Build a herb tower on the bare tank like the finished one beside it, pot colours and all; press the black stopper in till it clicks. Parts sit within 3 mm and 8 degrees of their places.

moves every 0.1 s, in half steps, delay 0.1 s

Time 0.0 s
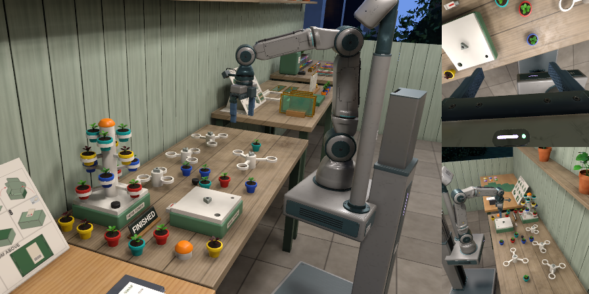C521 R524608604501600499558500581110e611534601

hold
R500496500
R500486500e500486500
R500474500e500472500
R500460500e500460500
R500452500e502458500
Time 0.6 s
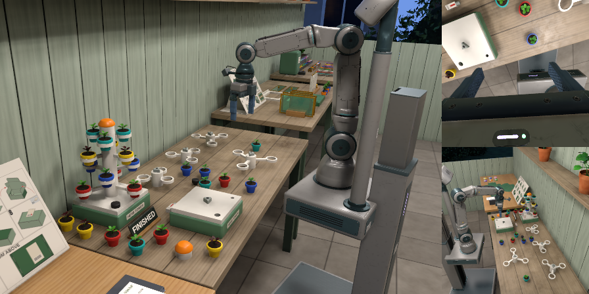C521 R524606604501600499558500581110e611531601

R500446500e502456500
R500448500e502456500
R500454500e500456500
R500460500e500456500
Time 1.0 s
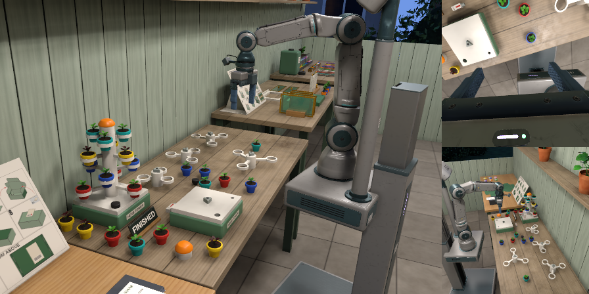C521 R524595604501600499558500581110e611523601

R500460502e500456500
R500458502e500456500
R500456500e500456500
R500454500e500456500
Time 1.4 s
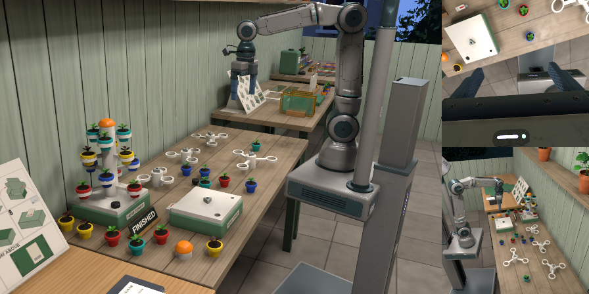C521 R524585604501600499558500581110e611511601

R500456500e500456500
R502456500e500456500
R502458500e500456500
R500458500e500456500
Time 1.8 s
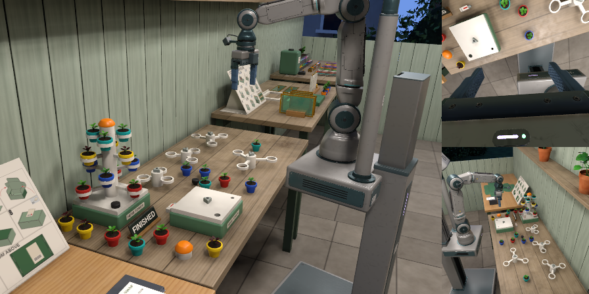C521 R524577604501600499558500581110e611505601

R500464500e498456500
R500474500e498462500
R500488500e498478500
hold
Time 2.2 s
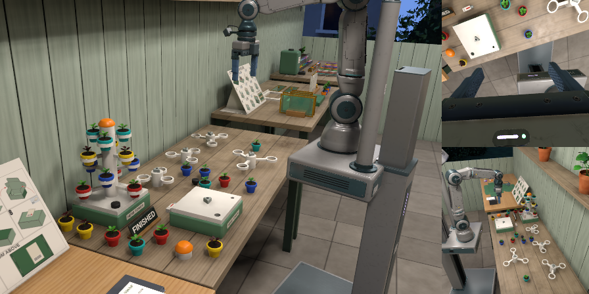C521 R525570604501600499558500581110e611496601

hold
hold
hold
hold
B500500503
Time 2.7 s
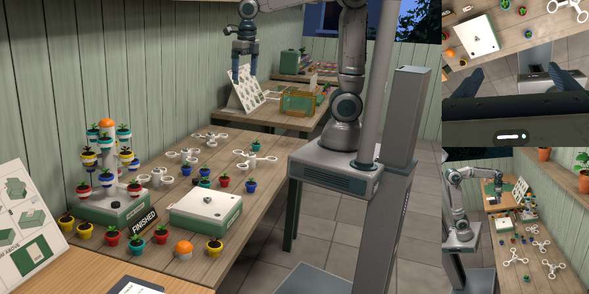C521 R524570604501600499558500581110e611495601

B501500510
B503500520
B504500529
B505500537
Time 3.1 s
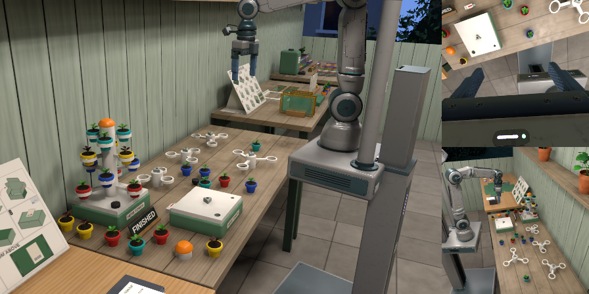C521 R524570601501600499556500583110e610495601

R500498498 B505500544
B507500551
B508500557
R500500500 B509500563
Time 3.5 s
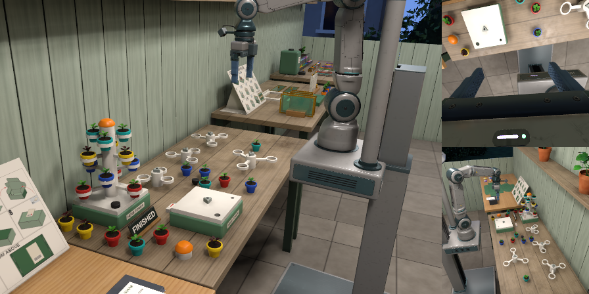C521 R521569586501600500543500590110e606495599

B509501569
B509501575
B510501579
B511501583
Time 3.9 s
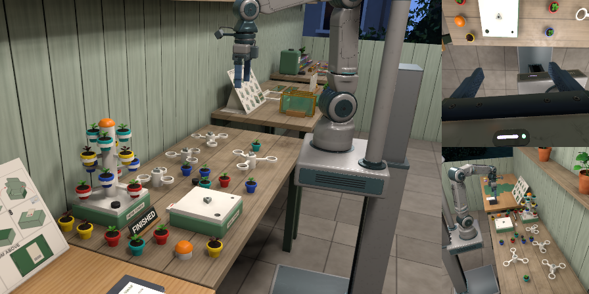C521 R521569569501600500526500597110e603495597

R500500500 B511501586
B511501588
B512501589
B512501589
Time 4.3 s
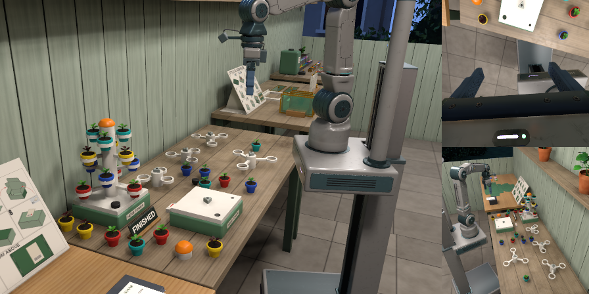C521 R527569542501600500499500600110e598495592

R500500500 B512501589
B511501588
B511501587
B511501584
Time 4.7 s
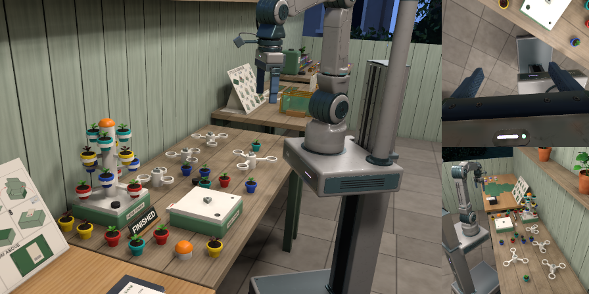C521 R537569523501600500477500597110e596495587

B511501580
B510501575
B509501570
B508501564
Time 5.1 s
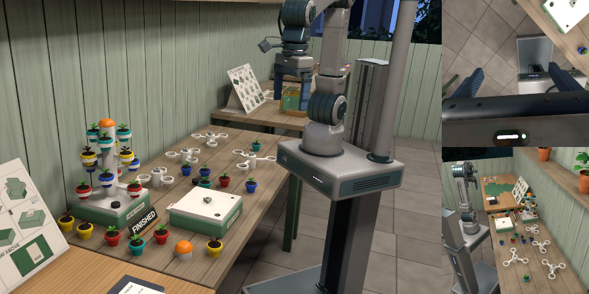C521 R551569506501600501456500590110e594495582

R498500500 B508501558
B507501551
B506501544
B504501536
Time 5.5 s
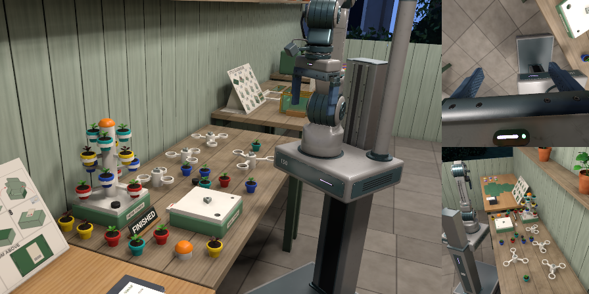C521 R563570496501600501442500581110e593495578

B503501529
B503501521
R498500502 B502501513
hold
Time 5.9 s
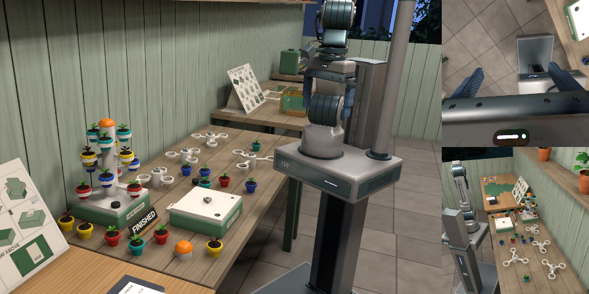C521 R570569492501600501436500577110e594495575

hold
R500498500
hold
hold
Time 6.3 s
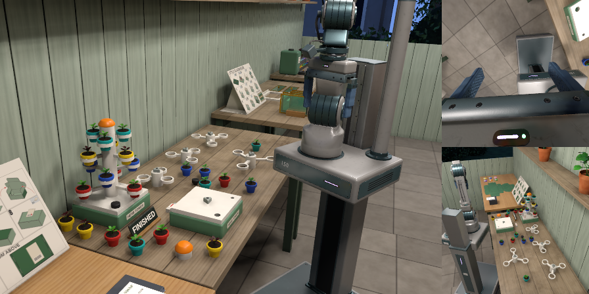C521 R570569492501600501435500576110e594495575

hold
R491490506500506500460 B500500500
R480484512498516502460
R464490524498526502460
R450508535498534502460
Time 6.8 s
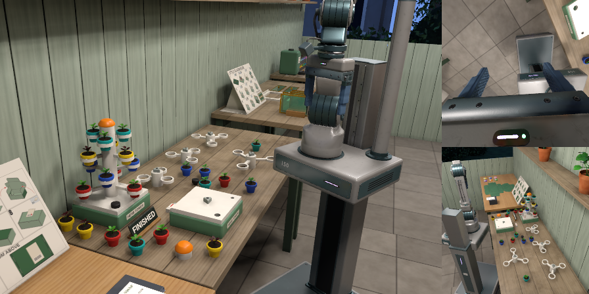C521 R568568493500600500439500579077e594495576

R437526542497538505466
R430536545497540505500
R428540548499540504500
R428544548499540504500
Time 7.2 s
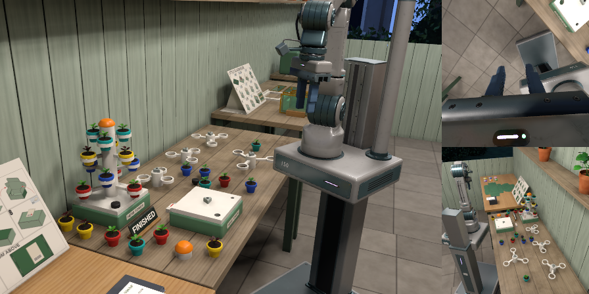C521 R554573502497600499465500594034e595495580

R430548545499540504500
R432548545499540506500
R432550545501540506500
R432550545501540506500
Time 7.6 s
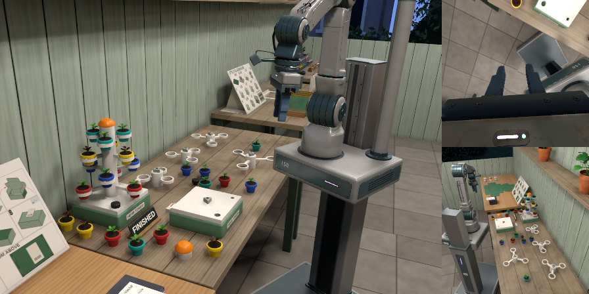C521 R542581510494600499489500599034e593495579

R434552546499540504500
R434552546499540506500
R434552546501540506500
R436552544503540505500
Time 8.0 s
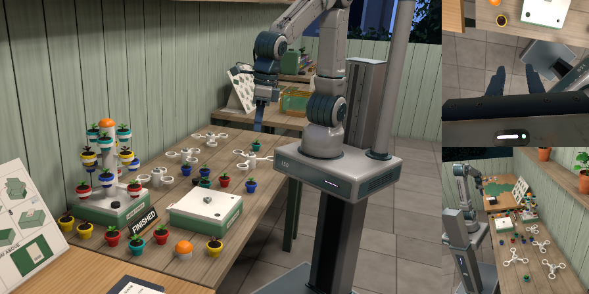C521 R528592520491600502518500598034e589495576

R436554544503540504500
R436554544501540504500
R436554544501540506500
R438556546503540505500
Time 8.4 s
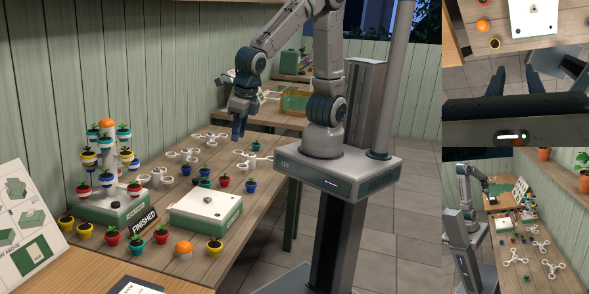C521 R515603529490599506545499589034e580497569

R438556546503540505500
R438556546503540504500
R438556544503540504500
R440556543503540504500
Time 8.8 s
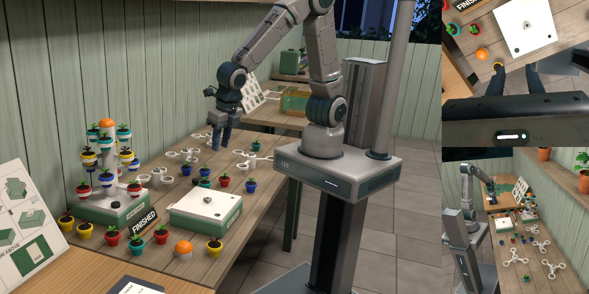C521 R502615538489599511569499572034e569501562

R442558543505540503500
R442558543505540503500
R442560545505540503500
R442560545505540503500
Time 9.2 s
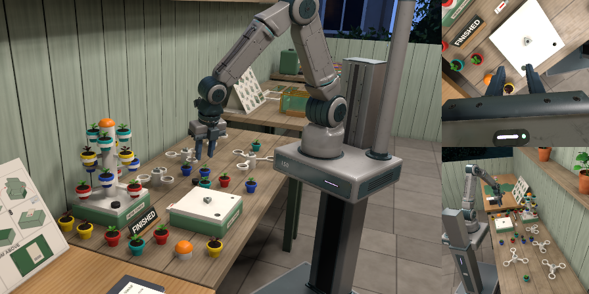C521 R488628548492598518588499547034e552510553

R444562544505540503500
R445562542505540503500
R447564540505540503500
R447564542505540503500
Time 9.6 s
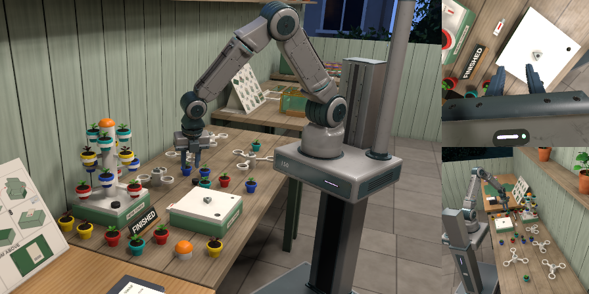C521 R478639556496597523597499523034e542519549

R449568541504538501500
R451568541504538501500
R455572538504540501500
R458574535504540501500
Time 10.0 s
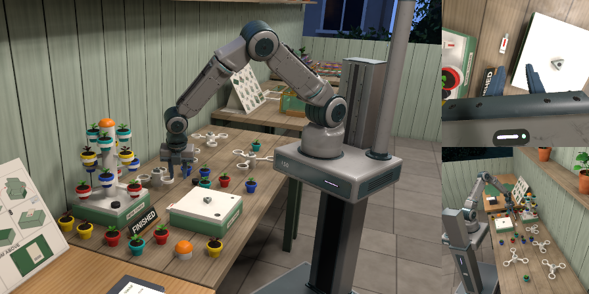C521 R466655565503596527600499491034e525537545

R466576534504538499500
R474574530504534499500
R484566522502524500500
R494552511500514500500
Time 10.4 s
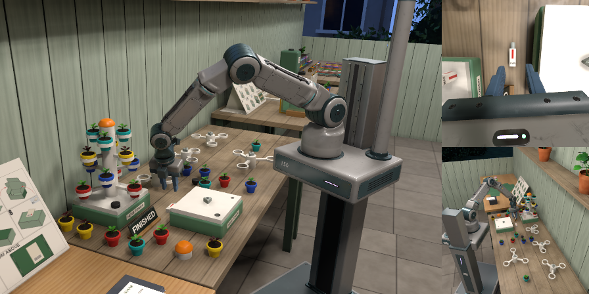C521 R460669571510595528595499468034e516550546

R499530504500506502500
hold
R500500500
hold
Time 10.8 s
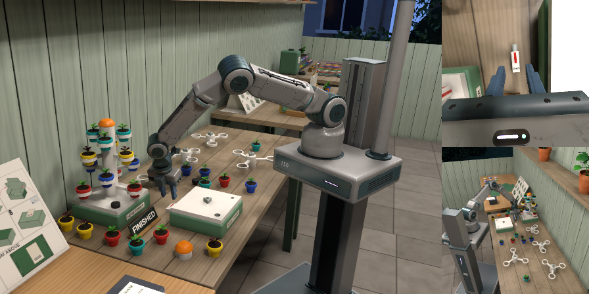C521 R460676573512595528592500461034e513557546

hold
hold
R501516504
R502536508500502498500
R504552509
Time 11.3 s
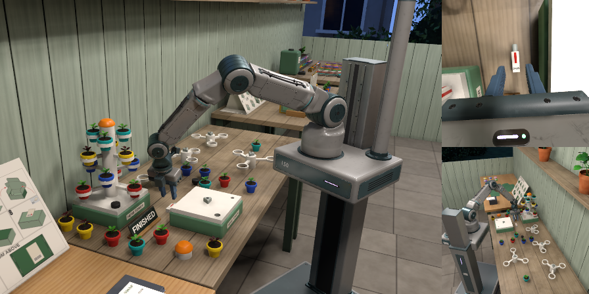C521 R460677573512595528592500462034e513557546

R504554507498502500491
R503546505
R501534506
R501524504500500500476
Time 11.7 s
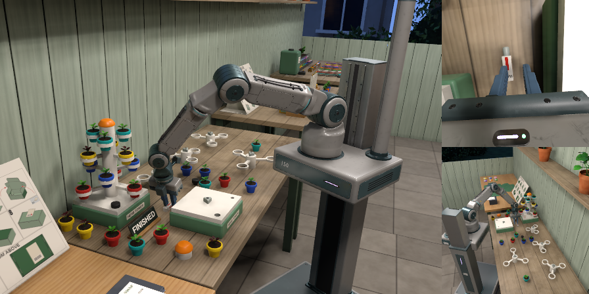C521 R460686575512596527592499460024e510564547

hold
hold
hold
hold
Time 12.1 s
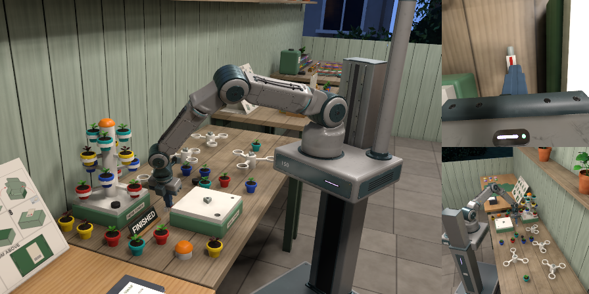C521 R459686575511596527592501460000e510565547

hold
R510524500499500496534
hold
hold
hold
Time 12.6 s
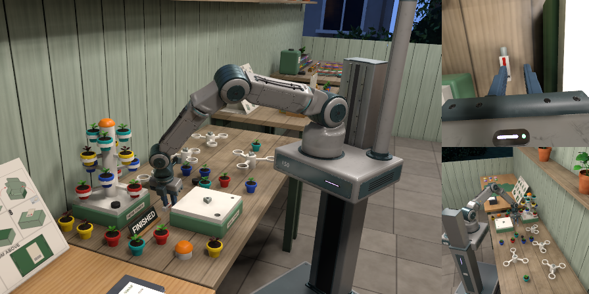C521 R461686574511596527592500460034e510564547

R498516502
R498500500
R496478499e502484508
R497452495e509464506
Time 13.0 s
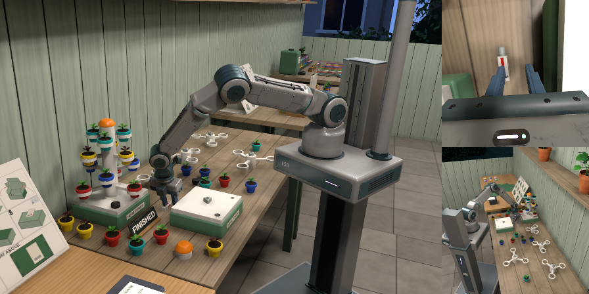C521 R460686574512596527592500460034e510563547

R498440492e515458501
R498448492e514464497
R497468495e508478500
R497484496
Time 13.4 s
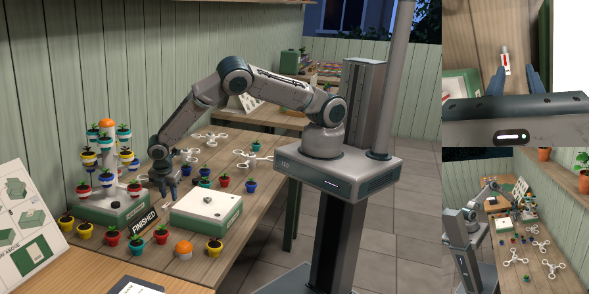C521 R460677573512596527592499460034e513557547

R502498500
R500500500
hold
R498498500500496500505
R493496504500488500500
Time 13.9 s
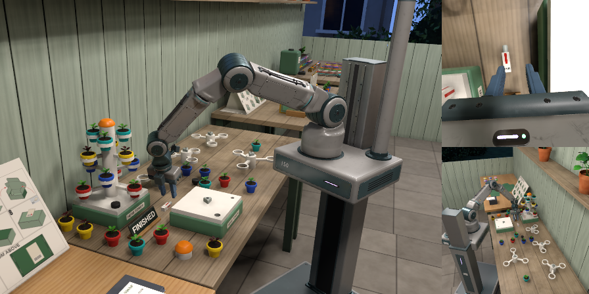C521 R459675573513596527592499460034e513555548

R487496505500478500500
R481498508500472500500
R483504508500474500500
R487510507500480500500
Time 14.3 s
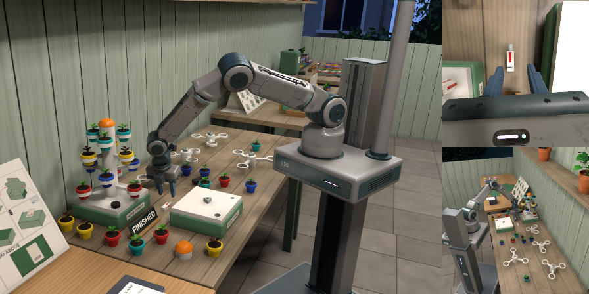C521 R457674574509596528596499473039e513555548

R493512506500488500500
R496508503
hold
hold
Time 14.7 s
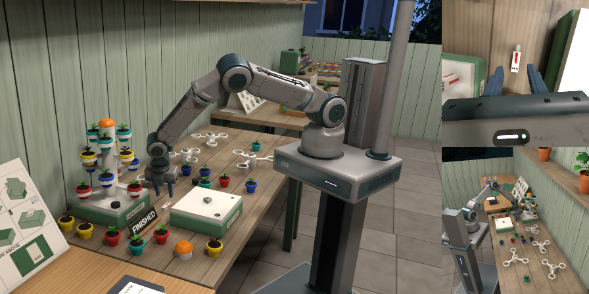C521 R455676575506596529598499483039e512556549

hold
R501518504500502500500
R501536506500504500500
R502550508500504500500
R502552508500504500491
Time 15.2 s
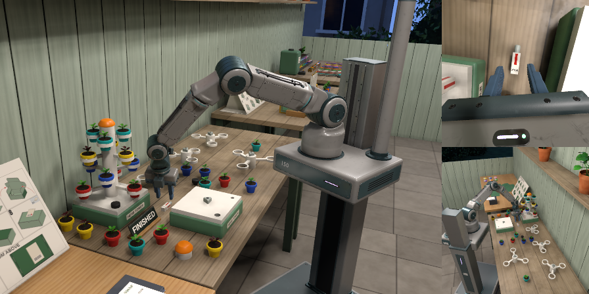C521 R455679576507596529598499481039e511559549

R501546506
R501536504
R501520504
hold
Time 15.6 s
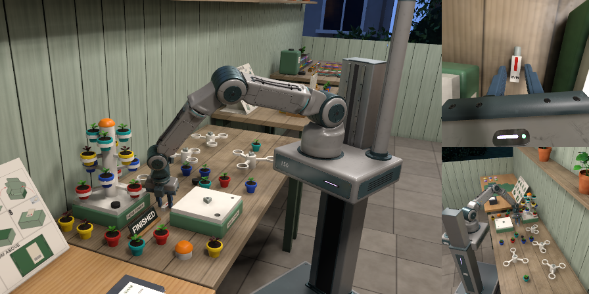C521 R456689577507596529598499479030e509566550

hold
R500500500500500500470
hold
hold
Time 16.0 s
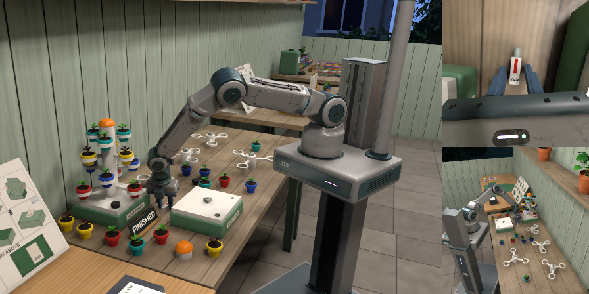C521 R456690577507596529598499479015e508567550

hold
hold
hold
R500478500
R500458498498500502500
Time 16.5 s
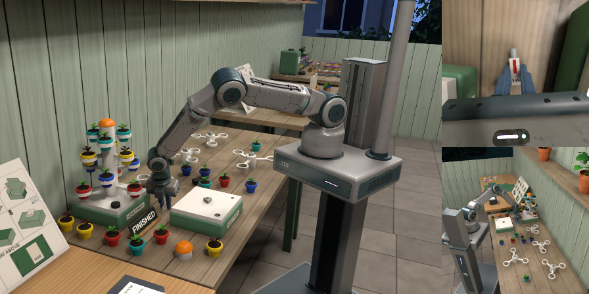C521 R456689577507596529598499479015e509566550

R504442497491502504500
R511442496480502504500
R519442494473504506500
R529444490467504507500
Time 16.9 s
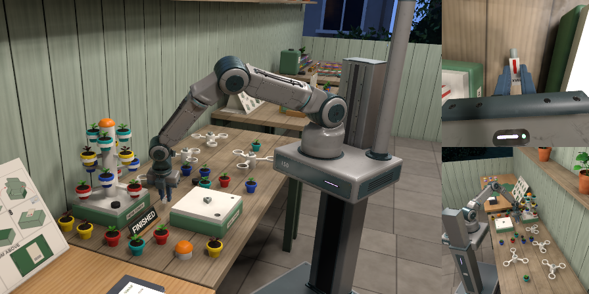C521 R456680576505597522598500479015e511556553

R537446490463504508500
R543450491461504508500
R549456492463506508500
R555462491463506508500
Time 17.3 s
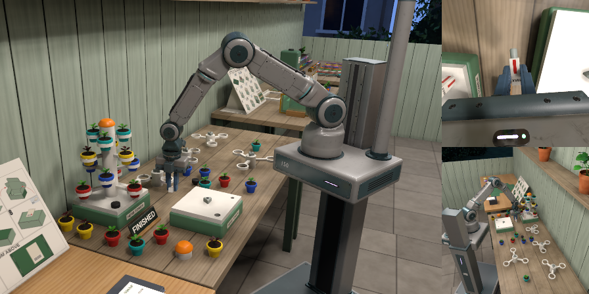C521 R463669574499600498597500476015e516539570

R557466490463506508500
R560470492463504510500e541468637
R559474490463504510500
R561476489461504510500
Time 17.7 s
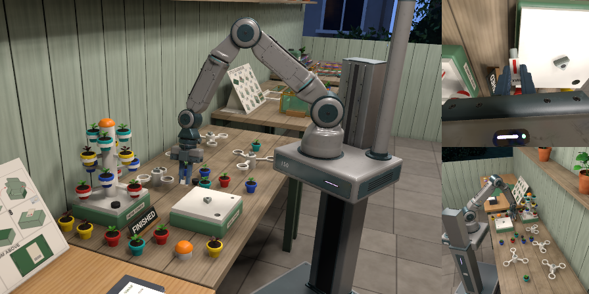C521 R476661572491595470596500472015e525528601

R562478491461504510500
R564480493462506512500
R564482493462506512500
R563484491464504512500
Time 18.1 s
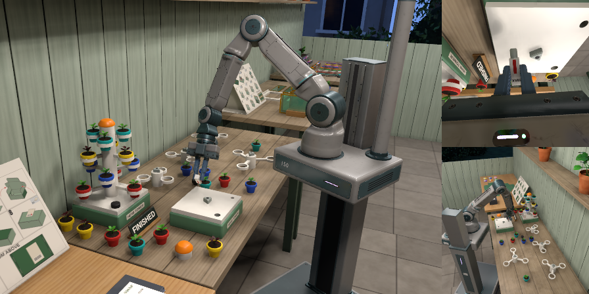C521 R487656570484585450595500469015e534531625

R563488491464504512500
R564490493464504512500
R564494495462506514500
R562498495464506514500
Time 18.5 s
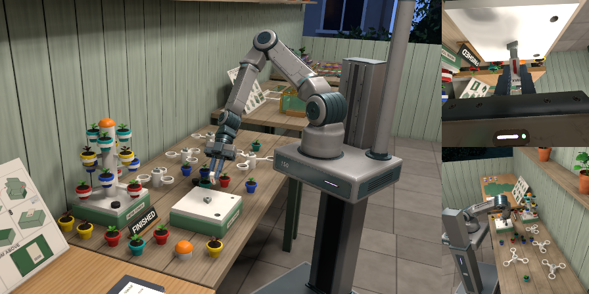C521 R502653569474566429594500466015e557554662

R560506496464504514500
R554512495464504514500
R542520495466504513500
R530524496472504512500
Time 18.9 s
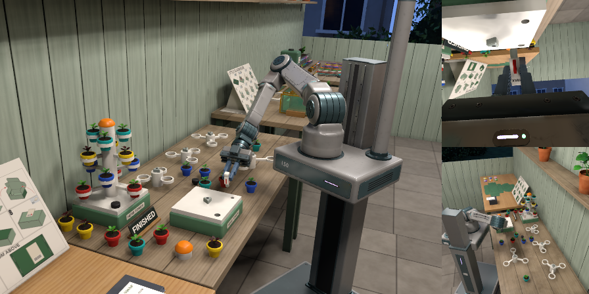C521 R512654568466545417593500462015e573575674

R518530498481502508500
R508532498489500504500
R502522500
hold
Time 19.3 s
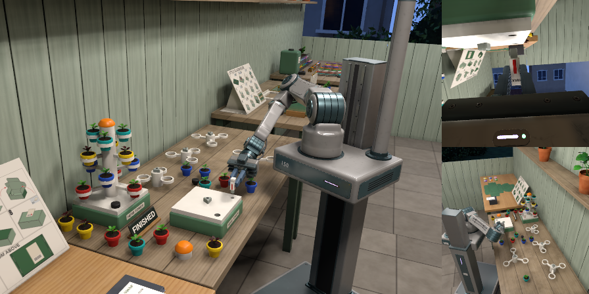C521 R516659568462530412592500460015e584593677

R500502500
hold
hold
hold
R500506502
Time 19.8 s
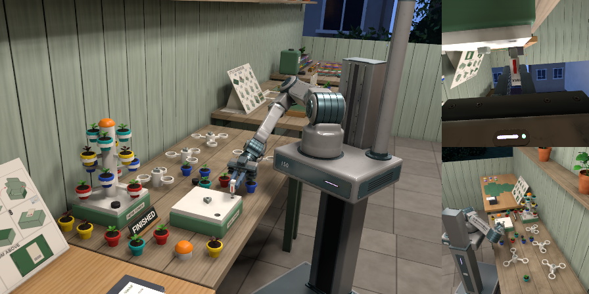C521 R516660567462529412592500461015e583594677

R500514502
R500518502498500498500
R500518500
R500518498
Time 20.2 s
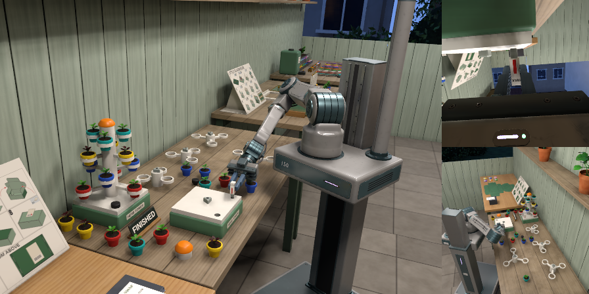C521 R516663568463529412592499461015e583597677

R500518498
R500516500
R500512500
hold
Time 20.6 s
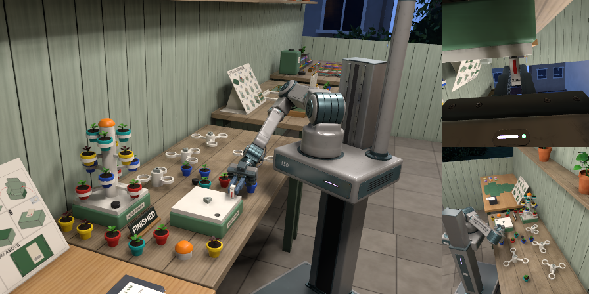C521 R516666568463529412592499461015e582599676

R500502500
hold
hold
R500502500502500500512
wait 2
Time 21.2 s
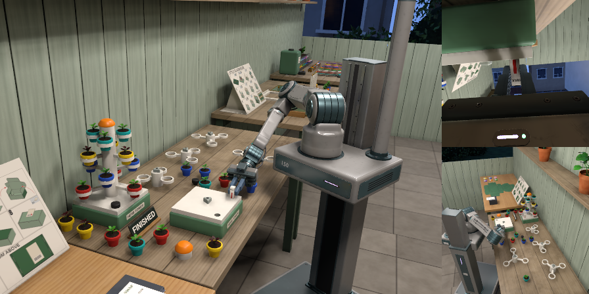C521 R516667568463529412592499461017e582599676

hold
R504488507
R511468522
R517452541502500500540
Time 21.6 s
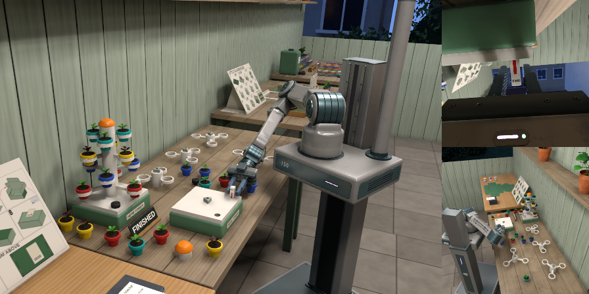C521 R516666568463529412592499461027e583598676

R520444559506500499540
R524452575513496495539e527370492
R525466589523494491500
R525482599530492488500
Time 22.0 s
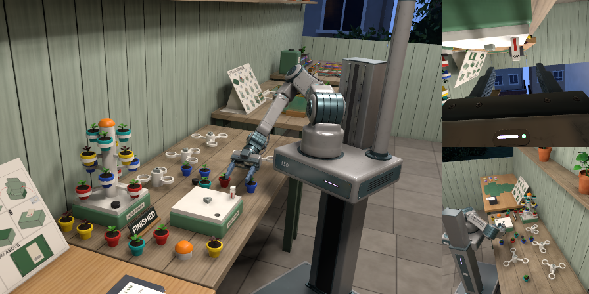C521 R521656579464534413592500461068e589578677

R526490605534490487500
R524494605536490486500
R524498607536490486500
R525502609536492488500
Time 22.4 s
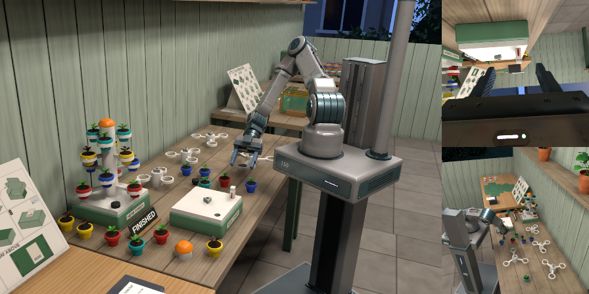C521 R526654600473556422594500467068e586548667

R525506609536490488500e482430451
R523506610538490488500e480444455
R523508612538490488500e477452460
R523508612539490490500e474460465
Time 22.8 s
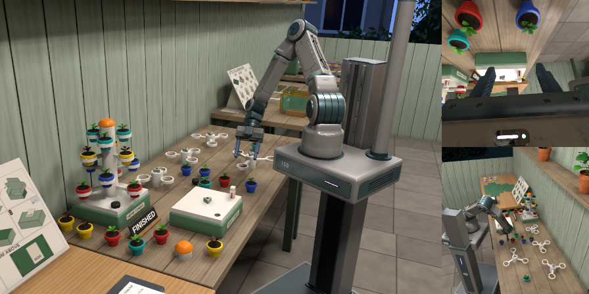C521 R531654623483576437596500473068e583532657

R523510612537490492500e475470468
R521510612537490492500e474478473
R522512614539490492500e475484479
R522512614539492492500
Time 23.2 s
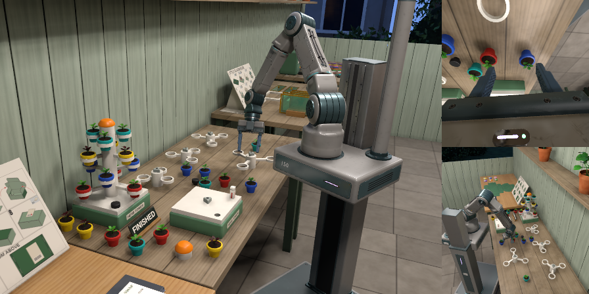C521 R535656646491591459598500480068e578526650

R522514614540492494500
R520518608538490494500
R519522602536490495500
R516526585530494496500
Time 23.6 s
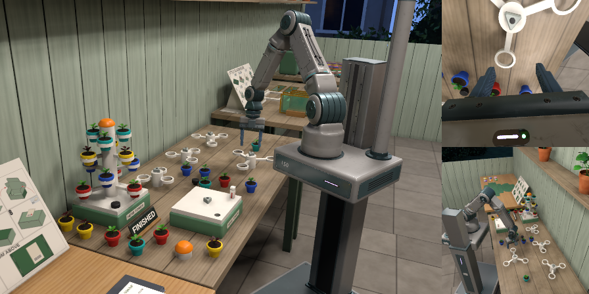C521 R540659669498599484599500486068e573525648

R510532557520496498500
R504530530510498498500
hold
R500504502
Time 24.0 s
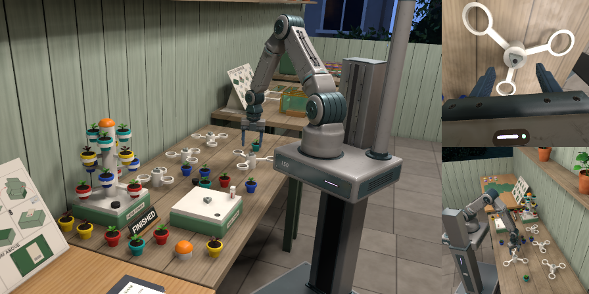C521 R542665682500600499599500489068e567529650

hold
hold
R500518500
R500536500
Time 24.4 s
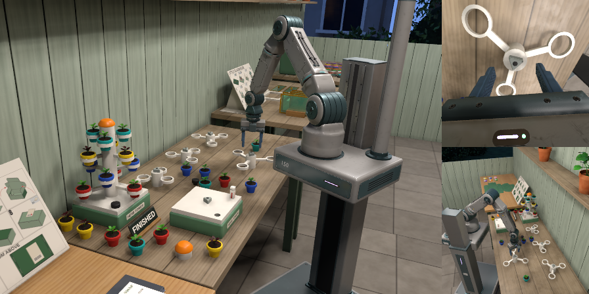C521 R542665682500600499599500489068e567529650

R500550498
R500554498500500500491
R502548500
R500536500
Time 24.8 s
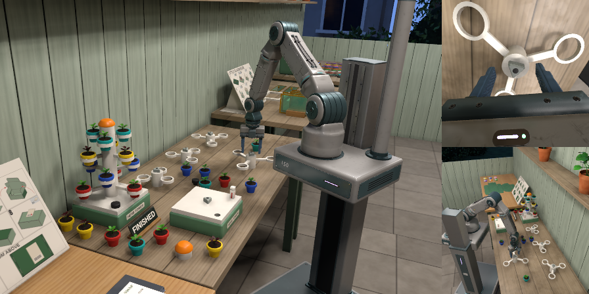C521 R542676682500600499599500489059e563537655

R500518500
hold
hold
R500500500500500500460
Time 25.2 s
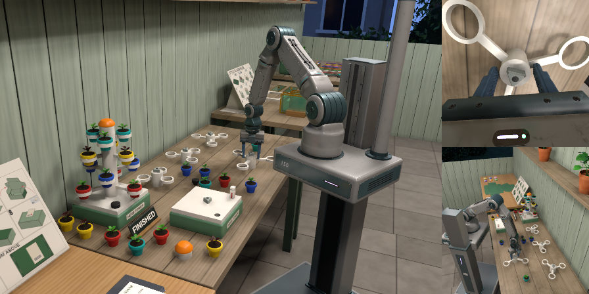C521 R542679682500600499599500489059e562539656

R500500500500500500460
R500500500500500500460
R500500500500500500490
R500500500500500500490
R500500500500500500490
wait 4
R500478498500498500500
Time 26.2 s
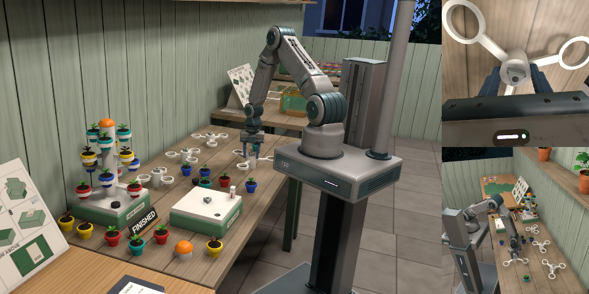C521 R542679682500600499599500489049e562539656

R498454492500496500500
R490440471500488502500e515448466
R478440445500480500500e505446456
R468448423500472500500
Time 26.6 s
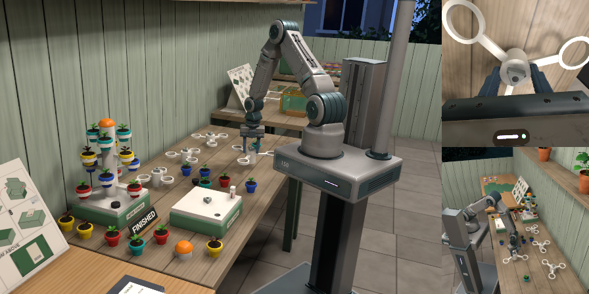C521 R541670678500600499600500495049e564533652

R463456410500466500500
R463466401500462500500
R461470400500462498500
R461474400500462500500
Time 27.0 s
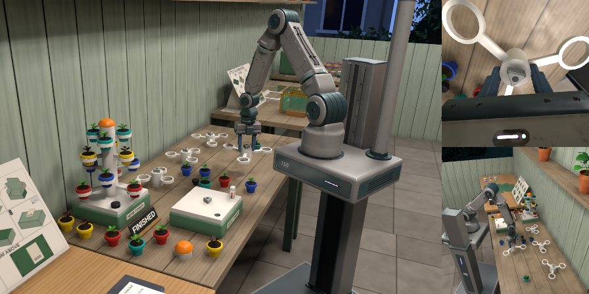C521 R534662660500600500598500519049e561522640

R461476400500462500500
R460480398498462500500
R458482396498462500500
R458482398500462500500e477484448
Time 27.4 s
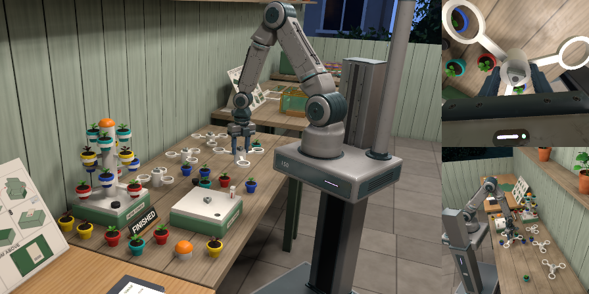C521 R525657636500600500588500548049e553516625

R460482398500462500500e478486445
R460484398500462500500e476488446
R460486396500462498500e476492446
R460486398500462500500e477494448
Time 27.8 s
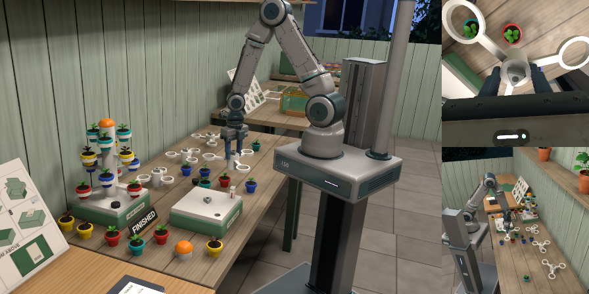C521 R518654618500600500574500568049e550513616

R460488398498462500500e477496450
R460490398498460500500e478500452
R458490396500462500500e476504454
R460492396500462500500e475506456
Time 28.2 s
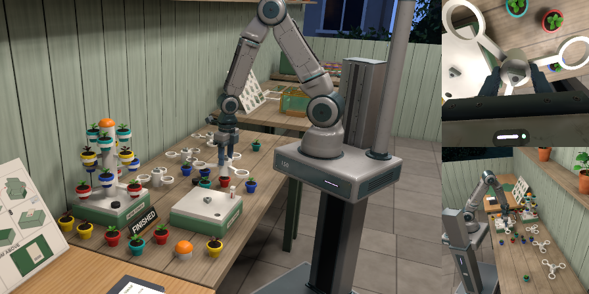C521 R508651595501600500550499587049e544512602

R460492396500462500500
R458496398498462500500
R458496398500462500500
R462502404500464500500
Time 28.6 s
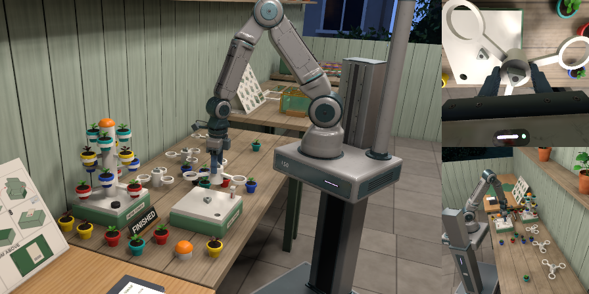C521 R500650574501600500524500597049e538515594

R466508415500468500500
R477518439498478500500
R487524466498486500500
R495518487
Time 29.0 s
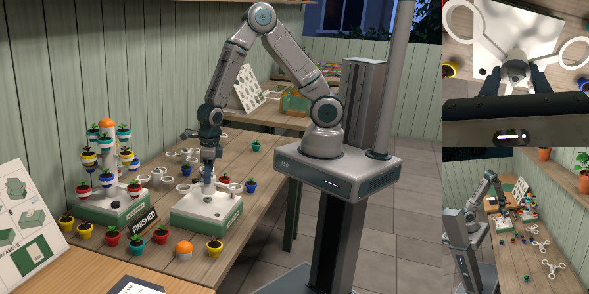C521 R495653561501600500508500600049e533518588

hold
R500500500
hold
hold
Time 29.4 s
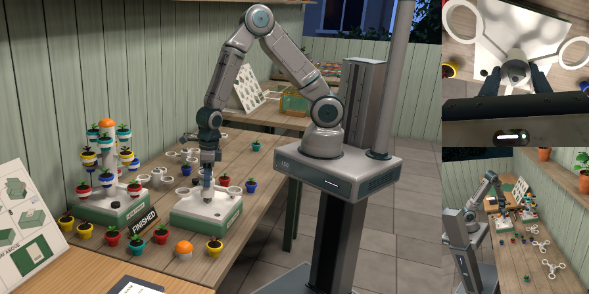C521 R495655560501600500507500600049e530520587

R500506500
R500514500
R500518500
R500518502
R502518502e489512498
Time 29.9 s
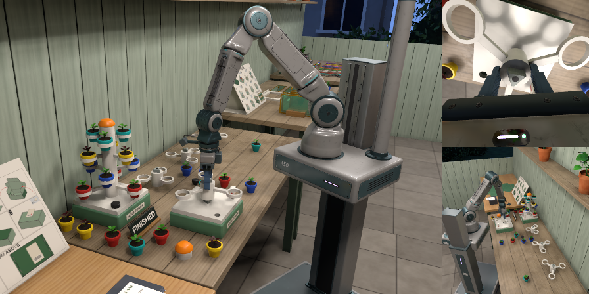C521 R495657560501600500507500600049e529521586

R500518500e487512499
R500514500e489510496
R500510500e493506495
R500506500e497504496
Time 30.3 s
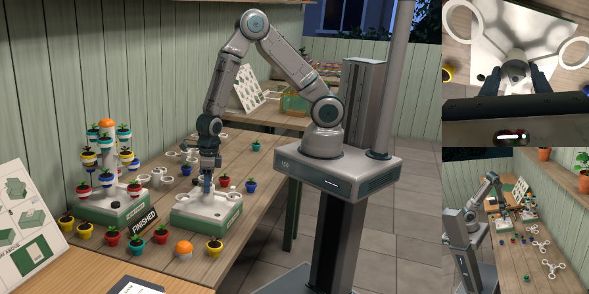C521 R495661560501600500507500600049e526524585

Re500502498
hold
hold
R500502500500500500512
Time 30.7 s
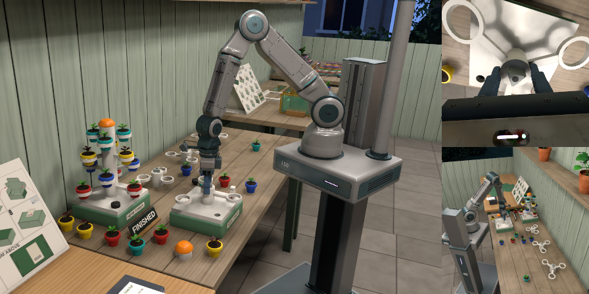C521 R495661560501600500507500600049e526524585

hold
hold
hold
R502484500
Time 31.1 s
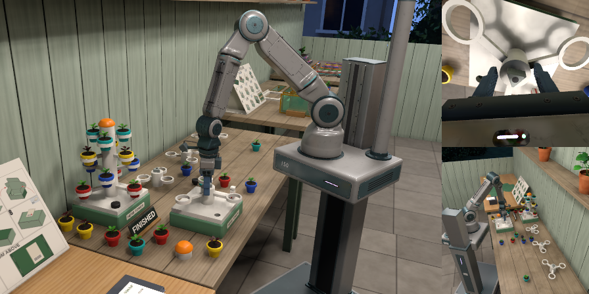C521 R495662560501600500507500600061e526524585

R502460500
R499438506500502502507
R500428520500504502500
R499432543501508504500e557456539
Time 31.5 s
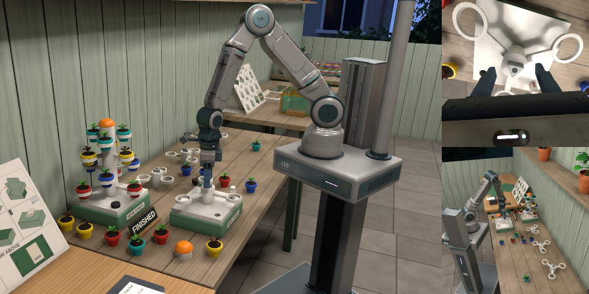C521 R495653561500600500508500600068e531520587

R501442573501512506500
R500456596502516508500
R500470608500518508500
R501482612502518510500
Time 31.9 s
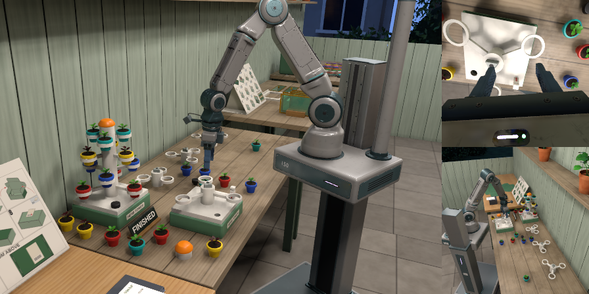C521 R495642576495600501517500599068e543512595

R499488615502518510500
R499492615504518509500
R499494615504518507500
R499498615504516507500e522502545
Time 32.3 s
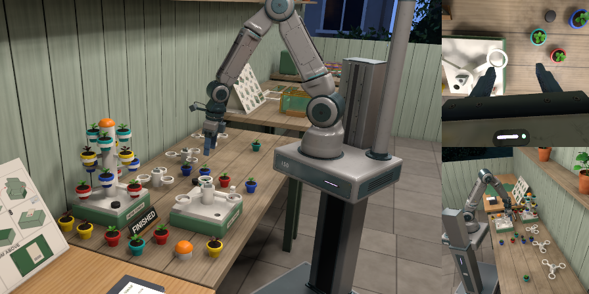C521 R495639599489599503529500596068e550509603

R499500615504516509500e518504547
R500504616504518509500
R502504616504518509500
R499506615504518509500
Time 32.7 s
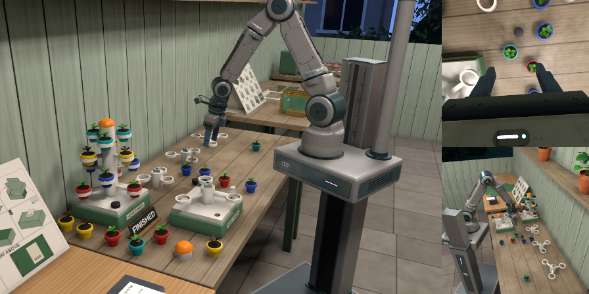C521 R495640623484598507541500591068e554509612

R501506614506518509500
R500508616506518509500
R500508616506518507500
R502510616506518507500
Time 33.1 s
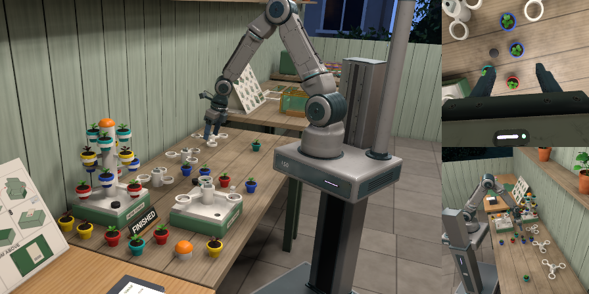C521 R494641647479597513552500586068e555512621

R501510614506518509500
R501510614506518509500
R501512614506518507500
R502514616508518507500
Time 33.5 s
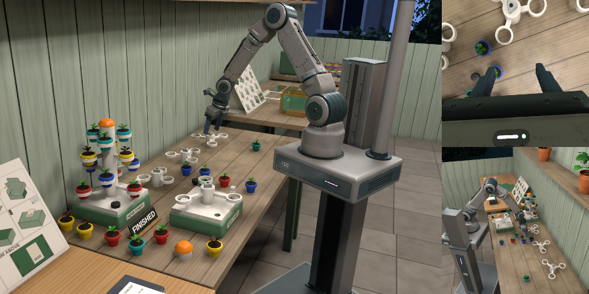C521 R495644673475595520564501577068e556519633

R500514616508516509500
R499514615508516509500
R501516614508518507500e504546550
R501516614508518507500e502548549
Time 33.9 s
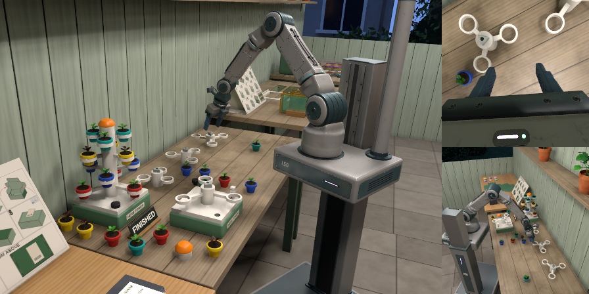C521 R494647694473593526571501570068e556526641

R501518614508518507500e497552546
R501518614508518507500e493554542
R501522612509518506500e493560542
R501524612509518506500e493566542
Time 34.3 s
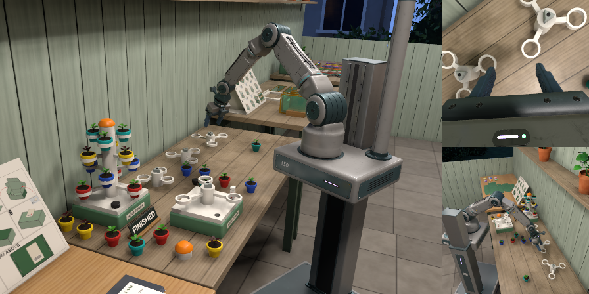C521 R495651720474590535581500559068e556539653

R501528612509518506500e490574541
R499532611507516505500e487582537
R498538607507516505500e487592537
R498542588507514505500e488590531
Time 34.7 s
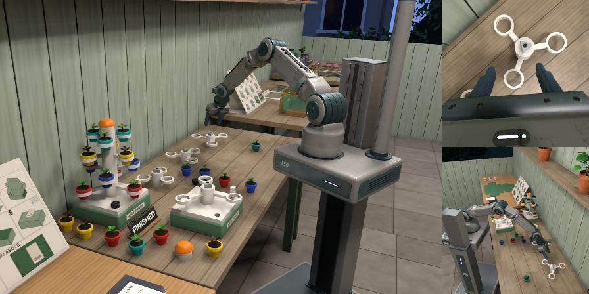C521 R495657740475587542586501550068e555552660

R497544562507508503500
R495534534504504501500
R495518513
R498504502
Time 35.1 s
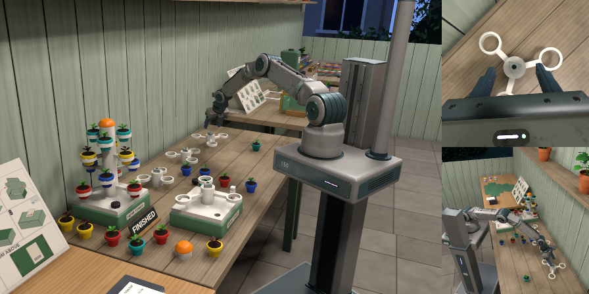C521 R494665752476586546589501545068e553568665

hold
hold
R500500498
R500502498
R496516501
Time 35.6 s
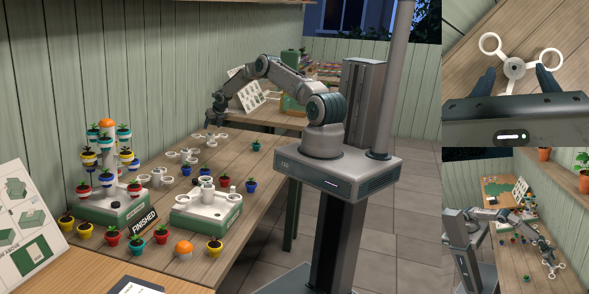C521 R494665752476585546589501545068e553568665

R493534504
R491548508
R492550512500500500491
R494544509
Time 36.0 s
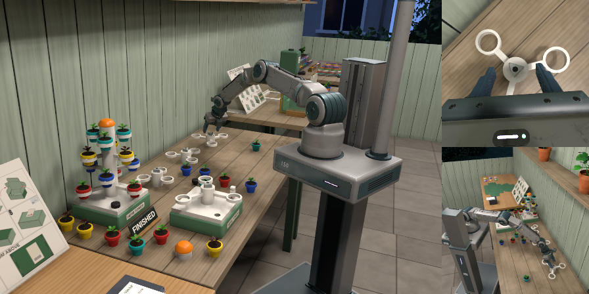C521 R493672753476586546589501545068e551574665

R495534507
R497518505
hold
R500500500
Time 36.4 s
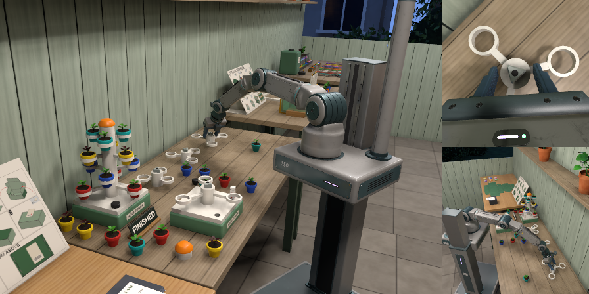C521 R492678755476585546589501545059e550583666

R502500498500500500460
R500500500500500500460
R500500500500500500460
R500500500500500500490
R502500500500500500490
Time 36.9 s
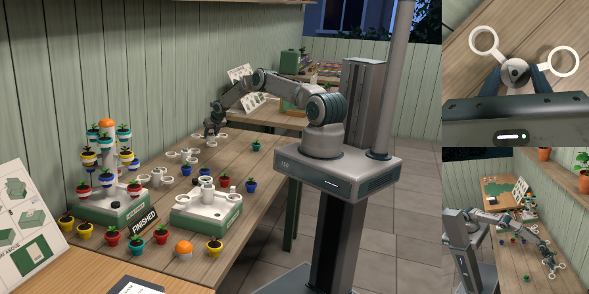C521 R492678755476585546589501545049e550583666

R500500500500500500490
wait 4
R502478498
R500454490500496500500
R499438467500490500500
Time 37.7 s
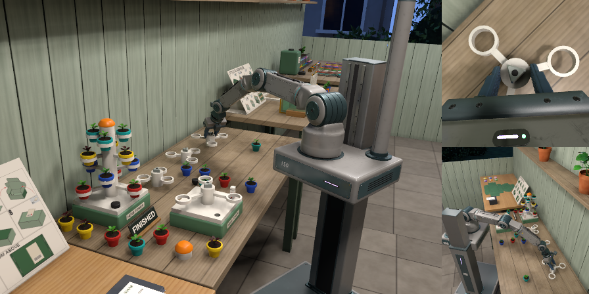C521 R492677754476586546589501545049e550582666

R498440439500482500500
R499446415500474500500
R498450400500468500500
R498458392500464500500
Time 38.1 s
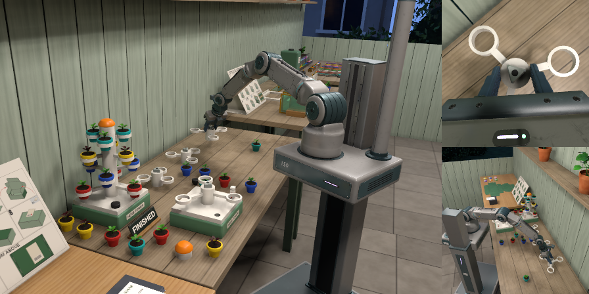C521 R492664741470585542582500558049e555557662

R495462389498464500500
R497466388498464498500
R497466388500464500500
R497468386500464500500
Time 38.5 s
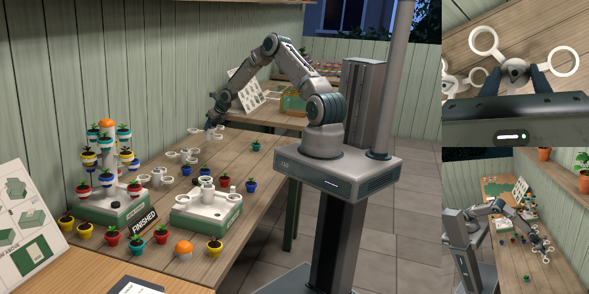C521 R491657721461585535567501574049e560545659

R496470384500464500500
R498472384500464500500
R498474384498464500500
R499474386498464498500
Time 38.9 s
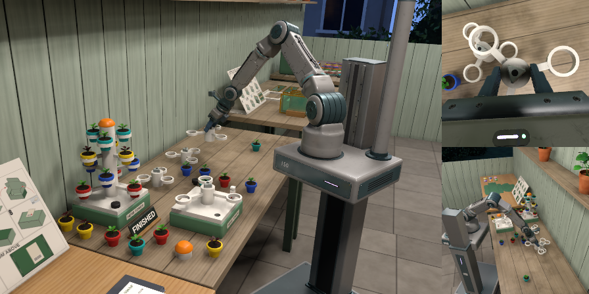C521 R491650695453585523544500590049e568532652

R499474386500466500500
R498476384500464500500
R496476382500464500500
R499478386498464500500
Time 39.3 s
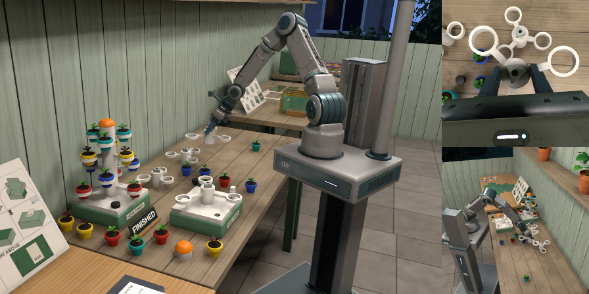C521 R491646674449585512524500597049e571526648

R500478384498466500500
R500478384500466500500
R500478384500464500500
R500480384500464500500
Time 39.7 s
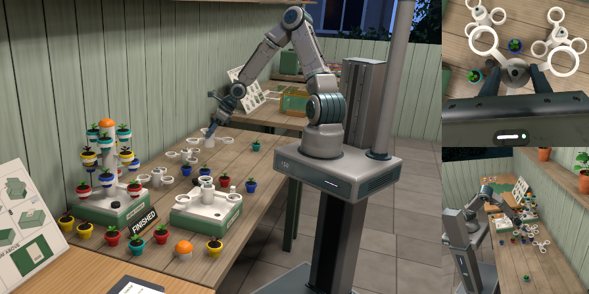C521 R491641651448585500499500600049e574521644

R501482385498464500500
R500482384498464500500
R503482385498466500500
R503482385500466500500
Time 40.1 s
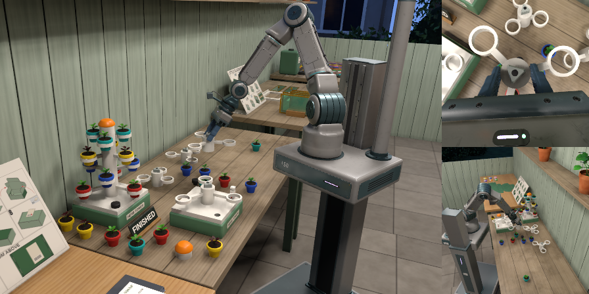C521 R491637624450585484471501596049e575518640

R502484383500466500500
R502486383500464500500
R504488383500464500500
R504488383500464500500e466504493
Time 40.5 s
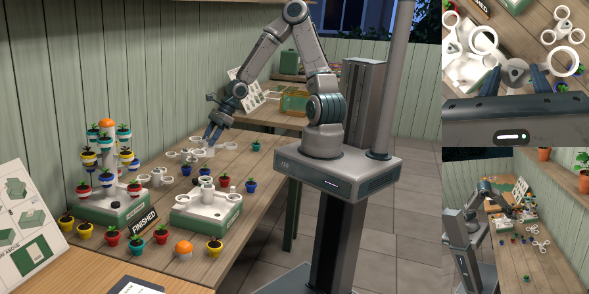C521 R492633600455585473448500586049e570516636

R502490383498466498500e461508492
R503494385498466500500e452508487
R505498385500466500500e446510478
R506506391500466500500e439510472
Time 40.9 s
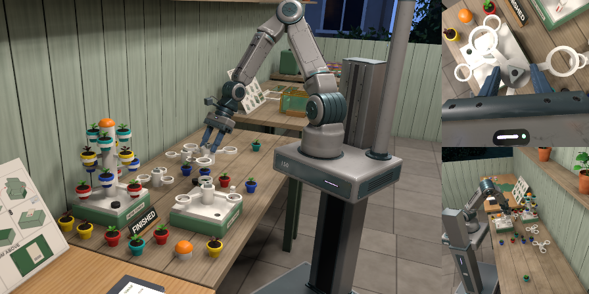C521 R493632580462585464431501573049e564517634

R504516401500470500500e436514466
R502528432498480500500e440510466
R500534463500488500500e452508465
R501524487e473502477
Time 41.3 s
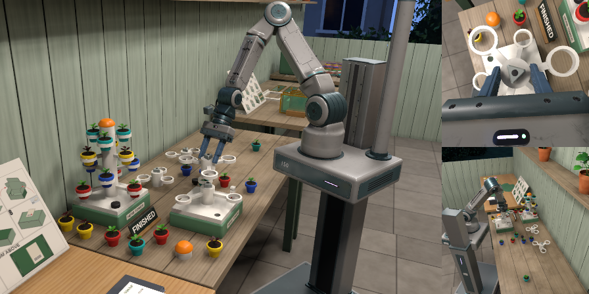C521 R494636559471585456417501556049e549519625

Re492500489
hold
hold
R500506502
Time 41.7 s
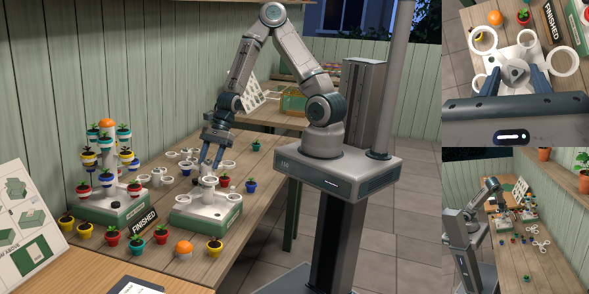C521 R494638558471585456417500555049e547519624

R500514502498500500500
R500518500
R500516500
R500516500
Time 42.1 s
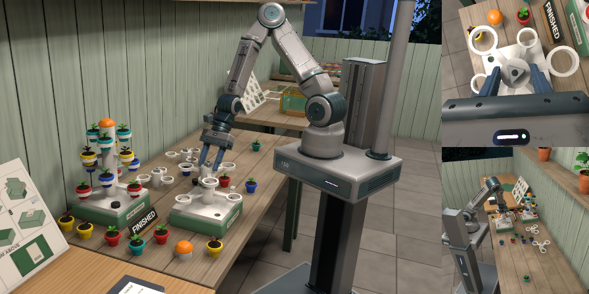C521 R494641559471585456417501556049e546519623

R500518502
R500516500
R500512500
hold
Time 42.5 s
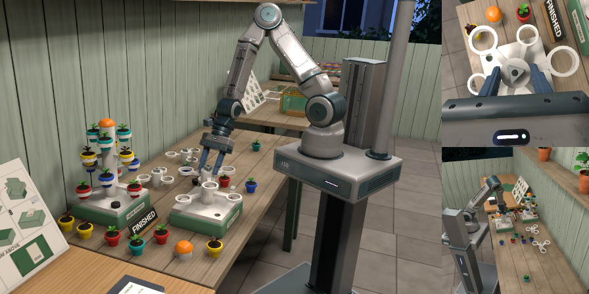C521 R494644559471585456417501556049e542519618

hold
hold
hold
R500502500500500500512
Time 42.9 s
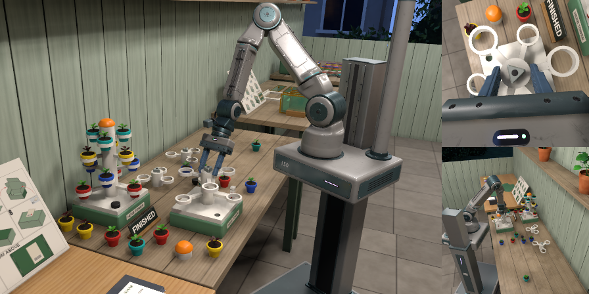C521 R494645559471585456417501556049e542519617

hold
hold
hold
R503486504
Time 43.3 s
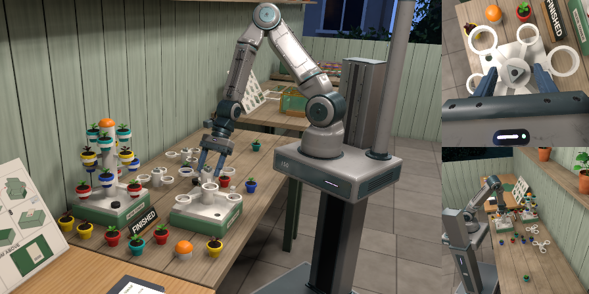C521 R494645559471585456417501556061e542519617

R506462509
R510444520502500500507
R513440534505502497500e574502579
R516456556512506491500e570500561
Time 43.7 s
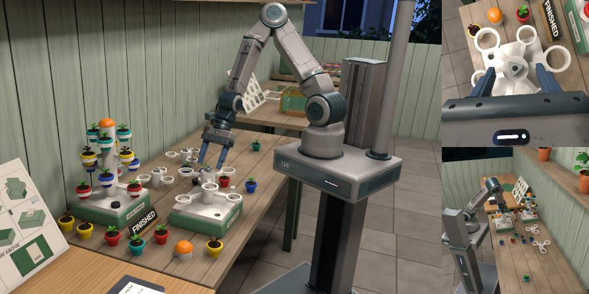C521 R495637562471585457417500556068e549519626

R521480581519512486500
R521506602523514481500
R521524612526516478500
R521538612526516478500
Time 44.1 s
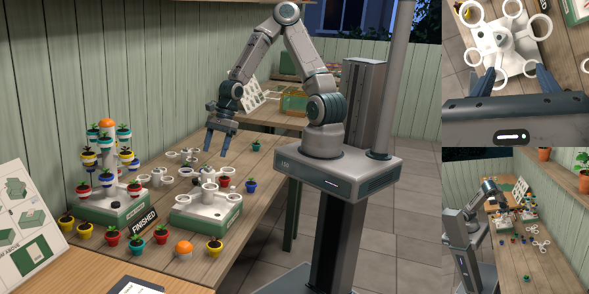C521 R499634579478593471422501562068e561518635

R523544610526516478500
R522550608526516476500e478512503
R520556608525516474500e469520507
R520560604525516474500e459528509
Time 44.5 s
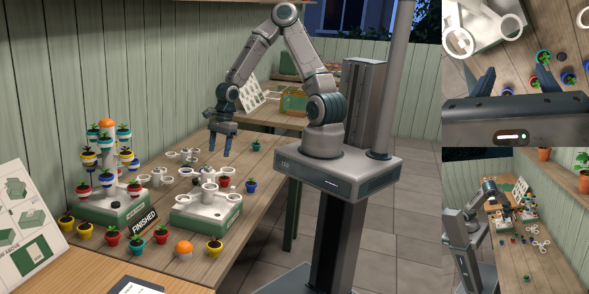C521 R504643601492599490429501571068e561519636

R523564599525516474500e453534510
R523570591523514475500e445544511
R521578581521514475500e440556515
R515576562518512480500e442558514
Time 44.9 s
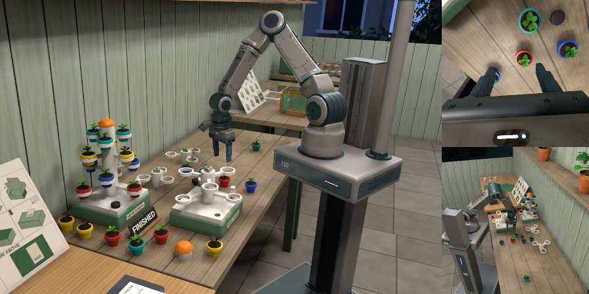C521 R509657621509599506437501578068e552526638

R512568538512508487500
R508548519
R503524505
R500506500502500500500
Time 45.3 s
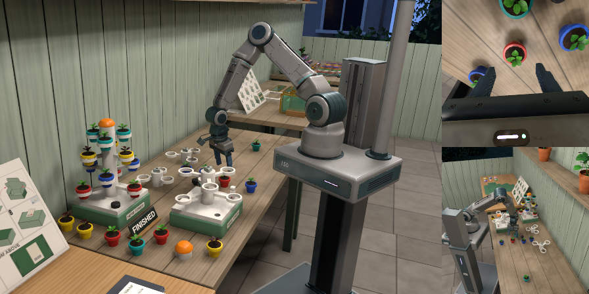C521 R511669628518598512441501581068e542537641

hold
hold
R502516502
R504534501
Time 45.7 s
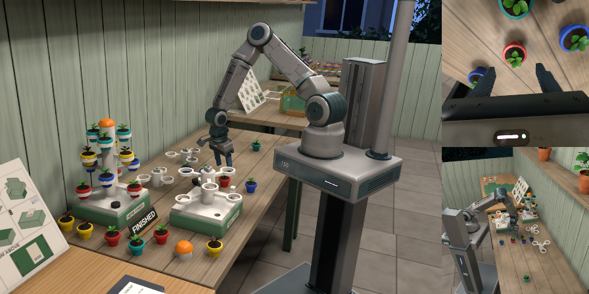C521 R511670628518598512441501581068e541537641

R504550501
R504552501500500500491
R505546503e482536510
R503536504
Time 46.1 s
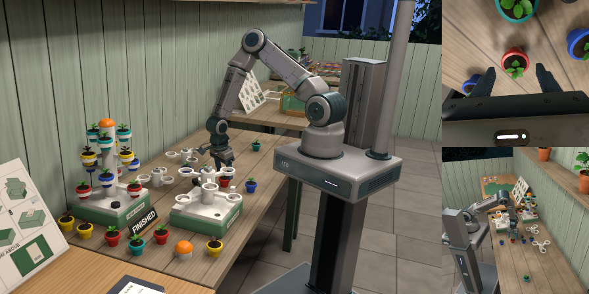C521 R512680629518598512441501581059e536545642

R502520502
hold
hold
R500500500500500500489
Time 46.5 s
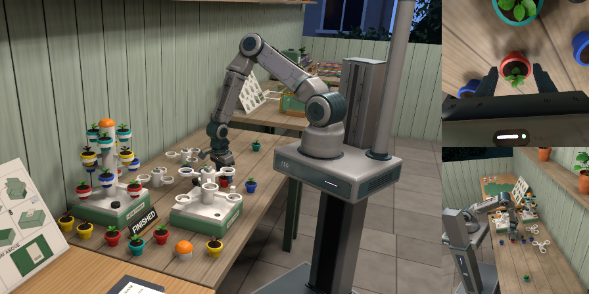C521 R512683629518598512441501581059e535547643

hold
R500500500
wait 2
R500472500
R497442496500502500500
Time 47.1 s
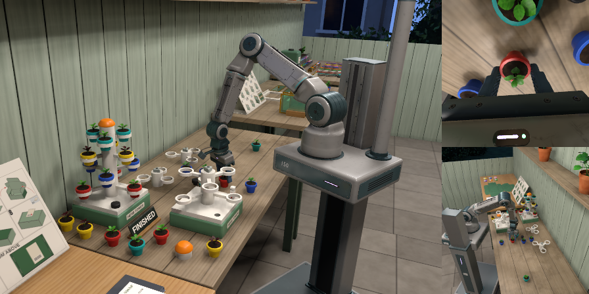C521 R512682629518598512441501581050e536546642

R488414482500506500500
R480404463500512500500e534436477
R472402445500516500500e526442470
R471410430500518500500
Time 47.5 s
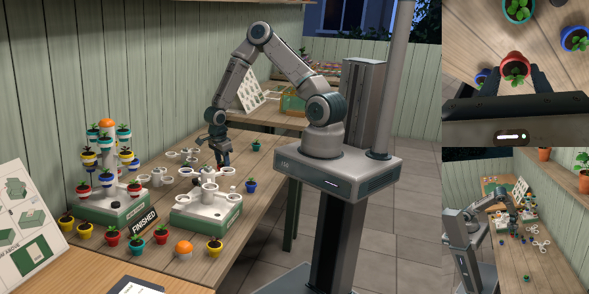C521 R509665624519598511446500584050e541536639

R471418418500520500500
R473424412500520500500
R481428408500520498500
R488434402498520498500e503470456
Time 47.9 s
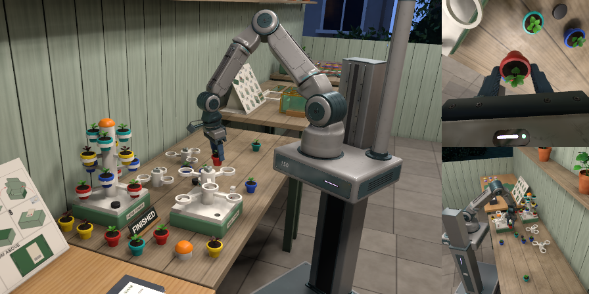C521 R503647605520597509460500592050e543524627

R493440397498520500500e501472457
R501444396500520500500e502472451
R510450392500520500500e501470447
R520458390500520500500e501474447
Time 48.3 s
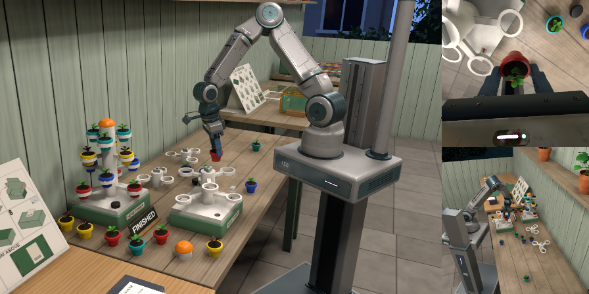C521 R503636586521597506471500596050e544519619

R530470391498520500500
R539484392498520498500
R548506398500520498500
R552530405500520500500e476504452
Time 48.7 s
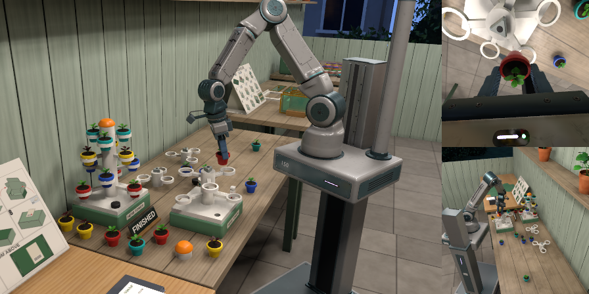C521 R510631564522597503485500599050e544514608

R548562427500518500500
R537582451498516500500
R519582474498512500500
R510568490498508500500
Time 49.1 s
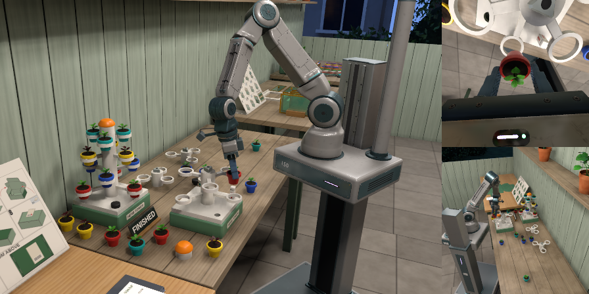C521 R518644551522597501498500600050e536517598

R504538497
R500514502
R500500500500500500500
hold
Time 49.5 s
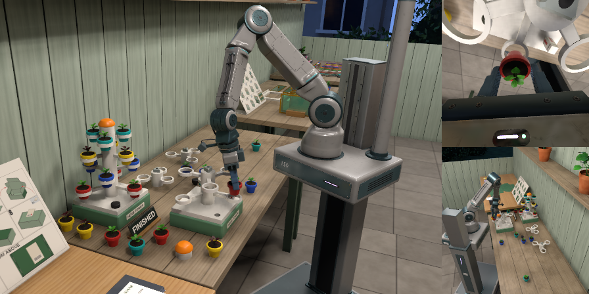C521 R519651550522597500500500600050e530522595

R500502500
R498510502
R500520502
R500528500
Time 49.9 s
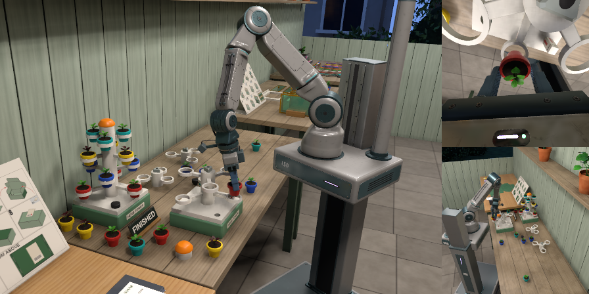C521 R519653550522597500500500600050e528523595

R500530498e476522495
R500528500
R500526500
R500520500
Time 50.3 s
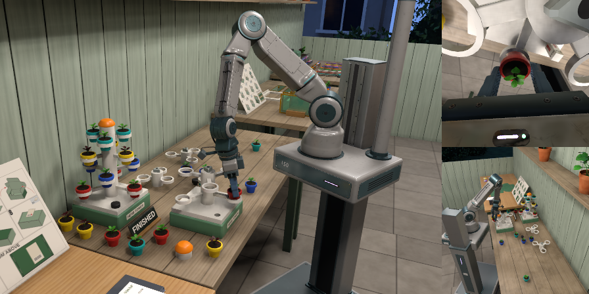C521 R519659550523597500500500600050e524527593

R500512500
R498504500
hold
R500500500
hold
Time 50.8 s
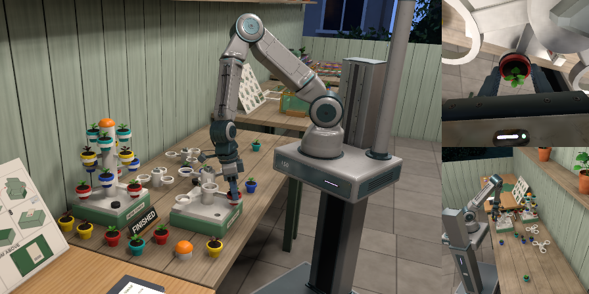C521 R519661550523597500500500600050e523528593

R500500500500500500511
hold
hold
hold
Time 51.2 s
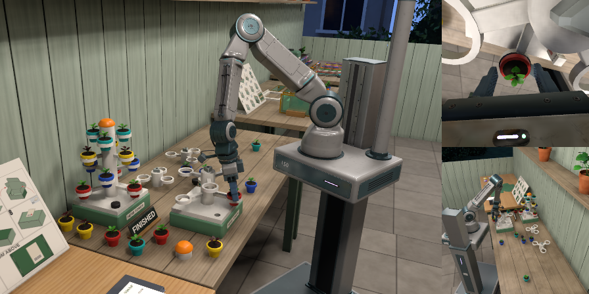C521 R519661550523597500500500600061e523528593

R500496500
R498474500
R494448499500500500507
R487426495
R478418484501498504500e544460515
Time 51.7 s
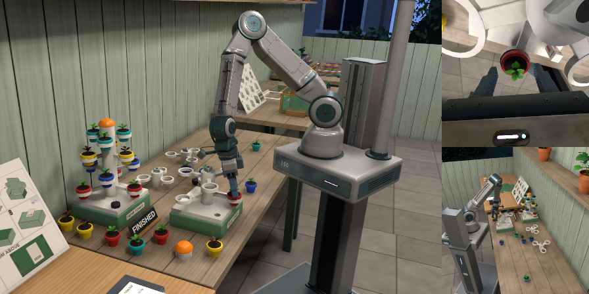C521 R518656550522597500500500600066e526525594

R458426464500496508500e532470497
R440444447500492512500e512486479
R421466435499490516500e490504463
R412482431500490518500e475516458
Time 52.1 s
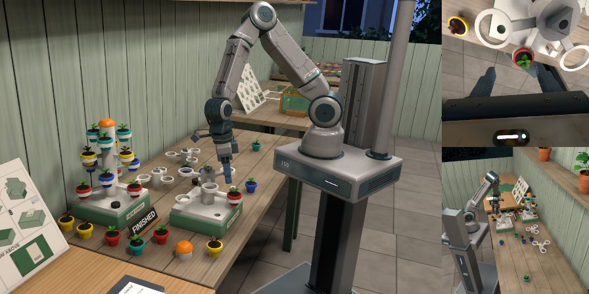C521 R509640542516599501496500600068e532519592

R405496436500492518500e465528458
R399508439498492519500
R397516446498490519500
R396520450498490519500
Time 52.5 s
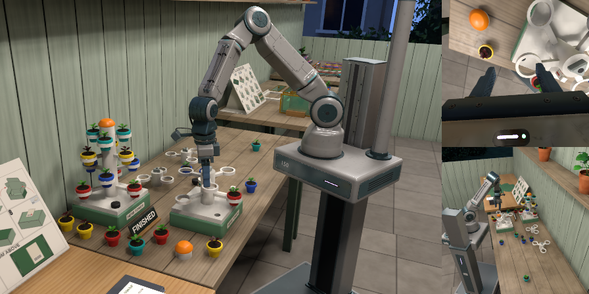C521 R491639530505600501491500600068e526524586

R393524459498490519500
R391528466496490519500e460554474
R390530472496490521500e459558480
R389534478496490521500
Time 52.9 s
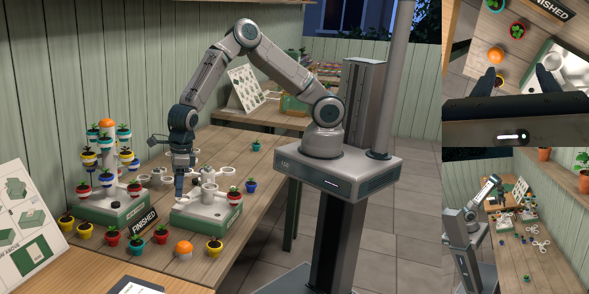C521 R467645520491600498483500599068e516537577

R390538482496490519500
R389542488496490519500
R391544496496490519500
R394548500494490520500
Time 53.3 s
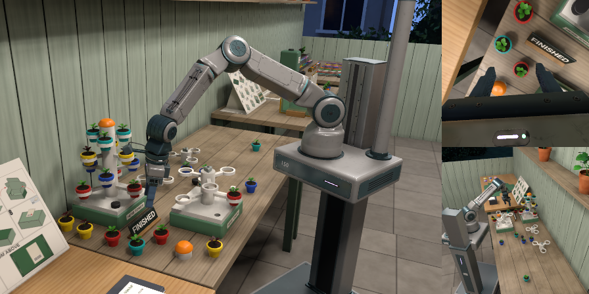C521 R447652517480598495477500597068e510547574

R399554507494490520500
R408560509495492517500
R432560508497494513500
R460554504e485562499
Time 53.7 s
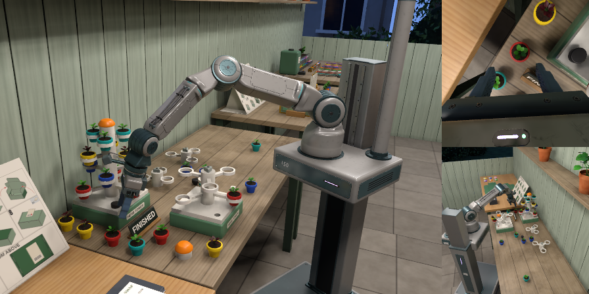C521 R427662517468594490471500596068e504563572

R482532504499498504500
R493512504
hold
hold
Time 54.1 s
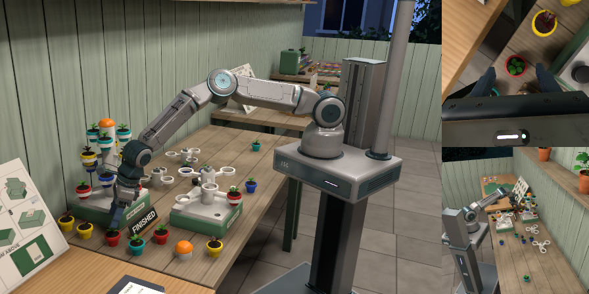C521 R421670518466593489469500595068e502571572

R498518498
R493534497
R491550496
R491552496500500500491
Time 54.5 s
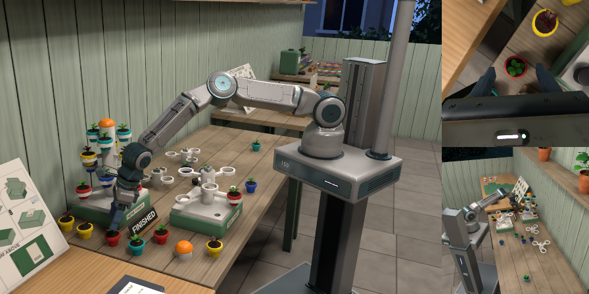C521 R421673518465593489469500595068e502574571

R493548497
R494536499
R496518501
hold
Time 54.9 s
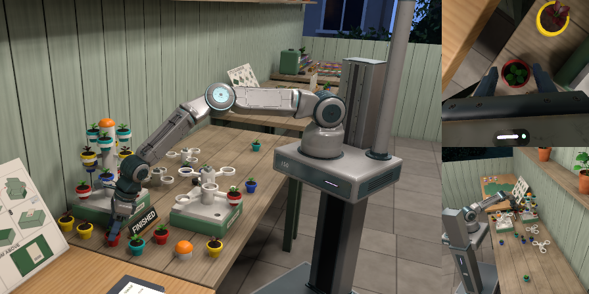C521 R419682517466593489469500595059e501583568

hold
R500500500500500500489
hold
hold
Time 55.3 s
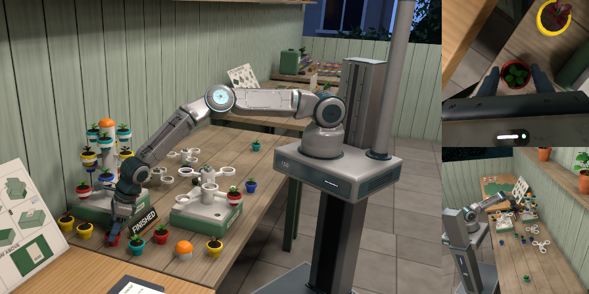C521 R419683517465593489469500595050e501583568

hold
R500474500
R502446500
R503414504500496500500
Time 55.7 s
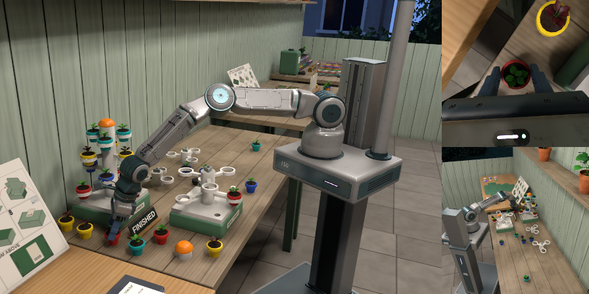C521 R419678517465593489469500595050e501579569

R510400508500494500500e507428533
R515390515500492500500
R524392519500492500500
R532398528500490500500
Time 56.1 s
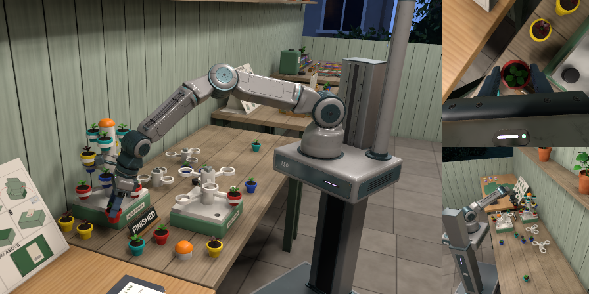C521 R422657520466593487465500594050e504563576

R540404537500490500500
R549410547500490498500
R556418552500490498500e543420569
R563430558500490498500e548424574
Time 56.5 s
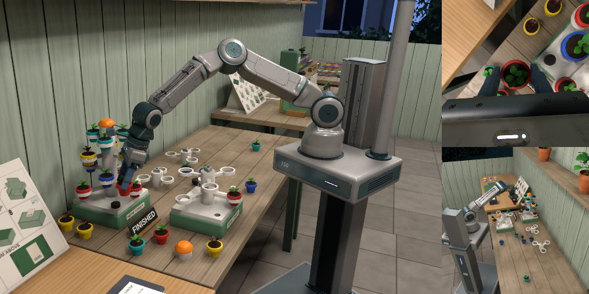C521 R430640527467593485459500591050e509548584

R568438563500490500500e555426570
R573448566500490500500e561430569
R578456570500490498500
R579466573500490498500
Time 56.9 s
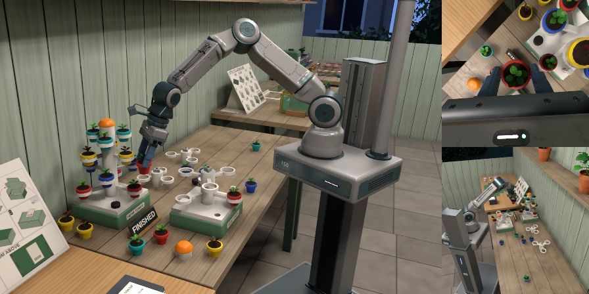C521 R444628540467593482452500588050e521533599

R579474575500490498500
R581482575500490500500e572458563
R581488575500490500500
R581498577500490498500
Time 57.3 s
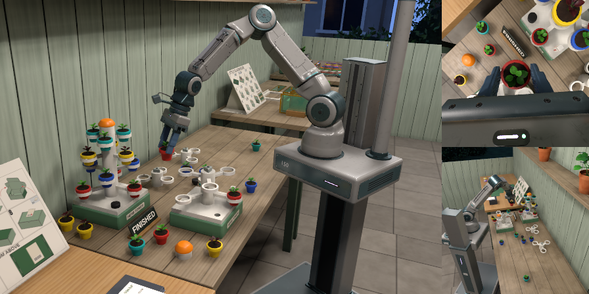C521 R463623558469593480446500584050e539520614

R581506575500490498500
R581520575500490498500
R578532572500490500500e556494552
R571550567500490500500
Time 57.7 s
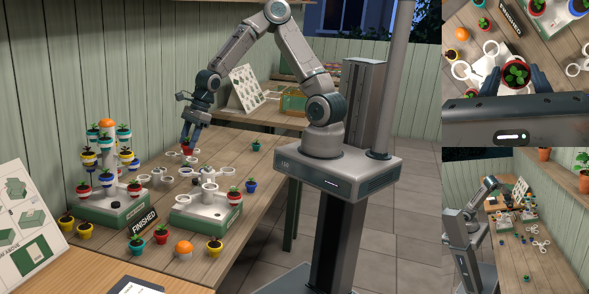C521 R479626573471593478440500580050e553516625

R563566558500490500500
R550584545500490498500
R535592530500492498500
R518584517502494498500
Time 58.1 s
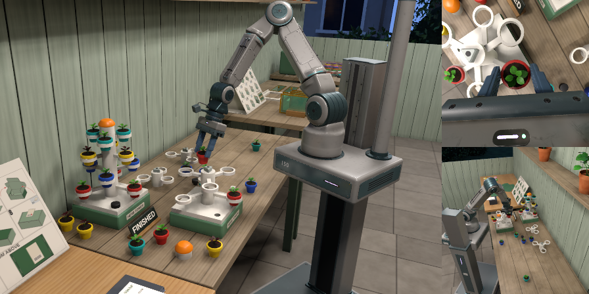C521 R489639582472593475435501576050e554518629

R508564507502496500500
R502536502
hold
hold
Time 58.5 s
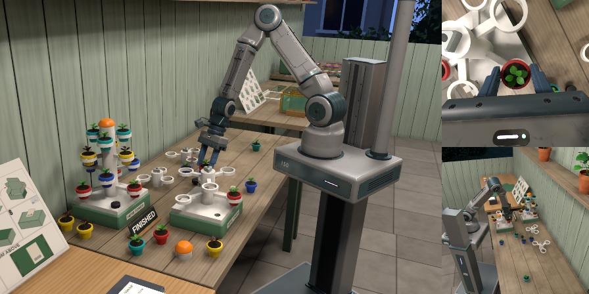C521 R491651583473593475433501574050e544521623

hold
R500508500
R500520500
R500528498
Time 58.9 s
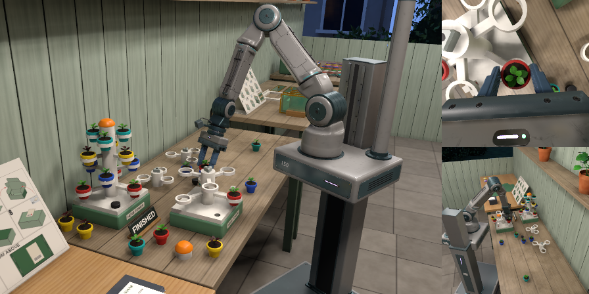C521 R491652584473593475433500575050e544521623

R500530498
R500530498
R500528500
R498520500
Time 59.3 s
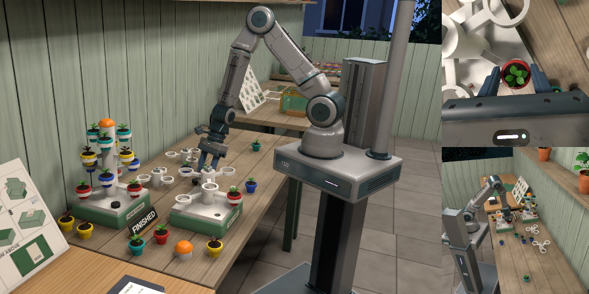C521 R491659583473593475433501575050e535522612

R498512502
R500506502
hold
hold
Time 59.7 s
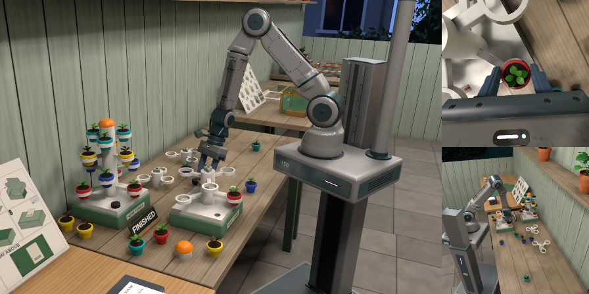C521 R490661584473593475433500575050e533523610

hold
R500498500500500500511
hold
R500500500
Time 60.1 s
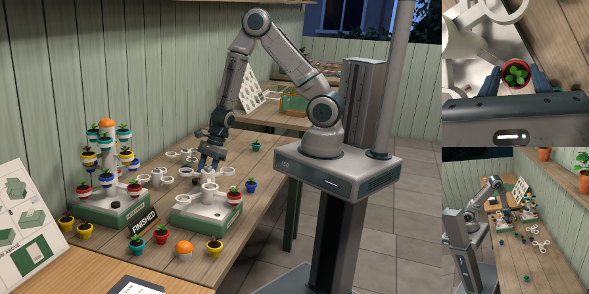C521 R490660583473593475433500575060e533523610

hold
R502496500
R504476501
R507452505500500500507
R504434509
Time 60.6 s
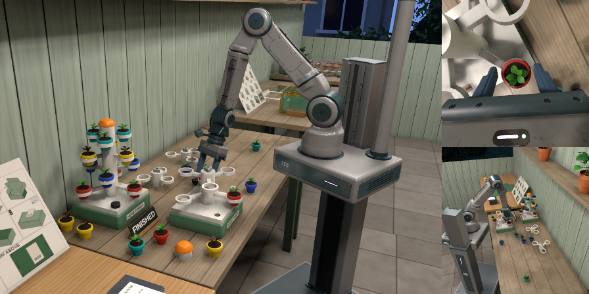C521 R491659583473593475433501575061e535522611

R498424509502502500500
R479426496503506495500
R452438475505510493500
R427460456506512491500
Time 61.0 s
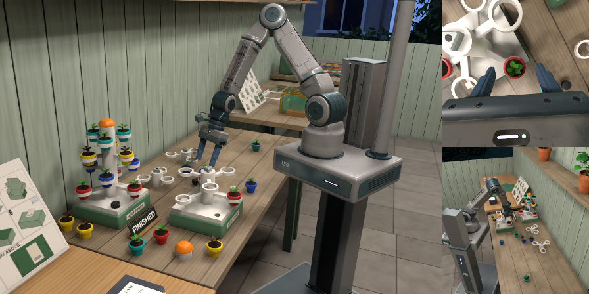C521 R489643584474594478436500576068e550520629

R416482438508514488500
R417502423508516488500
R421516416508518488500
R432526410508516488500
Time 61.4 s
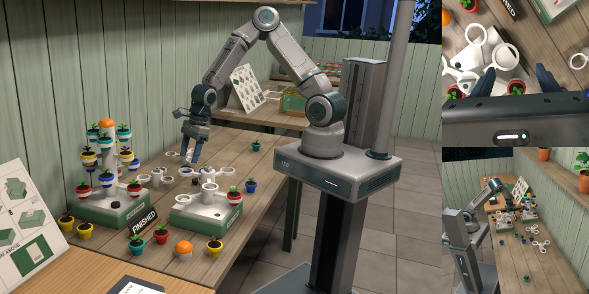C521 R474639573480597485443501582068e539524621

R442532406508516488500e418550421
R453538402508516488500e424556420
R463542399508516488500e431558416
R473548399506516489500e439560413
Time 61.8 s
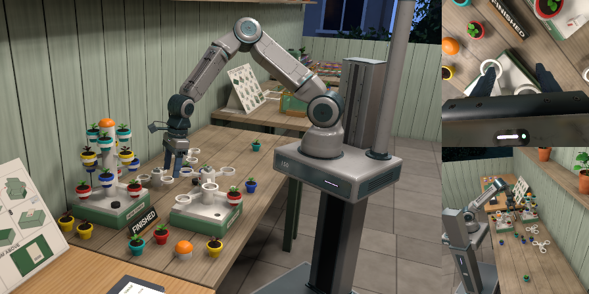C521 R462646554487599492453501588068e521534605

R481552398506516489500e447564411
R492558402506516489500e453568414
R499566406506516489500
R505568425504512491500
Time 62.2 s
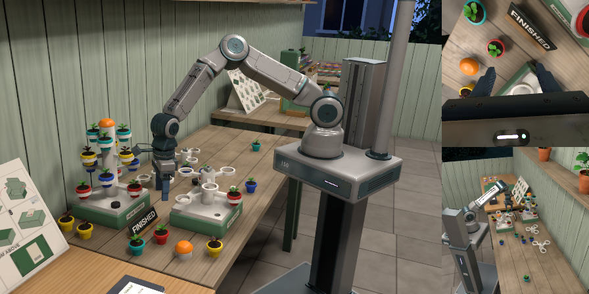C521 R458656533496600498463501593068e510547587

R504566452501508494500
R504546479500504498500
R501522494
R502504498
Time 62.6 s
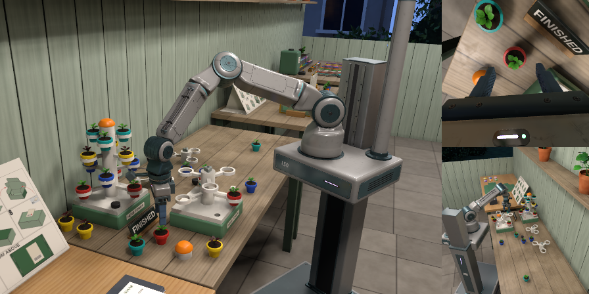C521 R459670522501600500470500595068e505559575

hold
hold
R500518500
R500536500
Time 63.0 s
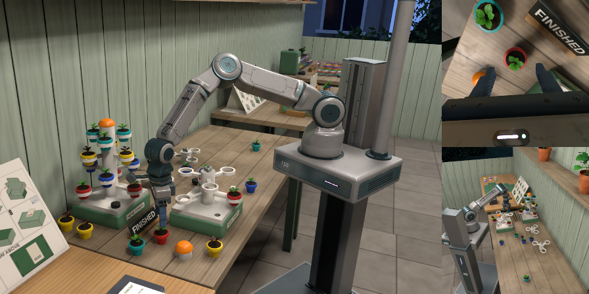C521 R459670522501600500469500595068e505559575

R500550500
R500552502500500500491e489538496
R500546500
R500536500
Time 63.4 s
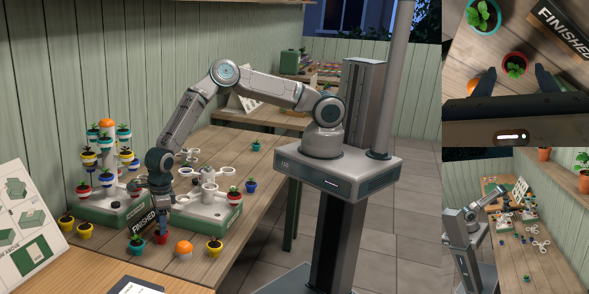C521 R459679522501600500469500595059e503565574

R500520500
hold
hold
R500500500500500500489
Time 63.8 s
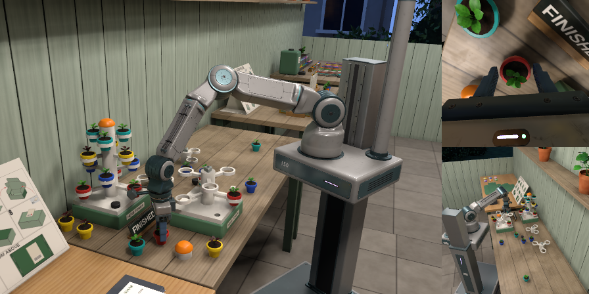C521 R459684522501600500469501595059e503568573

hold
hold
hold
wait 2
R500472500
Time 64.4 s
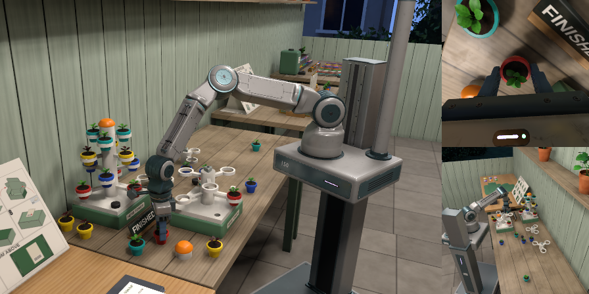C521 R459684522501600500469501595050e503568573

R500444502500502500500
R504412507500510500500
R513400516500518500500e524424528
R521394530500524500500
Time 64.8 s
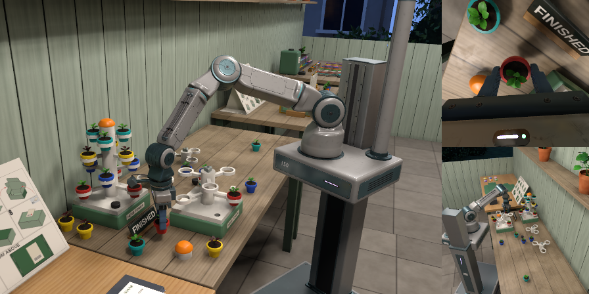C521 R459671523500600500474500596050e504561575

R532400544500528500500
R541414559500530500500
R549430569500530498500
R550456575500530498500e547432549
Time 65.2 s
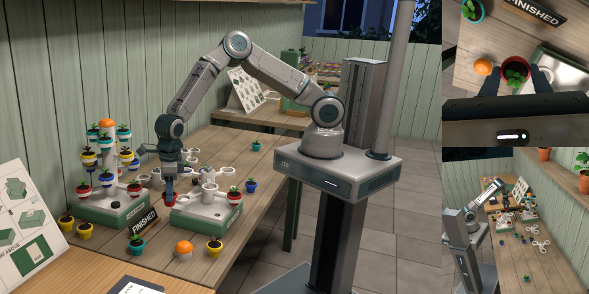C521 R466652533500600500493500600050e513542583

R545480568500528498500e537452539
R532508546502520500500e517480521
R517526523502510500500e501500506
R508526507500504500500
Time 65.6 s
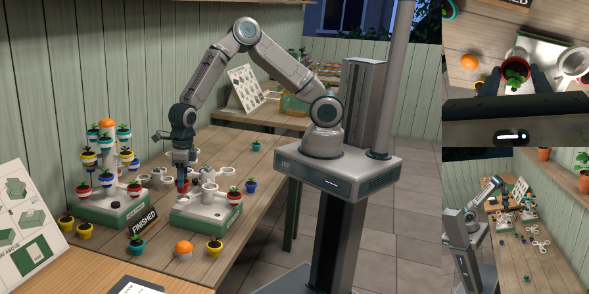C521 R474649545500600500510500599050e520531591

hold
hold
hold
R498510500
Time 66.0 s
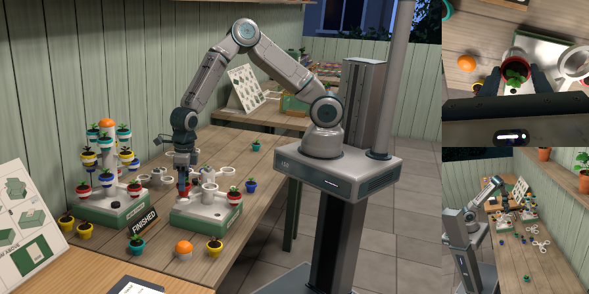C521 R475652545500600500511500599050e520532591

R498520500
R500528500
R500530500
R500530500
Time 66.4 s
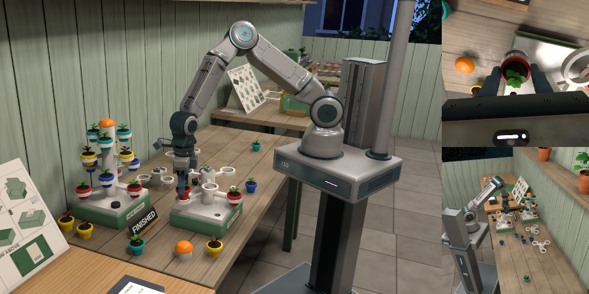C521 R475657545500600500511500599050e518535589

R500526500
R500520500
R500514500
hold
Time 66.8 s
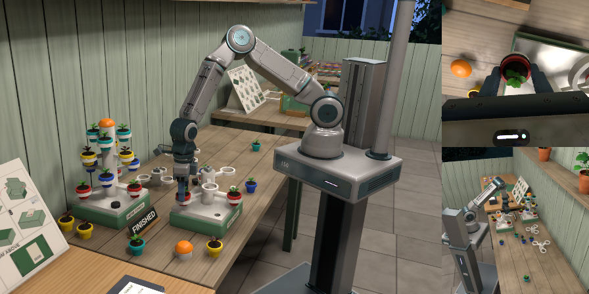C521 R475661545500600500511500599050e516537588

hold
hold
R500500500500500500512
hold
hold
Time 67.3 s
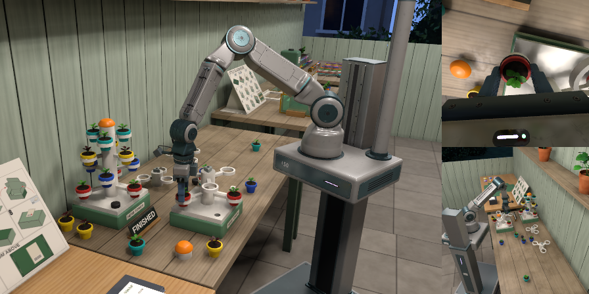C521 R475661545500600500511500599055e516538588

hold
R502494500
R502472500
R500442502500500500506
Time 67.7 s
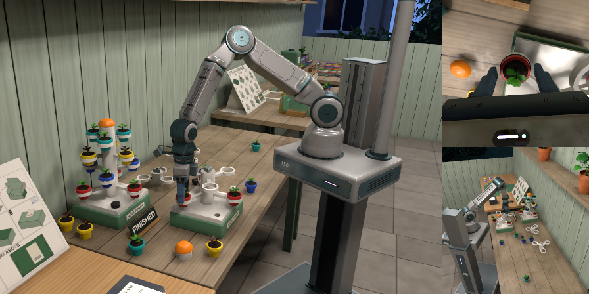C521 R475660545500600500511500599062e517536588

R503412505500502498500e535454523
R511396512500504498500e549444531
R525398530499508496500e560438534
R541410549499512494500e569436539
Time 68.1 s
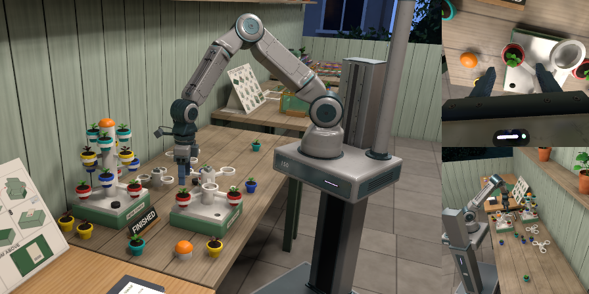C521 R476643547501600499513500599068e523528592

R557432570500514492500e573440544
R568456582498516492500e574448544
R574480589498516492500e572456542
R576496590498516492500e565466539
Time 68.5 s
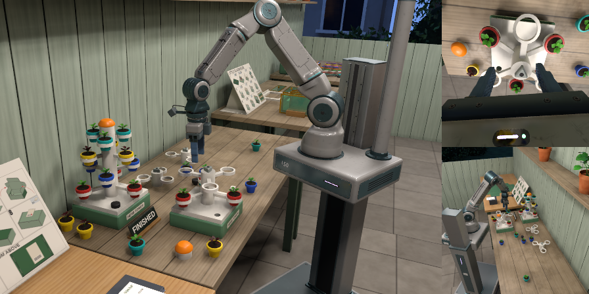C521 R488630561505600498523501597068e538516601

R576510590498516492500e559474537
R574518591498516492500e552480534
R574524591499514494500e546486533
R574530589499514494500
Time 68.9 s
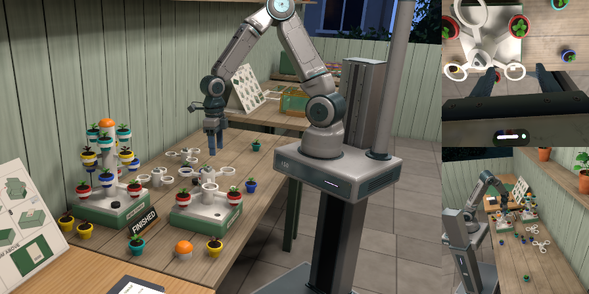C521 R505633582510599496535500594068e553509610

R573538587498516492500
R572542583498516492500
R570548581496516493500
R570554579497516495500e511518553
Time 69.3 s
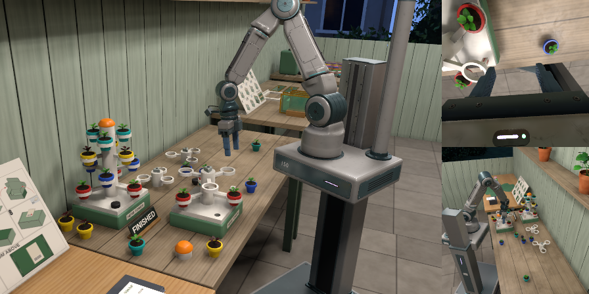C521 R518640597514599493544500590068e557509615

R567562576497516495500e502528559
R564568570499516494500e492536559
R557580560499514494500e475548556
R548586545497514495500
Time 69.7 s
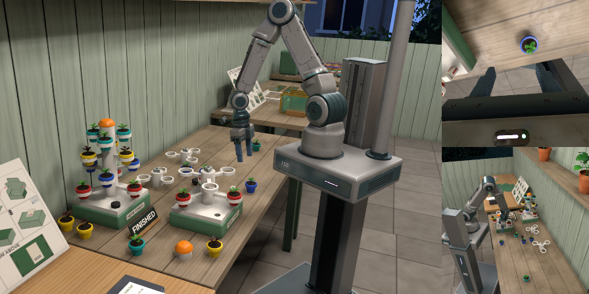C521 R532653612516598489554500584068e558514627

R532582526
R519566512500506498500
R507538503
hold
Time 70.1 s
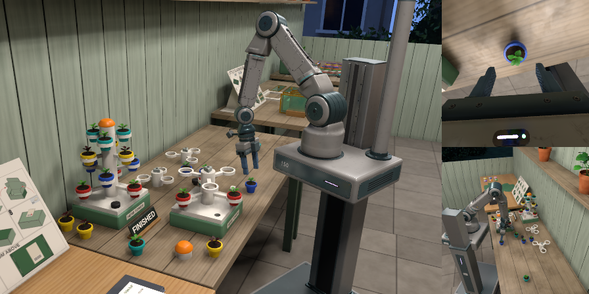C521 R538669617518597486559500581068e548527636

hold
R500498500
R500502500
R502518500
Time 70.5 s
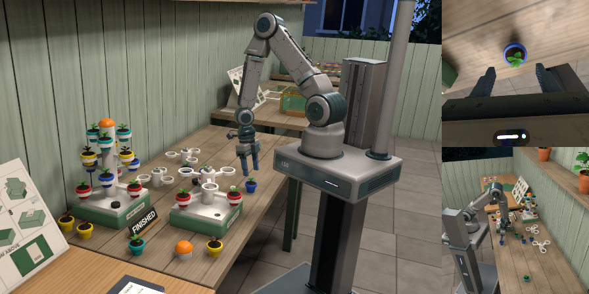C521 R538669617518597486559500581068e547527635

R504534497
R503548495
R504552497500500500491
R505546497
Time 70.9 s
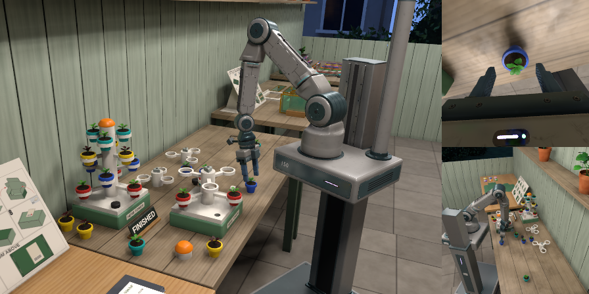C521 R539678617518597486559500581059e539534635

R504534497
R502520498
hold
hold
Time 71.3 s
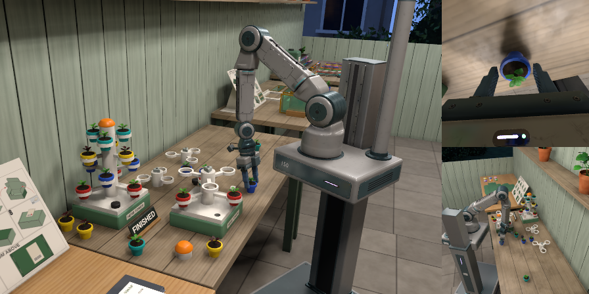C521 R539683616518597486559500581059e534538634

R500498500500500500489
hold
hold
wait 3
R500476500
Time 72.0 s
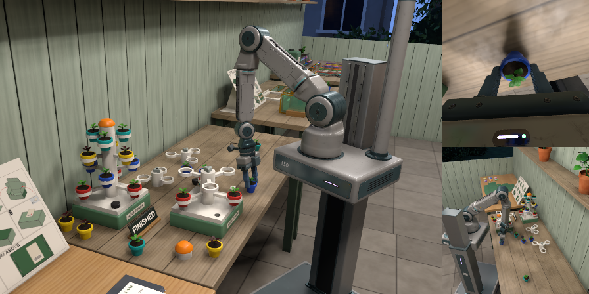C521 R539683616518597486559500581050e534538634

R499450496
R493424485e562436495
R484412471e567430486
R473410459e562432475
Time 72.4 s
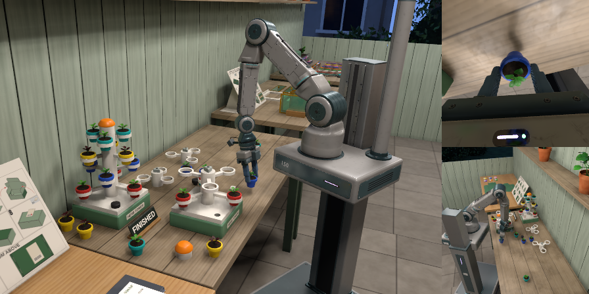C521 R539674615518597486559500581050e541530634

R469412447e552440465
R465418440e542448458
R462420436e536454456
R461424432e529460455
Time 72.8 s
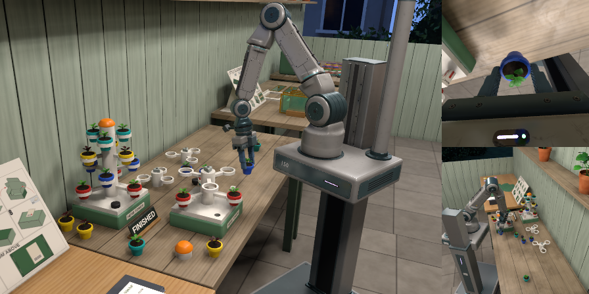C521 R532656605518598487559500581050e552517626

R459428431e524464456
R459432429e518472457
R456434427
R456440425
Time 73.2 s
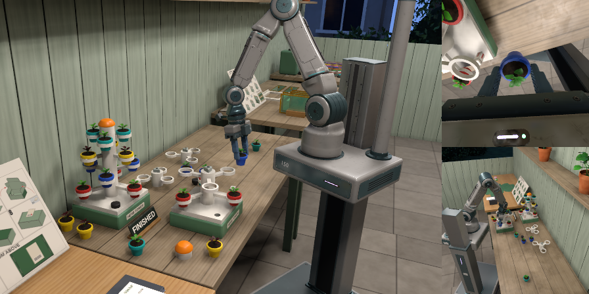C521 R523639590518597487559500581050e558508614

R455450423
R461472432
R467494448
R479520468
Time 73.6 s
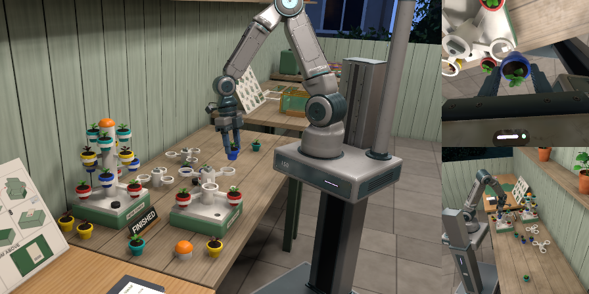C521 R516631576518597487559500581050e557507609

R488536484e461524510
R497528495
R500512500
hold
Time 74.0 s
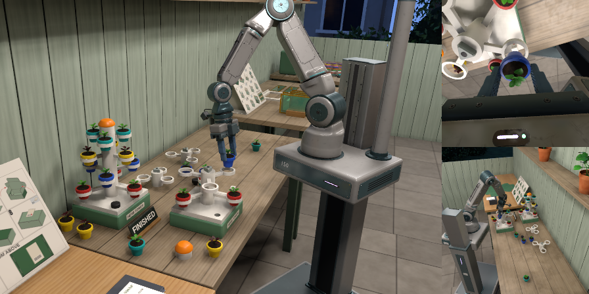C521 R513636572518597487559500581050e550511609

hold
R500510500
R500520500
R500528500
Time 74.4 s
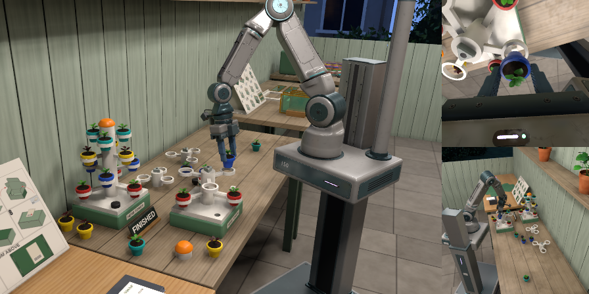C521 R513637572518597487559500581050e548512609

R500530500
R500530500
R500526500
R500520500
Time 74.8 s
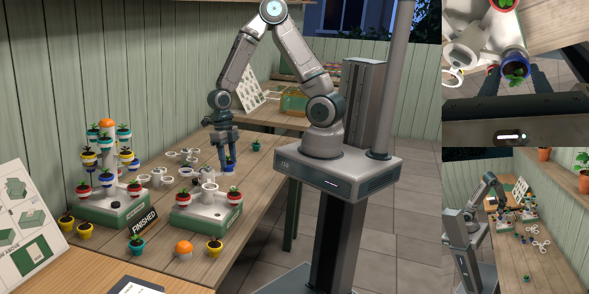C521 R513643572518597486559500581050e544514610

R500514500
R500506500
hold
hold
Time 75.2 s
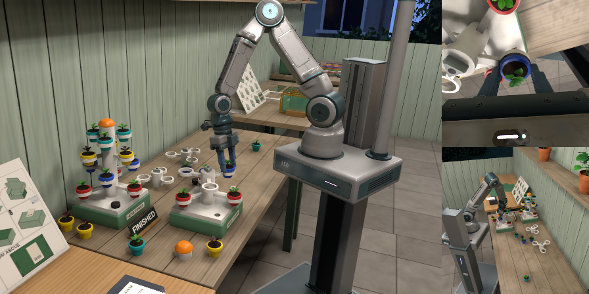C521 R513646572518597487559500581050e542516610

hold
R500500500500500500511
hold
hold
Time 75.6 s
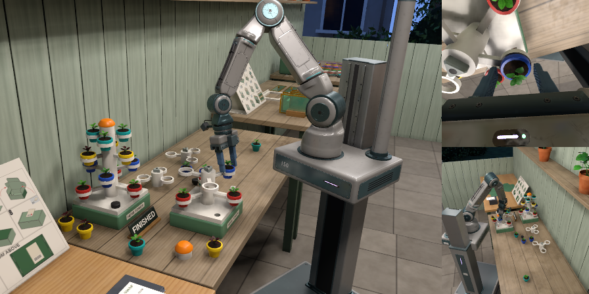C521 R513646572518597487559500581061e542516610

hold
R498486500
R496460503
R493440508e546472505
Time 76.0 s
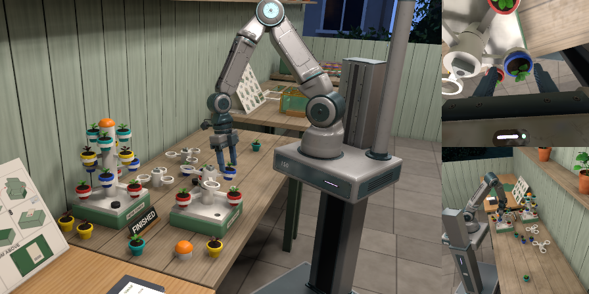C521 R513642572518597487559500581061e545514609

R489434517e550472506
R477446537500504502507e541480510
R462468565503508504500e524492519
R453490587505510505500e506508529
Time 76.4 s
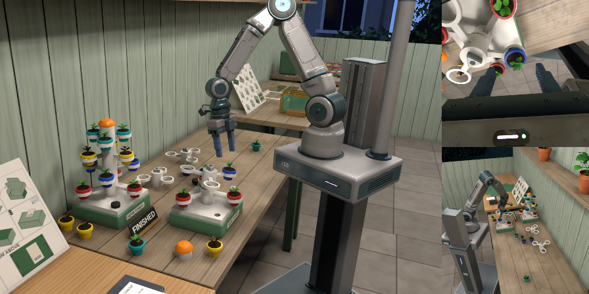C521 R509632577517598487560501580068e552510610

R447508599505510505500
R446520601505510505500
R446528601505510505500
R446532603505510505500
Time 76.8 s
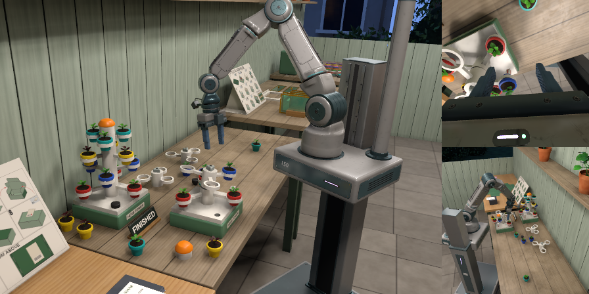C521 R498634597513599489566500575068e552513617

R446536603506510507500e477540546
R449538600508512507500e475544546
R449540598508512507500
R449544597507510505500
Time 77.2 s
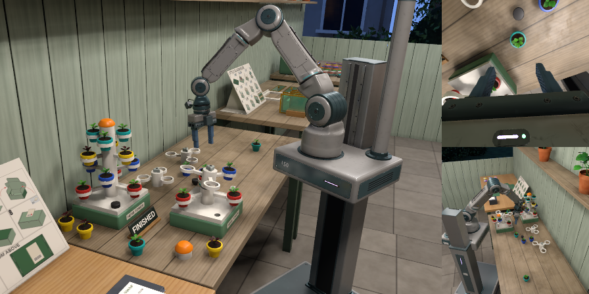C521 R487641618508599492572500570068e547521627

R449548597505510505500
R450552594506510507500
R452554594508512507500e471562537
R455560587507510505500e469568535
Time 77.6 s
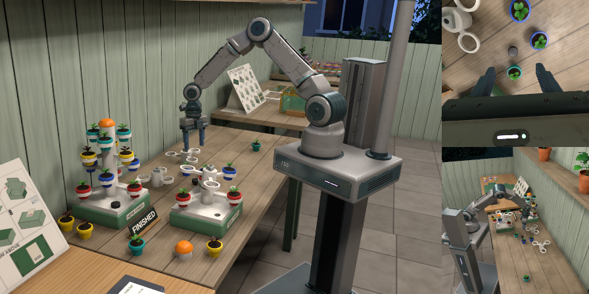C521 R477652638504600495577501564068e540532634

R458568580507510505500e468574531
R464572565505508505500
R478566539
R489548517502502502500
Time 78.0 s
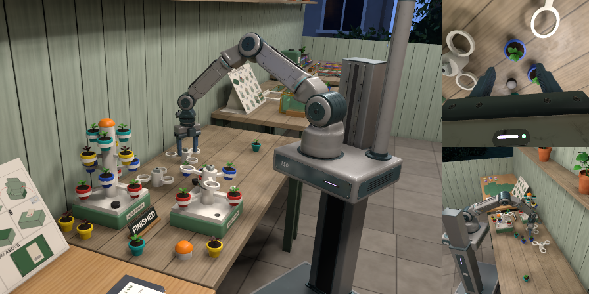C521 R469667653501600498581500559068e533550642

R497524505
hold
R500498500
hold
hold
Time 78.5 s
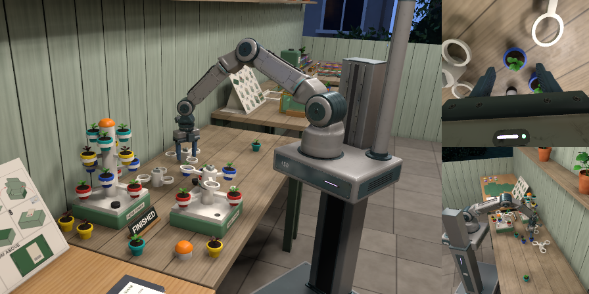C521 R468670654501600499581500559068e531552642

R500516498
R500534500
R500550500
R500554500500500502491
R500548498
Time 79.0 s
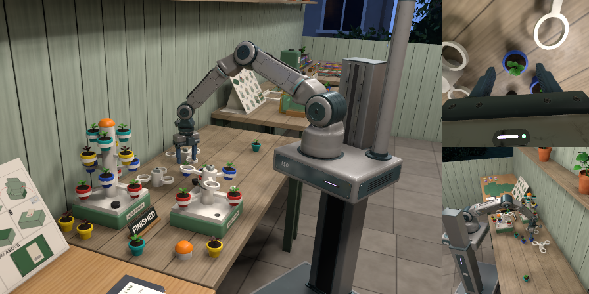C521 R468677654501600499581500559067e529557642

R500536498
R500520500
hold
hold
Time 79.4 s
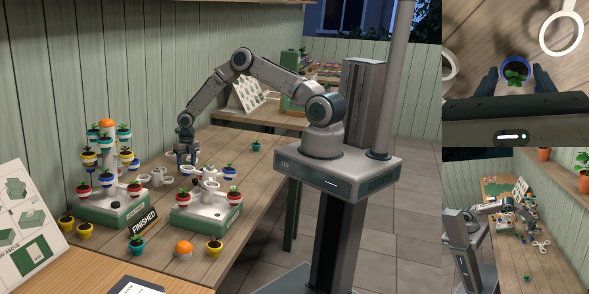C521 R468684654500600499581500559059e527561642

R500498500500500500489
hold
hold
hold
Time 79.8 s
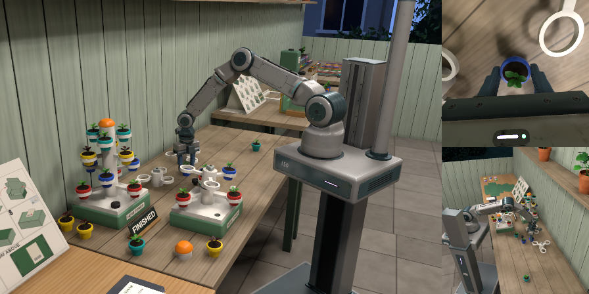C521 R468684654500600499581500559050e527561642

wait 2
R502474498e509484502
R501448494e516464501
R503426475500494500500
R504420450500488500500
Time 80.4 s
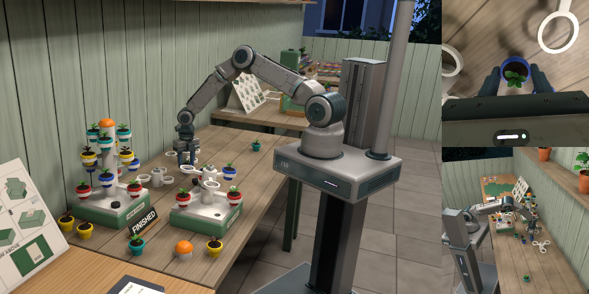C521 R468677653500600499581500559050e530554642

R504420430500484500500
R505424417500482500500
R508432411500480498500
R507436409500480498500e514444460
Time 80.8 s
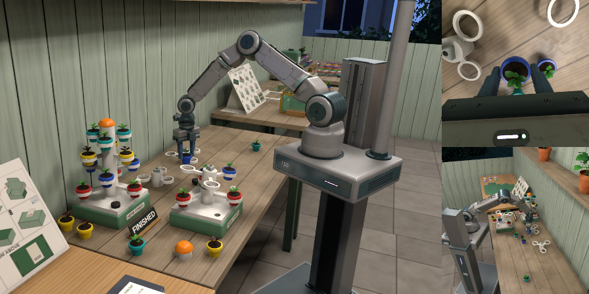C521 R469663641500600499575501567050e532543636

R507440405500480500500
R507442407500480500500
R506444403500480500500
R508448402500480498500
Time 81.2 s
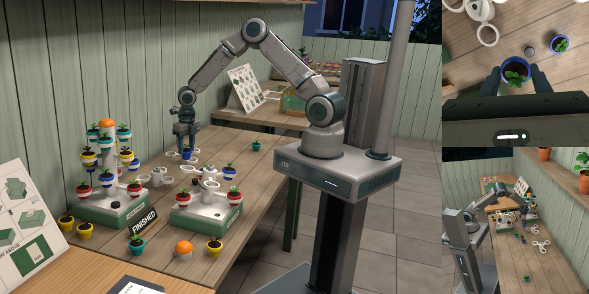C521 R471650622500600500564500577050e535531627

R508450400498480498500e510466461
R508452400498480500500e511470463
R507454398500480500500e508472460
R507456396500480500500
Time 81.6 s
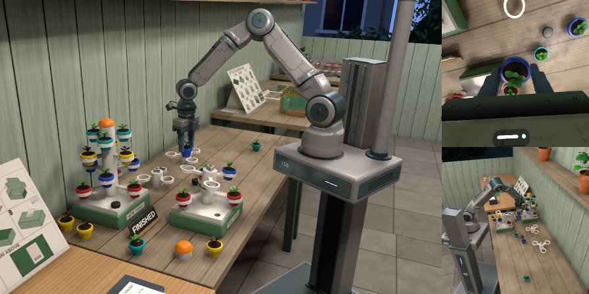C521 R473640602500600499552500585050e537523618

R507462394500480500500
R507470396500480500500
R507486405500480498500
R508502419500482498500
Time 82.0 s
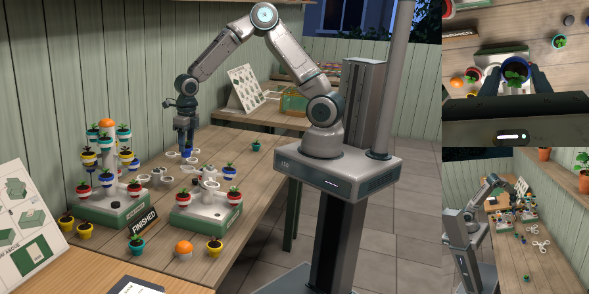C521 R474632581500600500540500592050e537519608

R503524448498488500500
R503534473498494500500e477518497
R502528491
hold
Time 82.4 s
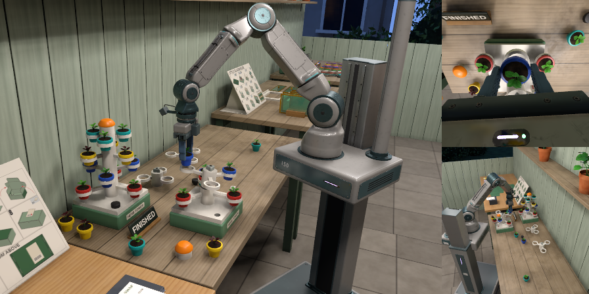C521 R475635569501600500531500595050e533521603

hold
hold
R500496502
R503494504
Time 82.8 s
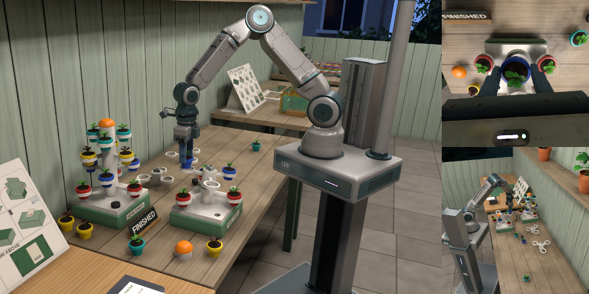C521 R475637568501600499531500595050e533521604

R502506502
R502522502
R500532500
R498530500
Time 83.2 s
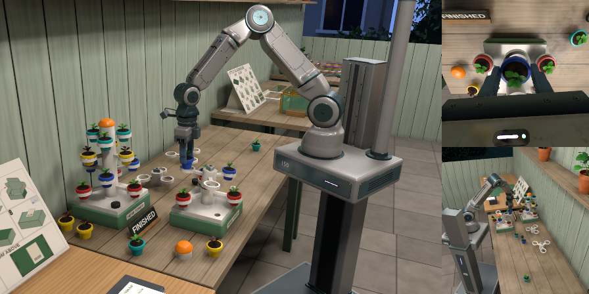C521 R476638569501600499531500595050e532522604

R498526498
R498524498
R498520498
R500516500
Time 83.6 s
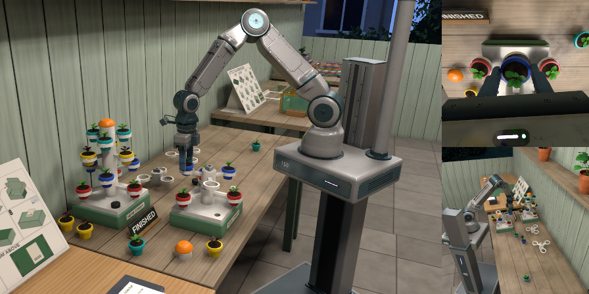C521 R475645569501600499531500595050e528525603

hold
hold
R500500500
hold
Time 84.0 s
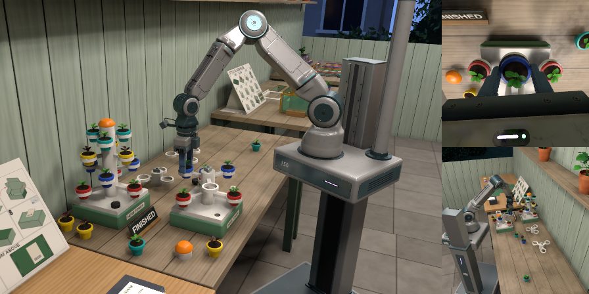C521 R475646569501600499531500595050e528526603

hold
hold
hold
R500500500500500500511
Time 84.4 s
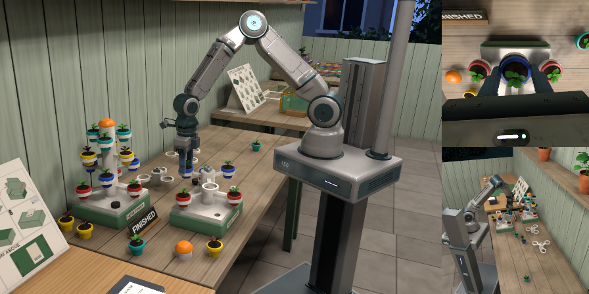C521 R475646569501600499531500595050e528526603

hold
hold
hold
R500496500
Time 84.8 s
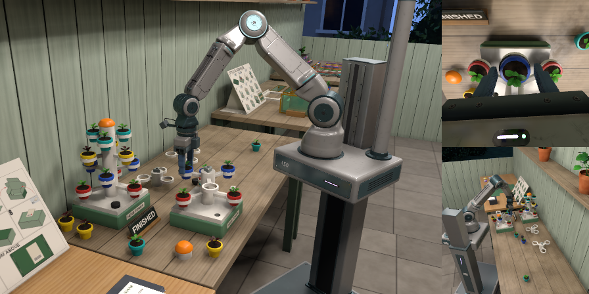C521 R475646569501600499531500595061e528526603

R500476500
R500454500e524480507
R501438504e533472510
R503436514500502500507e537470511
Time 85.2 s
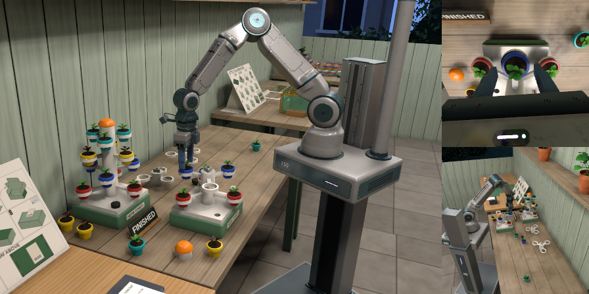C521 R475638569501600499531500595061e532522604

R508452537500504500500e539472519
R513472565500506500500e537480529
R516494589500510500500e532488538
R517510601500510500500
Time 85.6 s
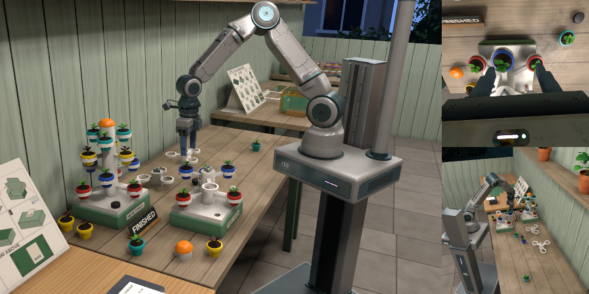C521 R477632580500600499535501594068e539517609

R518524605500512500500
R520530606502512500500
R520534604502512500500
R519536602500510500500e511518551
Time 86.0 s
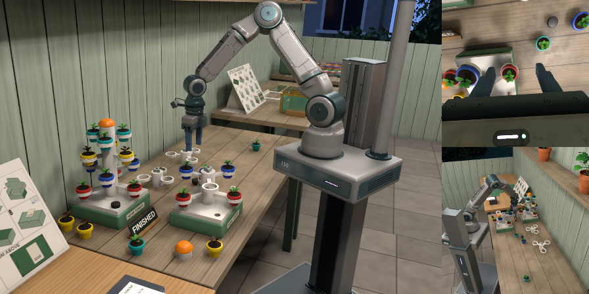C521 R481636599500600500542500591068e543518615

R519540600500510500500e509524553
R519544600500512500500
R516546597500512500500
R518548594500510500500
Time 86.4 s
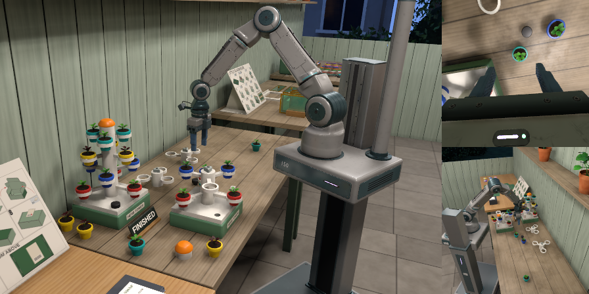C521 R485646622500600499550501587068e545523628

R518554594500510500500
R517558592502512500500
R515566583502510500500e494548550
R513570571500510500500
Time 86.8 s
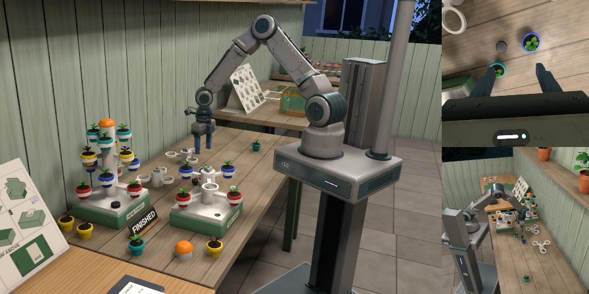C521 R488656639500600499556500583068e545529635

R511568551
R504558528500504500500
R500536510
hold
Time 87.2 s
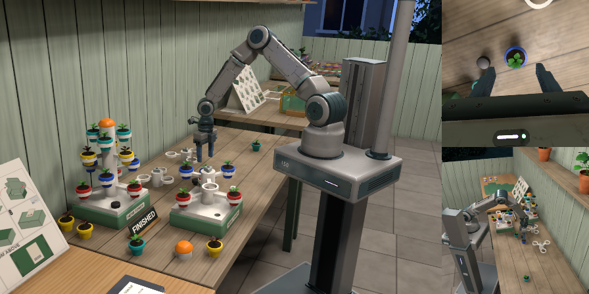C521 R489669648501600498559501581068e542540643

R500500500502500502500
hold
hold
R502516500
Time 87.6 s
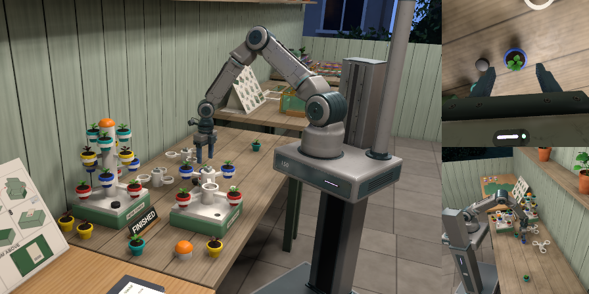C521 R489670648500600500559500581068e541540643

R502536500
R500550498
R498552500500500500491
R500546500
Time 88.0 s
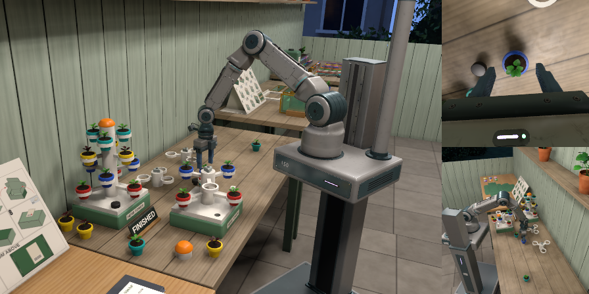C521 R489677647500600499559500581068e538544644

R502536500
R500520500
hold
hold
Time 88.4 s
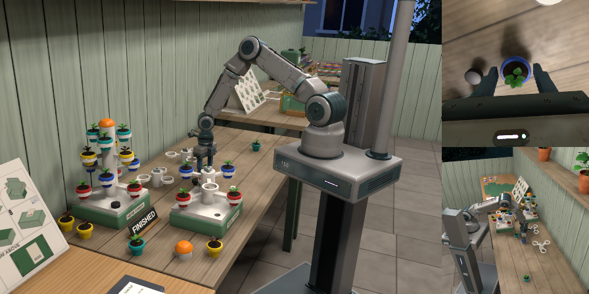C521 R489684648500600499559500581059e535550644

R500498500500500500489
hold
hold
hold
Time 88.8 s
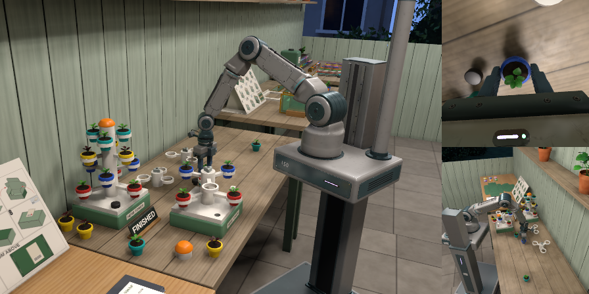C521 R489684648500600499559500581050e535550644

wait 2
R500476498e515484503
R500450492500498500500
R503428475500494500500
R504420452500490500500
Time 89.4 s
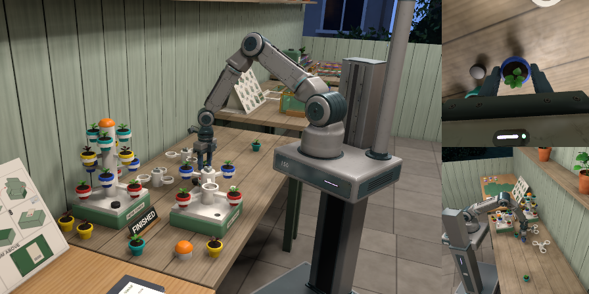C521 R489677647500600499558500581050e537546644

R504418432500486500500
R506422421500482500500
R507428415500480498500e522442459
R506432413500480498500
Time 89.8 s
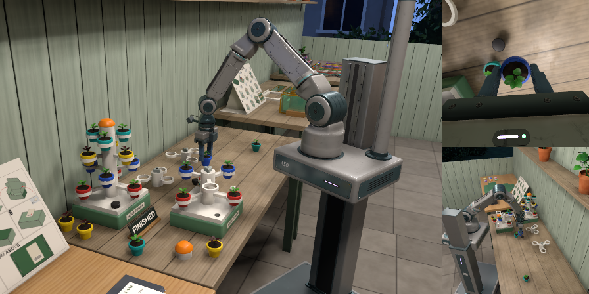C521 R490661633500600500549500587050e541532636

R506434411500480500500
R506436409500480500500
R506438409498480500500
R506442409498480498500
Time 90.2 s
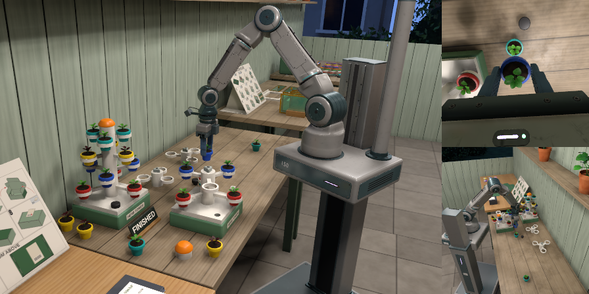C521 R492647614500600500536500593050e546521626

R507442407500480498500e518466459
R506444403500480500500
R506446403500480500500
R506448403500480500500
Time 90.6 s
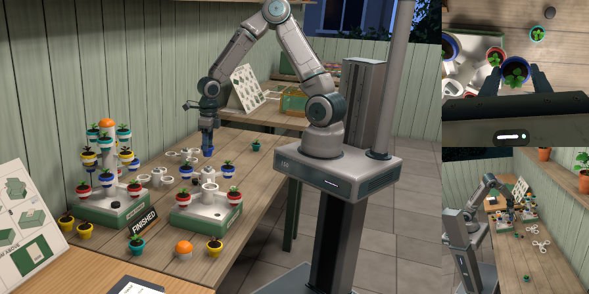C521 R493636595500600500523500597050e550514617

R506452401500480500500
R508454400498480500500
R507458398498480498500e503490467
R505462397500480500500e495494468
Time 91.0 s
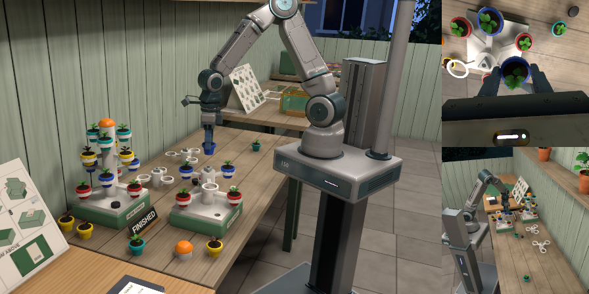C521 R495625572500600500506500600050e552508605

R507470394500480500500
R508480392500480500500
R507498396498480498500
R507518405500480498500
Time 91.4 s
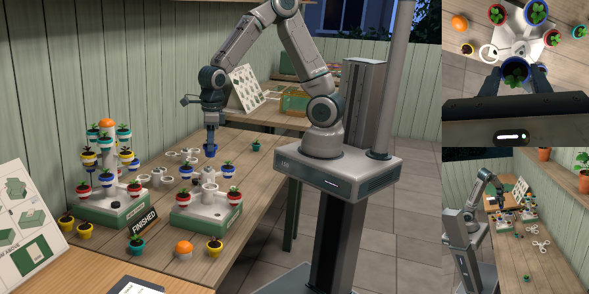C521 R496620553500600500494500600050e550508599

R503546426500482500500
R503566446500484500500e438538476
R502570471498488500500
R502560489498492500500
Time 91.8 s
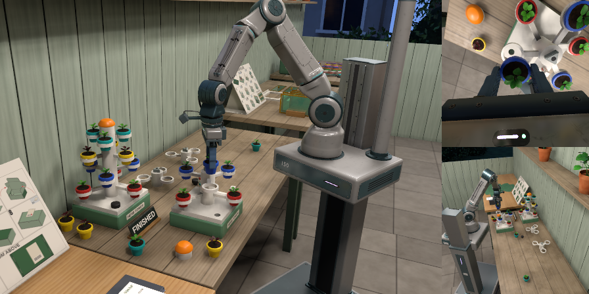C521 R497632539501600500481500598050e537515592

R502536498
hold
hold
hold
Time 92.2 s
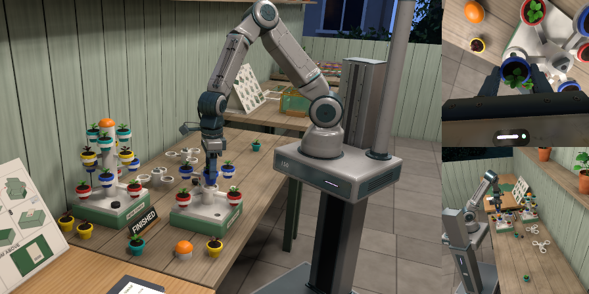C521 R497637539501600500479500598050e534517591

hold
hold
R500510500
R500520500
R500528500
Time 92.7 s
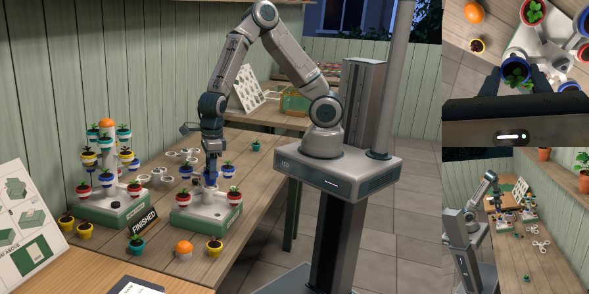C521 R497639539501600500479500598050e533518590

R500530502
R500530502
R500526500
R500520500
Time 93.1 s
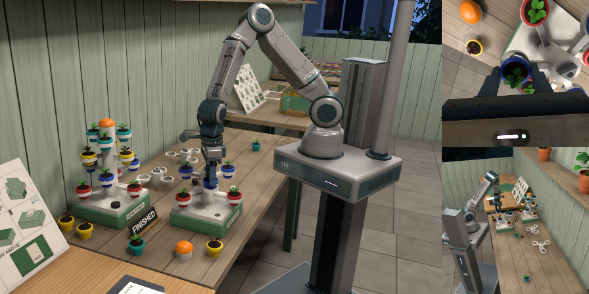C521 R497644539501600500479500598050e530520589

R498514500
hold
hold
hold
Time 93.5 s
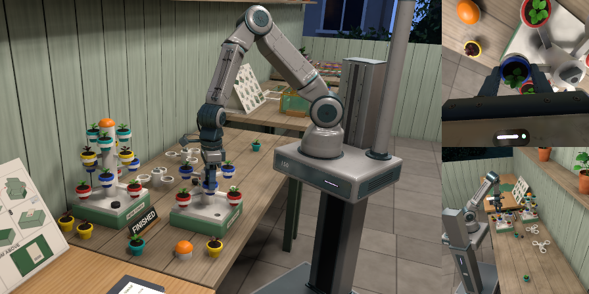C521 R497647539501600500479500598050e529522588

R502500500500500500511
hold
R500500500
hold
R500484500e506496509
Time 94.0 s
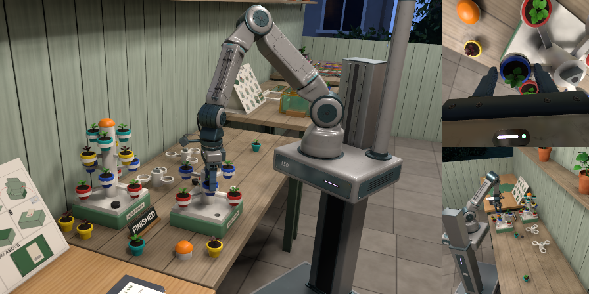C521 R497647539501600500479500598061e529522588

R500460500e520482516
R499442506e533472520
R499438513500502502500e539468520
R493448534500506502507
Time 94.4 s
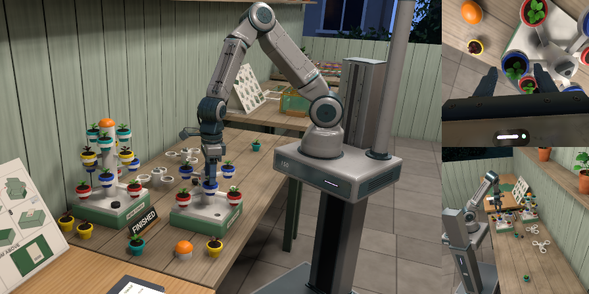C521 R497640539501600500479500598061e532519590

R487462566500512502500
R481478594498516502500
R478490609498520502500
R477500613499520504500e531492551
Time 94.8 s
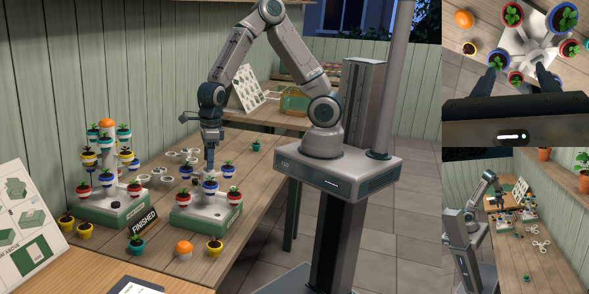C521 R495631551499600500487500599068e541513597

R477504613501520504500e525498550
R477508615501520504500
R477510613501520504500
R477514613501520504500
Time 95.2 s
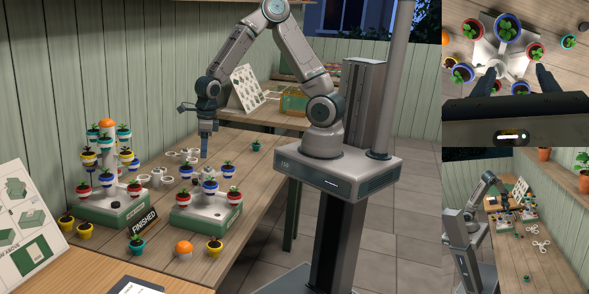C521 R489632577496600500503501600068e547512610

R477514613501520504500
R479516613501522504500e507514545
R479516613501522506500e506518548
R477518613503520505500e504520546
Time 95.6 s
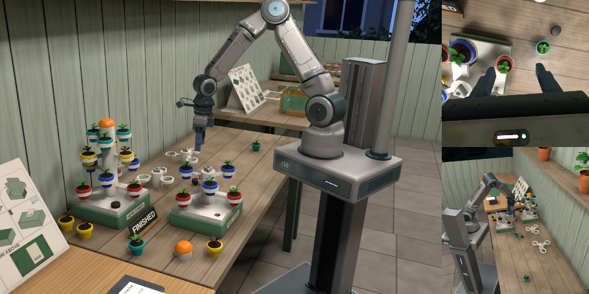C521 R485635597494600500516501599068e548514616

R476520611503520505500
R478520611501520504500
R478520611501520504500
R479522613503520504500
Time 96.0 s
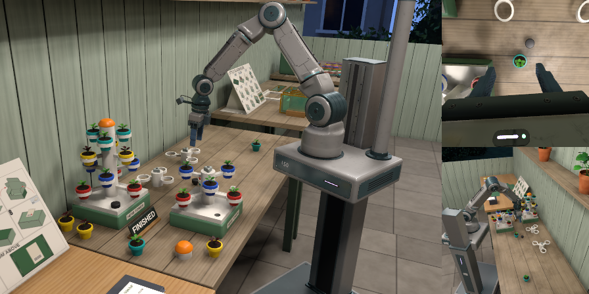C521 R480639620490600502530501595068e549519626

R477524613503520505500e495538546
R476524611503520505500e496542548
R478526611503522504500
R478528609503520504500
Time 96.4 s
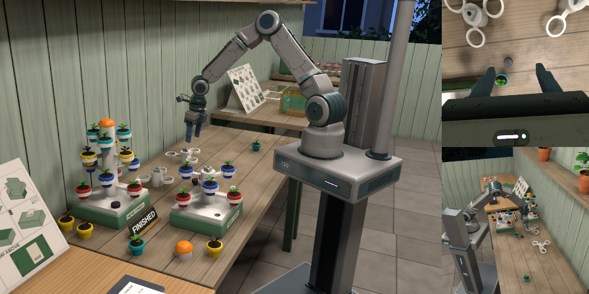C521 R475644646488599505545501589068e547529637

R478530609503520504500
R478532611503520505500
R478536609503520505500e488560541
R477542605503520504500e486568542
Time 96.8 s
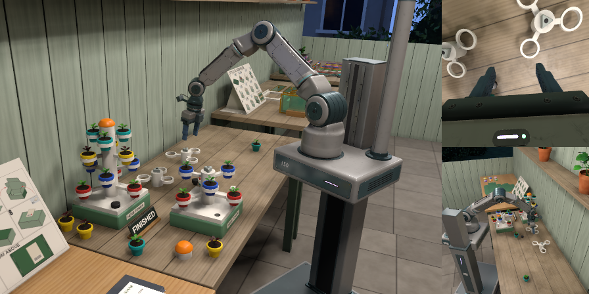C521 R470651668486599509557501582068e545540646

R478548601503520504500e481574537
R482552581503516504500e479570529
R487554554503510504500e481560518
R492542528502504502500e486542511
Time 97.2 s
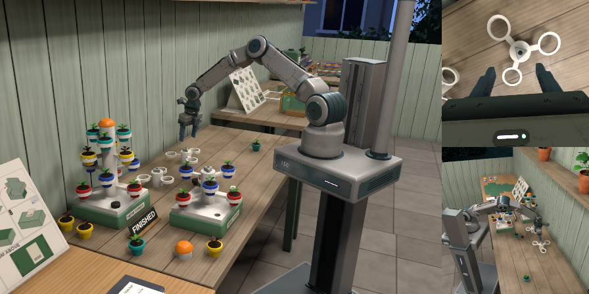C521 R466661687486598512567501574068e541555652

hold
R498502500
hold
hold
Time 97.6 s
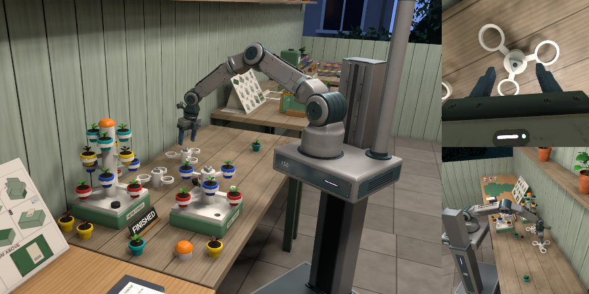C521 R465665689486598512568501574068e540557653

hold
R498518500
R496536501
R496552503
R496552503500500500491
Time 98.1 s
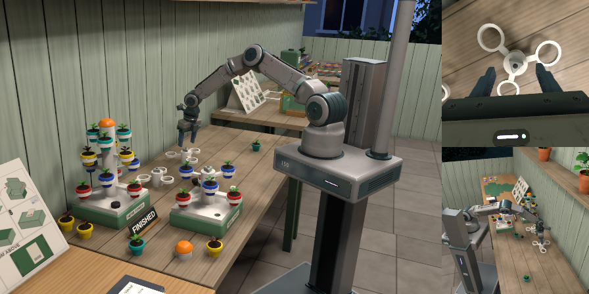C521 R465670689486598512568501574068e538561653

R496546503
R496536501
R498520500
hold
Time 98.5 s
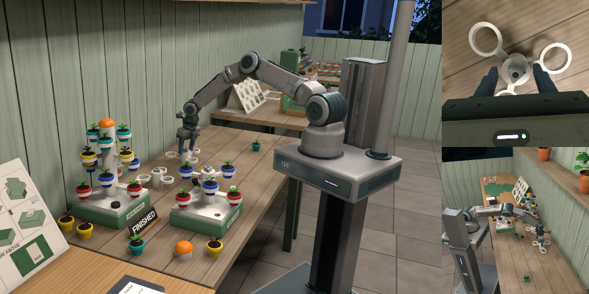C521 R464678690486598512568501574059e536567654

hold
R502500500500500500460
R500500500500500500460
R500500500500500500460
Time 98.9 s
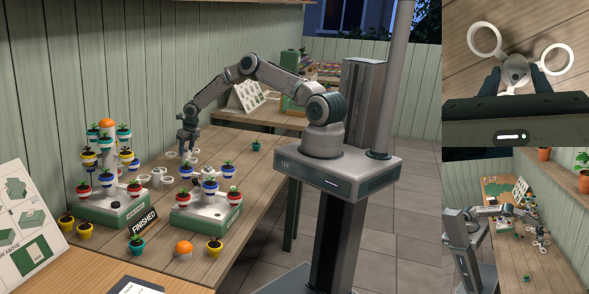C521 R464679690485598512568501574049e536567654

R500500500500500500490
R500500500500500500490
R500500500500500500490
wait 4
R502474498
R502448491500498500500
R507426466500494500500e520430488
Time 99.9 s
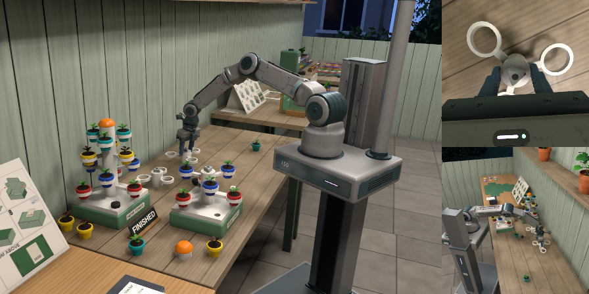C521 R464676690485598512568501574049e537563653

R514422438500490500500e525416481
R517424417500488500500
R521432406500486500500
R522438399500484498500
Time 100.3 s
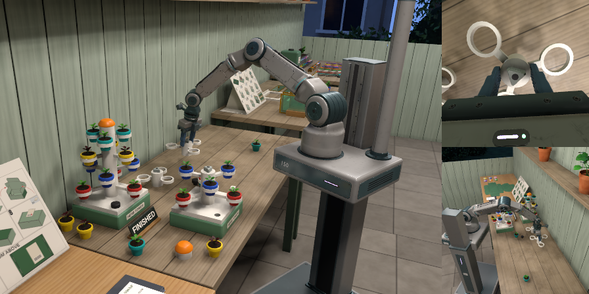C521 R467661677484598512562501578049e542545647

R523442395500484498500
R523446395500484500500
R523448393498484500500e523434454
R523450393498484498500e526440456
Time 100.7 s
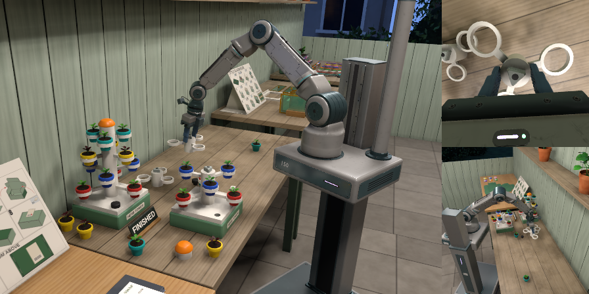C521 R471650658483598511554500584049e544533639

R525452395500484498500e525444452
R525452393500484500500
R524454391500484500500
R524456391500484500500
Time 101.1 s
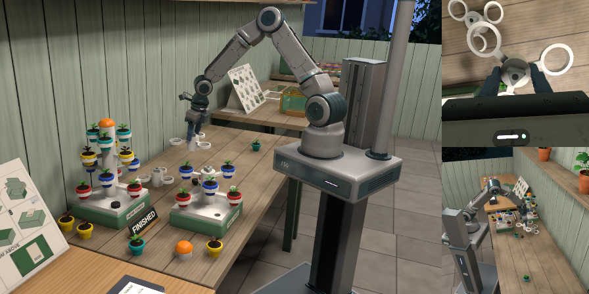C521 R477639634482598508543500590049e550518625

R522458391498484498500
R522458391498484498500
R524458391500484500500e525466452
R526460388500484500500
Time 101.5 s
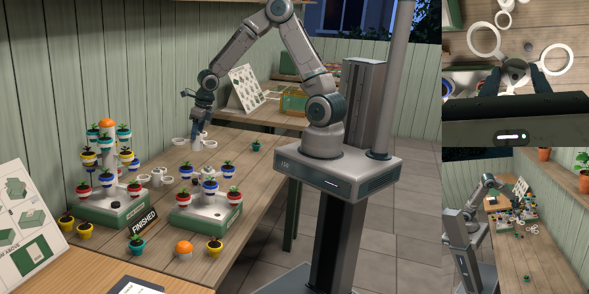C521 R481632615482598506534500594049e554511617

R526462390500484500500
R524466389500484498500
R523468387500484500500
R523472387498484500500
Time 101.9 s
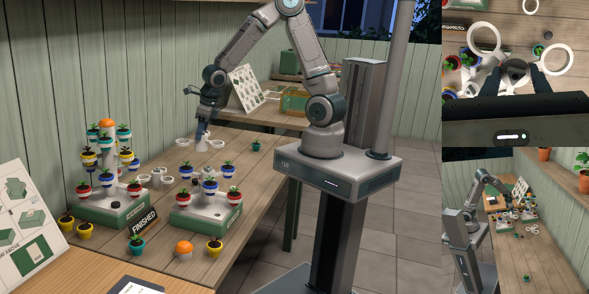C521 R487624592481598505523500597049e559505606

R526476388498484500500e513488463
R525488395500484498500
R521500406500486500500
R515520434498490500500
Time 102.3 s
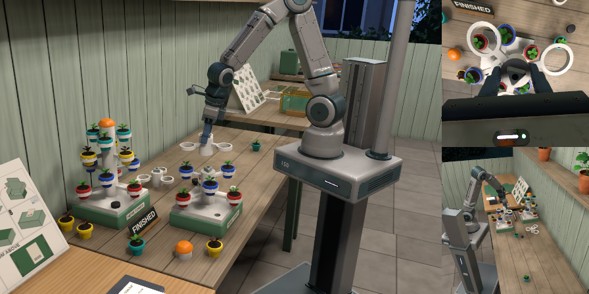C521 R492619569481598503512500599049e561502597

R509532463498494500500
R501528487
hold
R500500500
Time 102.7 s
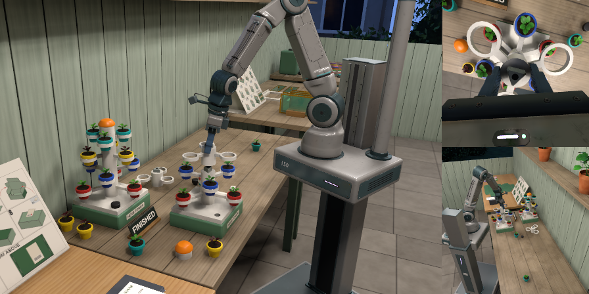C521 R494624560481598501507500600049e556504594

hold
hold
hold
R500506500
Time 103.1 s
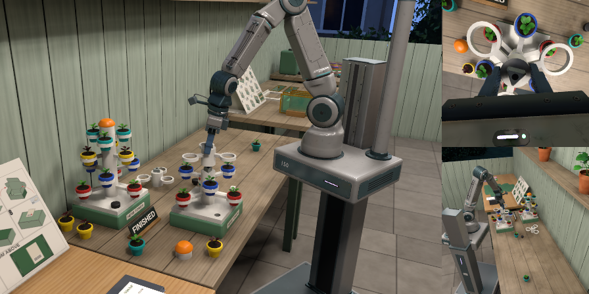C521 R494624560481598501507500600049e557504594

R500514500
R500518500
R502518500
R502518500
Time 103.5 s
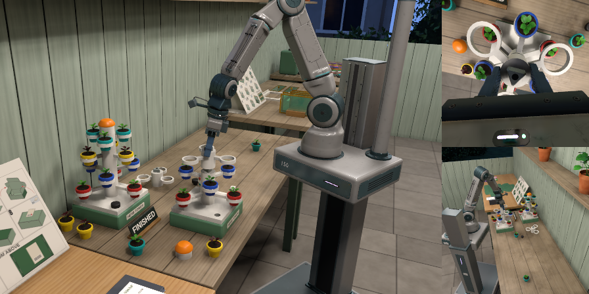C521 R494627560481598501507500600049e555504594

R500518500
R500516500
R500512500
hold
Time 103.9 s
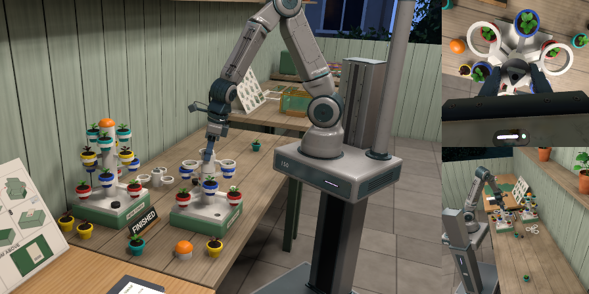C521 R494631560481598501507500600049e552506593

hold
R500502500500500500513
hold
R500500500
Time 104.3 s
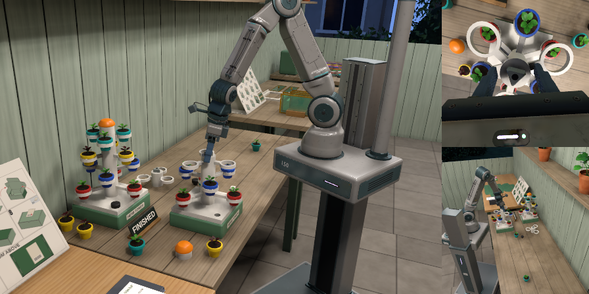C521 R494631560481598501507500600062e551506593

hold
R500494500
R502476500
R506452499500498500507e537484511
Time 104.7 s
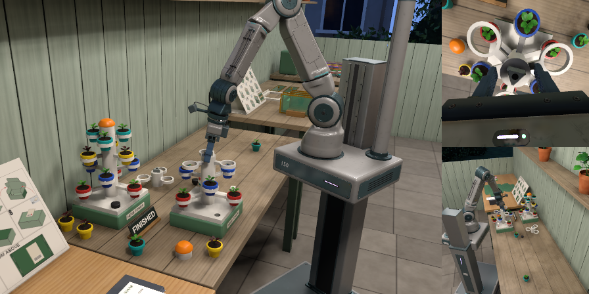C521 R494630560481598501507500600062e552506593

R509438492500496500500
R510438480500494498500
R510458451501486496500
R511482426501478494500
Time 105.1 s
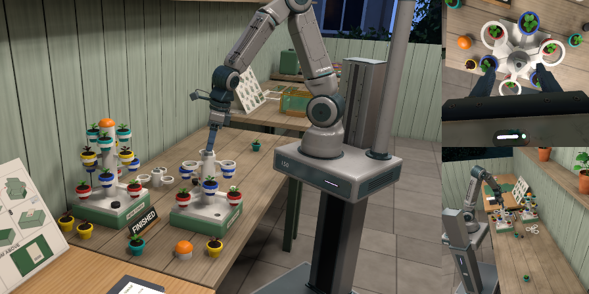C521 R496618555482598500501500600069e561502593

R511508408500474492500
R512526399500474492500
R512544399500474492500e419540476
R510554402500474492500e414548469
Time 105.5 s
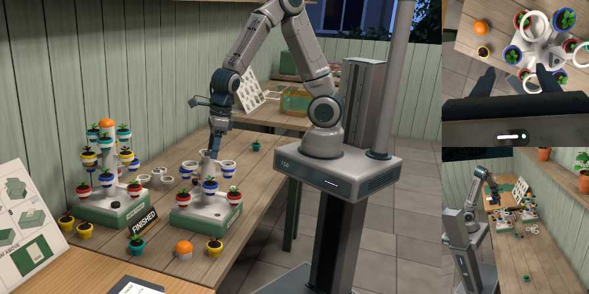C521 R499622536488599498483500599069e549507588

R508562411500474492500e414554461
R509570416503474493500e418556452
R509578425503472493500
R508586433503472493500
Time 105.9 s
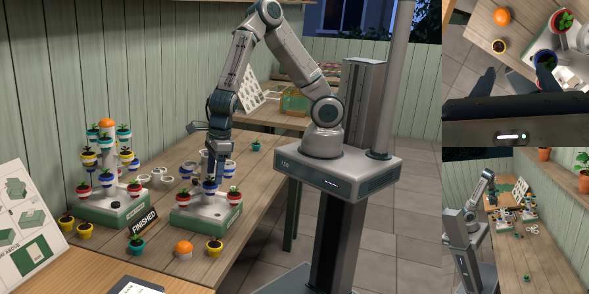C521 R500634520493600498467500594069e536515582

R505592446503474493500
R505598454503474493500
R504600469501476494500e444578458
R504600479501478496500e450578466
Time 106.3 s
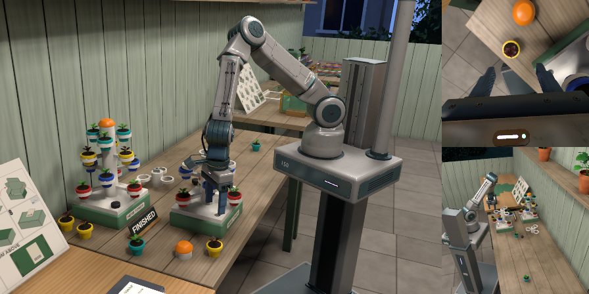C521 R502653509499600499450500586069e522530570

R502584491502484498500
R501564496
R500534498500496500500
hold
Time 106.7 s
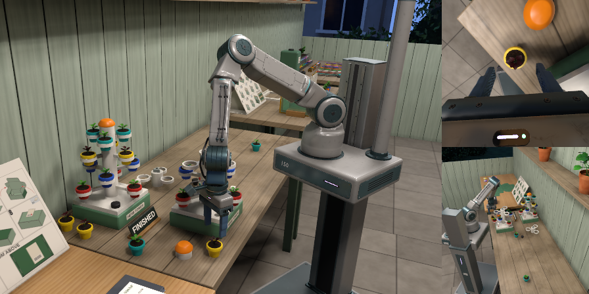C521 R502670507501600500441500581069e513544563

R500500500500500500500
hold
R502502500
R500516500
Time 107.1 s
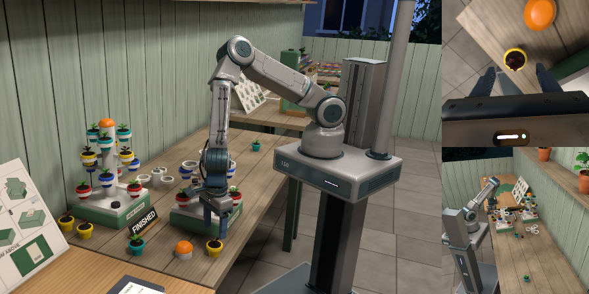C521 R502670507501600500441500581069e513544563

R500534500
R500548500
R500552502500500500491
R500546502
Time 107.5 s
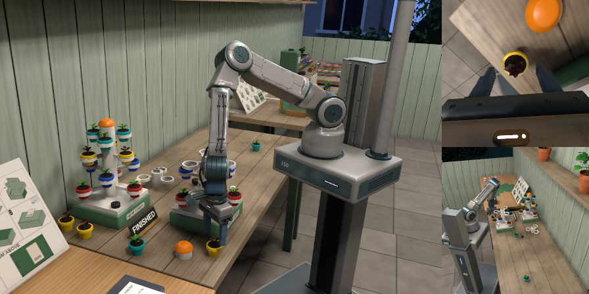C521 R502677507501600500441500581069e512548561

R500536500
R500520500
hold
hold
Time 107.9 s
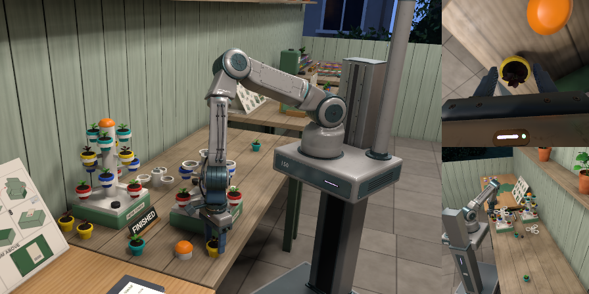C521 R502684507501600500442500581060e511553558

R500498500500500500489
hold
hold
R500500500500500500497
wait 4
R500476500500500500496e503486514
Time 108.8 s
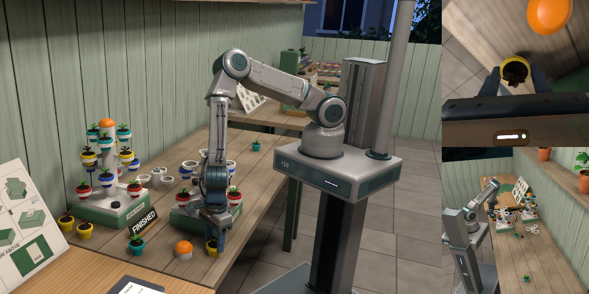C521 R502684507501600500442500581050e511553558

R500448500500502500508e509468525
R501420504500508500500e519446533
R502404510500516500500e528432537
R504396518500522500500e535424542
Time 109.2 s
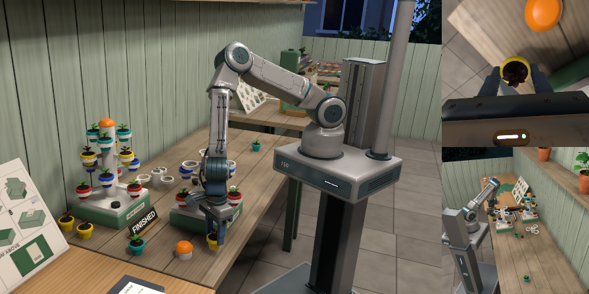C521 R502675508501600500443500582050e512547562

R505394525500528500500e542422546
R507398535500530500500
R509402541500530498500
R511404551502530498500
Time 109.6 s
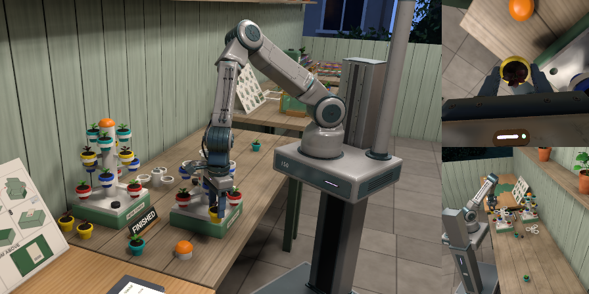C521 R503651514500600500462500592050e524527573

R512408557502532498500
R513414563500532500500e571436555
R514418569500530500500e575440556
R516424576500530500500
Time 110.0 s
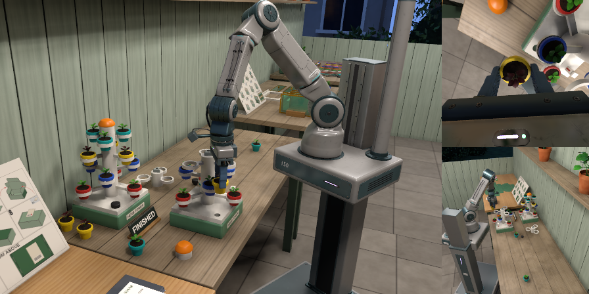C521 R506632525500600500483500599050e539513585

R516428578500530498500
R517438582500530498500
R518450584502530500500
R516474576502528500500
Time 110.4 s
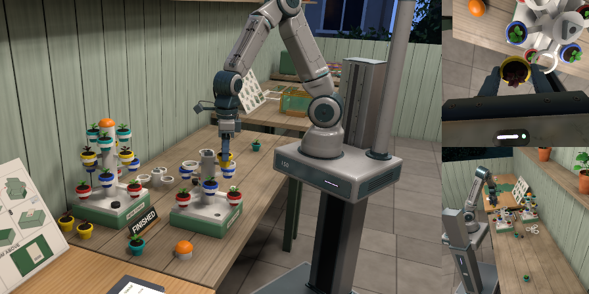C521 R509619540501600499502501600050e553505591

R512498559502526500500
R505524536500518500500
R504538518500510500500e476510513
R501530506e476510511
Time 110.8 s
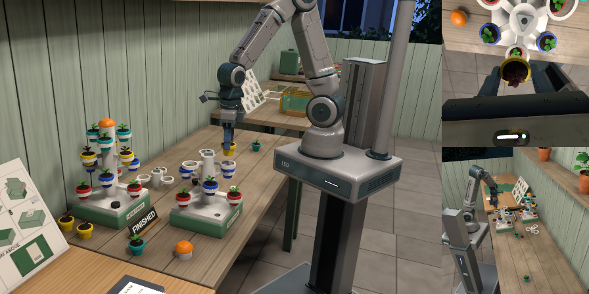C521 R511618552501600500520500598050e563501592

R500512502
R500500500500500500500
hold
hold
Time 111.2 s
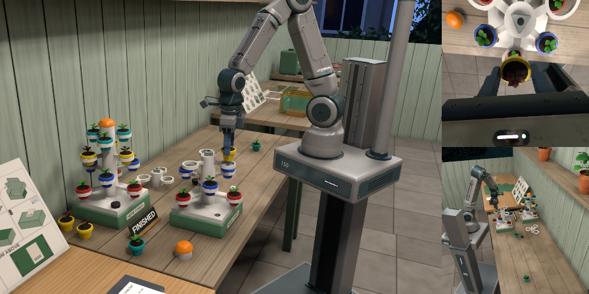C521 R512622553501600500521500598050e560502593

hold
R500510500
R500520500
R500530500
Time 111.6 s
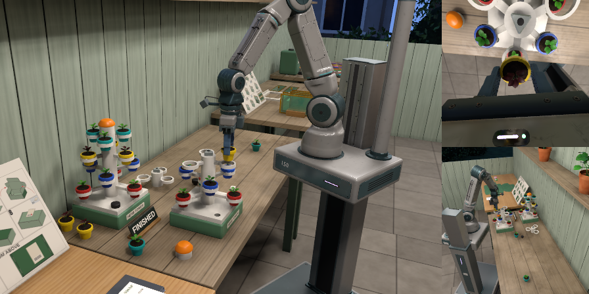C521 R512623553501600500521500598050e558503593

R500532500
R500530500
R500526500
R500518500
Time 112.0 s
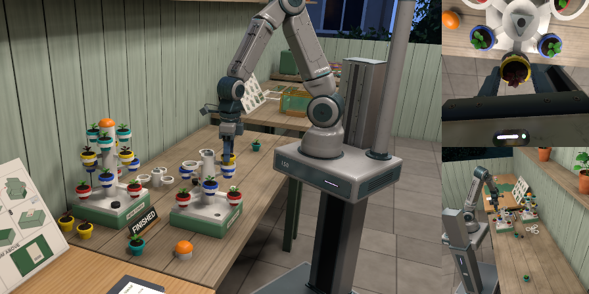C521 R511629553501600500521500598050e554505593

R500512500
R500506500
hold
hold
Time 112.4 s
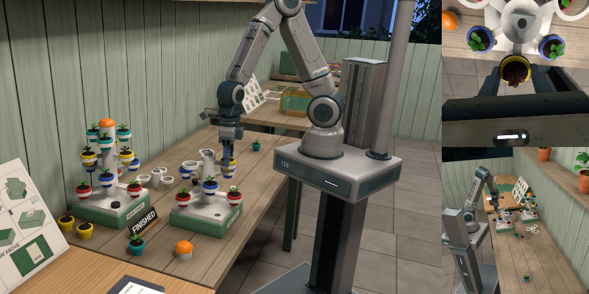C521 R511632553501600500521500598050e552506593

hold
R500500500500500500511
hold
hold
hold
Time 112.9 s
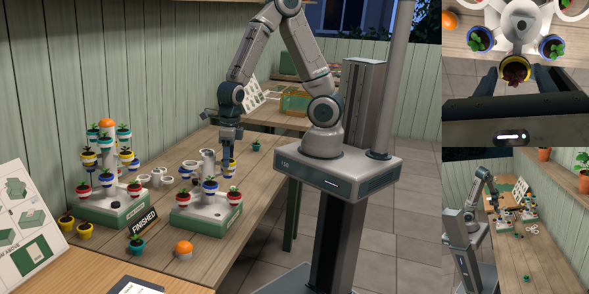C521 R511632553501600500521500598061e552506593

R500488500
R500466500
R500440500
R500420500e566472501
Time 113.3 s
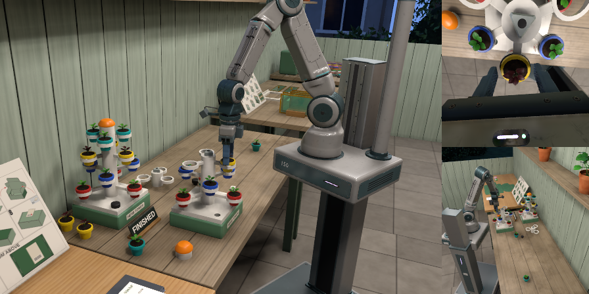C521 R511629553501600500521500598061e554505593

R500420500
R500432500
R502456500
R500480500
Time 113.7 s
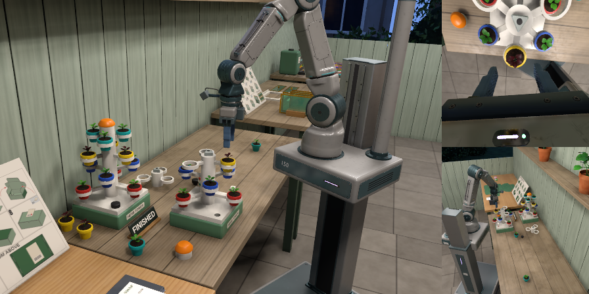C521 R511612553501600500521500598061e569499591

R500496500
hold
hold
B503500504
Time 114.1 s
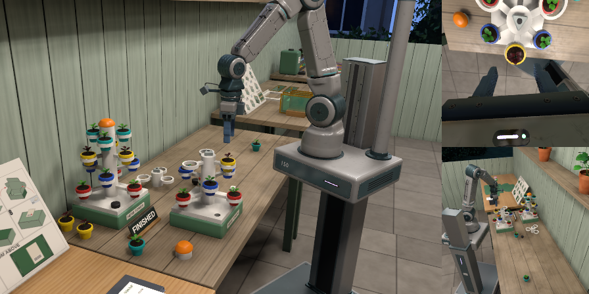C521 R511611553501600500521500598061e570498590

B511500514
B523501530
B536502547
R499500494 B547503561
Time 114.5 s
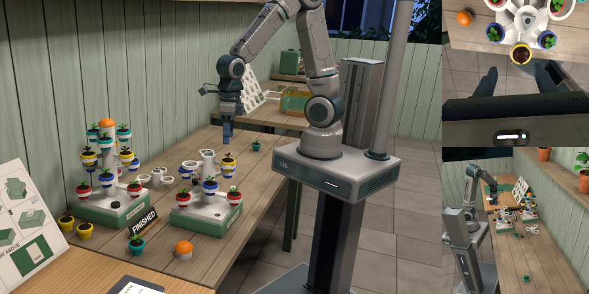C521 R509611544501600500516500599061e564498582

B554503569
B559504574
B560504576
B559504575
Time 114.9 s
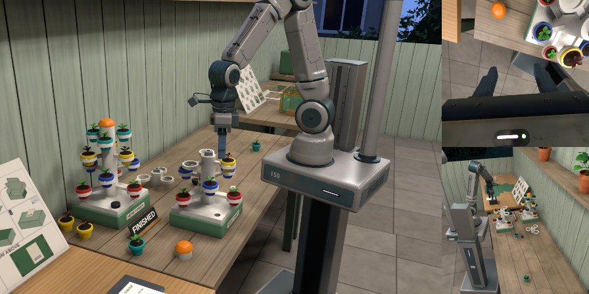C521 R505611509501600500496500600061e550498557

B554504568
R502500502 B547503559
B537502546
B526501531
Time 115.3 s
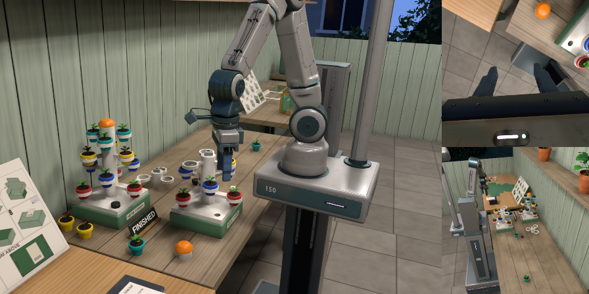C521 R507611479501600500479500598061e544498538

R499498504 B513501516
hold
hold
R500500502
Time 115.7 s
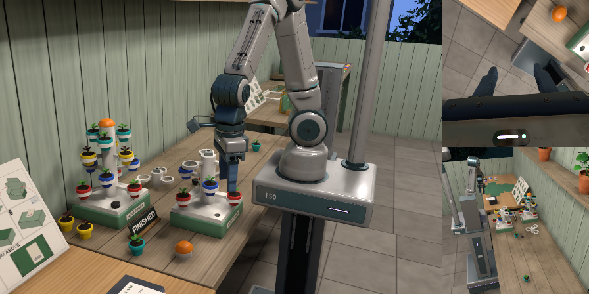C521 R508611469501600501473500596061e542498529

hold
hold
hold
R487486507500504502507 B500500500
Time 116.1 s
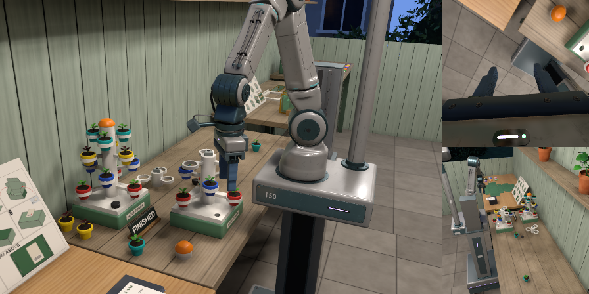C521 R508611469501600500473500596061e543498530

R468476515499510504500
R441482529499520506500
R416502540497526507500
R399522546498528509500
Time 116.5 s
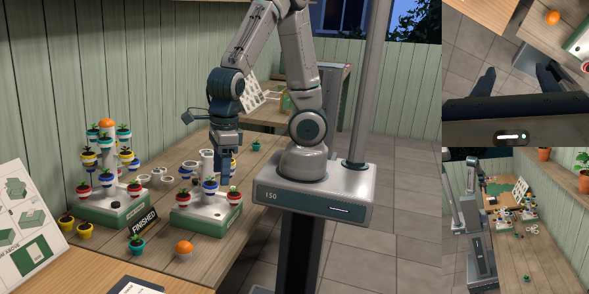C521 R500608473498600500483500598068e543498531

R396532548500530510500e438520517
R398536550500530510500
R398540550500530510500
R398544550500530510500
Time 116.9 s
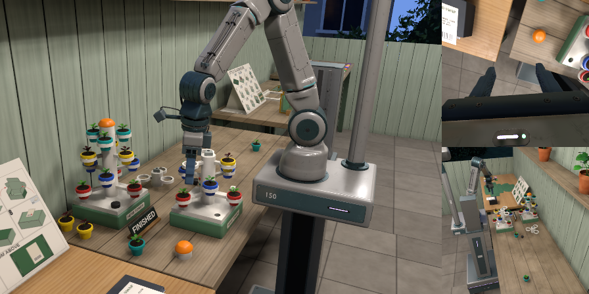C521 R479614483492600500504500600068e530503534

R400546547502530510500
R402548549502530510500e435536503
R402548549502528510500e435538501
R402548549502530510500e436542499
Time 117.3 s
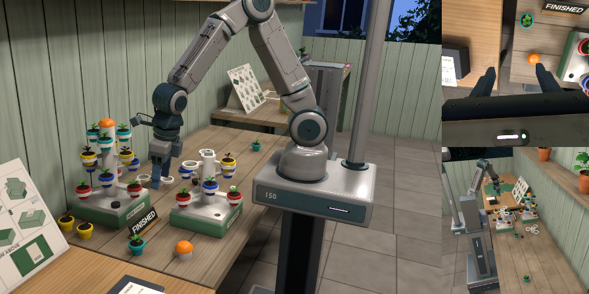C521 R459624493486599504525500597068e517510535

R403550547504530511500e437544493
R403552547504530511500
R404554549504528509500
R406554548504528509500
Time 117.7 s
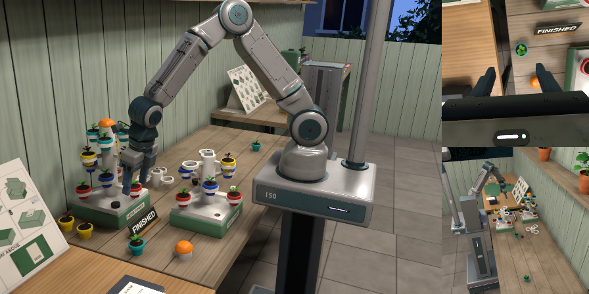C521 R439634503481598510544500590068e504520533

R408556548506530509500
R407556546506530509500e440570486
R407560546506530509500e441578490
R410562547506530509500
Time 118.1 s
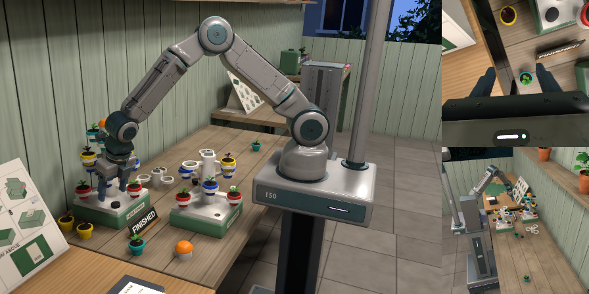C521 R420646513479596518562499578068e491534531

R413564545506528509500
R419568541506528507500
R427572540508526507500
R445570532505518505500
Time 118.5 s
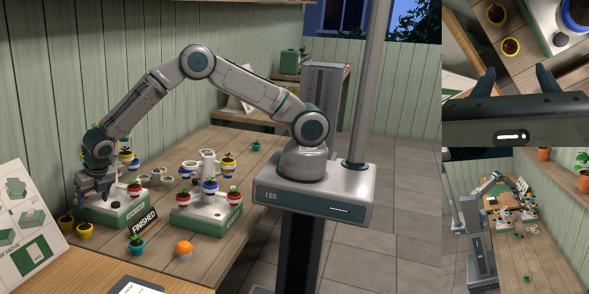C521 R404658522479594525575500566068e483548529

R467558519503510504500
R486534509
hold
hold
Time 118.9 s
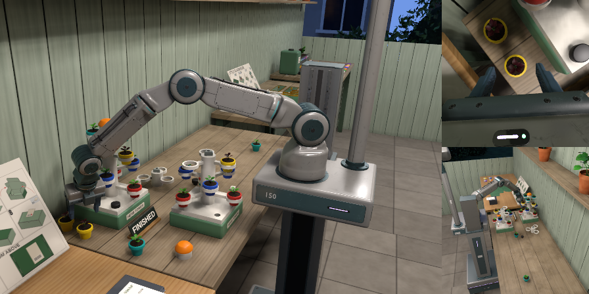C521 R396670527479593530581499558068e478563527

hold
R498516502
R497536505e491530504
R497552507e489540506
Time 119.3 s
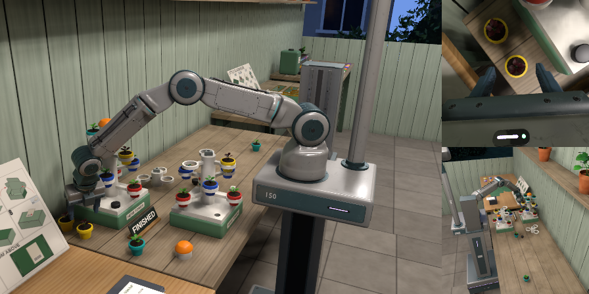C521 R396672527479593530581499558068e477566527

R495552507500500500491
R495544505
R495534503
R498520502
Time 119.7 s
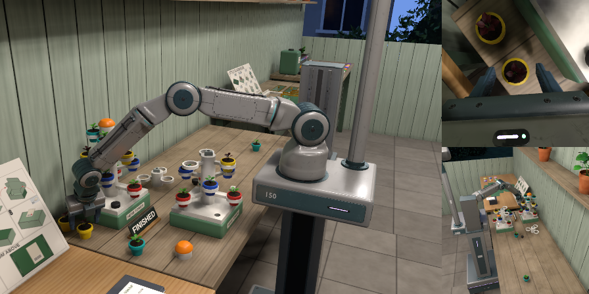C521 R395681528479593530581499558068e475572527

hold
hold
R500498500500500500489
hold
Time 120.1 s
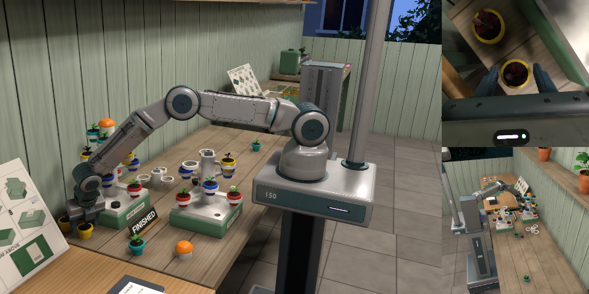C521 R395683528479593530581499559059e475574527

hold
hold
R504476501
R511450504500502500500
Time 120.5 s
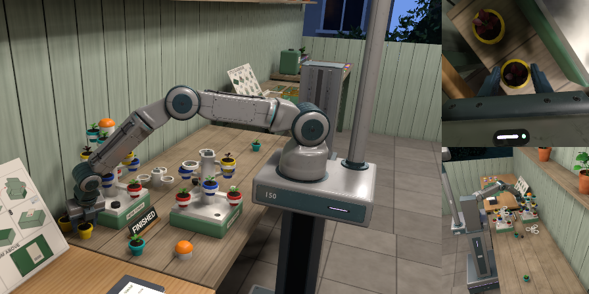C521 R395683528479593530581499559050e475574527

R533428510500508500500
R558422514500516500500
R575418519500522500500e539390508
R584418521500526500500
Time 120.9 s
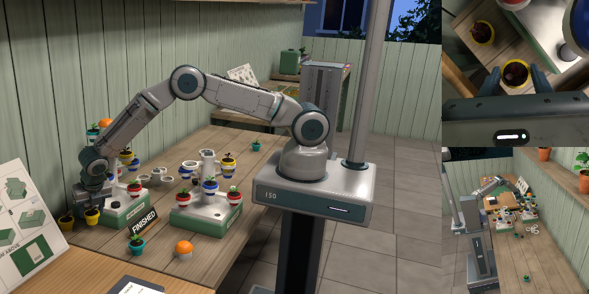C521 R403669531481593531585500552050e479560528

R591420524500526500500
R593422524500526500500
R595424523500528498500
R593426526500528498500
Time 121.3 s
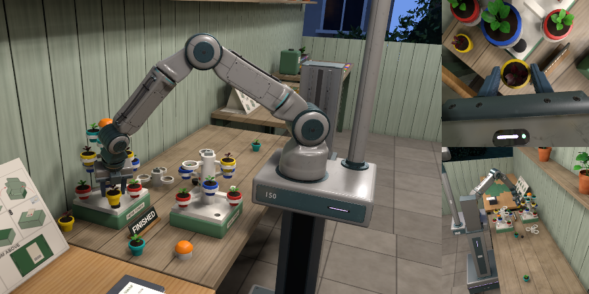C521 R424651536487593535594500534050e492533528

R593428526500528498500e566422513
R595428525500528498500e570426514
R597428525500528498500e576430511
R597430523502526500500e579432508
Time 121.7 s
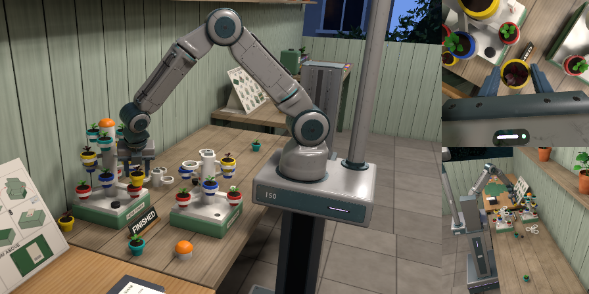C521 R443636541494593536599500516050e507518531

R599432524502528500500
R599434526500528498500
R603438525500528498500
R603444525500526498500
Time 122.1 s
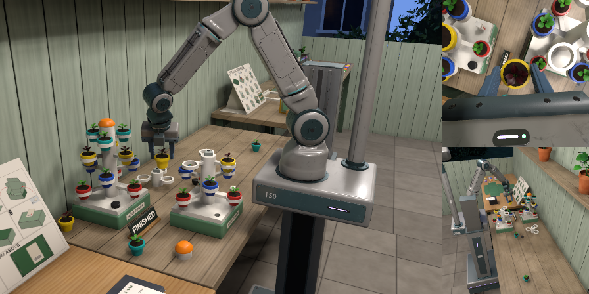C521 R460624546501593537600500499050e520508532

R597460523500526498500
R582478522500524498500
R554508513500518500500
R528526506500510500500
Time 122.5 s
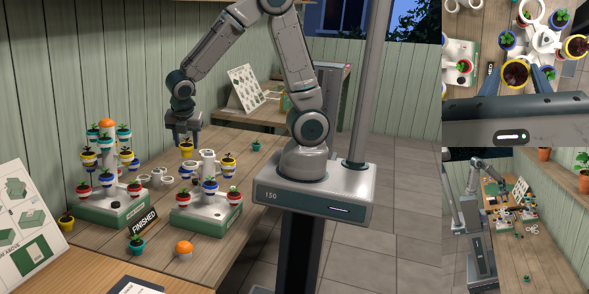C521 R480618551507593536598500481050e537500533

R511526502
R502510502502502498500
hold
R500500498500500500500
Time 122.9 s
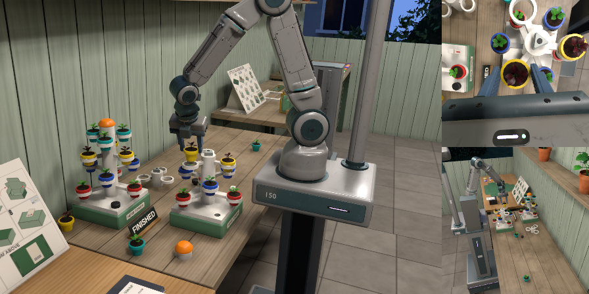C521 R481621551509593536598499479050e535501533

R500500500
hold
R500500500
R498510500
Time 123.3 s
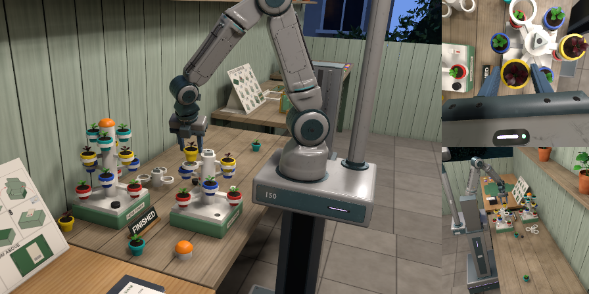C521 R481621551508593536598499479050e535501533

R498520500
R500530500
R500532498
R500530498
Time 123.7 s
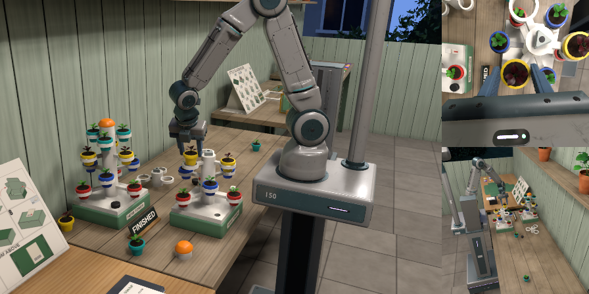C521 R481625551509593536598499479050e532502533

R500526500e480510504
R502520500
R500512500
R500504500
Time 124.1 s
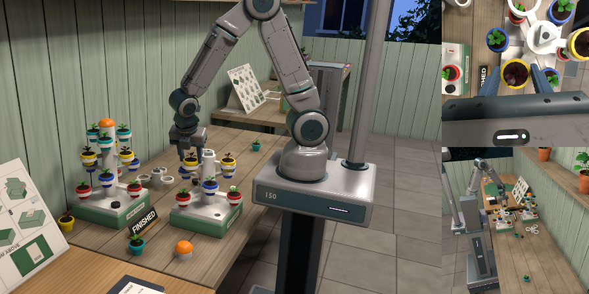C521 R481630551508593536598499479050e528504533

hold
hold
R500500500500500500511
hold
hold
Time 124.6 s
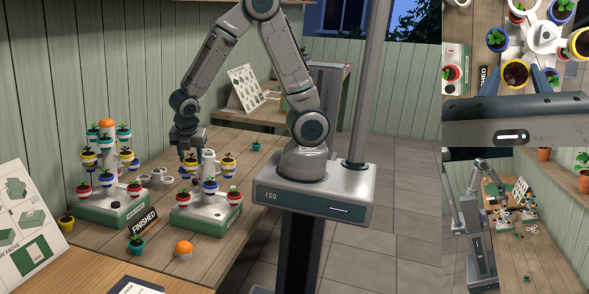C521 R481631551508593536598499479052e527504533

hold
R500486498
R498462492
R495438485500498500507
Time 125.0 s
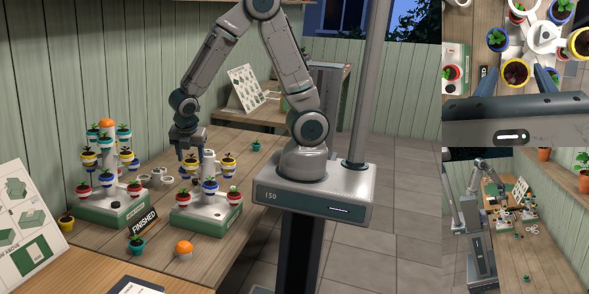C521 R481627550509593536598499479061e530503533

R489424478500496500500
R470430465502492500500
R447452452504484499500
R425480442506476499500
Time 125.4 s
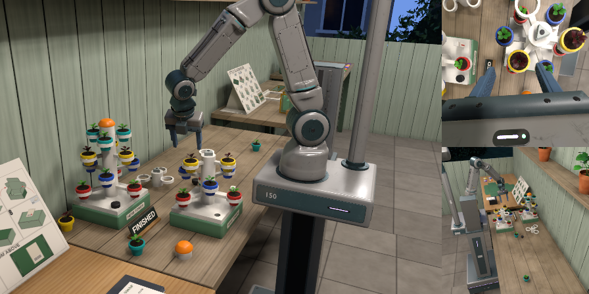C521 R477615545507593537599499483068e536500532

R409504443506472499500
R401520447506472499500e425536483
R398532454504470501500e419542484
R398542462504470501500e421548484
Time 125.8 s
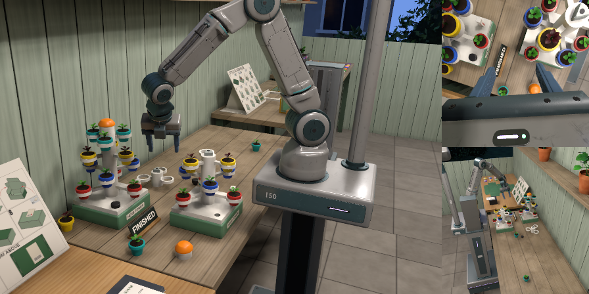C521 R458616533500591541600499503068e526505528

R397546468504470501500e422554479
R397550475505472503500e425558481
R396554483505470503500e427560485
R398556489505470503500e430566486
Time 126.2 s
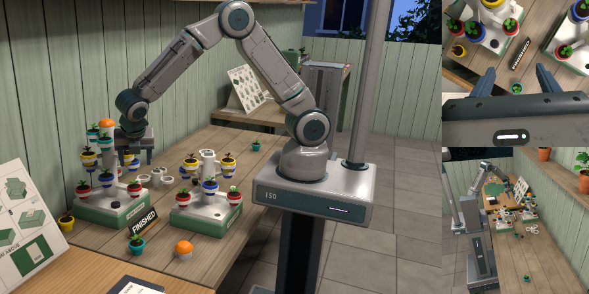C521 R435627527490590543597499525068e506519523

R397558495505470503500e434570489
R398560499505470505500e438572495
R399562505505470505500
R400562511505470505500
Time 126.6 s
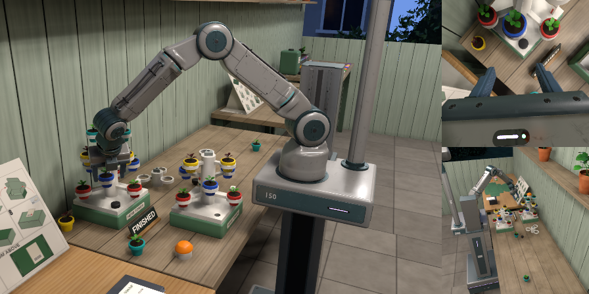C521 R414639526479588543589499545068e493534522

R401564515505470503500
R404566520505470503500
R405568526505470505500
R410570531503472505500e458590525
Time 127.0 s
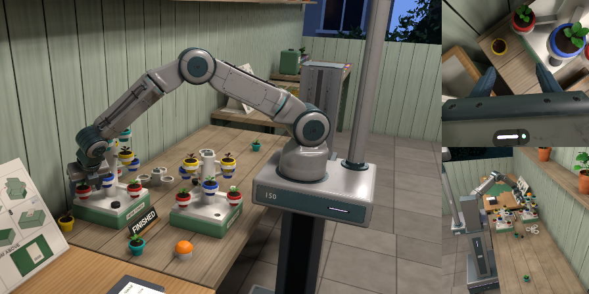C521 R397651529471586541580499560068e485547523

R417572532503472505500e461594531
R431570531503478505500
R452562524503484504500
R475544516
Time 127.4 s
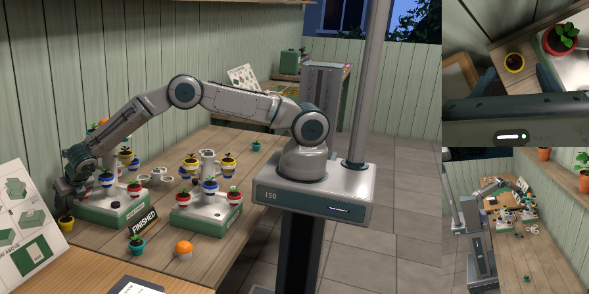C521 R381666535462584537569499572068e477566527

R489520508
hold
R500498500
hold
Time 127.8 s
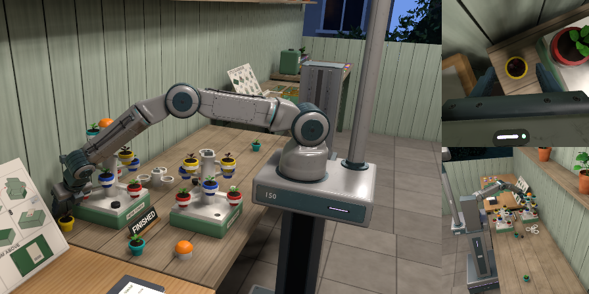C521 R379670536460584537567500574068e475573528

R498508502
R493524506
R490542510
R488552513
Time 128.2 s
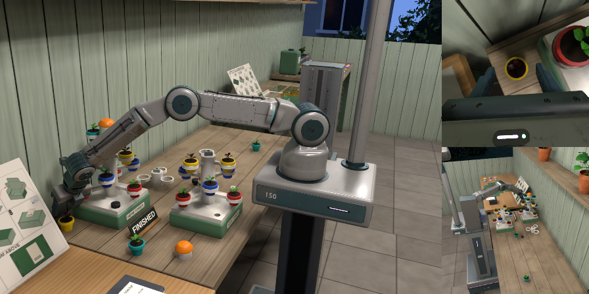C521 R378673537460584537567500574068e475575528

R490548510500500502491
R491540508
R495526503
hold
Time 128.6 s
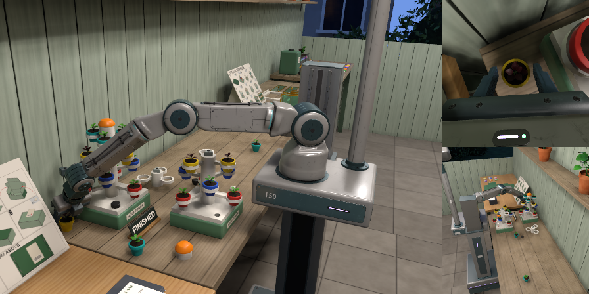C521 R376682539460584537567500574059e474586528

R500502500
hold
R500500500500498500489
hold
hold
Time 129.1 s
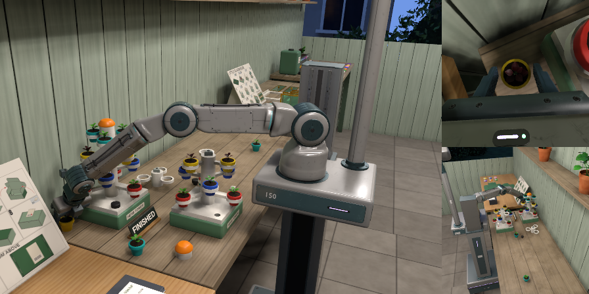C521 R376683539460584536567500574059e474587529

hold
hold
hold
hold
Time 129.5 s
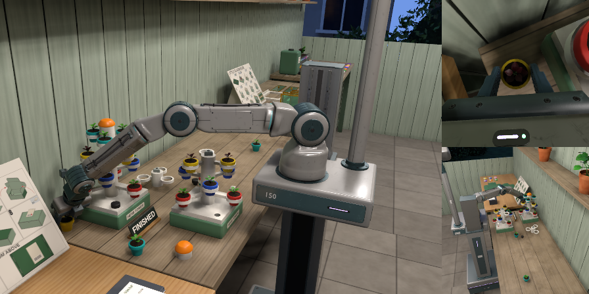C521 R376683539459584536567500574050e474587529

hold
R501478496
R504456491500502500500
R518430480498508500500
R539422471500512498500e514408487
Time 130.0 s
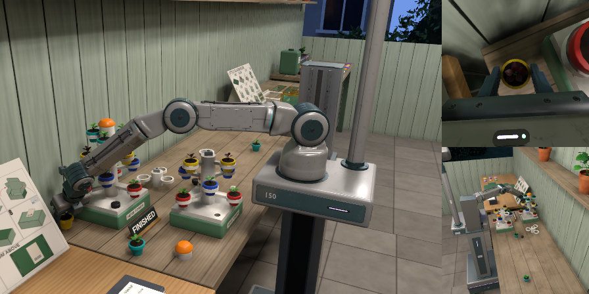C521 R376679538459584537567500574050e474583528

R555410472500516500500
R569408477500520500500
R574406484500522500500
R577408488500522498500
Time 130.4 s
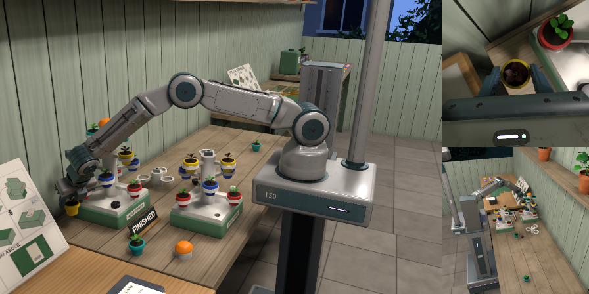C521 R388659532464584541576501565050e480556523

R580410492500522498500
R583412497502522498500e552408495
R584414501502522500500e555412501
R585414505500522500500
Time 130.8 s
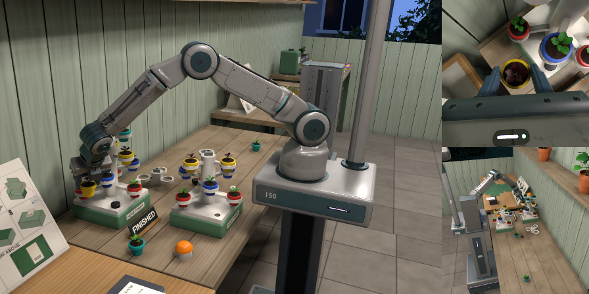C521 R402643531470584545584500555050e488541521

R588416508500524498500
R590418512500524498500
R592422518500522498500
R592424522500522500500
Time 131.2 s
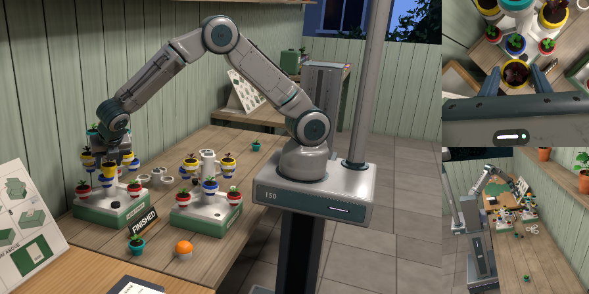C521 R420626532478584549591500541050e501524522

R596428527502522500500
R596432531502522498500
R596436537500522498500e579448524
R597442545500522498500e579452528
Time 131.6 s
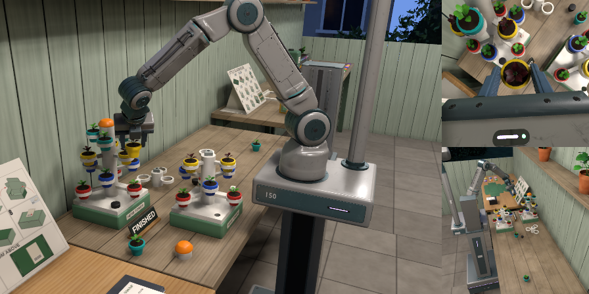C521 R441610538486584553597500526050e521508525

R599450553500522500500
R598458557502522500500
R597470564500522498500
R595482572500524498500
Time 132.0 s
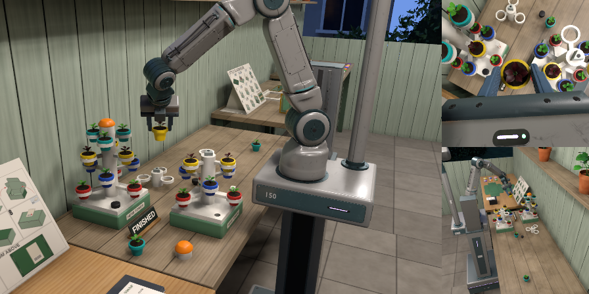C521 R461600549494584555599500511050e538500530

R590496579500522498500
R586512580502522500500
R578530582502522500500
R572548579500522500500
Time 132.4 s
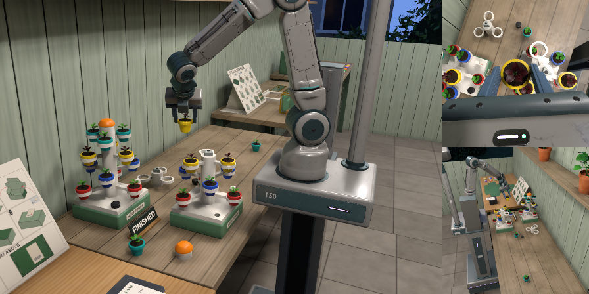C521 R477599563502584555600500497050e547497533

R561566569500520498500
R551578557500518498500
R536576533500514500500
R521564514500508500500e455516509
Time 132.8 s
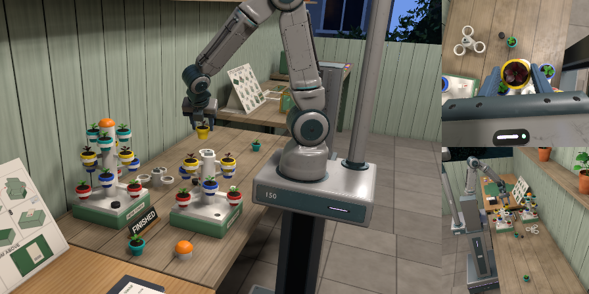C521 R490612577510584554599499483050e543498536

R511536502e473510508
hold
R500500500
hold
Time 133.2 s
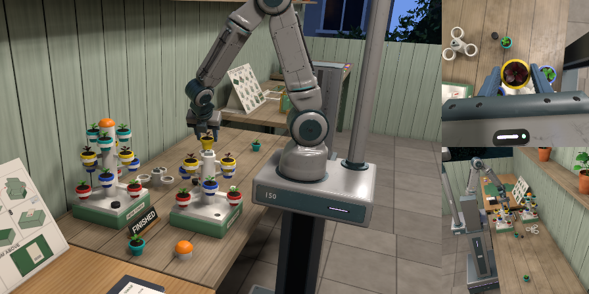C521 R493621579512584554598499480050e537500537

hold
R498508500
R500518500
R500526500
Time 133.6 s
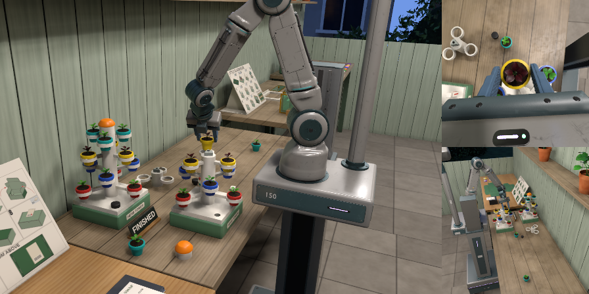C521 R493622579512584554598499480050e535501537

R500530500
R500530500
R500528500
R500520500
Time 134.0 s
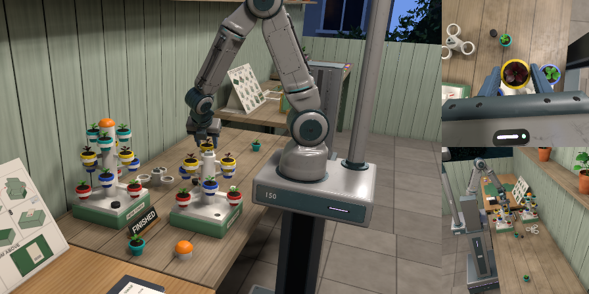C521 R493628579512584554598499480050e531503537

R500514500
hold
hold
hold
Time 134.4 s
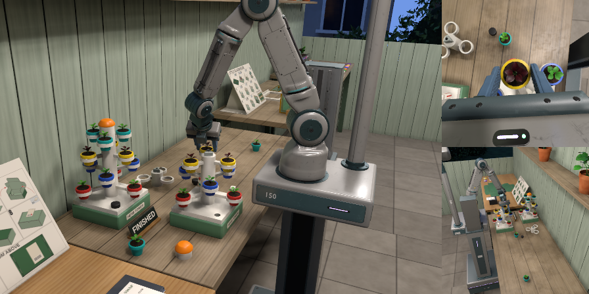C521 R493630579512584554598499480050e528504536

R500500500500500500511
hold
R500496498
R498474492
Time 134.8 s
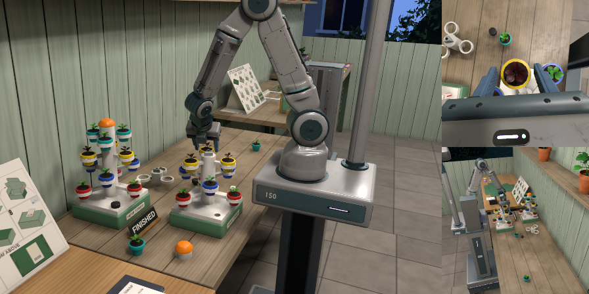C521 R493630579512584554598499480061e528504536

R497448486500500500507
R492428483498498500500
R483424487496496501500
R466440505492494502500
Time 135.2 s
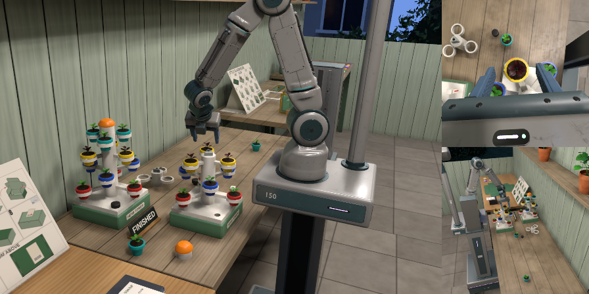C521 R492619576511584553598499481068e536500536

R450468527486490503500
R435502552482486502500
R426524568480486502500
R424542575480486502500e431530553
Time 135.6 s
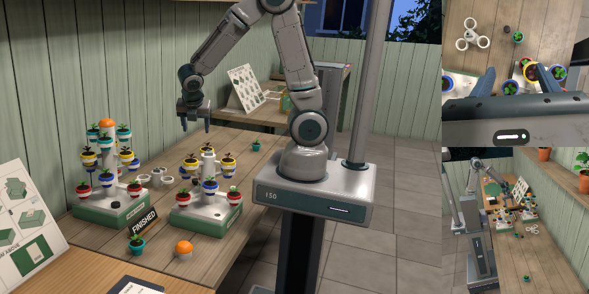C521 R481615583506589545599499488068e539499538

R428550574480484502500e432536565
R432556574480484502500e434544575
R433560571480484502500e439550580
R435564571480484502500e443558590
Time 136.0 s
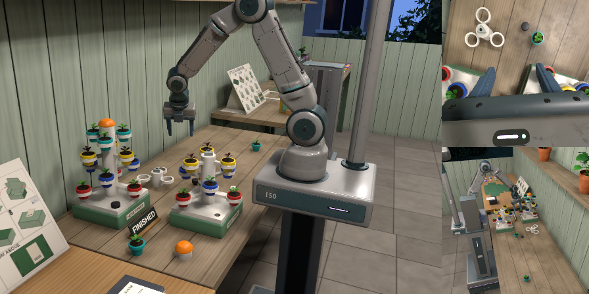C521 R465626600501595530600499500068e522510555

R437566570480484500500e450566594
R439568568482484500500e455574597
R440572566482484500500
R444574563479484498500
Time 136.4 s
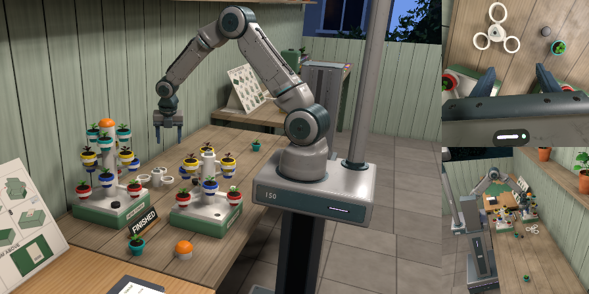C521 R452640614499599516599500511068e512525574

R448578562479484498500
R451584557481486498500
R457586548483488497500
R470578531489490498500
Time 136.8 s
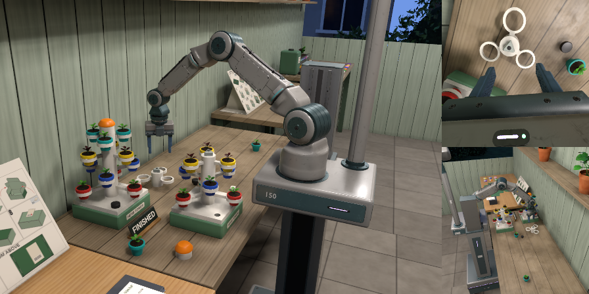C521 R443655624500600503598500520068e507541587

R485562517494494499500
R495536505
hold
hold
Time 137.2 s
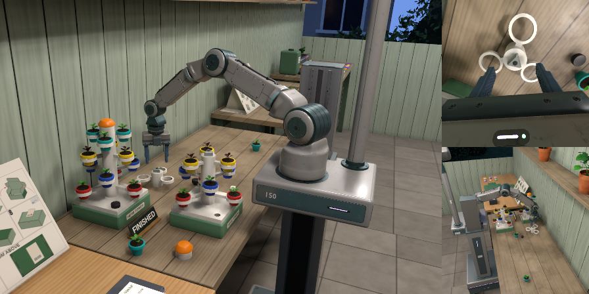C521 R439666628500600499597500524068e502556594

hold
hold
R500516500
R500536500
R500552500e494536511
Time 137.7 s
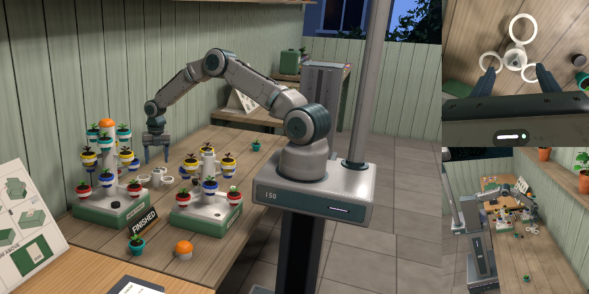C521 R439667628500600499597500524068e502558594

R500552500500500500491
R500546500
R500536500
R500520500
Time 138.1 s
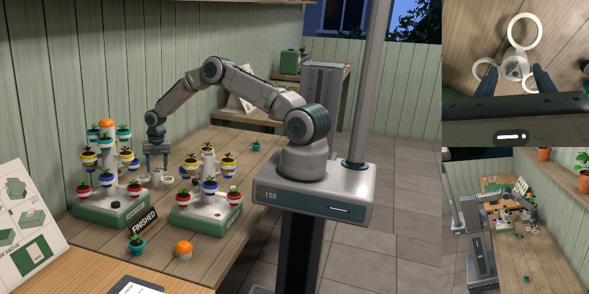C521 R439677628500600499597500523059e500564595

hold
hold
R500500500500500502460
R500500500500500502460
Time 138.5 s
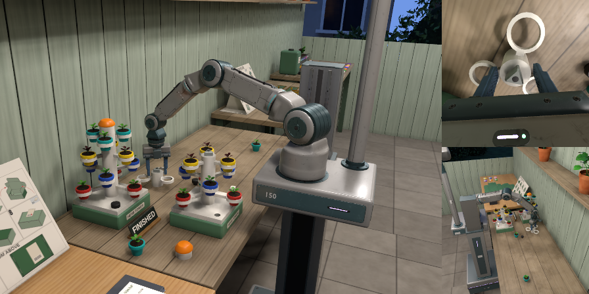C521 R439679628500600499597500524059e500566596

R502500500500500500460
R502498500500500500490
R500498500500500500490
R500500500500500500490
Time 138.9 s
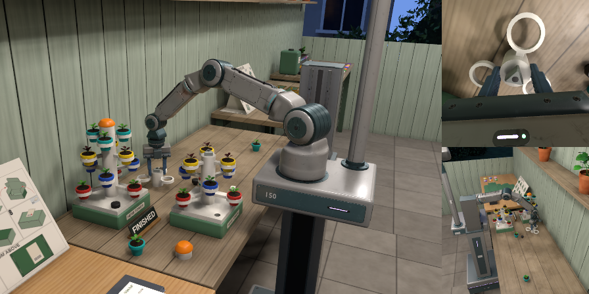C521 R440679628500600499597501524049e500565596

R500500498
hold
hold
hold
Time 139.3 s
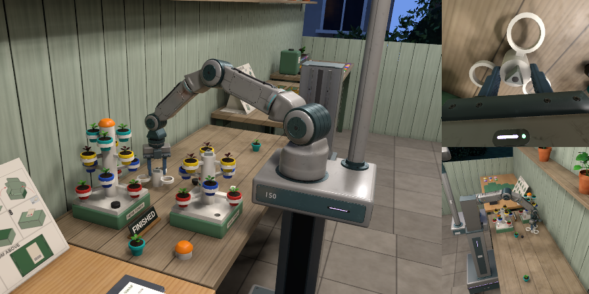C521 R439679628500600499597501524049e500565596

hold
R500474500
R502446498500498500500
R510418490500490500500
R520406477500482500500
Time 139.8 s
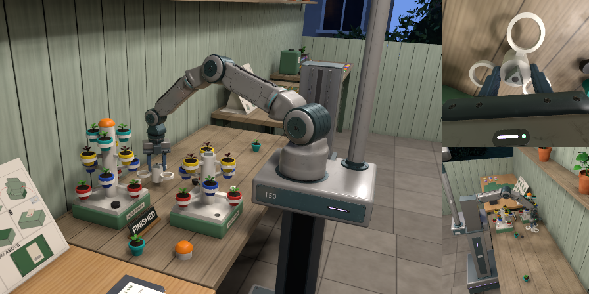C521 R440672627500600499597501525049e501561595

R528400466500474500500
R534404456500470498500e547408480
R540410449500468498500e551412479
R544414446500468500500
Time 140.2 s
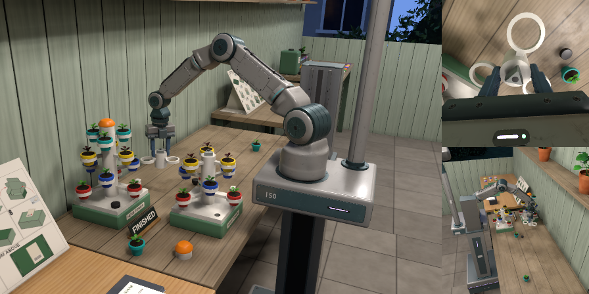C521 R447651619500600499589500545049e511539590

R547416443500466500500
R549418439500466498500
R550422436498466498500
R550424436498468498500
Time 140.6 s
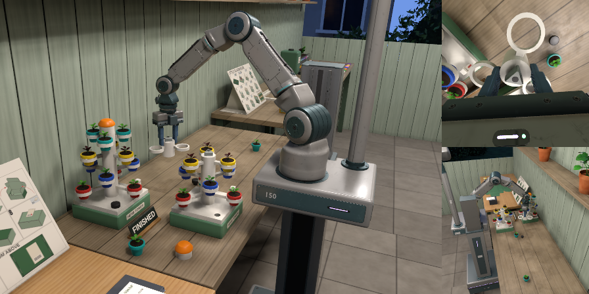C521 R455636608500600500578500563049e520526585

R554428434500468500500e565436458
R553430432500466500500
R555432431500466500500
R555432431498466498500
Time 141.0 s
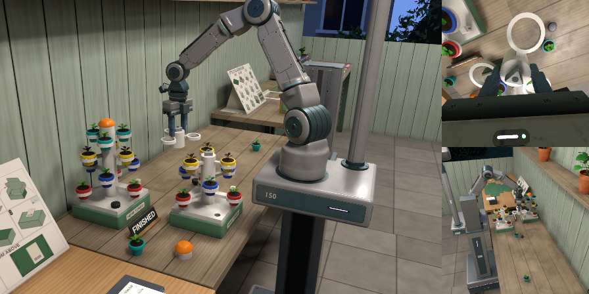C521 R466621595499600500561501579049e533512575

R557436429498468498500
R558438427500468498500
R558442425500466500500
R559448422500466500500
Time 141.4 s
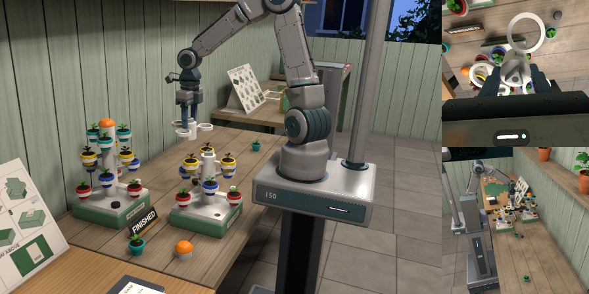C521 R478608580500600500541500591049e546501561

R561458422498468498500
R561472422498468498500
R550498434498468498500
R539522451500472500500
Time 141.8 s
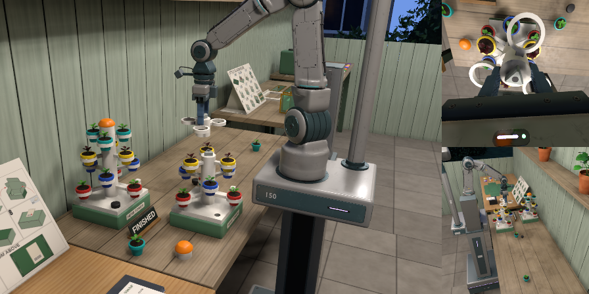C521 R491601565500600499519501598049e559495541

R521542473500480500500
R509546486498488500500
R503532493
hold
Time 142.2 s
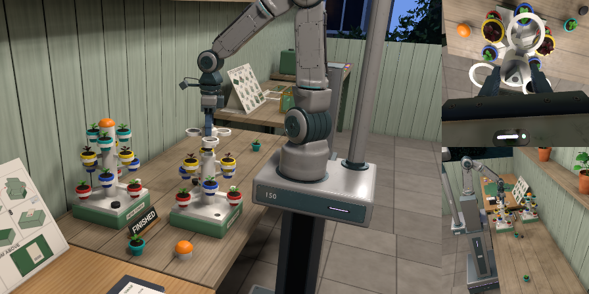C521 R495610559500600498506502600049e559495538

R500500500
hold
hold
hold
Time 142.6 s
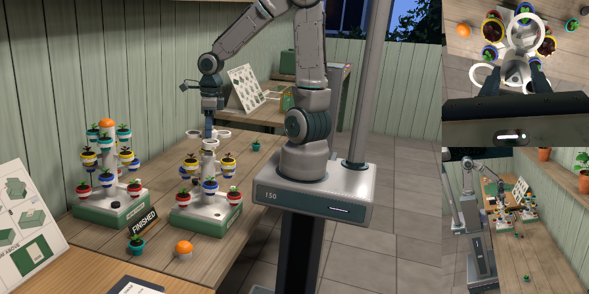C521 R495610559500600498506502600049e559495538

R500508500
R498514500
R498518502
R500518502
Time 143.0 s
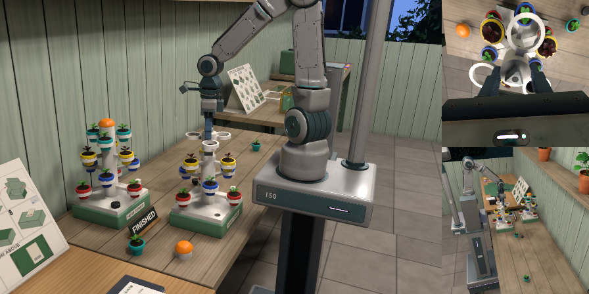C521 R494612560500600498506502600049e558496541

R502518500
R500518498
R500514500
R500512500
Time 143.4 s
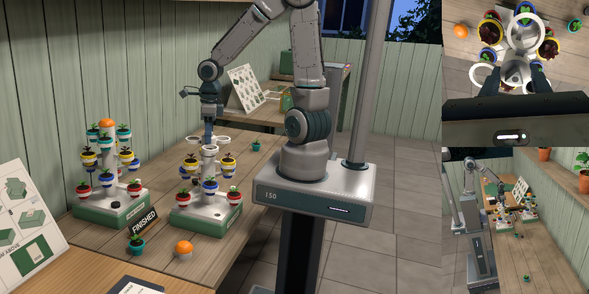C521 R495616559500600498506502600049e556496544

hold
hold
R500502500500500500513
hold
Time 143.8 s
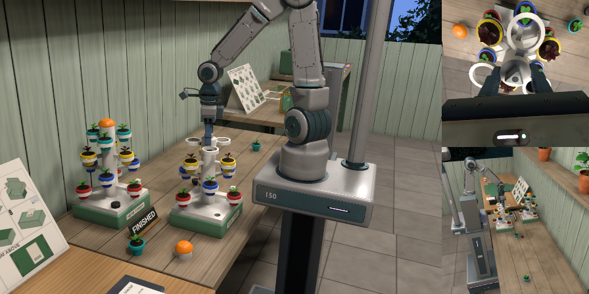C521 R495616559500600499506501600049e555496544

hold
hold
R500494500
R500474500
R500450500500500500507
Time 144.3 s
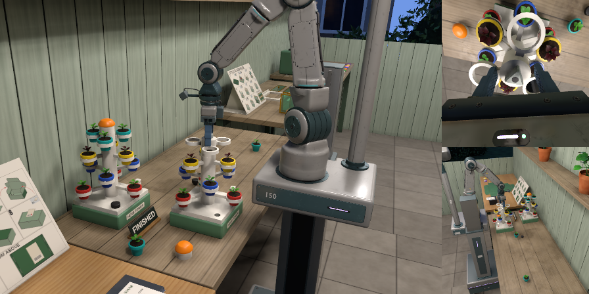C521 R495616559500600498506502600062e555496544

R495432495500498500500
R487430486500496500500
R472452471500494500500
R458482458500492500500
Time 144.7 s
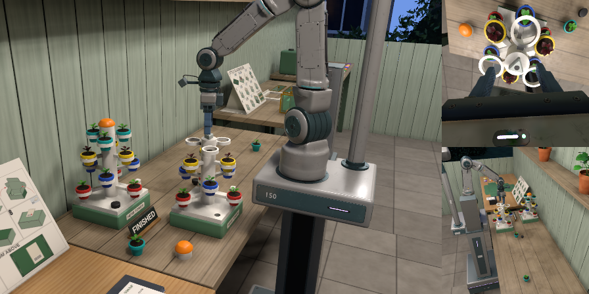C521 R494604558500600499505501600069e561495535

R443516444500490500500
R434540436500488500500e436514577
R433556432500488500500
R436564436500490500500
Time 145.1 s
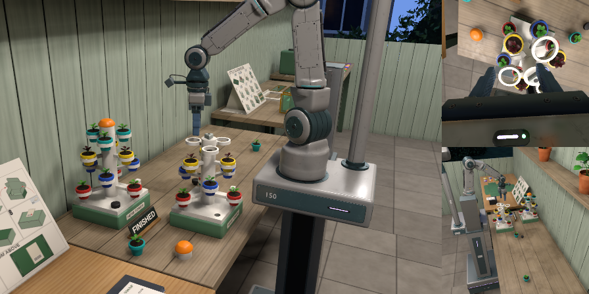C521 R483606548501600499498501600069e554496542

R437570435500488500500
R438572437500488500500
R441572441498488502500
R443574442498490502500
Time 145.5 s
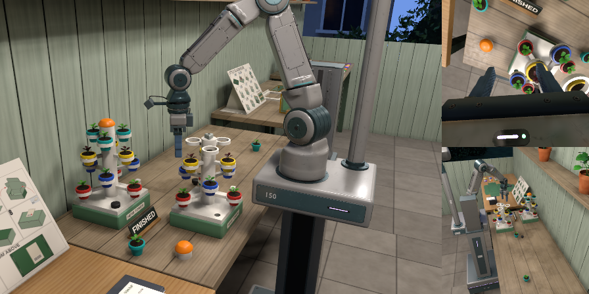C521 R470619535501600499490501599069e534504555

R445576442500490502500e400558500
R445578444500488500500
R446580446500488500500
R446582448500488502500
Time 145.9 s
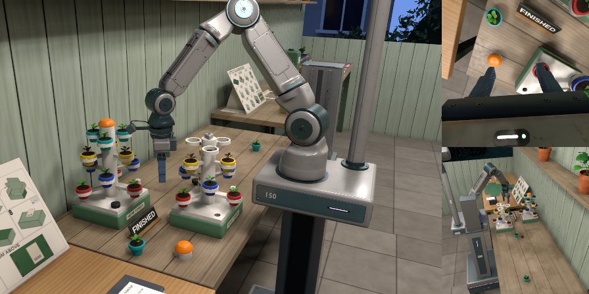C521 R459635523501600499482501598069e513515556

R448584447500488502500
R451586451500490502500
R456588456500490500500e433576471
R464588463500490500500e439576474
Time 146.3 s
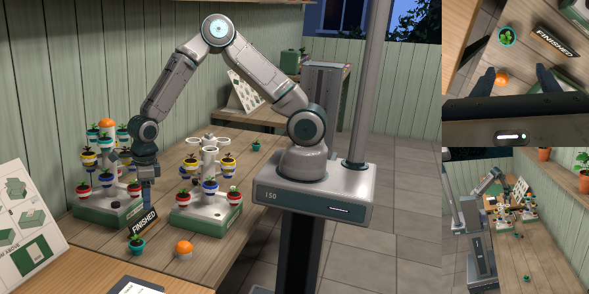C521 R448652512501600500474501597069e496530549

R474578475e455564479
R487560486498496502500
R495534495
hold
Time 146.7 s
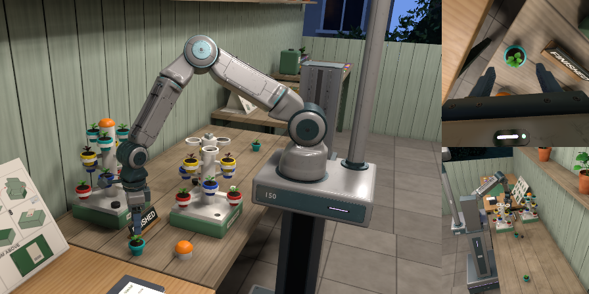C521 R443669507501600500470501595069e486543544

hold
hold
hold
R500516500
R500536500
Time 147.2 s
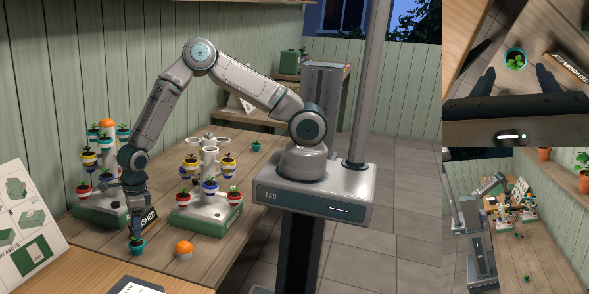C521 R442670507501600499469501595069e486544544

R502550500
R500552500500500500491
R500546500
R500536498
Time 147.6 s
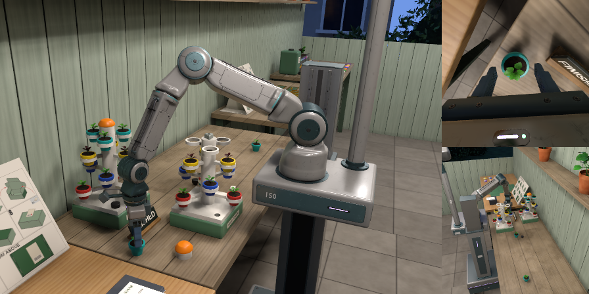C521 R442680507501600499469501595060e482550542

R500520500
hold
hold
R500500500500500500489
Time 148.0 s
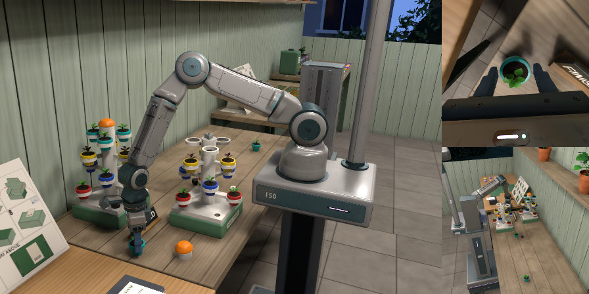C521 R442684507501600499469501595060e481554541

hold
hold
R500500500500500500497
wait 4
R502474500500500500496e508484509
R502446502500502500508e517462515
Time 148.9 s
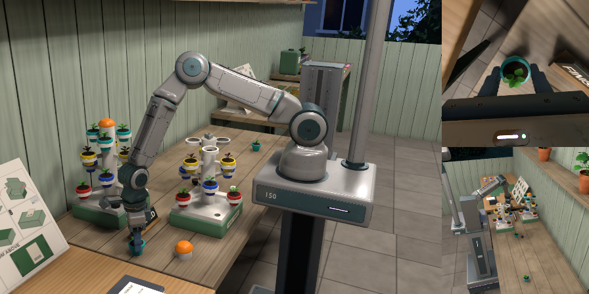C521 R442684507501600499469501595049e481553541

R504416507500508500500e530440518
R506402511500512500500e539430520
R514396519500518500500e550424524
R520396528500522500500e557422527
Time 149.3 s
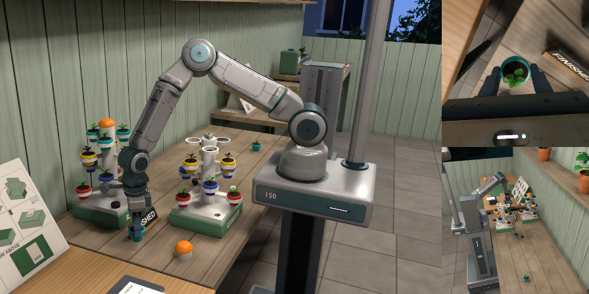C521 R443669508501600499474501596050e486543544

R526398537500524500500e561424528
R529402543500524498500
R533408550500524498500
R536410556500524498500
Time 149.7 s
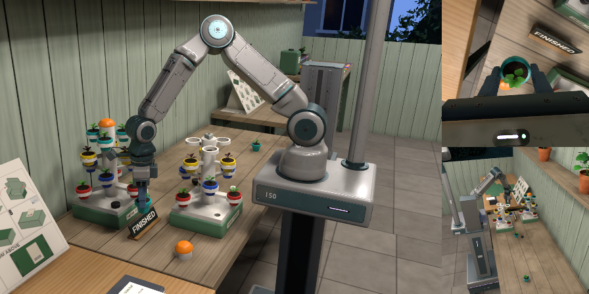C521 R448648515500600499490501599050e499527550

R539414557500524500500
R541418561500524500500
R544422564500524500500e585448517
R545424568500524498500
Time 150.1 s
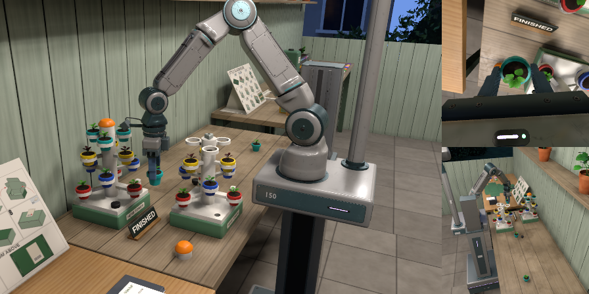C521 R456630526500600499507501600050e516513554

R547428570500524498500
R547430570500524500500
R550434573502524500500
R551438577502524498500
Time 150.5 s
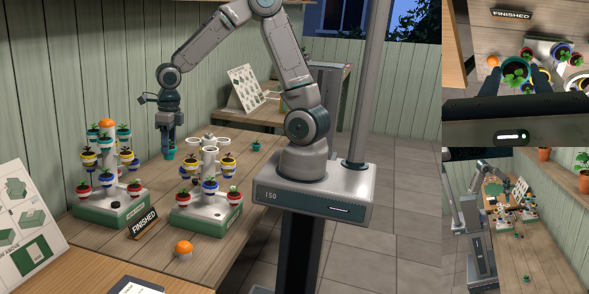C521 R466613542500600499526501597050e539501553

R551446579500524498500
R551454579500524500500
R548470572500522500500
R541490559500520500500
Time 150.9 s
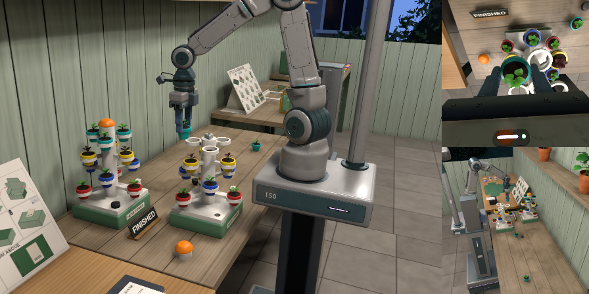C521 R477603558500600499542501591050e551497547

R524518538500514498500
R512534520502508500500
R503528505
R500510500500502500500
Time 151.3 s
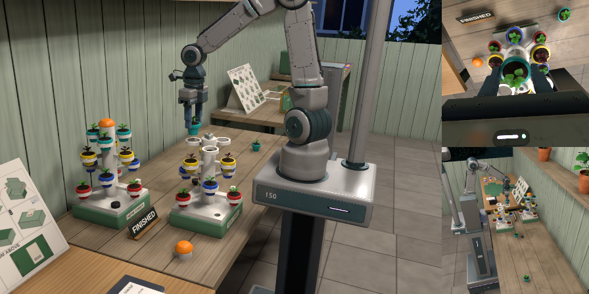C521 R481606565500600499549501587050e552497548

hold
hold
R500510502
R500520500e493504518
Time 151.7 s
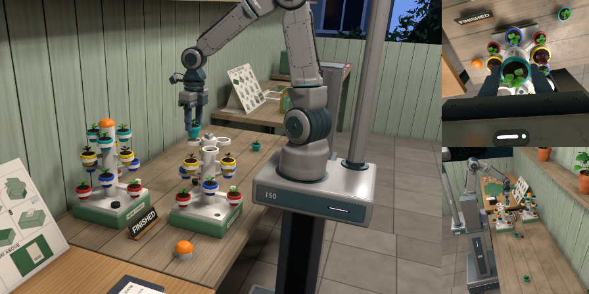C521 R481607565500600499550501586050e551497548

R500528500
R500530500
R500528500
R500524500
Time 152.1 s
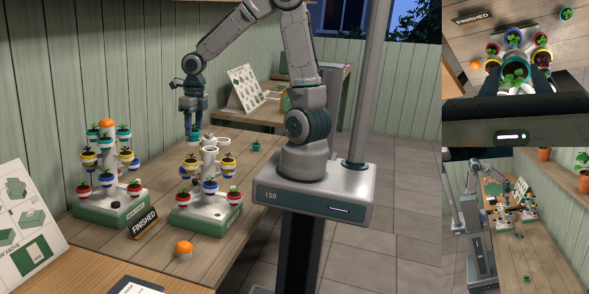C521 R481612565500600499550501587050e549498552

R500520500
R500514500
hold
hold
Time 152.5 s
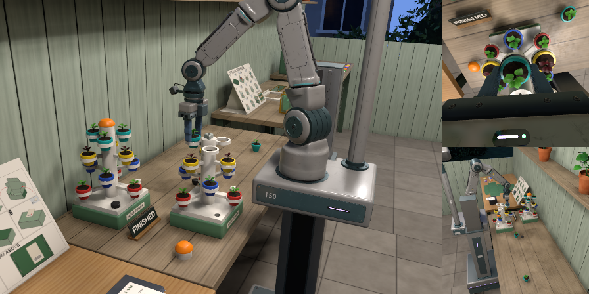C521 R481616565500600499550501586050e546499554

hold
R500500500500500500512
hold
hold
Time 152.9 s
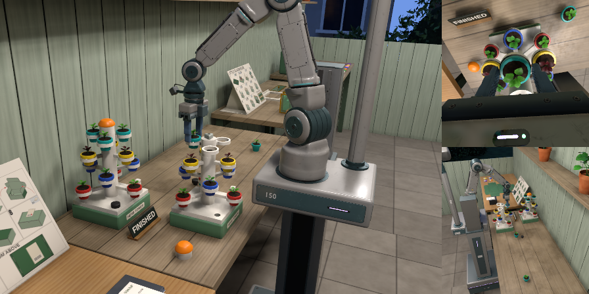C521 R481617565500600499550501586062e546500554

hold
R500488500
R500466500
R500440500
R502420500
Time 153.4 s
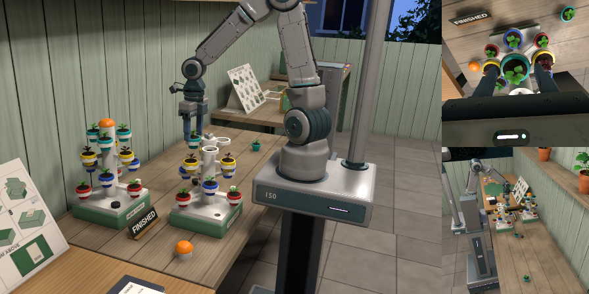C521 R481612565500600499550501586062e550498551

R500420500
R500432500
R500456500
R500478500
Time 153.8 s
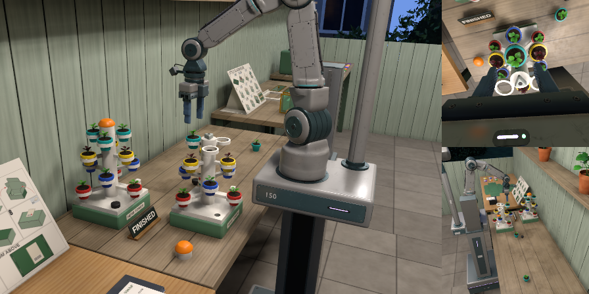C521 R481599565500600499550501587062e555496544

hold
hold
hold
B498500497
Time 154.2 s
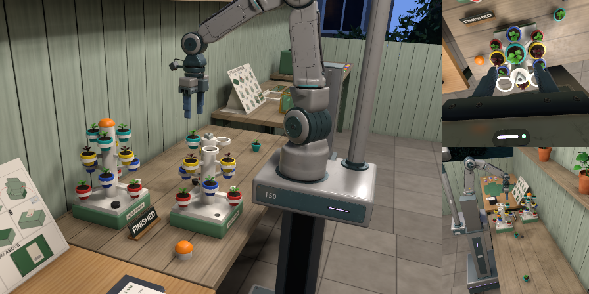C521 R481596565500600499550501586062e556496543

B493500490
B485500479
B476501466
B467501454
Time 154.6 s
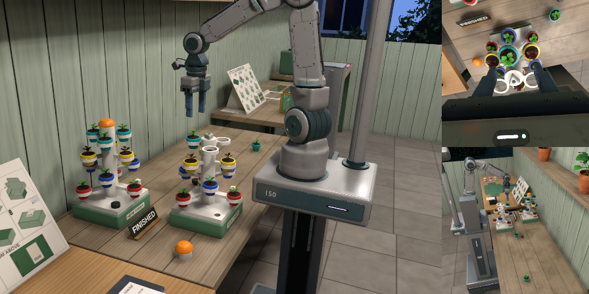C521 R483596572500600499553501585062e557496546

R501500504 B460502445
B454503438
B449503430
B444504425
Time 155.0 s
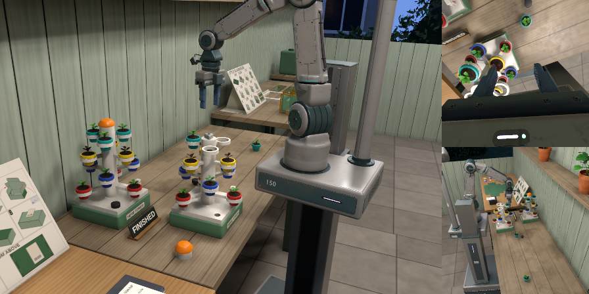C521 R499596606500600499568501573062e566496568

B441504420
R502500502 B439505416
B438505416
B439505417
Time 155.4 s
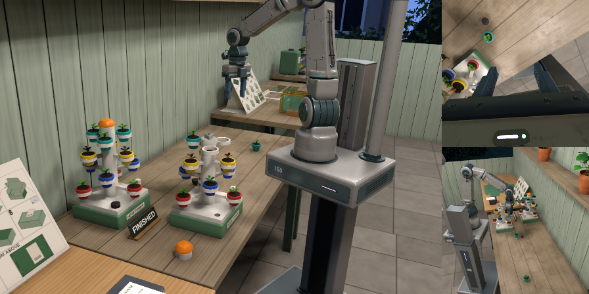C521 R526596644500600499583501555062e583496591

B441505421
B444504424
B447504430
B452503437
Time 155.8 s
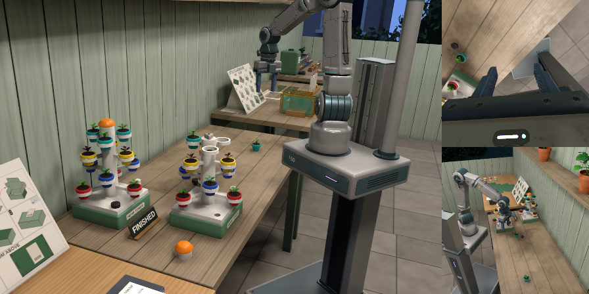C521 R560596673499600499593501536062e604496609

B458503445
B466502455
R497500496 B473502464
B481501476
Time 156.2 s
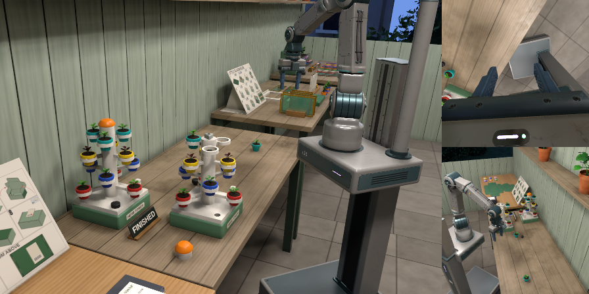C521 R583596687499600499597501523062e616496616

B490501488
R496500499
hold
hold
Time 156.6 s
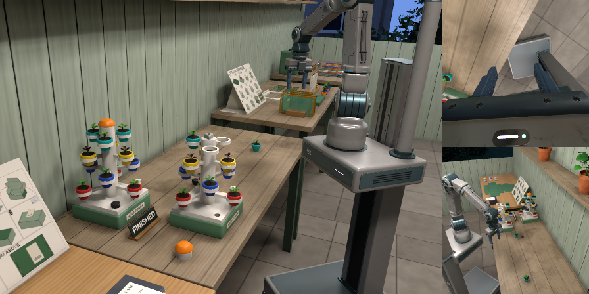C521 R588596689499600499598501520062e621496619

hold
R496488509500496500507 B500500500
R486482519502492500500
R475500536504484501500
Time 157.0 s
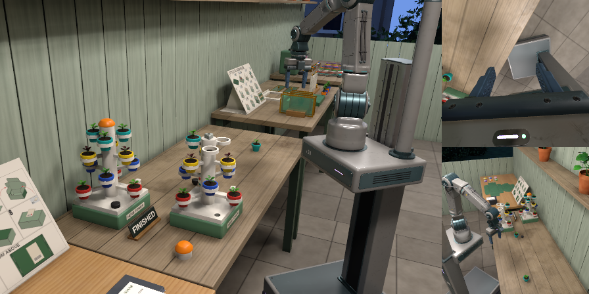C521 R587594691499600500597501523069e621496620

R467530548506480501500
R459560560507476503500
R456576564507476503500
R456584564507476503500
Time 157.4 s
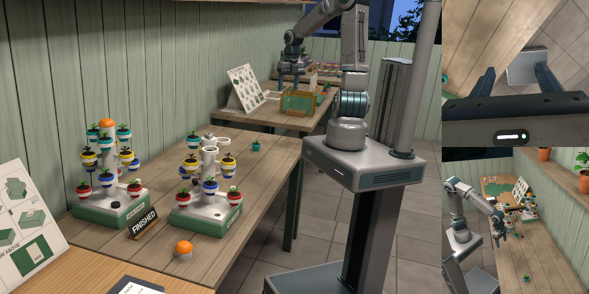C521 R580602700498600503593501536069e622499630

R456586564507476503500e495546603
R457588560507476503500e492552598
R459590560507476505500
R459590558507474505500
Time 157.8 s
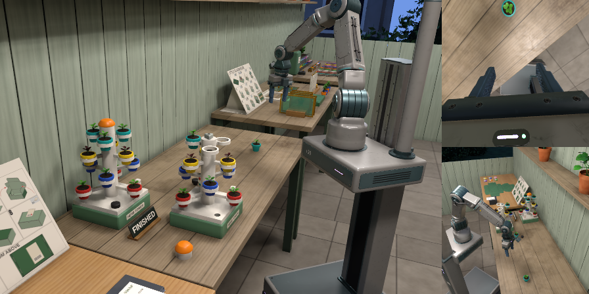C521 R571620713495600506586501551069e620508652

R459590558507474505500
R460592555507476505500
R462594555507476505500
R464596552507476505500e482580571
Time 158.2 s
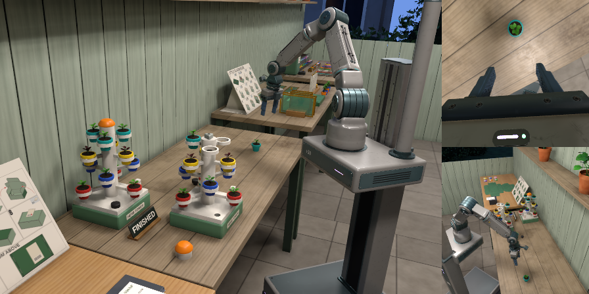C521 R563639724491599509575501566069e616521669

R466596550507476505500
R469598545505476505500
R471596539505480505500
R479584529505486503500
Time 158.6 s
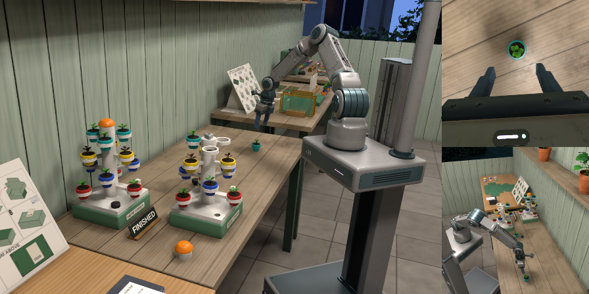C521 R555661735485598510562501578069e611543685

R487564517502492502500
R495534507
hold
hold
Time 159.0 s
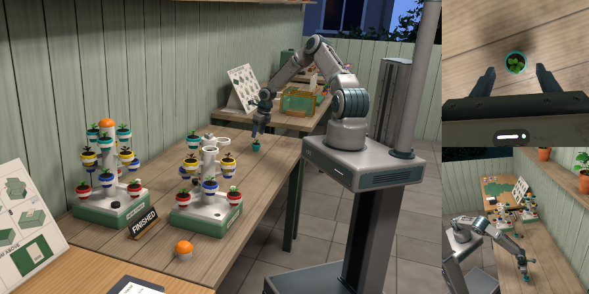C521 R554670737484598511559501581069e609550688

hold
R498518500
R498536500500498502500
R496550501
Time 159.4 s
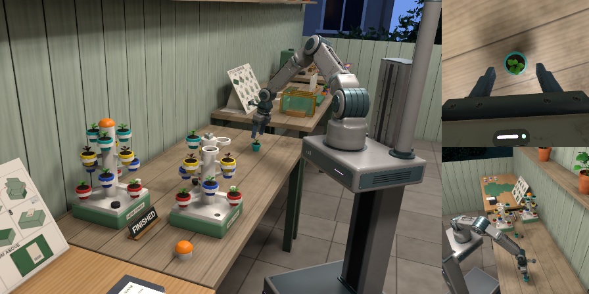C521 R553672737484598511559501581069e608550689

R499552504500500500491
R496548503
R496536503
R498518500
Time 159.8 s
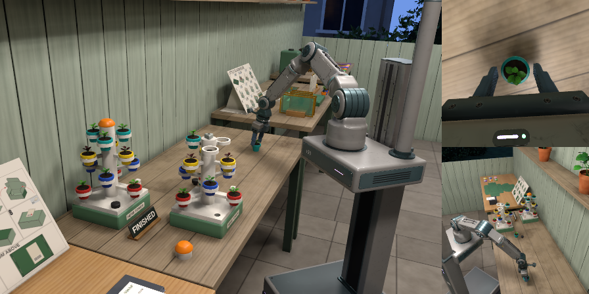C521 R553682738484598510559501581060e606558691

hold
hold
R500500500502500500489
R500500500
hold
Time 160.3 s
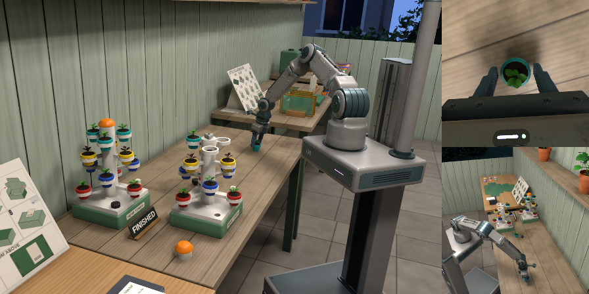C521 R553683738484598511559500581050e604559691

R500498500500500500497
hold
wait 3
R500476498500500500496e514486497
R498450490500498500508e518464490
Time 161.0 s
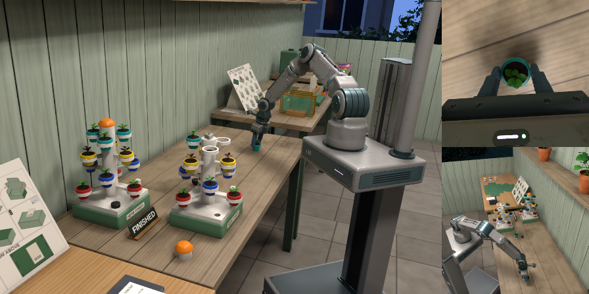C521 R552683738484598511559500581050e604559691

R491430467500496500500
R481428441500492500500
R477430419500488500500
R475434409498486500500
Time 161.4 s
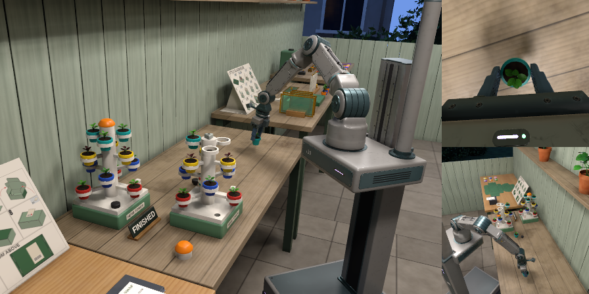C521 R551671732484598511556500583050e606548687

R474436403498486500500
R471440400498484500500
R469442398500484500500
R471446400500486500500
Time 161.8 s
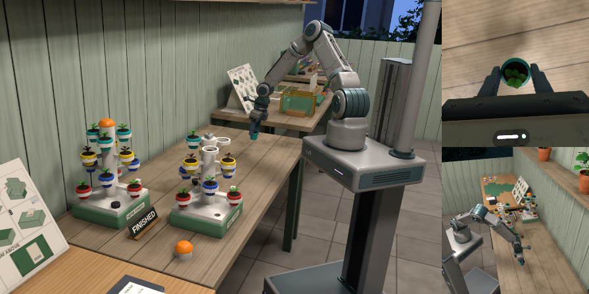C521 R545657710482598509546500589050e603529674

R471448398500486500500
R471448398498484500500e495450448
R471448398498484498500e497454447
R471450398500486498500e497458446
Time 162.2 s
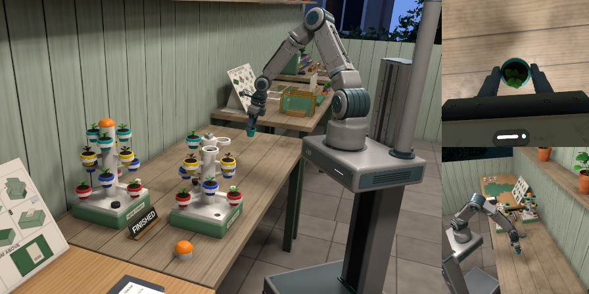C521 R539646689481598507537500593050e601518662

R470452396500486500500e496460442
R470452396500484500500
R472452395498484500500
R470452396498486500500
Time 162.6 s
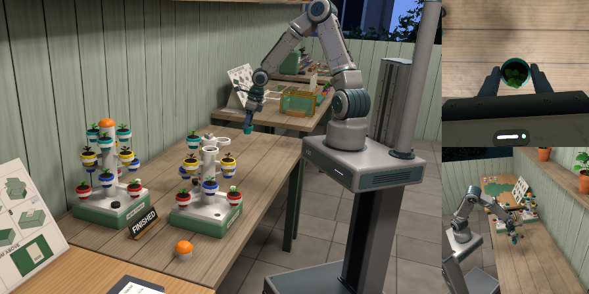C521 R533636668481598506527500596050e600510650

R470452396500486500500
R470454394500484500500
R470456394500484500500
R470456396498486500500
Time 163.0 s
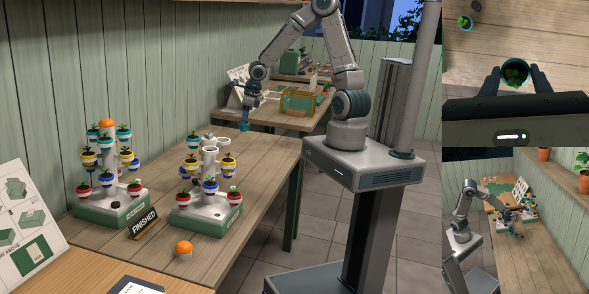C521 R527626646480598504516500599050e599504637

R470456396498486500500e498486462
R470456394500484500500e497488466
R470458394500484500500
R469460392500486500500
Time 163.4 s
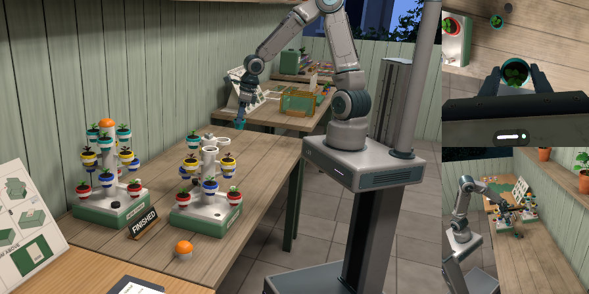C521 R522618627480598502507500600050e599502631

R467460392498486500500
R467462392500484500500
R469462392500484500500
R469464392500486500500
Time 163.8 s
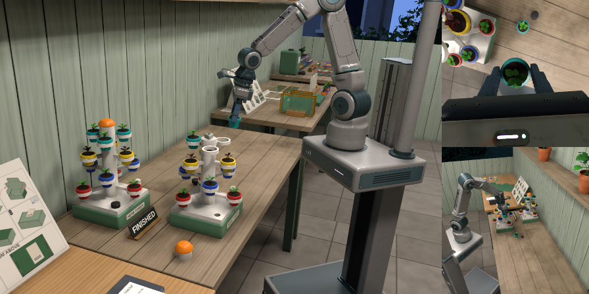C521 R516610605480598500496499600050e596501624

R469468390498486500500e463512487
R469474392498486500500e453516491
R471484398500486500500
R473494408500486500500
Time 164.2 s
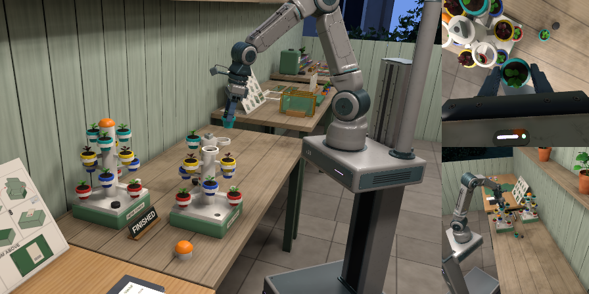C521 R510603583481598498486500599050e589503620

R480514433500490500500
R490528463498494500500
R497522486
R500508498
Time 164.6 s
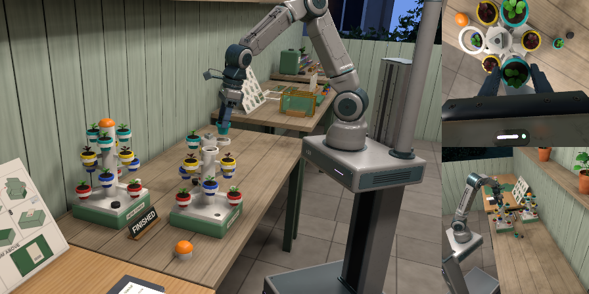C521 R505605569481598496479500598050e579507617

hold
hold
hold
R500510500
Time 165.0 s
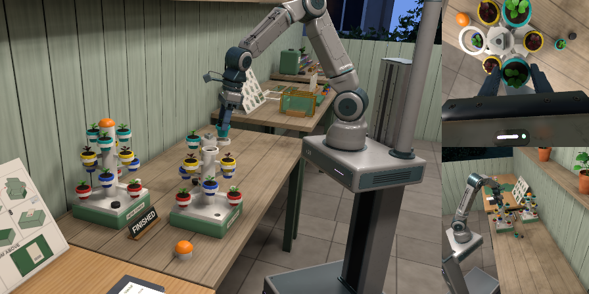C521 R505606568481598496479500598050e579507617

R500520500
R500530500
R500532500
R502530502
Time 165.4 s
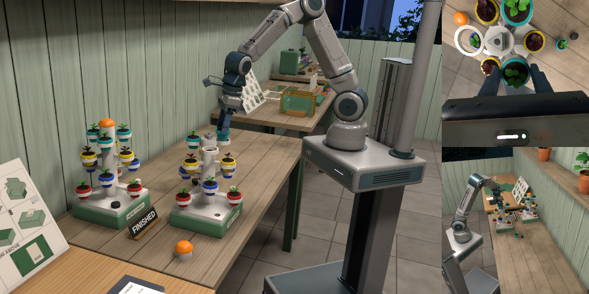C521 R505611568481598496479500598050e577508617

R500526500
R500518500
R500512500
R500506500
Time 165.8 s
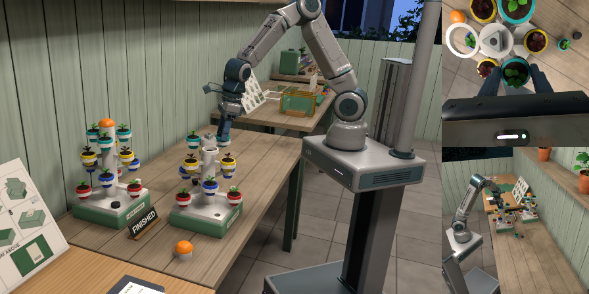C521 R505616568481598496479500598050e574509617

hold
hold
hold
R502500500500500500511
hold
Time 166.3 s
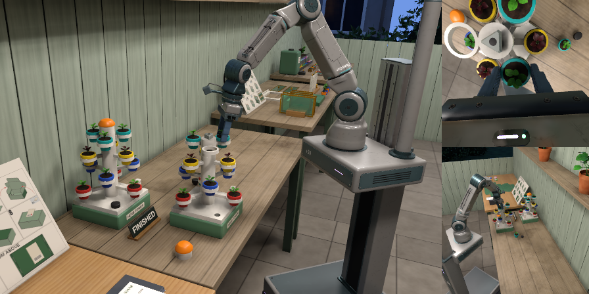C521 R505616568481598496479500598050e574510617

hold
hold
R500486502
R504460501
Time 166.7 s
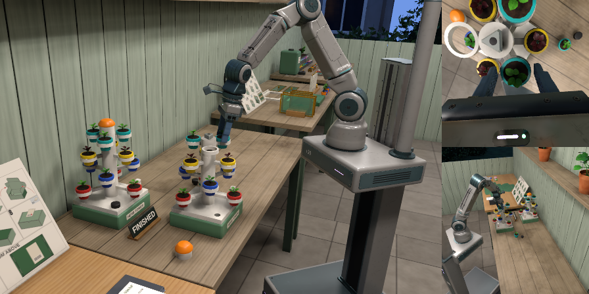C521 R506616568481598496479500598061e574510617

R505438505e534482507
R504428511e539482510
R496440529502502498507
R487462556501504496500
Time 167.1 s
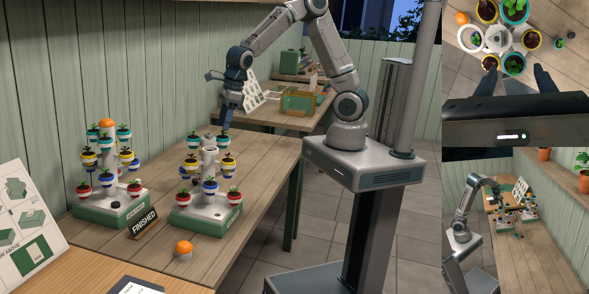C521 R506604570481598496479500598061e580506618

R476492579501506494500
R469520594501508494500
R467542597501508494500
R468556592501508494500e463534549
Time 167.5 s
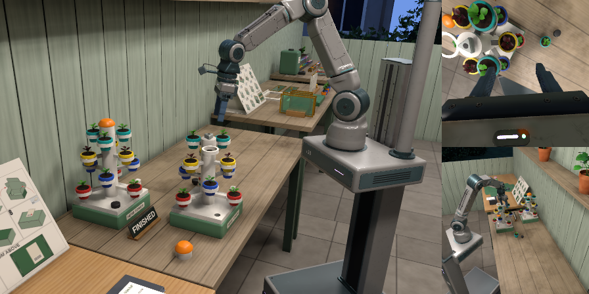C521 R501604586485599497483500599068e581507623

R471568586502508491500e455540548
R472578579502508491500e452544543
R475586568501508494500e452546536
R480592559501508494500e452550533
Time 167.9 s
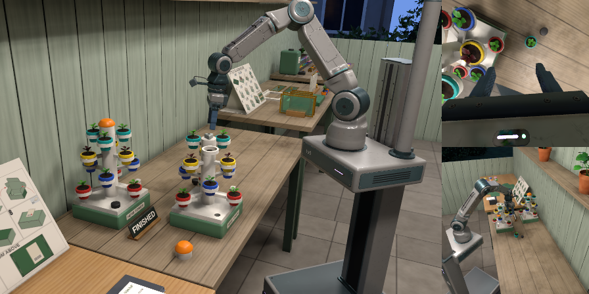C521 R495618603490600499489500599068e573515632

R484598550501506494500e450554527
R484602542501506494500e448558523
R489606533501508494500e447562519
R493608526501508494500e448564513
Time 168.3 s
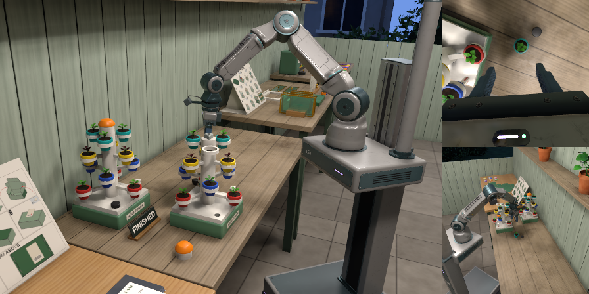C521 R492641614496600499495501600068e559529640

R493610518501508496500e448566507
R497610513501506496500
R499598506501506496500
R501580504
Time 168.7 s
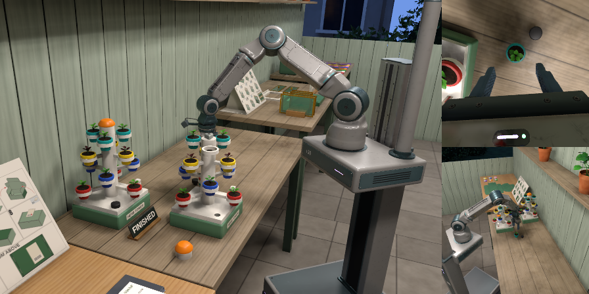C521 R491663617500600500499500600068e549543640

R500550500
R500524500500500500500
R500504500
hold
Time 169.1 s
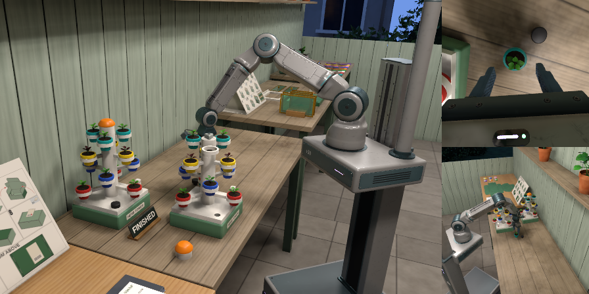C521 R491670617500600500500500600068e546547640

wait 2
R500516500
R500536500
R500552498
R500552498500500500491
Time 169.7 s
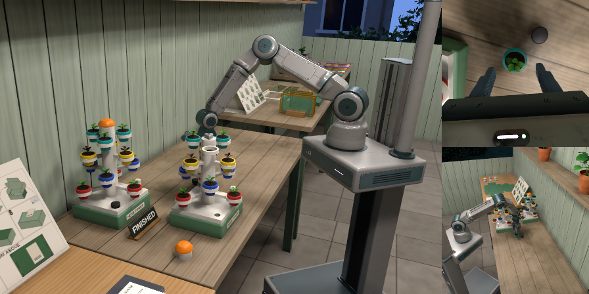C521 R491673617500600500500500600068e545549639

R500546500e484536503
R500534500
R500520502
hold
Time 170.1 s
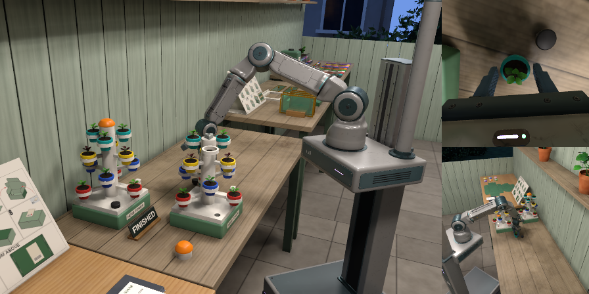C521 R491683617501600500500500600059e541557639

hold
R500498500500500500489
hold
hold
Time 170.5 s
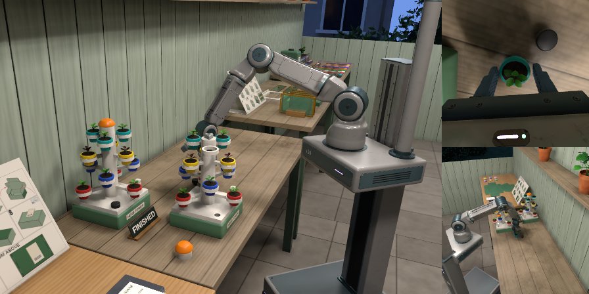C521 R491684617500600500500500600050e541557639

hold
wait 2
R500472500
R500442498500502500500
R500410498500508500500
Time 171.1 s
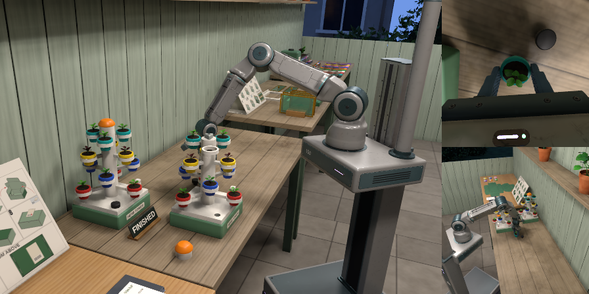C521 R491678617500600500501500600050e543553639

R501396496500512500500
R500384492500516500500e545426499
R501384487500520500500
R502384481500522500500
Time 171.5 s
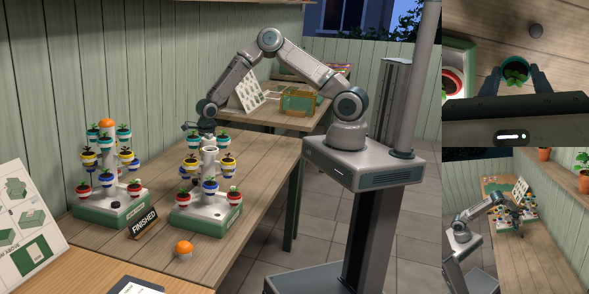C521 R491659616500600500509500600050e549541639

R501386475500522498500
R504388469500522498500
R502390461500522500500e540446475
R503392454500520500500
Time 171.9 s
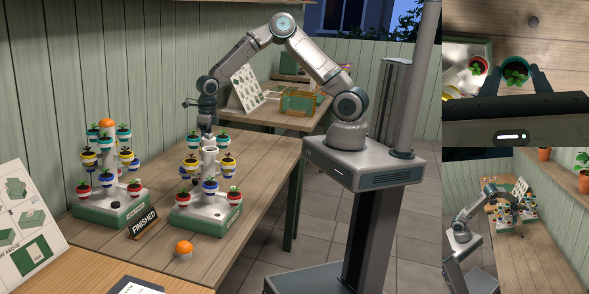C521 R491633609500600500527500596050e560525633

R503396448500520500500
R505402438500522500500
R506408429500522500500
R506414421500522498500
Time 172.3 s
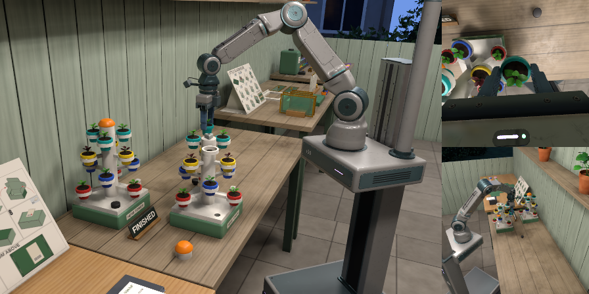C521 R492612597500600500541500591050e567516624

R507422415500522498500
R507432407500522500500e507486458
R508440400500520500500
R507452394498520500500
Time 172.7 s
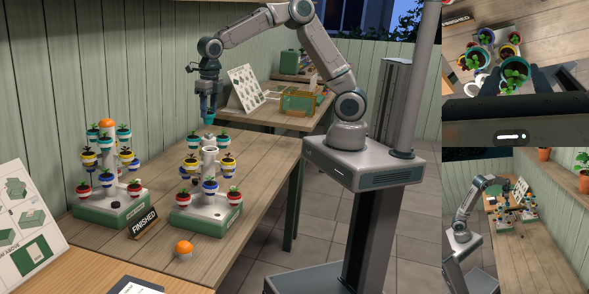C521 R494598578501600501555499584050e569512615

R508464390498522500500
R509482388500522500500
R510502390500522500500
R507532407500520500500
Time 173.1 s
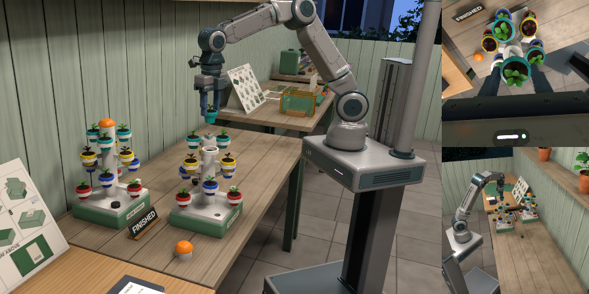C521 R496593559501600500565499576050e567513606

R503554428500518500500e468526466
R502564459500512500500e470526482
R500560482498508500500
R502538498
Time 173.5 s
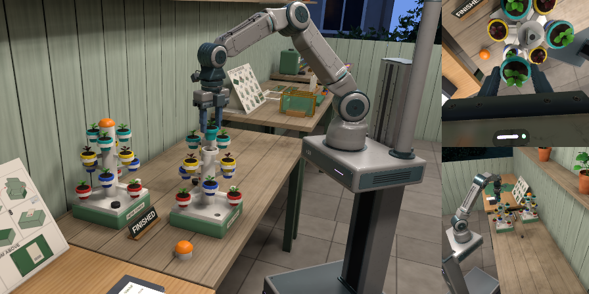C521 R496604546501600501573499568050e561517598

hold
hold
R500500500
R500502500
R500510500
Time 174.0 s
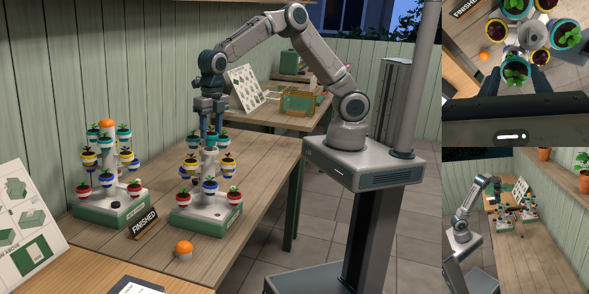C521 R497607546501600500574499567050e560519598

R500520500
R500528500
R500530500
R500528500
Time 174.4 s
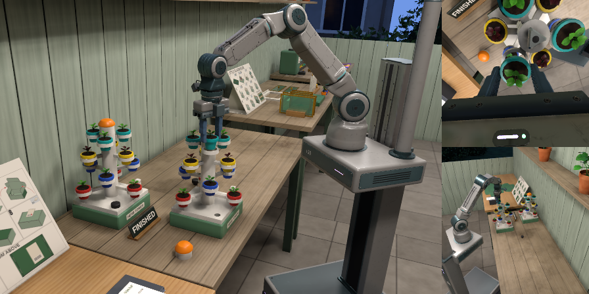C521 R497610546501600500574499567050e559520598

R500526502
R500520500
R500514500
hold
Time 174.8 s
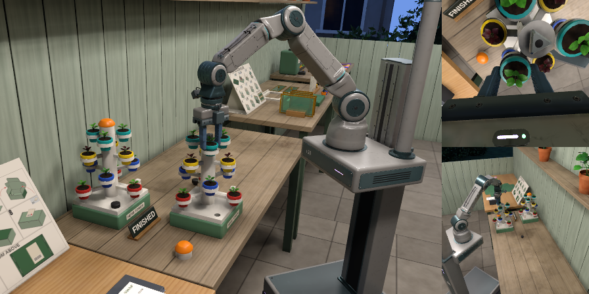C521 R496616546501600500574499567050e557521598

hold
hold
R500500500500500500511
hold
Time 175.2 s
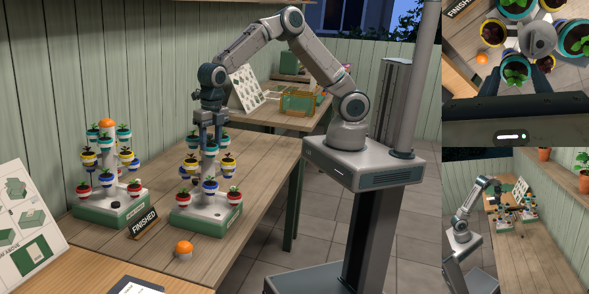C521 R496617546501600500574499567060e557521597

hold
hold
R500484500
R500460500
R504436497502500500513
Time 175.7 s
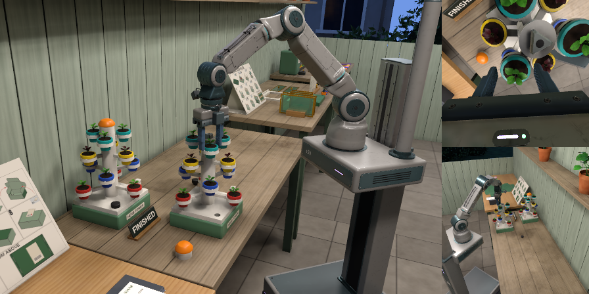C521 R496615545501600500574499567061e557521597

R507424494502498502500e523480501
R512432481503494504500
R520460467505490505500
R524498448508484507500
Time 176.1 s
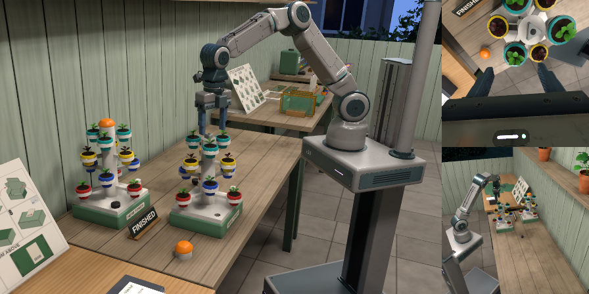C521 R498601543499600501572499569074e562517597

R525536432510482508500
R519564426508482511500
R510580429508482511500
R499588435508482511500
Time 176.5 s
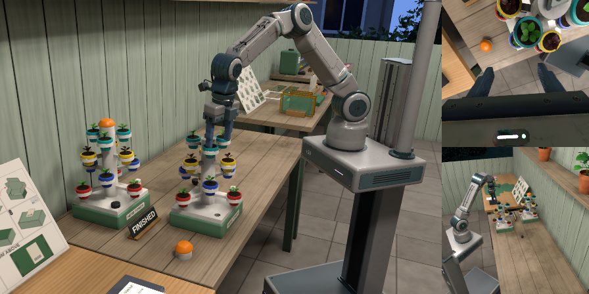C521 R503609530492599507563499577074e562518589

R487592439506482511500e462552445
R478594445506482511500e462560447
R471596451506482511500e464564444
R464596454507482513500e470568443
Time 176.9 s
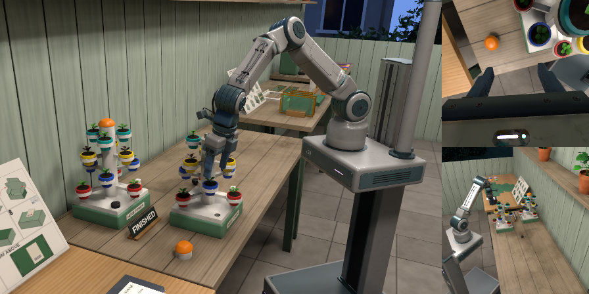C521 R500628518484598511553499585074e555529577

R458596458505482513500
R452596465505482513500
R447596470505482513500
R444594475504482511500
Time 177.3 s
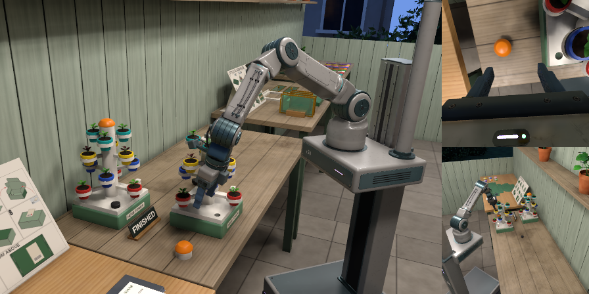C521 R491648509474596513542499591074e549544565

R445594479504482511500
R450584488502486510500
R466572495502492508500e485564485
R480546500499496504500
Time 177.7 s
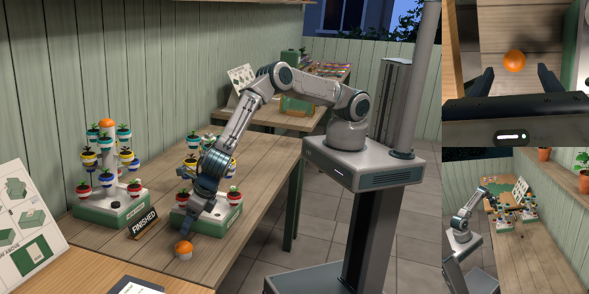C521 R481667506467594512532499595074e545561557

R492522502
hold
hold
hold
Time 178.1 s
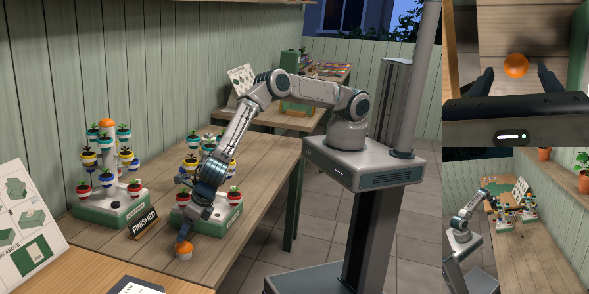C521 R479671506466593511531500595074e543566557

hold
R496516503
R493534504
R491552504
R490554502500500500491
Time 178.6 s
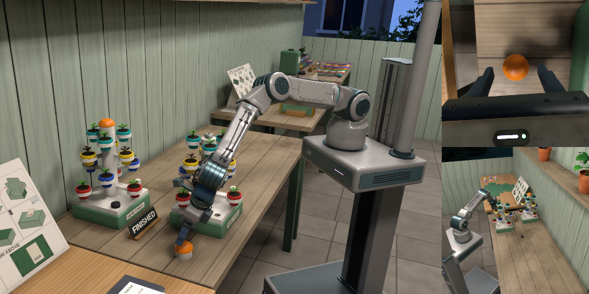C521 R478676506466593511531500595074e543569556

R493546504
R492534502
R496518501
hold
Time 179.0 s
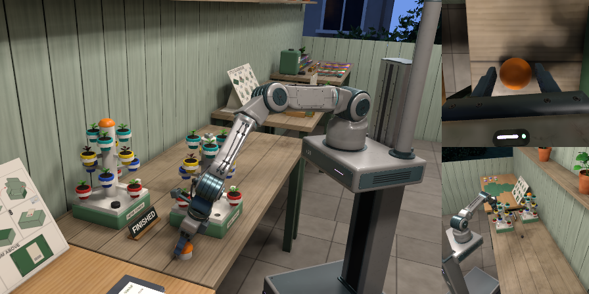C521 R477684507466593511531500595065e542577555

hold
R500498500500500500460
R500500500500500500460
R500500500500500500460
R500500502500500500490
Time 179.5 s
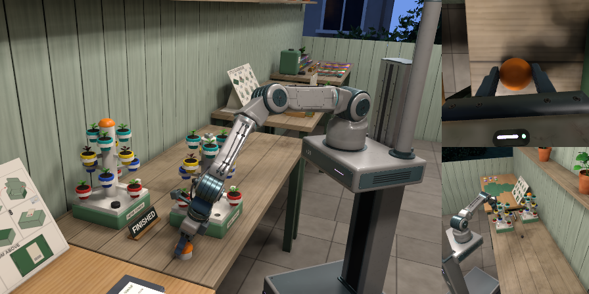C521 R477685507466593511531500595054e542577554

R500500502500500500490
R500500500500500500490
R500500500
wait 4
R500474500
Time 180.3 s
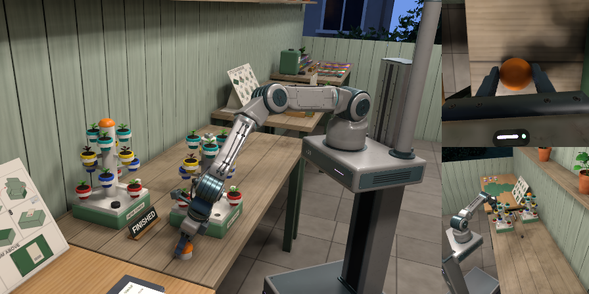C521 R477685507466593511531500595054e542577555

R500444502500502498500
R503412504496508491500
R507398505494512483500e491448537
R510390508491518475500e489450547
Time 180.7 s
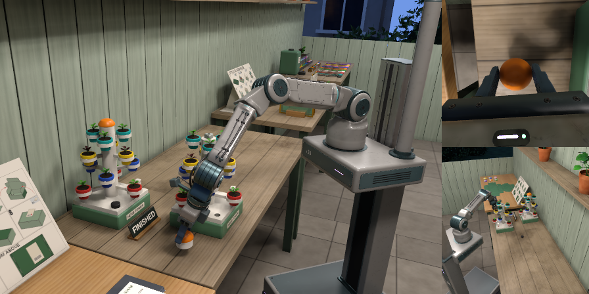C521 R477672507470595511534500594054e542570557

R513388514488520472500e488454551
R516388519486522470500
R519388523486522470500
R522390526483522469500
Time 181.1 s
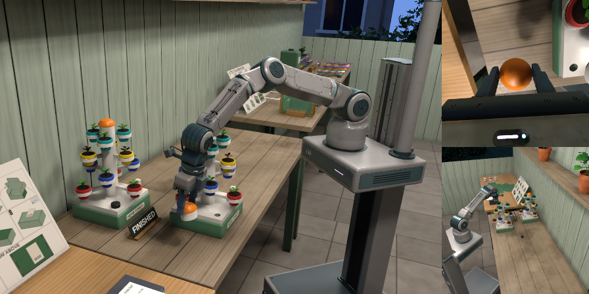C521 R481647510492600504549500587054e540557569

R525390530481522469500
R526392535482524471500
R527394539480524473500e502454569
R527398543478522474500e506454576
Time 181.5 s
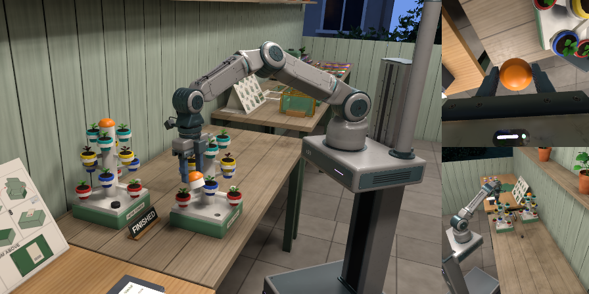C521 R485627516509599493560500580054e540549578

R528398547478522474500e510454580
R531398549476522474500e515454581
R531400551477522476500e521456583
R530404555475522477500
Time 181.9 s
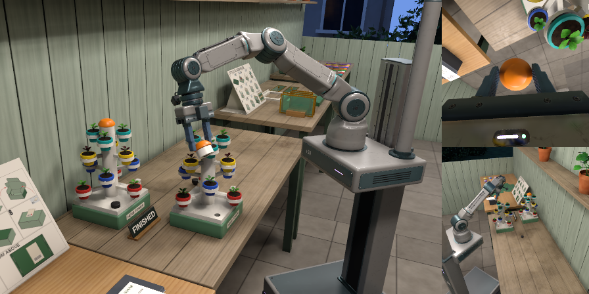C521 R491606525523594475572500569054e543540594

R533406559475522477500
R533406559473524479500
R533406559473524479500
R531406561472522481500e546464584
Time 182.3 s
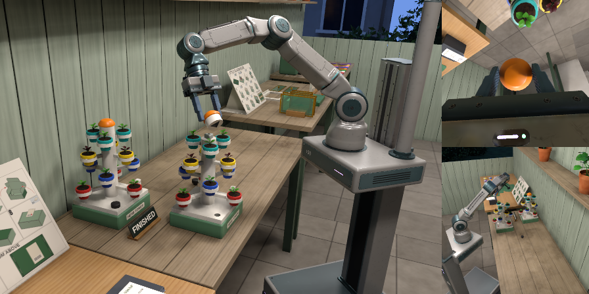C521 R497587537531584455582500557054e550530611

R529406561472522481500e550470582
R529406561470522484500e555470576
R528408557472520485500e559472567
R525416550477516488500
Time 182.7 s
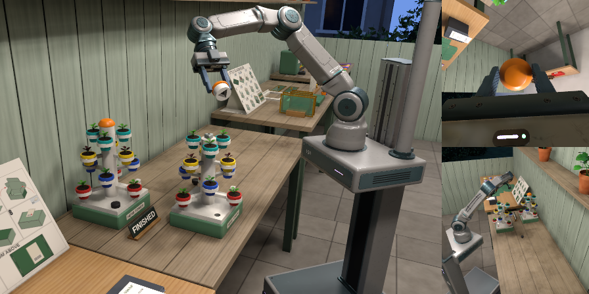C521 R503567549531569434590500543054e560523628

R518430539484510491500
R511458522491506496500
hold
hold
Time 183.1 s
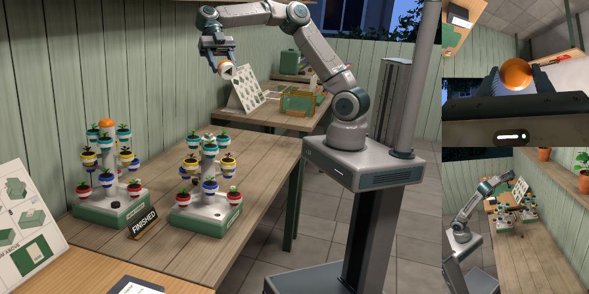C521 R507555556529560426593500536054e569518635

hold
R498500500
hold
R498502500502496502500
R496508501507492503500
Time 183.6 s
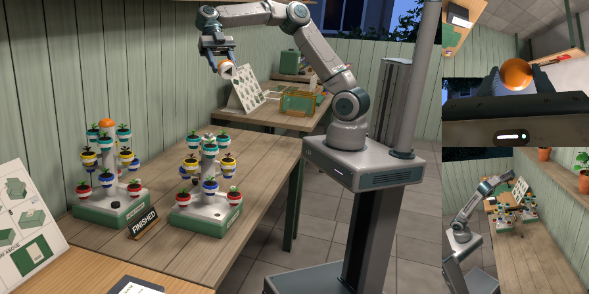C521 R506555556530561426593500537054e569518635

R494514501513486505500
R495518503518478508500
R493520504521472512500
R491522506523470514500
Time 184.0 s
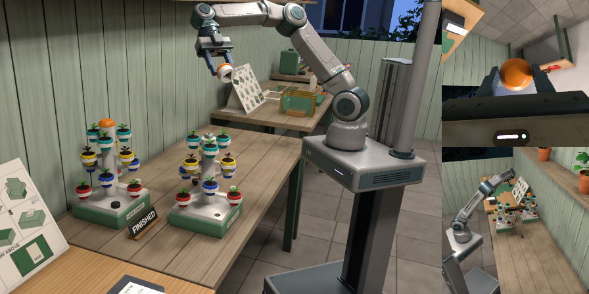C521 R505558556535569436588500548054e566520632

R491526504524470515500
R489528504522472516500
R487530505520472518500
R485532507520470518500
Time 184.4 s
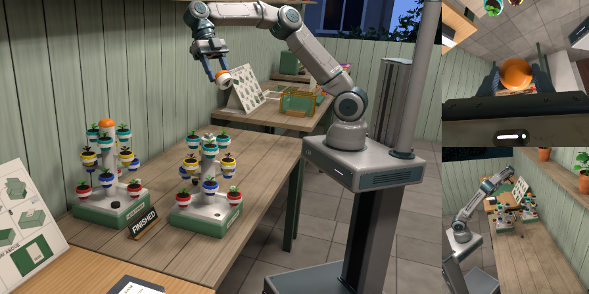C521 R503565558538583458574500567054e559522622

R485534505520470518500
R485534505519472521500e487506478
R487534505517472521500
R489534506515470523500
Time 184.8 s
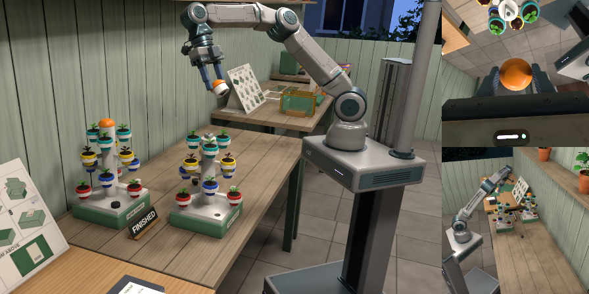C521 R500571558533591475561500579054e556524618

R489534504515470523500
R491534504513470524500
R491534504511472524500
R491534504511472524500
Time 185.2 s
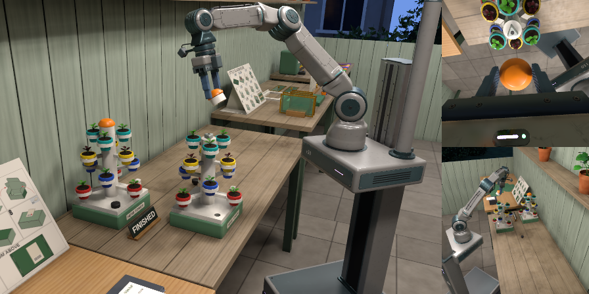C521 R498578559521597490542500591054e557522616

R491534504510472527500
R492534502508470527500e518486508
R493532504505470525500e519486512
R492532502505470525500e519484512
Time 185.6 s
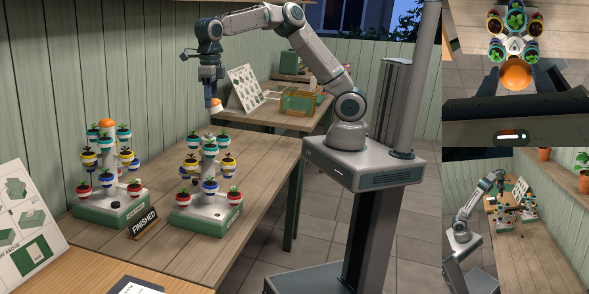C521 R496586560504600499523500597054e561519616

R492532500503472526500e523482512
R494530499504472528500e525482513
R494528501502470528500
R494526499499470527500
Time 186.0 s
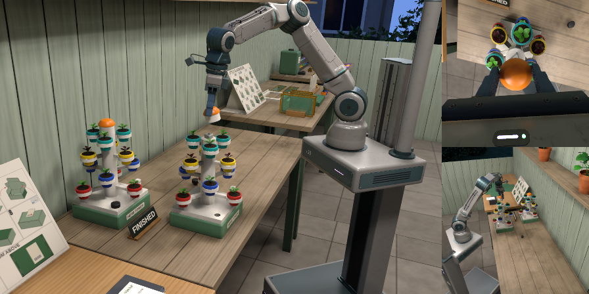C521 R494592560485599500502500600054e565516618

R493524497497472525500
R493520497497474525500
R496518499496478521500
R500520498497484513500
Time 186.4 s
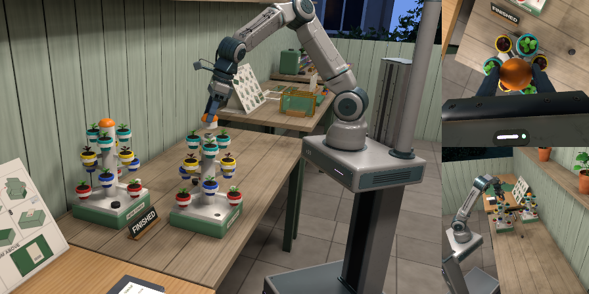C521 R493598560467594493481500598054e571512622

R500516498
R500508498500498502500
hold
hold
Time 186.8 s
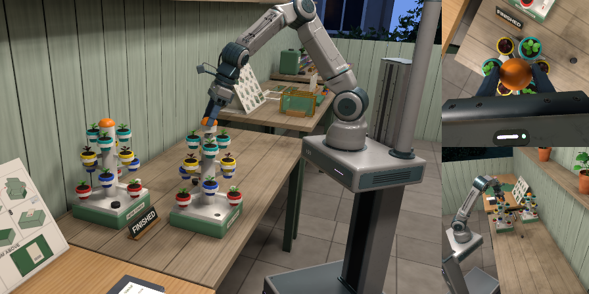C521 R493600559465593491477500597054e571512622

hold
R500510500
R500518500
R500518500
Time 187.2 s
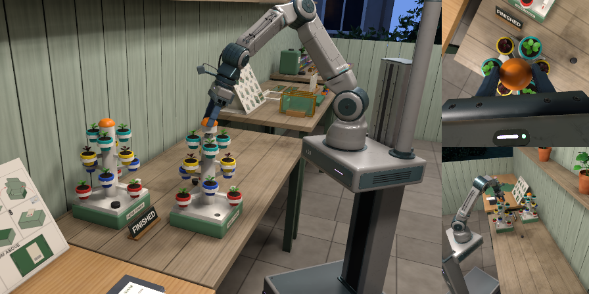C521 R493601560465593492478500597054e571512622

R498512502
R500508502
R500508500
R500506500
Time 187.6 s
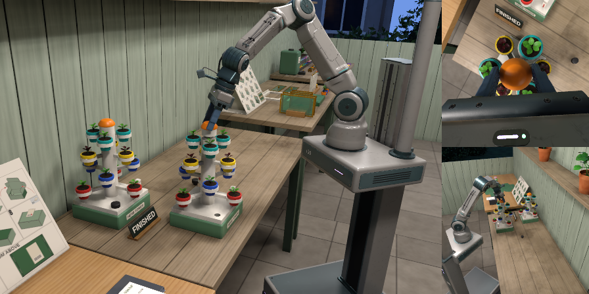C521 R493604560465593492478500597054e570513622

hold
hold
hold
R500504500
R500510500
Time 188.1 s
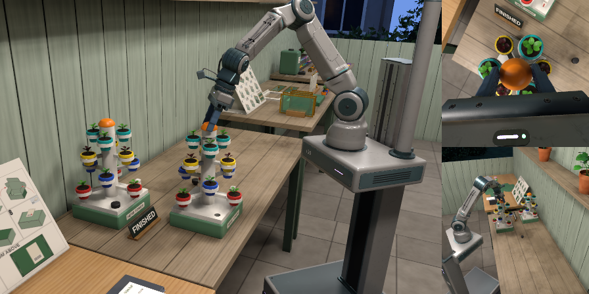C521 R493604560465593492478500597054e570513622

R500514500
R500512500
hold
hold
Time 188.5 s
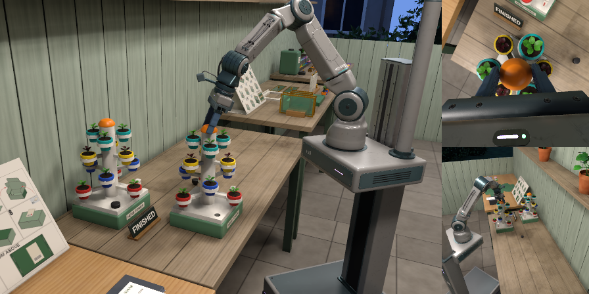C521 R493607560465593492478500597054e569514621

hold
R500502500500500500513
Re495506507
hold
hold
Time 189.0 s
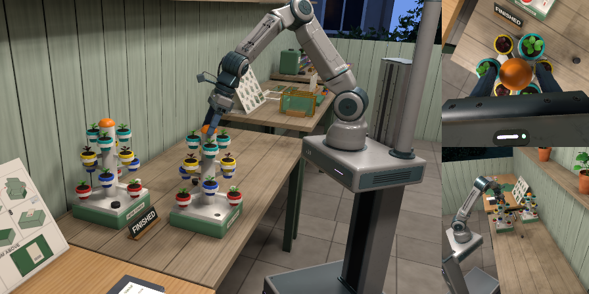C521 R493607560465593491478500597067e568514622

R500494500
R504474501
R509450504500500500483
R516426509500502500500
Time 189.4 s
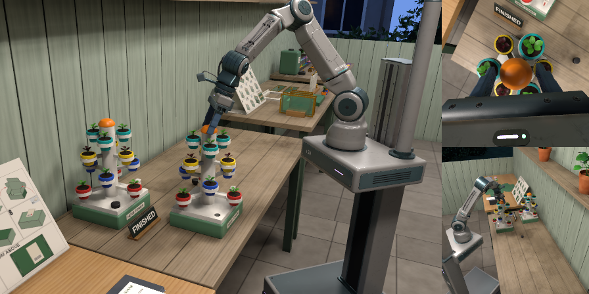C521 R493605560465593492478500597067e569514622

R518416517498504502500
R515432532499508504500e557470511
R510462547499512506500e551476512
R503504565500514508500e541484512
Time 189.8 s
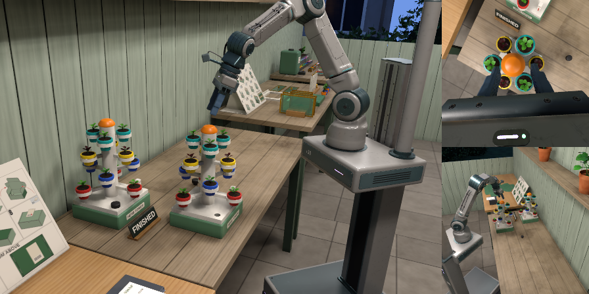C521 R496590563463592492480501598050e580507624

R497536576500514508500
R495560583500514508500
R492574581500514508500
R491582575500516508500
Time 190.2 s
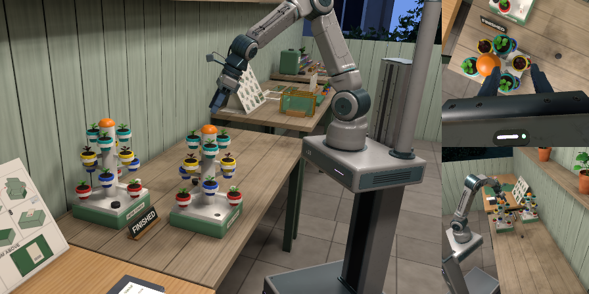C521 R496595578457590496490500600050e587505626

R490584571500516508500
R488584570500514510500e472510494
R488586570500514510500e463516491
R488588568500514508500e454522493
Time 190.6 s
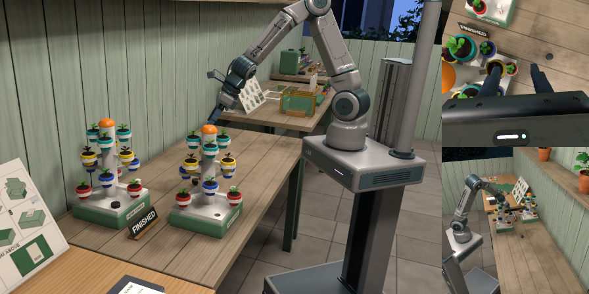C521 R494612593451587501501500600050e583506625

R489590564502516508500e445534509
R489592564502516508500e437550542
R487592564502516510500
R482590563500514510500
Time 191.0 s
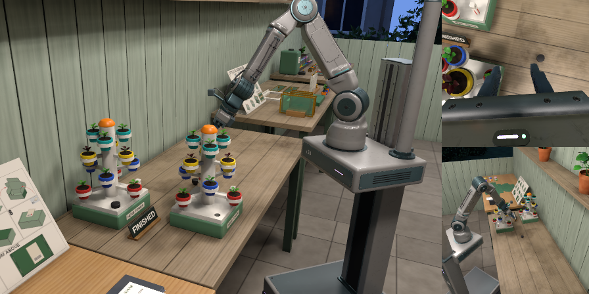C521 R492631606447584507512500599050e572513628

R484590559502514510500
R484592559502514510500
R483592555502514510500
R480594551502514510500
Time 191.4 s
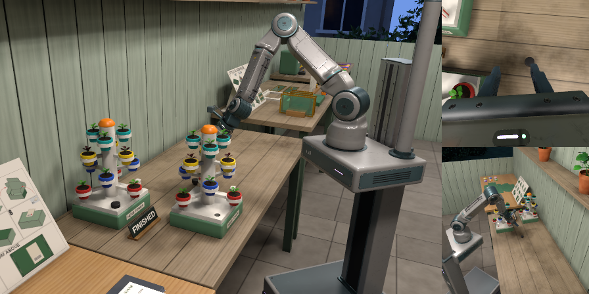C521 R488650619442581513522500598050e561531644

R481590545504514507500e460596541
R482578532503510505500e466580525
R486560519e477560515
R492534510e490534510
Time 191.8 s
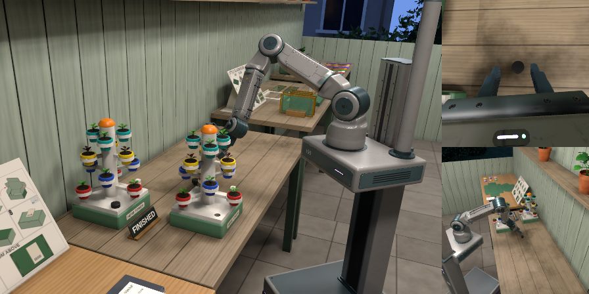C521 R484668628440577520531500595050e553550654

Re496512503
hold
hold
R494516501
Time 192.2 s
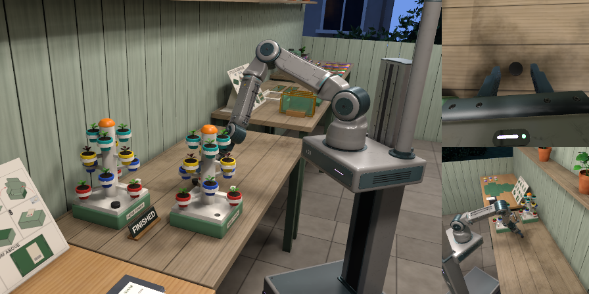C521 R483672629439577520531500595050e551554655

R488534502
R482548504
R483550506500500500491
R485542505
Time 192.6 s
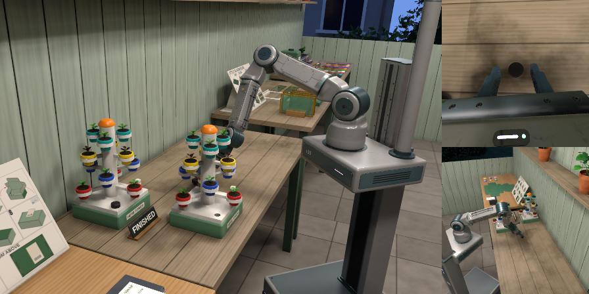C521 R481680630439577520531500595047e548563656

R489532504
R494518501
hold
R500500500
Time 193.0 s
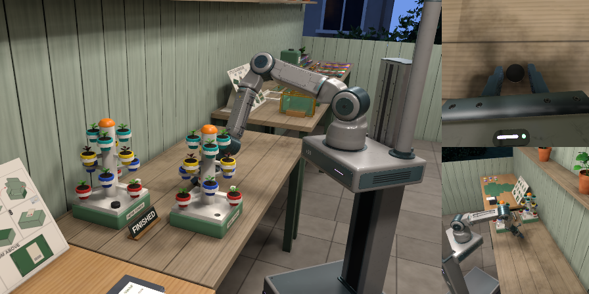C521 R479685631439577520531500595041e547567656

R500498500500500500460
hold
hold
R500500500
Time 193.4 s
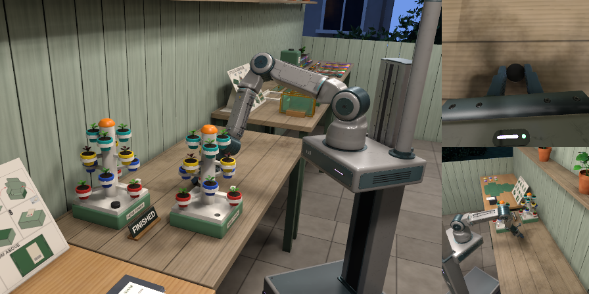C521 R479685631439577520531500595029e547567656

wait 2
R504476501
R511450502500502500500e513450493
R524424499500504500500e525424493
R537410492500506500500e532412489
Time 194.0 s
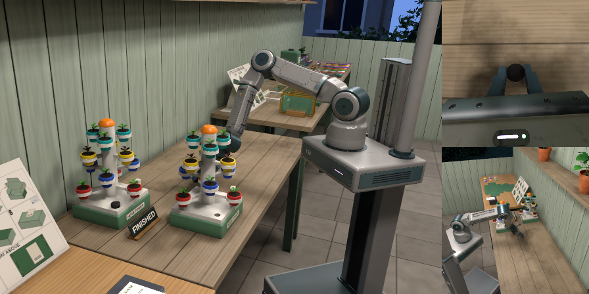C521 R480681631439577520531500595029e548563656

R540398486500508500500e536400478
R538392476500510500500e537396464
R531392463500510500500e539398451
R527394455500512500500
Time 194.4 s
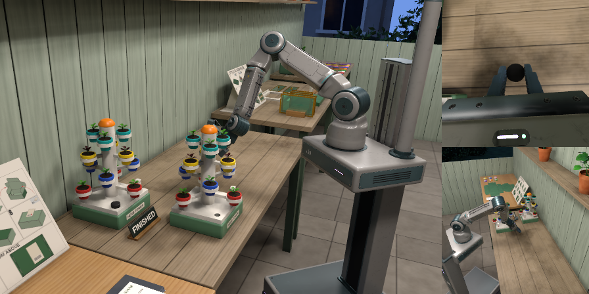C521 R488658627440577524537500593029e558538649

R526396450500512500500
R523398446500510500500
R523400442500510500500
R520402439500510500500
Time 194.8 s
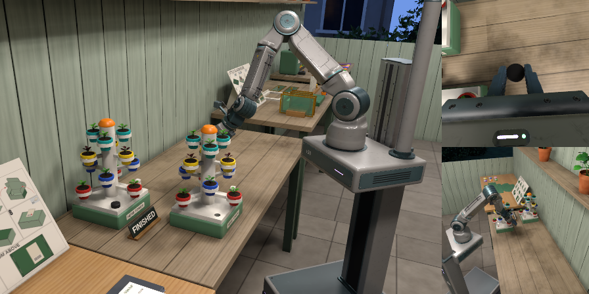C521 R493639618442577528543500590029e565524639

R519404433500510500500
R518408429500510500500
R517412423500512498500
R516416419500512498500e535470452
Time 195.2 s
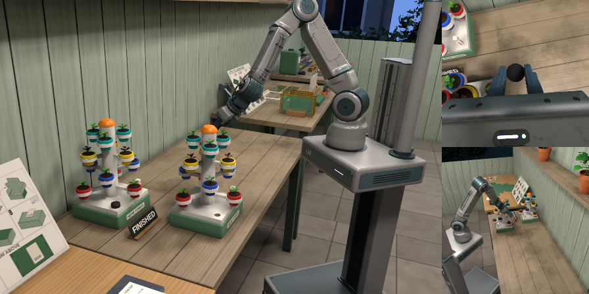C521 R497620605444577532549500587029e576510625

R517422415500510500500e524480458
R517428413500510500500
R515436405500510500500
R514444399500512500500
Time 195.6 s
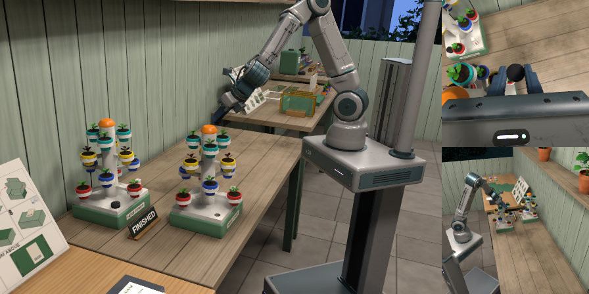C521 R501603588447577536556500583029e582505615

R514458393500510500500e467514458
R514470391500510500500e454524454
R513492387500510500500e440534445
R513510387500510500500e435542434
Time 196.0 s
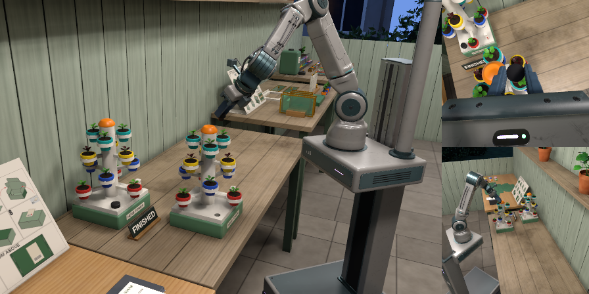C521 R504594566450577540562499578029e577507607

R512536391500510500500e432550426
R512556401500510500500e433558422
R511574414500510500500e437564421
R509588425500510500500e443568424
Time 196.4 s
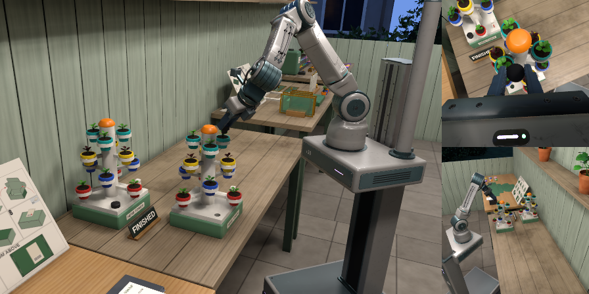C521 R507600544454577544568499573029e563517592

R508598439500510500500e451572431
R508606449500510500500e456574436
R506610462500510500500e460576443
R504614471498510500500e465576448
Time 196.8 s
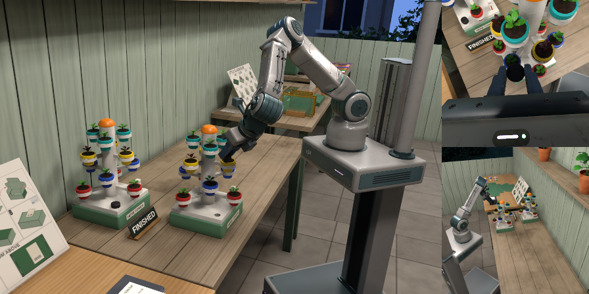C521 R509622530458577549574498567029e550535574

R505616483498510500500e468576456
R505616493498510500500e470574465
R502610508500508500500e472570475
R498602521500506500500e477560486
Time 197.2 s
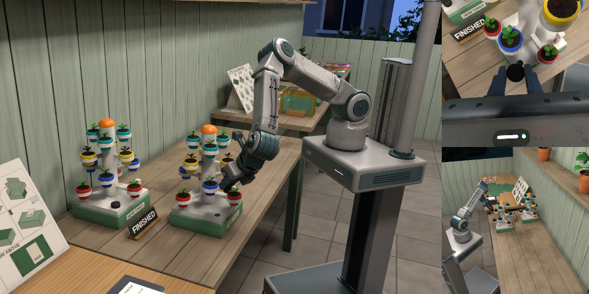C521 R509643526461577551578499562029e546547567

R487580537500504500500e479542506
R477556548e480526521
R468540552e481516528
R469532547e483514526
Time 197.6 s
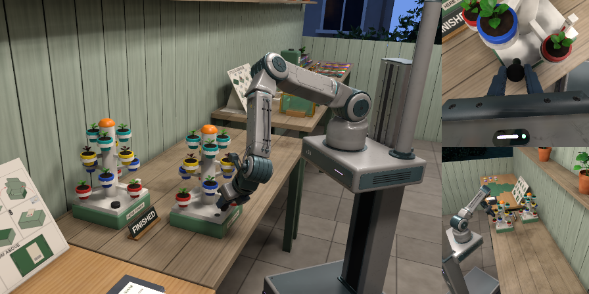C521 R506661534463577552580498560029e540558569

R481520528
hold
hold
hold
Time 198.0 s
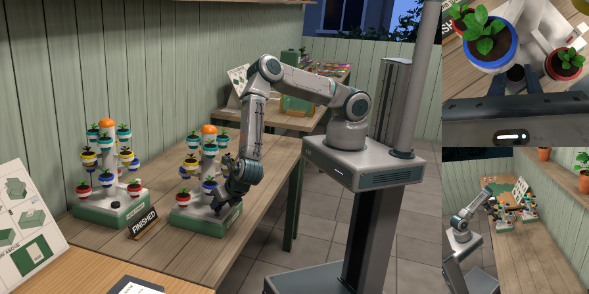C521 R503665539463577552580498560029e539559571

hold
hold
R500508500
R500516498
R500520498
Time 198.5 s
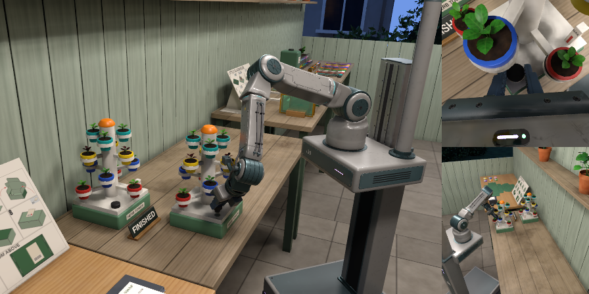C521 R503665539463577552580498560029e539559571

R500518500
R500516500
R500512500
R500510500
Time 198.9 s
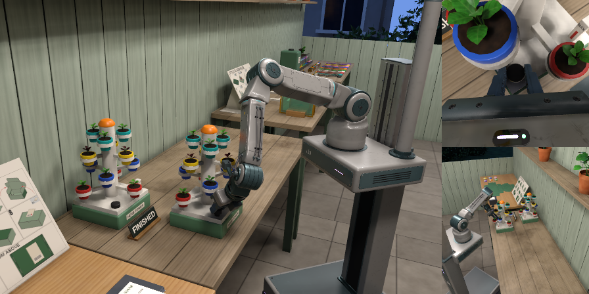C521 R503669539463577552580498560029e538562569

R500506500
hold
hold
hold
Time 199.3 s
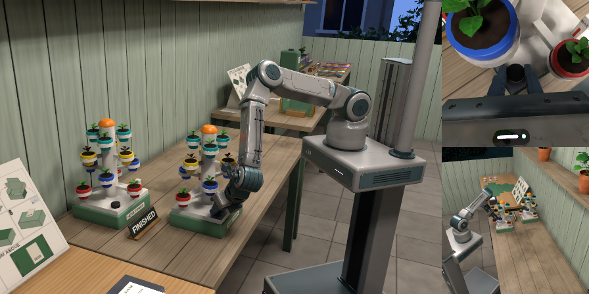C521 R503670539463577552580498560029e538563569

R500504502
R498506502
R498512502
R497516505
R497520505
R495524505
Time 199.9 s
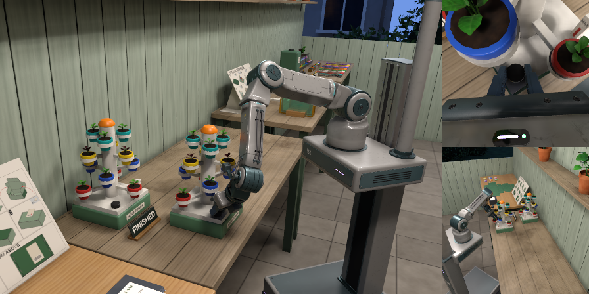C521 R503670539462576553580499560029e538563568

hold
R495524505
hold
R495524505498500498500
hold
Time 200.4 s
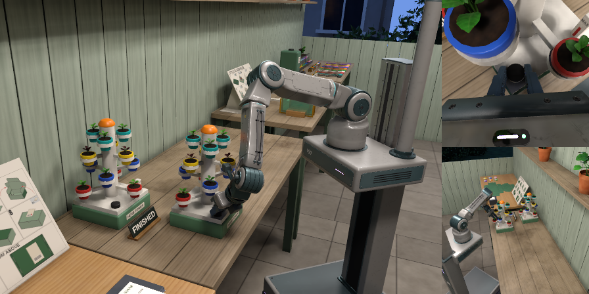C521 R503670539462576553580499560029e538564568

hold
R497516505
R498508502
R500504500
R500500500
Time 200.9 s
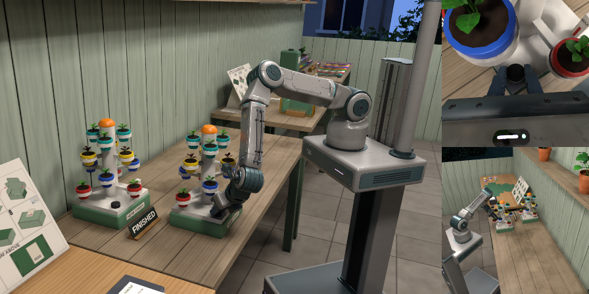C521 R503670539462576552580499559029e538563568

R500498500
hold
hold
R500498500500500500514
hold
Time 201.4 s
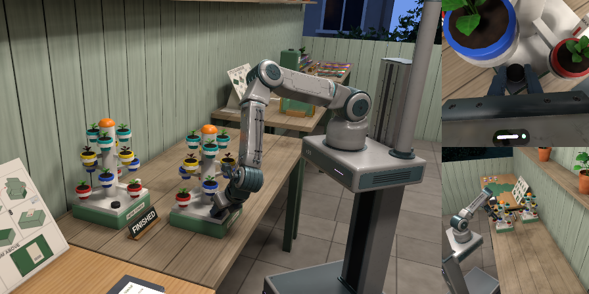C521 R503670539463577552580499559029e538563569

hold
hold
R505492495
R513474483e504490499
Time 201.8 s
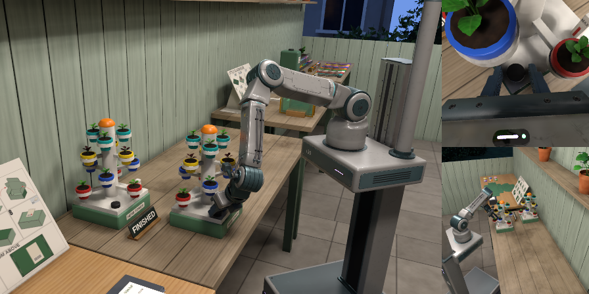C521 R503670539462577552580499560043e538563569

R524454468
R532438457
R535424452500500500537
R533416450
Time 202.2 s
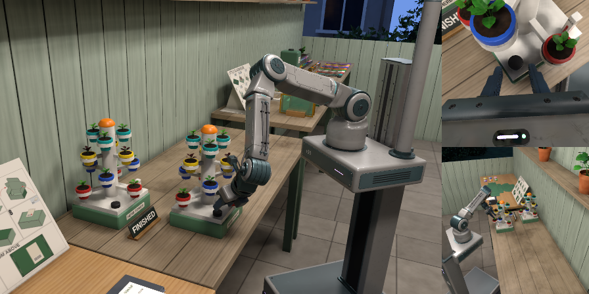C521 R508660532462577552580499560046e541558567

R527414453e524460489
R522414457e523464491
R517424464e521468492
R512436471e519474492
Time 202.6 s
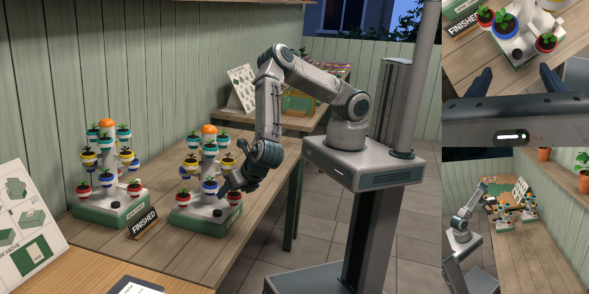C521 R513642523462577552580499560080e546549564

R508460482
R502482491
hold
R500500500
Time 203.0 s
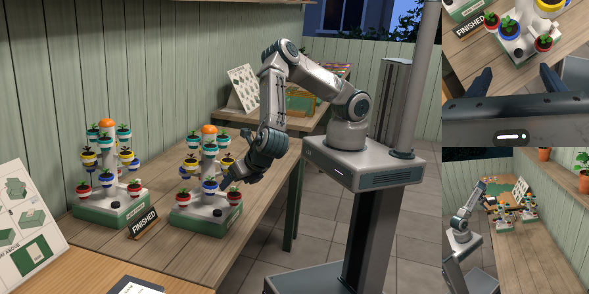C521 R515635519462577552580499560080e549545563

hold
hold
hold
hold
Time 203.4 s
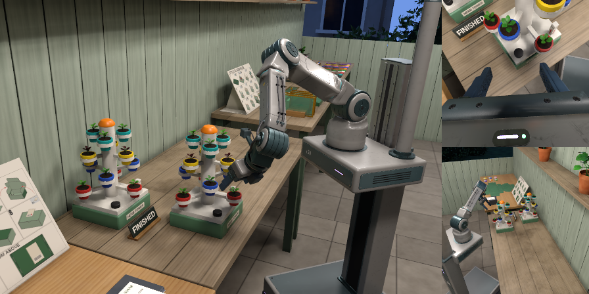C521 R515635519462577552580499560080e549545563

hold
hold
hold
hold
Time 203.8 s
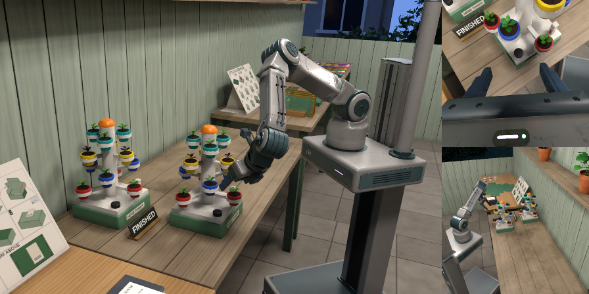C521 R515635519462577552580499560080e549545563

done
